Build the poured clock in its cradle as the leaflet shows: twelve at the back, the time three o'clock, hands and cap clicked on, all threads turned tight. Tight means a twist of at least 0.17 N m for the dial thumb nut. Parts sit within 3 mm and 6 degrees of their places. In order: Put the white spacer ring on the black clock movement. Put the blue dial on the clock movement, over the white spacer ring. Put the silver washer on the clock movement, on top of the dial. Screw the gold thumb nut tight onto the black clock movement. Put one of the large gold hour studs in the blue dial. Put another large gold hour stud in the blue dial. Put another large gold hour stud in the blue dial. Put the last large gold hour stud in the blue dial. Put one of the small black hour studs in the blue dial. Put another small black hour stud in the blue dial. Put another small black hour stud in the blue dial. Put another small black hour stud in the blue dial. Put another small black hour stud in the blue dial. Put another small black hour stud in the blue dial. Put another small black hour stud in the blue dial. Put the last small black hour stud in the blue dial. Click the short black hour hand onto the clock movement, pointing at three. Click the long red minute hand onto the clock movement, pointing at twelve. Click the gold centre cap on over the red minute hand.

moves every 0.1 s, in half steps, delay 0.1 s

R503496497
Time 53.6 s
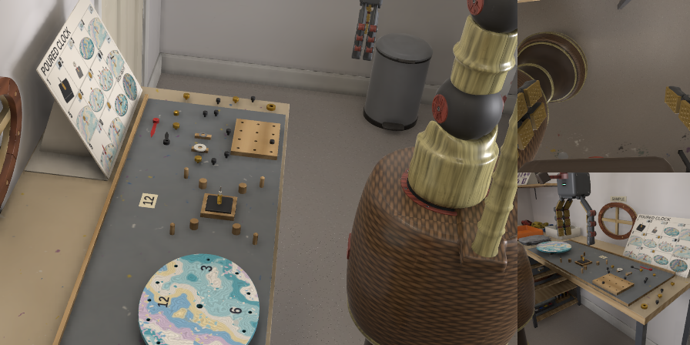C534 R581715712500600500513500599132e608588630

B496500506
B486500521
B474500538
B468499547
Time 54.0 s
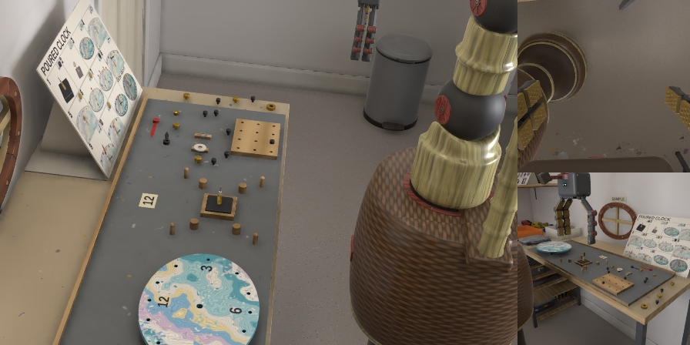C534 R580715710501600500511500599132e609588629

B470499544
B480500530
hold
R487502499
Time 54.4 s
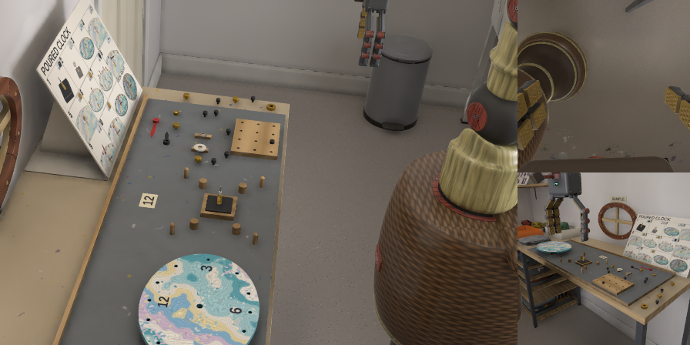C534 R582714703500600500499500600132e618588626

hold
hold
hold
hold
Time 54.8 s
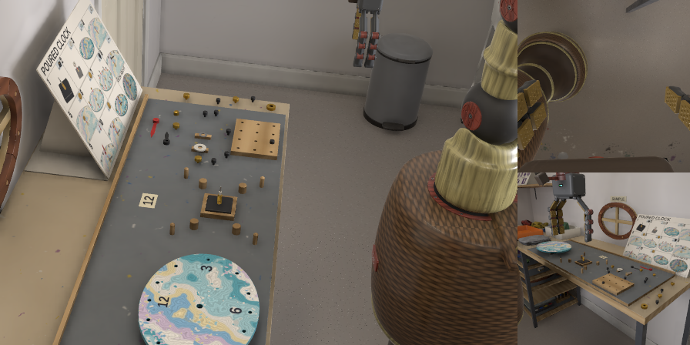C534 R579715703501600500498500600132e618588626

hold
hold
R486502495500500500460
R471506490500500500460
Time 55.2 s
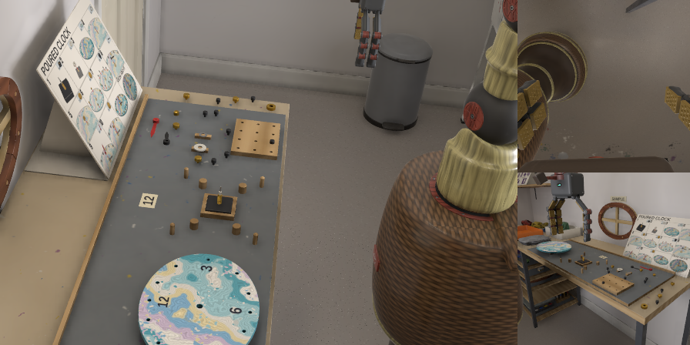C534 R579715703501600500499500600132e618588626

R450514484500500500460
R428520477
R408528472501502501500
R397532470500502503460
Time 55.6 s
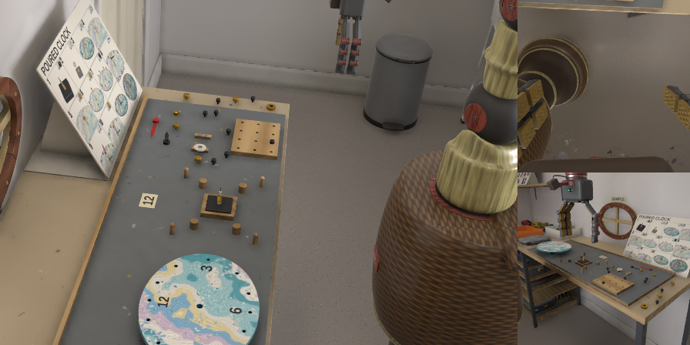C534 R566719700502600500499500600127e613589629

R394536470500502503460
R394536470500502503460
R393536469500502503460
R393538469500504503460
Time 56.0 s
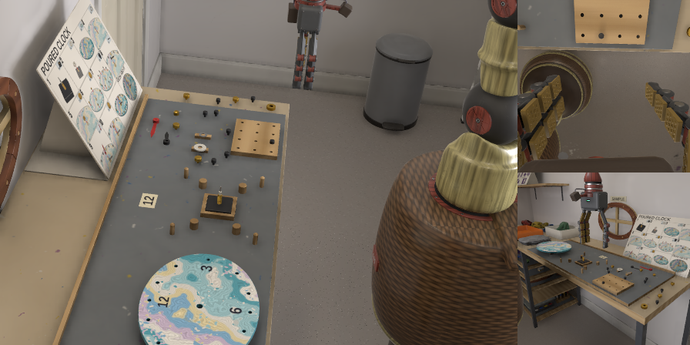C534 R543727694502600500501500600092e601594633

R394540470500504503460
R396544471500504503464
R397546470
R398552471499502504500
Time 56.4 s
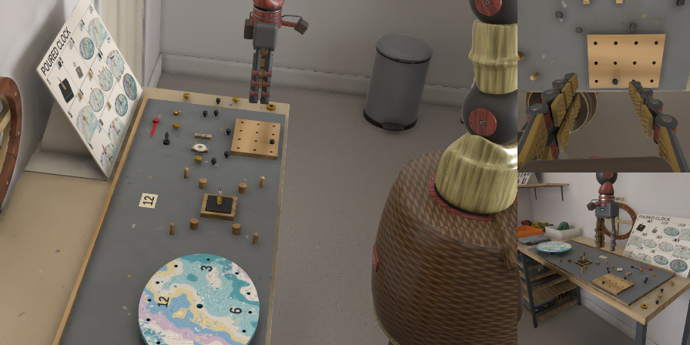C534 R520737688502600500504500600055e585602637

R403558473499504504500
R410564474500504503500
R427566479
R447566484500502503500
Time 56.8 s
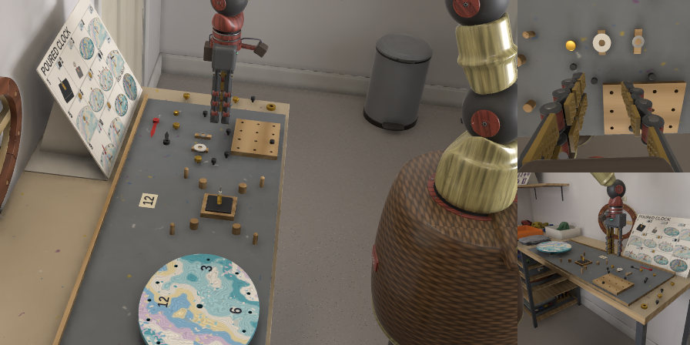C534 R499750683502600500506500600042e569613640

R473556491
R491540497
R500516500
hold
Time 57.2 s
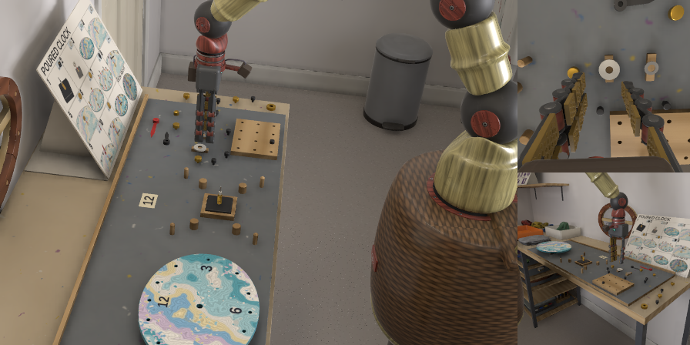C534 R493762682501600500507500600042e560622642

R501496499
hold
hold
hold
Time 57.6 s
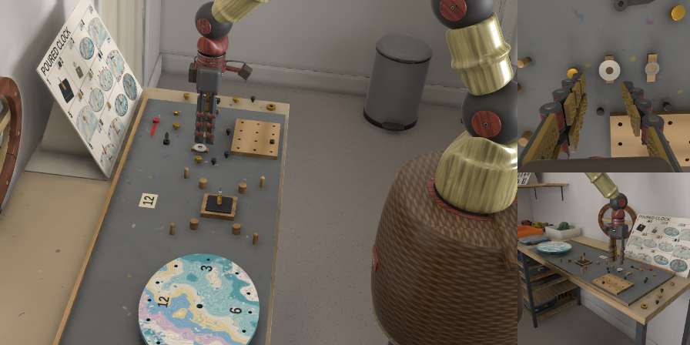C534 R493762681500600500507500600042e560623642

R504494498
R506492497
hold
hold
hold
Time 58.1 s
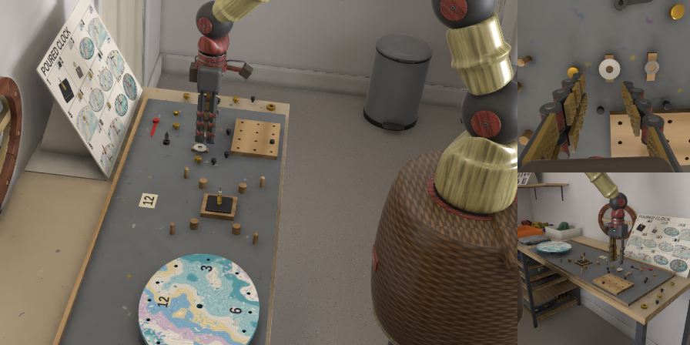C534 R494761681500600500507500600042e561622642

R493500505
R486504512
R486524512
R490544507
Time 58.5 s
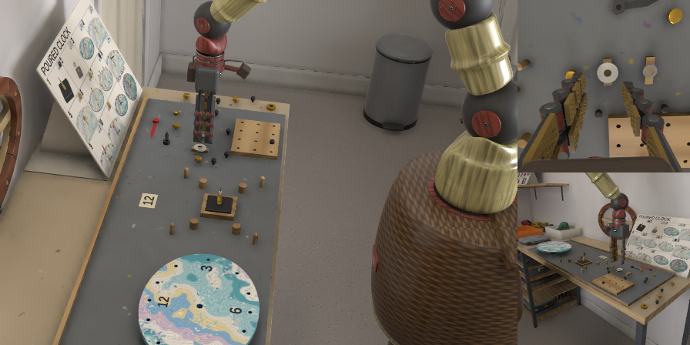C534 R492762683501600500507500600042e559624643

R499546501
R500532500501500501478
R501512499
hold
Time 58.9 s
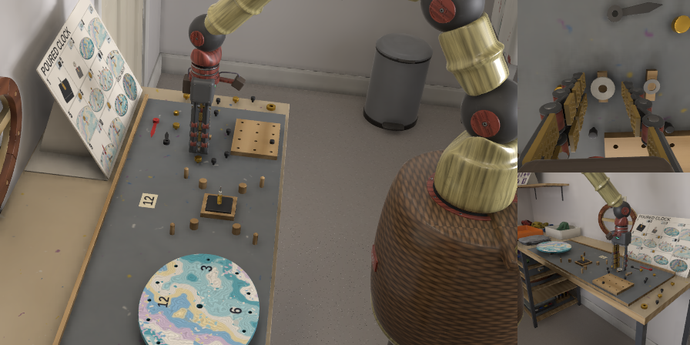C534 R490771684501600500507500600042e556630645

hold
hold
hold
hold
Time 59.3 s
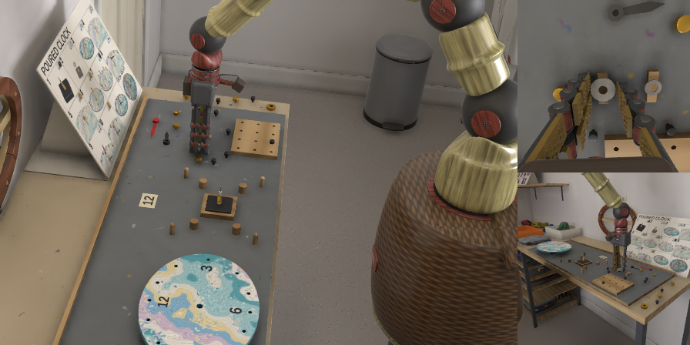C534 R490772684500600500507500600028e555631645

hold
R503494497500500500492
R503474497
R503450494
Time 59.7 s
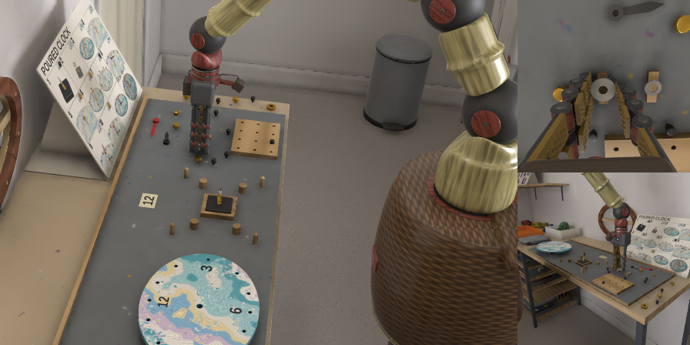C534 R490772684500600500507500600027e555630645

R506420481
R511404461
R517406429
R523422401
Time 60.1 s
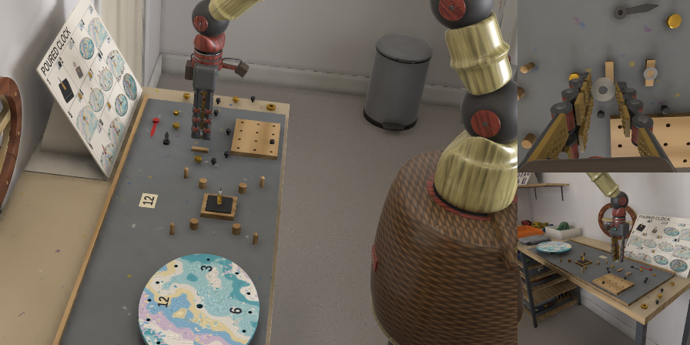C534 R491760682500600500507500600027e561620640

R530440386
R531454379
R532468374499500499500
R532480374
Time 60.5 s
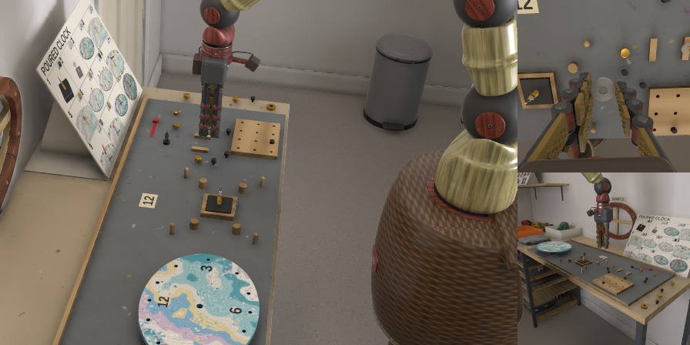C534 R496745661500600501507499600027e570607626

R531490381
R529500396
R520514428
R511522461
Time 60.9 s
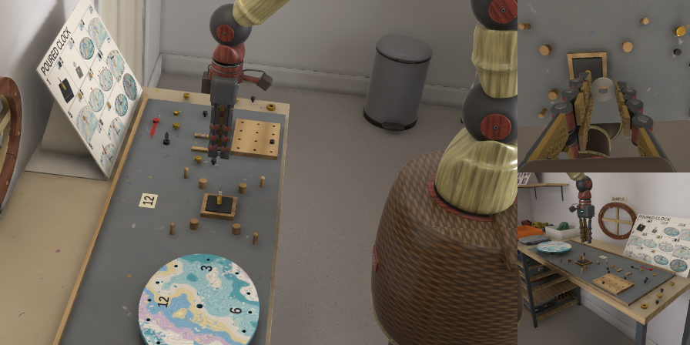C534 R503742633500600501507499600027e576601614

R505516486
hold
R503498500
hold
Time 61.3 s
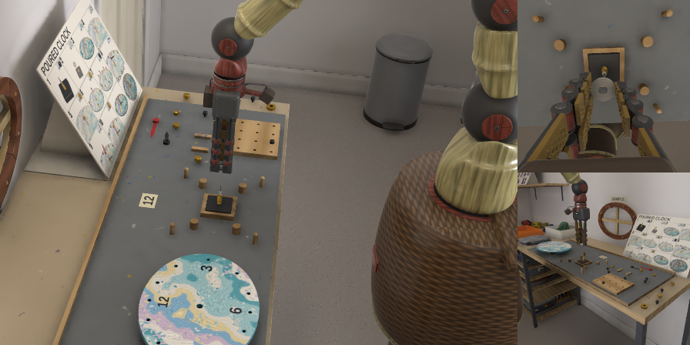C534 R504746627500600500507500600027e575602612

hold
hold
R501512501
R503528503
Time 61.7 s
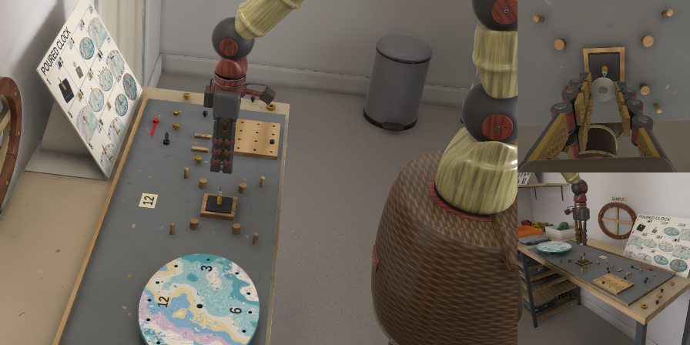C534 R504746627500600500507500600027e575602612

R506544503
R504550501
R504552501
R503548500
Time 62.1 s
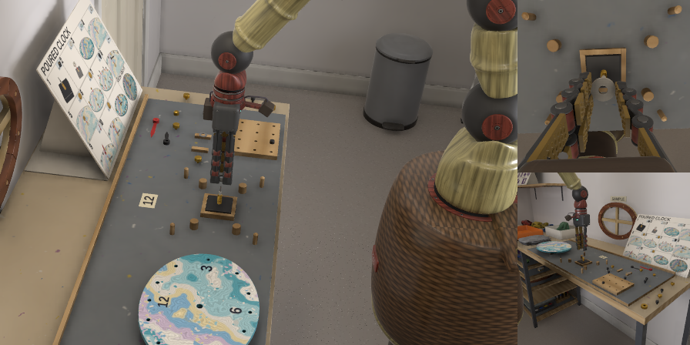C534 R504755628501600500507500600027e570607613

R504536501
R503522500
R503508500
R503502500
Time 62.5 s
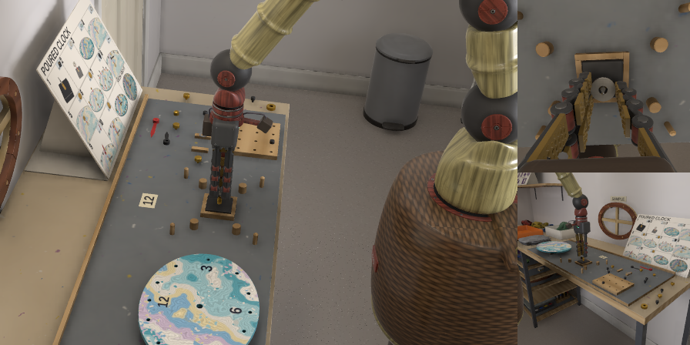C534 R504763628500600500507500600027e566611615

hold
hold
R503498500
R503502500
R503506500
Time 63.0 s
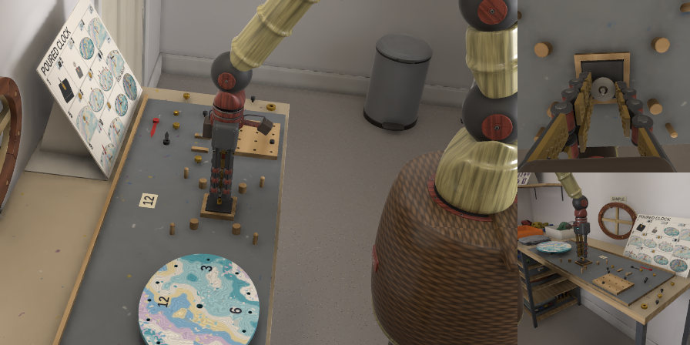C534 R504764628500600500507500600027e566611615

R501508499
R503508500
R501508501
R501508501
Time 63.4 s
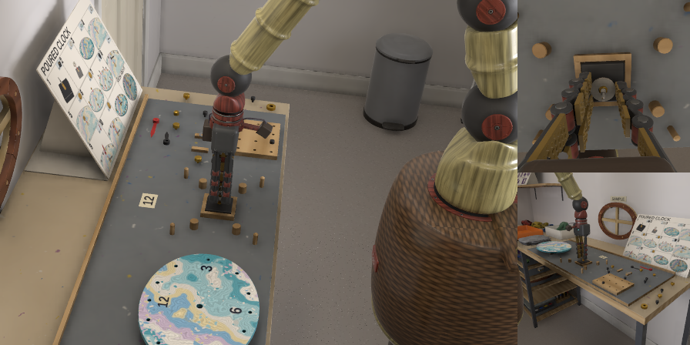C534 R504766628500600500507500600027e564613615

R503508500
R503508500
R503508500
R503508500
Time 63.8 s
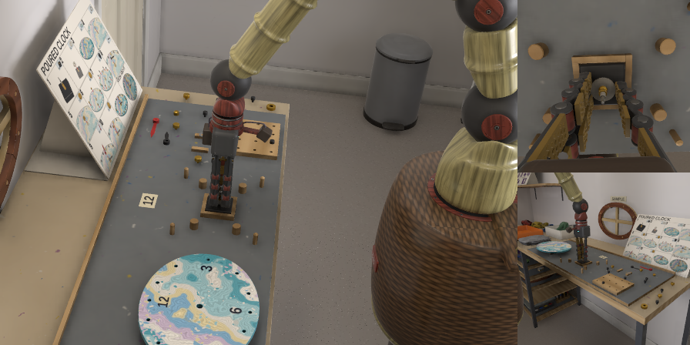C534 R504768628500600500507500600027e563614615

R503508500
R503506500
R503496500
hold
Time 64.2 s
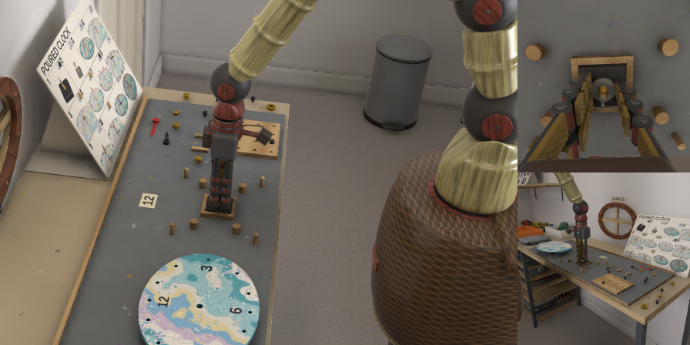C534 R504770628500600500507500600027e562615615

hold
hold
hold
hold
R501498501500500500510
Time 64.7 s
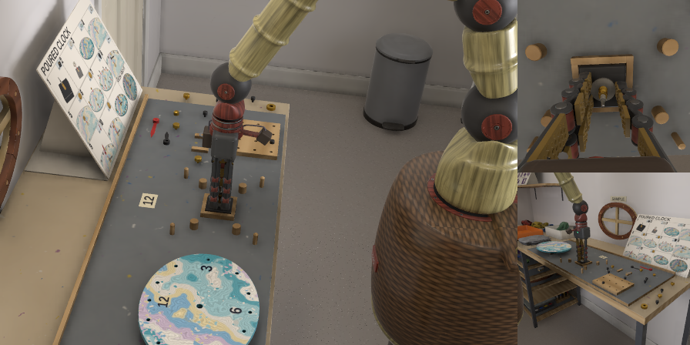C534 R504770628500600500507500600027e562615615

hold
hold
hold
hold
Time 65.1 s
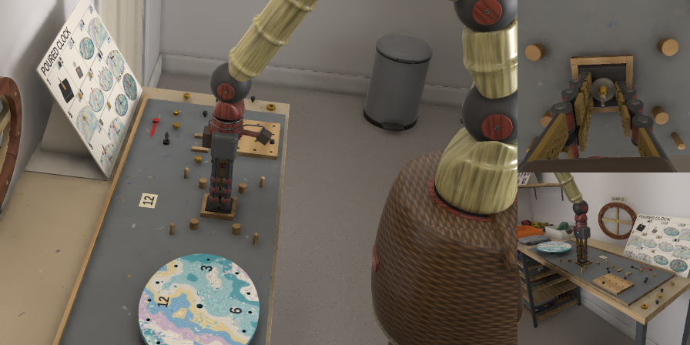C534 R504770628500600500507500600028e562615615

hold
R501494499
R501480499
R501460499501500501479
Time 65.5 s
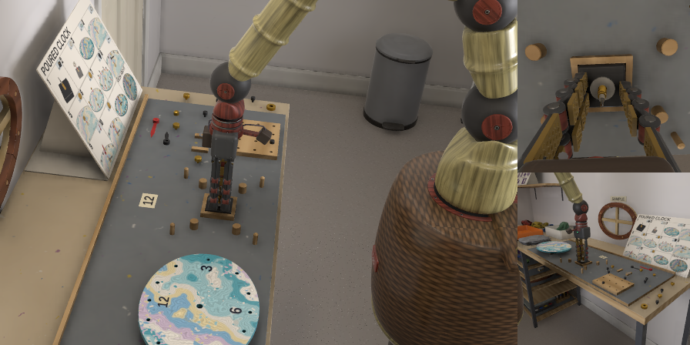C534 R504769628500600500507500600037e562615615

R501432499509496505500
R504418490517492508500
R515432448525486512500
R526458407530484512500
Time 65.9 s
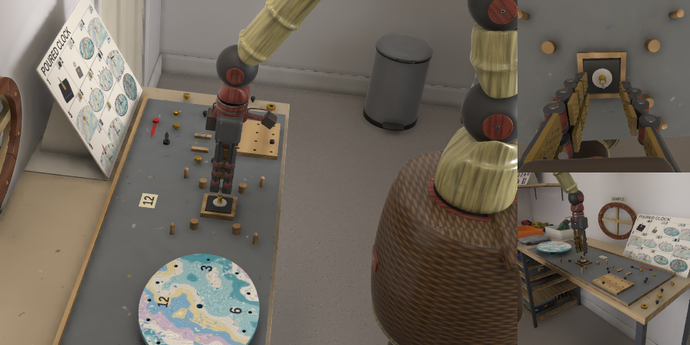C534 R505756626495600509503491600037e571607611

R532478383536480514500
R529488380537478518500
R531494384539478520500
R531496390540478518500
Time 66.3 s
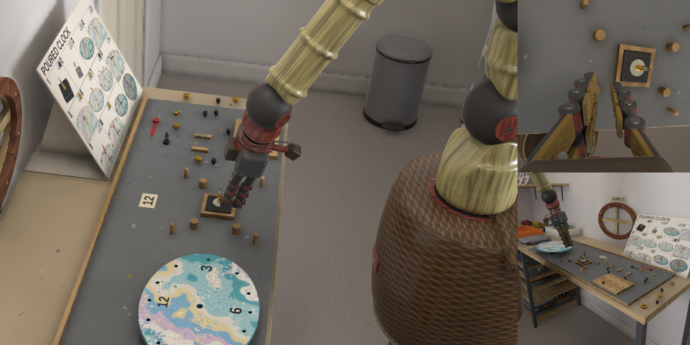C534 R510752605483594530492468594016e583603593

R528496393542478520500
R528498393543476521500
R530500391543474521500
R531502387545474522500
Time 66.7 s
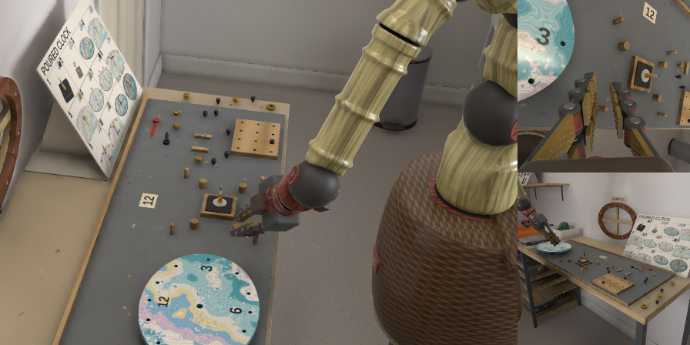C534 R516751578460573556484434574016e589612574

R531502387545474522500
R531504387546474521500
R531506387546476521500
R531508387543478521500
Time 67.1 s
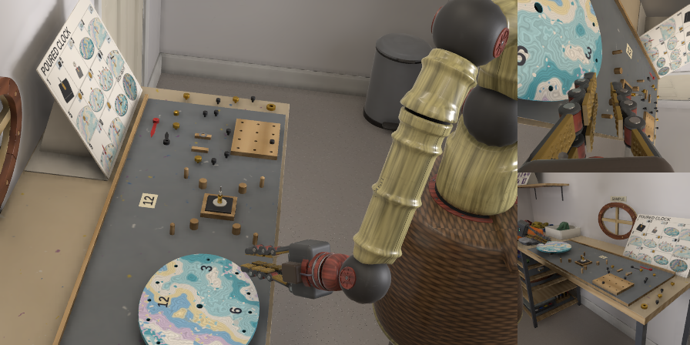C534 R521751555441547566485414548016e592627549

R530510388539478520500
R528512390536478517500
R527518400533482514500
R524524416530484514500
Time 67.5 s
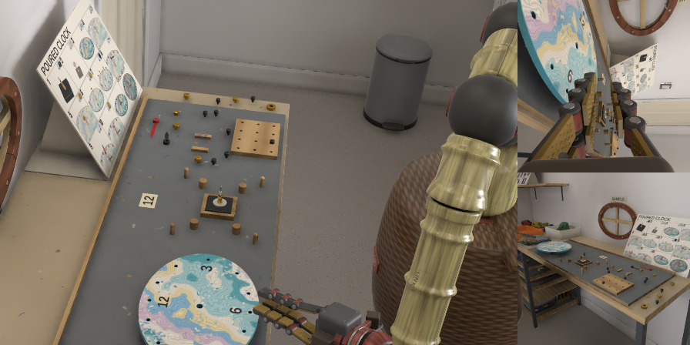C534 R528754527424514563494401515016e598648526

R514532450522488509500
R505534483514494505500
R499522501507498501500
hold
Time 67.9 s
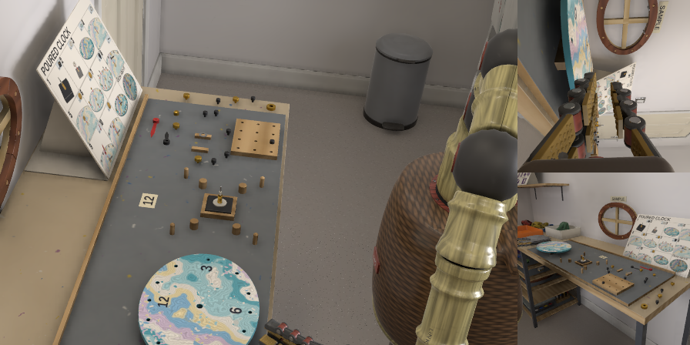C534 R531761516419500559500400500016e601664516

hold
hold
hold
hold
R502498504
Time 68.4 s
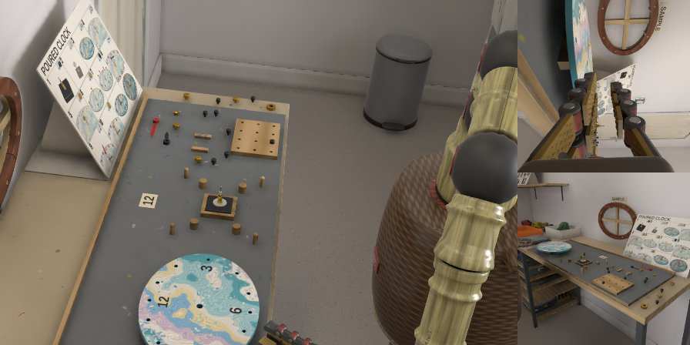C534 R531761516419500559500400500016e601666516

hold
R502496504
hold
hold
R499510504499500499500
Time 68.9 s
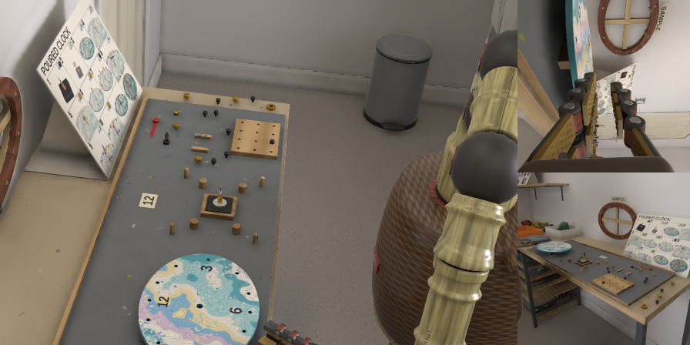C534 R530761517419500559500400500016e601666516

R497524506497500497500
R495534509496500496500
R490534510496498496500
R480526519
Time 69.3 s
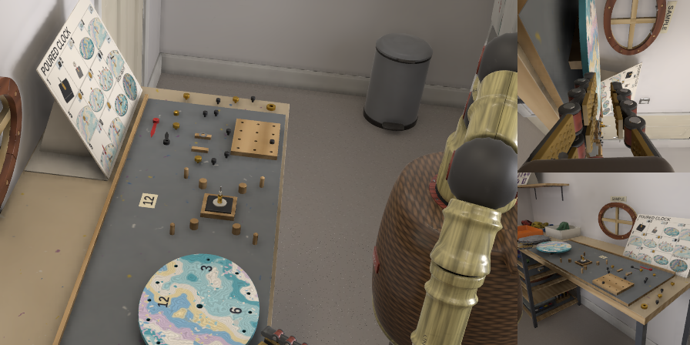C534 R530766517419503559498400502016e600668515

R471514525499500499500
R466504528
R466500528
R471498522
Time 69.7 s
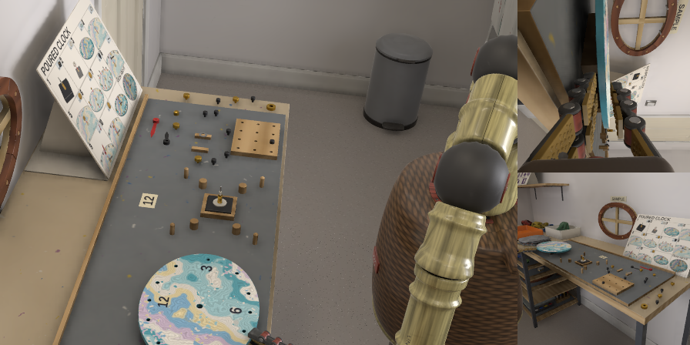C534 R523771522419504559497400503016e595671517

R481496518500500500484
R492494509501500501500
R497494506503500503500
hold
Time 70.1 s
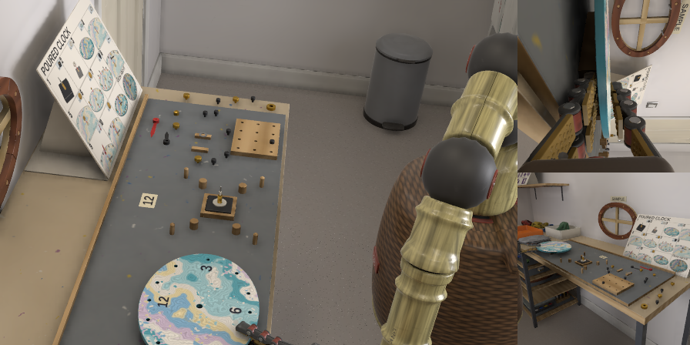C534 R519771525419504559497400502016e592671519

R497494503500500503500
R499482501
R499470504
R499452510
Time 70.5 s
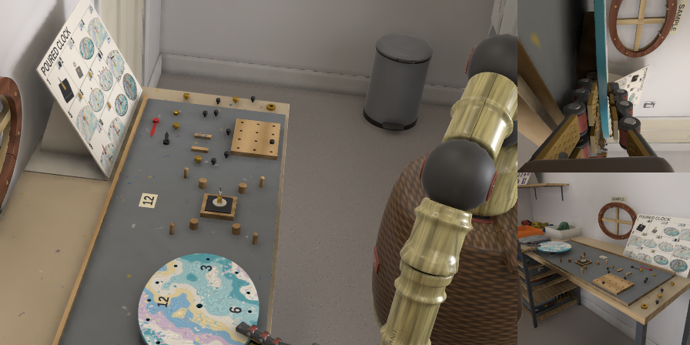C534 R519770525419502558498400501009e592671519

R501440520
R506444546
R509456576
R509474596
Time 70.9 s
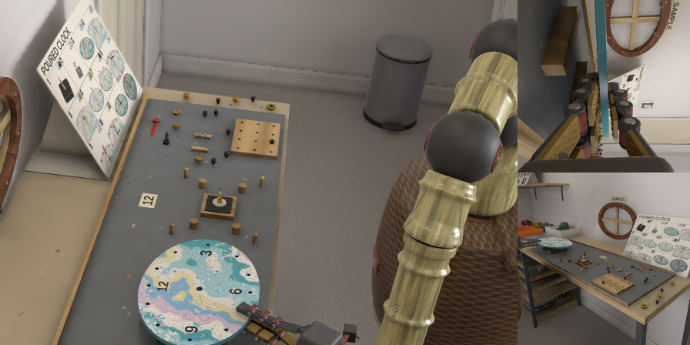C534 R519760530419504558497400503009e592660523

R510488602
R511496603
R511496603
R511496603504504504500
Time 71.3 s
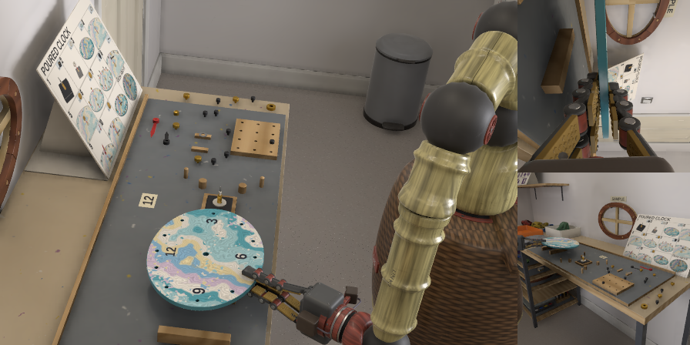C534 R520758551418504558497400502009e589654532

R510496604
R510496604
R511494603
R511494603
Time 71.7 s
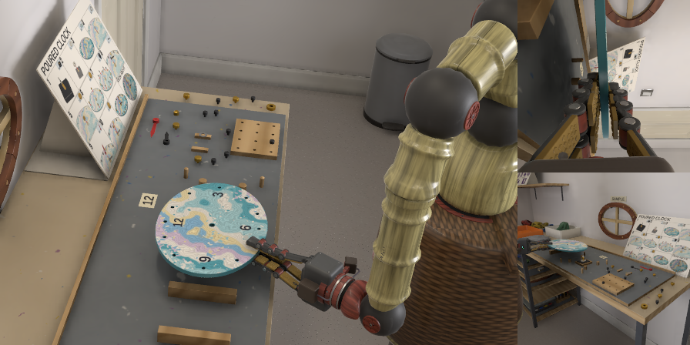C534 R522758573419502559498400501009e584653540

R511496603502502504500
R511496603
R511496597
R509496585
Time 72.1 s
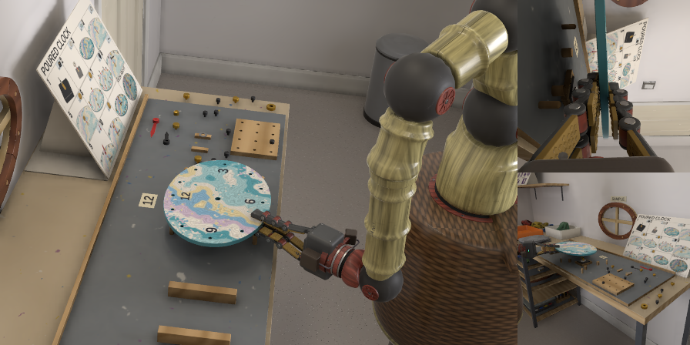C534 R524758595419502558499400501009e577653551

R508498570
R506500549
R504502531503502503500
R503500514
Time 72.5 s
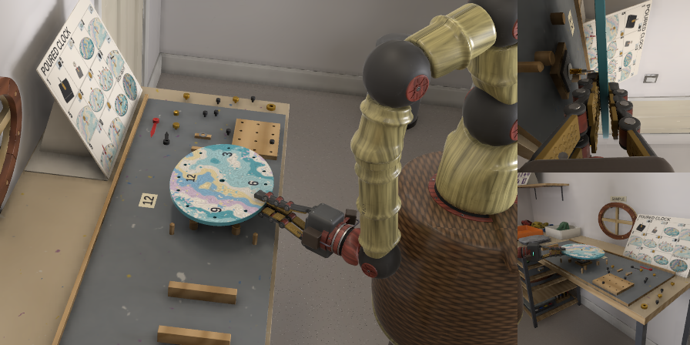C534 R525758610419502559499400501009e570655562

R503498506
hold
hold
R500496500502500504500
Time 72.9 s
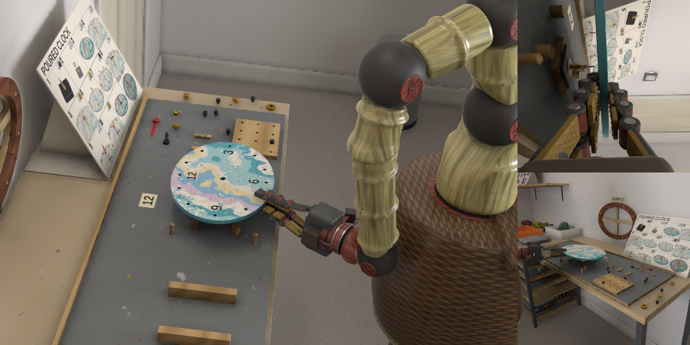C534 R526759612419501559499400500009e569656564

R497496497
R497498494
R500502497
R501504501
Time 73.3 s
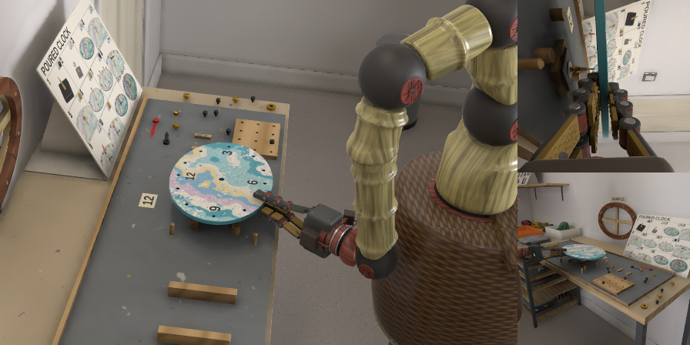C534 R525759611420500559500400500009e569656563

R503506503
R501506501
R501506501
R501504501
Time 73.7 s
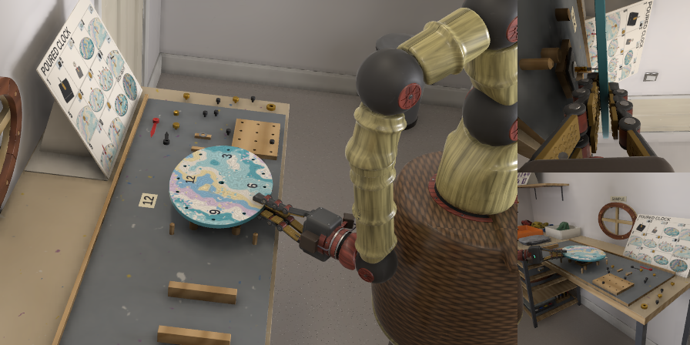C534 R525761611419500559500400500009e569658562

R501506501
R501506501
R503506503
R503504503
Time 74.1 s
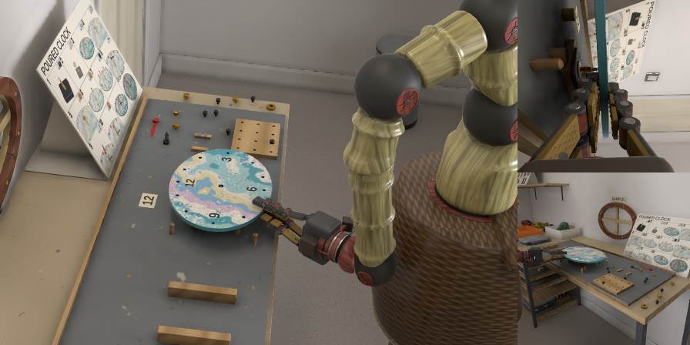C534 R525764611419500559500400500009e568661562

R501504501
R501506501
R501506501
R501504501
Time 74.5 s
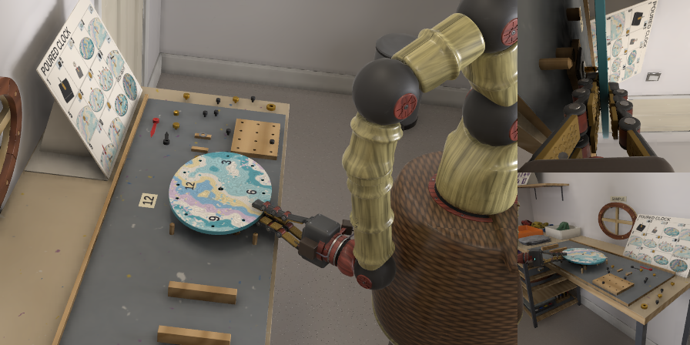C534 R525766611420500559500400500009e568663562

R500502503
R500500503
R501500501
R503500500
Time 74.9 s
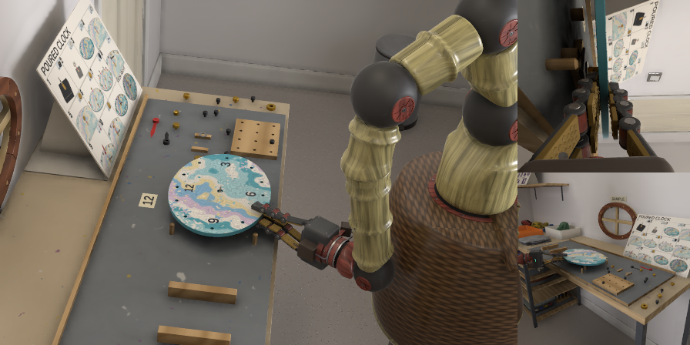C534 R524767611419500559500400500009e567664562

R504498498
R504498501
R504498504
R504500504
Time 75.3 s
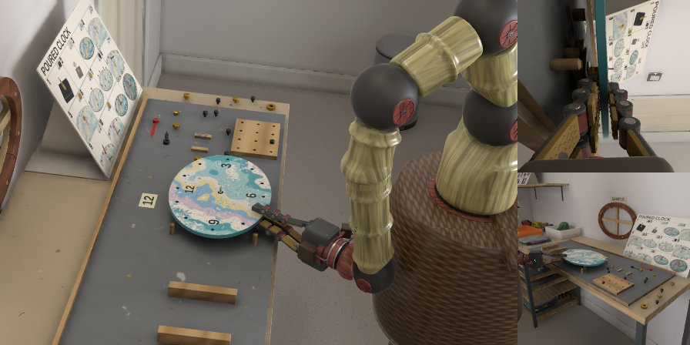C534 R525768611419500559500400500009e567665561

R503498506
R502498504
R500498503
R500500500
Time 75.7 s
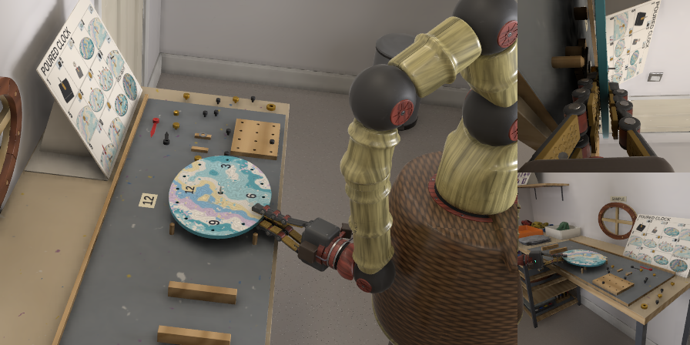C534 R525768611419500559500400500009e567666562

R503504500
R503506500
R501506501
R503506503
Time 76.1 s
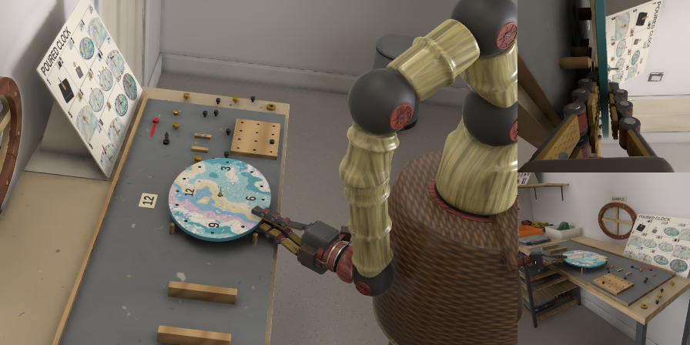C534 R525770611419500559500400500009e567667561

R503506503
R501506501
R501506501
R501506501
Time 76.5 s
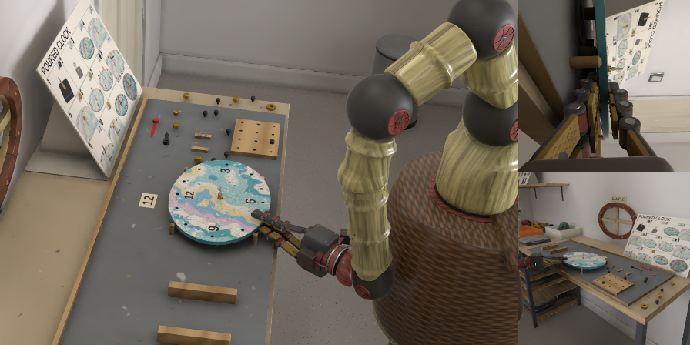C534 R525772611419499559500400499009e566670561

R503508503
R503506503
R501496501501500501500
hold
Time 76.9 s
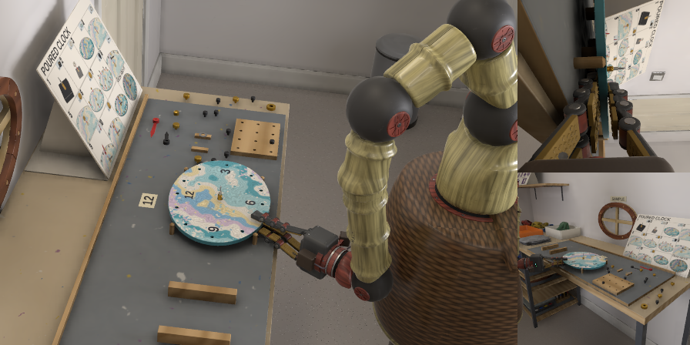C534 R525773611419500559501400500009e566671561

hold
hold
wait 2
R503496503500500497510
R503494503500500497504
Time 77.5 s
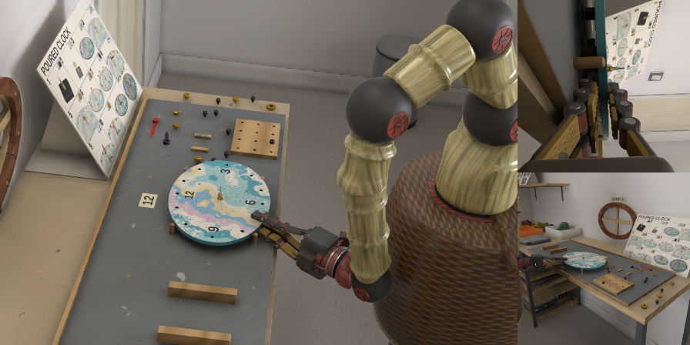C534 R525773611419499559501400500009e566671561

hold
R504496501
R508496497498500496500
R515496492495500493500
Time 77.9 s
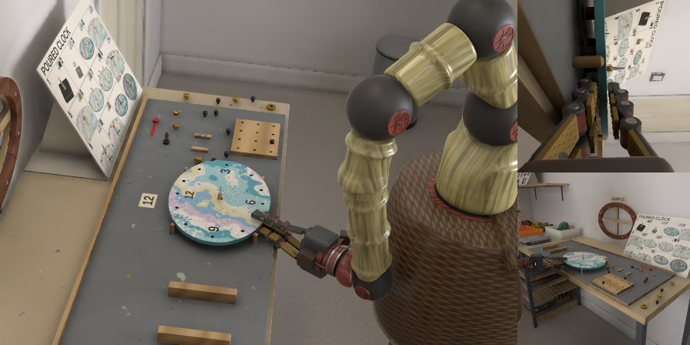C534 R525772611419500559500400500013e566670561

R524496486
R530494482497502497500
R535494477496502496500
R534490475497500494500
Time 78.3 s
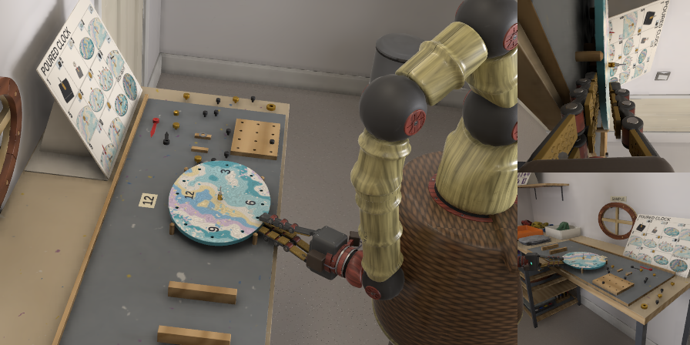C534 R530772607420505559496400503013e571667556

R530474479494500492500
R521458486491500489519
R508454500
R498458514497502497500
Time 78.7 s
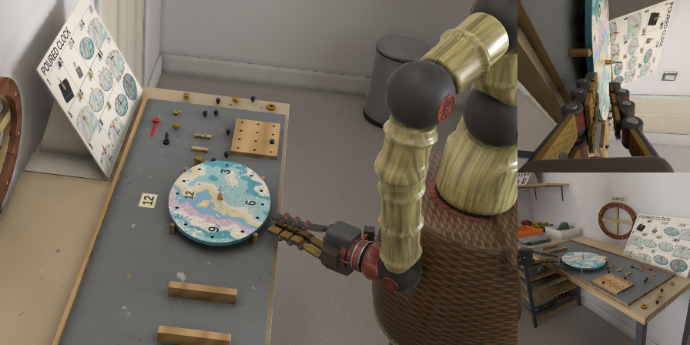C534 R536766603420513558489401508013e579657551

R484456535497504497500
R472450556493506496500
R465454579483510492500
R460462594473516488500
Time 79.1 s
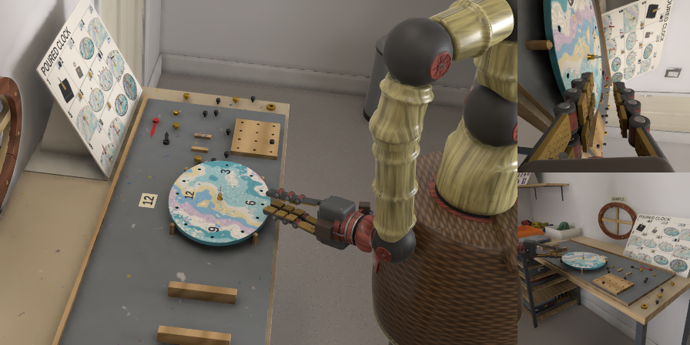C534 R531757612422519560486402513027e577643562

R458468598467522486500
R457476596463524484500
R456482598457526482500
R453486604452530478500
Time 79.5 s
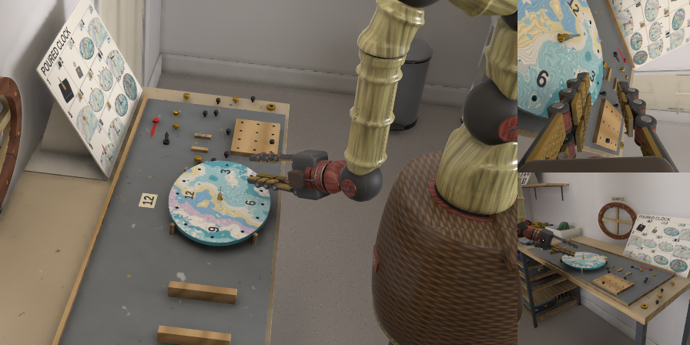C534 R523752631433539563480409536032e578622588

R452488608451532476500
R450492607450532475500
R457496588454528479500
R467498565464520486500
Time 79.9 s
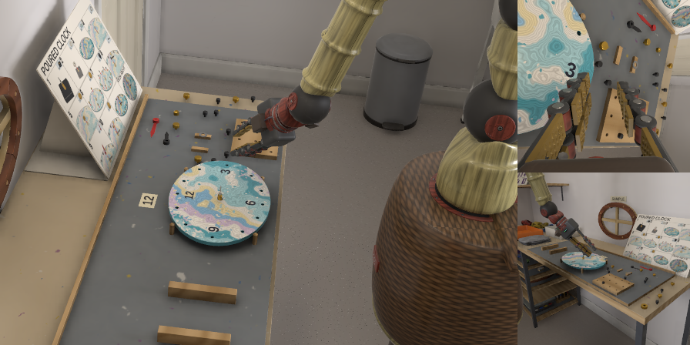C534 R512750656460574554479435573032e583606608

R476500552473516488500
R479498549477516490500
R478500545478514491500
R479502540481512491500
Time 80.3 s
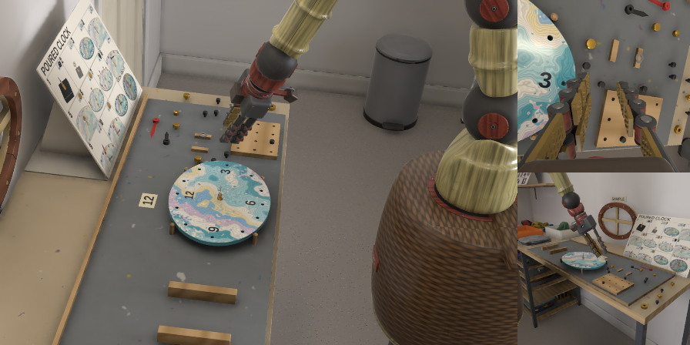C534 R506751668473587541484454587032e575601620

R482500540484512494500
R483500539484510494500
R484498537486510492500
R482500537486510492500
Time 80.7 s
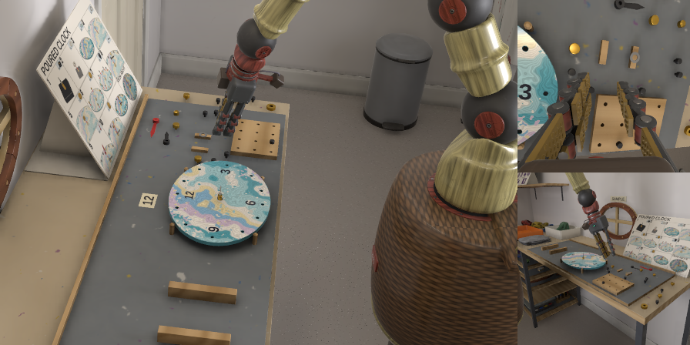C534 R502752677482593531489467594032e569601629

R476508549481514491500
R471516563474516490500
R466524569470518488500
R469534566471518487500
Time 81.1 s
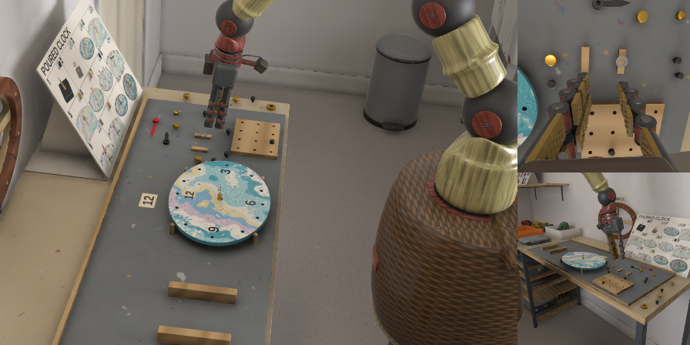C534 R497755689492598516498484599032e563608640

R474542555473516488500
R486542533484510494500
R496532513496504499500
R501514499
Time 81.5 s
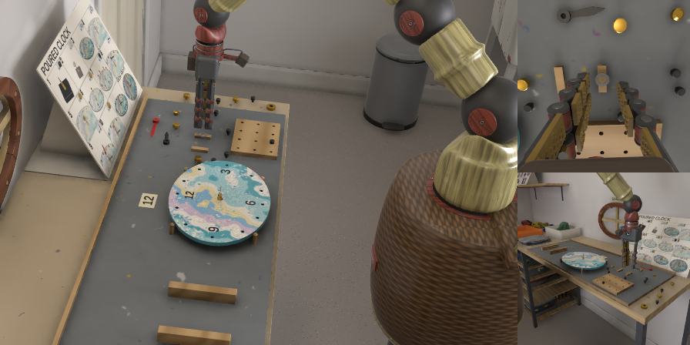C534 R492764699501600500506500600032e555624654

R503500497501500501500
hold
hold
hold
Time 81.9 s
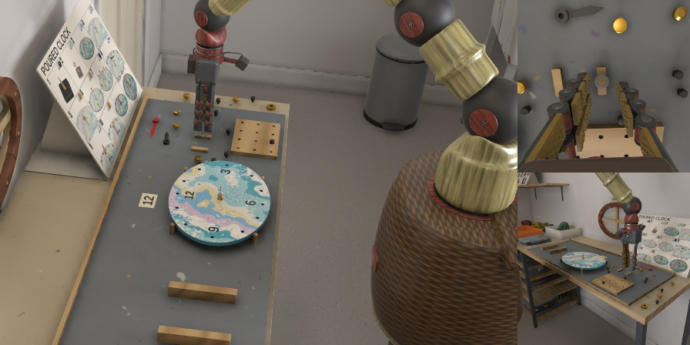C534 R492766699500600500507500600032e555626654

hold
R503494494
hold
hold
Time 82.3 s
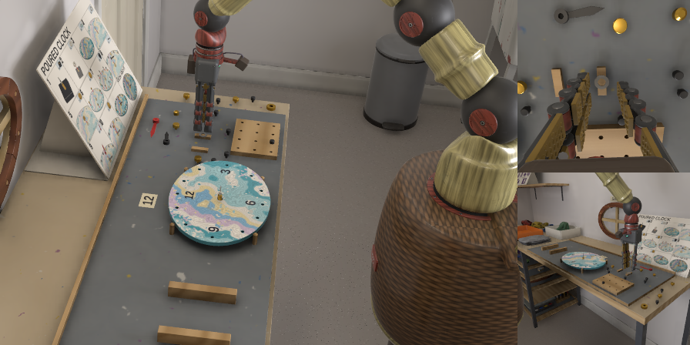C534 R492766699500600500507500600032e555626654

hold
R501512496
R501526496
R501532496
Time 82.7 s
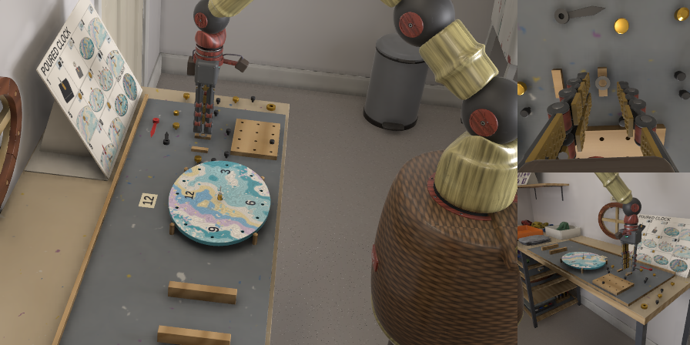C534 R492768699500600500507500600032e554626654

R501522499500500500479
R503510497
hold
hold
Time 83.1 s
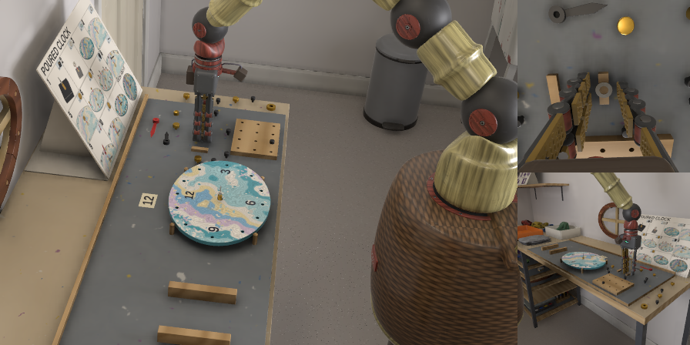C534 R491773699501600500507500600029e552630656

hold
hold
hold
hold
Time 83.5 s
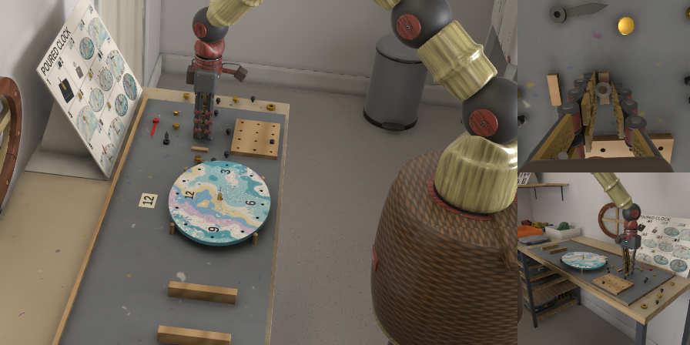C534 R491772699501600500507500600018e552630655

R503494500
R501476499
R503456494
R507438469
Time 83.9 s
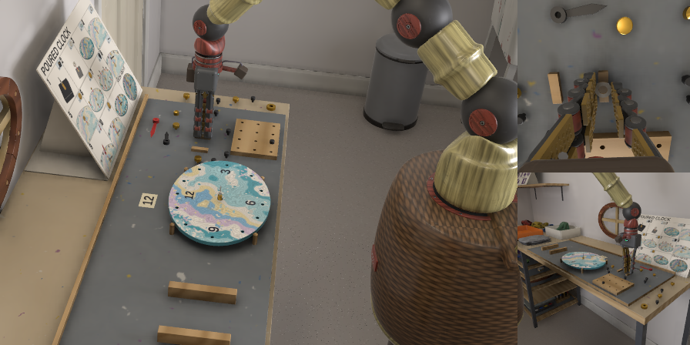C534 R491770699500600500507500600017e553629655

R515436437
R519444409500500500500
R523458390
R525472382
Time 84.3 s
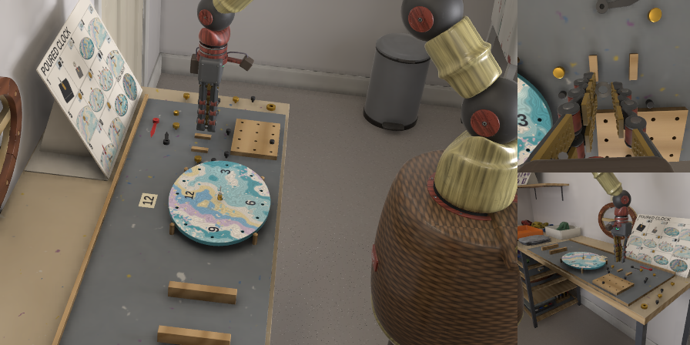C534 R494759687500600501507499600017e558617646

R524478380
R524484380
R525488379
R526492377
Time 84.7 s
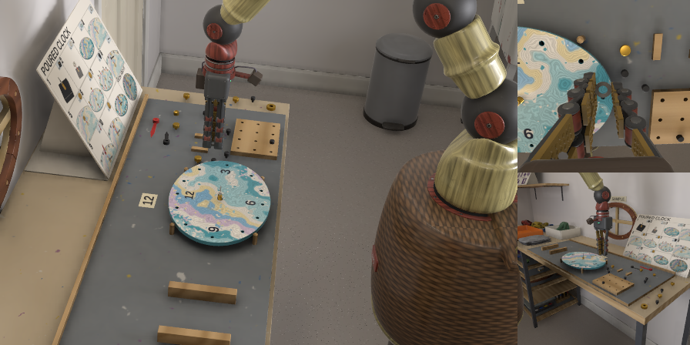C534 R499754659500600501507499600017e561607632

R525494379
R524502389
R519508406
R515518437
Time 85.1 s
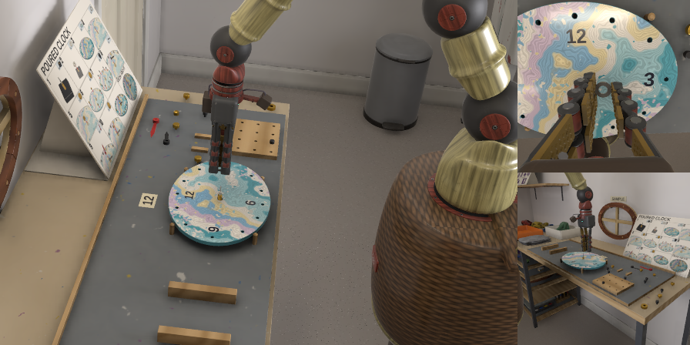C534 R504754634500600501507499600017e564602619

R509522467
R505516488
hold
hold
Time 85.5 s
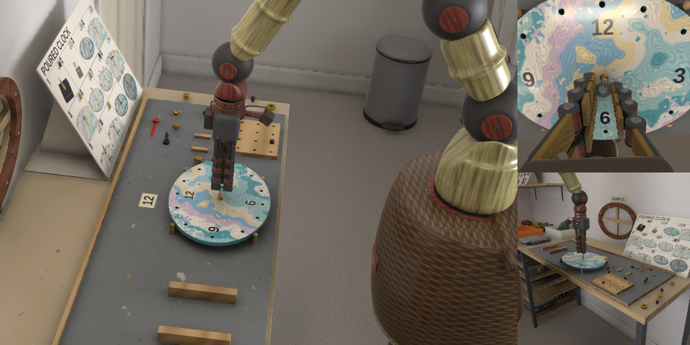C534 R505758627500600500507500600017e562603615

hold
hold
hold
R501498501
R501498501
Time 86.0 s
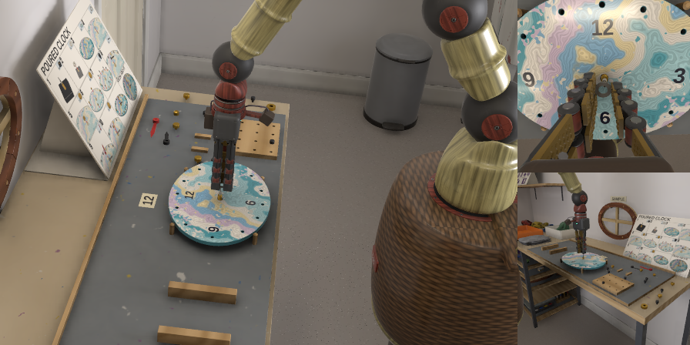C534 R505758627500600500507500600017e562603615

R501498501
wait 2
R501500501
R501502501
R500506500
R500508500
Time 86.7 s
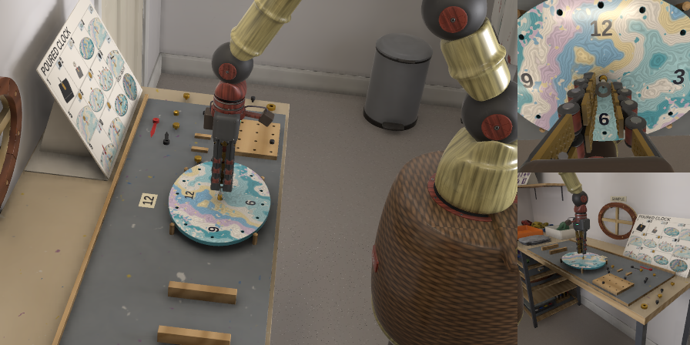C534 R505759628500600500507500600017e561603616

R501508501
R503506500
R503506500
R503508500
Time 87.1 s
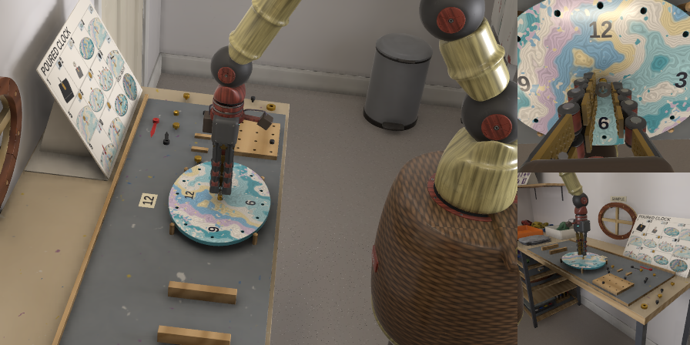C534 R504761628500600500507500600017e560604616

R503508500
R500506500
R500506500
R503508500
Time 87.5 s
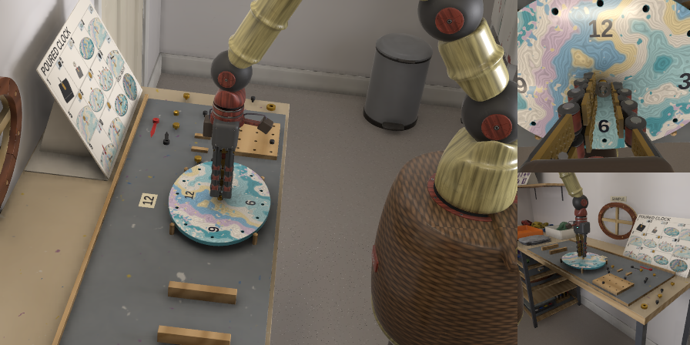C534 R504763628500600500507500600017e558606616

R503508500
R503506500
R503506500
R503508500
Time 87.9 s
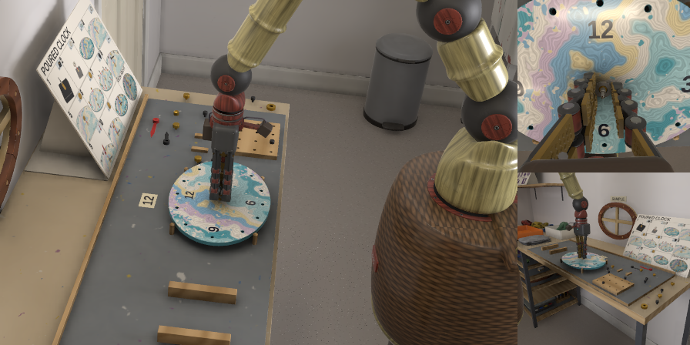C534 R504766628500600500507500600017e557607617

R503508500
R503508500
R503496500
hold
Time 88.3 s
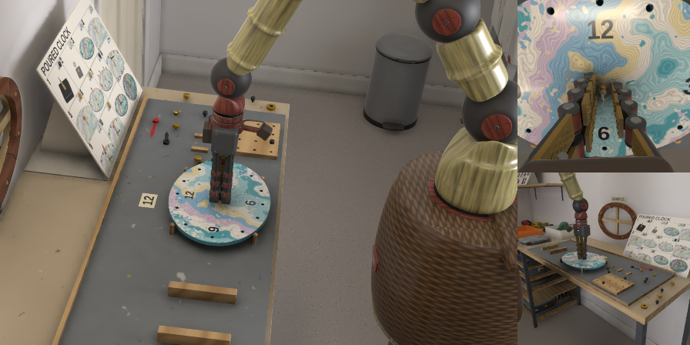C534 R504767628500600500507500600017e556608617

hold
hold
hold
hold
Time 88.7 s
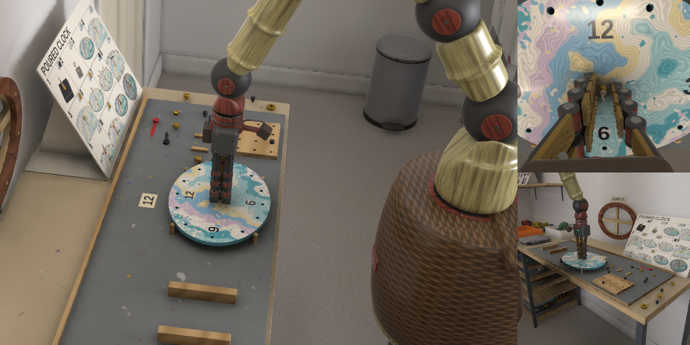C534 R504767628500600500507500600017e556608617

R503498500500500500510
hold
hold
hold
hold
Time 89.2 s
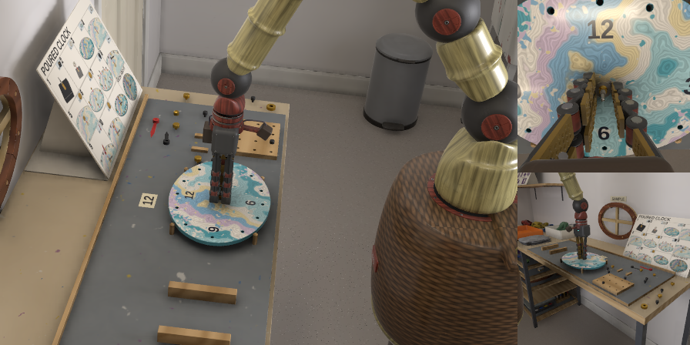C534 R504767628500600500507500600021e556608617

hold
R500496500
R500482500
R501462501500500500510
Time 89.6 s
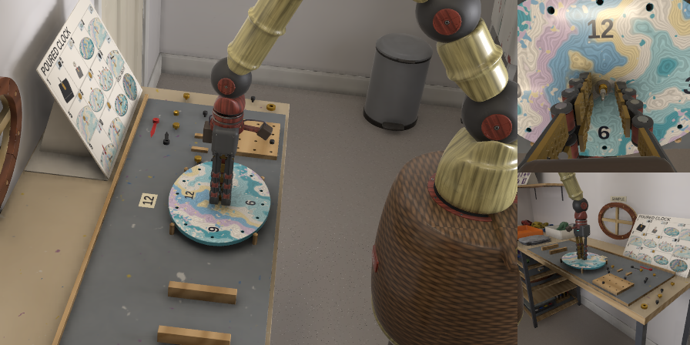C534 R504767628500600500507500600027e556608617

R505434507
R506416520500498500500
R515422557500492500500
R524444598500484500500
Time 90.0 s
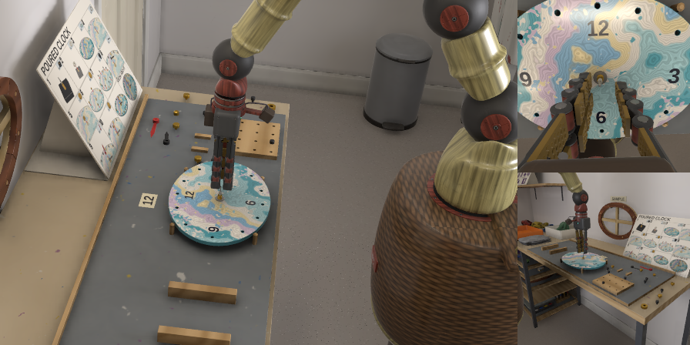C534 R505755630500600500506500600028e564601616

R530468623500480500500
R532482630500476500500
R533490629501474499500
R532496628501472499500
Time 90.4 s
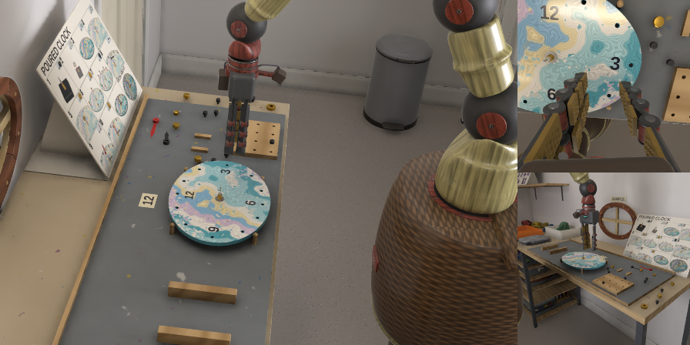C534 R510747649500600499495501600037e572598626

R533500626503470500500
R535504627503468500500
R535506627503468500500
R532510628503468500500
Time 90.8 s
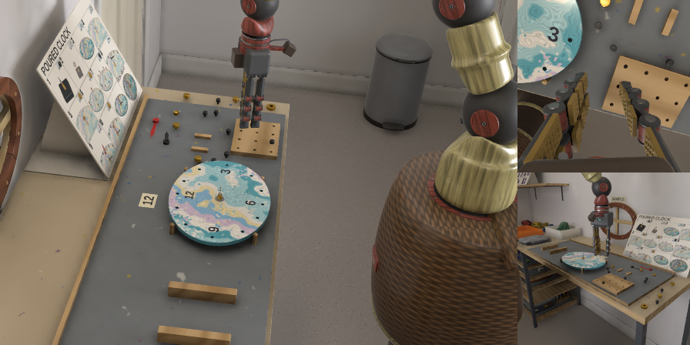C534 R517747680500600499470501596037e575601640

R533514626503468500500
R533518626503468500500
R533520626503470500500
R533524623503470500500
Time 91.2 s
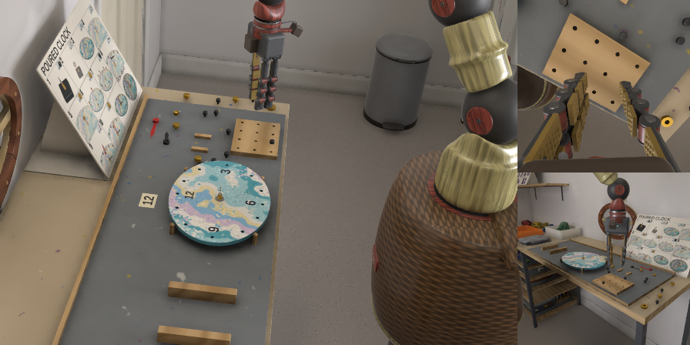C534 R524750707500600499449501586037e577608655

R532532622503472500500
R531540619503476500500
R530548606503478500500
R526554587504482501500
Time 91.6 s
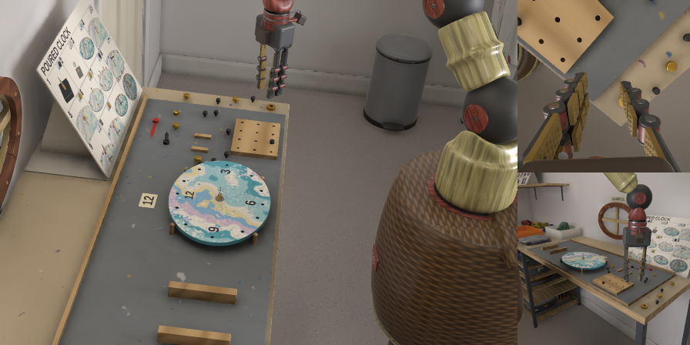C534 R530756730500600498434501575037e578620671

R516552553504488501500
R508544524
R505526507
R503508500
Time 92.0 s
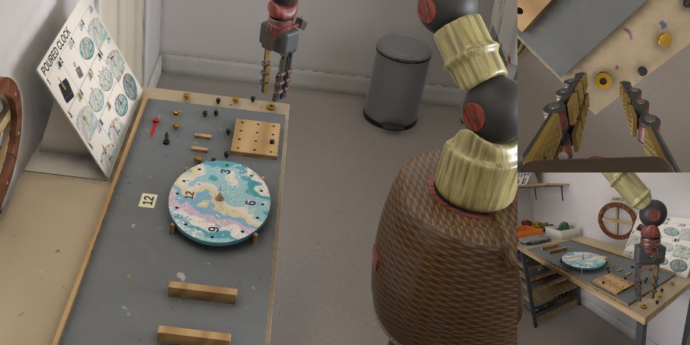C534 R534767746500600499426501567037e578631680

hold
hold
hold
hold
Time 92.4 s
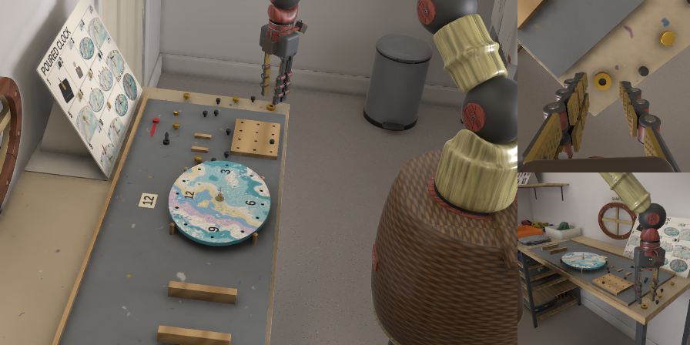C534 R534769747500600500426500567037e578631681

R503512497500484500500
R503528494500468500500
R503534494500474500500
R503524497500488500478
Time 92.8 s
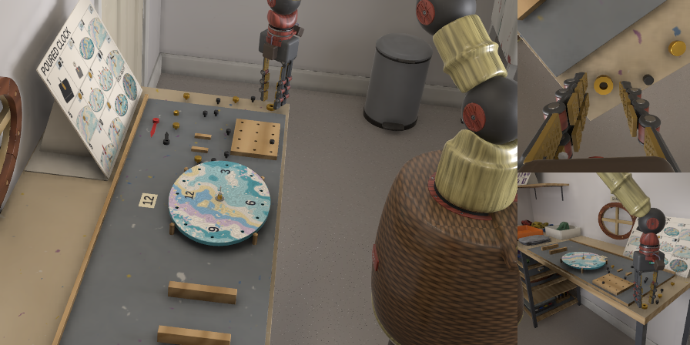C534 R534772746500600500419500559037e577633681

R503510497
hold
hold
hold
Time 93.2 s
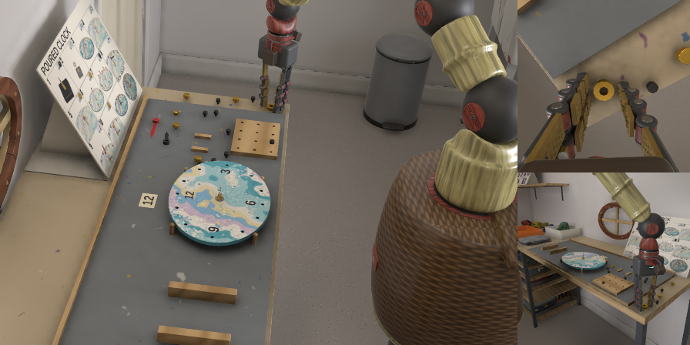C534 R534776746500600500416500554030e576636682

R501498499
hold
hold
R501494499500498500492
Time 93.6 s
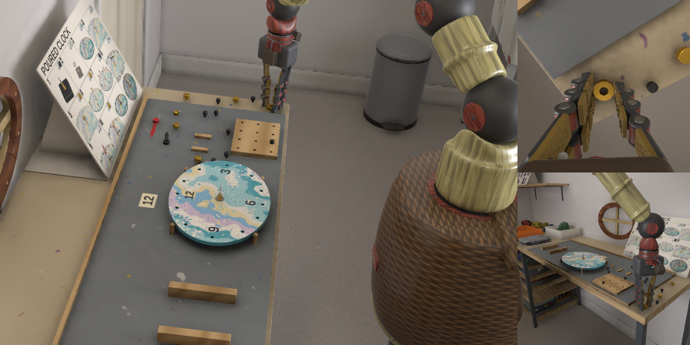C534 R534776746500600500416500554023e576636682

R501478499
R500456494
R495436473
R489428447500498500500
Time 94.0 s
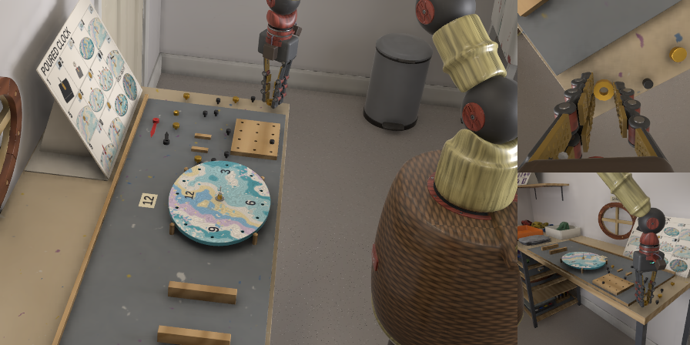C534 R534771746500600500415500553022e577633681

R481436417500490500500
R476448396500484500500
R473462385499480499500
R473468385499476499500
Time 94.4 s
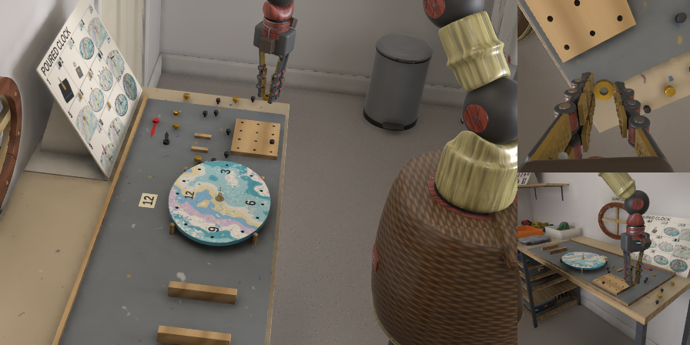C534 R529759727500600501411500546022e577619669

R474476384497472500500
R472478384499470501500
R471480381497470500500
R471482381497468500500
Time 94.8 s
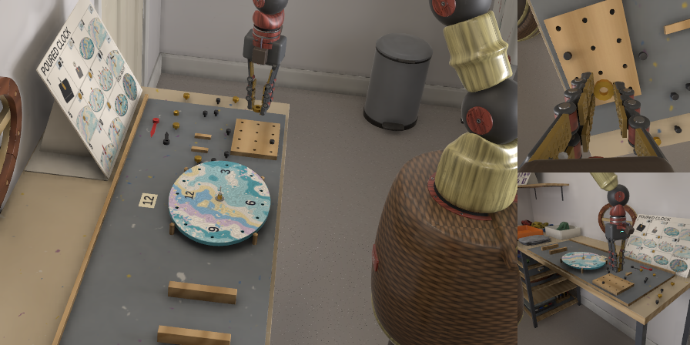C534 R523754702500600501404500527022e575610655

R471484381497466500500
R471488381499466501500
R473490379499468501500
R473492379497468500500
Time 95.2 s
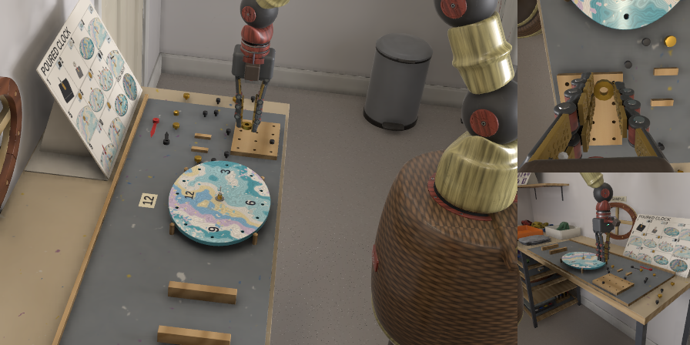C534 R516752677500600501400500503022e573604641

R471494381499468499500
R471496381500470500500
R471498381499474501500
R473502382497476500500
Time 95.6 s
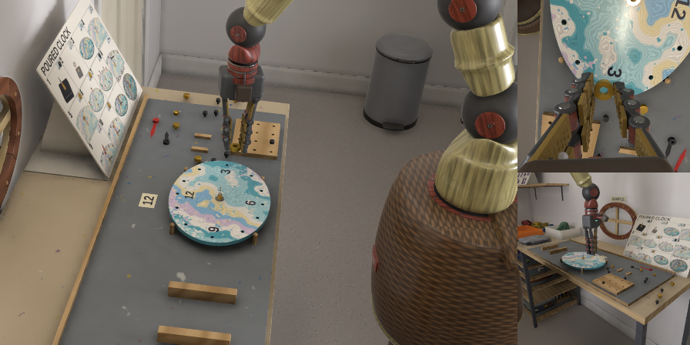C534 R510751652501600501402501481022e570601628

R475508392497478500500
R478514409499482501500
R485520440499488501500
R493522469
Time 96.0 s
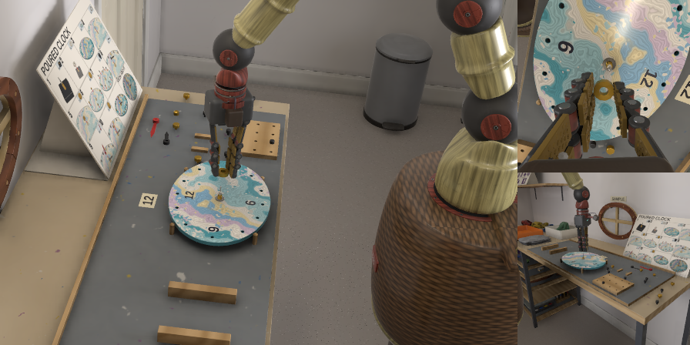C534 R504754631500600501406501467022e566601617

R498516490
hold
hold
hold
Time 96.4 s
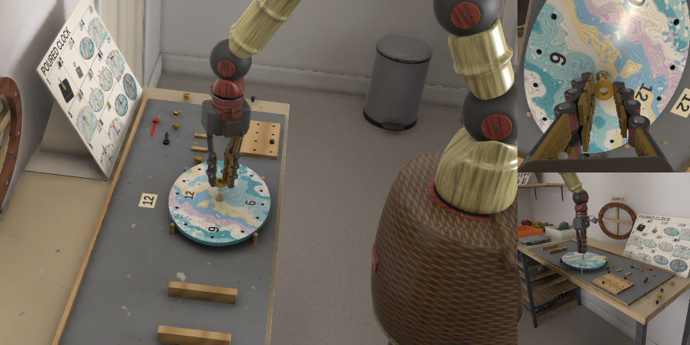C534 R503757628500600500406500466022e563603615

R503502497
R504510496
R504518498
R504520498
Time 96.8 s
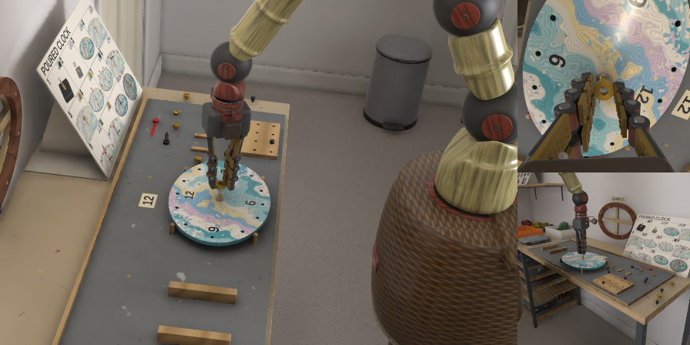C534 R504759628500600500406500466022e563604615

R504518498
R503512500
R503506500
R503504500
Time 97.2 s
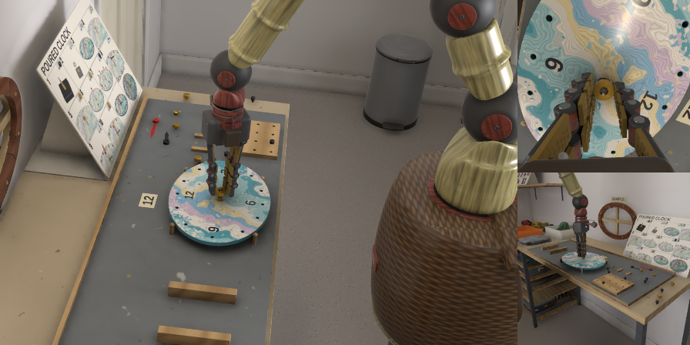C534 R504763628500600500406500466022e560606615

R503502500
R500502500
hold
hold
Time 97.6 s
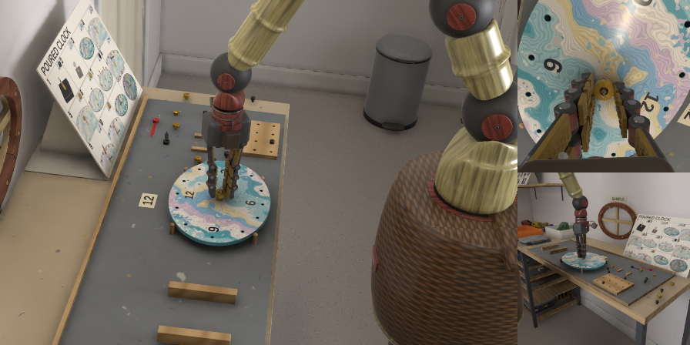C534 R504764628500600500406500466022e559607616

R503496500
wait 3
R503502500
R503504500
R503504500
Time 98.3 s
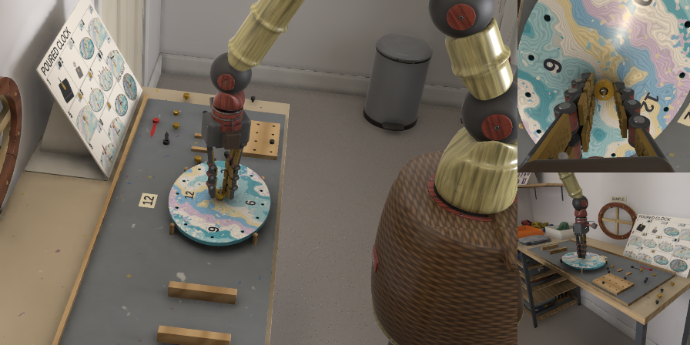C534 R504764628500600500406500466022e559607616

R503498500500508500490
R503498500499550501500
R503500500499594501500
R503500500500616500500
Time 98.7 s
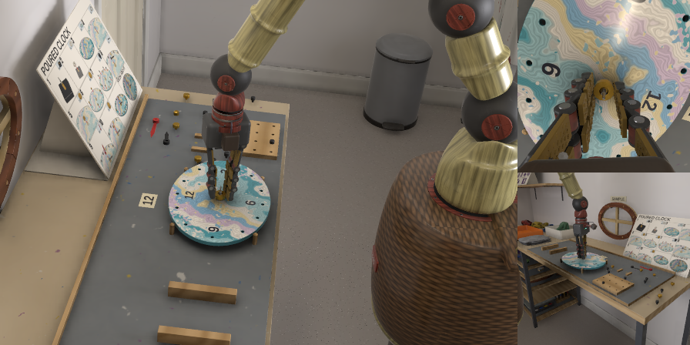C534 R504765628500600500402500480022e559608616

R503500500499620499500
R503500500499620499500
R503500500500620500500
R503500500500620500500
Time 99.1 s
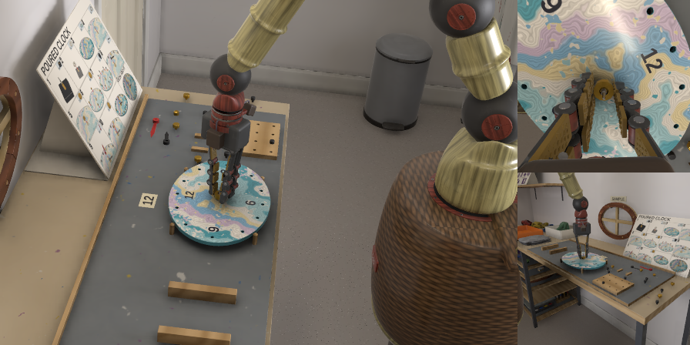C534 R504765628500600500415500553022e559608616

R503500500500622500500
R504500501500622500500
R504498501499620501500
R504500501500620500500
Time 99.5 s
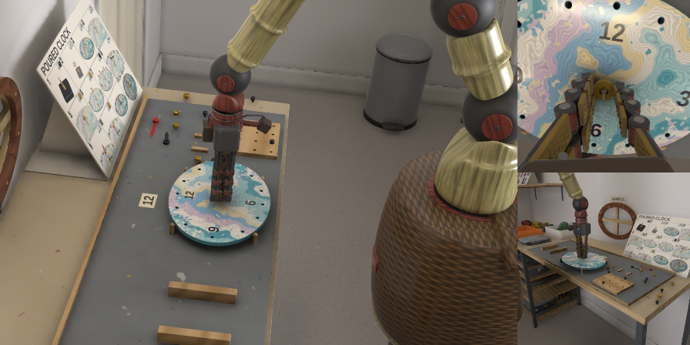C534 R504765628500600500500500600022e559608616

R503500500500620500500
R503500500500620500500
R504498498500622500500
R504498498500622500500
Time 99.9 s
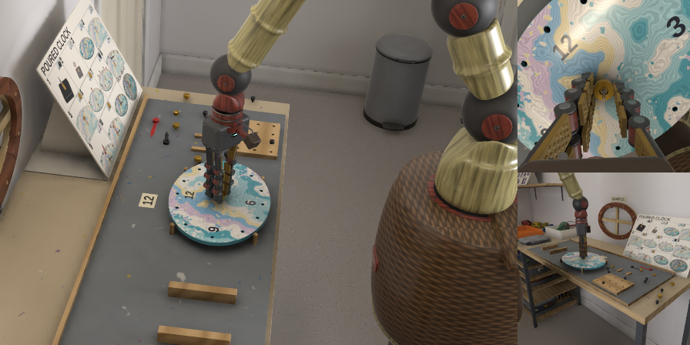C534 R504765628500600500577500563022e559608616

R504500498500620500500
R503500500499620501500
R503498500499620501500
R503498500500620500500
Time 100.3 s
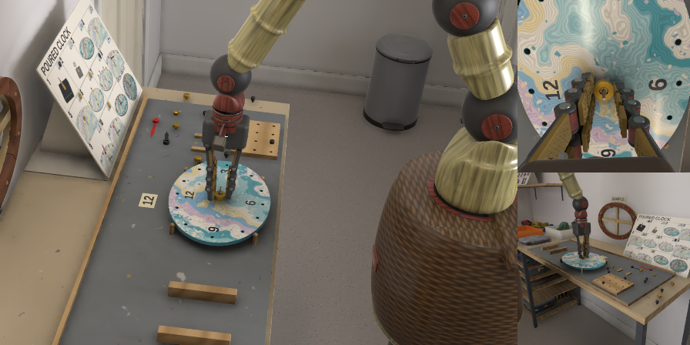C534 R504765628500600500598500479022e559608616

R503498500499612499511
R503496500500572500500
R503496500500528500500
hold
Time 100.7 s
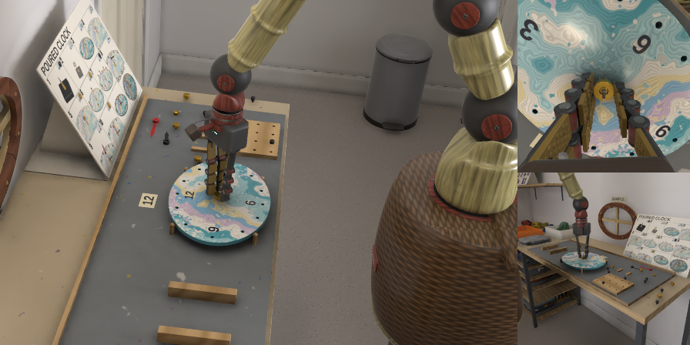C534 R504765628500600500558500418022e559608616

hold
hold
R501498499500490500500
R501498499500450500500
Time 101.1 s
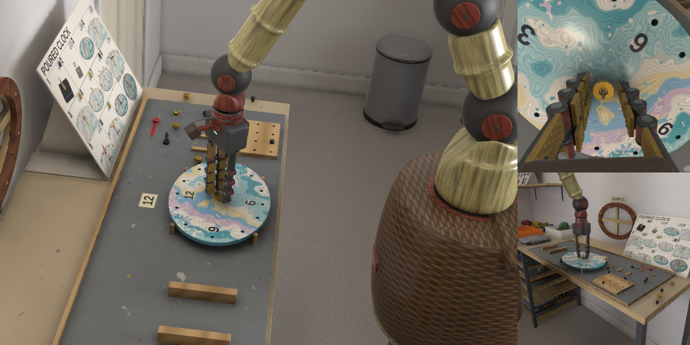C534 R504765628500600500556500417033e559608616

R503496500500406500500
R503494500500384500500
R501496501500380500500
R501498501499380501500
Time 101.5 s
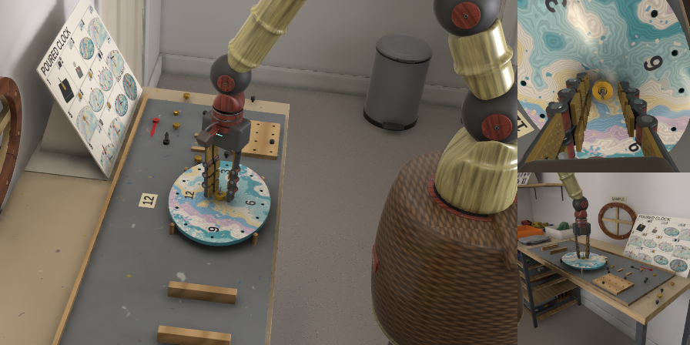C534 R504765628501600500592499461033e560608616

R501498501499380501500
R501496501501380501500
R503496500501380501500
R503498500500378500500
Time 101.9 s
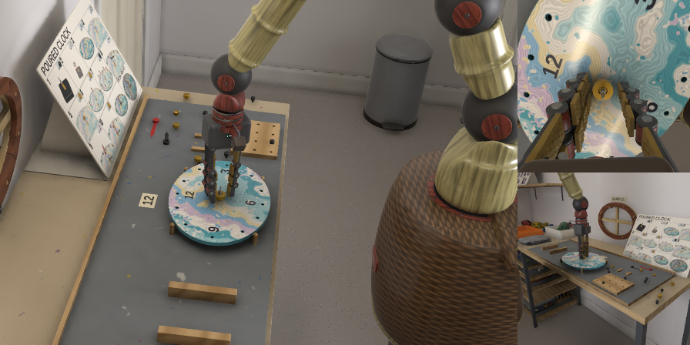C534 R504765628500600500588500547033e560609616

R503498500500378500500
R501498501500380500500
R501496501500380500500
R500496500500380500500
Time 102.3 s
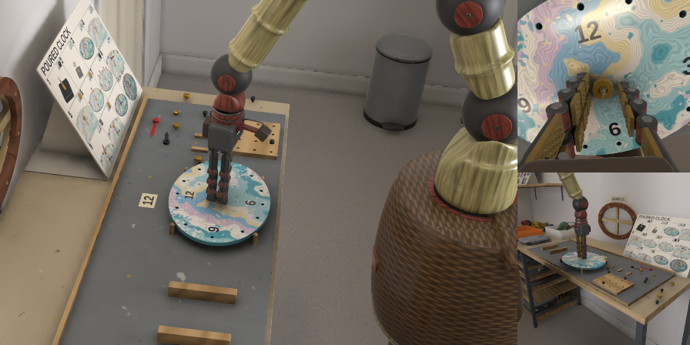C534 R504765628500600500529500596033e560609616

R501496499501380501500
R501498499501380501500
R501496499500380500500
R501496499500380500500
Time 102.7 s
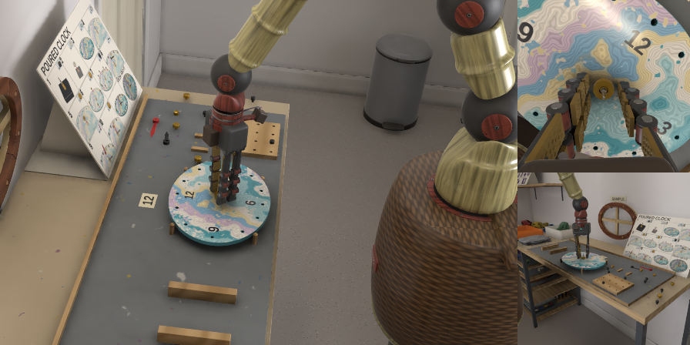C534 R504765628500600500435500576033e560609616

R501496501500380500500
R501498501500378500500
R501498499499388501467
R501498499499430501500
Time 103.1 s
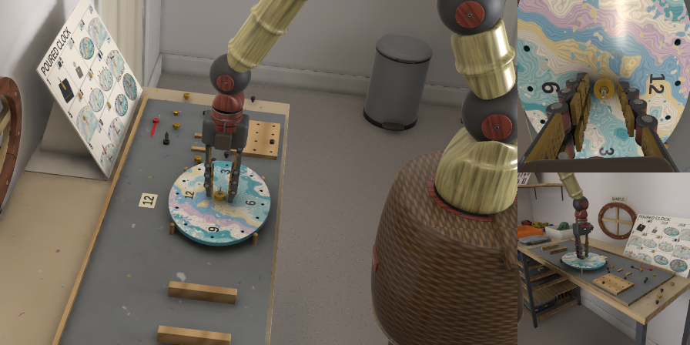C534 R504765628501600500400501508033e560609616

R503496500501474501500
hold
hold
hold
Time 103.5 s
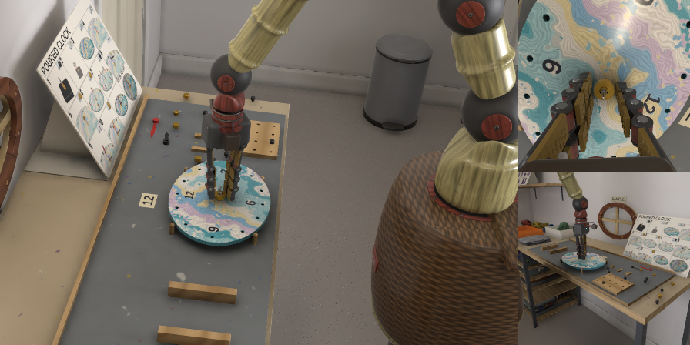C534 R504765628500600500406500466027e560609616

hold
hold
hold
hold
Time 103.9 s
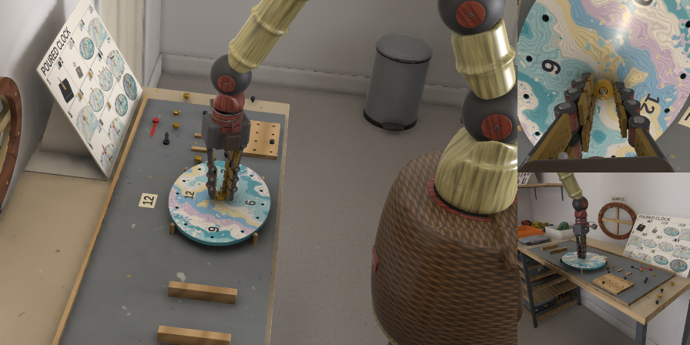C534 R504765628500600500406500466022e560609616

R503498500499548499500
R504500501499598499500
R504500501500620500500
R504500501500620500500
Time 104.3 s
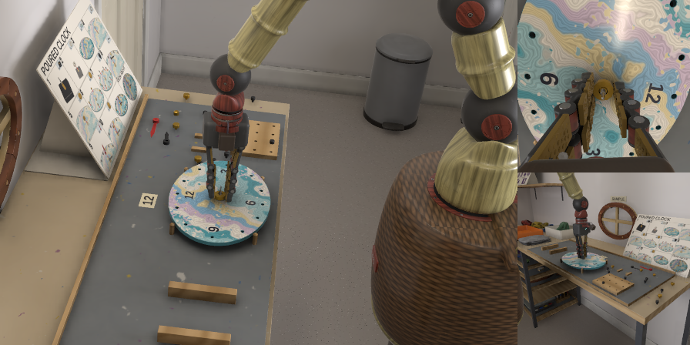C534 R504765628500600500401500489022e560609616

R504500501500620500500
R504500501499622499500
R503500500499622499500
R503500500500620500500
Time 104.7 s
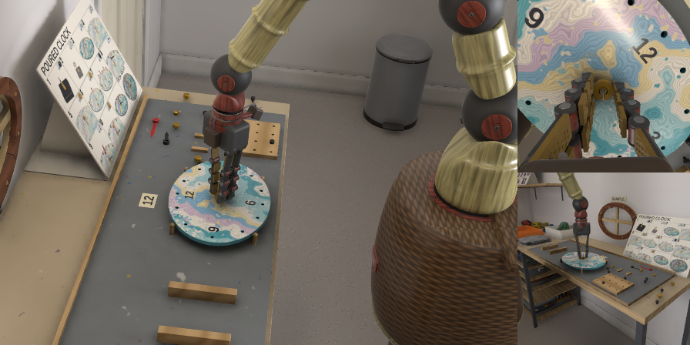C534 R504765628500600500438500578022e560609616

R506500500500620500500
R504500501500622500500
R503500500499622499500
R504500498500620500500
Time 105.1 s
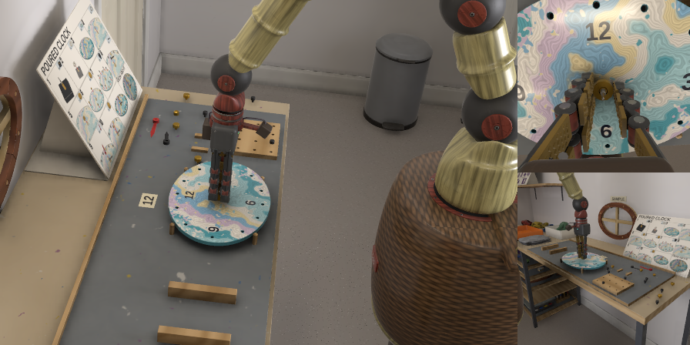C534 R504765628500600500522500597022e561609616

R504500498500620500500
R504500498500620500500
R503500500500620500500
R503500500500620500500
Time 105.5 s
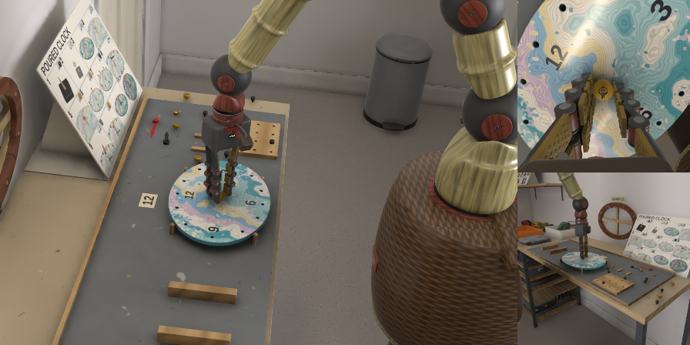C534 R504765628500600500590500544022e561609616

R503500500500622500500
R503500500500622500500
R503500500500620500500
R503500500500620500500
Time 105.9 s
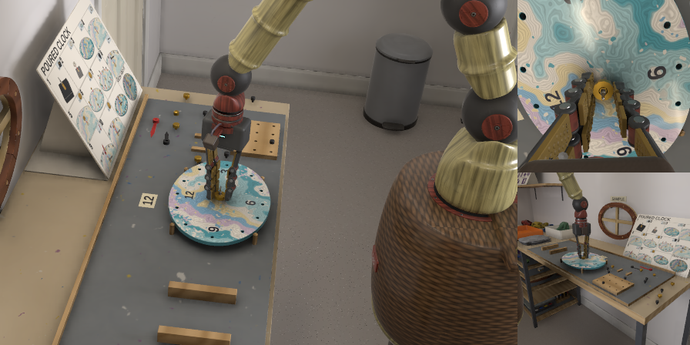C534 R504765628500600500590500457022e561610616

R503498500500622500500
R503498500500614500511
R503498500500570500500
R503496500500526500500
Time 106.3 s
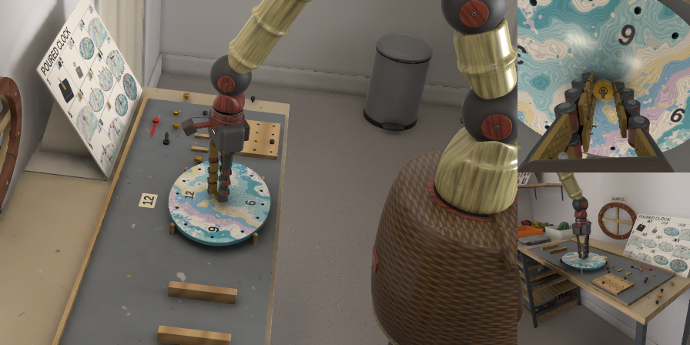C534 R504765628500600500525500403022e561610615

hold
R500496500
hold
R500498500500492500500
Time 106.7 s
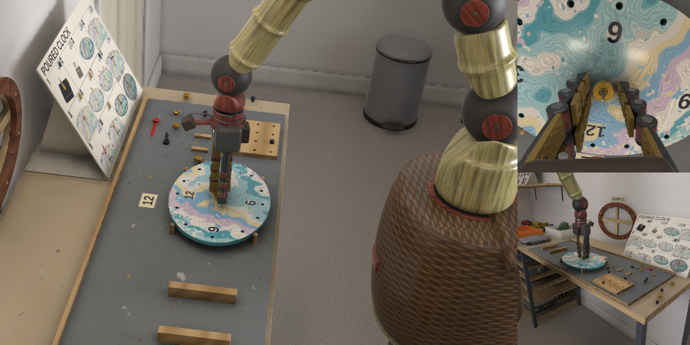C534 R504765628500600500513500401033e561610615

R501496501500450500500
R503496500500404500500
R503496500499384501500
R503496500499380501500
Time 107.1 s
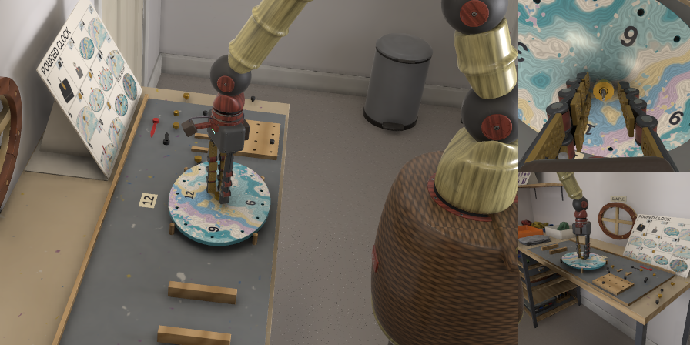C534 R504765628500600500548500412033e561610615

R501496501500380500500
R501498501500380500500
R503498500500378500500
R503498500501378501500
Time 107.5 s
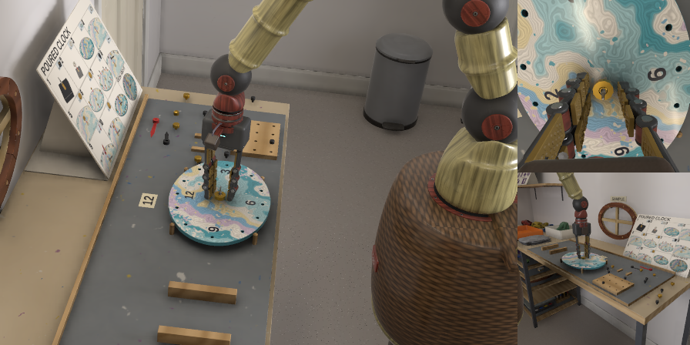C534 R504765628500600500598500481033e561610616

R501496501501380501500
R503496500500380500500
R503496500500380500500
R501498501500380500500
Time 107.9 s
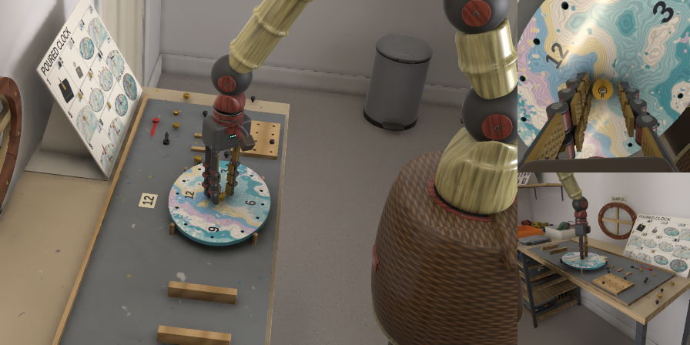C534 R504765628500600500576500565033e561610615

R501498501500380500500
R501498501500378500500
R500496500500378500500
R501496499500380500500
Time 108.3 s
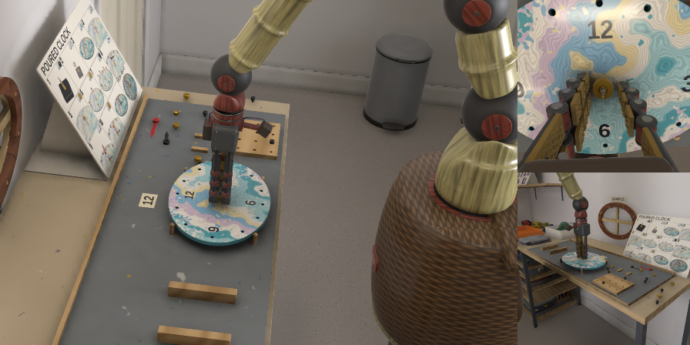C534 R504765628500600500508500600033e561610616

R501496499501380501500
R503498500501380501500
R503498500500380500500
R500496500500380500500
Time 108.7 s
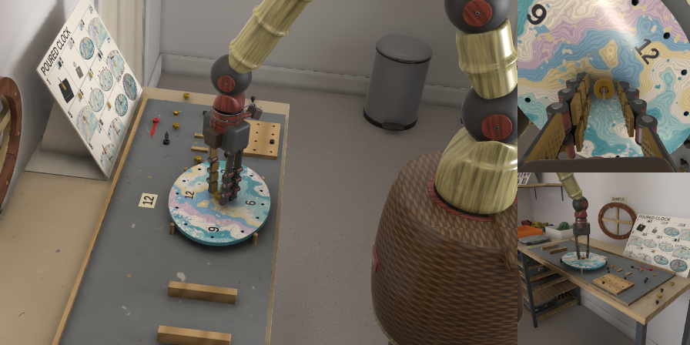C534 R504765628500600500420500560033e562610615

R500496500500378500500
R501496499500386500467
R503496500499430501500
R503496500499474501500
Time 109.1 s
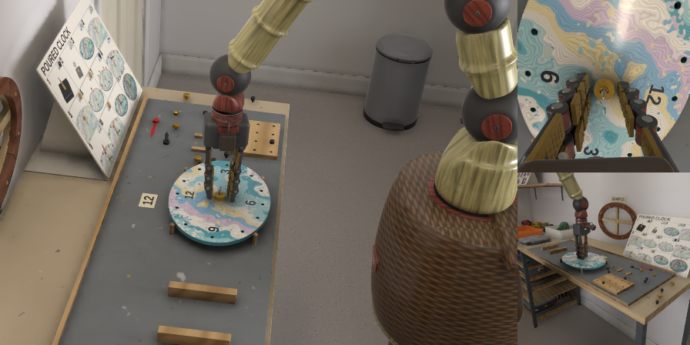C534 R504765628501600500401501486033e562610615

hold
hold
hold
hold
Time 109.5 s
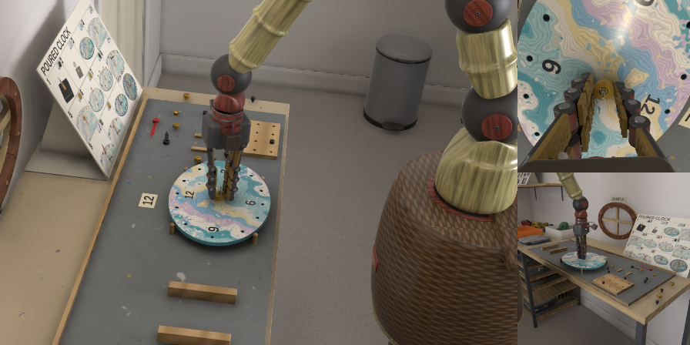C534 R504765628500600499406500465023e562610616

hold
hold
hold
R503498500501550499500
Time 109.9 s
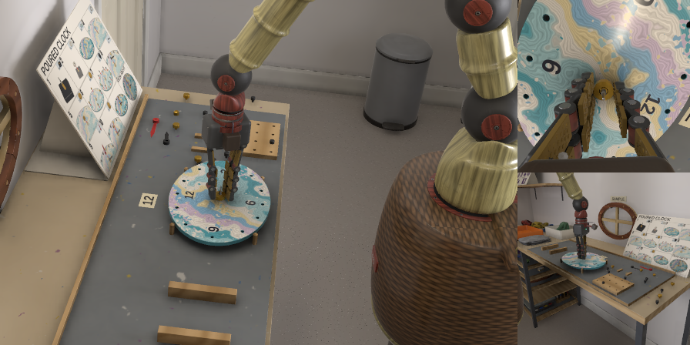C534 R504765628500600499406500466022e562610616

R503500500501600499500
R503500500500620500500
R504500501500620500500
R504500501499620499500
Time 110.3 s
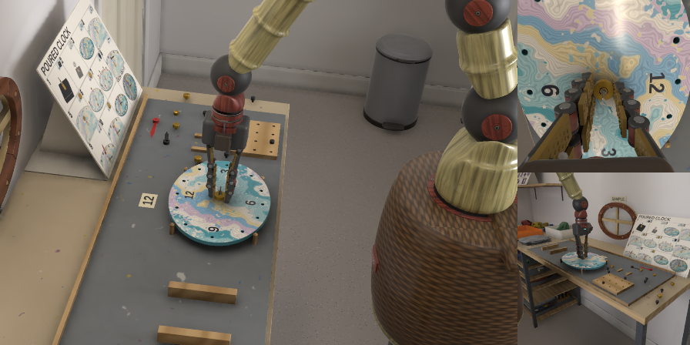C534 R504765628500600500403500523022e562610615

R504500501499620499500
R504500501500622500500
R504500501500622500500
R504500501499620499500
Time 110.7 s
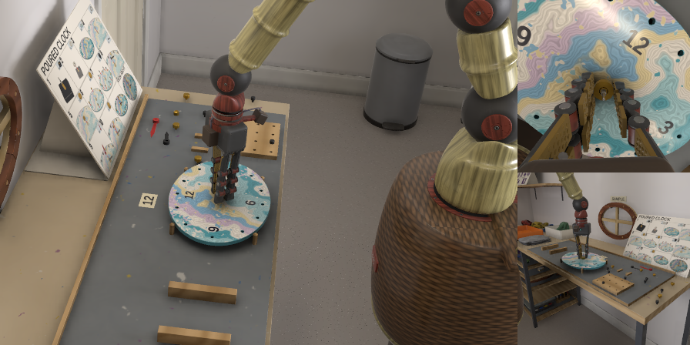C534 R504765628500600500457500590022e562610615

R504500501499620499500
R506500500500622500500
R506500500500622500500
R506500500500620500500
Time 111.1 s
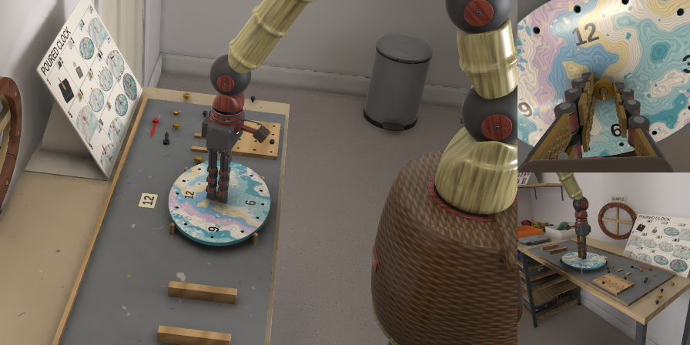C534 R504766628500600500543500590022e562610615

R506500500499620499500
R504500498500622500500
R504500498500622500500
R504500498500620500500
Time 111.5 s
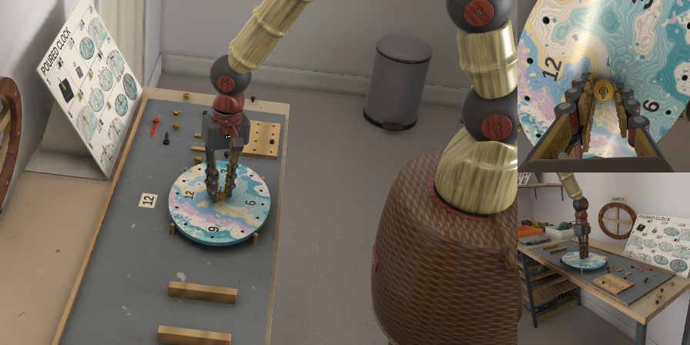C534 R504766628500600500597500523022e562611615

R504500498500620500500
R504500498500622500500
R504500498500622500500
R504500498500620500500
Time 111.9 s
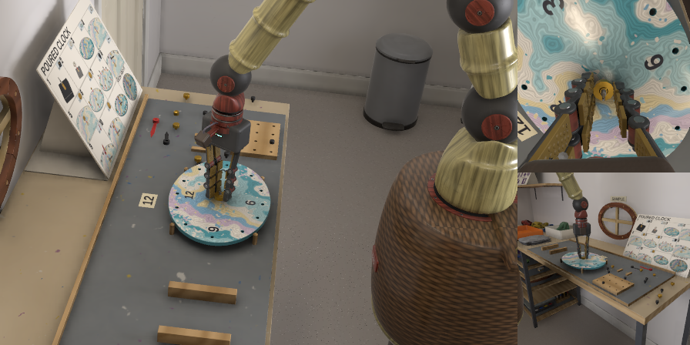C534 R504766628500600500585500447022e562611615

R503498500500612500511
R503498500500572500500
hold
R503498500500504500500
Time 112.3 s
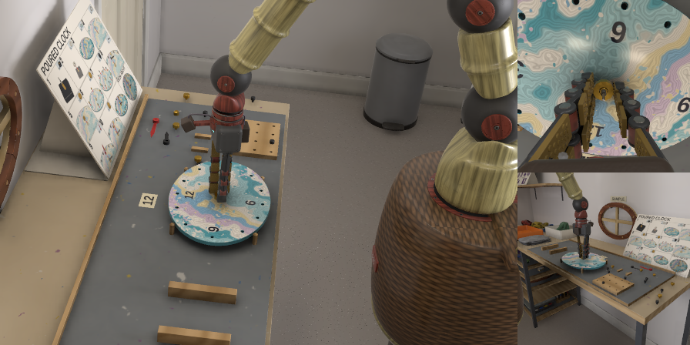C534 R504766628500600500516500401022e562611615

hold
hold
R501496499500492500500
R501496499500450500500
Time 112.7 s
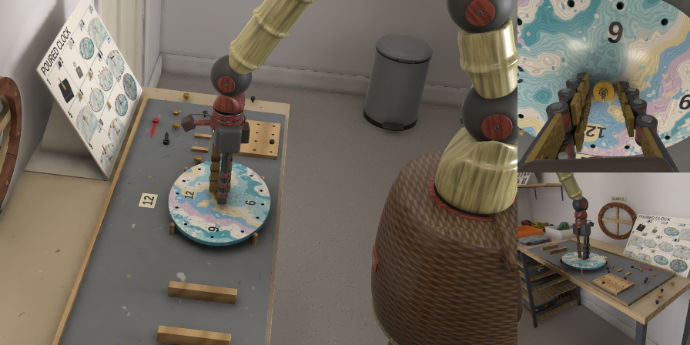C534 R504766628500600500514500401033e562611615

R503496500500404500500
R503496500500384500500
R501496501500380500500
R501498501499380501500
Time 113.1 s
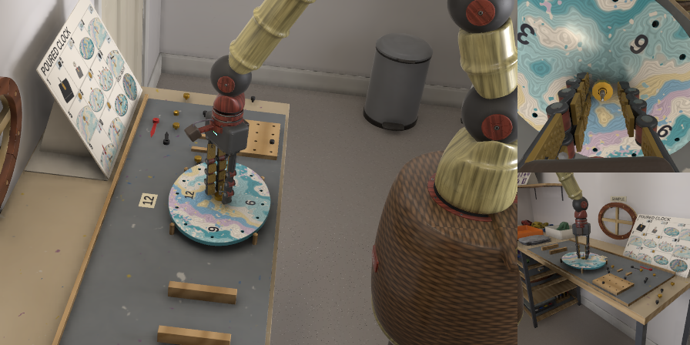C534 R504766628501600500566500424033e562611615

R503498500499380501500
R503496500500378500500
R501496501501378501500
R501498501500380500500
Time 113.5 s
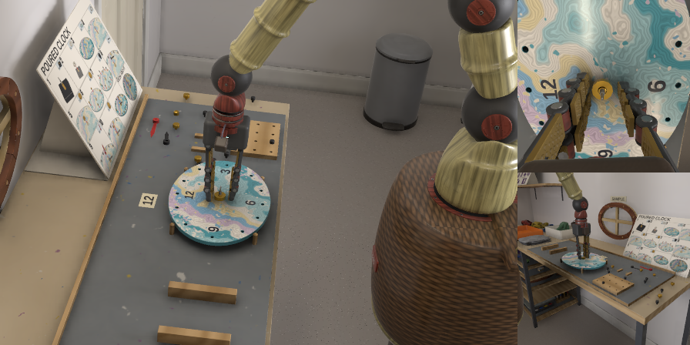C534 R504766628500600500600500504033e562611615

R503498500500380500500
R501496501500380500500
R503496500500380500500
R501496501500380500500
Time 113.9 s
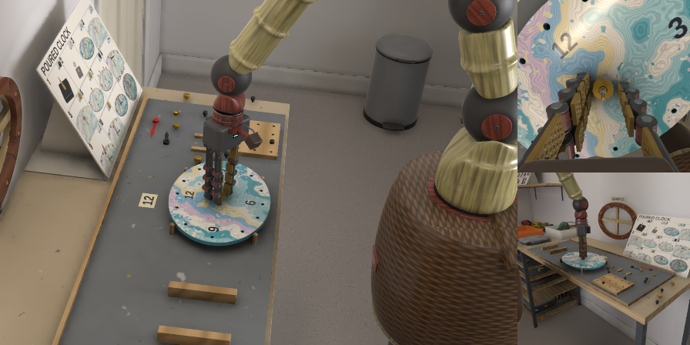C534 R504766628500600500559500580033e562611615

R501498499500378500500
R501498499501378501500
R503498500501380501500
R501496501500380500500
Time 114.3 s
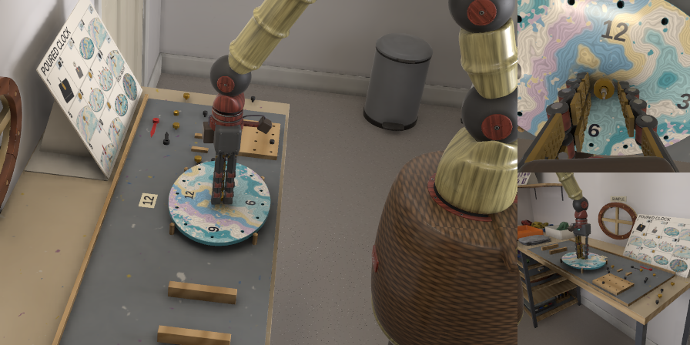C534 R504766628500600500474500597033e562611615

R500496500500380500500
R500496500500380500500
R503496500500380500500
R503496500500378500500
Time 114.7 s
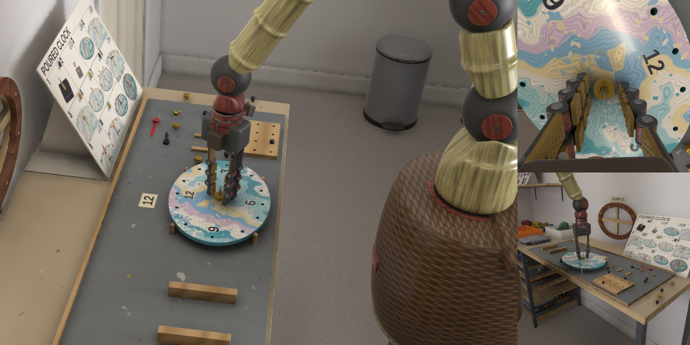C534 R504766628500600500409500541033e562611615

R501498499500386500467
R501498499499430501500
R503496500499474501500
hold
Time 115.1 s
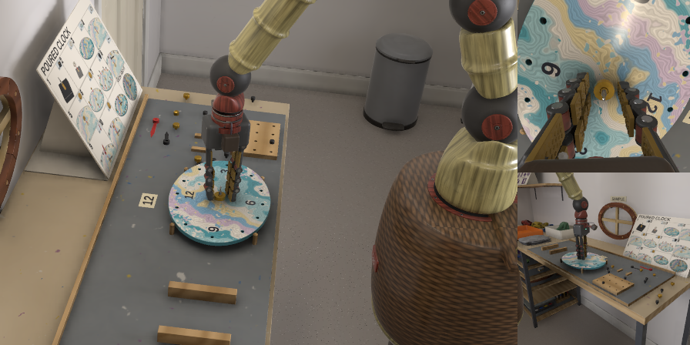C534 R504766628500600500405500467033e562611615

Re472492501
hold
R503498500
hold
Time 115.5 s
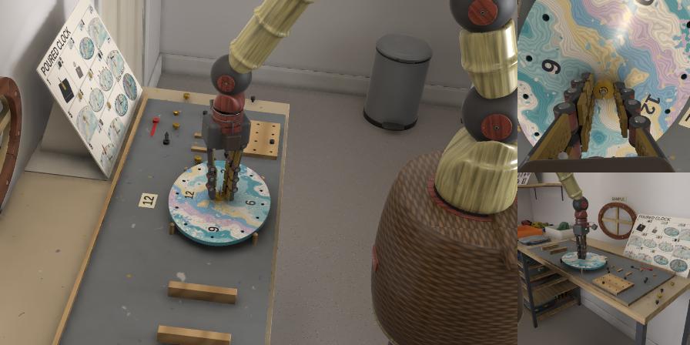C534 R504766628500600500406500465023e563611615

hold
hold
hold
hold
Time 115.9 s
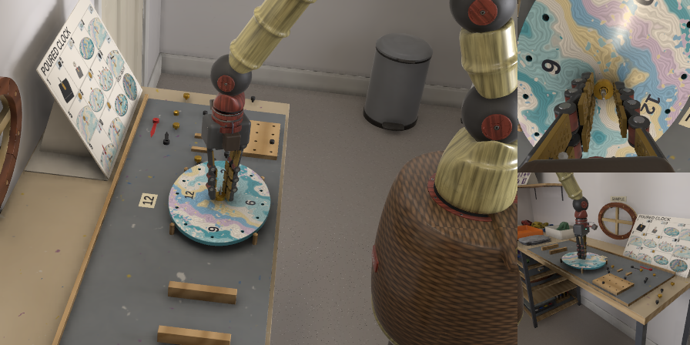C534 R504766628500600500406500466022e563611615

R503500500501546499500
R503502500501592499500
R504502501500612500500
R504502501500614500500
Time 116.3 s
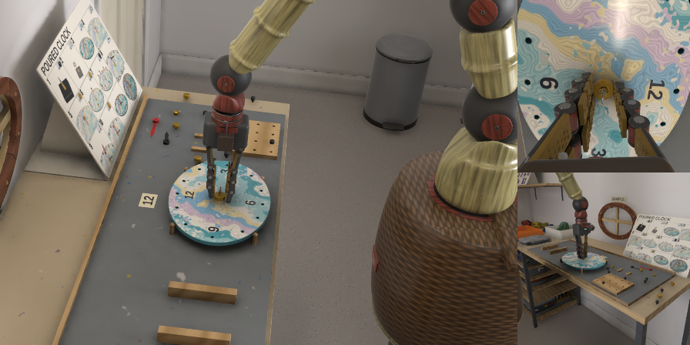C534 R504766628500600500400500508022e563611615

R504502501499614499500
R504502501499612499500
R504502501499612499500
R504502501500614500500
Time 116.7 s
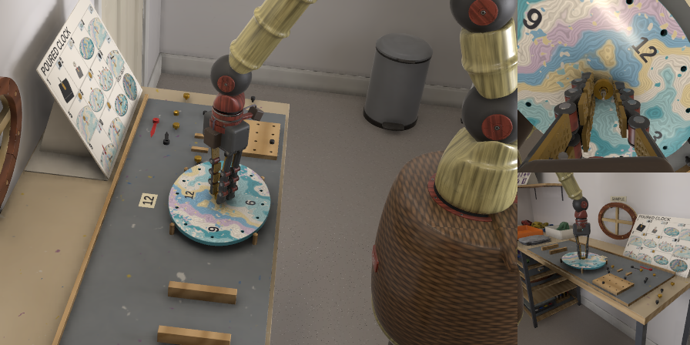C534 R504766628500600500438500579022e563611615

R504502501500614500500
R504502501499614499500
R504502501499614499500
R504502501500612500500
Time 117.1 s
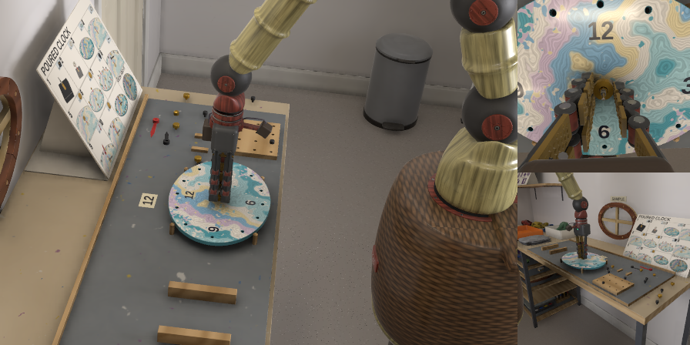C534 R504766628500600500517500599022e563611615

R506502500500612500500
R506502500499614499500
R504502501499614499500
R504502501500614500500
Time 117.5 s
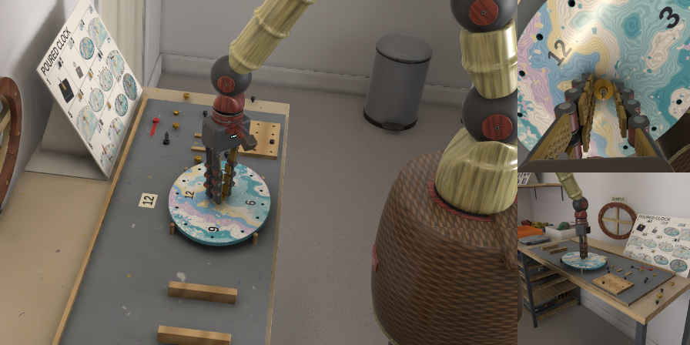C534 R504766628500600500584500554022e563611615

R506502500500614500500
R506502500500612500500
R506502500500612500500
R503502500500612500500
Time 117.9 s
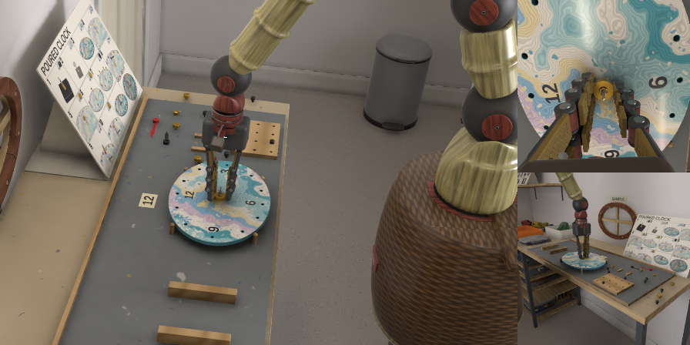C534 R504766628500600500597500475022e563611615

R503502500500602500500
R504502501500590500500
R504502501500574500500
R506502500500560500500
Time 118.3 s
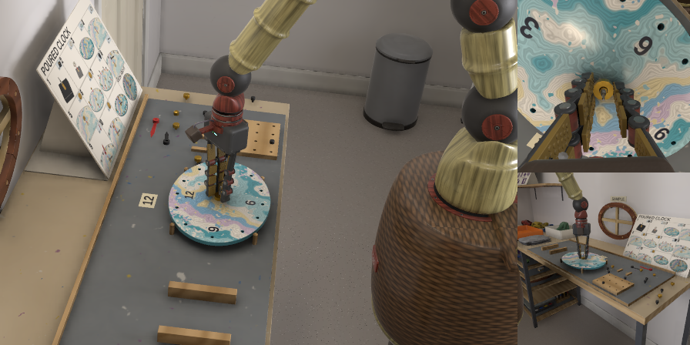C534 R504766628500600500557500418022e563612615

R506502500500546500500
R506502500500538500500
R506502500500530500500
R506502500499524499500
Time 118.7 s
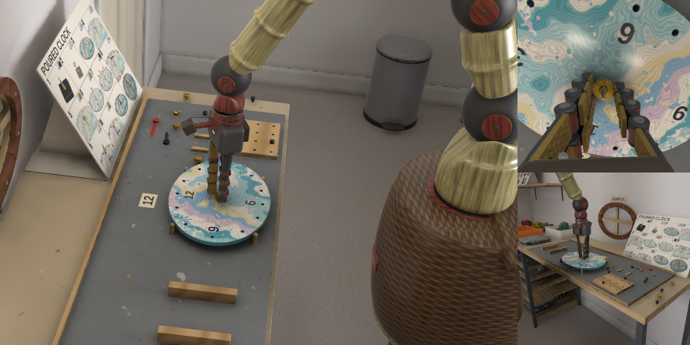C534 R504766628500600500531500405022e563611615

hold
hold
R503496500500500500500
hold
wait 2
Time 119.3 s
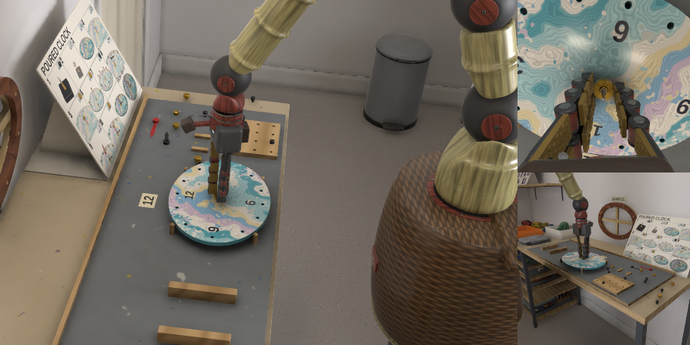C534 R504766628500600500522500403022e563611615

hold
hold
hold
hold
R503496500500500500513
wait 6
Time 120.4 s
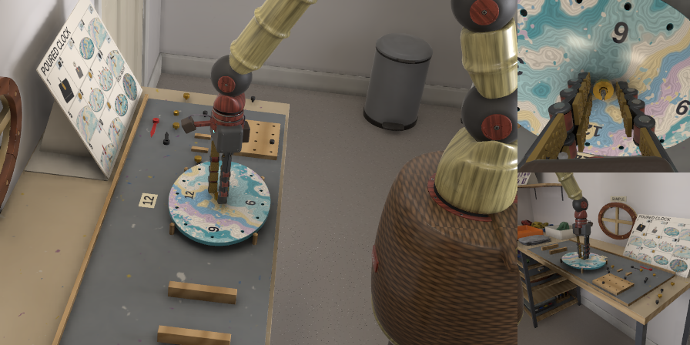C534 R504766628500600500522500403034e563611615

hold
R503494500500502500500
R506488500500504500500
R506482500500502500494
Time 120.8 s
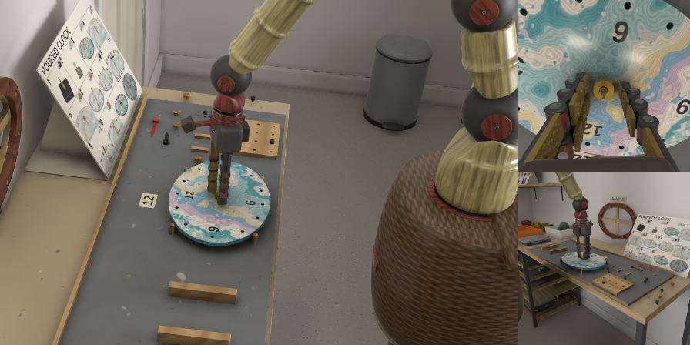C534 R504766628500600500522500402035e563611615

R503474500500492500500
R500470500500478500500
R499464501500464500500
R502462504500454500500
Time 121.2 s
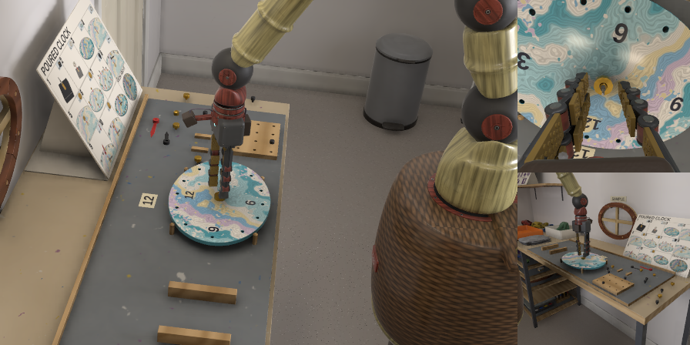C534 R504761628500600500528500404035e566609615

R496462516500444500500
R491466530500436500500
R487476543500430500500
R488484549500426500500
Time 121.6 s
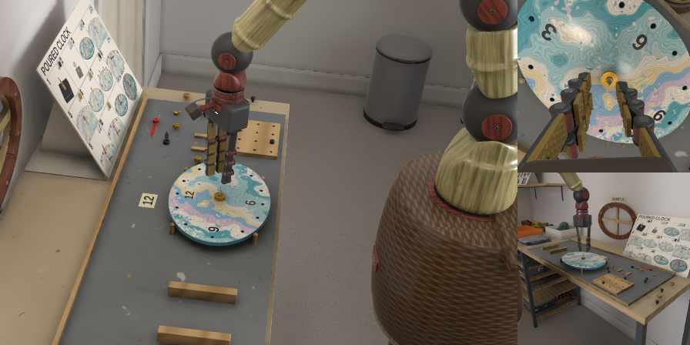C534 R503754631500600500564500423029e569605615

R486490550500422500500
R486492550501418499500
R485496552503414500500
R485498552501412501500
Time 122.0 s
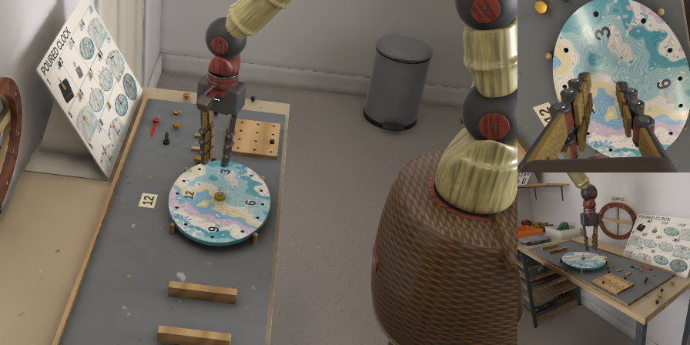C534 R500752642500600500595499470029e568607620

R486500550500412500500
R486504547500412500500
R485506549501414501500
R485508549501414501500
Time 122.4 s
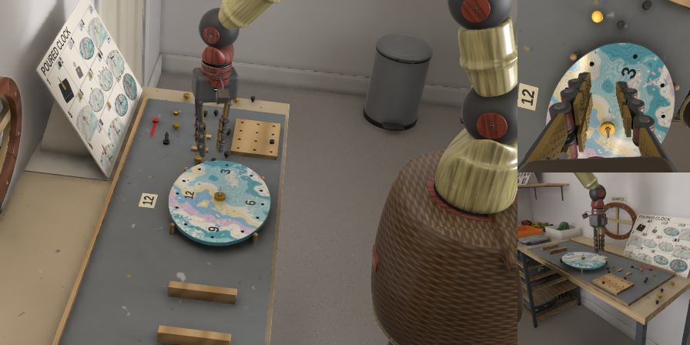C534 R497752651501600500597500526029e565610626

R486510547501416501500
R488512546501420501500
R489514541501424501500
R490516534501428501500
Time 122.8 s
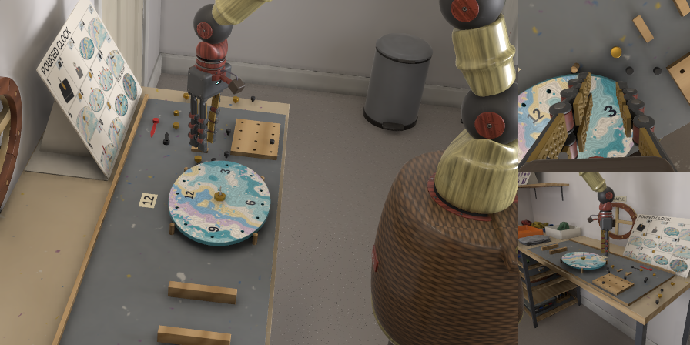C534 R493755663500600500557500582029e562614632

R493518529501434501500
R495518523501438501500
R498518514500448500500
R499518507500458500500
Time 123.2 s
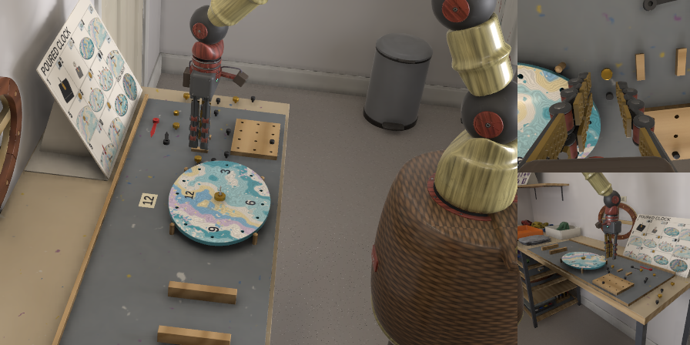C534 R491760670500600500510500599029e559619636

R500514503501474501500
R501510501
R503504500501498501500
hold
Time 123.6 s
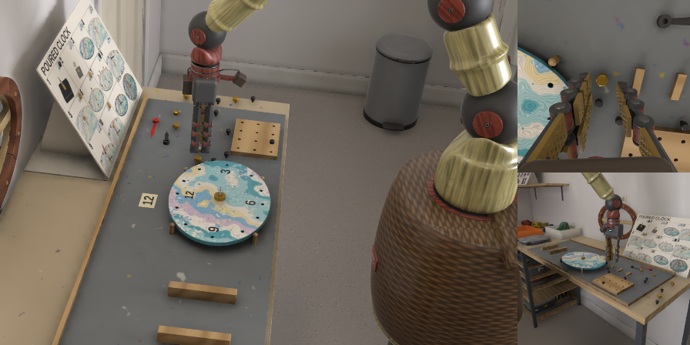C534 R490764672500600500489500599029e557622638

R503496497
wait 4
R503496497
hold
hold
R501498499
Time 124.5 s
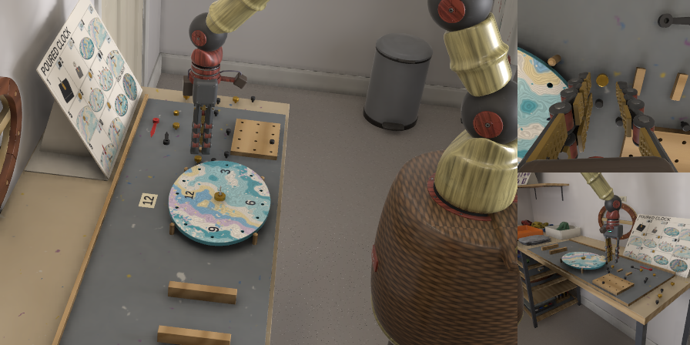C534 R490764672500600500489500599029e557622638

R501512499
R500526497
R501532496
R501526499500500500485
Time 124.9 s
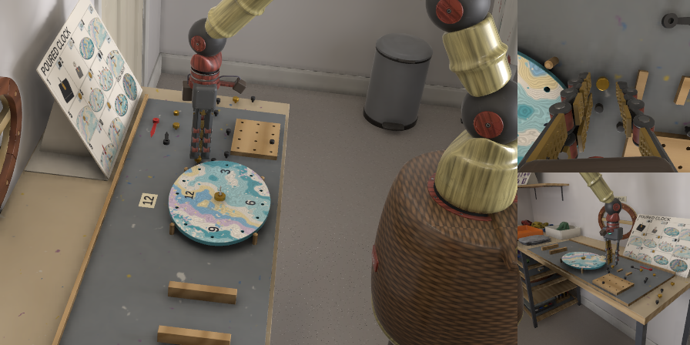C534 R490768671500600500489500599029e556624638

R501512499
hold
hold
hold
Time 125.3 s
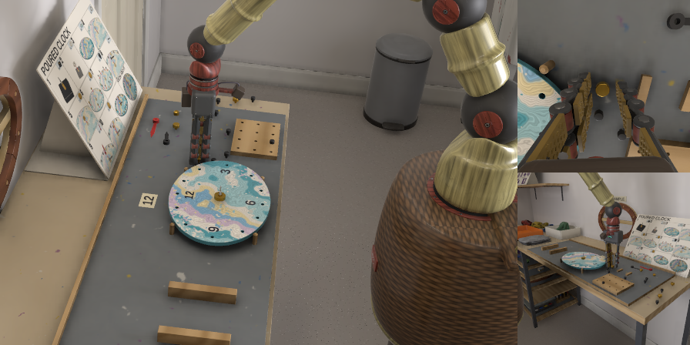C534 R490771671500600500489500599029e554626639

hold
hold
hold
hold
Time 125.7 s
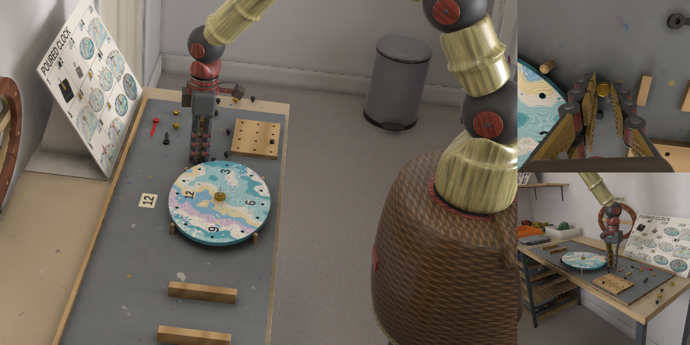C534 R490771671500600500489500599017e554626639

hold
R504492498
R503476497
R500458494
R496440475
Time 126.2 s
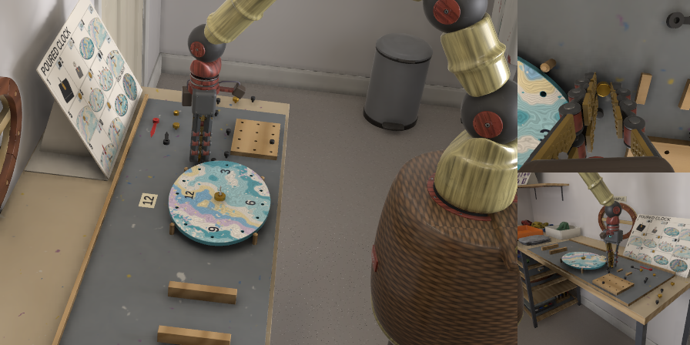C534 R490770671500600500489500599016e555625639

R492434449
R484444417
R480460395
R479476385
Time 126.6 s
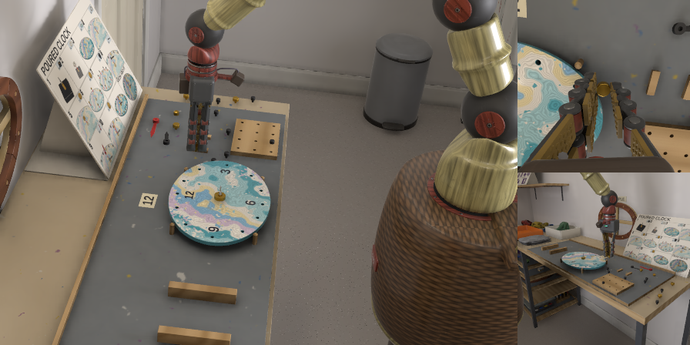C534 R489759664500600500489500599016e559617631

R479484388
R482494396
R485502413
R491512442
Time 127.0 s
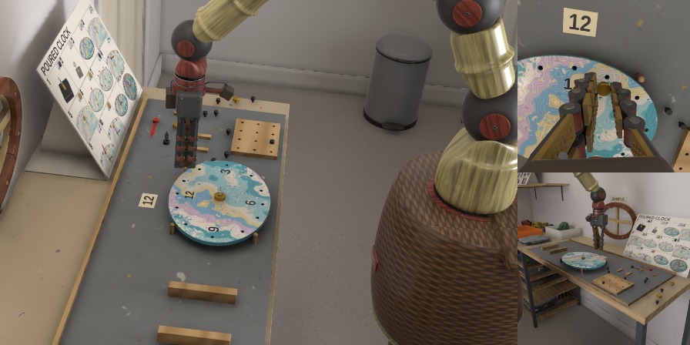C534 R483755640500600501489499599016e558614619

R495518470
R498514490
hold
hold
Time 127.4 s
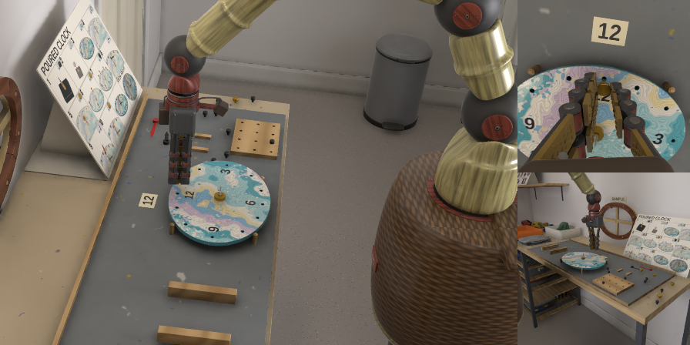C534 R481758629500600500489500599016e555616615

hold
hold
R503496500
hold
R503496503
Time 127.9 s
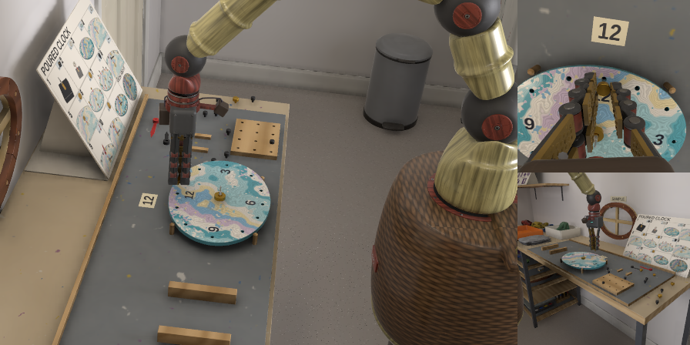C534 R481758629500600500489500599016e555616615

hold
hold
hold
R503504500
R503512500
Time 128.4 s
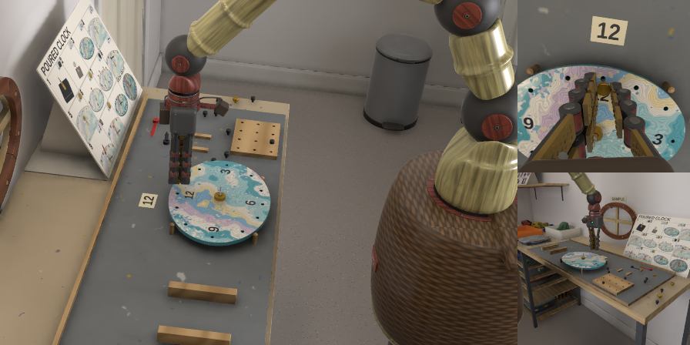C534 R481758630500600500489500599016e555616615

R503518500
R501518501
R503516500
R503510500
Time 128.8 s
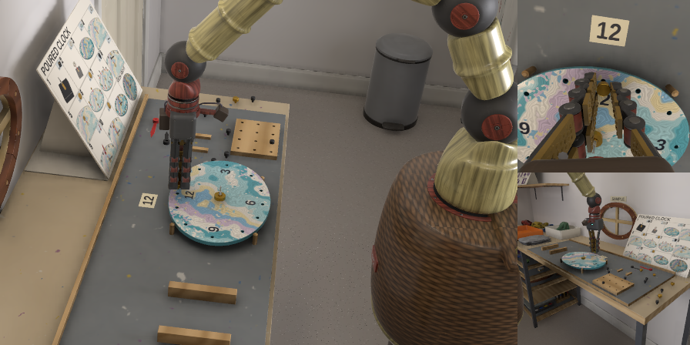C534 R481762630500600500489500599016e554618616

R503504500
hold
hold
hold
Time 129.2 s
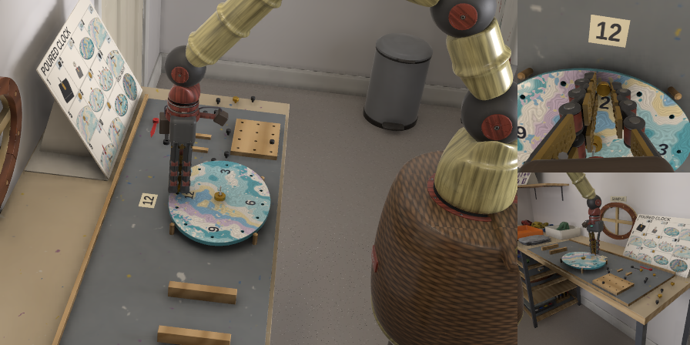C534 R481764630500600500489500599016e553619616

hold
R501496499
hold
R500498497
R501498499
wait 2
R503498500
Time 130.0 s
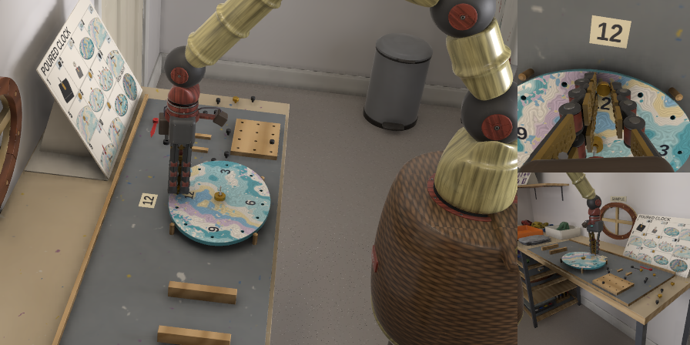C534 R481764630500600500489500599016e553620616

R503502500
R503504500
R500502500
hold
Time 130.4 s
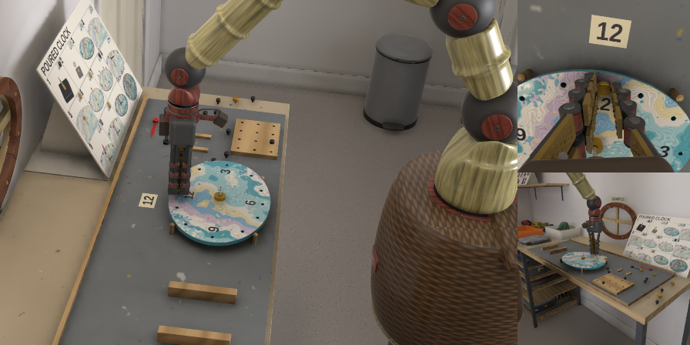C534 R481765630500600500489500599016e552620616

R503498500
hold
hold
R500500500
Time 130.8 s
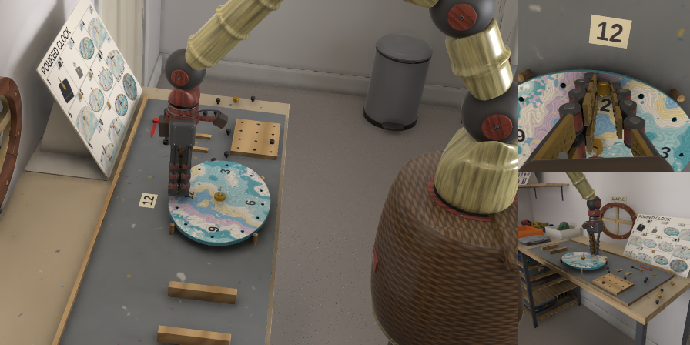C534 R481765630500600500489500599016e552620616

R500504500500500500508
hold
R503498500
hold
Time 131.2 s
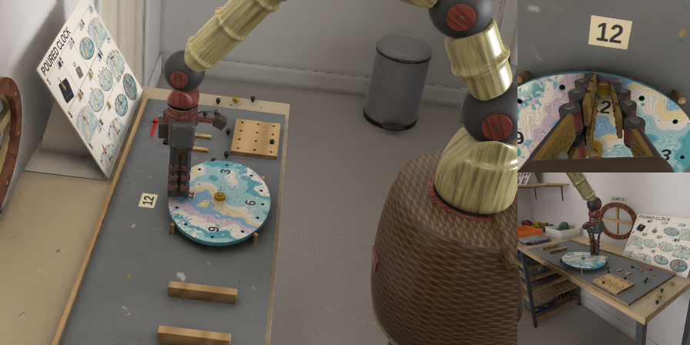C534 R481766630500600500489500599016e552621616

hold
hold
hold
R501482501
R500466508500500500505
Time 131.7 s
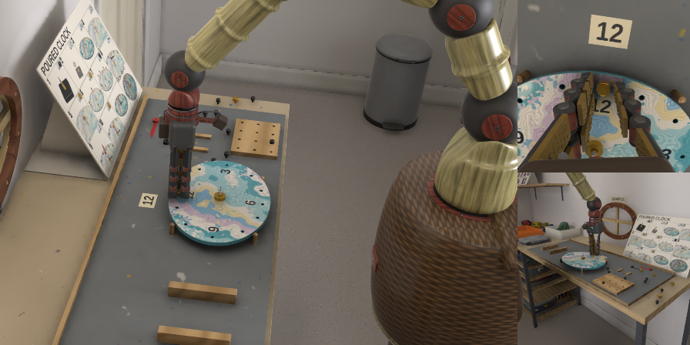C534 R481766630500600500489500599024e552621616

R497462538500502500500
R497470574500504500500
R491480604500506500500
R490486619500506500500
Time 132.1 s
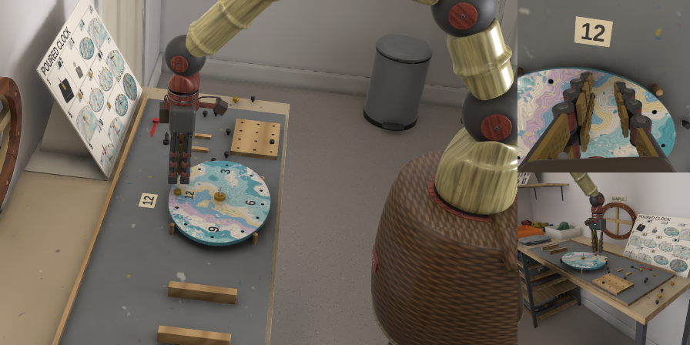C534 R481761635500600500490500600025e554619620

R491492625500508500500
R491494625500508500500
R491494625503510500500
R492498623503510500500
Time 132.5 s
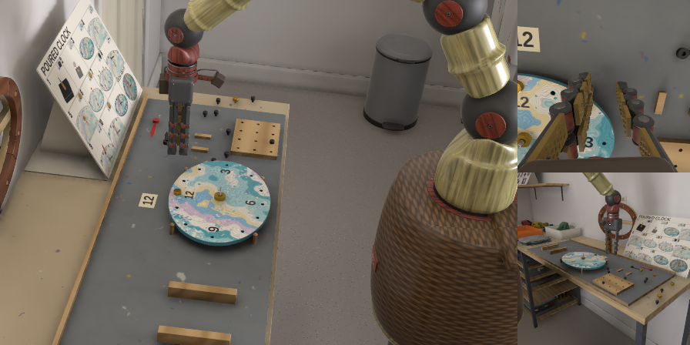C534 R478758664500600499496501600029e553623633

R490500622503508500500
R490504619501508501500
R491508609501508501500
R494514592503508500500
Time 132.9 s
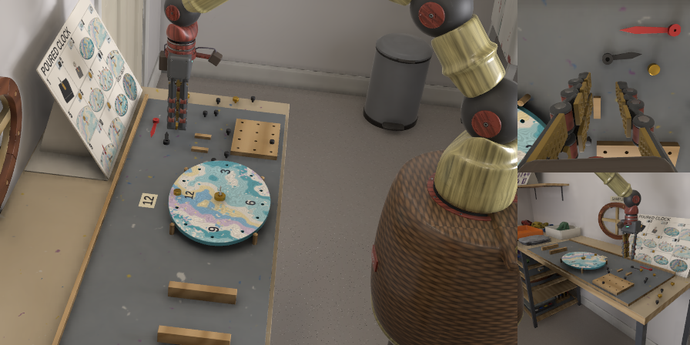C534 R476759691501600499503501600029e551632647

R495518561
R500518533503502503500
R502510510
hold
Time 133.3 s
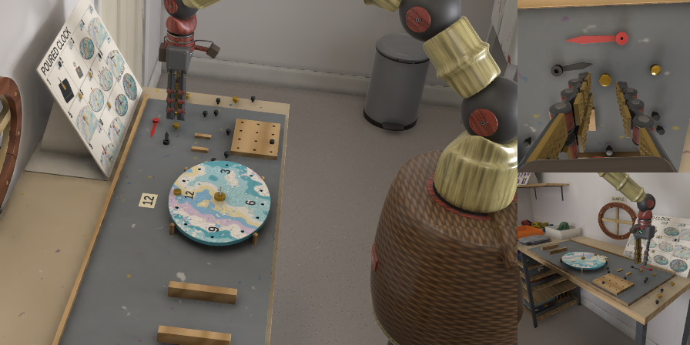C534 R475763706501600499506501600029e550641655

hold
hold
hold
R500498497
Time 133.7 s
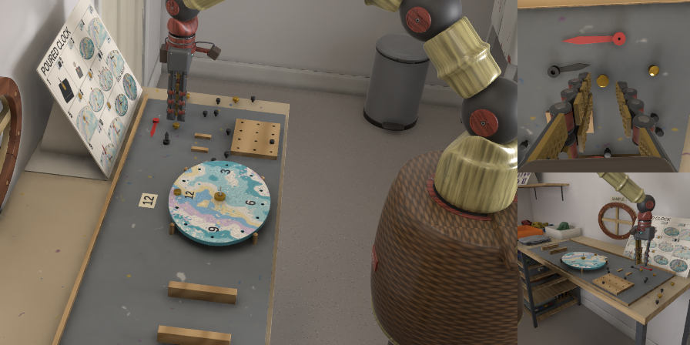C534 R475764706500600500507500600029e550641655

hold
hold
hold
R503512497
R500528497
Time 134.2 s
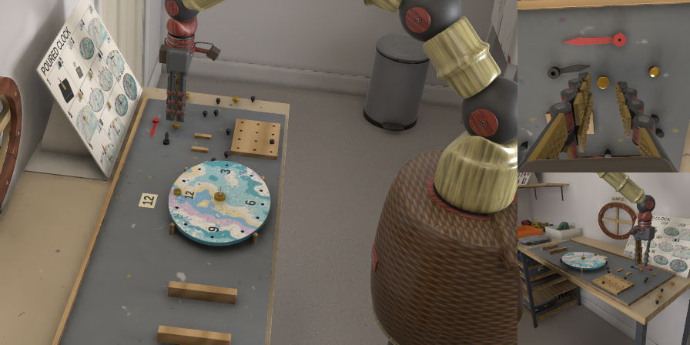C534 R474764706500600500507500600029e550641655

R500534497
R501524499500500500485
R504510498
hold
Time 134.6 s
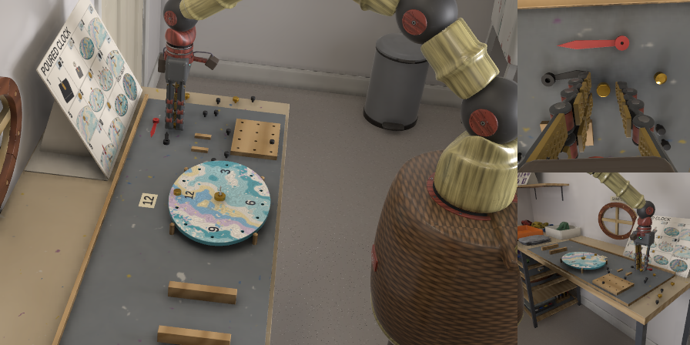C534 R474771706500600500507500600029e548646656

hold
R503496497
hold
hold
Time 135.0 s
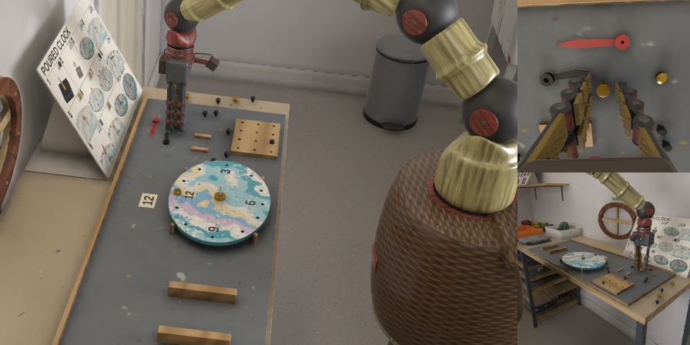C534 R474771706500600500507500600029e548646656

hold
hold
hold
hold
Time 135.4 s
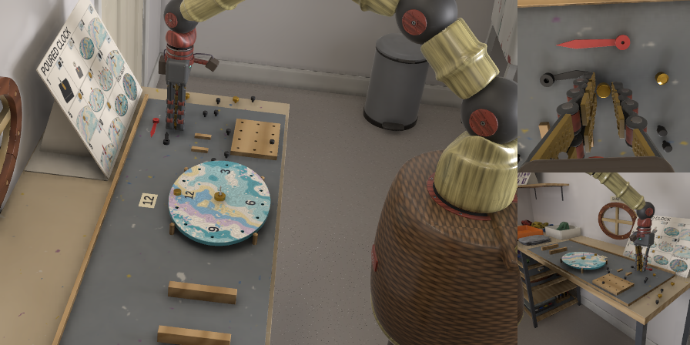C534 R474771706500600500507500600016e548646656

hold
R501492499
R501476499
R505456494
R519442474
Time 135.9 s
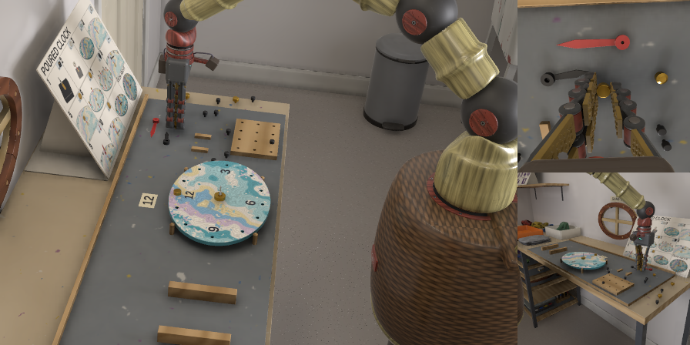C534 R474770706500600500507500600015e548645656

R535440448
R551450422
R563462406
R567472401
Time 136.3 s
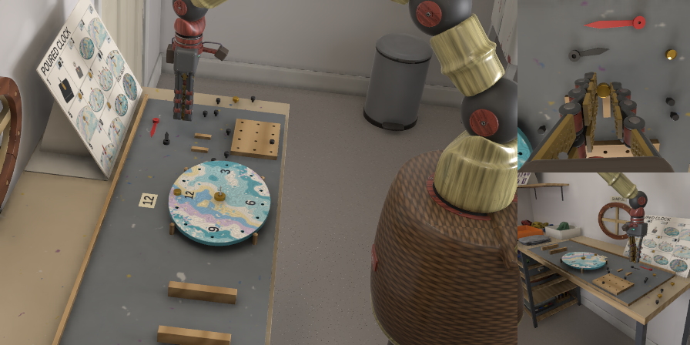C534 R480759696499600500507500600015e554630649

R567478401
R568484400
R568486400
R568486400
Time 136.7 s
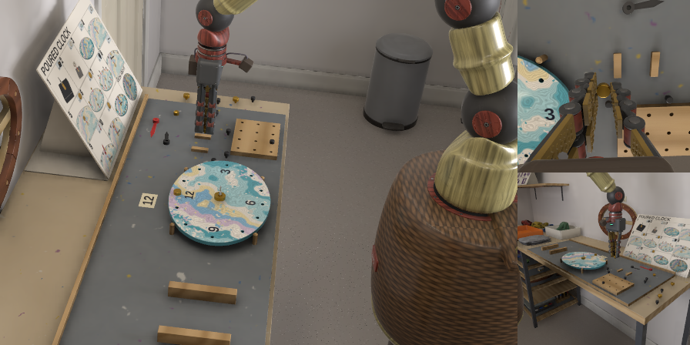C534 R495755675499600501507499600015e564616637

R570488398
R570492398
R568496400
R567498398
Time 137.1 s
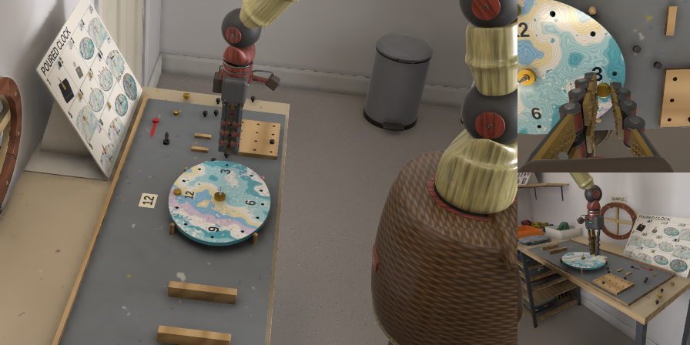C534 R509753654499600501507499600015e573606626

R566500400
R562506410
R552512426
R535518451
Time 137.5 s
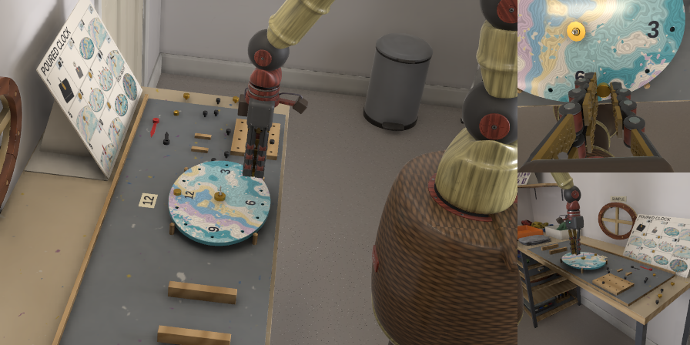C534 R522754633499600501507499600015e581600615

R517522475499500499500
R508516491
hold
hold
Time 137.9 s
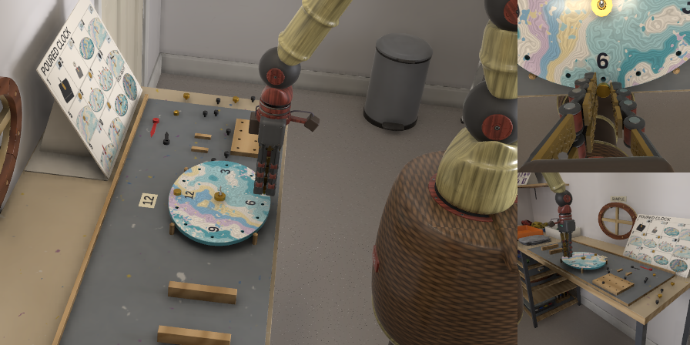C534 R527758626500600501507499600015e581601613

hold
hold
hold
hold
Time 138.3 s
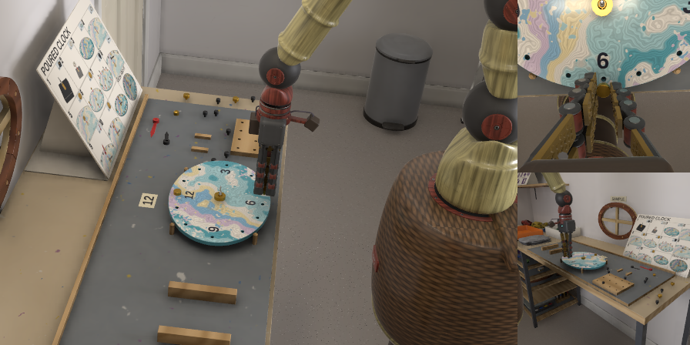C534 R527758626500600500507500600015e581601613

R501498501
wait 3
R501502501
R501510501
R503518500
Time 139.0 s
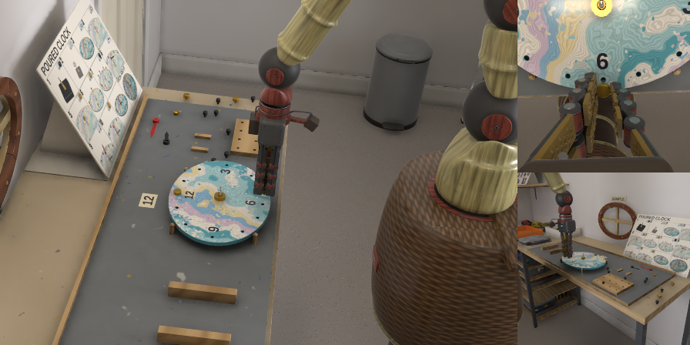C534 R527759626500600500507500600015e581601613

R501520499
R503516500
R503510500
R503506500
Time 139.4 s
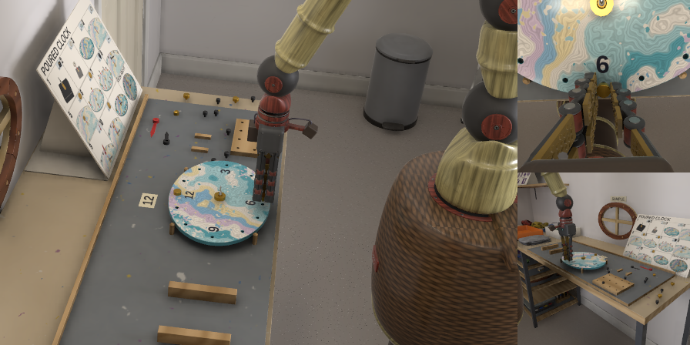C534 R527763626500600500507500600015e577604614

R501504501
R501504501
hold
R501500499
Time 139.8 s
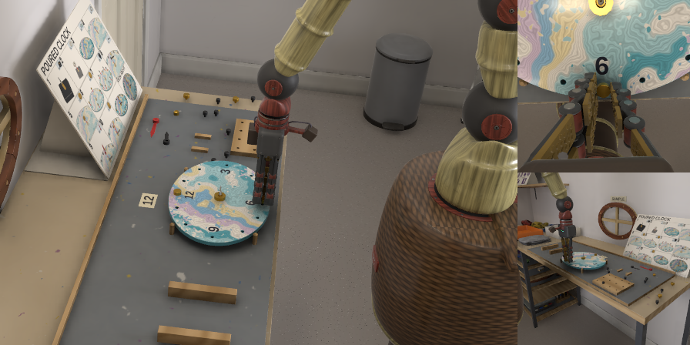C534 R527765626500600500507500600015e576605614

hold
hold
hold
R501502501
R501506501500500500508
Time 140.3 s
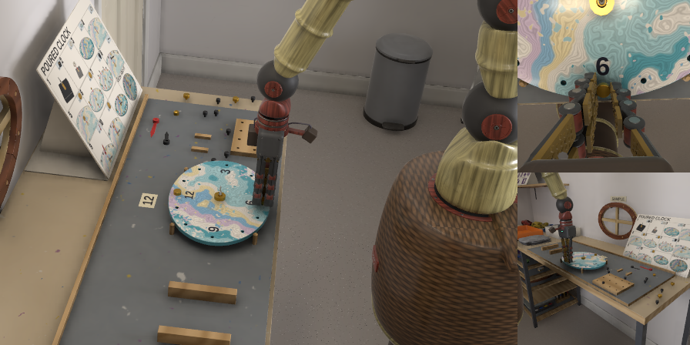C534 R527765626500600500507500600015e576605614

hold
hold
hold
hold
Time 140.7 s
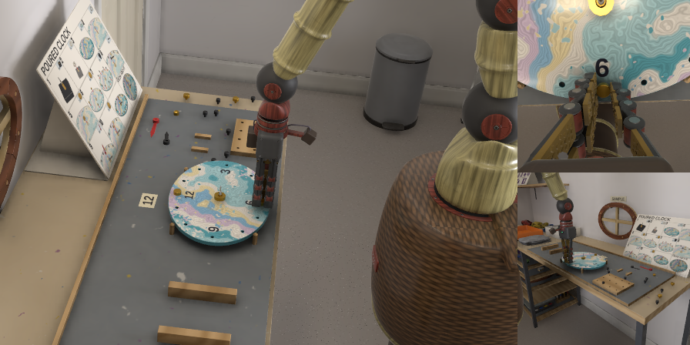C534 R527766626500600500507500600016e575606614

hold
R503496500
R503482500
R502468507500500500506
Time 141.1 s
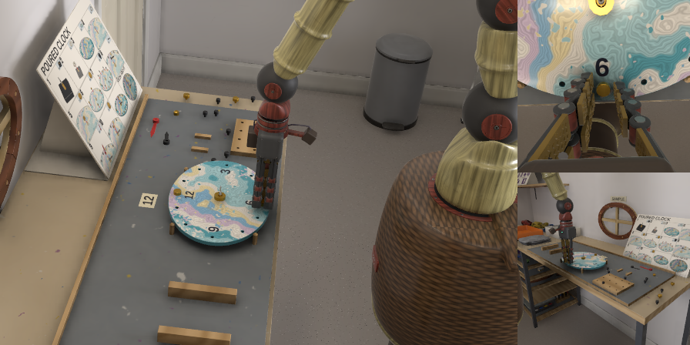C534 R527766626500600500507500600024e575606614

R496464537
R493470570
R487476600
R483484615e488508557
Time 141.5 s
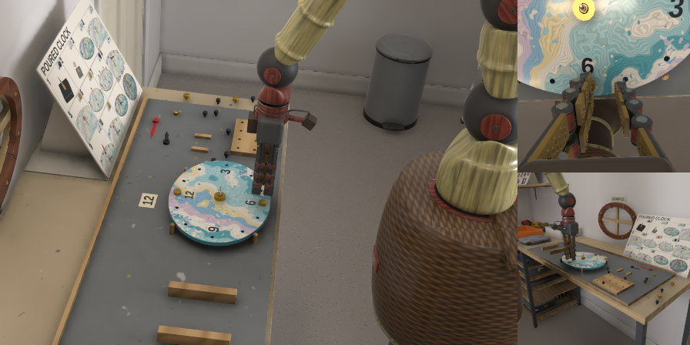C534 R527761631500600500507500600026e579603617

R483490621e484514561
R485492622
R488496619
R486496618
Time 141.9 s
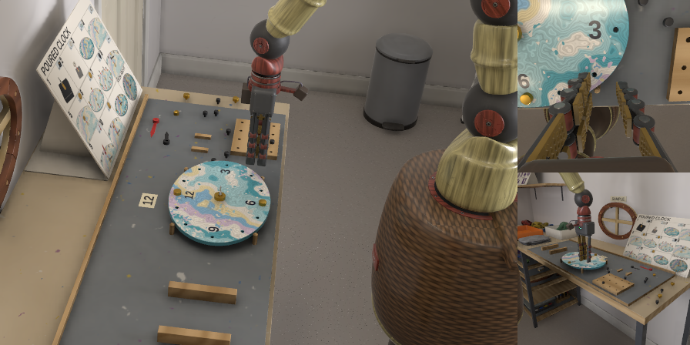C534 R523758658500600499507501600030e577605630

R485498619
R485498619
R485500619
R485502619
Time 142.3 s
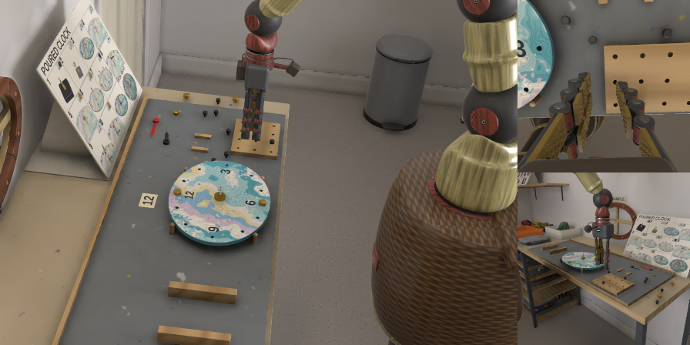C534 R519758684500600499507501600030e575611643

R485502619
R483502618
R483504618
R485508617
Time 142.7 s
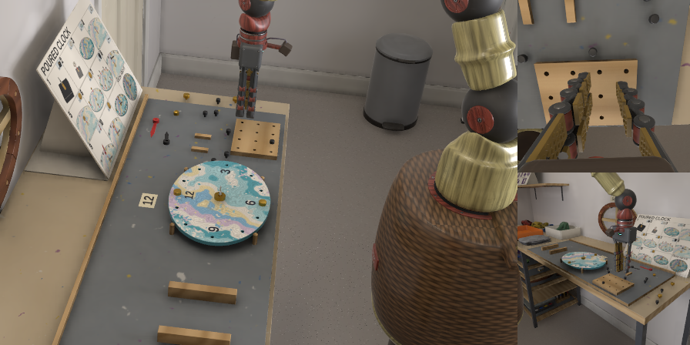C534 R516759710501600499507501600030e572620657

R485510617
R485512614
R488514604
R491518587
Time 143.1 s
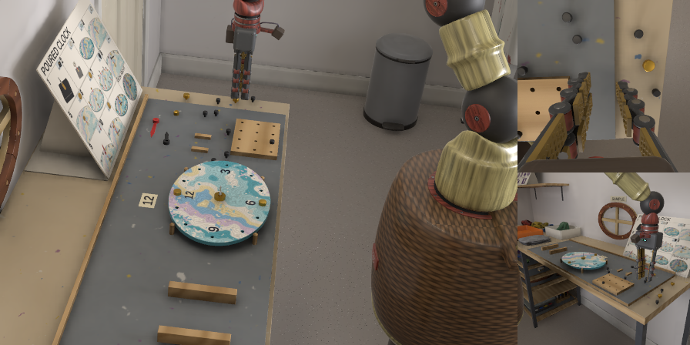C534 R513761733501600499507501600030e569634671

R492520558
R495522528
R497512509
hold
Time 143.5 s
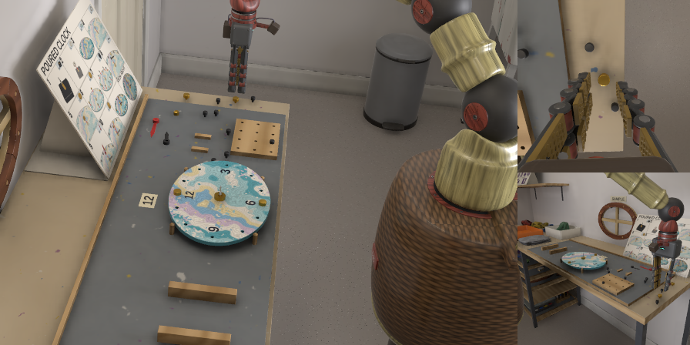C534 R511766750501600499507501600030e568646679

hold
hold
hold
hold
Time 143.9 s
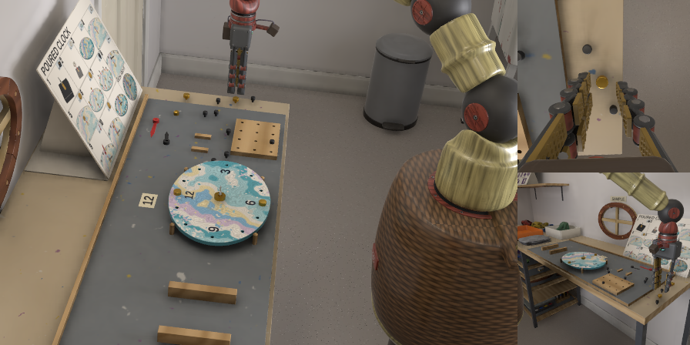C534 R510767751501600500507500600030e567646679

hold
R503496494
hold
hold
hold
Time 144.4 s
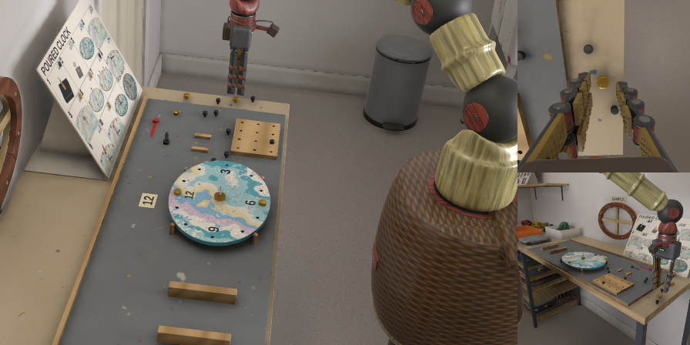C534 R510767750501600500507500600030e567646679

R503512500
R504528498
R504534496
R503524497501500501484
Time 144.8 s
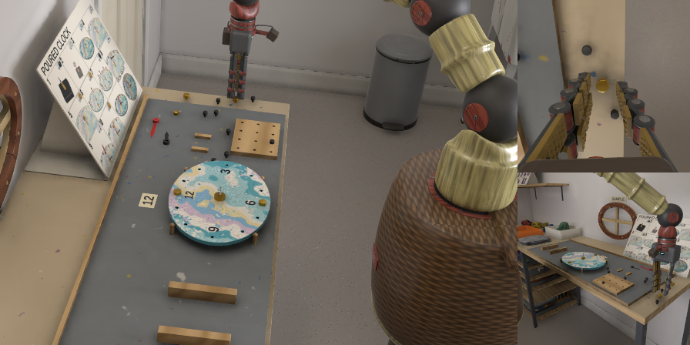C534 R511771750501600500507500600030e567648679

R503512497
hold
hold
hold
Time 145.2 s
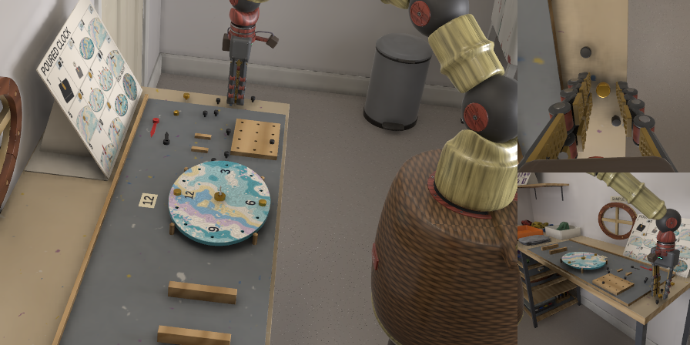C534 R511774750500600501507499600029e567650680

hold
hold
hold
R501492499
R501474499
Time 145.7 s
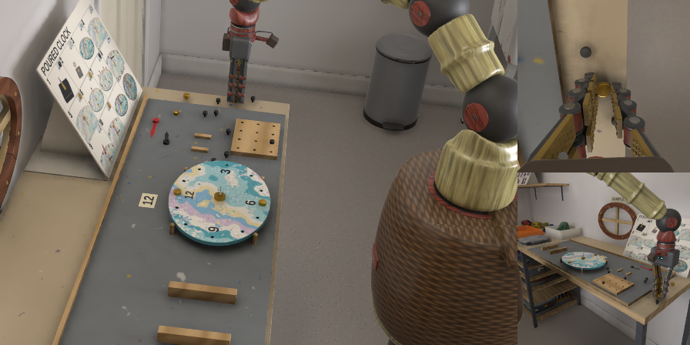C534 R511774750500600501507499600015e567650680

R501452493
R502434466
R500430432
R498440402
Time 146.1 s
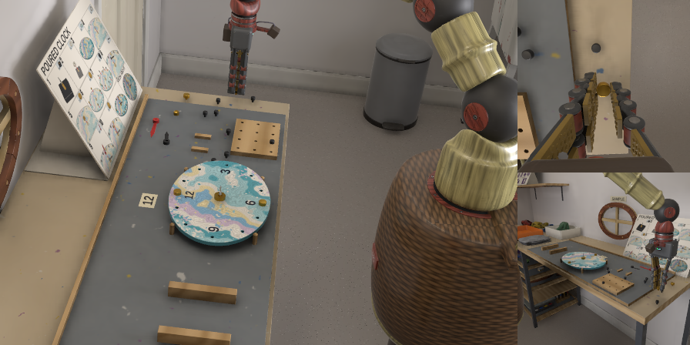C534 R510765746500600501507499600015e568643677

R497456383
R497468374
R497474374
R498480373
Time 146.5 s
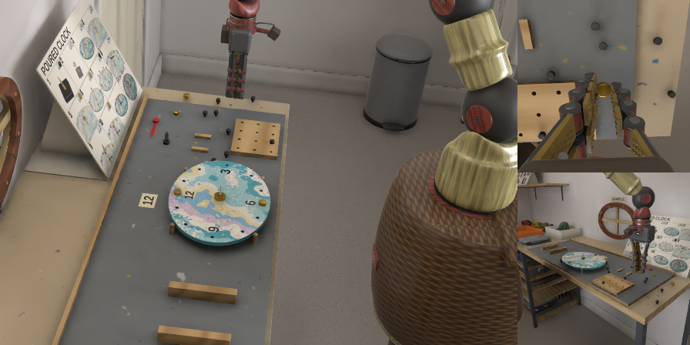C534 R509756721500600502507498600015e569626663

R498484370
R498488370
R498492370
R498494370
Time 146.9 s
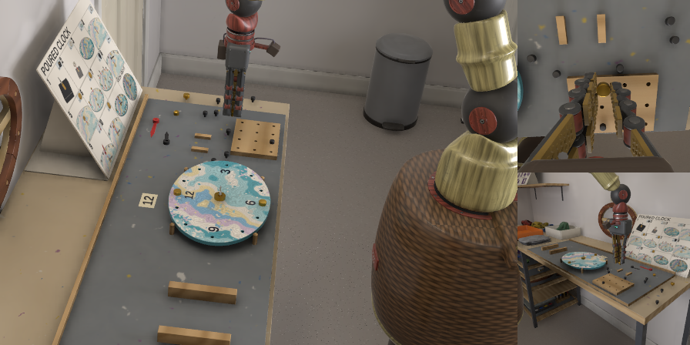C534 R508753694500600502507498600015e570616648

R498498373
R498504381
R497510397497500500500
R499518431
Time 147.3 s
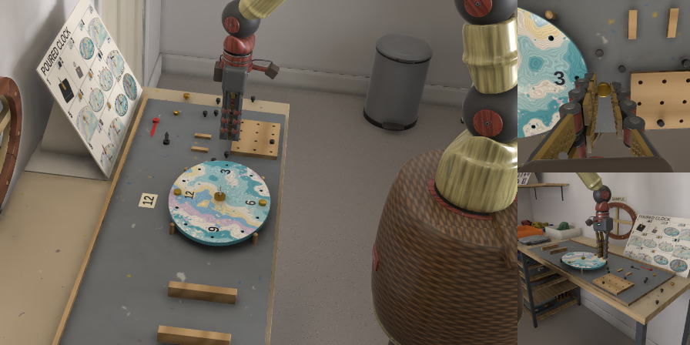C534 R507754671500600502507498600015e571610634

R501524463
R502516486
hold
R501496499
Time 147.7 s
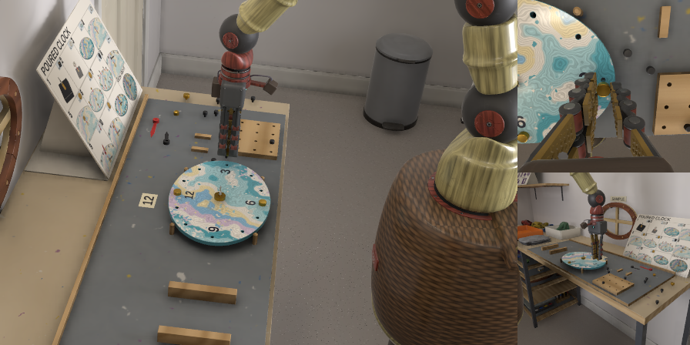C534 R507758661500600501507499600015e569611630

hold
hold
R501504499
R503510500
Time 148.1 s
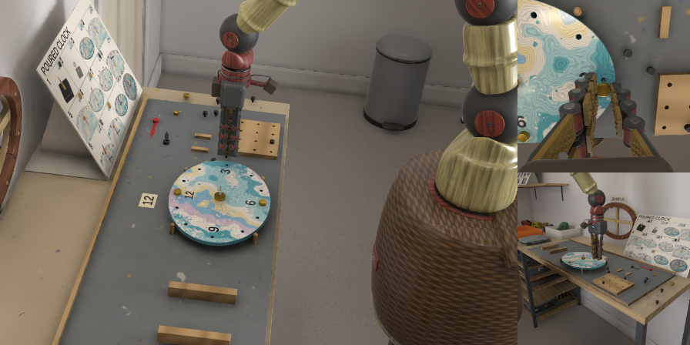C534 R507758661500600500507500600015e569611630

R504516498
R504518498
R503516497
R501510499
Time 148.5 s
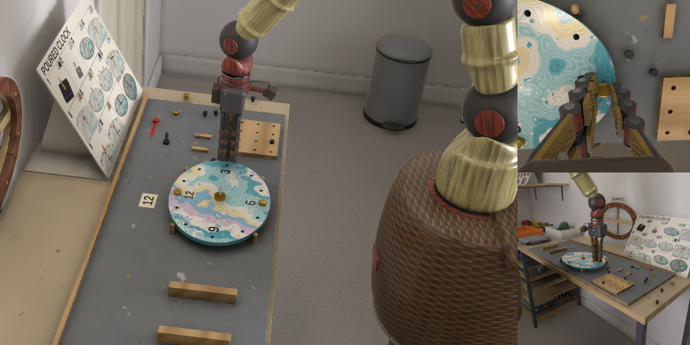C534 R507762661500600500507500600015e567613631

R501506499
R503504497
R503502497
R501502499
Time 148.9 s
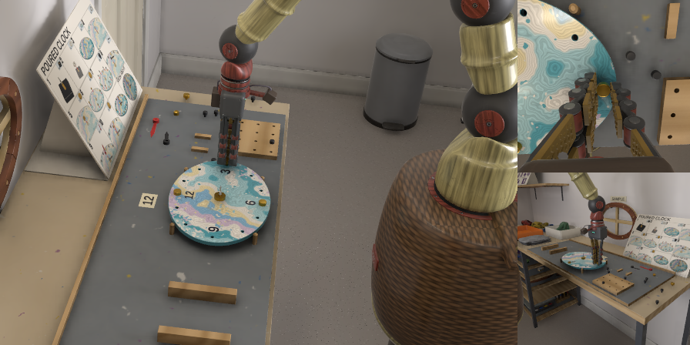C534 R507765661500600500507500600015e566614632

hold
hold
hold
R503500497
R503504497500500500509
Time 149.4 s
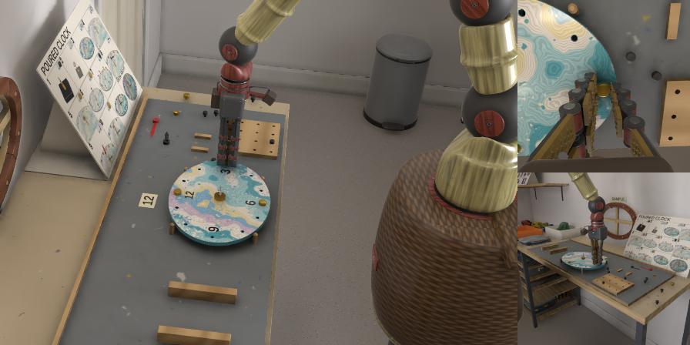C534 R507765661500600500507500600015e566615632

R501504499
hold
hold
hold
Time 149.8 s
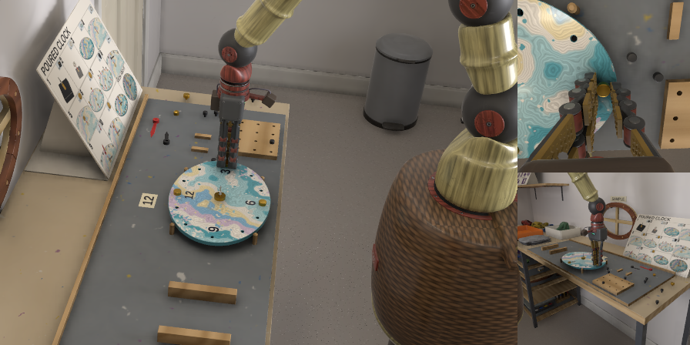C534 R507767661500600500507500600015e565615632

hold
R503494500
R503480500
R499466507500500500505
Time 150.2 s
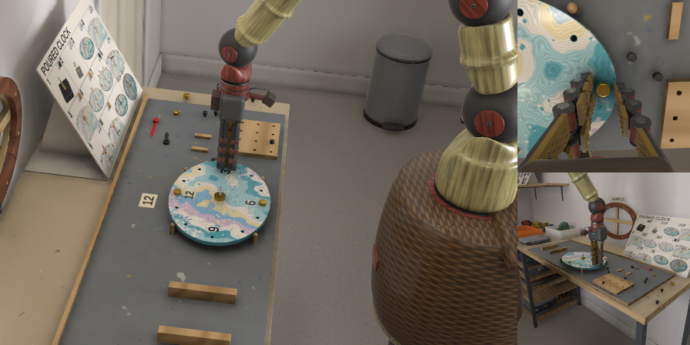C534 R507766661500600500507500600024e565615632

R487462537
R476472573
R468482602
R463490616
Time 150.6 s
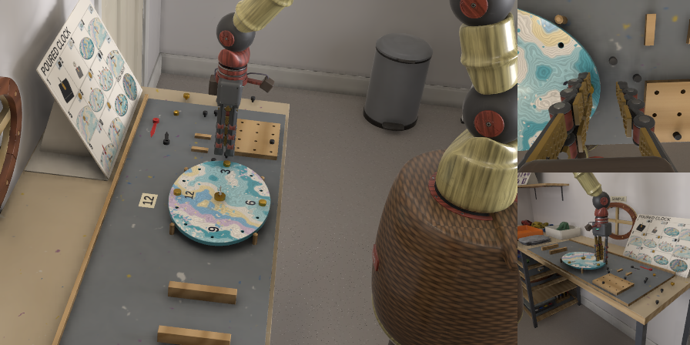C534 R505760666500600500507500600029e566614635

R462494620
R461496619
R461496619
R461498619
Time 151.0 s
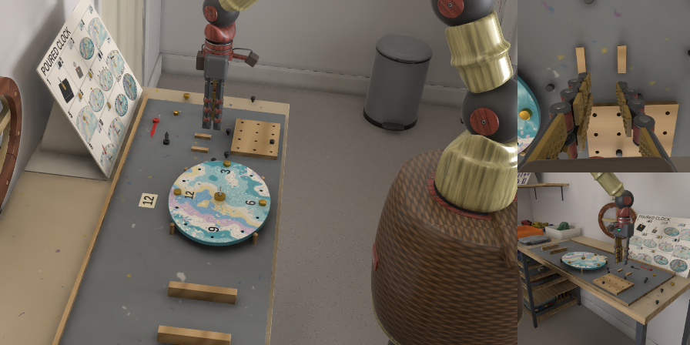C534 R497759692501600499507501600029e562623649

R463502619
R462506617
R461508619
R462510615
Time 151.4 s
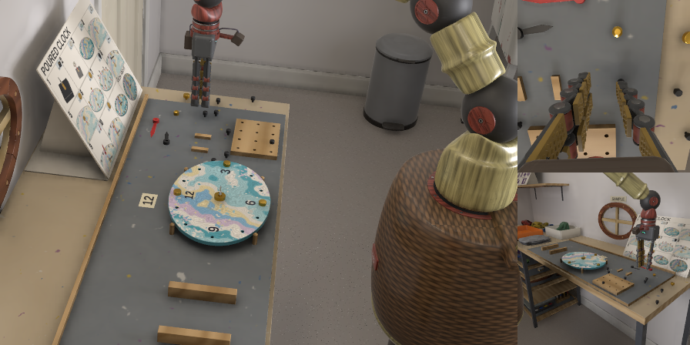C534 R487760721501600499507501600029e557639663

R467512600
R472514586
R481518562
R490522537
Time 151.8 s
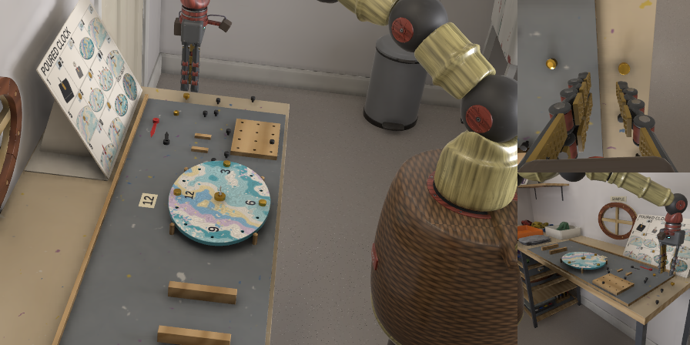C534 R480763744501600499507501600029e552662675

R495516514
hold
hold
hold
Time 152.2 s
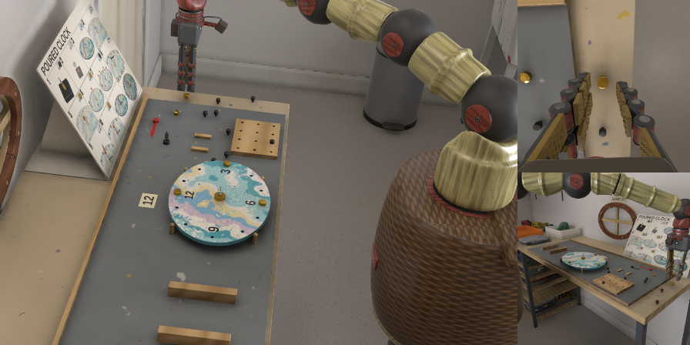C534 R478767749501600499507501600029e551673678

hold
hold
hold
hold
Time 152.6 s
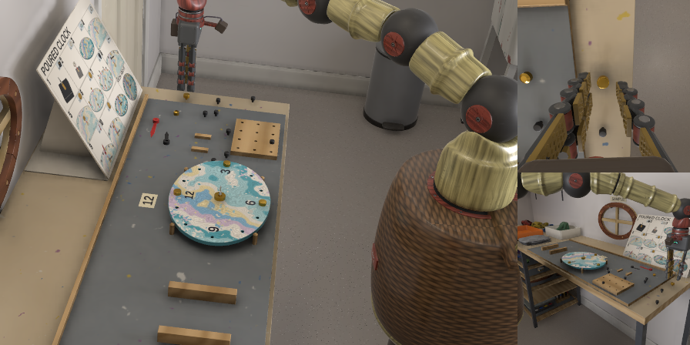C534 R478767749500600500507500600029e551673678

hold
R507512495
R506528497
R506534497
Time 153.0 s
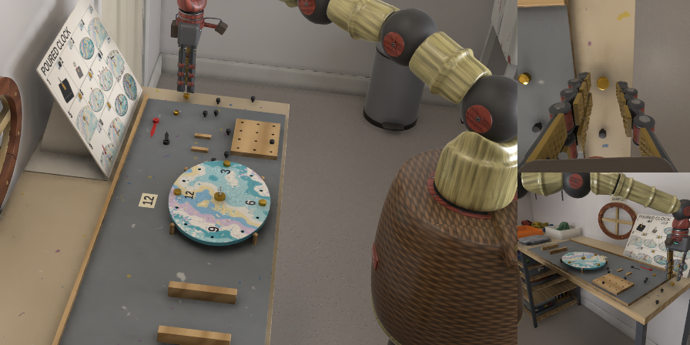C534 R478769749500600500507500600030e551673678

R503524497500500500484
R504510496
hold
hold
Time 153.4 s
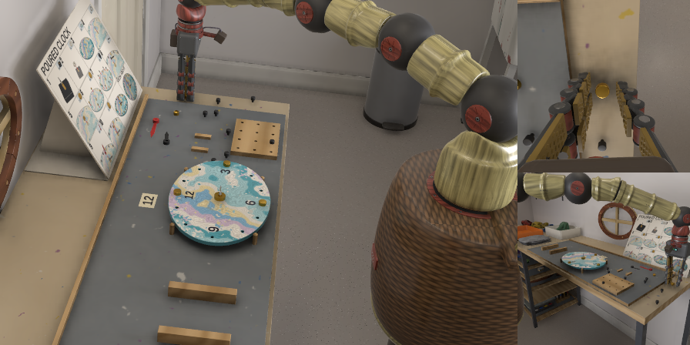C534 R478774750501600500507500600029e551679678

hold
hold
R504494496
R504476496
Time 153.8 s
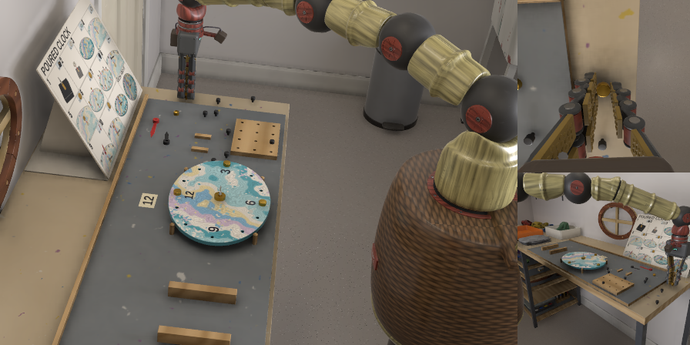C534 R478774750501600500507500600015e551678678

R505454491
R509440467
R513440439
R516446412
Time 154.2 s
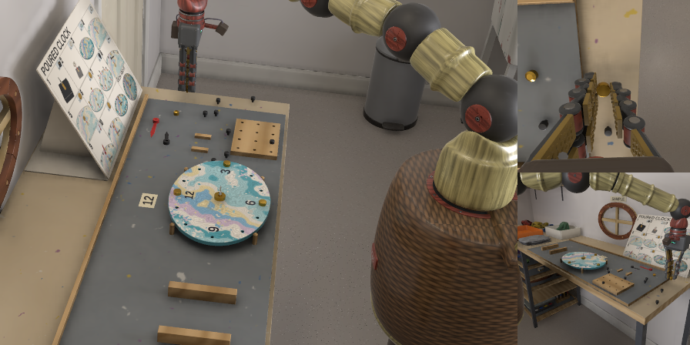C534 R479766745500600500507500600016e551669676

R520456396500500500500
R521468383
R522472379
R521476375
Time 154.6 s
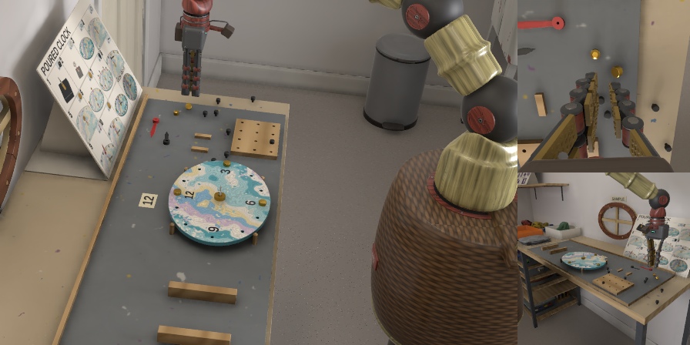C534 R482758723500600501507499600014e554643664

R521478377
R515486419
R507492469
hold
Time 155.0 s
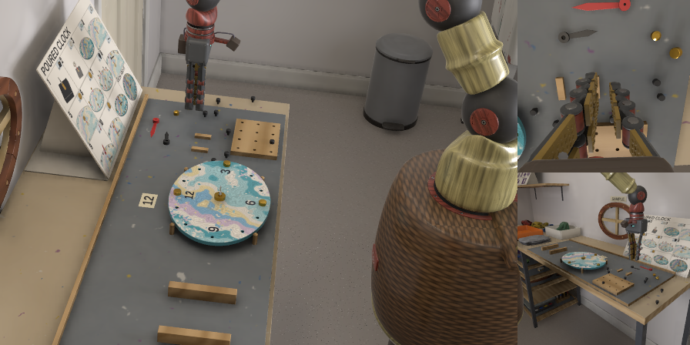C534 R485755702500600501507499600014e558629651

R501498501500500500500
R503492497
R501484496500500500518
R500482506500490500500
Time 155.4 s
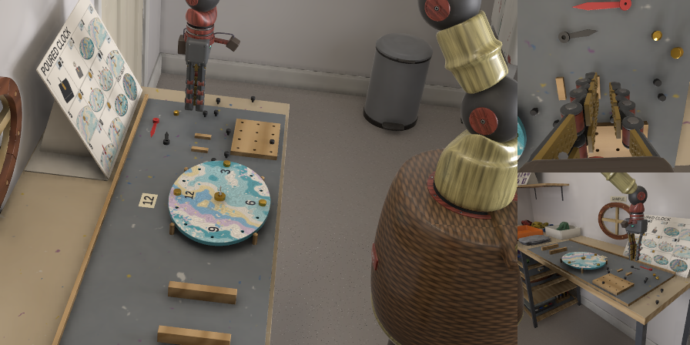C534 R485755702500600501507499600013e558628651

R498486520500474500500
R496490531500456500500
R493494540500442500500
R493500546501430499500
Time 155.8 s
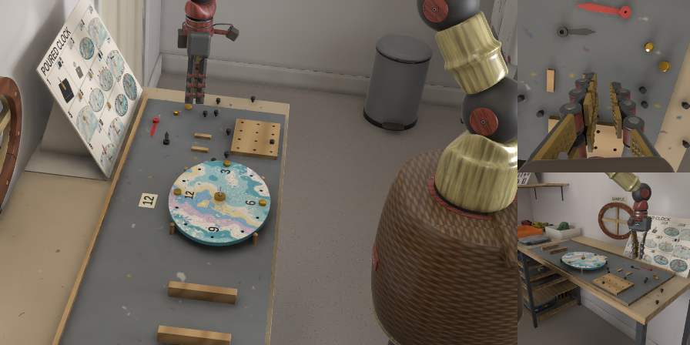C534 R484752706500600501489499599015e558629653

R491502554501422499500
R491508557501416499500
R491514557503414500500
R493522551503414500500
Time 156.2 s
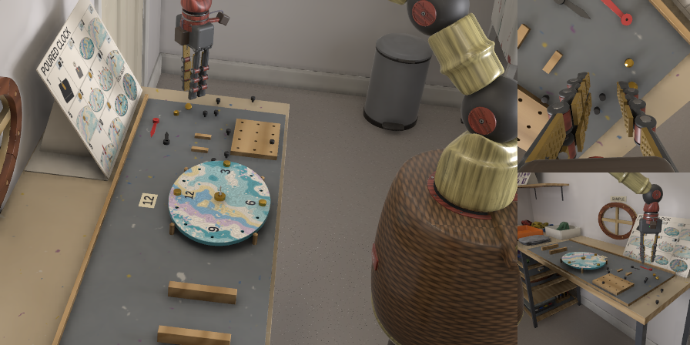C534 R482754718501600501437500578031e555637659

R494524541503418500500
R495526528503426500500
R498524517504434501500
R500520508504450501500
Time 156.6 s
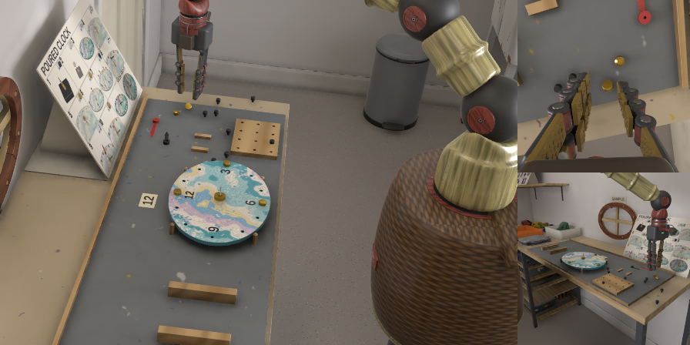C534 R480761728501600502403500523031e553646665

R503514503503470500500
R503508500500486500500
hold
hold
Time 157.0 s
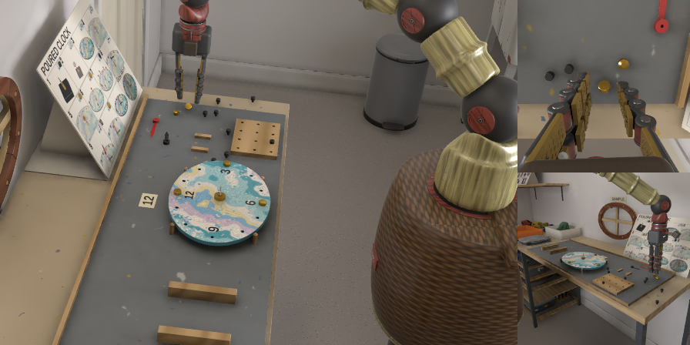C534 R480764729501600503400500503031e552649666

R503494497501500501500
hold
R503496497500500500496
R503508497500498500500
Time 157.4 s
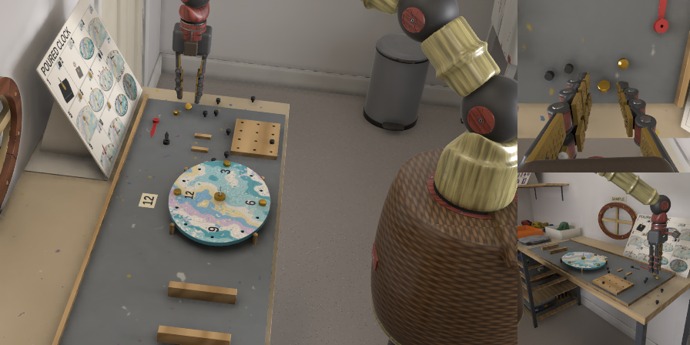C534 R480764729500600503400500502031e553648666

R501526499500496500500
R501536499500496500500
R501534499
R501520499501498501473
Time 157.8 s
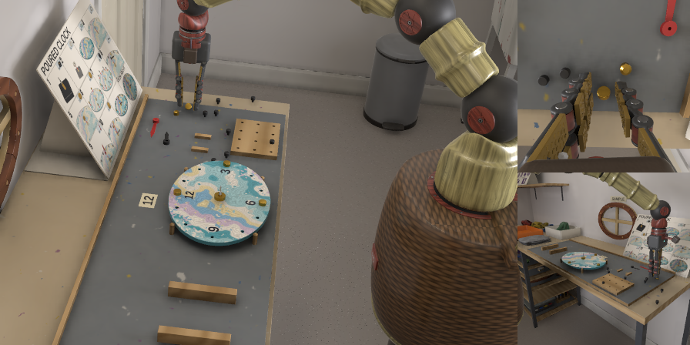C534 R480770729500600503400500500028e552652667

R503506497
hold
hold
hold
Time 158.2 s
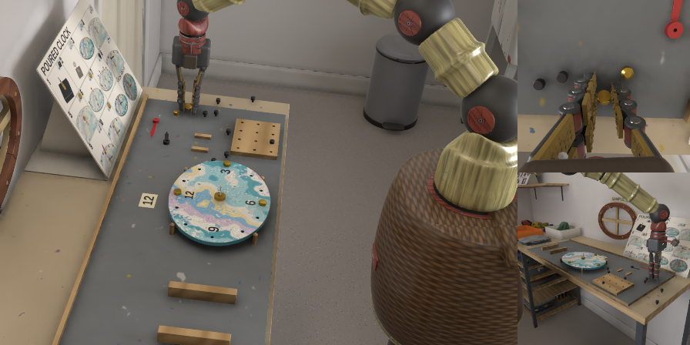C534 R480773729500600504400500499016e551653667

hold
hold
hold
R503490500
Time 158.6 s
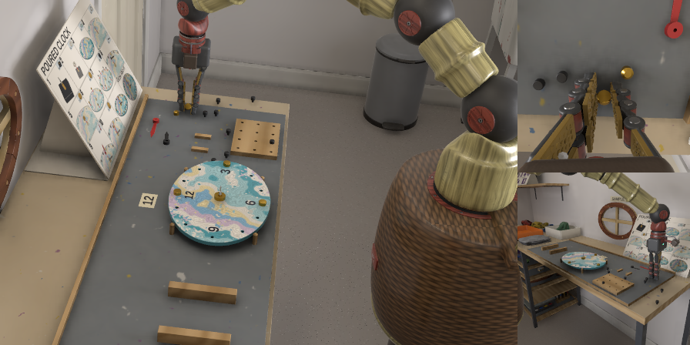C534 R480773729500600504400500499015e551653667

R503482500
R506470497500502500500
R510462493497506500500
R525460488490512499500
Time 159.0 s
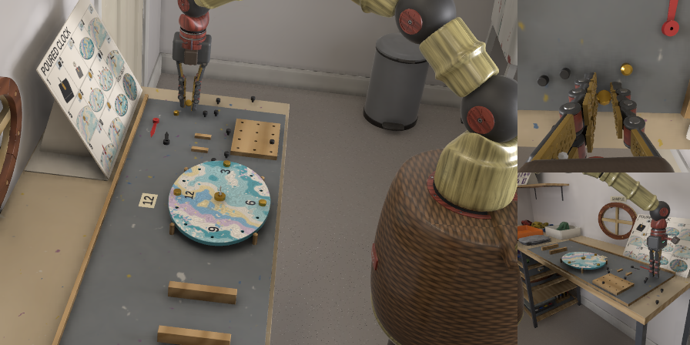C534 R480770729500600504400500500015e552651666

R548470484483522501500
R564476481477530504500
R574482476472536504500
R575482474469540507500
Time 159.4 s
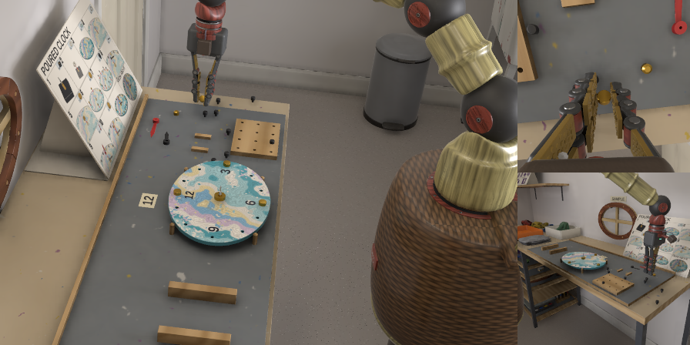C534 R489764726498600493401499515015e558644668

R577488473468542508500
R578488474468544511500
R578490474467546515500
R577490476468546520500
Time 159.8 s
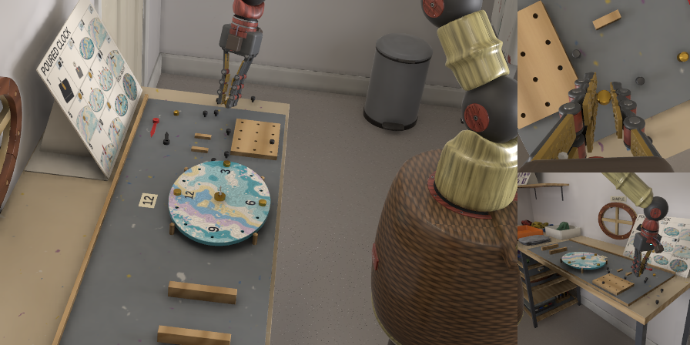C534 R507761720484594471412500548015e570636673

R577494476471546522500
R577496476474546522500
R577496476475544524500
R573498477478542523500
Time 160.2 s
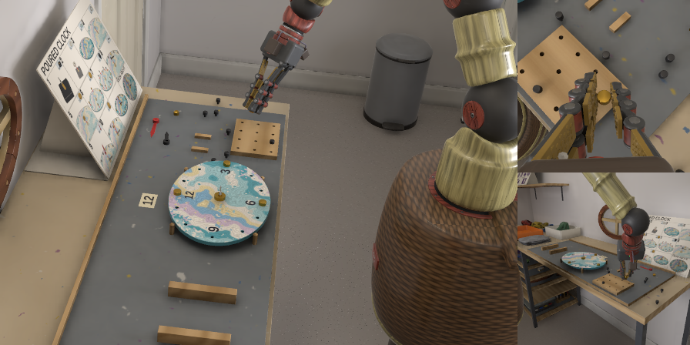C534 R522761715457582463434499575015e586630676

R570502480484538523500
R557508482487534520500
R543514486488530519500
R525520491493520513500
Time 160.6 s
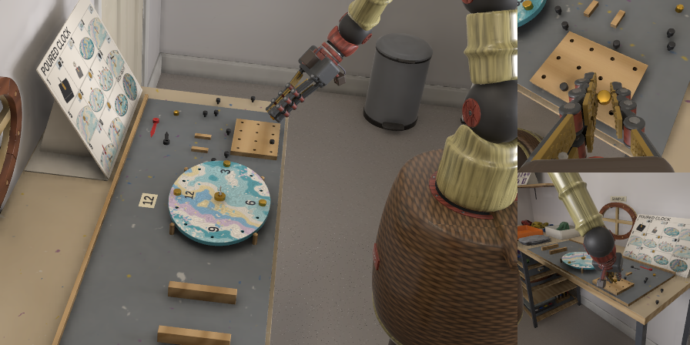C534 R536762711434569469457500590015e600628677

R513520495497510506500
R503514497499502501500
hold
hold
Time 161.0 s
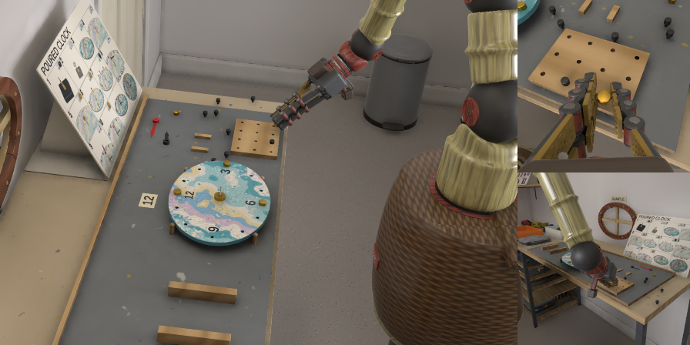C534 R537767710429565472464500593015e604632679

hold
hold
hold
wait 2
R500496500
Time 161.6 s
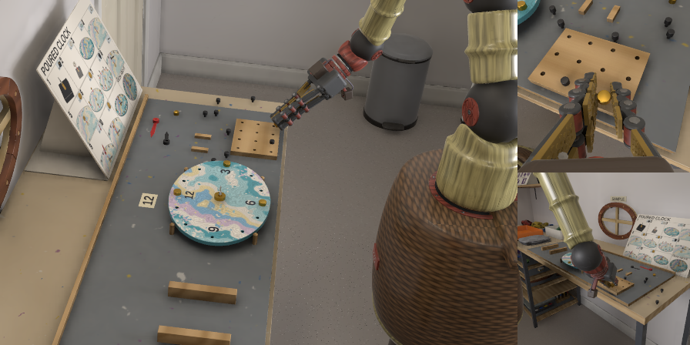C534 R538766710429565472464500593015e604632679

hold
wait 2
R504498498
R504500498
R503504497
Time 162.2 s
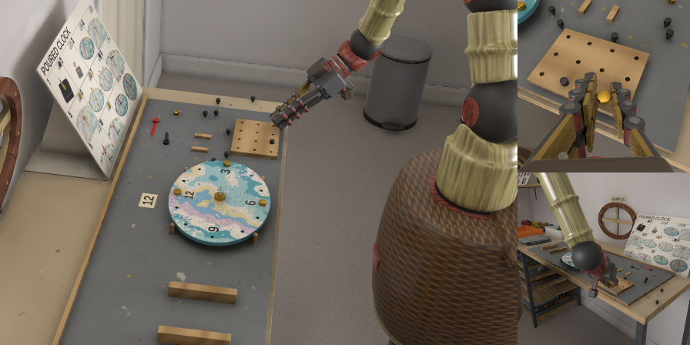C534 R537767711429565472463500593015e604632679

R501504499
R501504499
R503504497
R503506497
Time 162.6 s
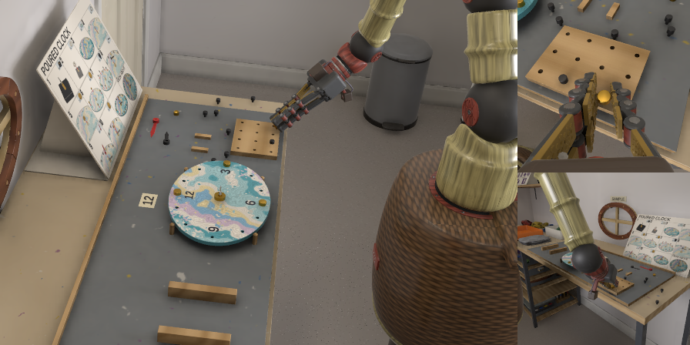C534 R537768711429565472463500593015e603633680

R501496499
hold
hold
hold
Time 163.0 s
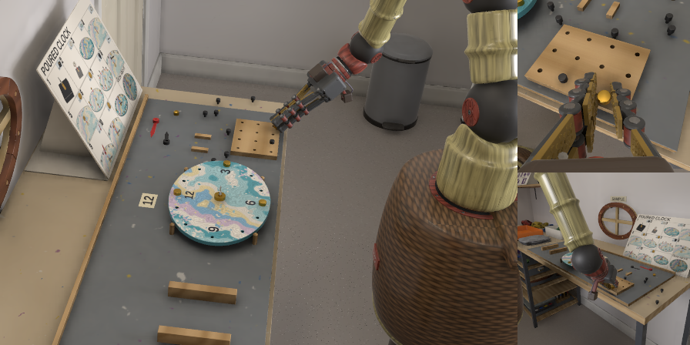C534 R538768711429565472464500593015e603634680

hold
hold
R503496497501500501512
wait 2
R501496499
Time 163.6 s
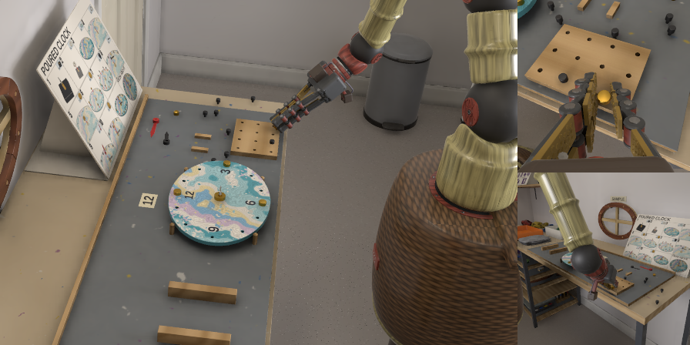C534 R538768711429565472464500593015e603634680

hold
hold
hold
R506492500
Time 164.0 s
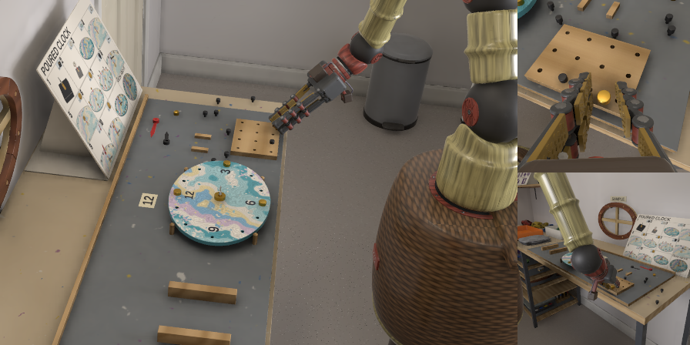C534 R538768711429565472464500593028e603634680

R513484501
R520470505
R523454508
R522438509
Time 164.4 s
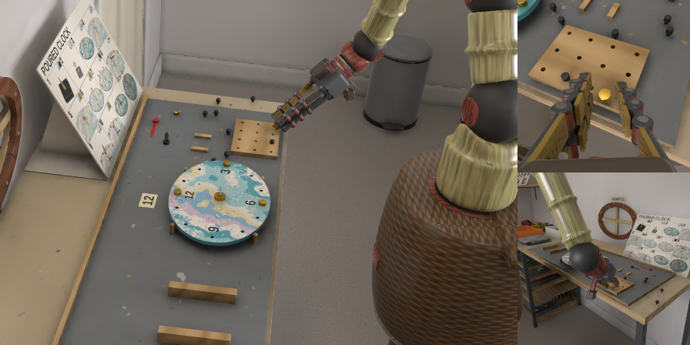C534 R540766711429565473464500593028e605631679

R516426504
R507438501
R501466499
R496488496501504493500
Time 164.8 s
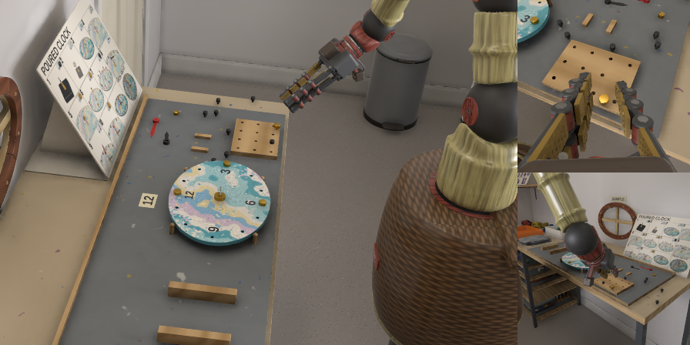C534 R543753713429565473464499593028e609622674

R491494495506510481500
R486496492509516470500
R483500489511520461500
R483510489512524454500
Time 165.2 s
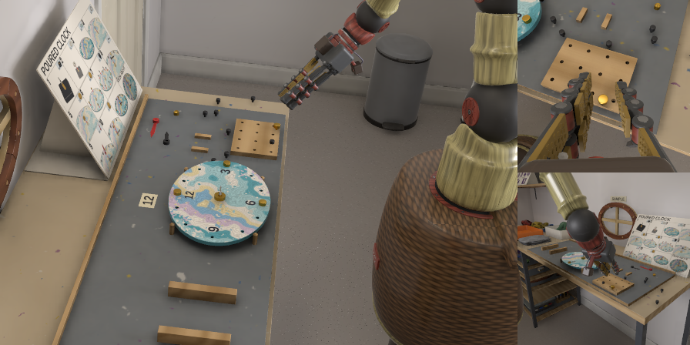C534 R541752712436574480470500595028e606616668

R484516491512526451500
R486518492508524453500
R491518495505522456500
R496518496504520460500
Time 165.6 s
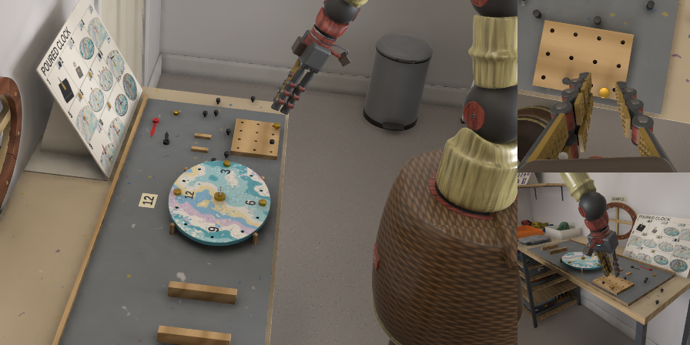C534 R537755710459591494486500599028e595609659

R498516496501520460500
R501514496500520462500
R504512498500514470500
R504510498501508482500
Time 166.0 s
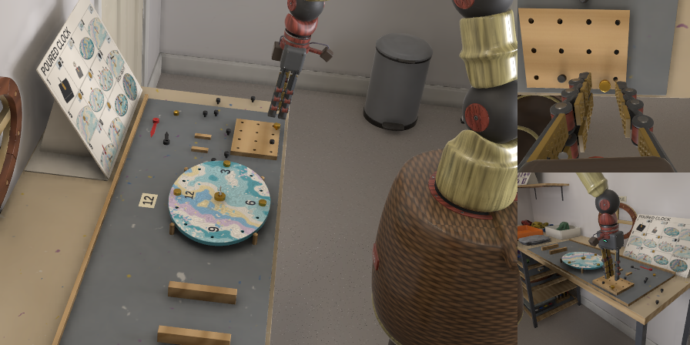C534 R536759710491600500503501600028e584610658

hold
R504498498501502499500
hold
hold
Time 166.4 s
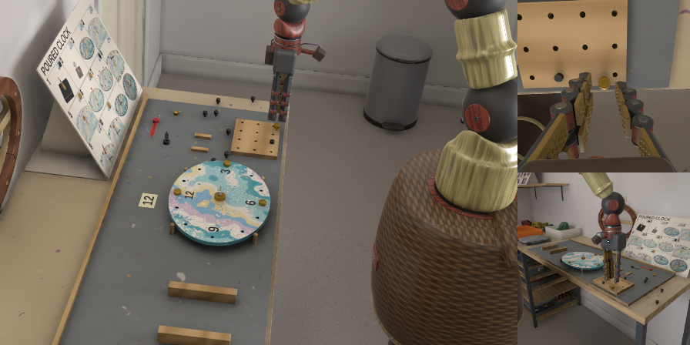C534 R536761710500600500507500600028e581612658

R501514499
R503530500
R504534498
R504526498500500500486
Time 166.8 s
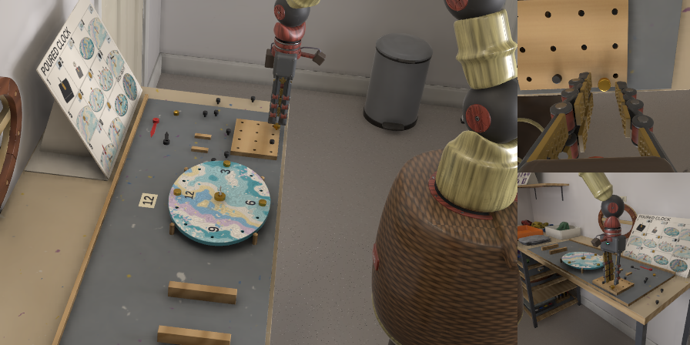C534 R536764710500600501507499600028e579614660

R503512497
hold
hold
hold
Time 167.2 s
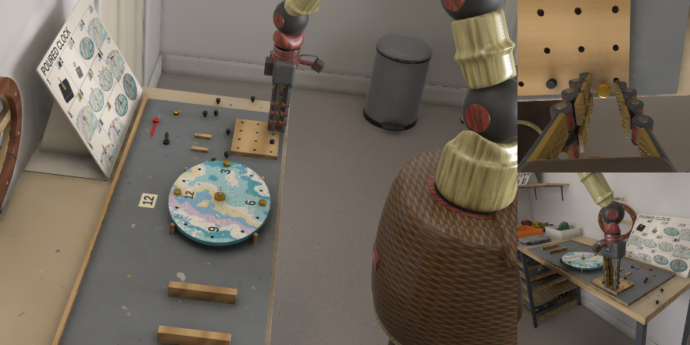C534 R537768710500600500507500600027e578617661

hold
hold
hold
R503494500
R501476499
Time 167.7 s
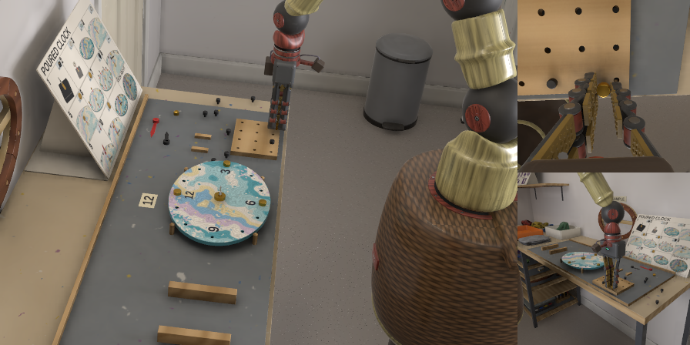C534 R537768710500600500507500600015e578617661

R500454492
R489444459
R481452420
R470462394
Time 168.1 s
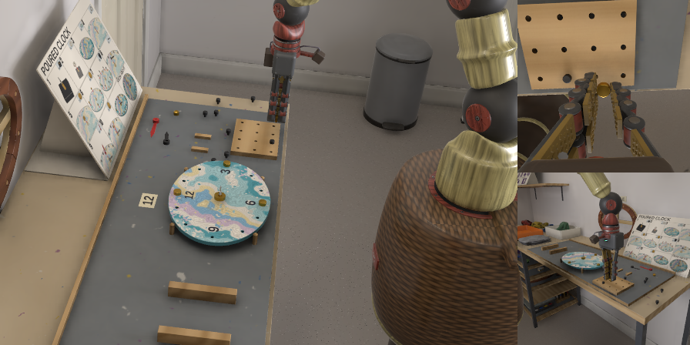C534 R535760705500600501507499600015e580611657

R466472381
R464480377
R466484375497500500500
R466486375
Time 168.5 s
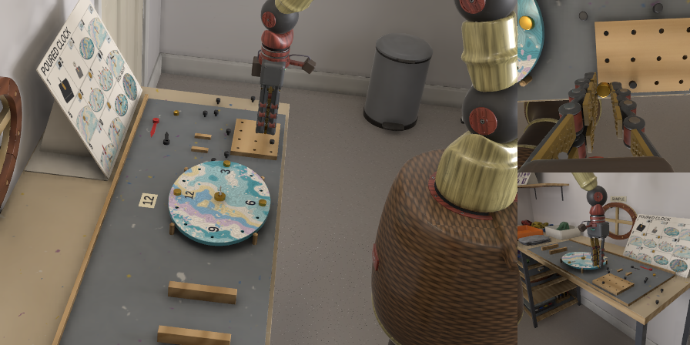C534 R527755680500600501507499600015e579604642

R466488375
R464490374
R465490373
R465492373
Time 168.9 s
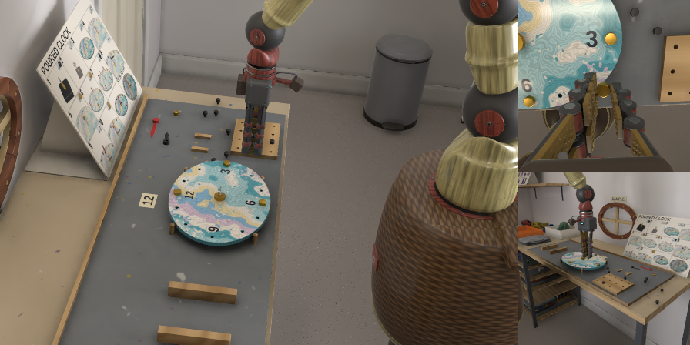C534 R519753653500600501507499600015e576601628

R464494374
R464498374
R464500374
R464502374
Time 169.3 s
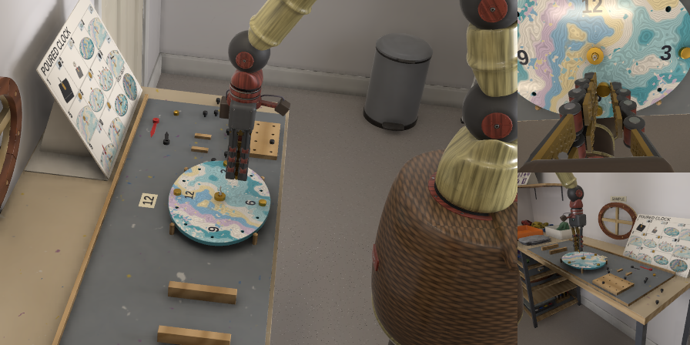C534 R511753626500600501507499600015e573600614

R464504377
R469508387
R472514401
R482522434
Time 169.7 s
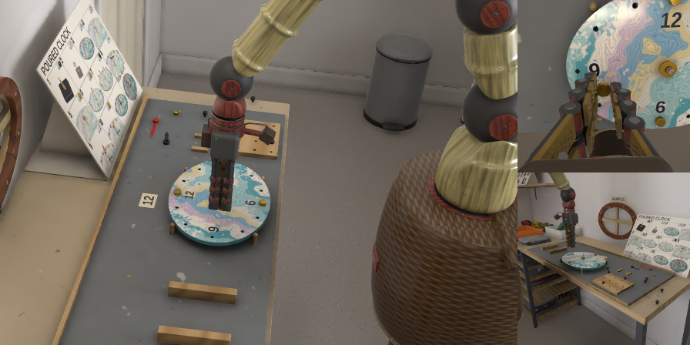C534 R504754604500600502507498600015e568602602

R490524466
R497516489
hold
hold
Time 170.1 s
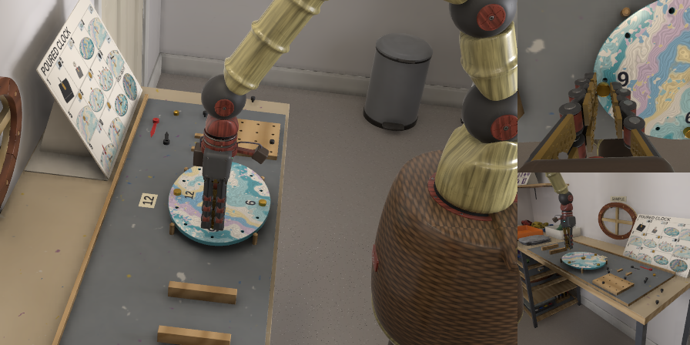C534 R501759594500600501507499600015e564606597

hold
hold
hold
R502498504
R500498506
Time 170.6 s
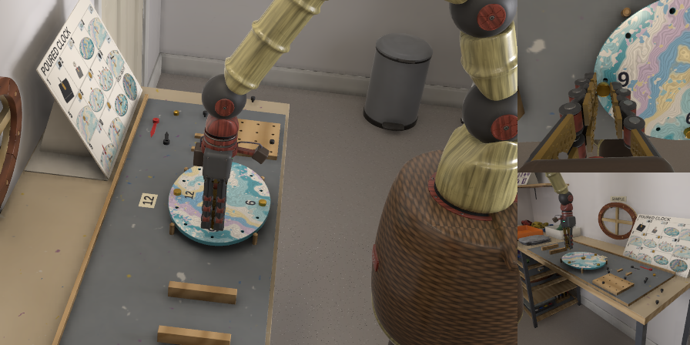C534 R501759594500600500507500600015e564606597

R502498504
hold
hold
R501504501
R502510504
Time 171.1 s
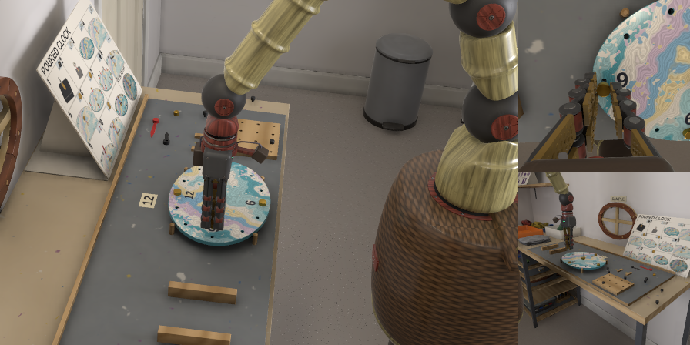C534 R501759594500600500507500600015e563606597

R502516504
R500518503
R501514501
R501508501
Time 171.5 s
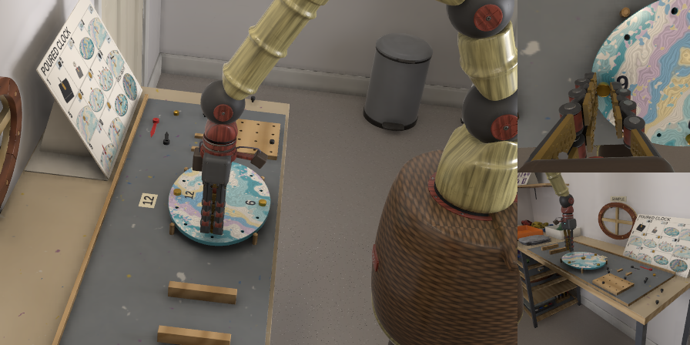C534 R501762595500600500507500600015e561608597

R503502503
R503500503
hold
hold
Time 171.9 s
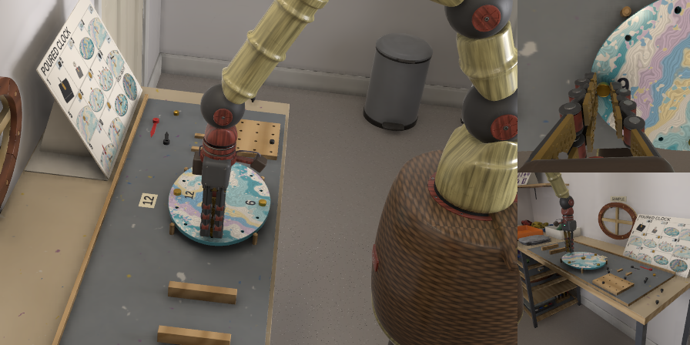C534 R501764595500600500507500600015e560609597

R501498501
R503502500
R504504501
R504506501
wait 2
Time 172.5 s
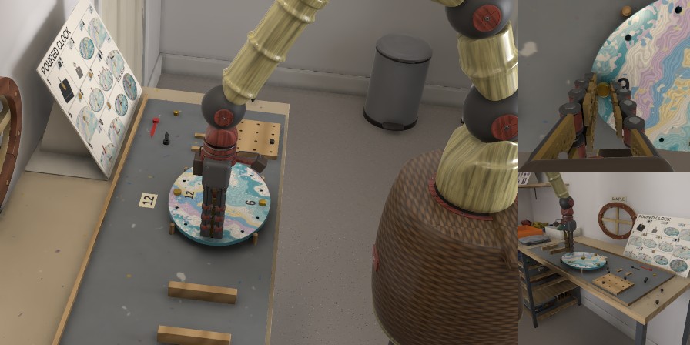C534 R501765595500600500507500600015e560609597

hold
R501498501
R501492501
R501482501
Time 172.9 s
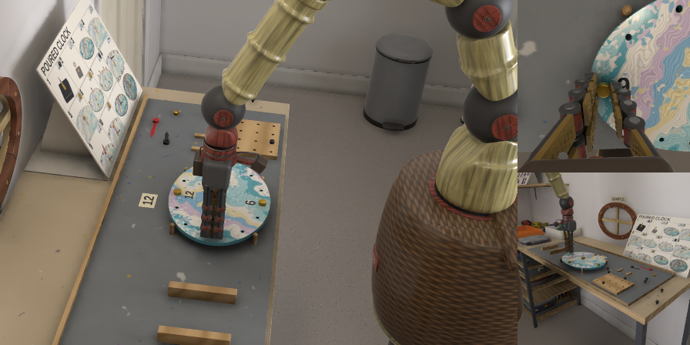C534 R501765595500600500507500600015e560609597

R503470503
R504468501
R504474501
R501484501
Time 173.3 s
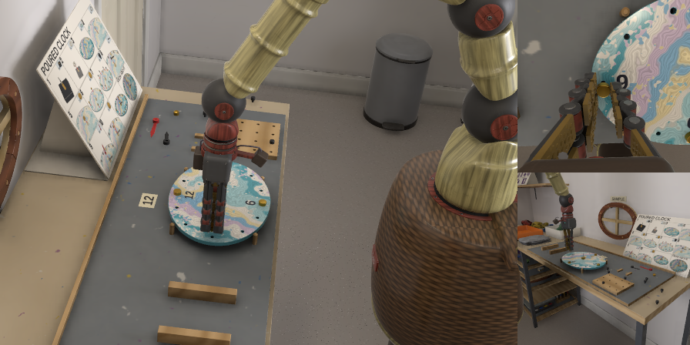C534 R501761595500600500507500600015e563607597

hold
hold
hold
hold
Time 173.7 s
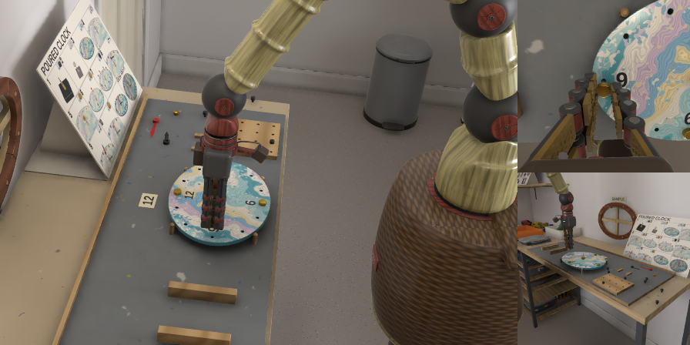C534 R501759595500600500507500600015e563606597

hold
hold
R504496501
hold
hold
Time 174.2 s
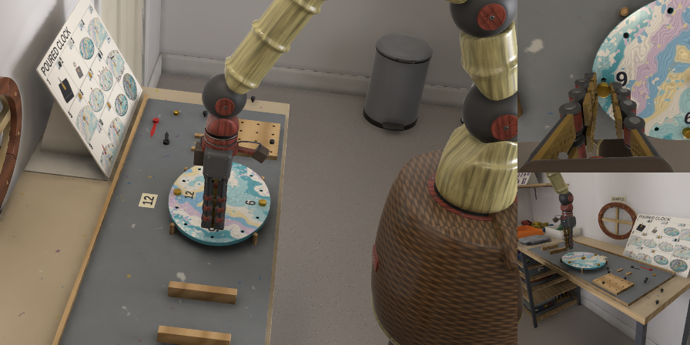C534 R501759595500600500507500600015e564606597

hold
R500504503
R500510503
R503516503
R503518503
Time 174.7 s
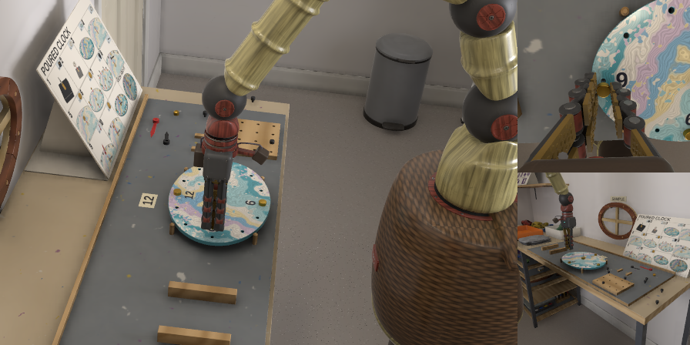C534 R501760595500600500507500600015e563606597

R503516503
R501510501
hold
hold
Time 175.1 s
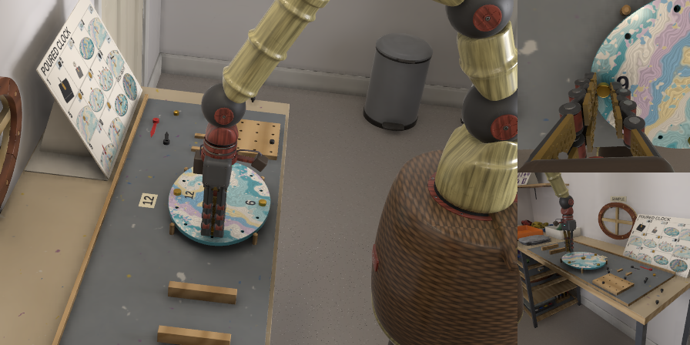C534 R501764595500600500507500600015e560609597

hold
R503500503
R503502503
R501504501
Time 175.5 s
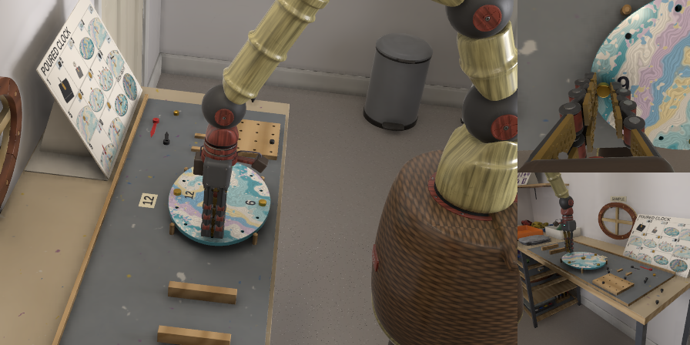C534 R501764595500600500507500600015e560609597

R501504501
hold
hold
hold
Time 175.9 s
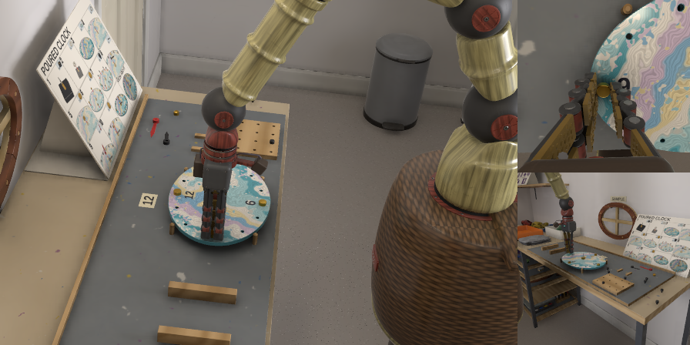C534 R501766595500600500507500600015e560610597

R501500501
R501504501500500500509
hold
hold
R503498503
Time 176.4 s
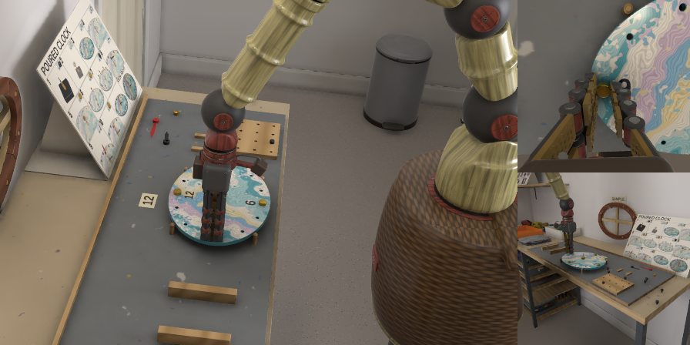C534 R501767595500600500507500600016e559610597

hold
hold
R501494501
R501480501
R500462508500502500500
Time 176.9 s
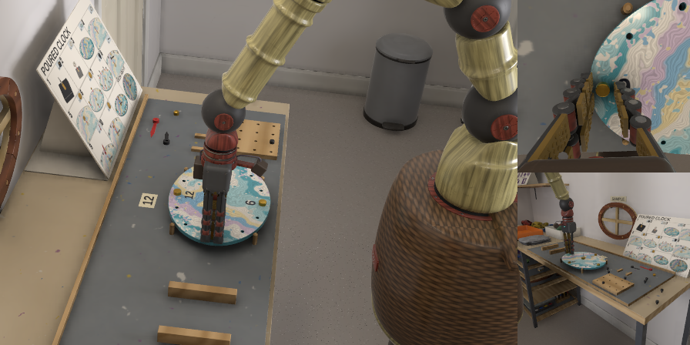C534 R501767595500600500507500600024e559610597

R501450537500516500500
R500448571500532500500
R497458603500548500500
R496470622500562500500
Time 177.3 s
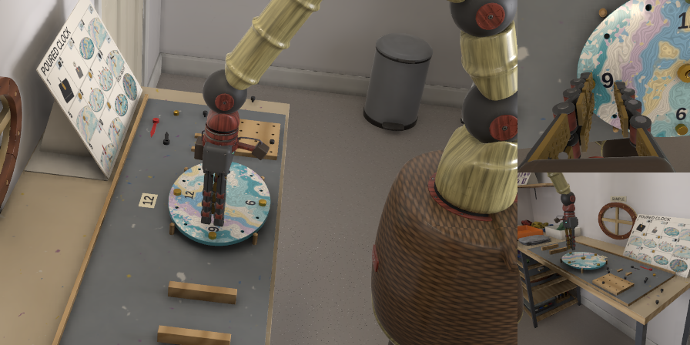C534 R501759600500600501515499599025e564605601

R498484629500572500500
R498490629500580500500
R498496629500584500500
R496500630501584499500
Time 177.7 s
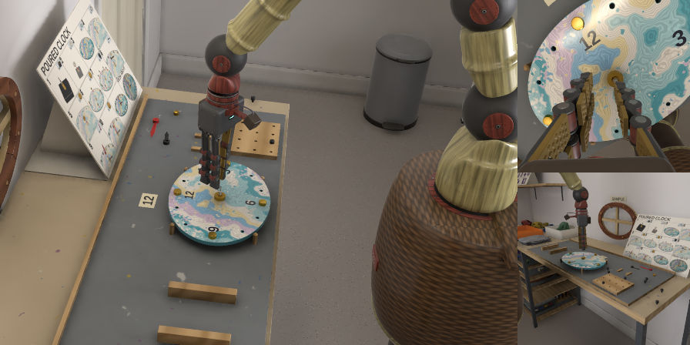C534 R501754628500600499565501576024e566604615

R499508630501582499500
R498516626503578500500
R500526615503570500500
R499532595503558500500
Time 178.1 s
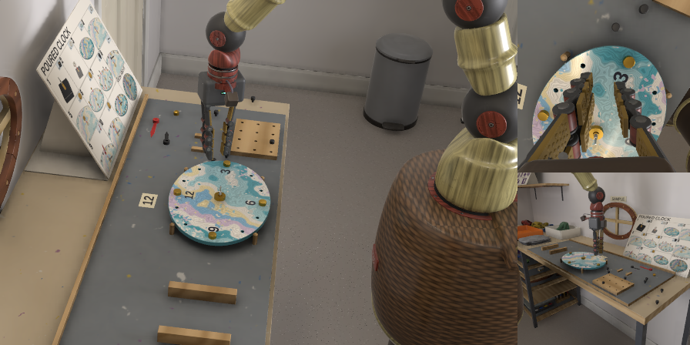C534 R500755653500600499595500533024e564609629

R501536561503540500500
R501534528503522500500
R500520506501510501500
R501504499
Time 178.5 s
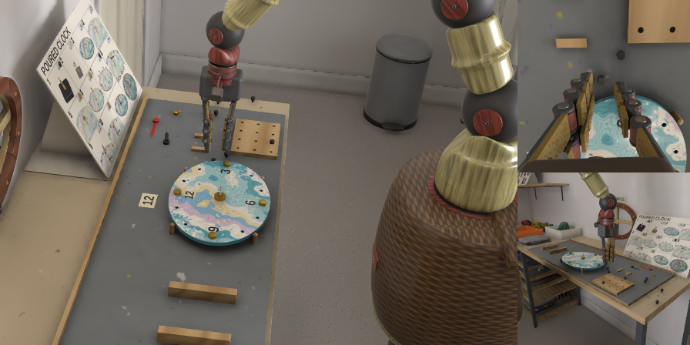C534 R500763671501600499600499495024e561616638

hold
hold
R501498499
hold
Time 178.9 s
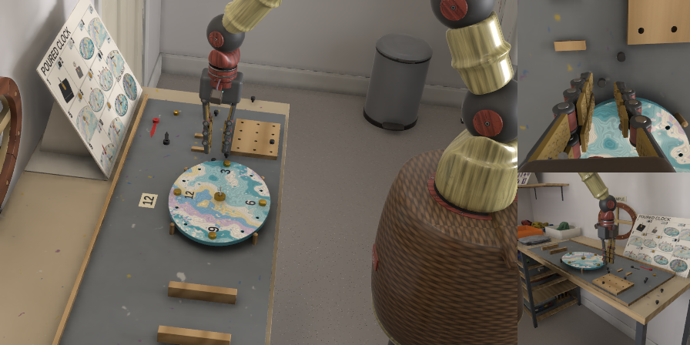C534 R500764671500600499600500493024e561616639

R500498497
R500498494
hold
hold
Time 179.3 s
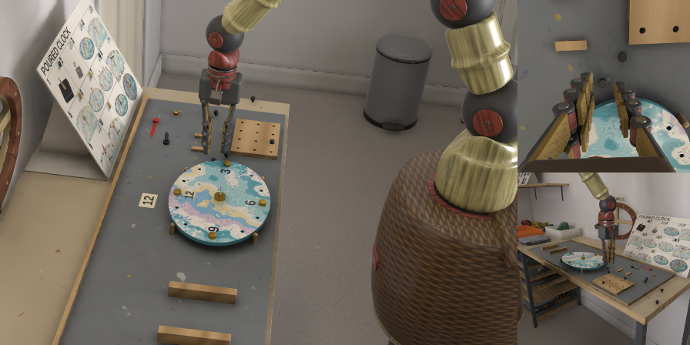C534 R500764671500600499600500493024e560617638

hold
R501514499
R500530497
R501534496
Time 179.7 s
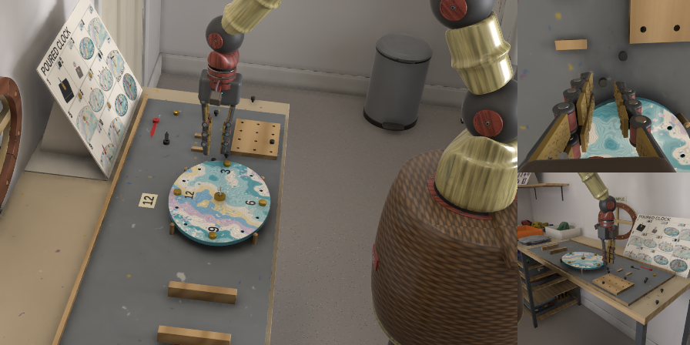C534 R499765671500600499600500493024e560617639

R500524497503500500485
R501512499
hold
hold
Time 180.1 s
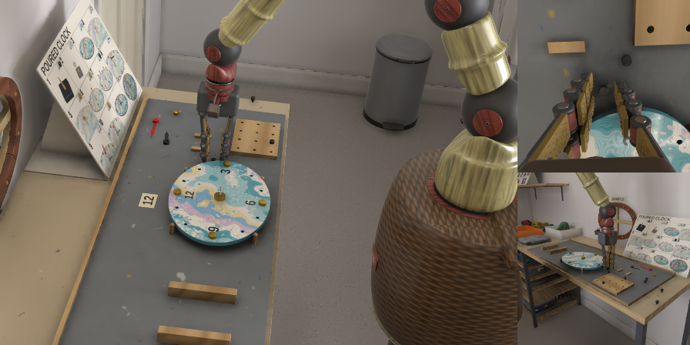C534 R499772670501600500600499493024e557621639

hold
hold
hold
hold
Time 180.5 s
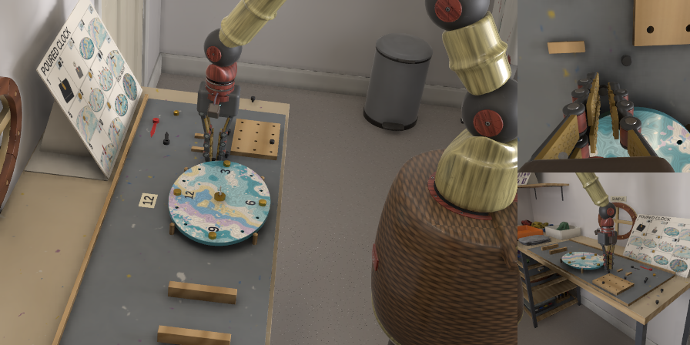C534 R499772670500600500600500493010e557621639

R503494497499500501497
R503478497
R501456499500496500500
R495432487500482500500
R488418472500468500500
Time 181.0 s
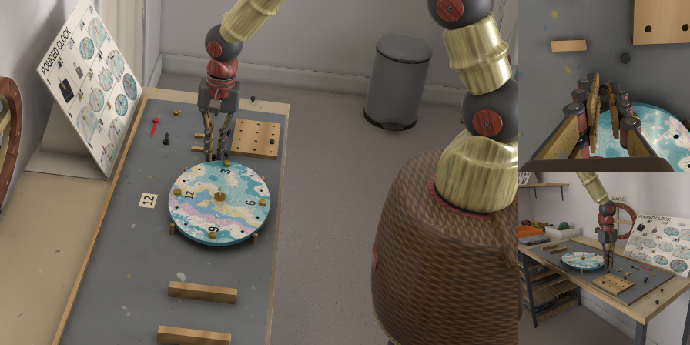C534 R499768670500600500600500494010e559619639

R473418447500456500500
R462432424501450499500
R451458406501446499500
R448486403500446500500
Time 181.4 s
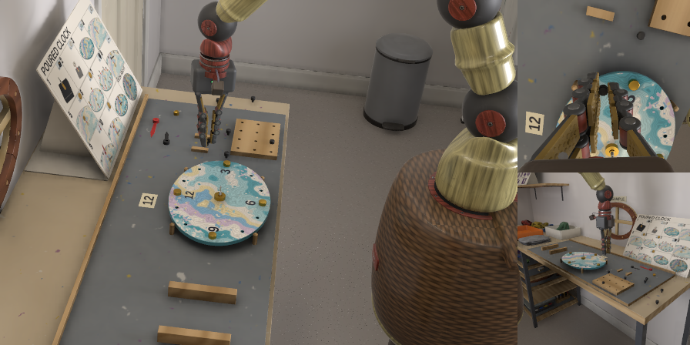C534 R494752660500600500597500524009e563610630

R460522419499448499500
R474544443497454500500
R488548469499468501500
R498538490499480501500
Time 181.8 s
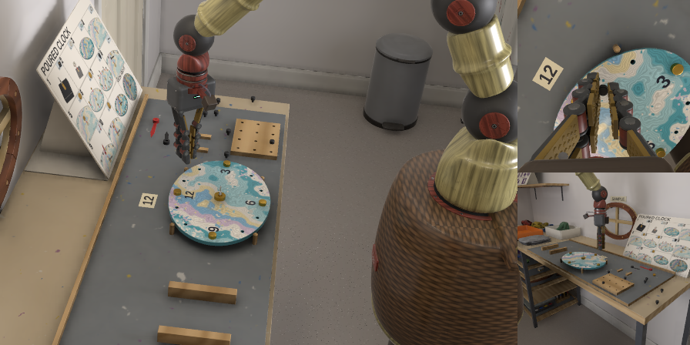C534 R484755643501600501581499558009e556613622

R504520498499490501500
R503504500
hold
hold
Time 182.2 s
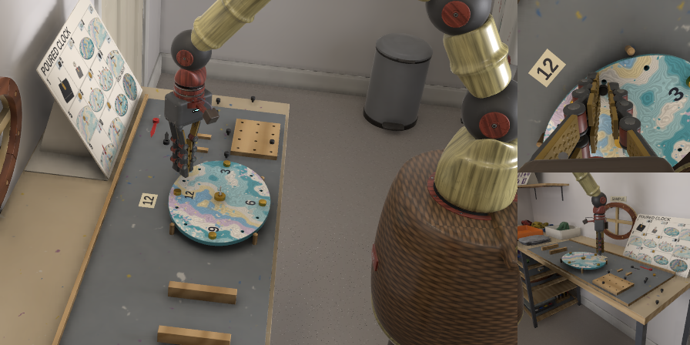C534 R483761642500600500575500566009e554616622

hold
hold
hold
R504496501
hold
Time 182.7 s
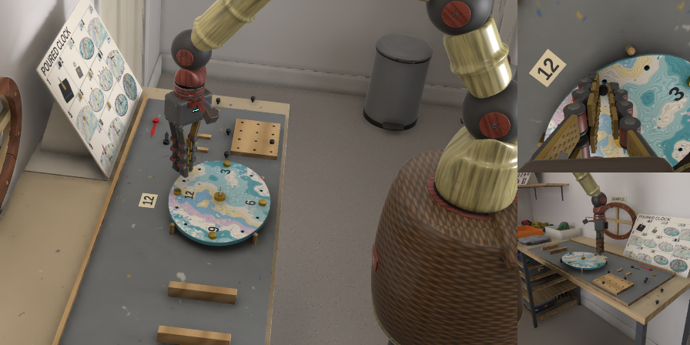C534 R483760642500600500575500566009e554616622

hold
hold
R501502499
R501506499
R503510500
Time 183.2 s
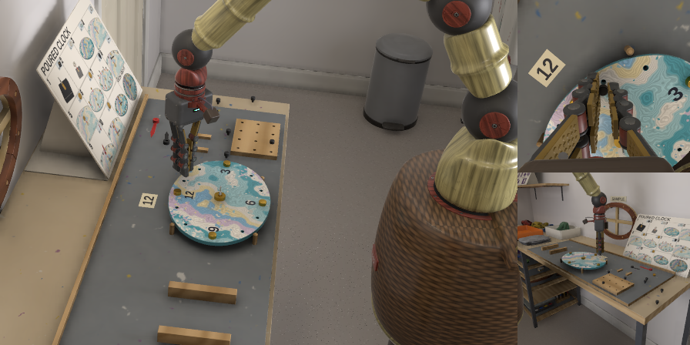C534 R484761642500600500575500566009e554616622

R503510500
R503508500
R503506500
R503504500
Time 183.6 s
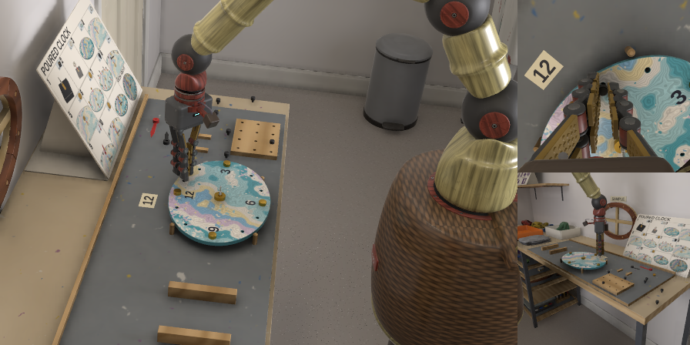C534 R484763642500600500575500566009e553618623

R501504499
R501504499
hold
R503500500
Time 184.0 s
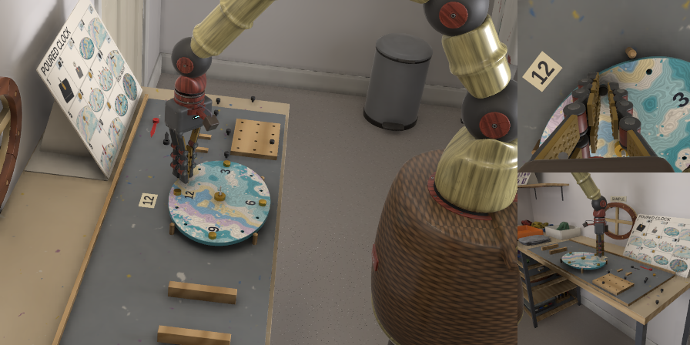C534 R484765642500600500575500566009e552619623

hold
hold
hold
R501500499
R501504499500500500510
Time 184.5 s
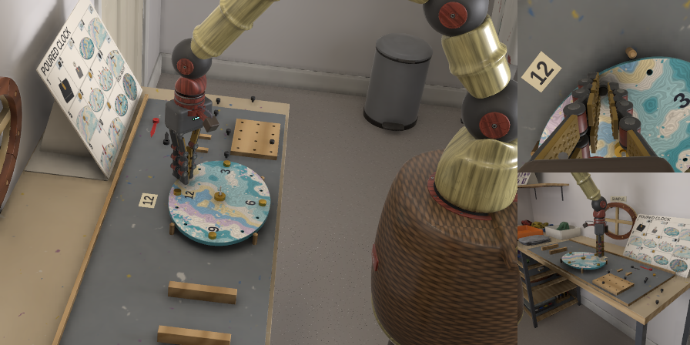C534 R484766642500600500575500566009e552619623

hold
hold
R503496500
hold
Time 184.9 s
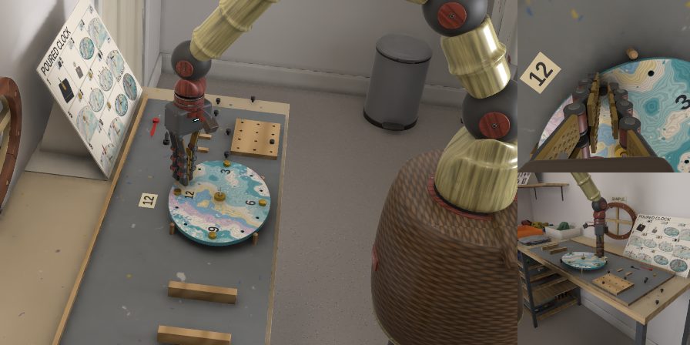C534 R484767642500600500575500566009e551620623

hold
R501494499
R501486499
R504474501500496500505
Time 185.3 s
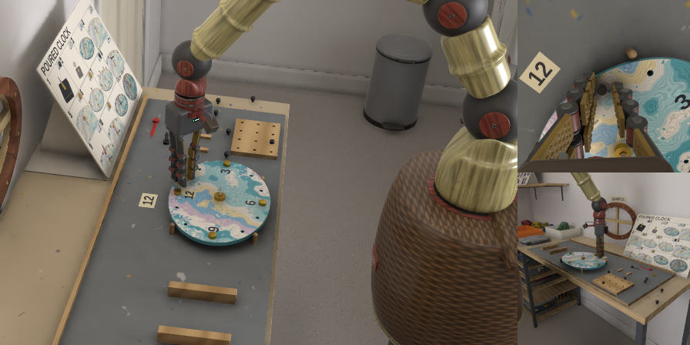C534 R484766642500600500575500566019e551620623

R512466514500482500500
R522464532500464500500
R535470557500446500500
R547480573500434500500
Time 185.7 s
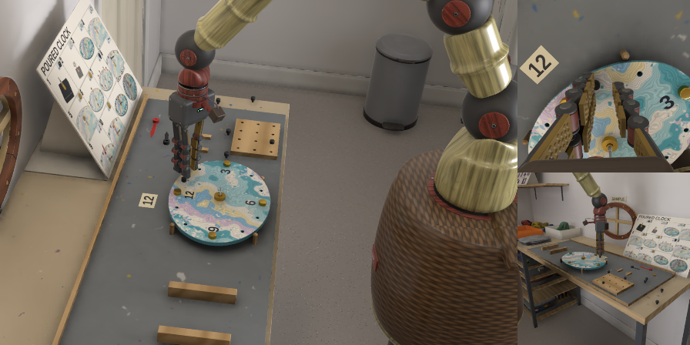C534 R486761645500600500566500575024e555616624

R551488583500426500500
R553494584503422500500
R553500581503420500500
R550504579503422500500
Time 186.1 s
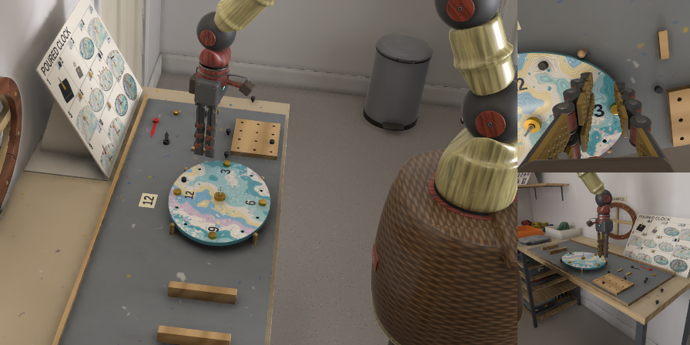C534 R496758662500600500519501598024e562613632

R544510568501430499500
R536516552501438499500
R521520530503456500500
R510518512503474500500
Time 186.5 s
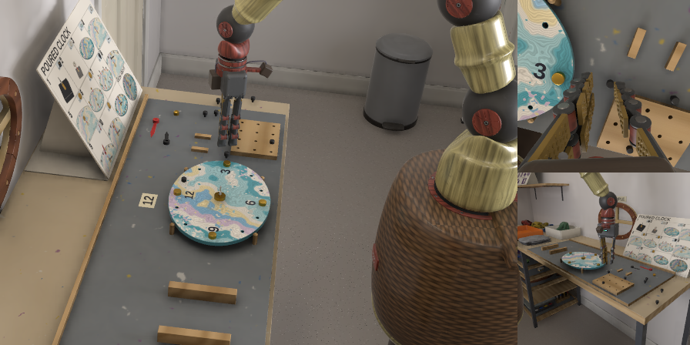C534 R505760676500600499472501596024e565614641

R504510501
R503502500
R503496500500500500500
hold
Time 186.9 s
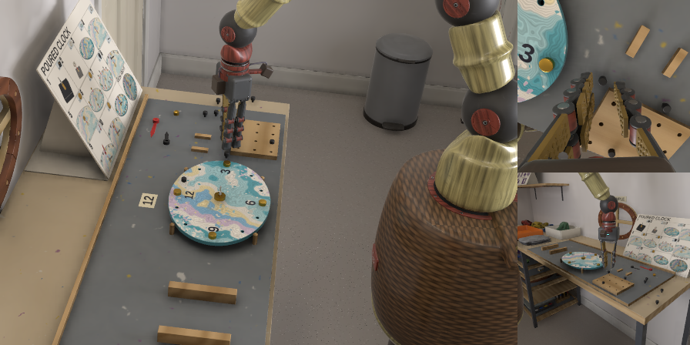C534 R507764679500600500456500590024e564616642

R501496499
hold
hold
R501496496
Re486492506
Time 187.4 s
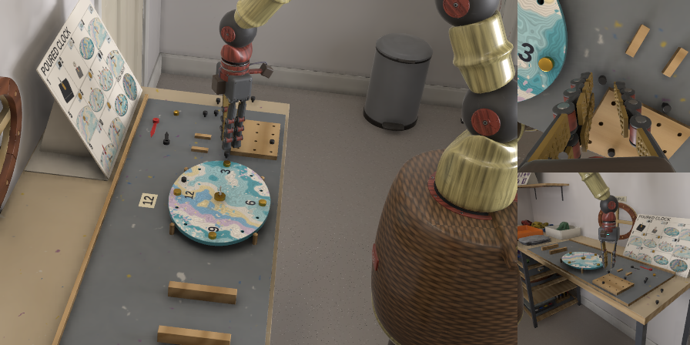C534 R507764679500600500456500590024e564616643

hold
hold
hold
R503514497
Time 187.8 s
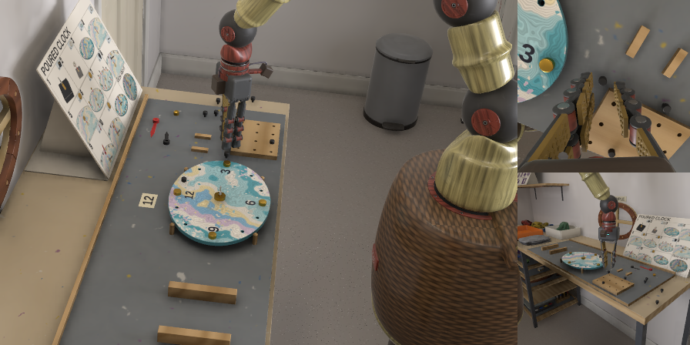C534 R506764679500600500456500590024e564616643

R501530496
R501536496
R500526497501500501485
R503512497
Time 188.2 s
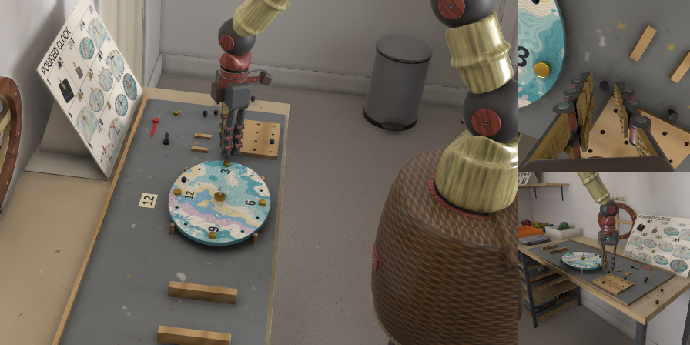C534 R507769679501600500456501590024e561619644

hold
hold
hold
hold
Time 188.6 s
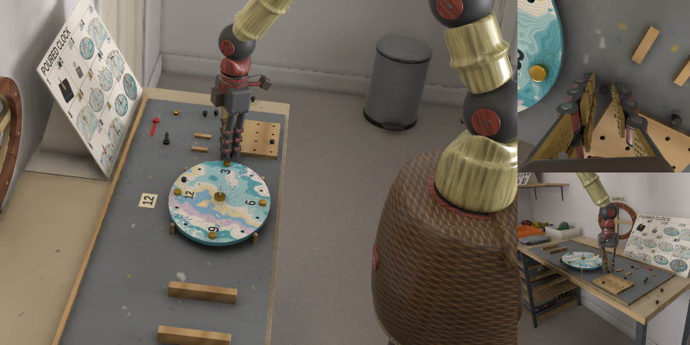C534 R507772678500600500456500590016e561620644

R501494499
R501476499
R503456494
R515442473
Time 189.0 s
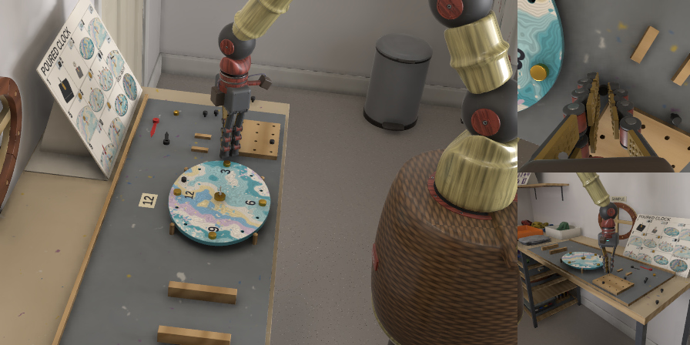C534 R506771678500600500456500590010e562619644

R529440445
R544452418
R551466400
R555480393
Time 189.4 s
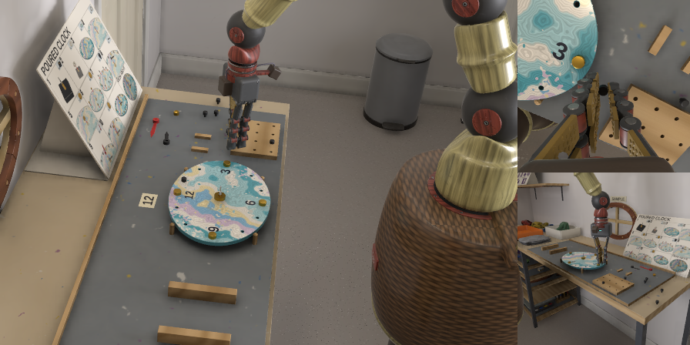C534 R512759668500600501456499590010e569609635

R553486396
R552496403
R544504418
R529514445
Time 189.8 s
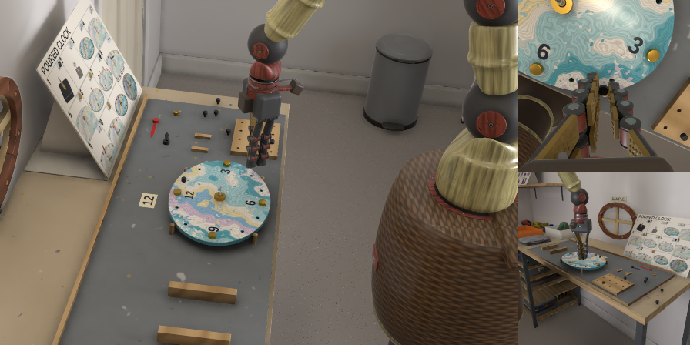C534 R523757646500600501456499590010e576601623

R516520471
R507514490
hold
R503498500
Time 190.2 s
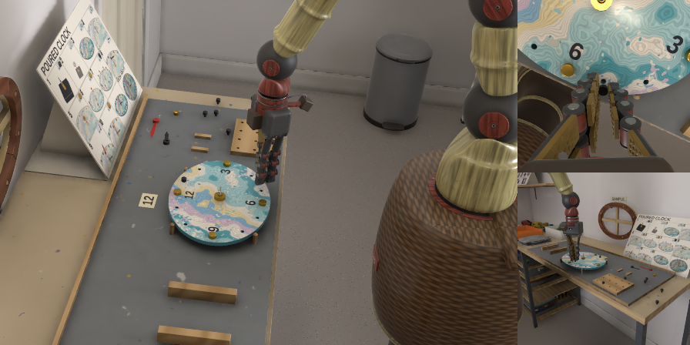C534 R526760638500600501456499590010e576601620

hold
hold
R501500499
R501506499
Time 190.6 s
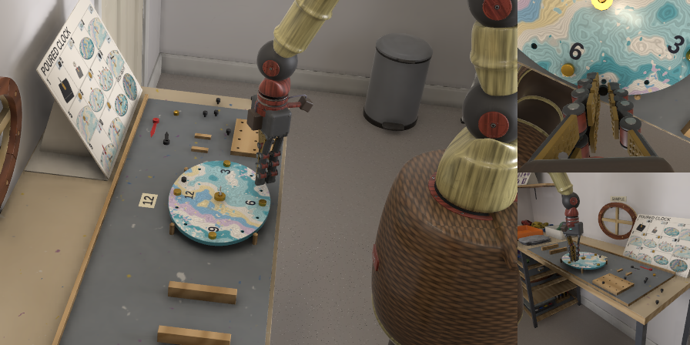C534 R527760638500600500456500590010e576601620

R503510500
R503512500
R503510500
R503506500
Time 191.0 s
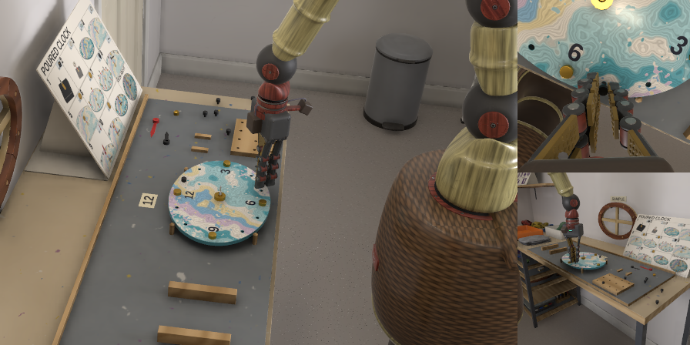C534 R527763638500600500456500590010e574603621

R501502499
hold
hold
hold
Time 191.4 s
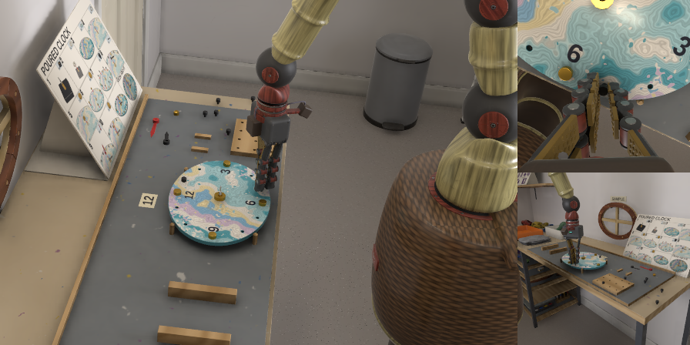C534 R527764638500600500456500590010e573604621

hold
hold
R503496503
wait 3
R501500499
R501504499
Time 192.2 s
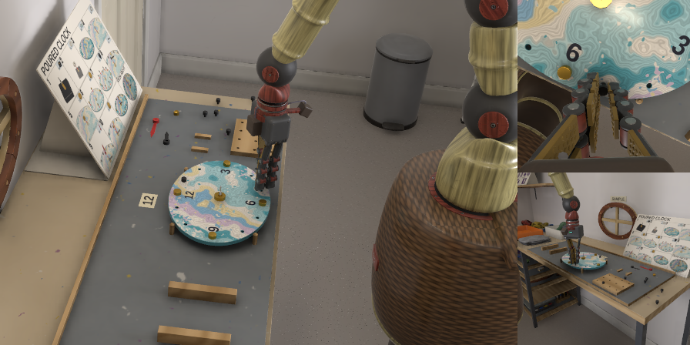C534 R527764638500600500456500590010e573603621

R503504500
R503502500
R503500500
hold
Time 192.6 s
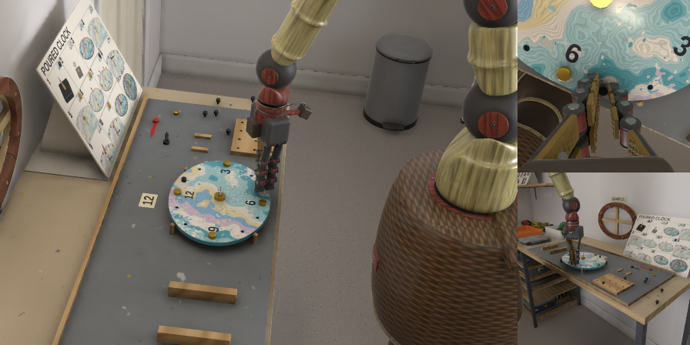C534 R527765638500600500456500590010e573604622

hold
hold
R503502500
R503506500500500500509
hold
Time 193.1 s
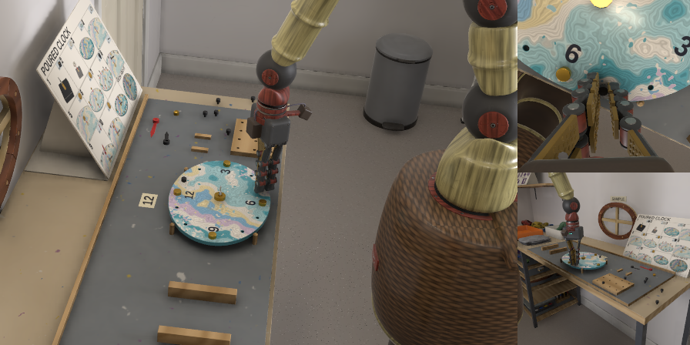C534 R527766638500600500456500590010e572605622

hold
hold
hold
hold
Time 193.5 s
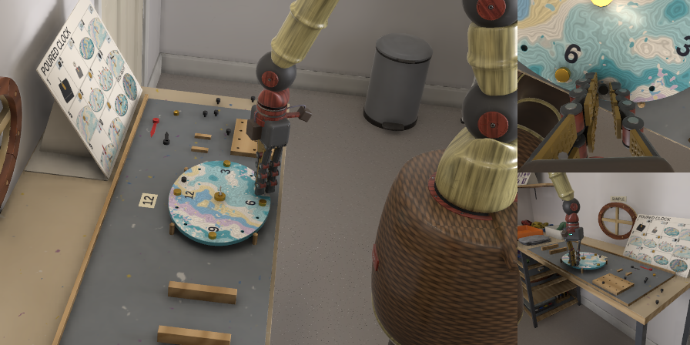C534 R527767638500600500456500590017e572605622

R500494500
R500482500
R502470504500502500505
R507466531500508500500
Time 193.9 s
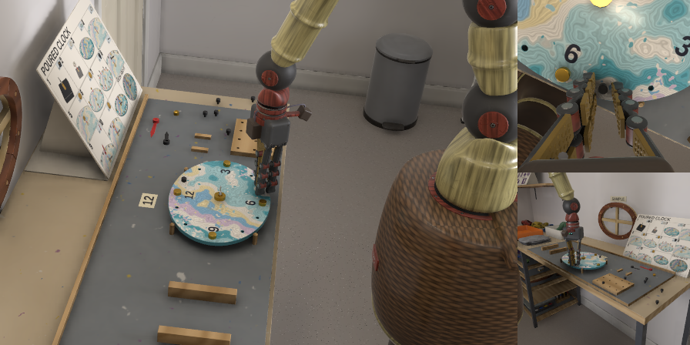C534 R527766638500600500456500590019e572604622

R509470563500514500500
R512478593499520501500
R514486608500526500500
R516490615500530500500
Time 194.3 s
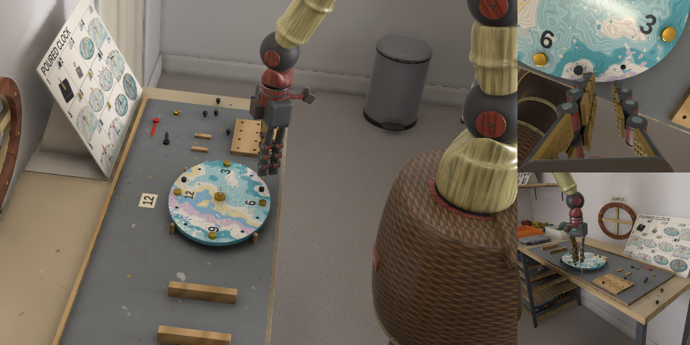C534 R528760650500600500465500594020e577602627

R514494614501532499500
R514496614501532499500
R516502613503530500500
R515506601503528500500
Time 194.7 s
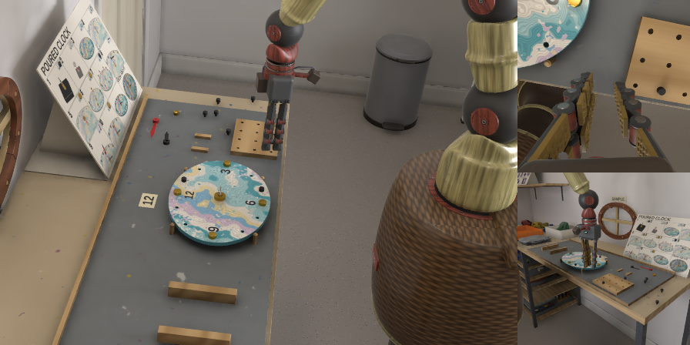C534 R531759672500600499484501599024e579605639

R512510584503524500500
R508514556503518500500
R504518528503510500500
R502510510503504500500
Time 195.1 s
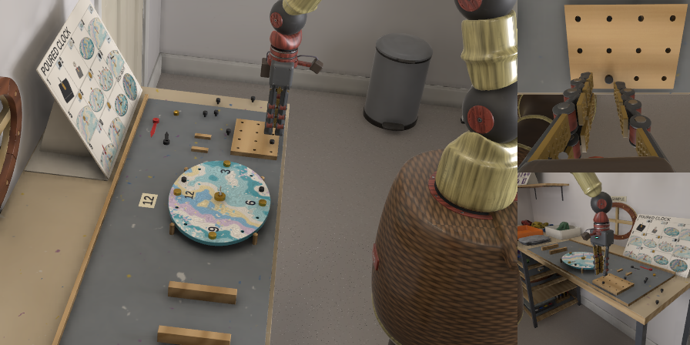C534 R534761694500600499505501600024e580610650

R501502501
hold
hold
hold
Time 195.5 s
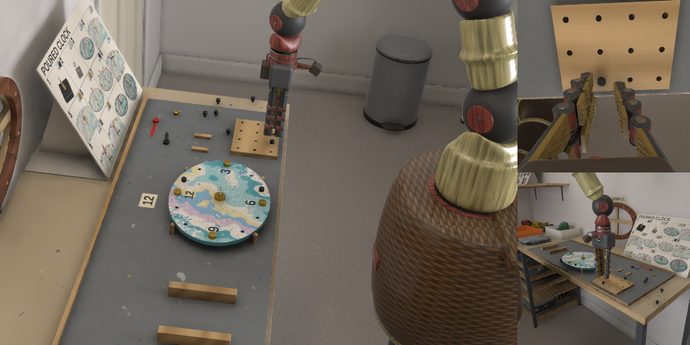C534 R534763695500600500507500600024e579611651

R501514496
R503530494
R504534496
R501524499500500500485
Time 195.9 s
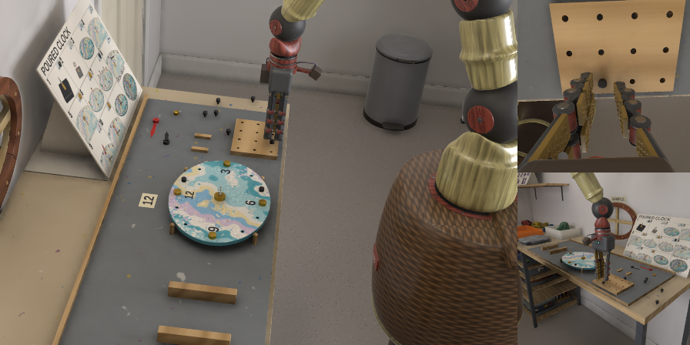C534 R534767695500600500507500600024e577613652

R503512497
hold
hold
hold
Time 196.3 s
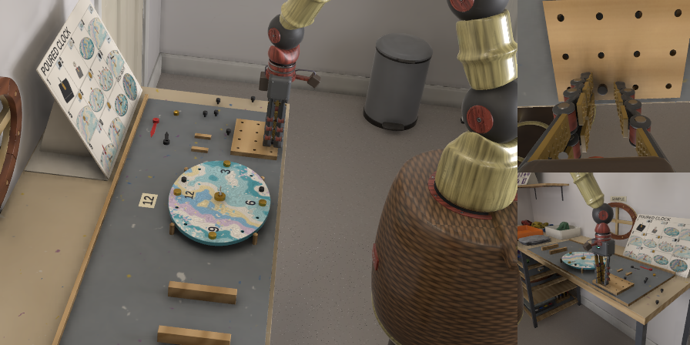C534 R534771695500600500507500600024e576615654

hold
hold
hold
R501494499
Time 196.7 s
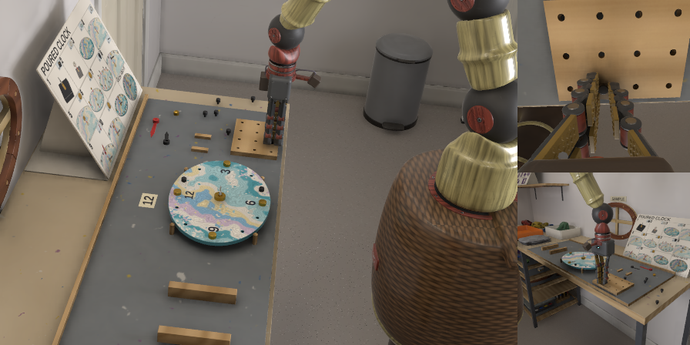C534 R534771695500600500507500600010e576615654

R501474499
R500454492
R497444456
R494448415
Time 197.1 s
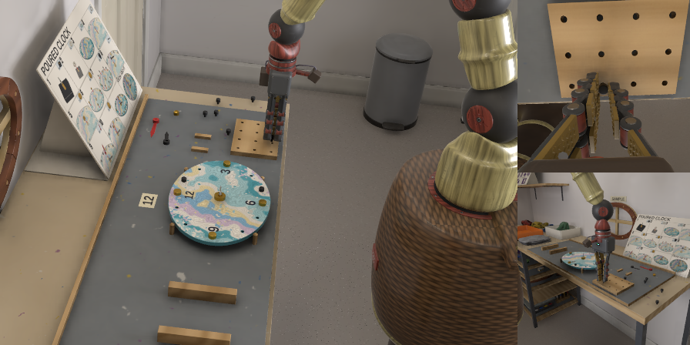C534 R534768695500600500507500600010e578612652

R490458387
R488472374
R488482369
R488486369
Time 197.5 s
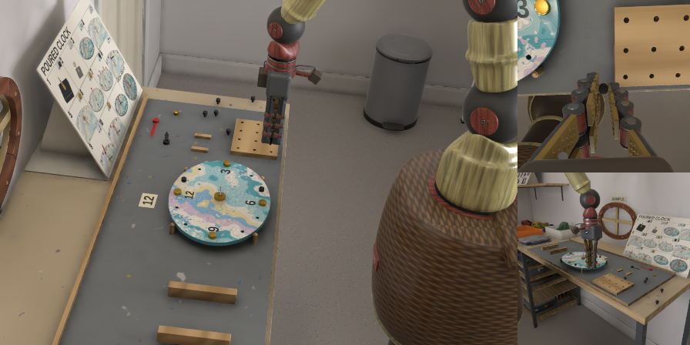C534 R532758676500600501507499600010e580604637

R489488367
R489492367
R491496366
R489498367
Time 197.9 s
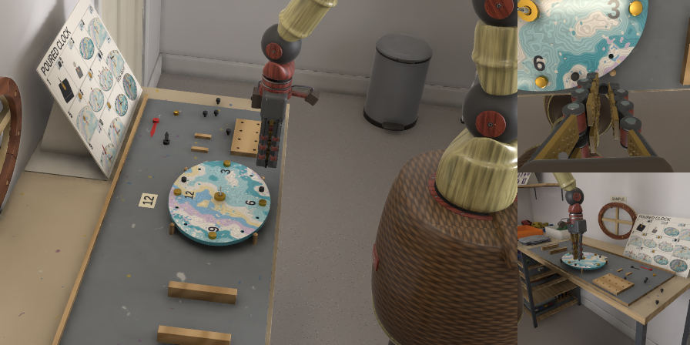C534 R528756645500600501507499600010e580599622

R488504377
R489510394
R494520427
R498524460
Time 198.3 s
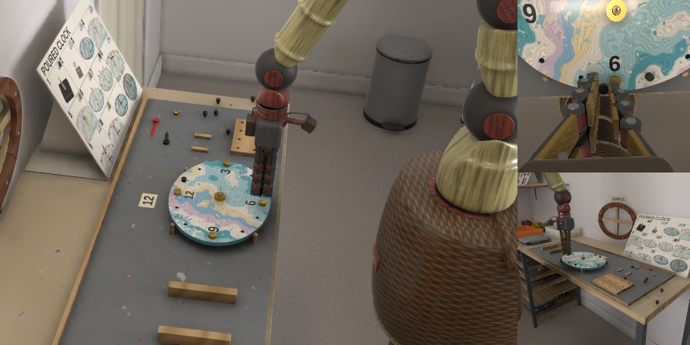C534 R525757619500600502507498600010e578599609

R499516486
R501504499
hold
hold
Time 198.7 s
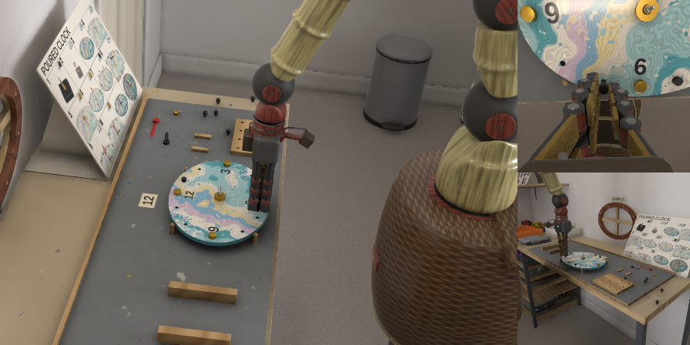C534 R525761613500600501507499600010e575601607

R503502500
R503506500
R501510501
R501512501
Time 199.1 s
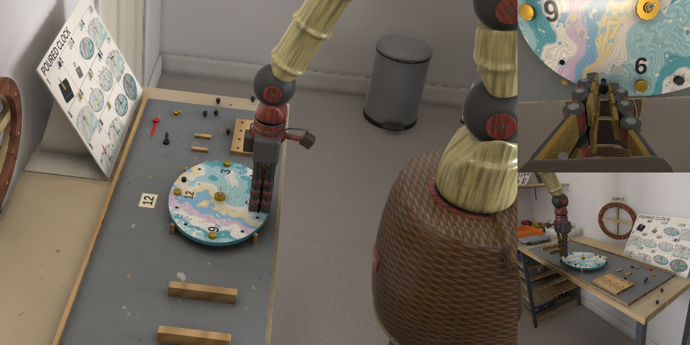C534 R525762613500600500507500600010e575601607

R501510501
R501506501
R503504500
R503504500
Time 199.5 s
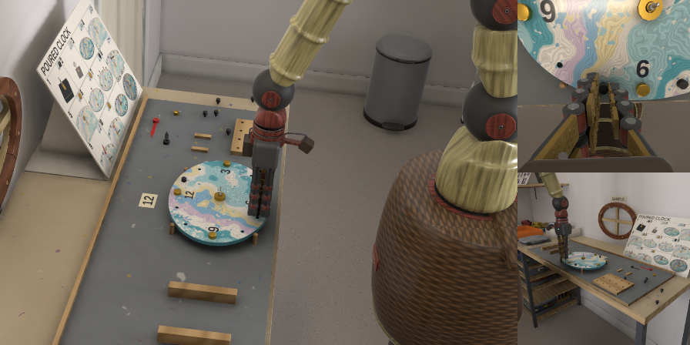C534 R525764614500600500507500600010e573603608

R501504501
R501502501
hold
R503498500
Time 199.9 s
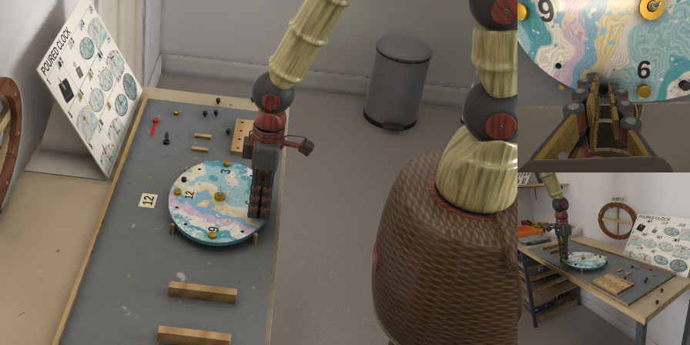C534 R525766614500600500507500600010e572604608

hold
hold
R501502501
R501506501500500500509
hold
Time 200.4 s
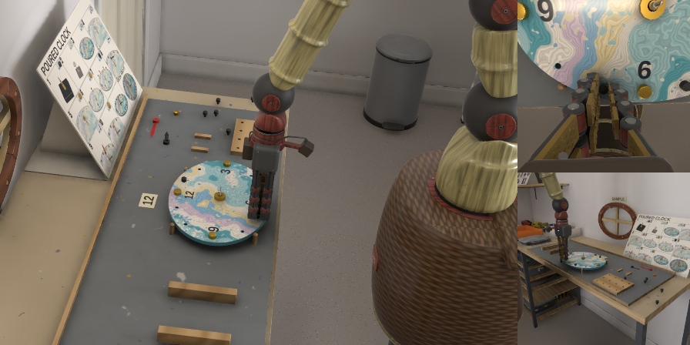C534 R525766613500600500507500600010e571604608

hold
hold
hold
hold
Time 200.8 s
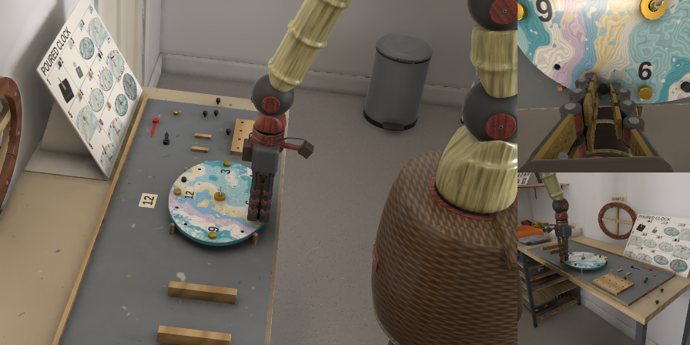C534 R525767613500600500507500600018e571604608

R501494501
R501482501
R500468508500500500505
R490464537
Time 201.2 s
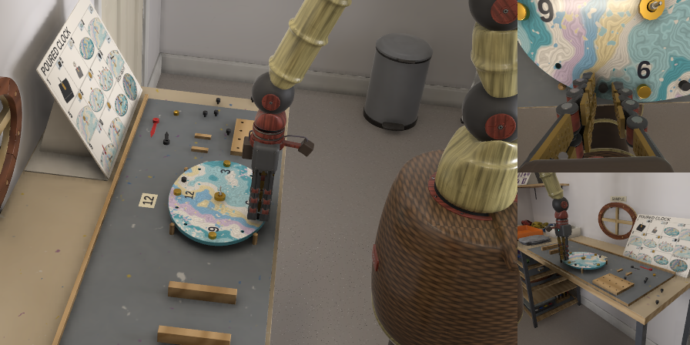C534 R525765614500600500507500600019e572604608

R480468572
R468474599
R466482613
R466488619
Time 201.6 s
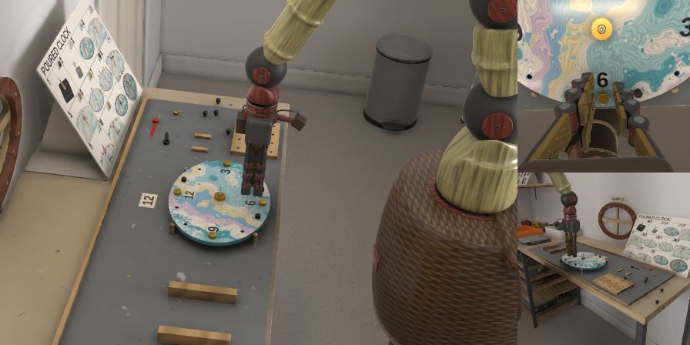C534 R520759630500600500507500600024e574602614

R465490620
R466492619
R466494619
R466496619
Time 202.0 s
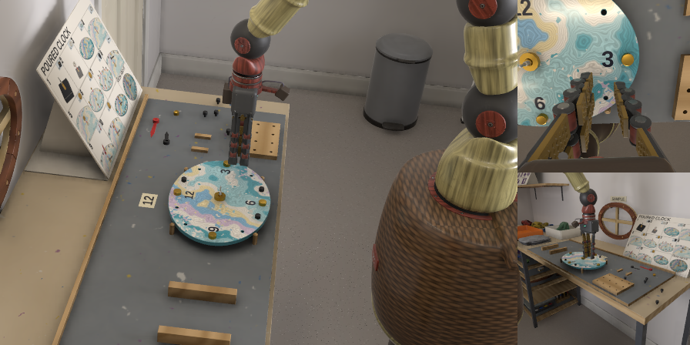C534 R513757652500600499507501600024e571605627

R466498619
R465498617
R465500617
R465500617
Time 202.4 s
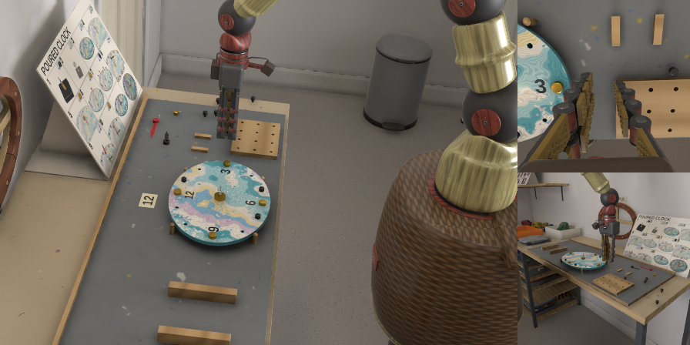C534 R506757678501600499507501600024e567613640

R466504616
R465506615
R466508613
R470512603
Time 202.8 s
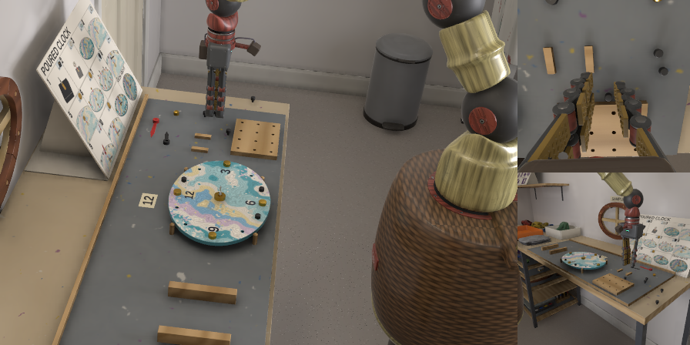C534 R498758704501600499507501600024e562624654

R474514587
R481518559
R490520532503500503500
R499512510
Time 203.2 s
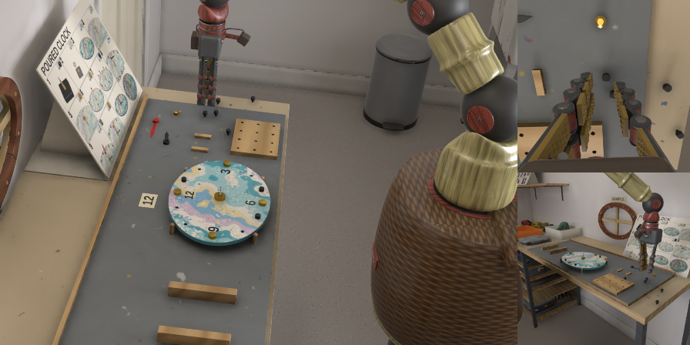C534 R492763724501600499507501600024e558637664

hold
hold
hold
hold
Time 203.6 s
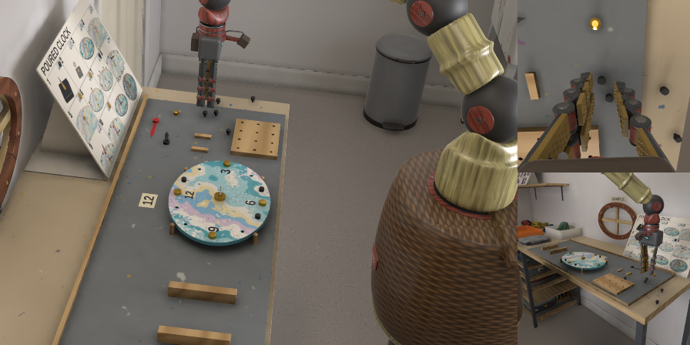C534 R492764724500600500507500600024e558638665

R501498499
R500498497
hold
hold
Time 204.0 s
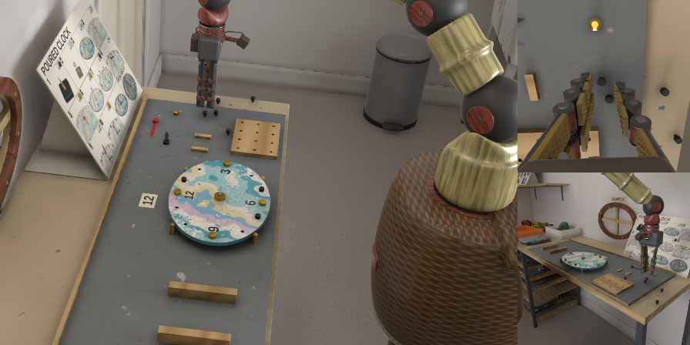C534 R491764724500600500507500600024e558639665

hold
R503512497
R503528497
R503534497
R501526499500500500485
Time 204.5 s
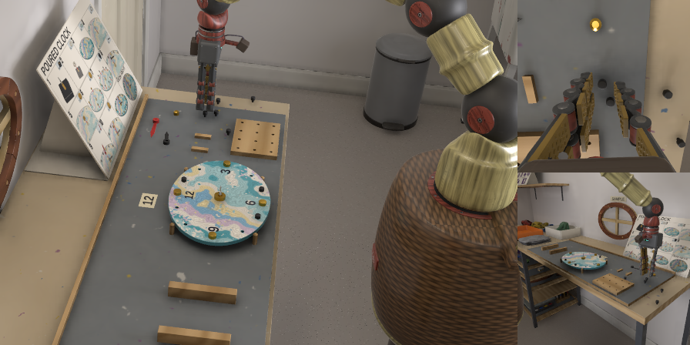C534 R491766724500600500507500600024e557641666

R503512497
hold
hold
hold
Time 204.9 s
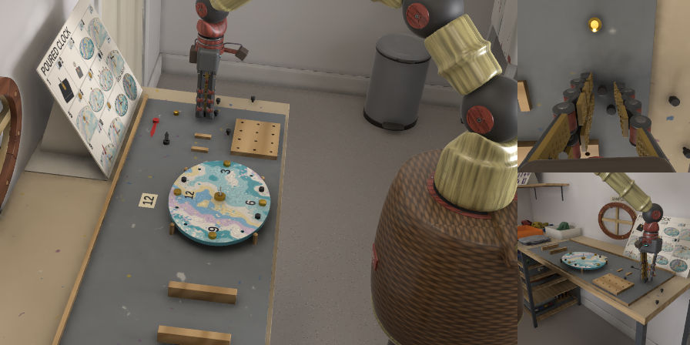C534 R491772724500600500507500600024e556643666

hold
hold
hold
R501492499
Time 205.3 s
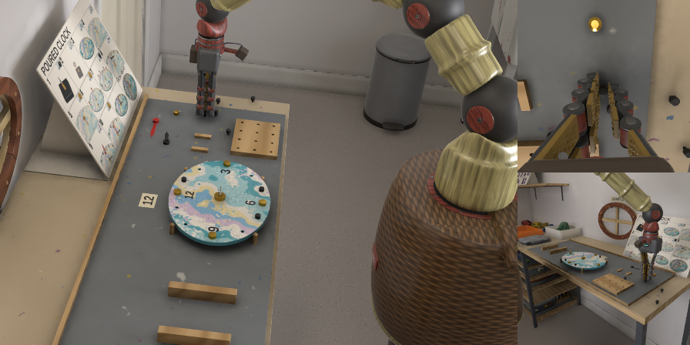C534 R491772724500600500507500600010e556643667

R501474499
R503452491
R498442458
R497446418
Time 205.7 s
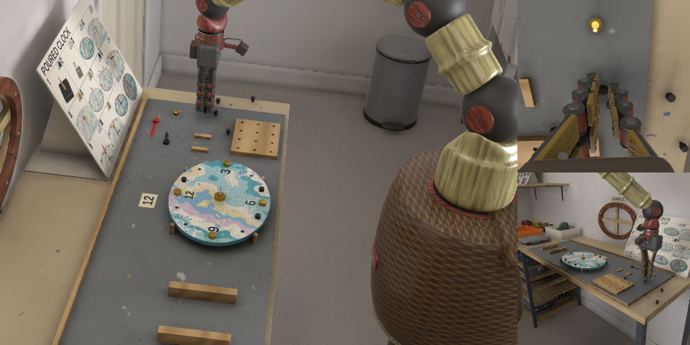C534 R491767724500600500507500600010e557640665

R492458389
R490470376
R491478372
R492482370
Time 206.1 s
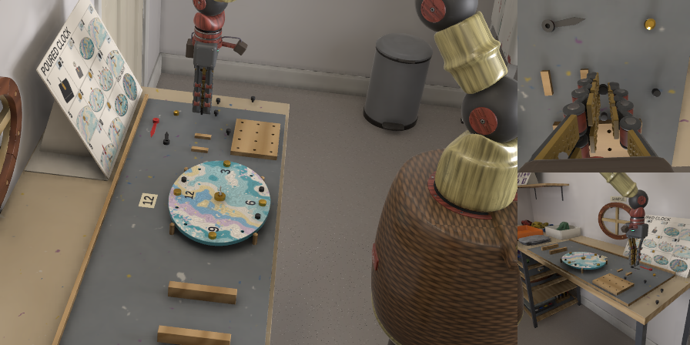C534 R489758703500600501507499600010e558627653

R492484370
R492488370
R491488369
R491492369
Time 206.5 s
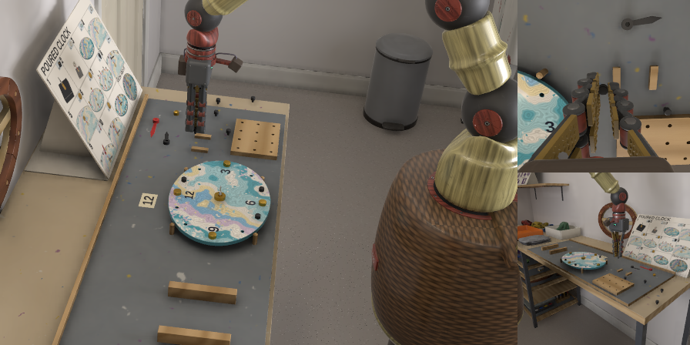C534 R487756675500600501507499600010e558619638

R491494369
R491496369
R491498369
R491502372
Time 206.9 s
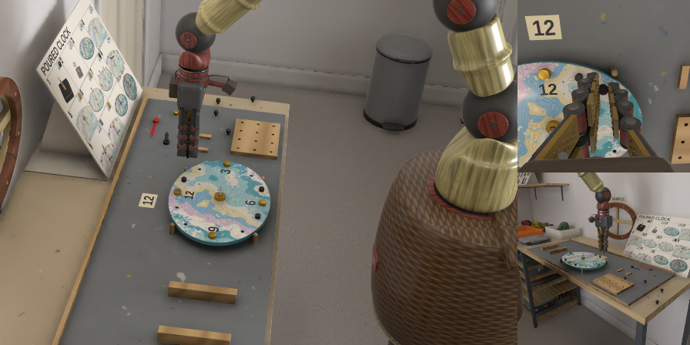C534 R485755651500600501507499600010e557614624

R491506380
R493512396
R494520429
R499524463
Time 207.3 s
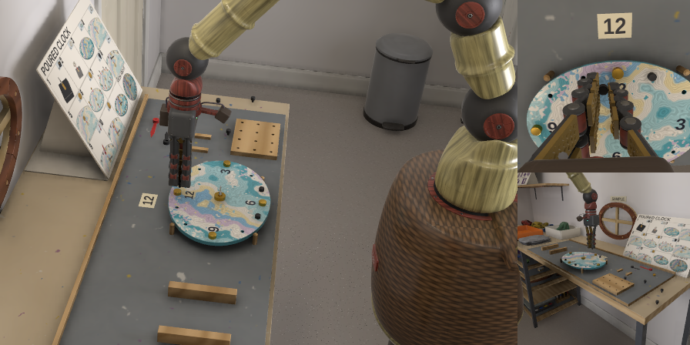C534 R482757622500600501507499600010e556614611

R501516487
R501504499
hold
hold
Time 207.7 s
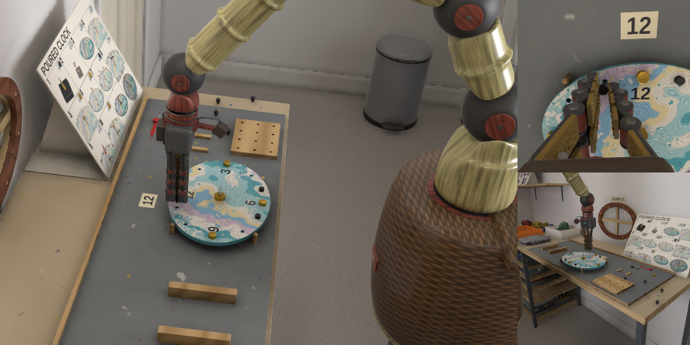C534 R482761617500600501507499600010e554616609

hold
hold
R501496501
R502496504
hold
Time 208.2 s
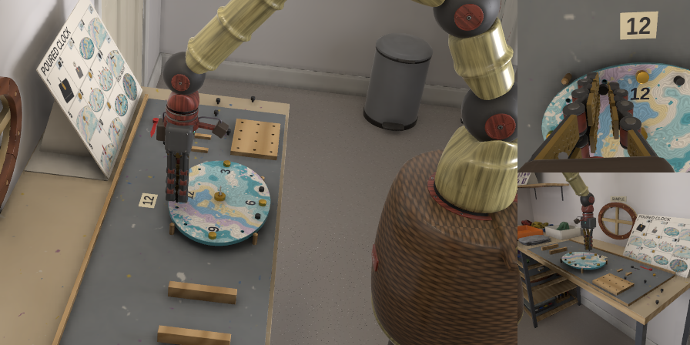C534 R481761617500600500507500600010e554616609

hold
hold
R501500501
R501506501
R501510501
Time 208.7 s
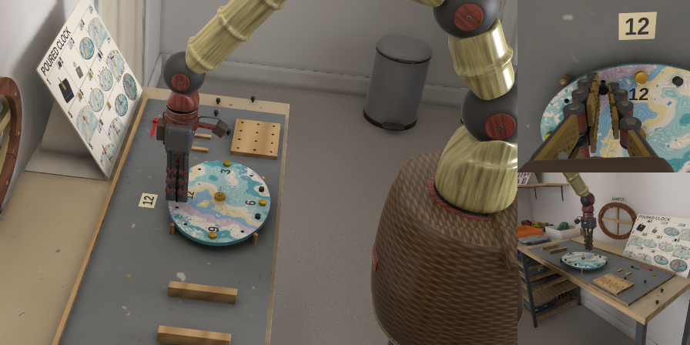C534 R481761617500600500507500600010e554616609

R501512501
R501510501
R501506501
R503504500
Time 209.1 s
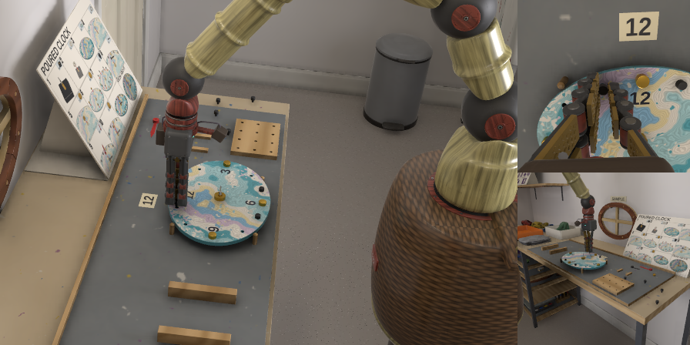C534 R481764618500600500507500600010e552618609

R503504500
R503504500
hold
R503506500
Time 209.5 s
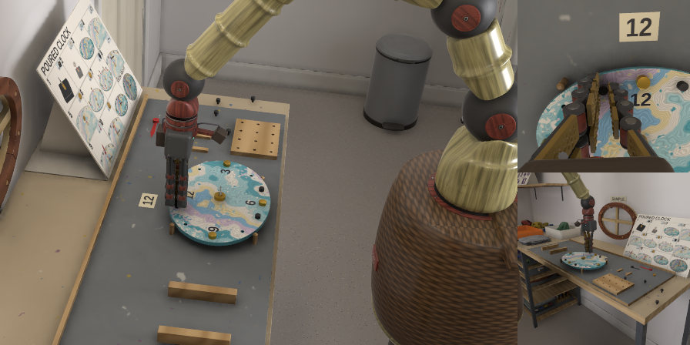C534 R481764617500600500507500600010e552618609

hold
hold
hold
R504500501
R504494501
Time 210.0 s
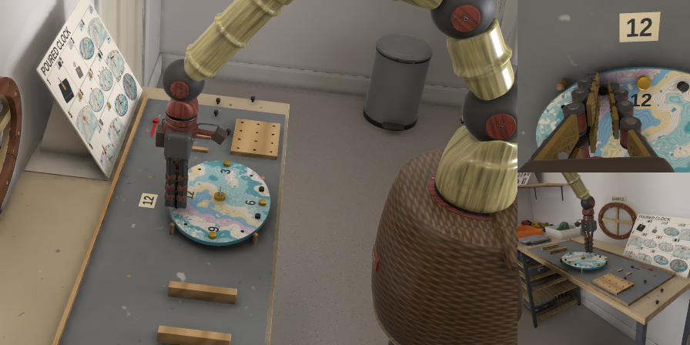C534 R481765617500600500507500600010e551619609

R503486500
R503478500
R503476500
R501480501
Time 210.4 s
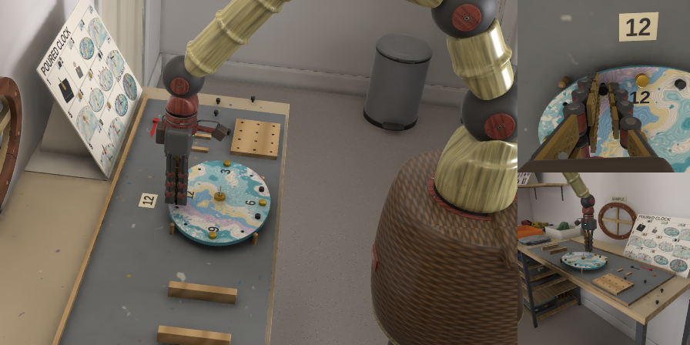C534 R481763617500600500507500600010e553617609

R501486501
hold
hold
hold
R503502500
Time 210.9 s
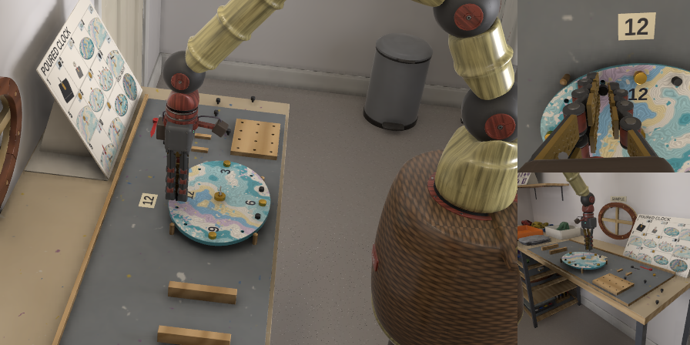C534 R481760618500600500507500600010e554616609

R503506500
R503510500
R501510501
R503510500
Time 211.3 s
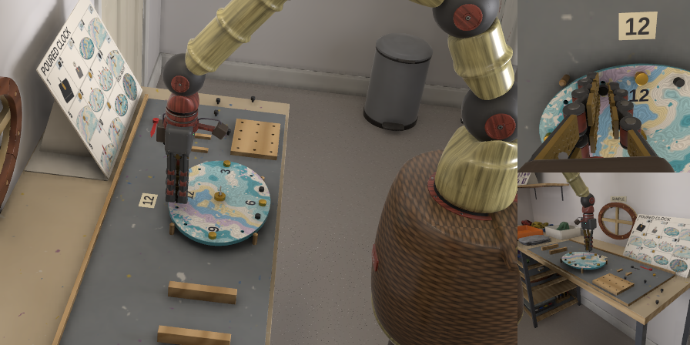C534 R481762617500600500507500600010e553617609

R503508500
R503504500
R501502501
R501502501
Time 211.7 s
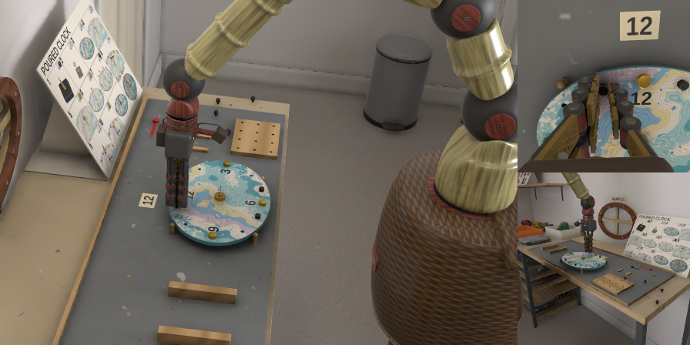C534 R481764617500600500507500600010e552618609

R501504501
hold
hold
hold
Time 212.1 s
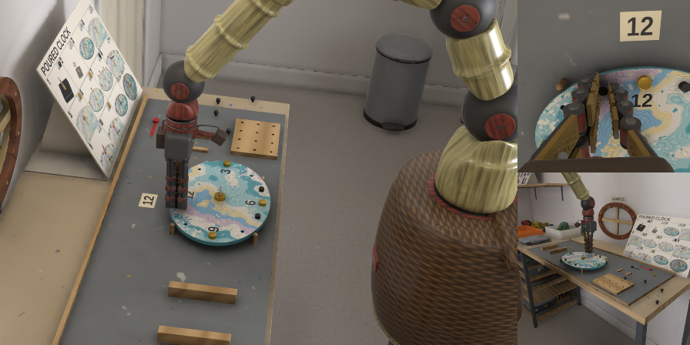C534 R481766617500600500507500600010e551619610

R503500500
R503504500500500500509
hold
R501500501
Re489500500
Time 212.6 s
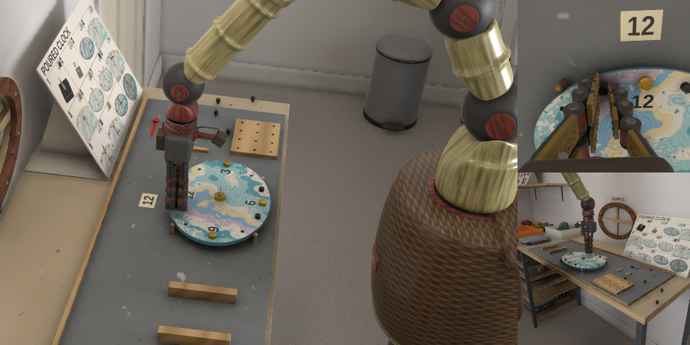C534 R481767617500600500507500600010e551620609

hold
hold
R501494501
R501482501
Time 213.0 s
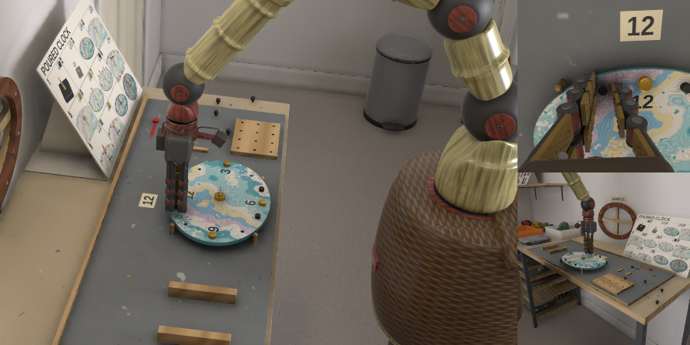C534 R481767617500600500507500600019e550619610

R503468506500500500505
R507460534
R511460565
R515468596
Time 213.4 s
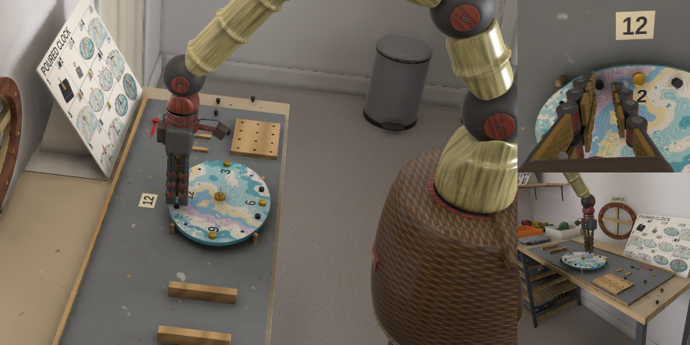C534 R482762620500600500507500600019e553616611

R518478613
R520484620
R519488618
R519490618501500501500
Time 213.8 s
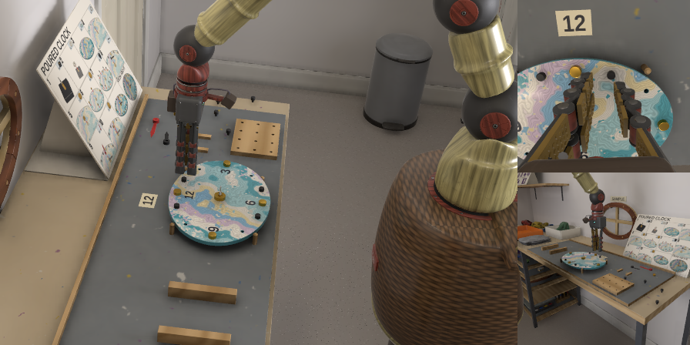C534 R485757642500600499507501600024e557614622

R519492618
R520494620
R519496618
R520498617
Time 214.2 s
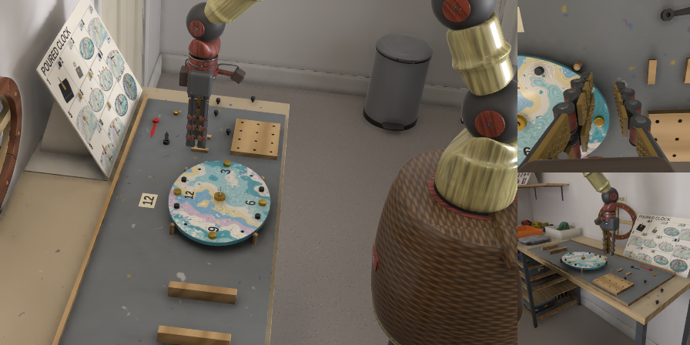C534 R489756668500600499507501600024e559616635

R520500617
R520500617
R519502615
R519506615
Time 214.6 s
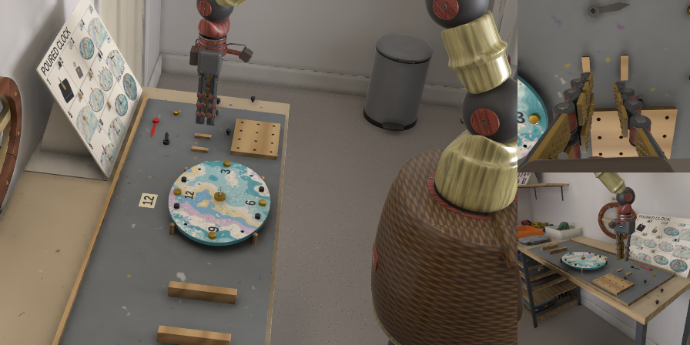C534 R493756694500600499507501600024e561621648

R518512613
R518516601
R515518584
R509522555
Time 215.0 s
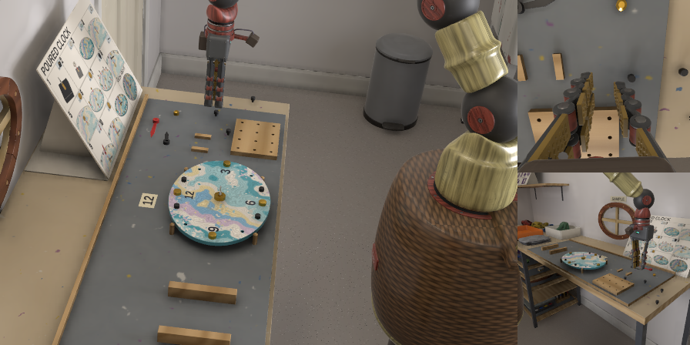C534 R497759718500600499507501600024e562630661

R505522527
R505514507
hold
hold
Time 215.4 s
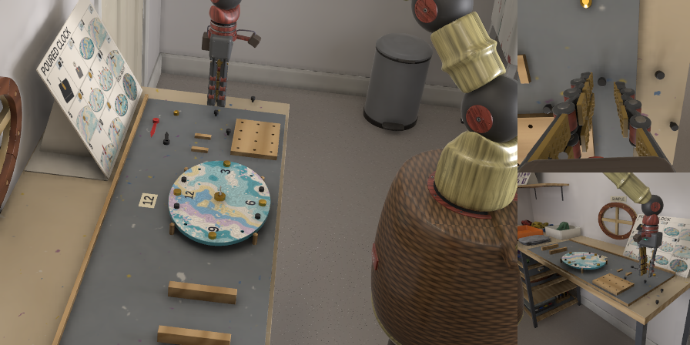C534 R498764727500600499507501600024e561636666

hold
hold
hold
R503496494
hold
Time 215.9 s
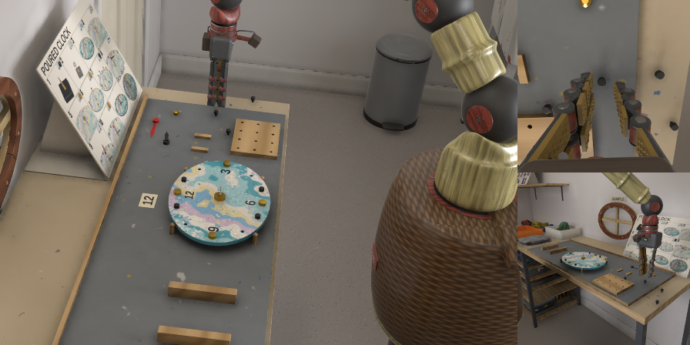C534 R498764726500600500507500600024e561636666

hold
hold
R501512499
R501530499
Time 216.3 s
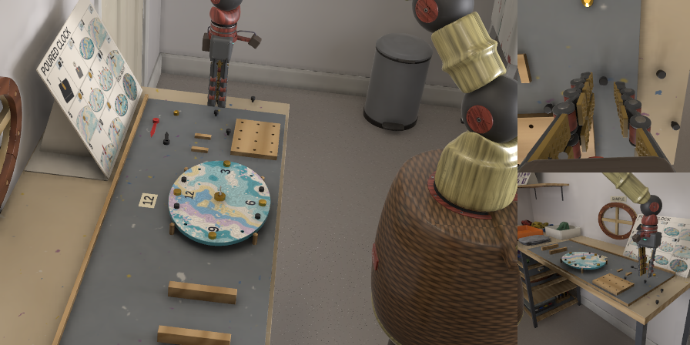C534 R498764726500600500507500600024e562636666

R503536497
R501524499500500500485
R503510497
hold
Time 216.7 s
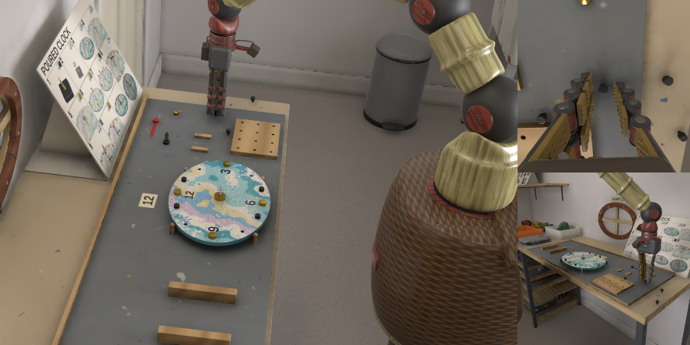C534 R498771726500600500507500600024e560640668

hold
hold
hold
R501494499
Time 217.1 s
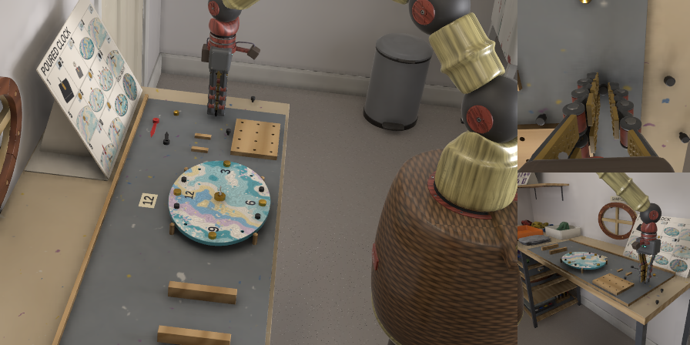C534 R498771726500600500507500600010e560640668

R501476499
R501456493
R500444467
R498444435
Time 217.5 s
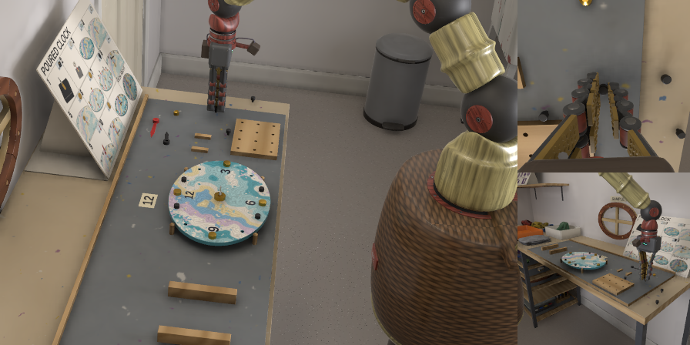C534 R498769726500600500507500600010e561637667

R492454405
R490466387
R490478379
R490482379
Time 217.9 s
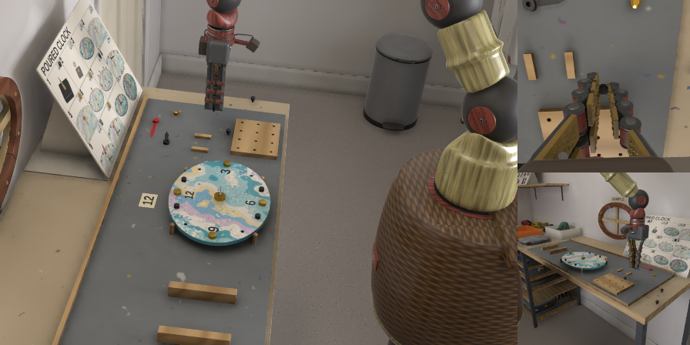C534 R497758707500600500507500600010e562625655

R493488379
R493490379
R491494377
R491496380
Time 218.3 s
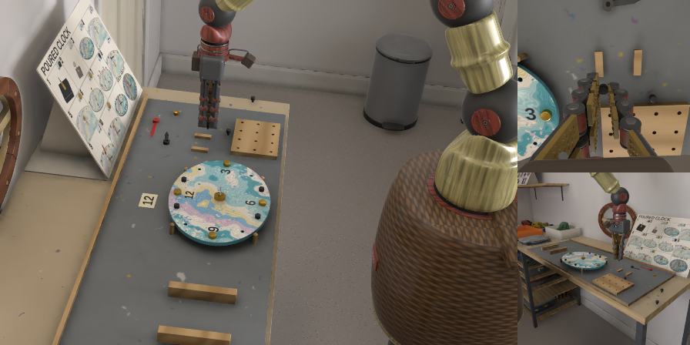C534 R494756685500600501507499600010e562617641

R493502390
R492508408
R496516439
R500522467
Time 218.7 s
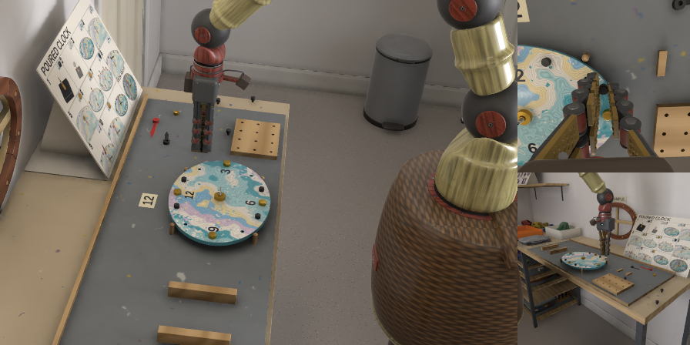C534 R492757659500600501507499600010e560614630

R502514489
hold
hold
hold
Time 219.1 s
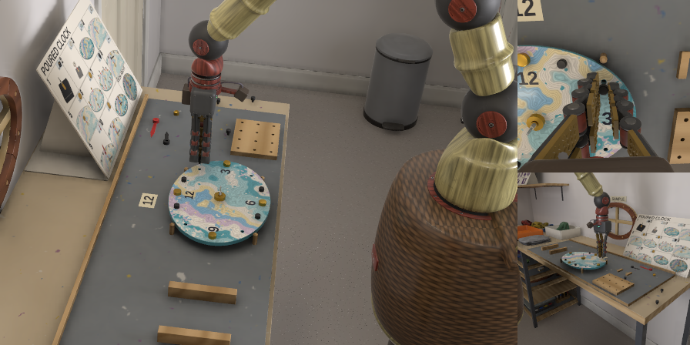C534 R491761654500600500507500600010e559616628

R501500499
R501506499
R501510499
R500510500
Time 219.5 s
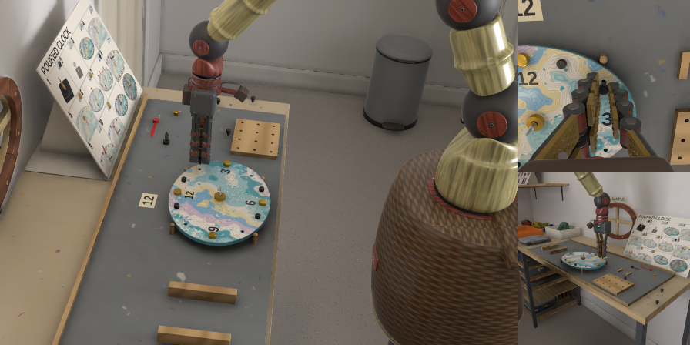C534 R492761654500600500507500600010e558616629

R503508500
R504506498
R504504498
R501504499
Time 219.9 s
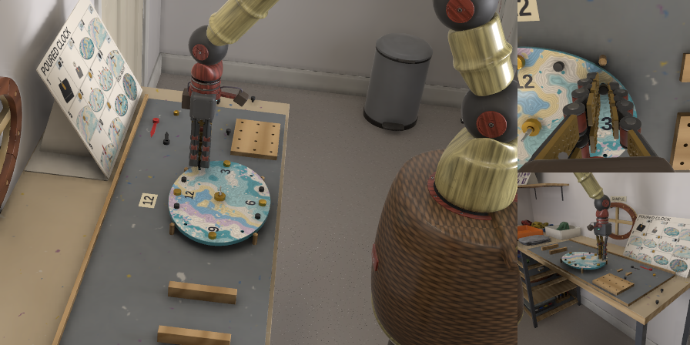C534 R491764655500600500507500600010e557618629

R501504499
R503504497
hold
hold
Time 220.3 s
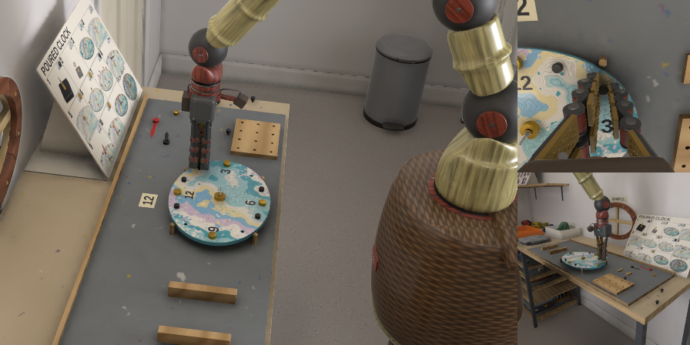C534 R491765655500600500507500600010e557618629

hold
hold
hold
R501500499
R501504499500500500509
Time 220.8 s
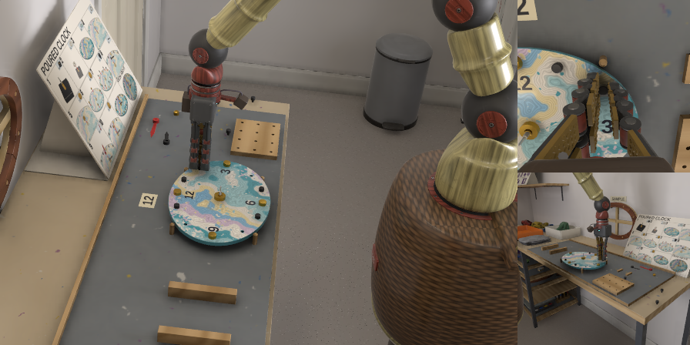C534 R491765655500600500507500600010e557619629

hold
hold
hold
hold
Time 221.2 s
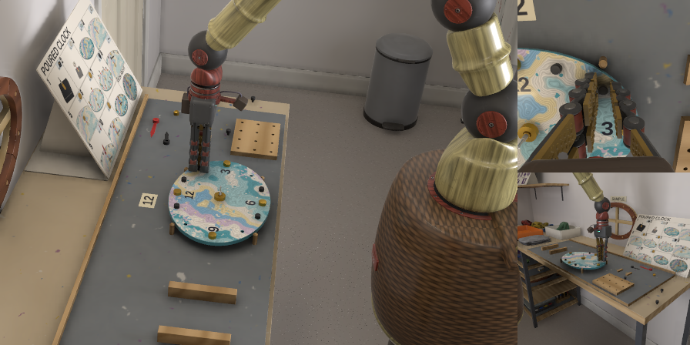C534 R491766655500600500507500600018e556619630

hold
R503494500
R503480500
R502466507500500500505
R504460539
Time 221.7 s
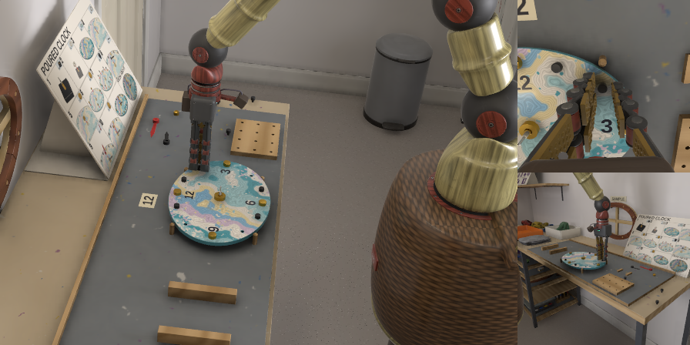C534 R491765655500600500507500600019e557618629

R509464576
R510474607
R510484621
R510492627
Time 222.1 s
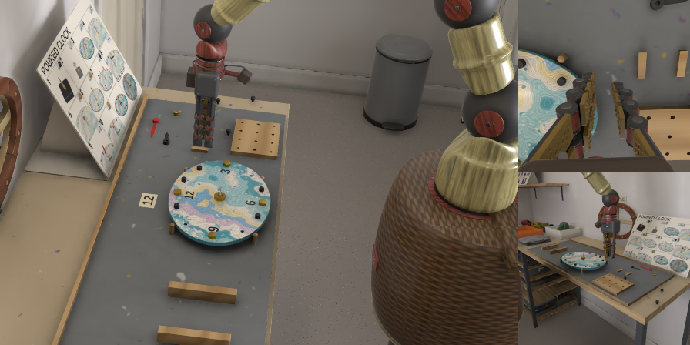C534 R493758669500600499507501600020e560617636

R509492628
R512496626
R512498626
R512502626
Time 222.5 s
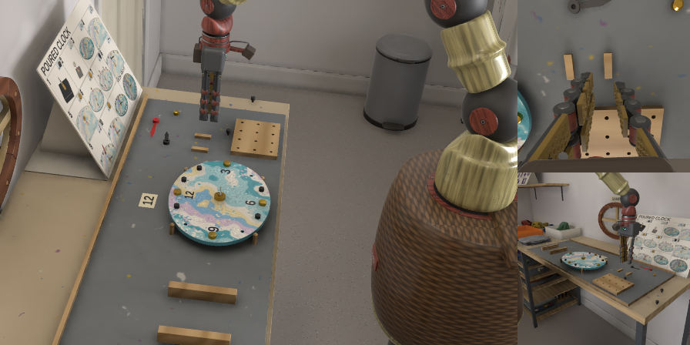C534 R495757700500600499507501600024e561623650

R512506626
R512510626
R512512623
R510516613504500501500
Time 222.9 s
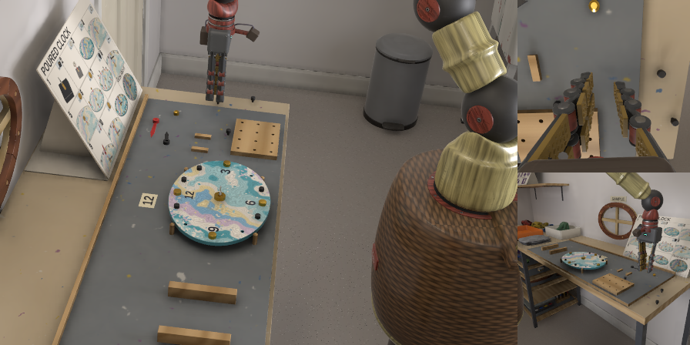C534 R497760728500600498507502600024e562634665

R508522595
R507526563
R505524532
R502514510
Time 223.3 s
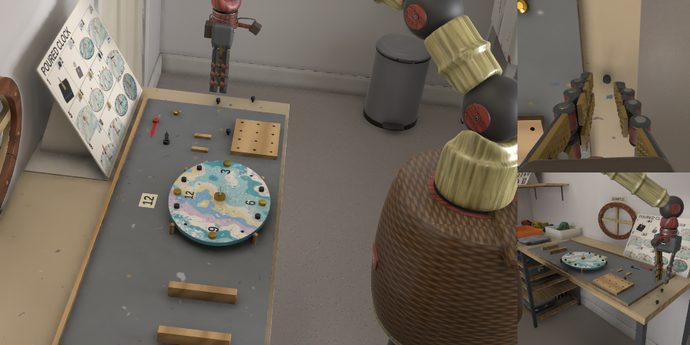C534 R499765746500600499507501600024e562648676

hold
hold
hold
R503514497
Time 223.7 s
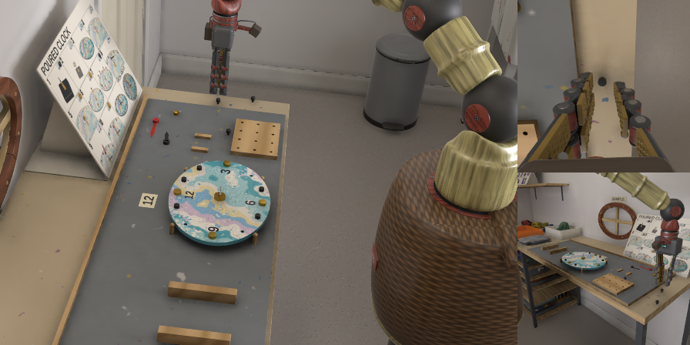C534 R499767747500600500507500600024e562650677

R503530497
R503536494
R501524496500500500485
R503510497
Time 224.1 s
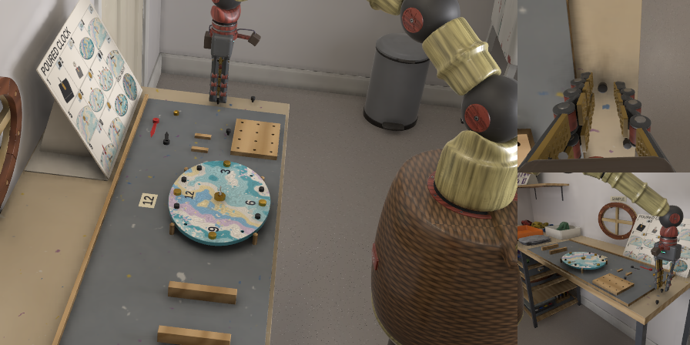C534 R499773747500600500507500600024e561653678

hold
hold
hold
hold
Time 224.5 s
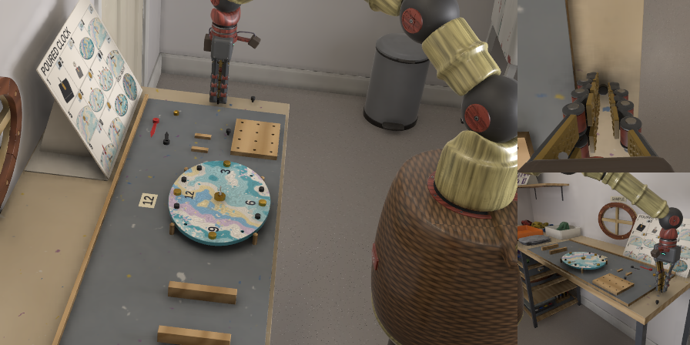C534 R499774747500600500507500600010e561654678

R501494499
R501476499
R504456493
R509440467
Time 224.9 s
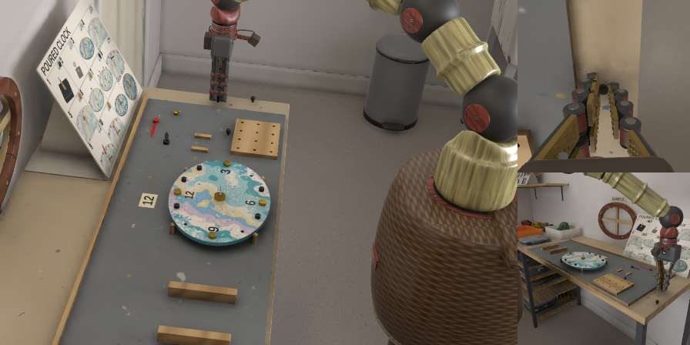C534 R499773747500600500507500600010e561653678

R516438439
R522446411
R527460391
R530472383
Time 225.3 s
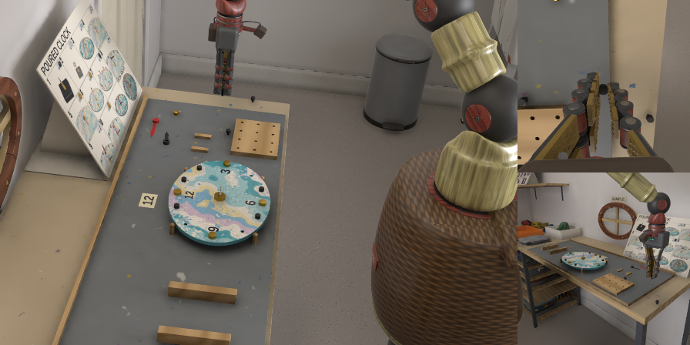C534 R502761732500600501507499600010e564638670

R530476383
R530480383
R531484381
R529486380
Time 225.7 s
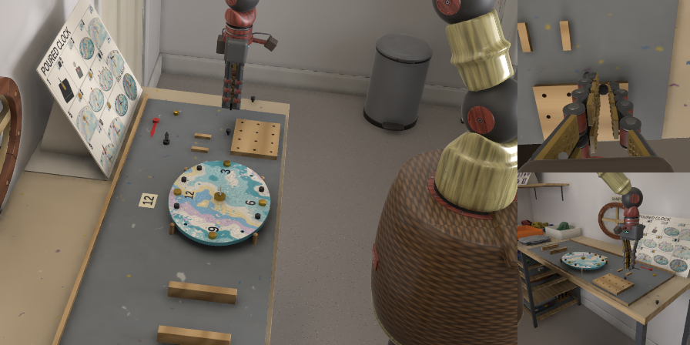C534 R507757711500600501507499600010e568621656

R529488380
R529492380
R531494381
R531498381
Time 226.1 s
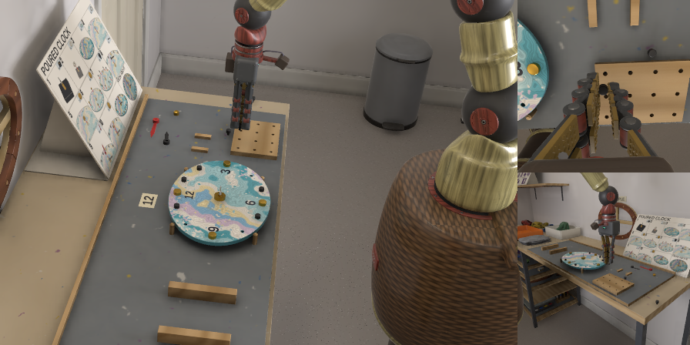C534 R513755685500600501507499600010e573611642

R530500383
R526506393
R522510411
R515518440
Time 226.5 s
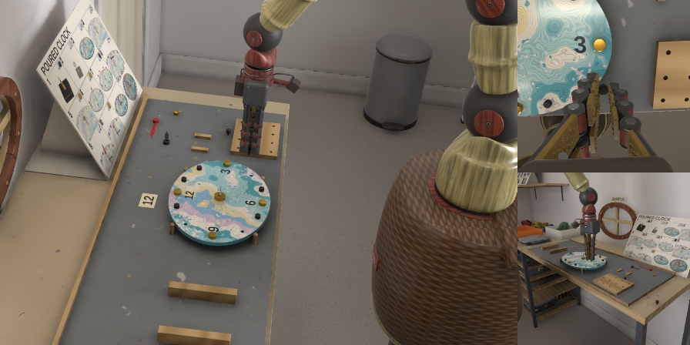C534 R519756661500600501507499600010e576605630

R509522467
R502514489
hold
R503496500
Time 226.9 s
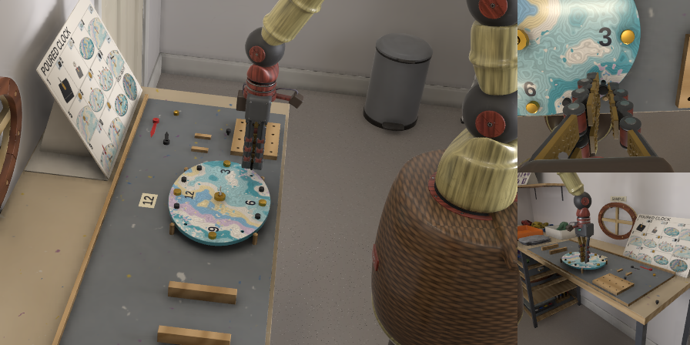C534 R521760652500600501507499600010e575606627

hold
hold
hold
R501502499
R501506499
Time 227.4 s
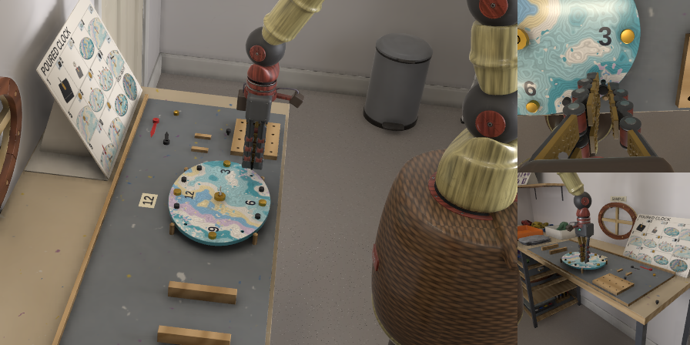C534 R521760652500600500507500600010e575606627

R503510500
R503512500
R501510499
R501506499
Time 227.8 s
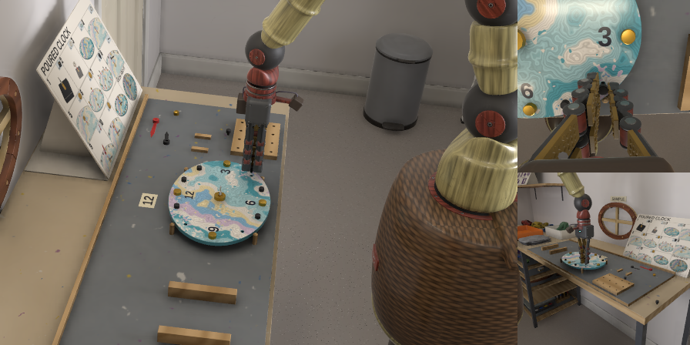C534 R521763652500600500507500600010e573607628

R501504499
R504504498
R504502498
R501502499
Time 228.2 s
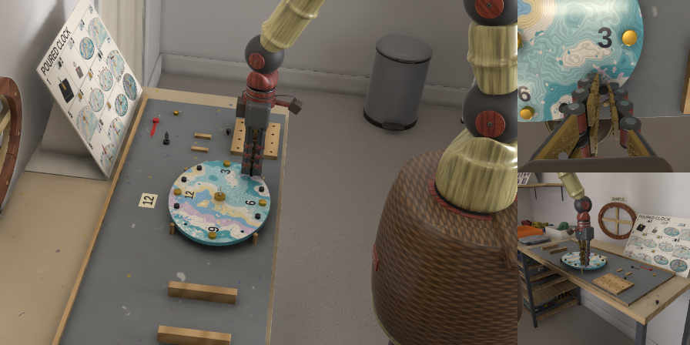C534 R521765652500600500507500600010e572608628

R501500499
hold
hold
R501502499
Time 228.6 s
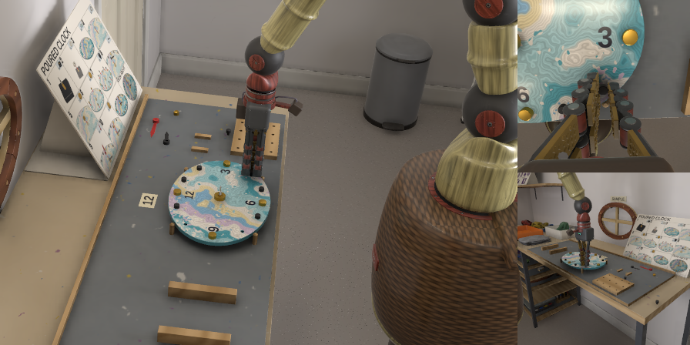C534 R521765652500600500507500600010e572609628

R501504499500500500509
R501504499
hold
hold
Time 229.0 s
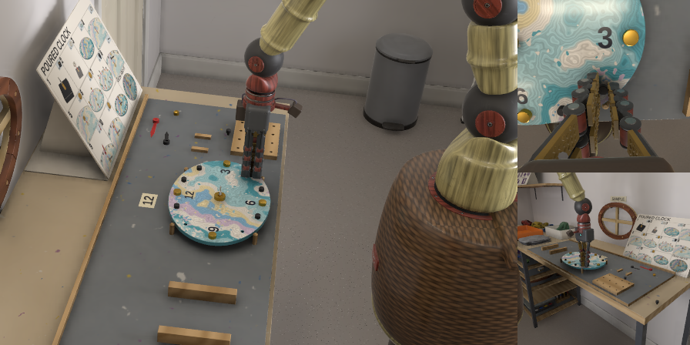C534 R521767652500600500507500600010e571609628

Re485492508
Re485492508
R503494500
R503480500
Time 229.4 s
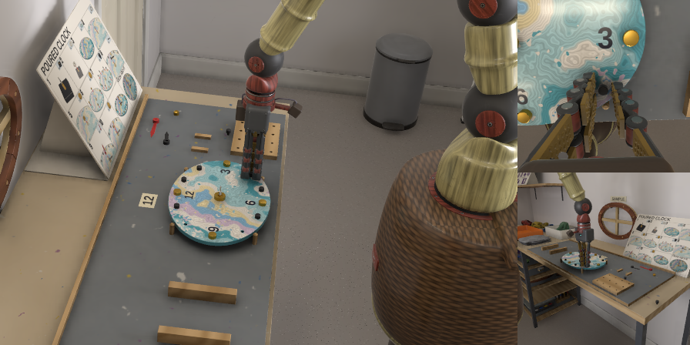C534 R521767652500600500507500600019e570609629

R503466506500500500505
R503464535
R503472571
R500480600
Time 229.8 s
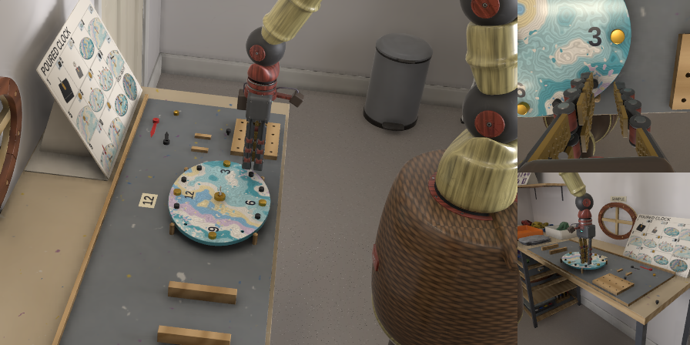C534 R521762655500600500507500600024e573606629

R500486617
R502492624
R502494624
R503496620
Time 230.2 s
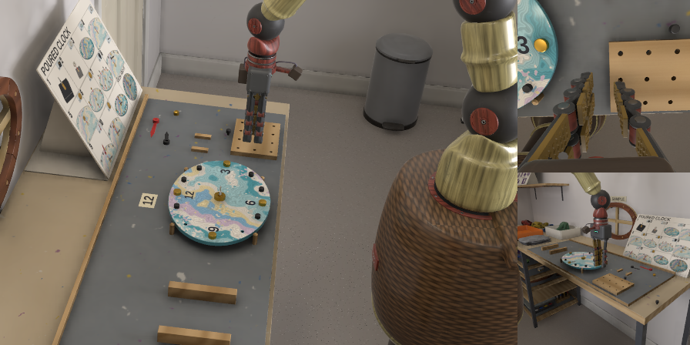C534 R521759683500600499507501600024e574609641

R502496619
R503500620
R502502622
R502504622
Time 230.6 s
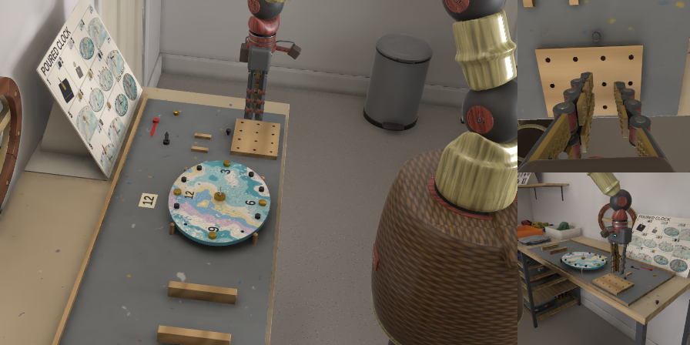C534 R522759709500600499507501600024e574616655

R502504622
R502508619
R500510617
R503514606
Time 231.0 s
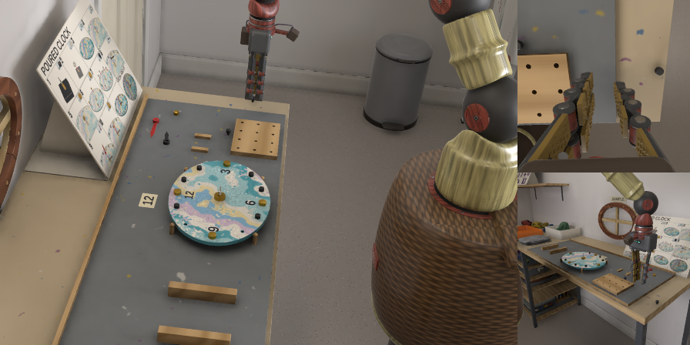C534 R522761735501600499507501600024e574627669

R502516592
R502520559
R501520531503500503500
R500510508
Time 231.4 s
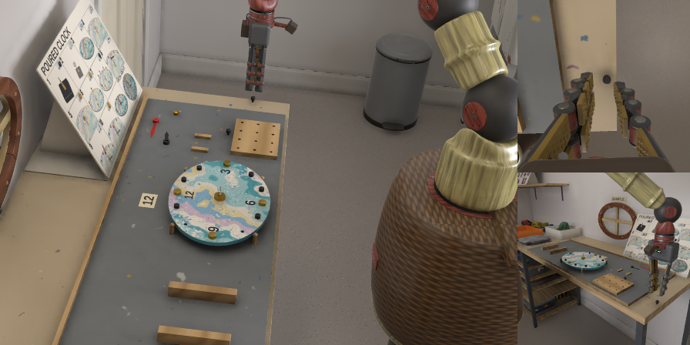C534 R522765752501600499507501600024e573640680

R501502499
hold
R501496499
hold
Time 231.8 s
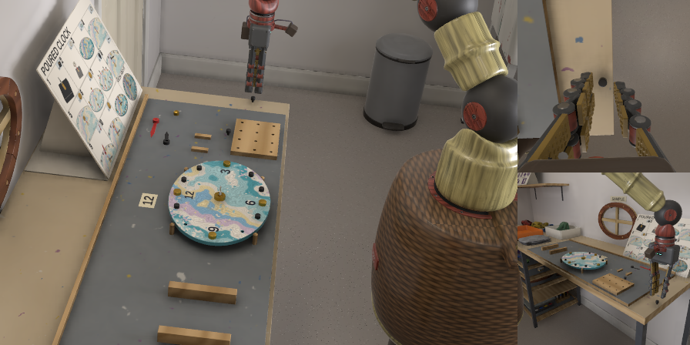C534 R522767753500600500507500600024e573642681

hold
R503514497
R504530496
R504534496
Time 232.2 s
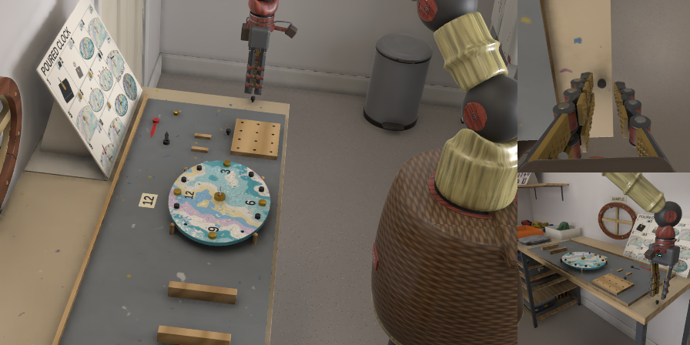C534 R522769753500600500507500600024e573642681

R501524499500500500485
R503512497
hold
hold
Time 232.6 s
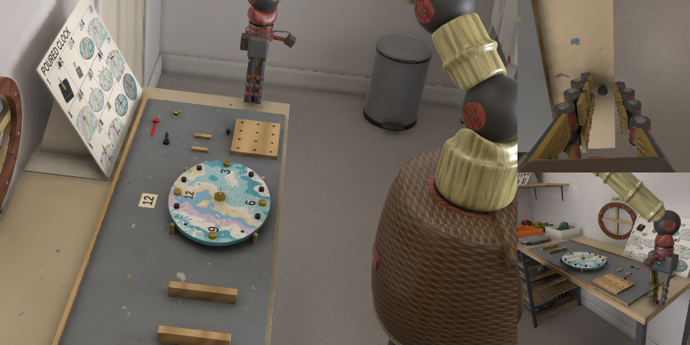C534 R522775753500600499507501600024e572646683

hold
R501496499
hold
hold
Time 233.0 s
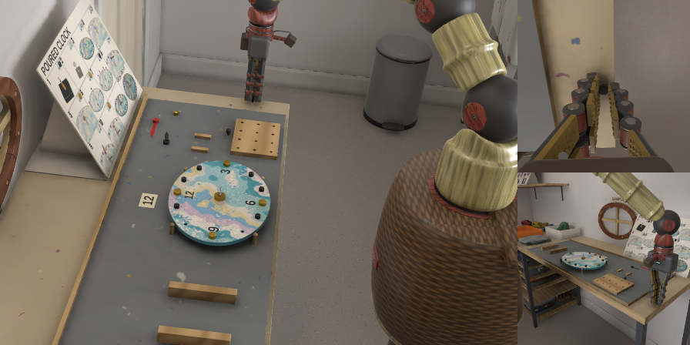C534 R522774753500600500507500600010e572646683

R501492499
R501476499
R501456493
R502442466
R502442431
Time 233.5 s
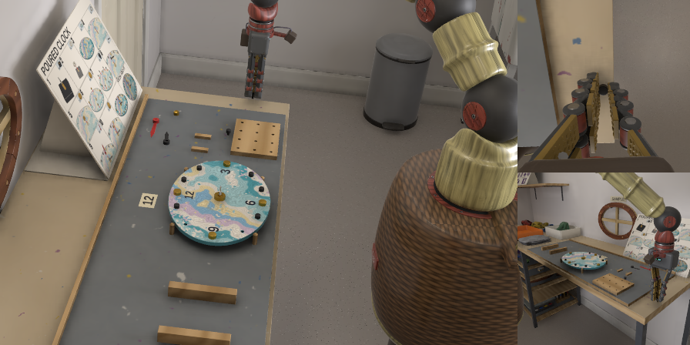C534 R522770753500600500507500600010e573643681

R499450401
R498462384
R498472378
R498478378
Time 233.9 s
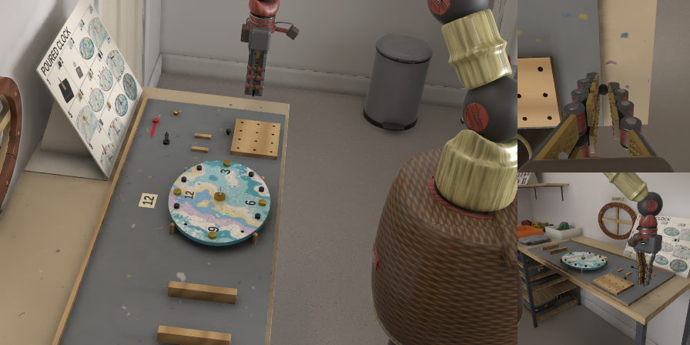C534 R521760734500600500507500600010e574627669

R500482377
R500484377
R498484376
R498486376
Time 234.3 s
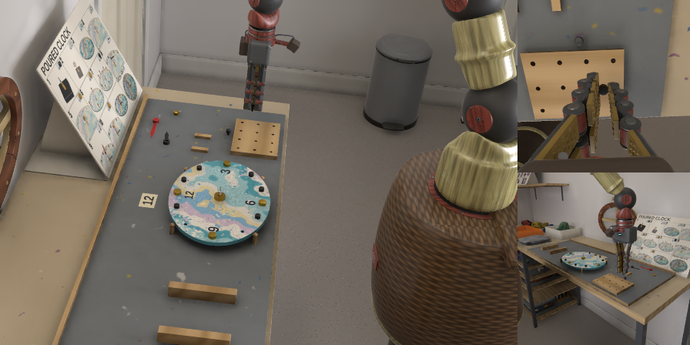C534 R520757708500600501507499600010e575616655

R498486376
R499488374
R499490374
R498492376
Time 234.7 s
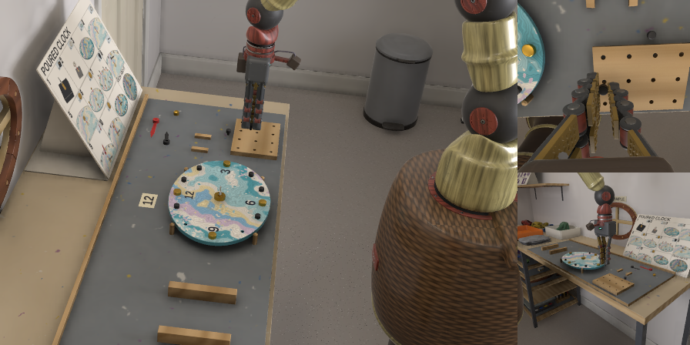C534 R520755682500600501507499600010e576608640

R497492374
R497494374
R498496376
R498498376
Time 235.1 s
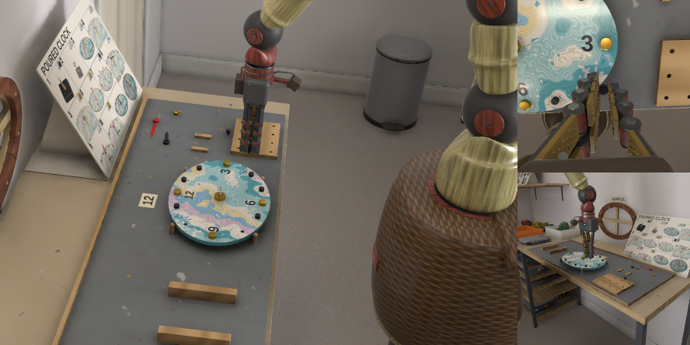C534 R519754658500600501507499600010e577603627

R497498374
R498500373
R498504376
R498506378
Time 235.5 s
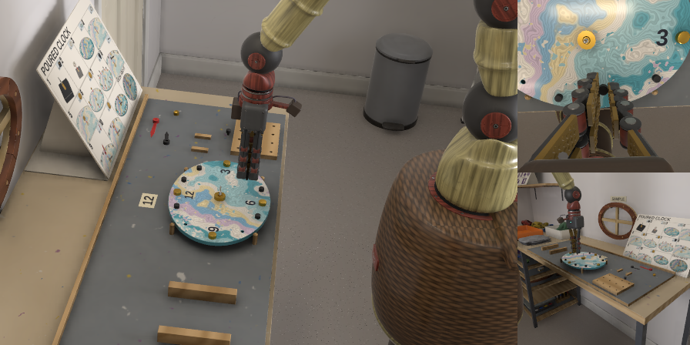C534 R518754629500600501507499600010e577600614

R497510388
R498516405
R500524438
R499524469
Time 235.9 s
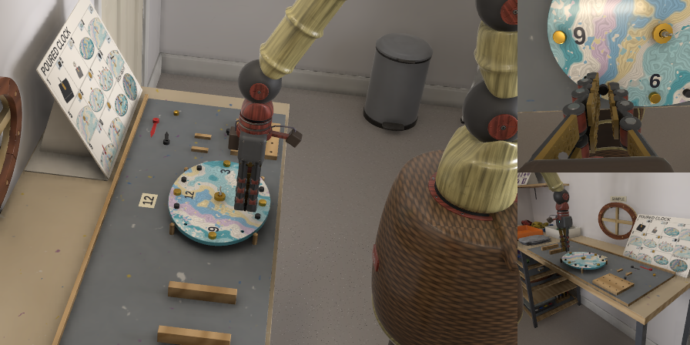C534 R517756607500600501507499600010e575601602

R501516490
hold
hold
hold
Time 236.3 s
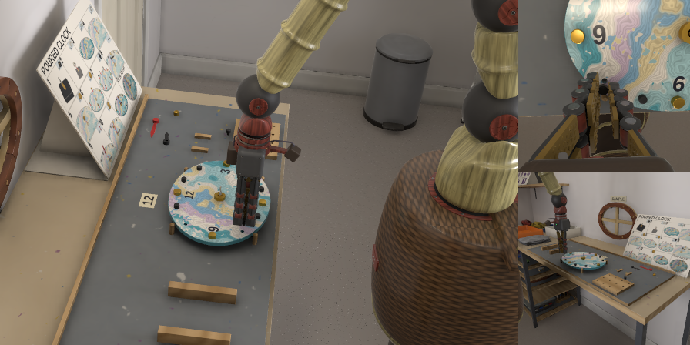C534 R517761601500600500507500600010e573603601

hold
hold
R499498504
hold
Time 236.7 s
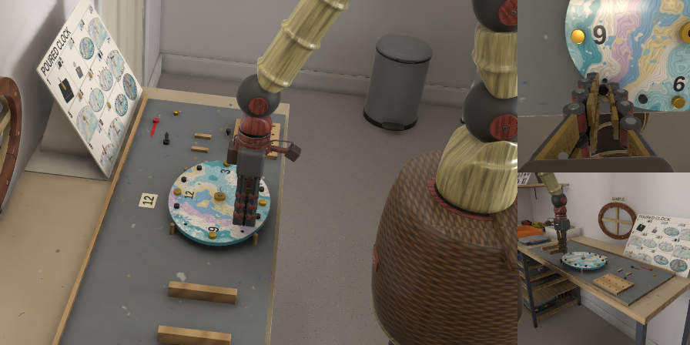C534 R517761601500600500507500600010e573603601

hold
hold
R503500503
R502506504
R502510504
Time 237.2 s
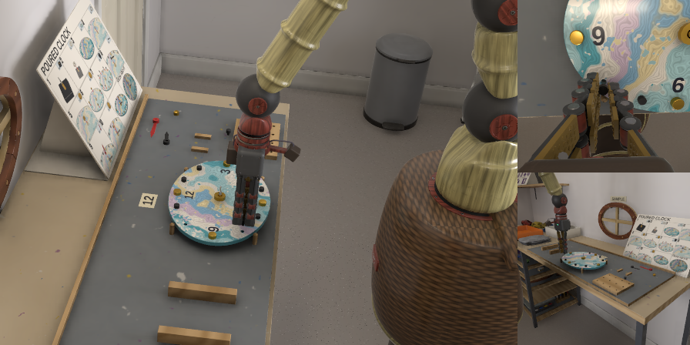C534 R517761601500600500507500600010e572603601

R503512503
R503510503
R501506501
R501504501
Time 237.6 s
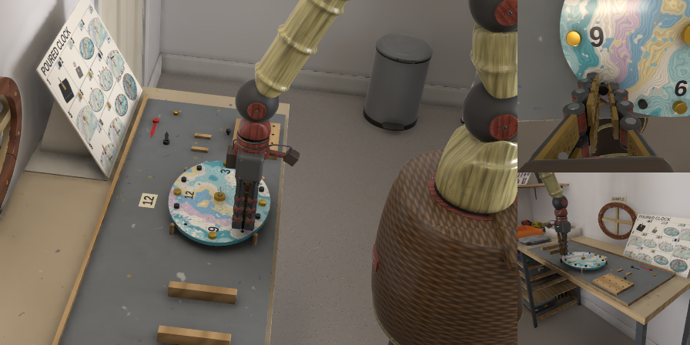C534 R517764601500600500507500600010e570605601

R503504500
R504504501
R501504501
hold
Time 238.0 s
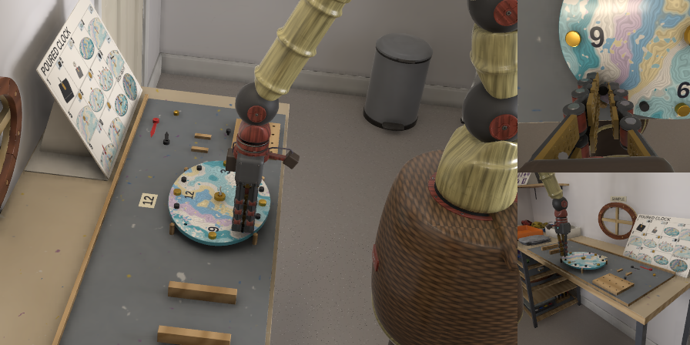C534 R517765601500600500507500600010e569606601

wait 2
R503496503
hold
R504496501
R504496501
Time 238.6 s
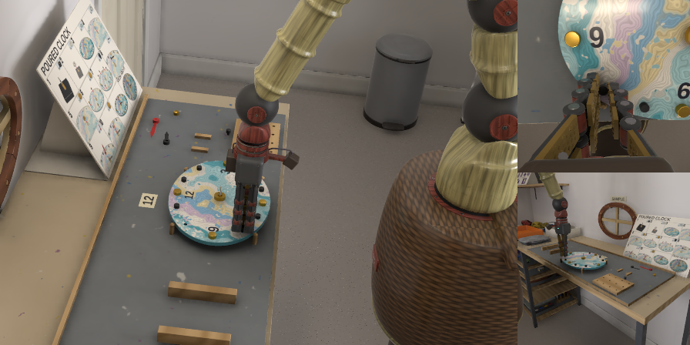C534 R517766601500600500507500600010e569606601

hold
hold
R503502503
R503504503500500500509
R503504503
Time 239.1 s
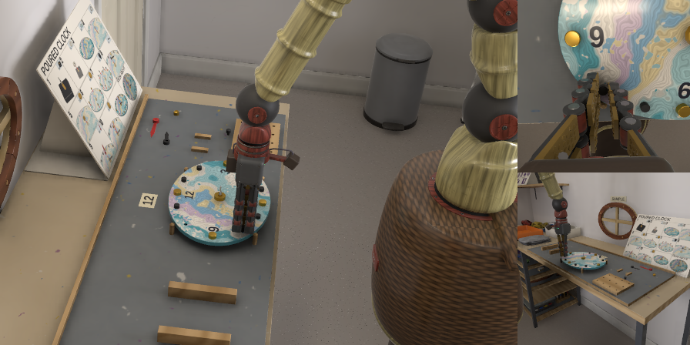C534 R517766601500600500507500600010e569606601

hold
hold
hold
hold
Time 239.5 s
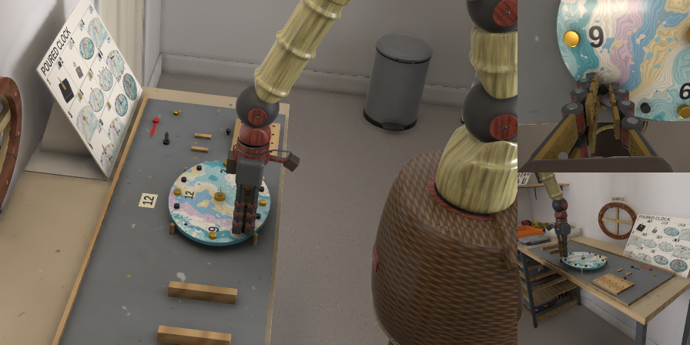C534 R517767601500600500507500600012e569607601

R501494501
R500480503
R500464508500500500505
R499458540
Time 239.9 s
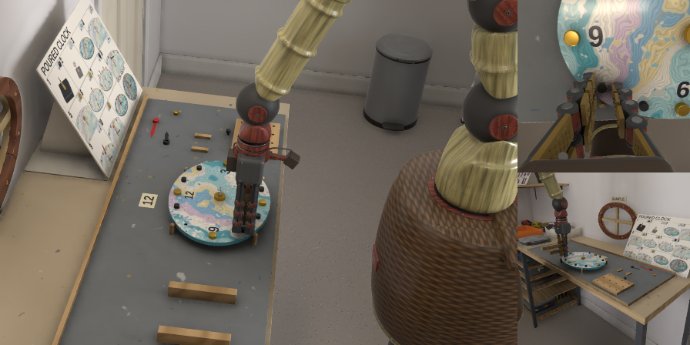C534 R517764602500600500507500600020e569606601

R494464577
R490472605
R486478621
R488484628
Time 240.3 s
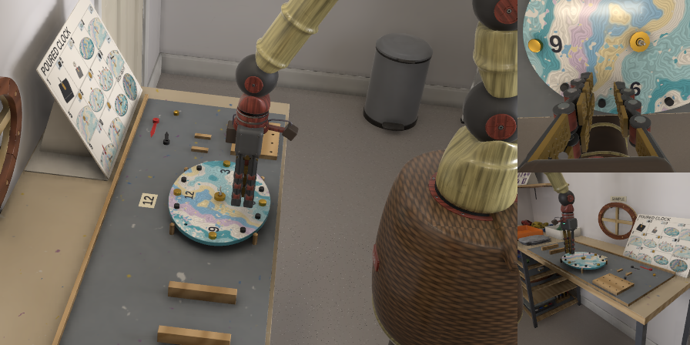C534 R515758618500600499507501600024e574603608

R488488628
R489492626
R489496626
R488498628
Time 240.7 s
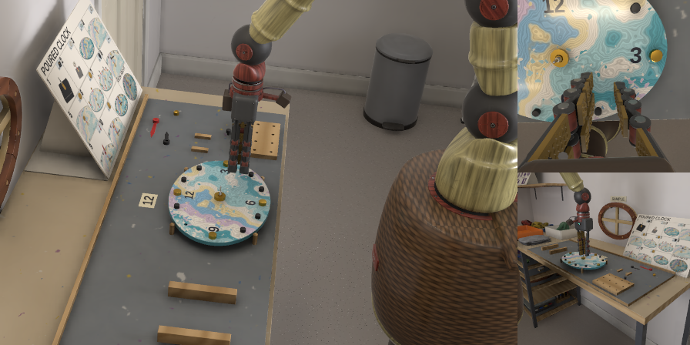C534 R513756646500600499507501600024e573604621

R488500628
R489502626
R489504626
R489506626
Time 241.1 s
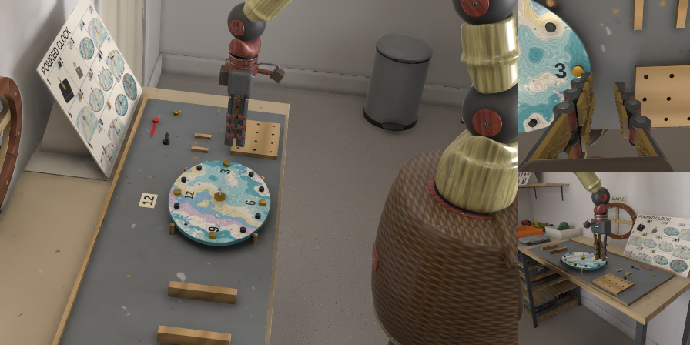C534 R510756670500600499507501600024e571609635

R489510624
R490516611
R492520594
R495524564
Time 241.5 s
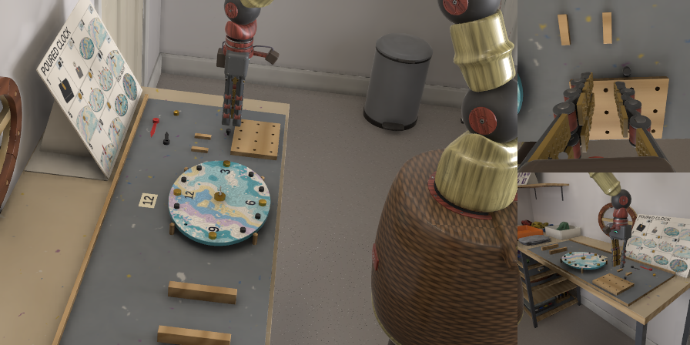C534 R508759698500600499507501600024e568618650

R497526533
R499516510
hold
hold
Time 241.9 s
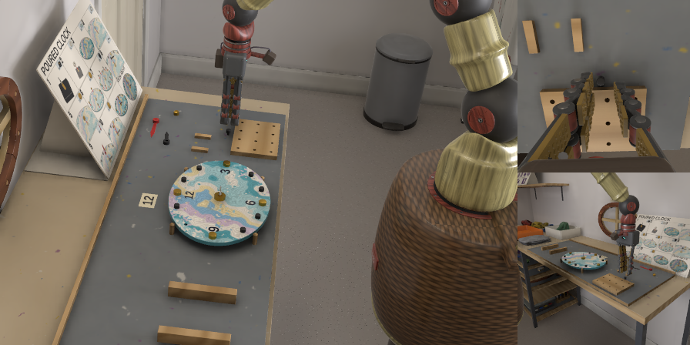C534 R507764705500600499507501600024e566624656

hold
hold
hold
R501498496
hold
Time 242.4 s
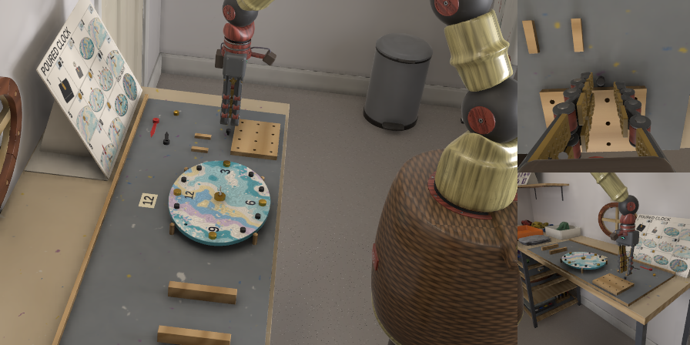C534 R507764705500600500507500600024e566624656

R501496496
hold
hold
R501512499500500500496
R501526496
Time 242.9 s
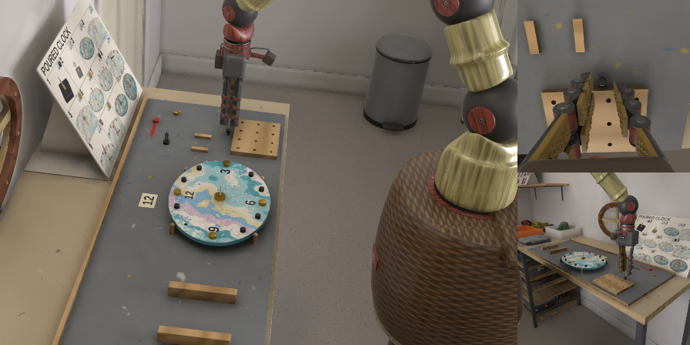C534 R507764705500600500507500600024e566624655

R501532496
R501522499
R503512497501500501489
hold
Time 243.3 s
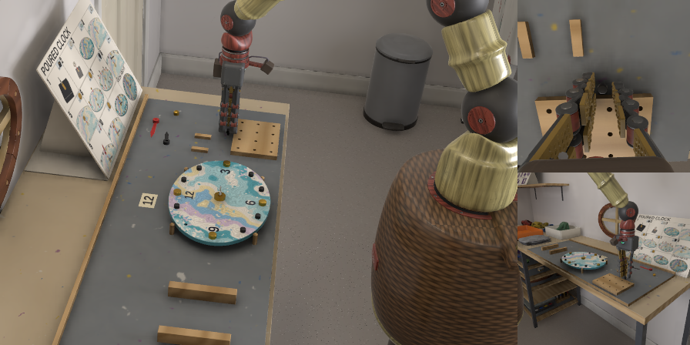C534 R507770705500600500507500600020e564628657

hold
R504496498500500500500
hold
R501492499
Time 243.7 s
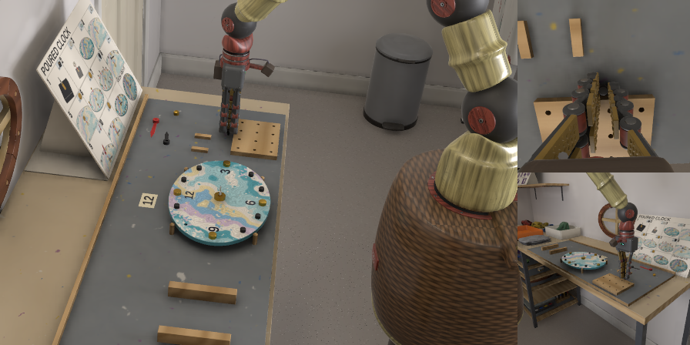C534 R507771705500600500507500600010e564628657

R501474499
R500456492
R494446462
R489446427
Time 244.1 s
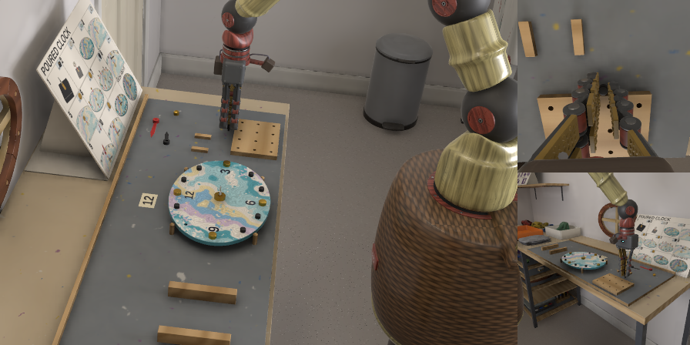C534 R507767704500600500507500600010e565625655

R483456397
R480468380
R478478376
R478482376
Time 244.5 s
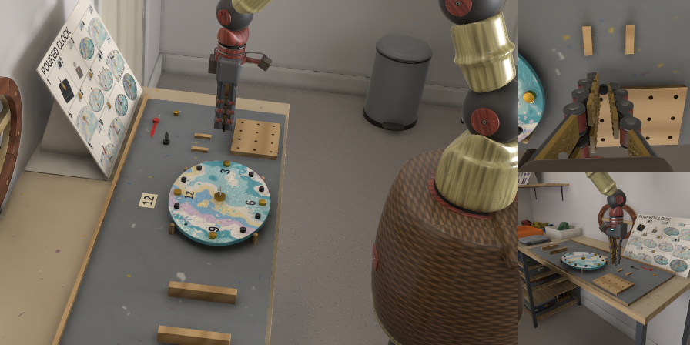C534 R503758684500600501507499600010e566616643

R478486376
R480488375
R480488375
R480490375
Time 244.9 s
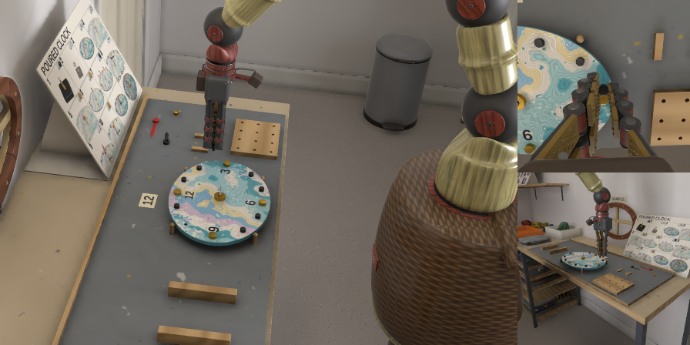C534 R498756662500600501507499600010e565611629

R478494373
R478496373
R477498375
R480502378
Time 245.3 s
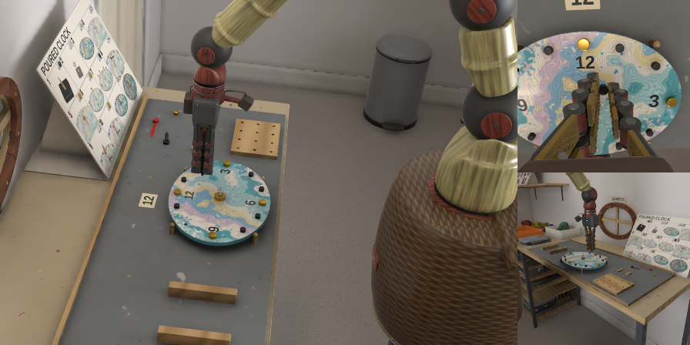C534 R493754632500600501507499600010e563609615

R482508387
R484512403
R489520435
R495524468
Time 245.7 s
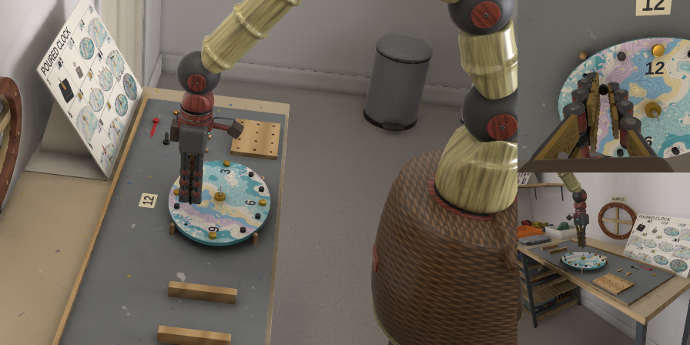C534 R488756608500600501507499600010e560611604

R498516490
hold
hold
hold
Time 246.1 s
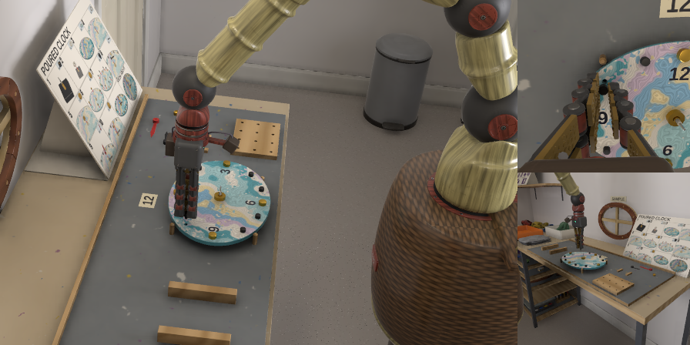C534 R487760603500600501507499600010e558613602

hold
hold
R502498504
hold
hold
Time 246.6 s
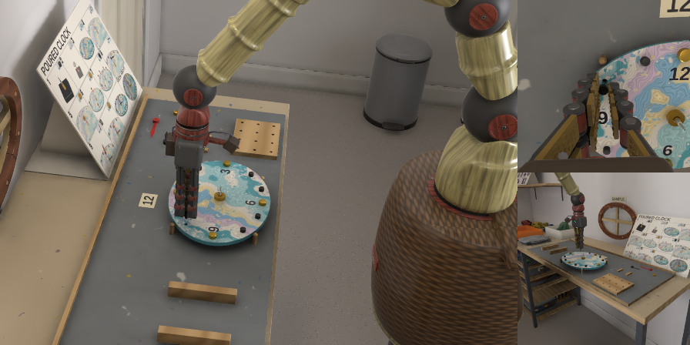C534 R487760603500600500507500600010e558613602

hold
R501500501
R500506503
R502510504
R502510504
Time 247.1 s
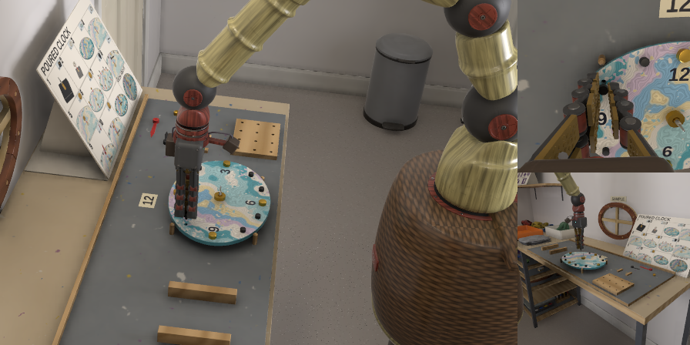C534 R487761603500600500507500600010e557614602

R501508501
R501506501
R501504501
R501504501
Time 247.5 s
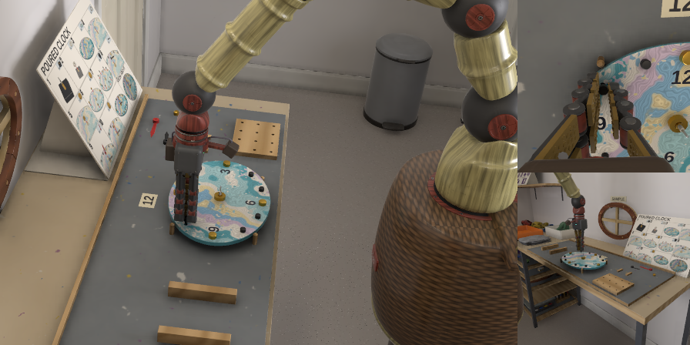C534 R487763604500600500507500600010e556615602

R501504501
R501502501
hold
R501498501
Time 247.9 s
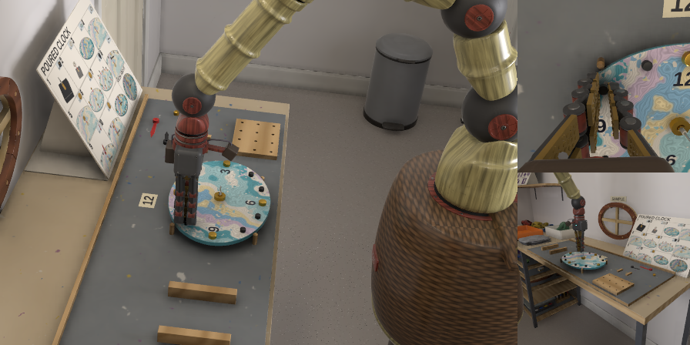C534 R487765604500600500507500600010e555616602

hold
hold
R501502501
R501504501500500500509
hold
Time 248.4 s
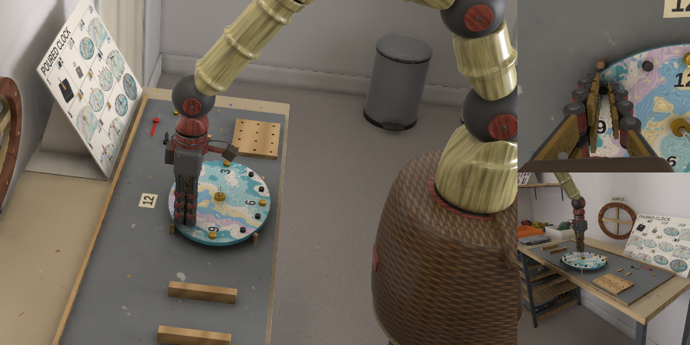C534 R487766604500600500507500600010e555616602

R503498503
hold
hold
hold
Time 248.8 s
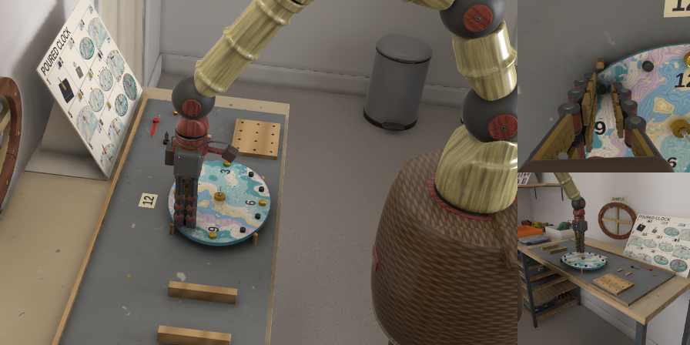C534 R487766604500600500507500600017e554617602

R503494500
R501482501
R500468508500502500509
R494464538500510500500
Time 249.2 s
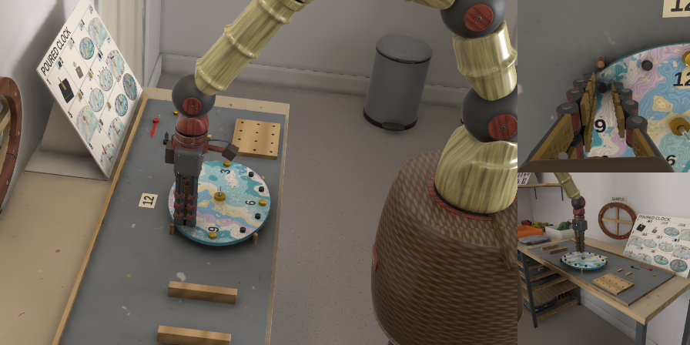C534 R487764604500600500507500600019e555616602

R489470571500520500500
R480480601500534500500
R478488615499546499500
R478494621500554500500
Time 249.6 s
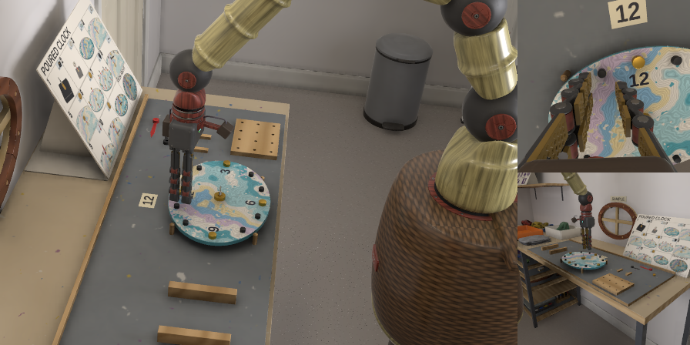C534 R484759617500600500521500598028e556614609

R478496621501560501500
R479498620501566501500
R479498620501568501500
R478502618500568500500
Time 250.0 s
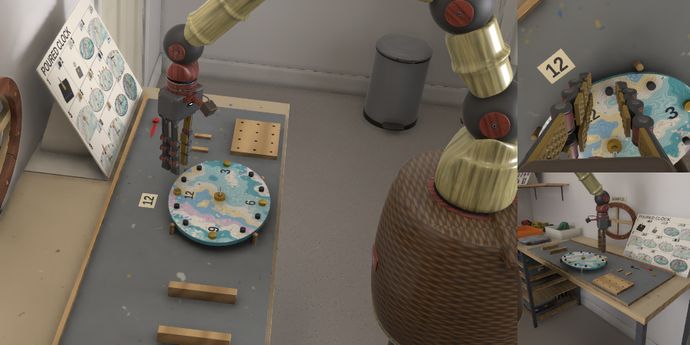C534 R479759643500600499561500579028e554619622

R478504618500566500500
R478508618503564500500
R479508614503560500500
R481512603503552500500
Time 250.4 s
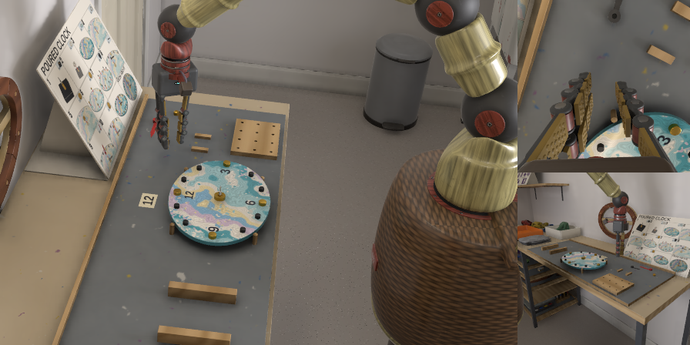C534 R474760669500600499591500540028e550627636

R484516588501544501500
R489520558501530501500
R497520530501514501500
R500510508504504501500
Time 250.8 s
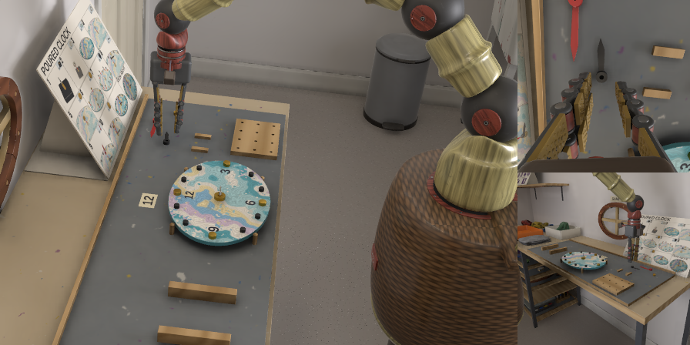C534 R471765689501600499600499507028e547637647

R500500500
R500496497501500501500
hold
hold
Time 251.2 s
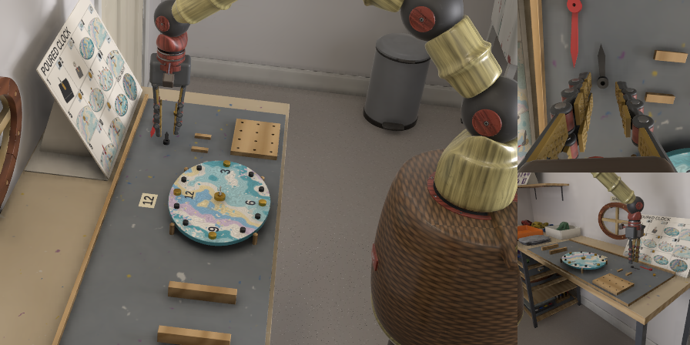C534 R470766690500600500600500507028e547638647

Re490500505
hold
R503504497
R503520497
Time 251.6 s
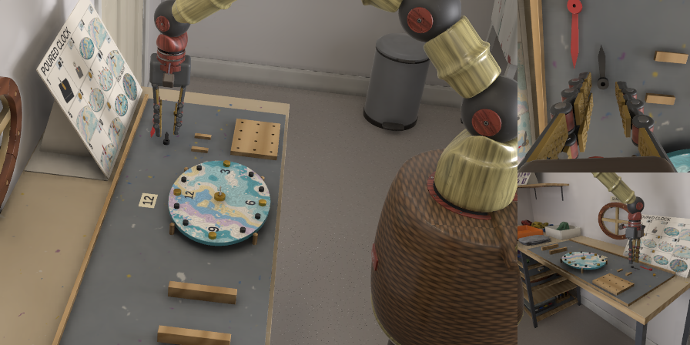C534 R470766690500600500600500507028e546638647

R503532497
R501530499
R501518499500500500472
hold
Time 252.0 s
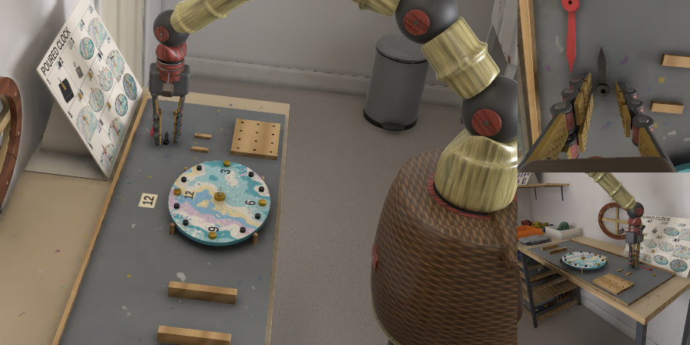C534 R470773690500600500600500507028e545642648

hold
hold
hold
hold
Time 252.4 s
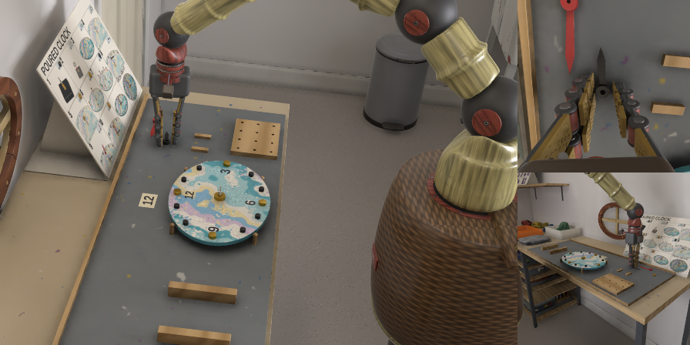C534 R470773690500600500600500507018e544642648

hold
hold
hold
hold
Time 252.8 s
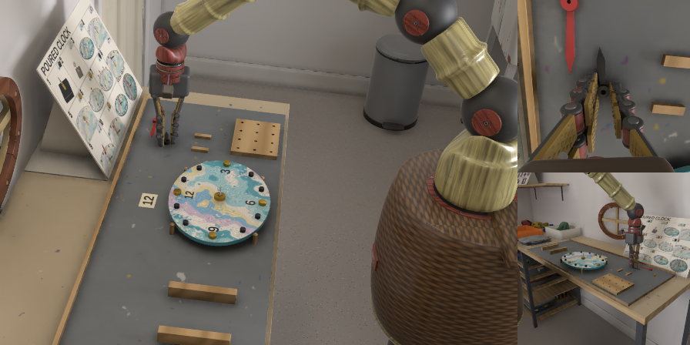C534 R470773690500600500600500507014e544642648

R501486499
R501466499
R508440488
R519420471500502500500
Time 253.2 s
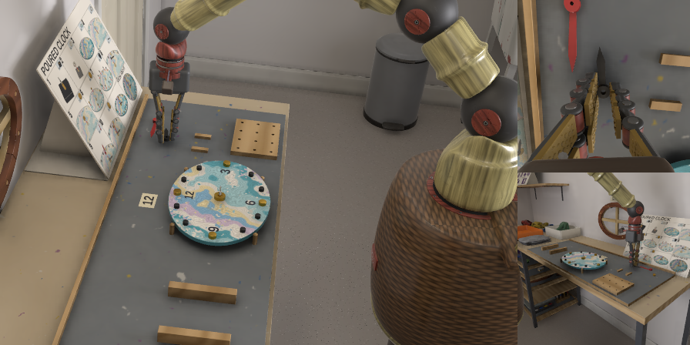C534 R470771690500600500600500507013e545641648

R532416445500504500500
R546426418500506500500
R557444400500506497500
R560458394500506497500
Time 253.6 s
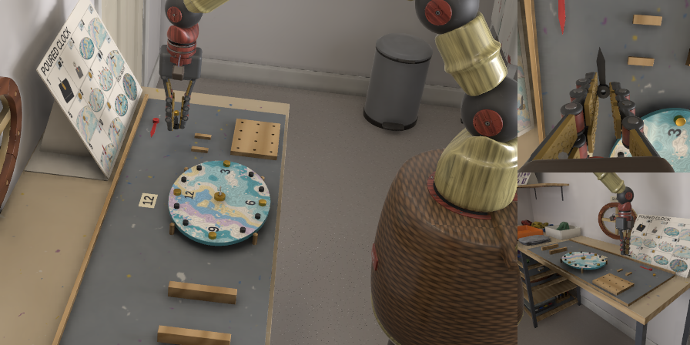C534 R478754676499600501600501503013e553624640

R561470393499508499500
R562478391499508499500
R564484390497508497500
R564488387497508497500
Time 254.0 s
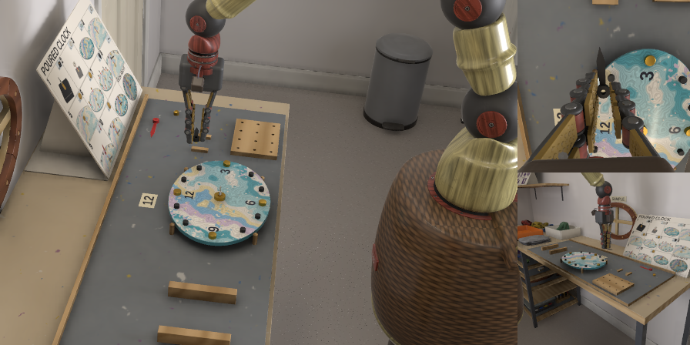C534 R490748654499600501600501498013e563610627

R561494393499506499500
R556502404499506499500
R543512428
R527522457497504500500
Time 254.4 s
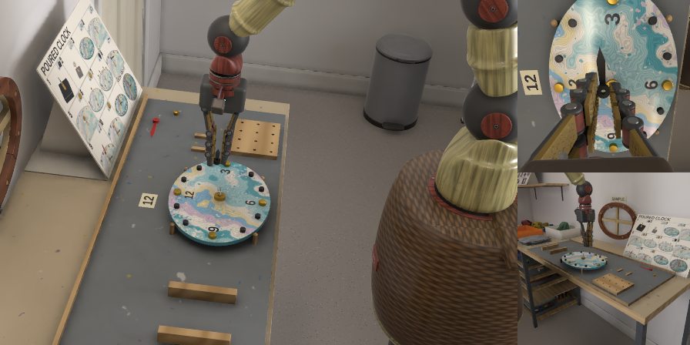C534 R502748632500600501600500493013e571603616

R512520481
R504508496
hold
R503496500
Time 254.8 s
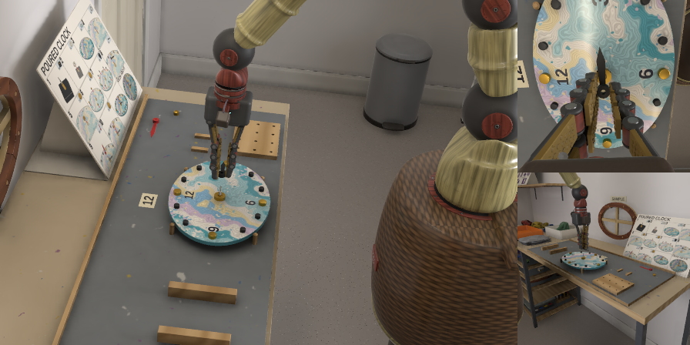C534 R504752628500600500600500492013e571603614

hold
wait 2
R501498499
hold
hold
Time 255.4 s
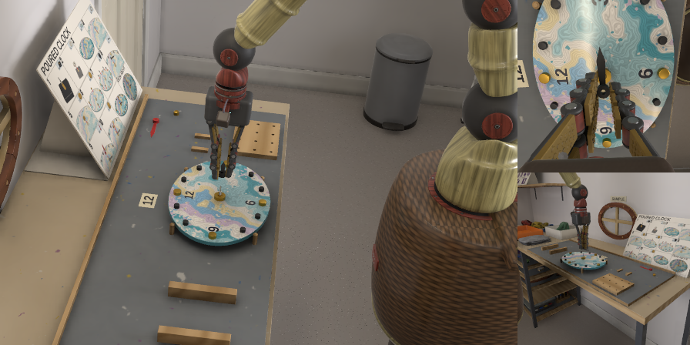C534 R504751628500600500600500492013e571603614

hold
R503504500500502500500
R501512501500504500500
R501520501500504500500
R501524501500504500500
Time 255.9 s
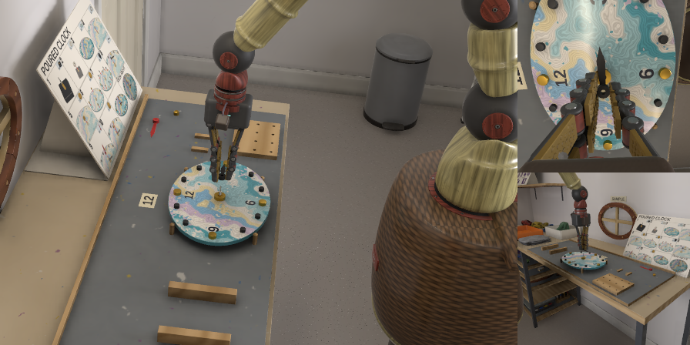C534 R504754628500600500599500490013e570604614

R503526500
R503524500
R503518500
R503512500
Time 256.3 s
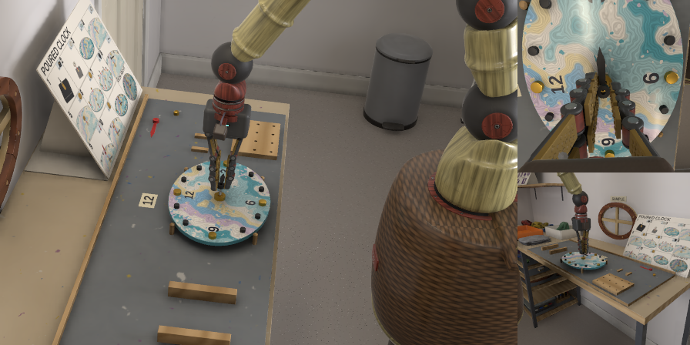C534 R504760628500600500599500489013e567607615

R503506500
R503504500
R503504500
R503502500
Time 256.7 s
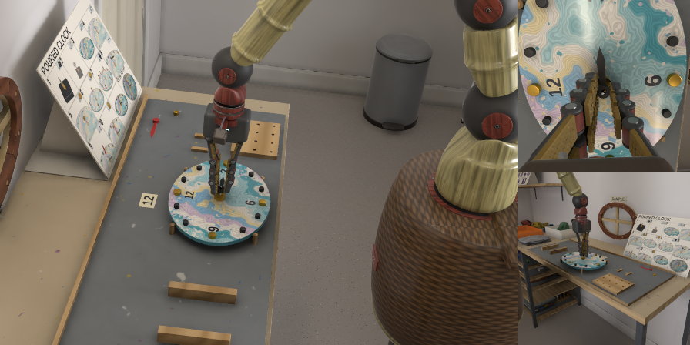C534 R504761628500600500599500489013e565609615

R501502501
hold
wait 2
R500500500
hold
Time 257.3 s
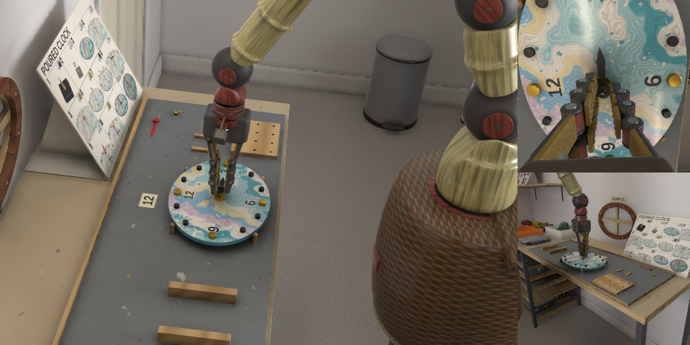C534 R504762628500600500599500489013e565609615

R501500499
hold
hold
R506496500
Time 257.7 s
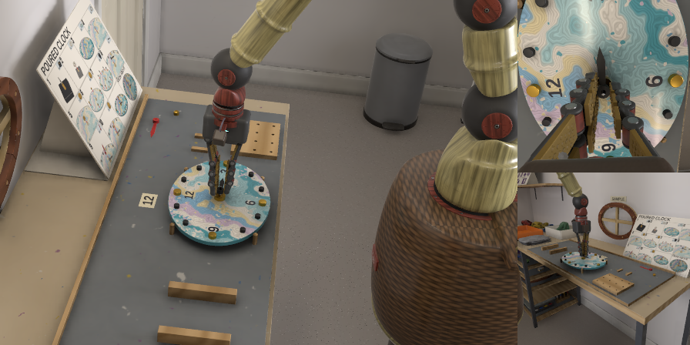C534 R504762628500600500599500489013e565609615

hold
R504498501
hold
R503496503
R501496501
hold
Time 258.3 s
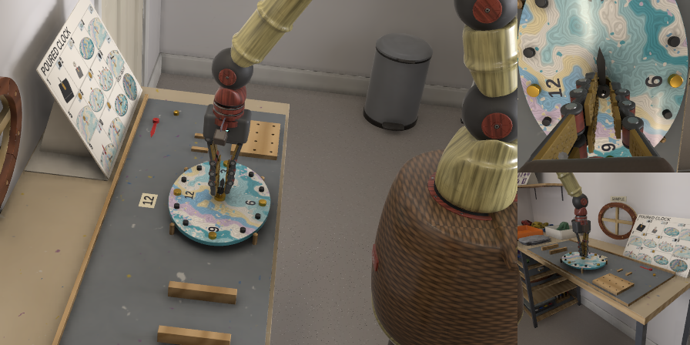C534 R504762628500600500599500489013e565609615

hold
hold
R503498500
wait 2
R503502500
R503506500
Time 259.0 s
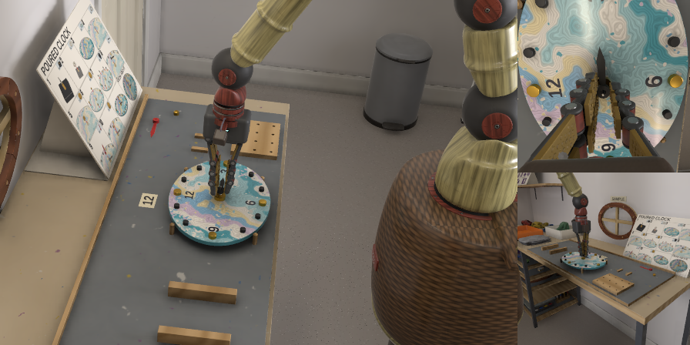C534 R504762628500600500599500489013e565609615

R503510500
R503510500
R503512500
R504516501
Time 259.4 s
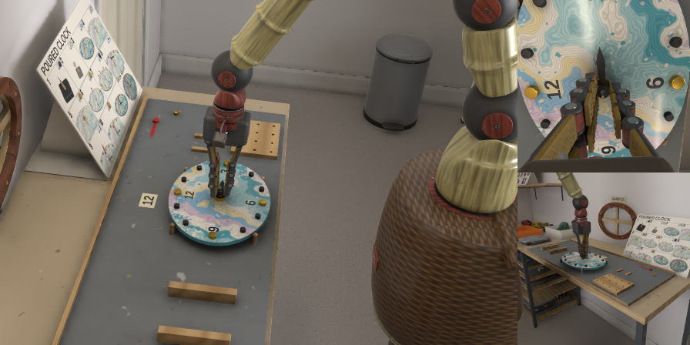C534 R504763628500600500599500489013e564610615

R504522501
R506526500
hold
hold
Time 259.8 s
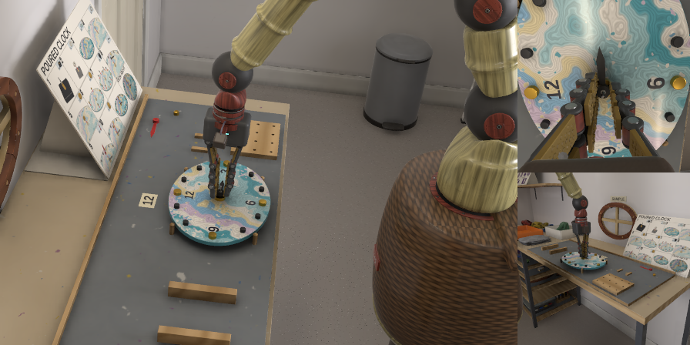C534 R504764628499600500599501489013e563610615

R504514501
R504506501
R504504501
hold
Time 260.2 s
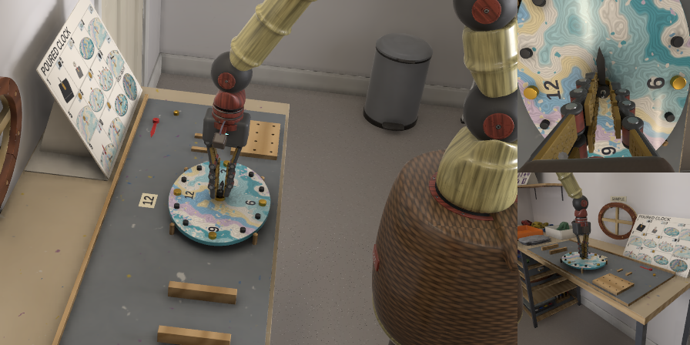C534 R504764628500600500599500489013e563611615

hold
R503500503
R503498503500500500513
hold
hold
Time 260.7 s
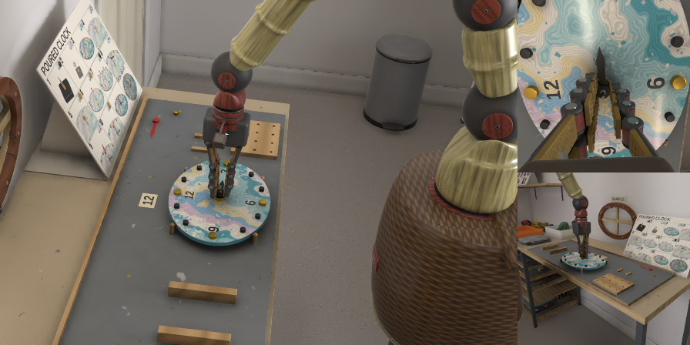C534 R504764628500600500599500489013e564610615

hold
hold
hold
hold
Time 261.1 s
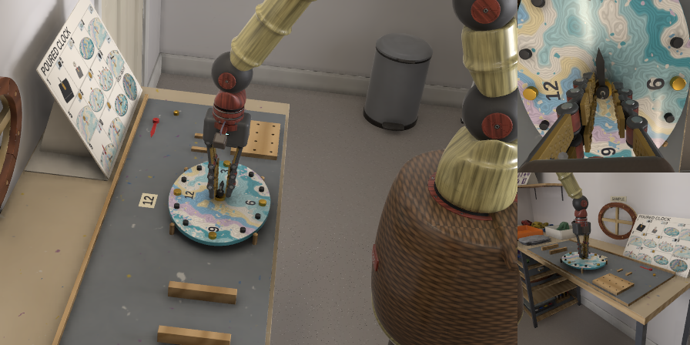C534 R504764628500600500599500489019e564610615

hold
R501494499
R501484499
R501474499
R501472501
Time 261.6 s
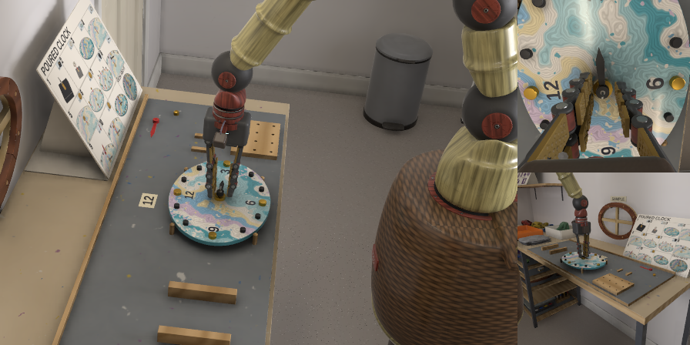C534 R504763628500600500599500489026e564610615

R501476501
R501474501
R499468504500498500500
R491468522500490500500
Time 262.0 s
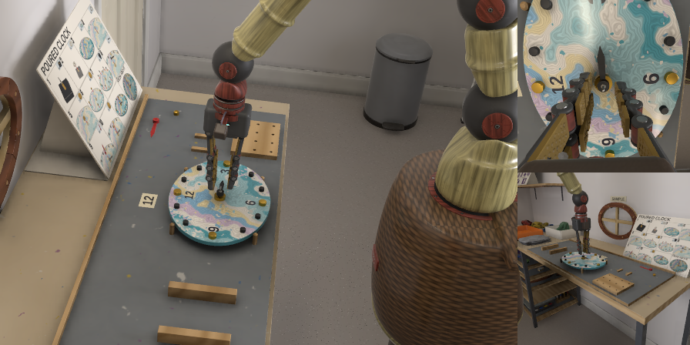C534 R504758628500600500599500489026e567607615

R483476539500480500500
R474484555500466500500
R468490563501454499500
R467492568501444499500
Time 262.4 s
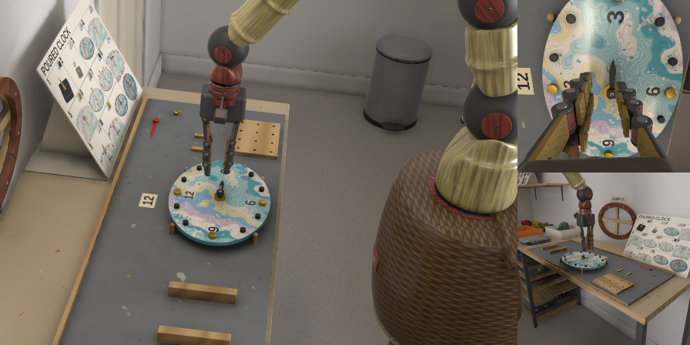C534 R501753634500600500600500499026e568606618

R469494566501438501500
R470496565501432501500
R470496565501426501500
R467496565501422501500
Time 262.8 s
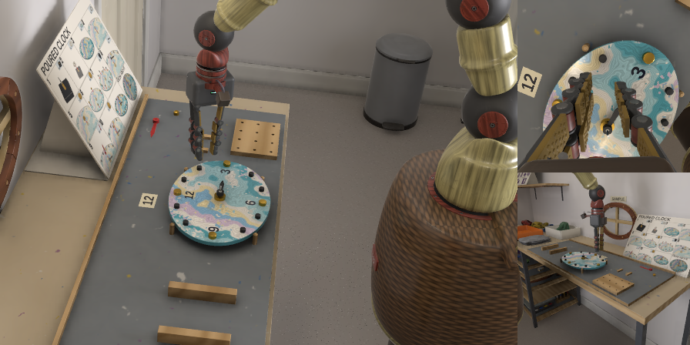C534 R493752650500600500588500547026e564610625

R467498565501420501500
R467500565500418500500
R467500565501416501500
R468502563501414501500
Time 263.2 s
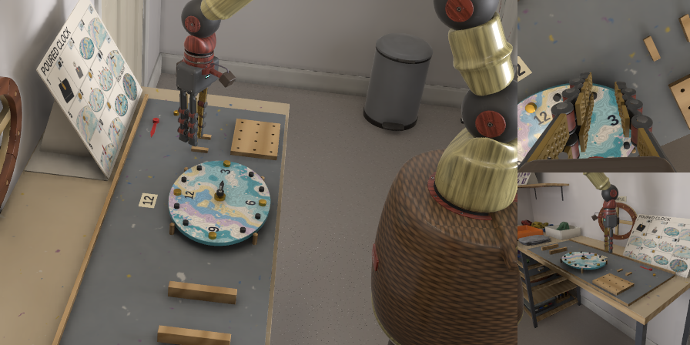C534 R487752663500600500554500584026e559616633

R468502563501412501500
R468502563501412501500
R468506563501414501500
R468506563503416503500
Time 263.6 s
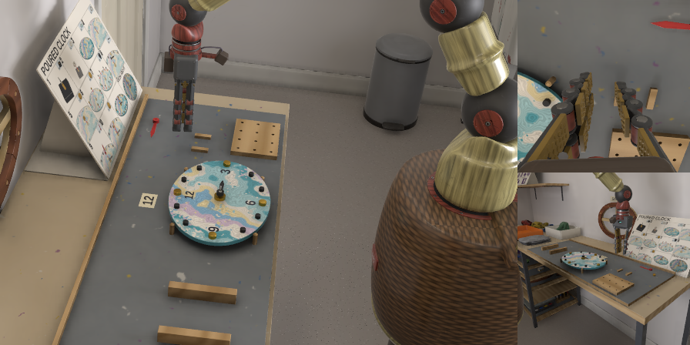C534 R479754679501600499485501599026e554624640

R468506563503418503500
R468506563501420501500
R470510562501424501500
R470512562501428501500
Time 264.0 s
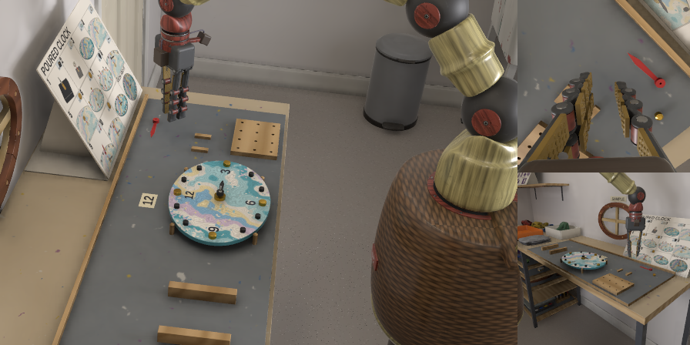C534 R471756693501600499431501572026e549634648

R471514561501434501500
R472516553501440501500
R476518546501446501500
R483518536503456503500
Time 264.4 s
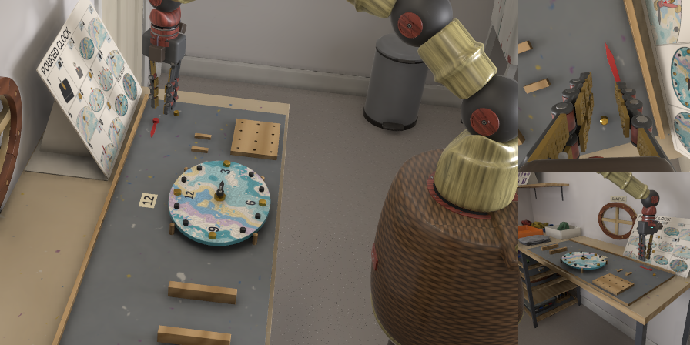C534 R464760707501600499405501530026e545647655

R490520523503468503500
R496518510501482501500
R500514503
R501506499
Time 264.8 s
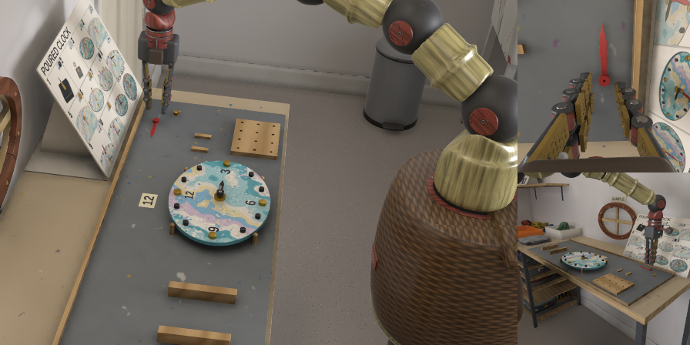C534 R461764713501600500400501505026e543655659

hold
R503496497
hold
hold
hold
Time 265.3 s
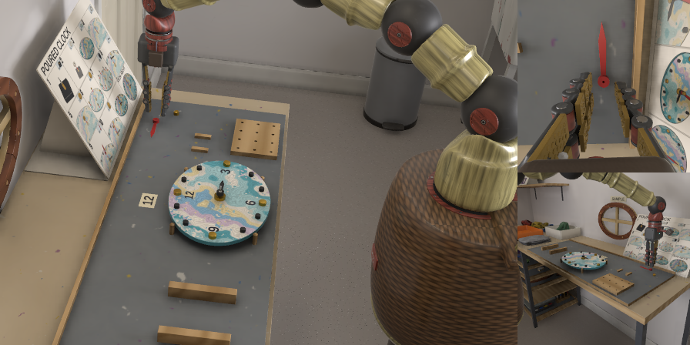C534 R461766713500600500400500505026e542656659

R504494496
hold
hold
hold
R503512497
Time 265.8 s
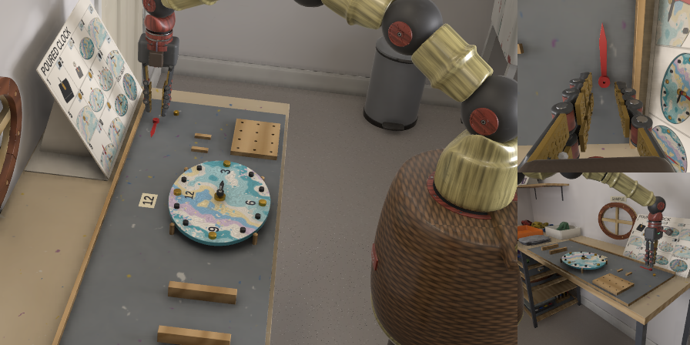C534 R461766713500600500400500505026e542656659

R503528497500502500500
R503534497
R501526499501500501474
R501512499
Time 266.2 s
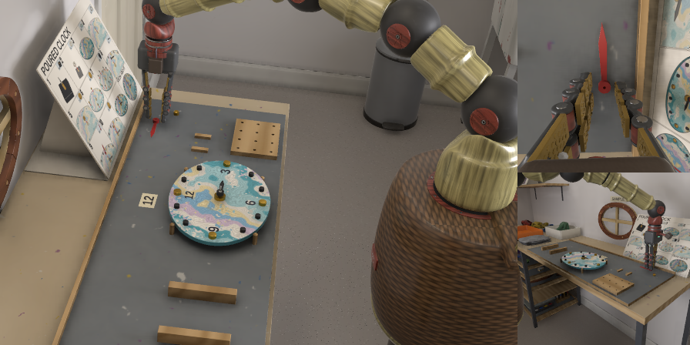C534 R461770713501600500400501506026e541659659

hold
hold
hold
R504496498
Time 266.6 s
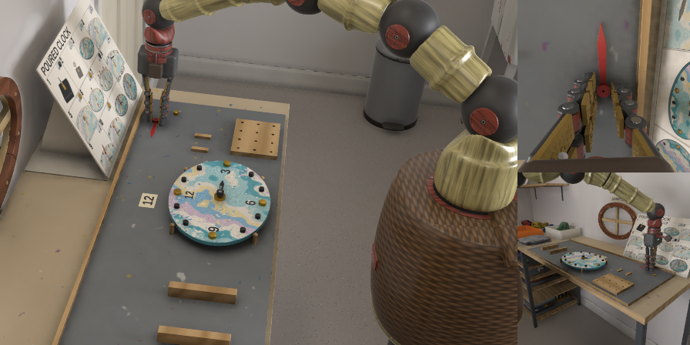C534 R461773713500600501400500506014e541660659

hold
hold
R503492497
R503476497
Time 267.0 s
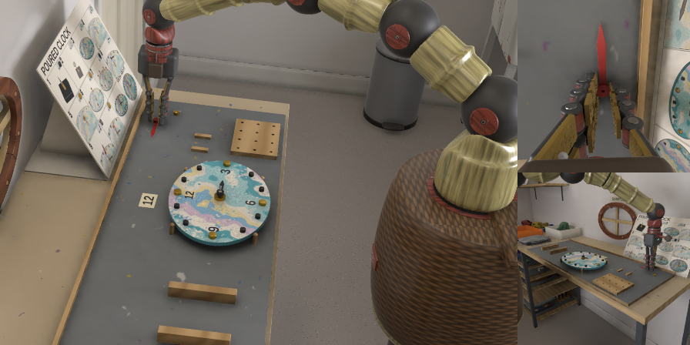C534 R461773713500600501400500506013e541660659

R503454494500502500500
R512432478500508500500
R524422457500516500500
R538426429500528500500
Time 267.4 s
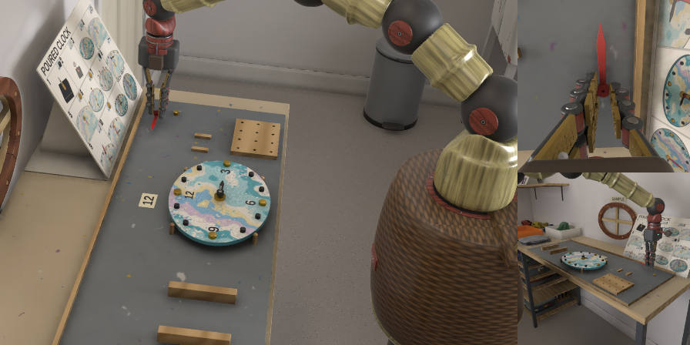C534 R462765711500600501400500509013e543653658

R549440409499540499500
R554456397497550497500
R555464393497556497500
R557472392499562499500
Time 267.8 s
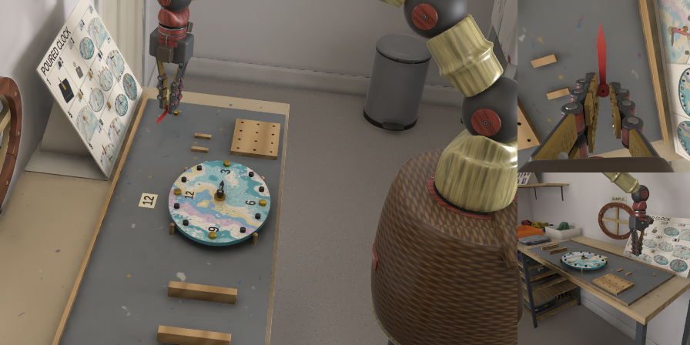C534 R470754696499600501405499531013e551631647

R557476392499566499500
R557480389497568500500
R557484389497570500500
R558486390497568497500
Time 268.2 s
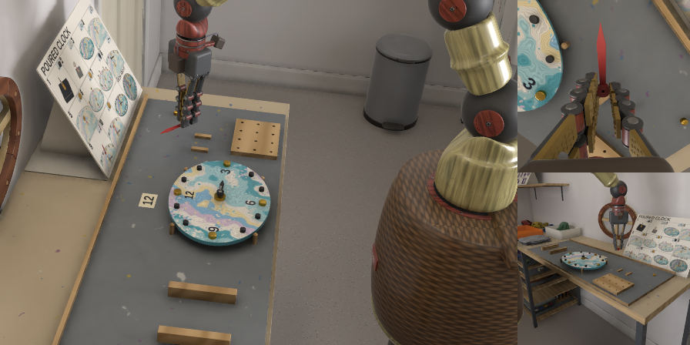C534 R483748670499600501433499574013e559616634

R558490390497566497500
R557494389499562499500
R555500390499558499500
R551504400497550500500
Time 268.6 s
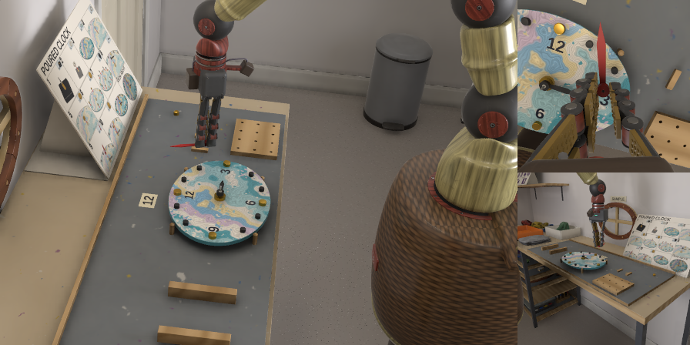C534 R495746647499600501476499597013e568606622

R545510416497542500500
R532518445499526499500
R516522471499512499500
R505516491
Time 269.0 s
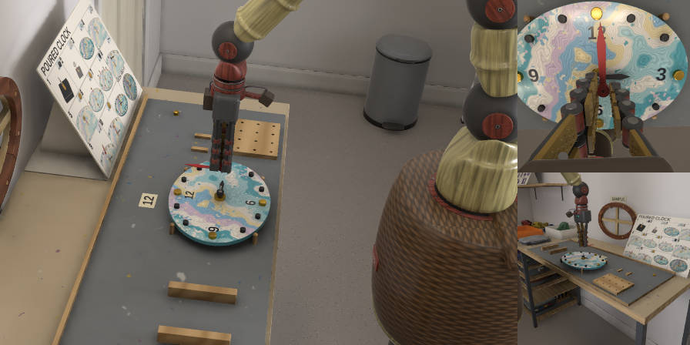C534 R504749629500600501506499600013e572603613

hold
hold
hold
hold
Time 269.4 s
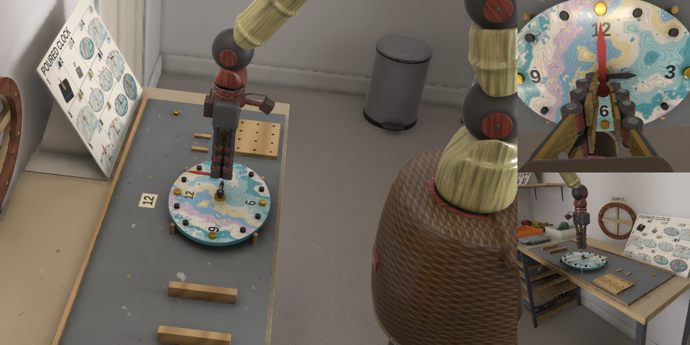C534 R504752628500600500507500600013e571604613

hold
R500498500
R499498501
hold
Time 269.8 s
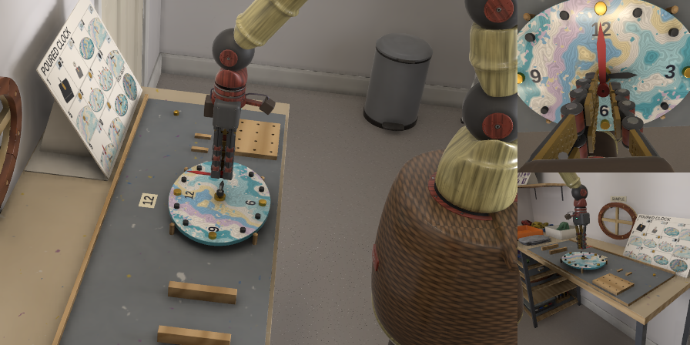C534 R504751628500600500507500600013e571604613

hold
hold
R503504500
R504512501
R504520501
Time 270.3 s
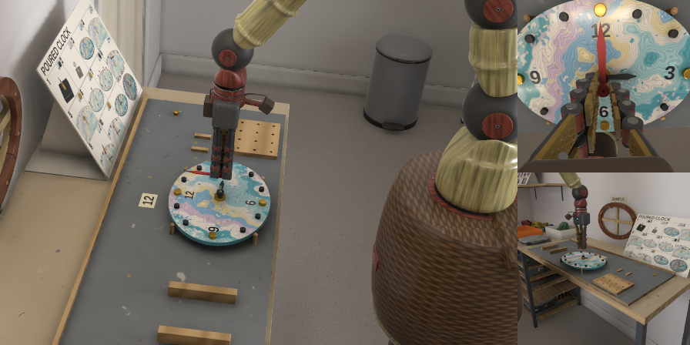C534 R504752628500600500507500600013e571604613

R503520500
R503516500
R501512499
R503508500
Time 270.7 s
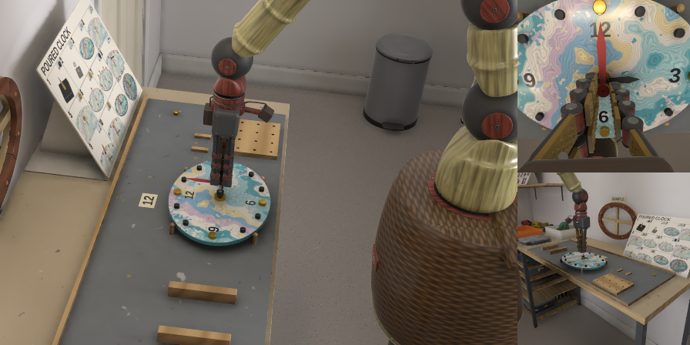C534 R504757628500600500507500600013e568606614

R503504500
R503502500
R503504500
hold
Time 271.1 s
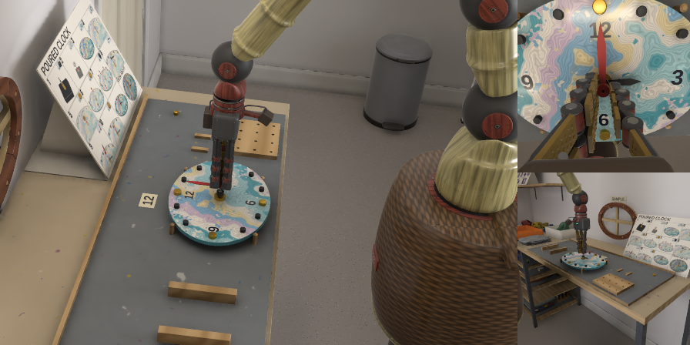C534 R504758628500600500507500600013e567607614

hold
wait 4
R504496501
hold
hold
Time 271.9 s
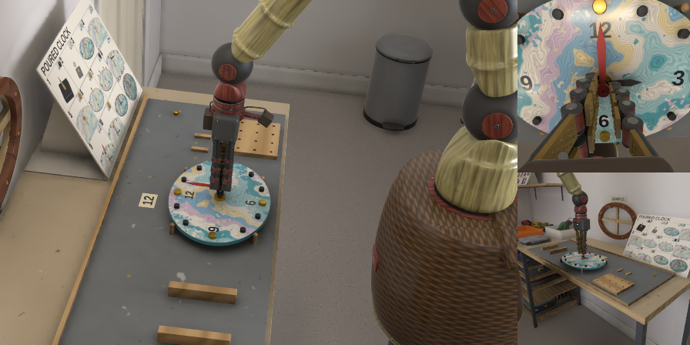C534 R504759628500600500507500600013e567608614

R504504501
R504512501
R504516501
R506514500
R506512500
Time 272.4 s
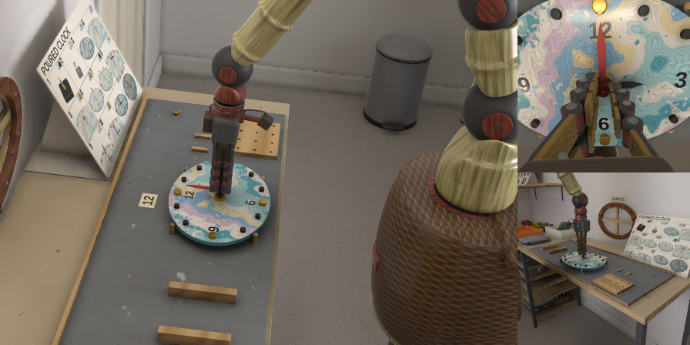C534 R504761628500600500507500600013e566609615

R506518500
R506524500
R507528501
hold
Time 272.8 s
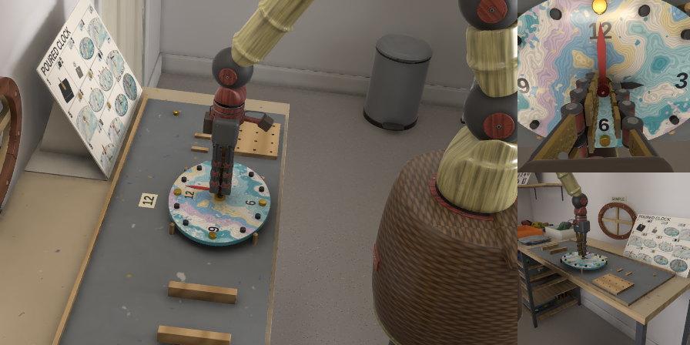C534 R504761628499600501507499600013e565609615

R507526501
R507518501
R506508500
hold
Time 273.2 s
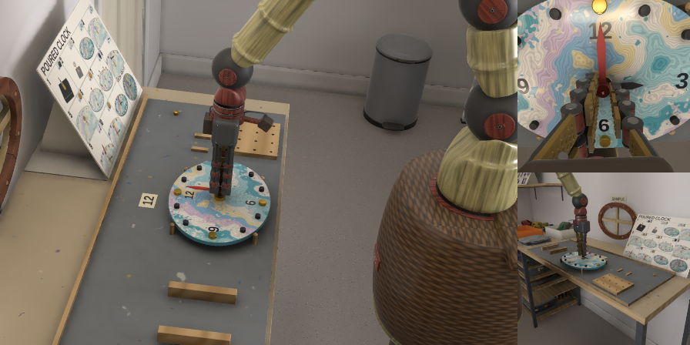C534 R504762628499600500507500600013e565610615

hold
R506502500
R504498501499500499513
hold
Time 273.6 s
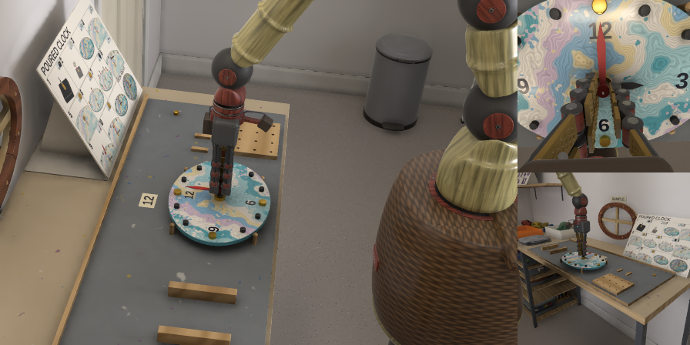C534 R504762628500600501507499600013e565609615

hold
hold
hold
hold
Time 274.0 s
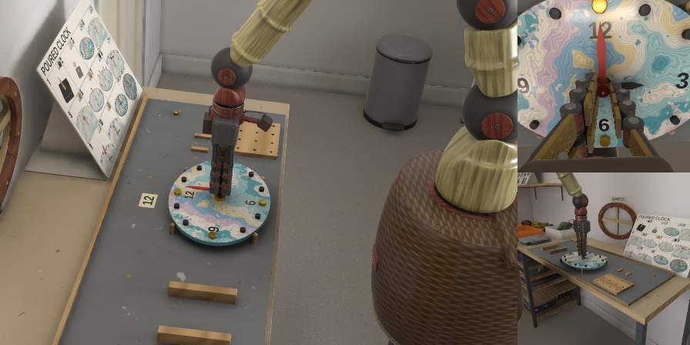C534 R504762628500600500507500600016e566609615

hold
hold
R503494500
R503484500
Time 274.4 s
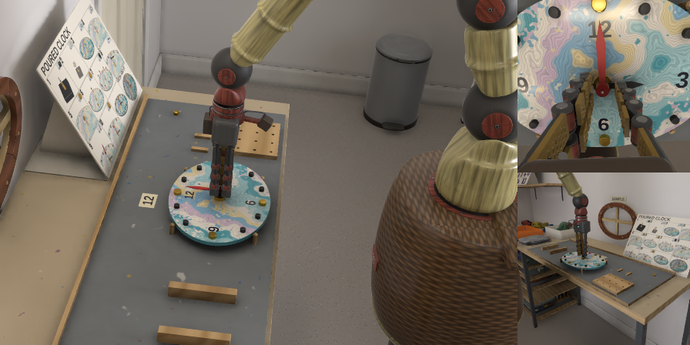C534 R504762628500600500507500600026e565609615

R501472499
R500462500
R499460507
R491464536500496500500
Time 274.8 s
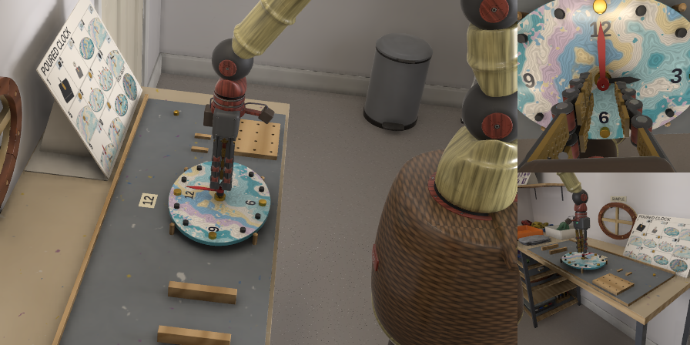C534 R504756628500600500507500600026e568607614

R477470569500490500500
R468480599500484500500
R465490615500476500500
R462494620501470501500
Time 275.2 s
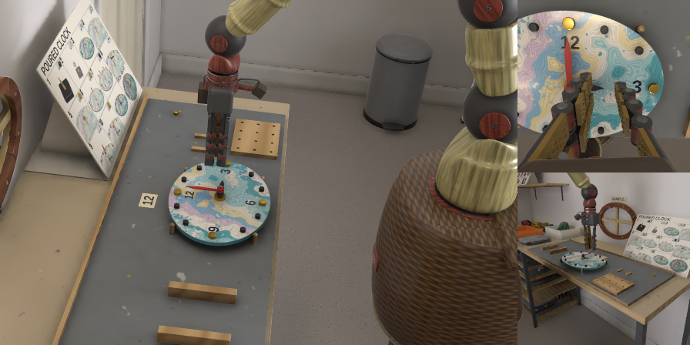C534 R500751641500600500500500600026e569606620

R463496619501466501500
R463500616501462501500
R463504616503460500500
R462506617503460500500
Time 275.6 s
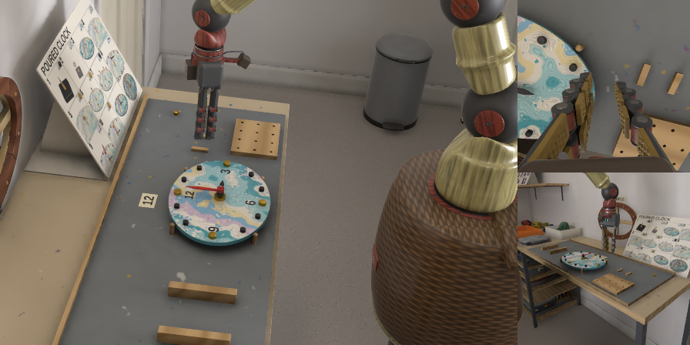C534 R491751670500600499472501596026e563613633

R463508616501460501500
R463510616503460503500
R465512615503460503500
R463516613503464503500
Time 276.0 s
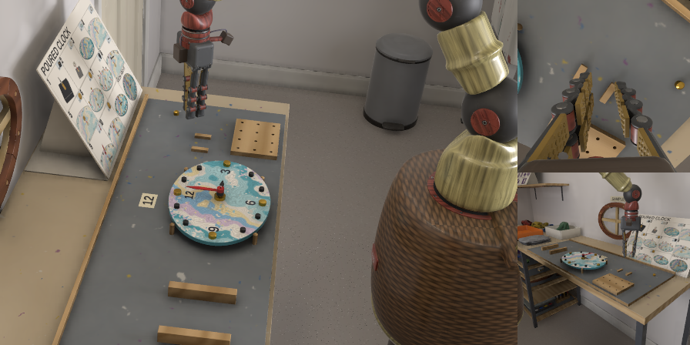C534 R484753693501600499448501586026e557625647

R463522610501466501500
R468530599503470500500
R473534582504476501500
R482534552503484503500
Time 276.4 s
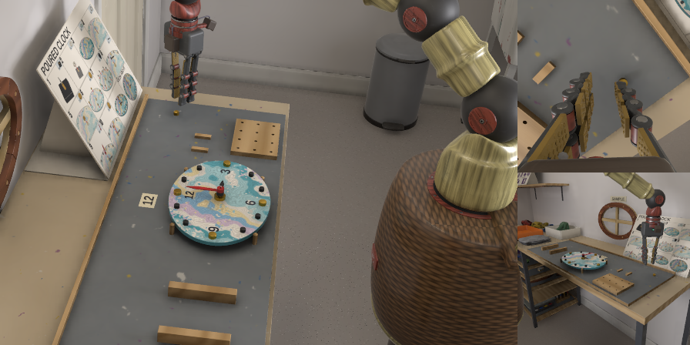C534 R476758717501600499428502570026e551643660

R492528523503492503500
R499516504
hold
hold
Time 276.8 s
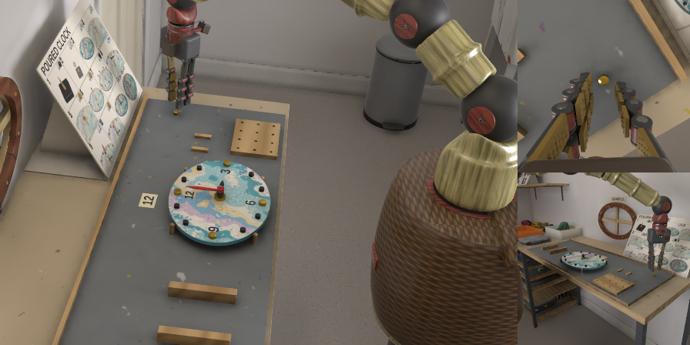C534 R473765724501600500423501564026e549653665

R503498497
hold
hold
hold
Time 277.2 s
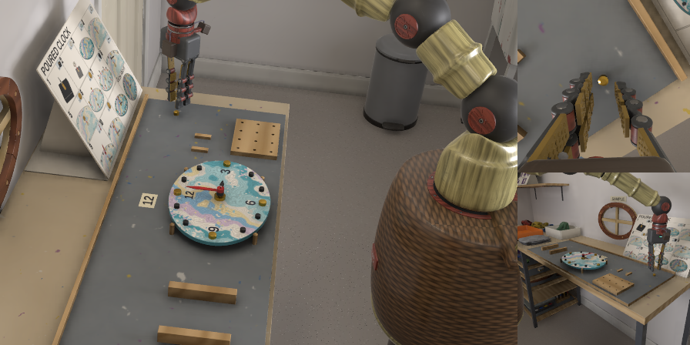C534 R473765724500600500423500564026e549653665

R503496494
hold
hold
hold
R501514499
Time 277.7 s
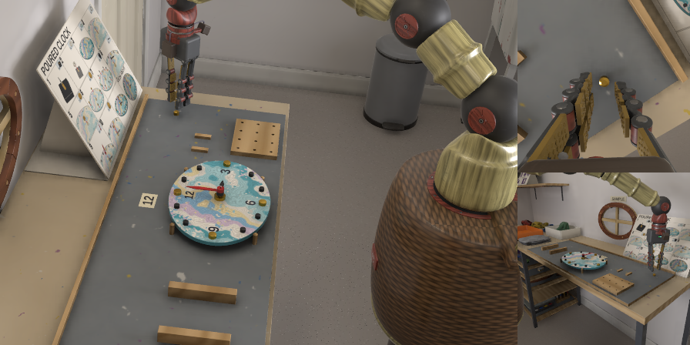C534 R473765724500600500423500564026e549652665

R501530499
R503536497
R501528499500500500474
R504512498
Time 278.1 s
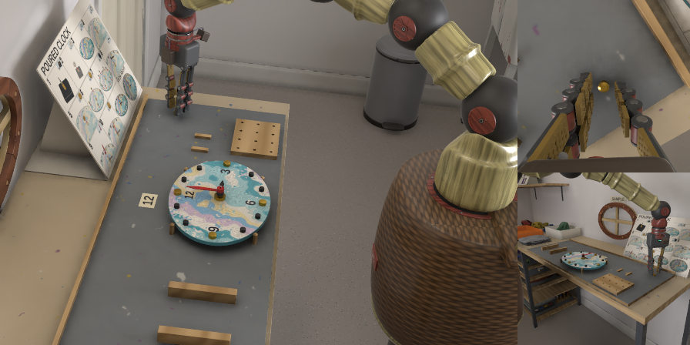C534 R473770724500600500423500564026e548656665

hold
R504494498
hold
hold
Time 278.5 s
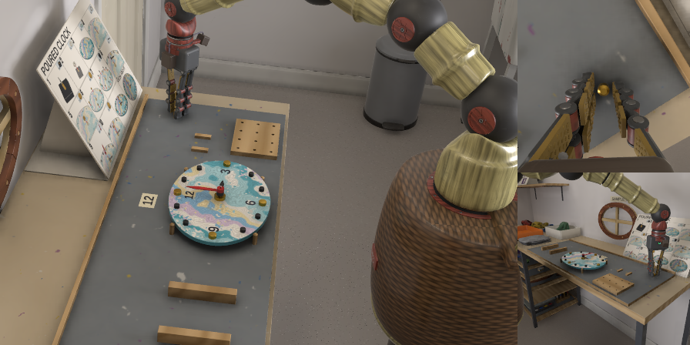C534 R473773724500600500423500564021e547657666

Re493506505
hold
hold
hold
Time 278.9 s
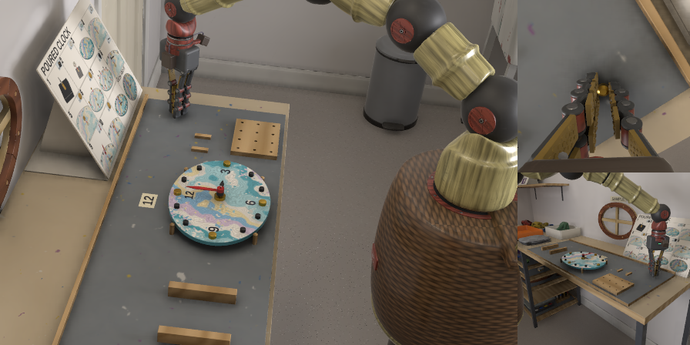C534 R473773724500600500423500564012e547657666

R503494497
R503474497
R503452494
R509428473
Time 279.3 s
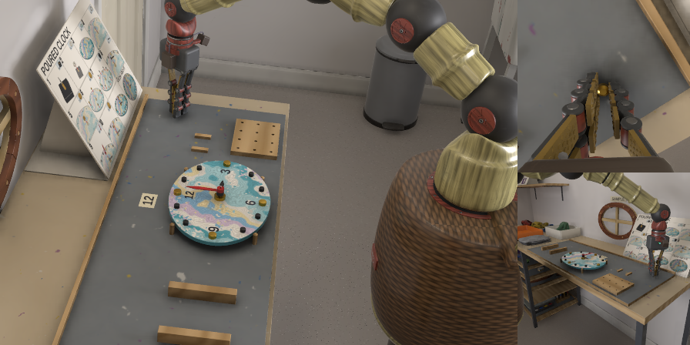C534 R473773724501600500423501564011e547656666

R520422443
R528426414
R536442394
R539458384
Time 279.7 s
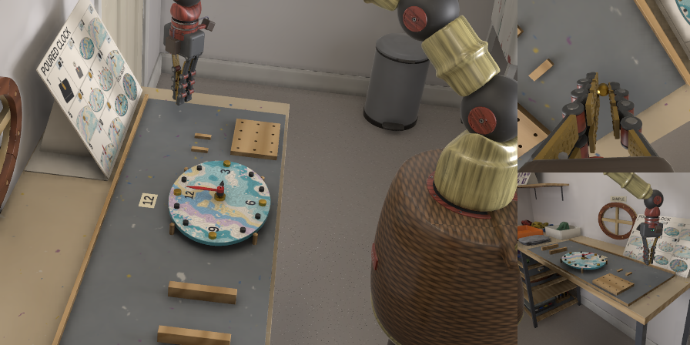C534 R476759716500600501423499564011e552638658

R539466381
R541474380
R542478378
R541482377
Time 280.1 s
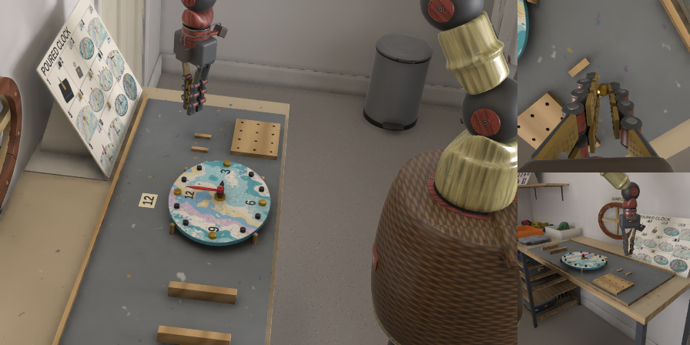C534 R484750688500600501423499564011e558621644

R541484377
R542488375
R541490377
R541494377
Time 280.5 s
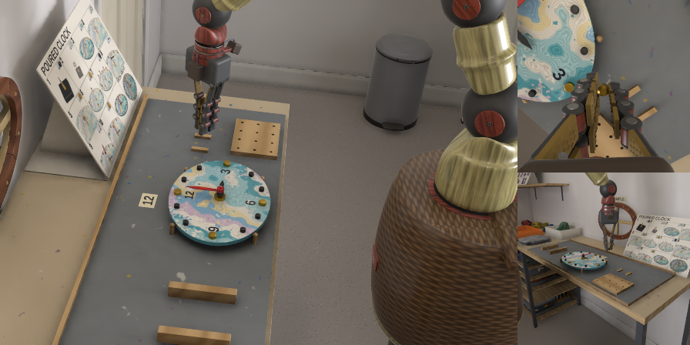C534 R493748662500600501423499564011e565610630

R541498377
R537504387
R533510403
R523520434
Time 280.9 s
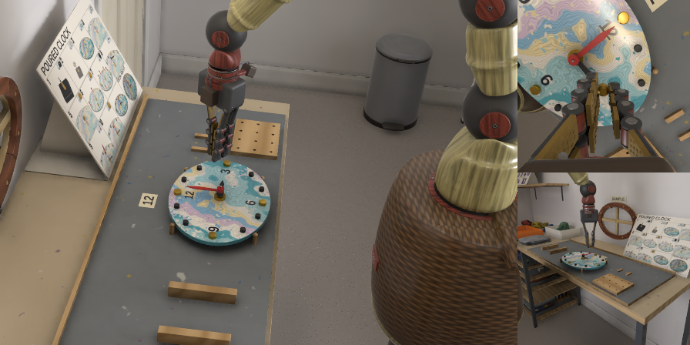C534 R501748637500600501423499564011e571603617

R513524466
R505516488
R501504499
hold
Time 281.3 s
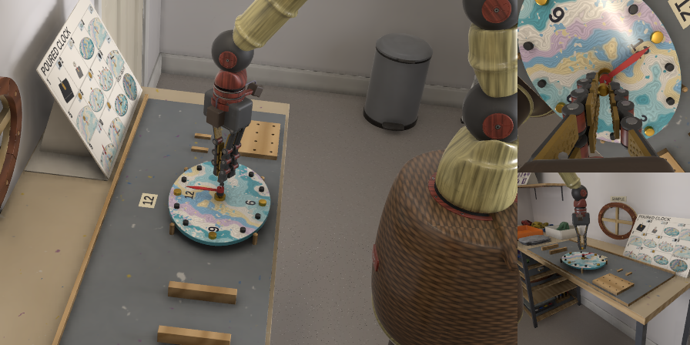C534 R504752627500600500423500564011e570604613

hold
hold
hold
hold
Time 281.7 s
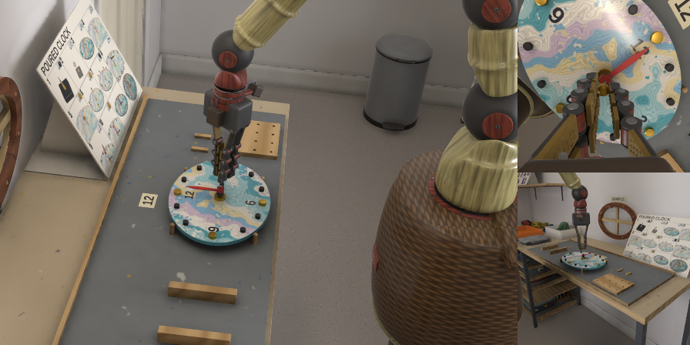C534 R504752627500600500423500564011e570604613

R500496503
hold
hold
hold
R503504500
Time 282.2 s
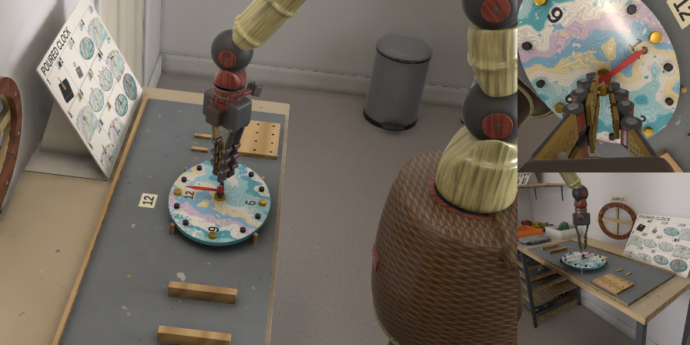C534 R504752628500600500423500564011e570604614

R503510503
R503516503
R503518503
R503516500
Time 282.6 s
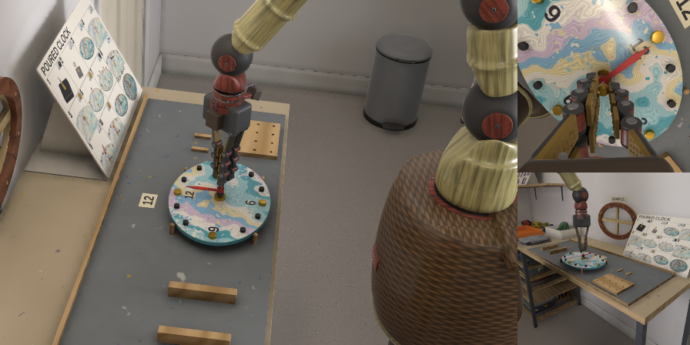C534 R504755628501600500423500564011e569605614

R503510500
R503506500
R503502500
R503502500
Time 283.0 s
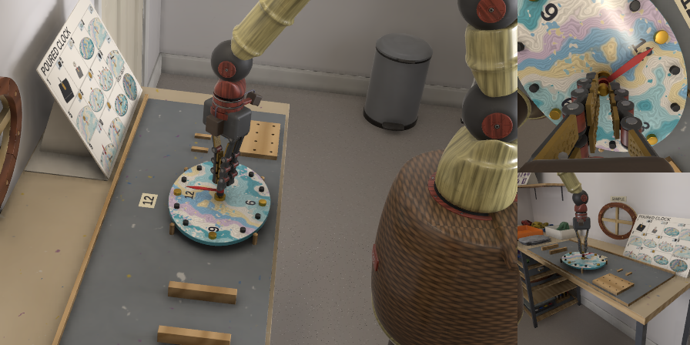C534 R504758628500600500423500564011e567607614

hold
R503500500
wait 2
R503490500
R503478500
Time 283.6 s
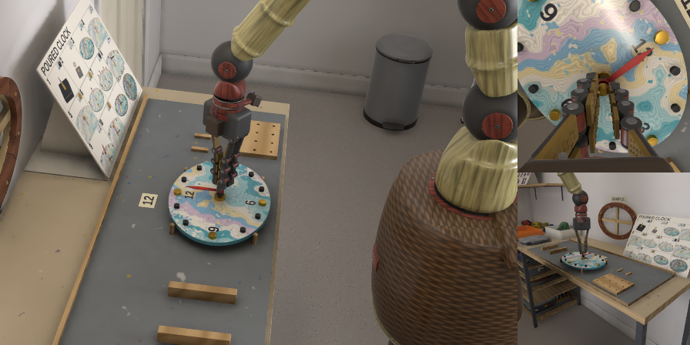C534 R504758628500600500423500564011e567607614

R500466500
R503466500
R503478500
hold
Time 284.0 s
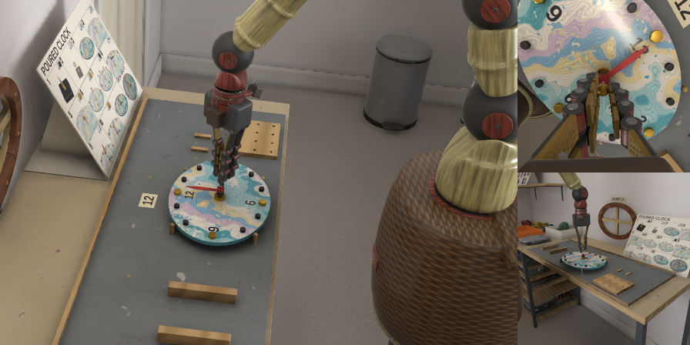C534 R504753628500600500423500564011e570604614

hold
hold
R500502500
R500508500
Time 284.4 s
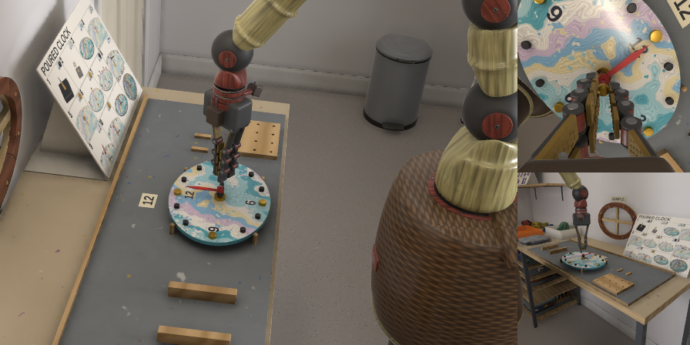C534 R504753628500600500423500564011e570604614

R503516500
R503518500
R503516500
R501510501
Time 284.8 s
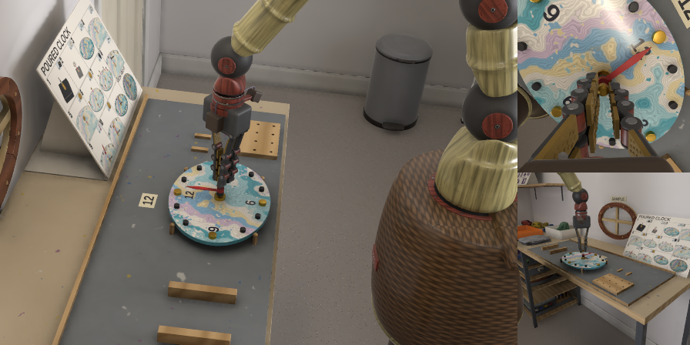C534 R504756628501600500423500564011e568606614

R503506500
R503502500
R503502500
hold
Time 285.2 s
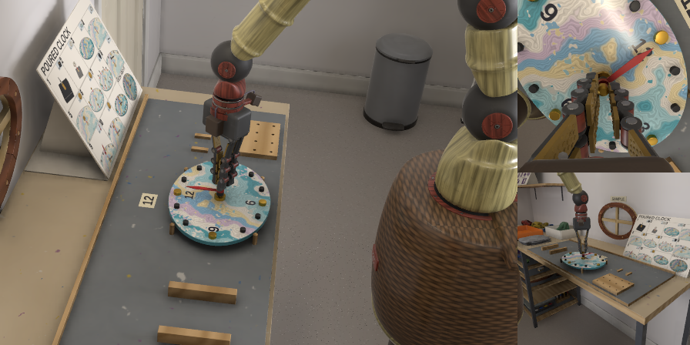C534 R504758628500600500423500564011e567607614

R500500500
hold
hold
R503496500
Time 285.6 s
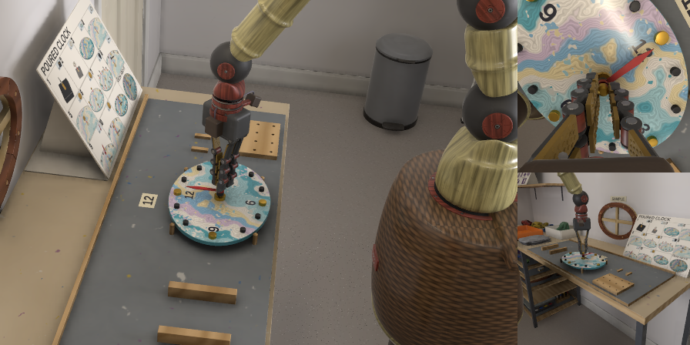C534 R504759628501600500423500564011e566608614

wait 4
R503496500
hold
hold
hold
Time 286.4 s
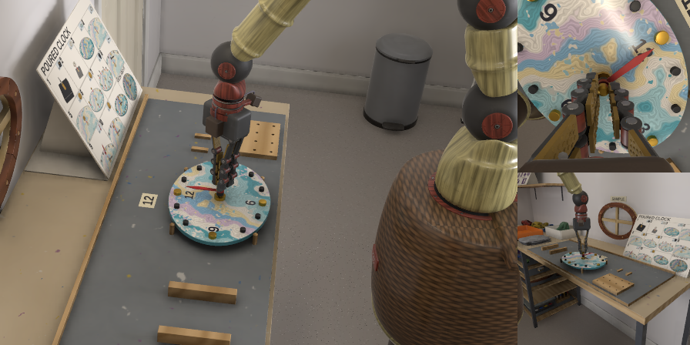C534 R504759628500600500423500564011e567607614

R503504500
R504510501
R504512501
R506516500
R506520500
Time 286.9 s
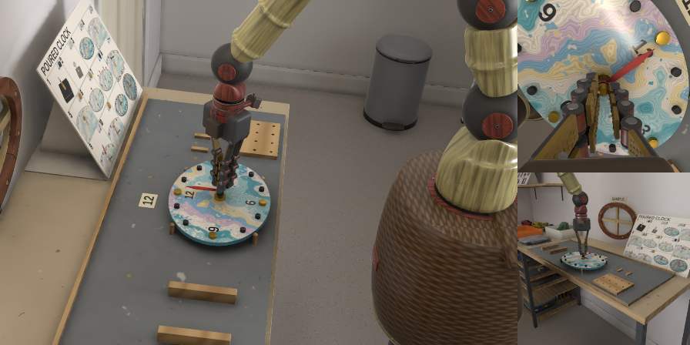C534 R504759628500600500423500564011e566608615

R506526500
hold
hold
R506514500
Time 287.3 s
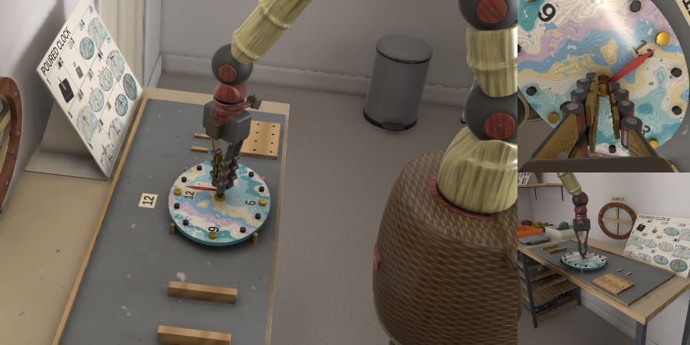C534 R504760628500600500423500564011e565609615

R506506500
R506504500
hold
hold
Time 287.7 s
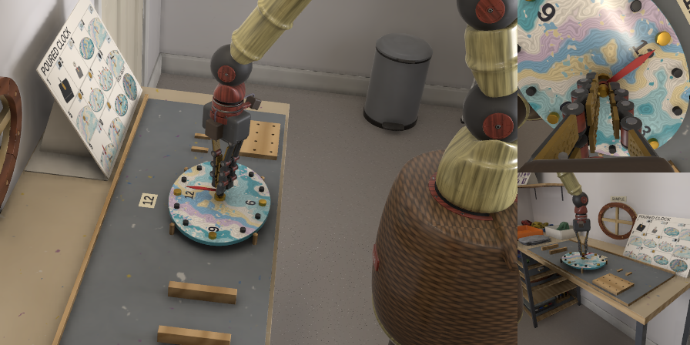C534 R504760628500600500423500564011e566608615

R504500501
R504498501500500500513
hold
hold
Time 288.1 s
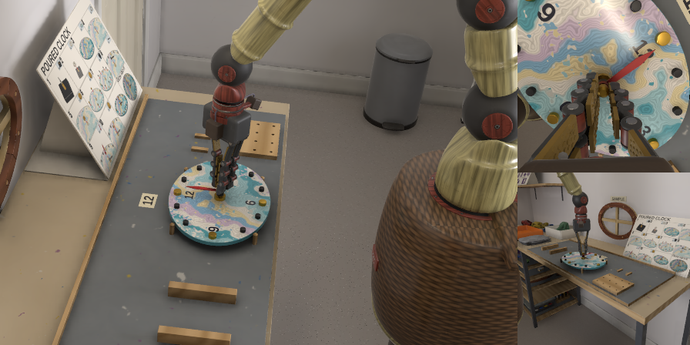C534 R504760628500600500423500564011e566608615

hold
hold
hold
R500494500
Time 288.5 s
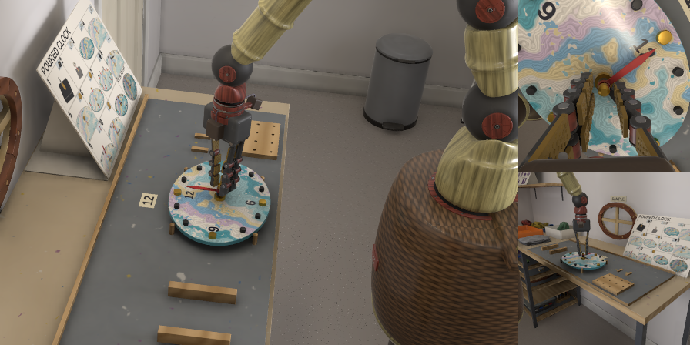C534 R504760628500600500423500564024e566608615

R500484500
R501472499
R503464500
R503458500500500500526
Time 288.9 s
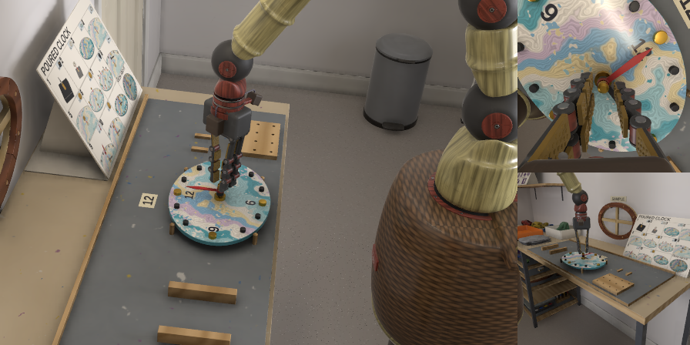C534 R504757628500600500423500564024e568607614

R508444500
R513426498
R531418496
R549420494
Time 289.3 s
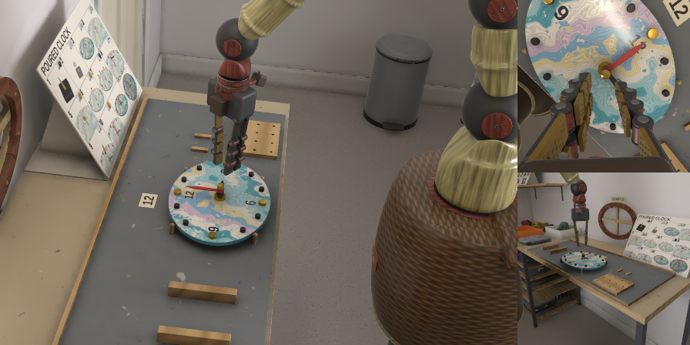C534 R506744628499600500423499564031e575600613

R561430493
R561442493
R552460494
R537474496
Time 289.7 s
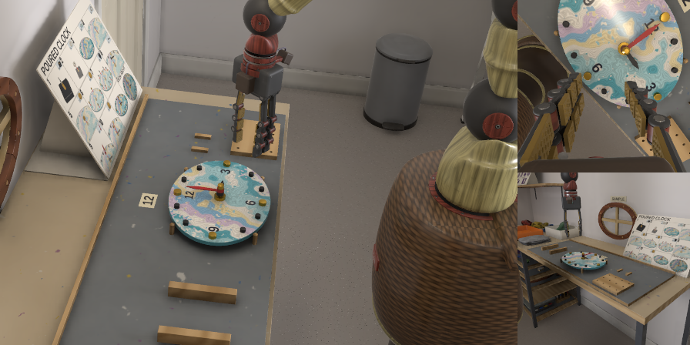C534 R518730626499600500423499564050e592591609

R520488499
hold
R501498501
hold
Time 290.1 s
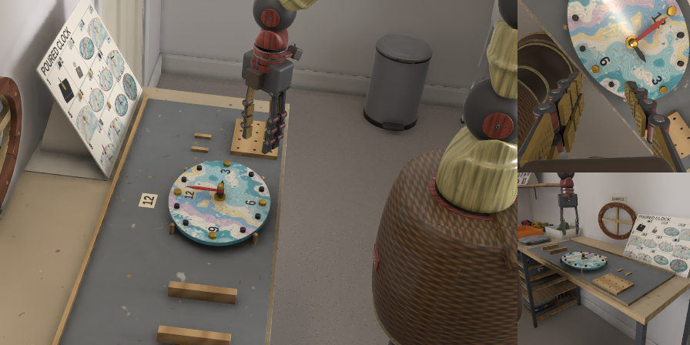C534 R522728626500600500423499564050e597589608

hold
hold
hold
hold
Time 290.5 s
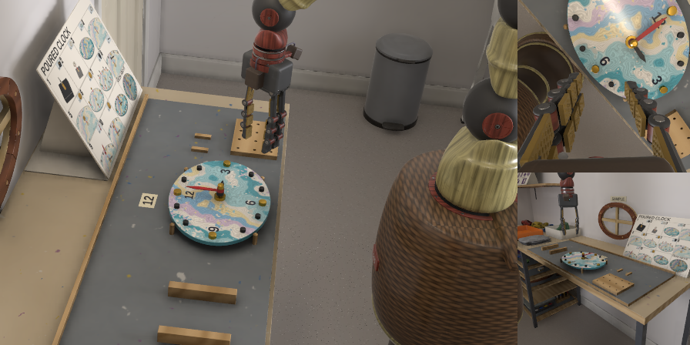C534 R522728626500600500423500564050e597589608

hold
hold
hold
hold
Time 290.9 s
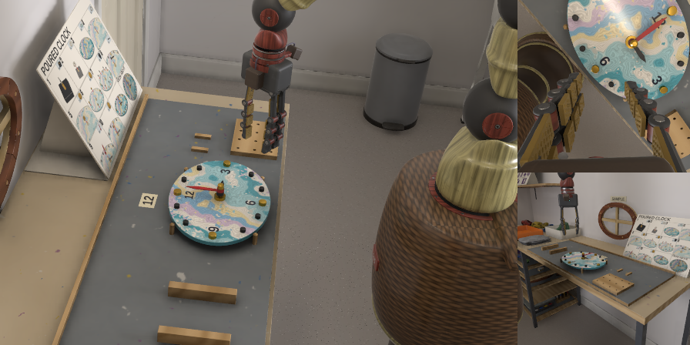C534 R521728626500600500423500564050e597589608

hold
hold
hold
hold
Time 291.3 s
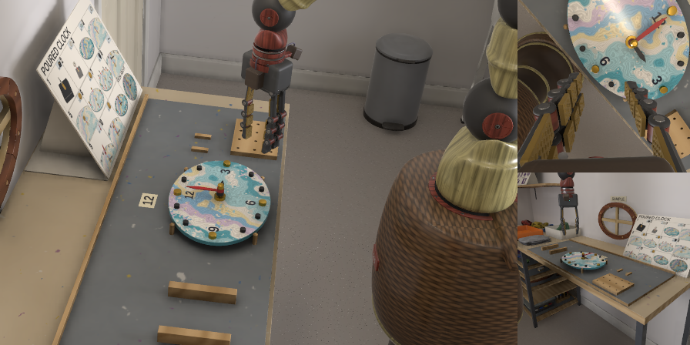C534 R521728626500600500423500564050e597589608

done
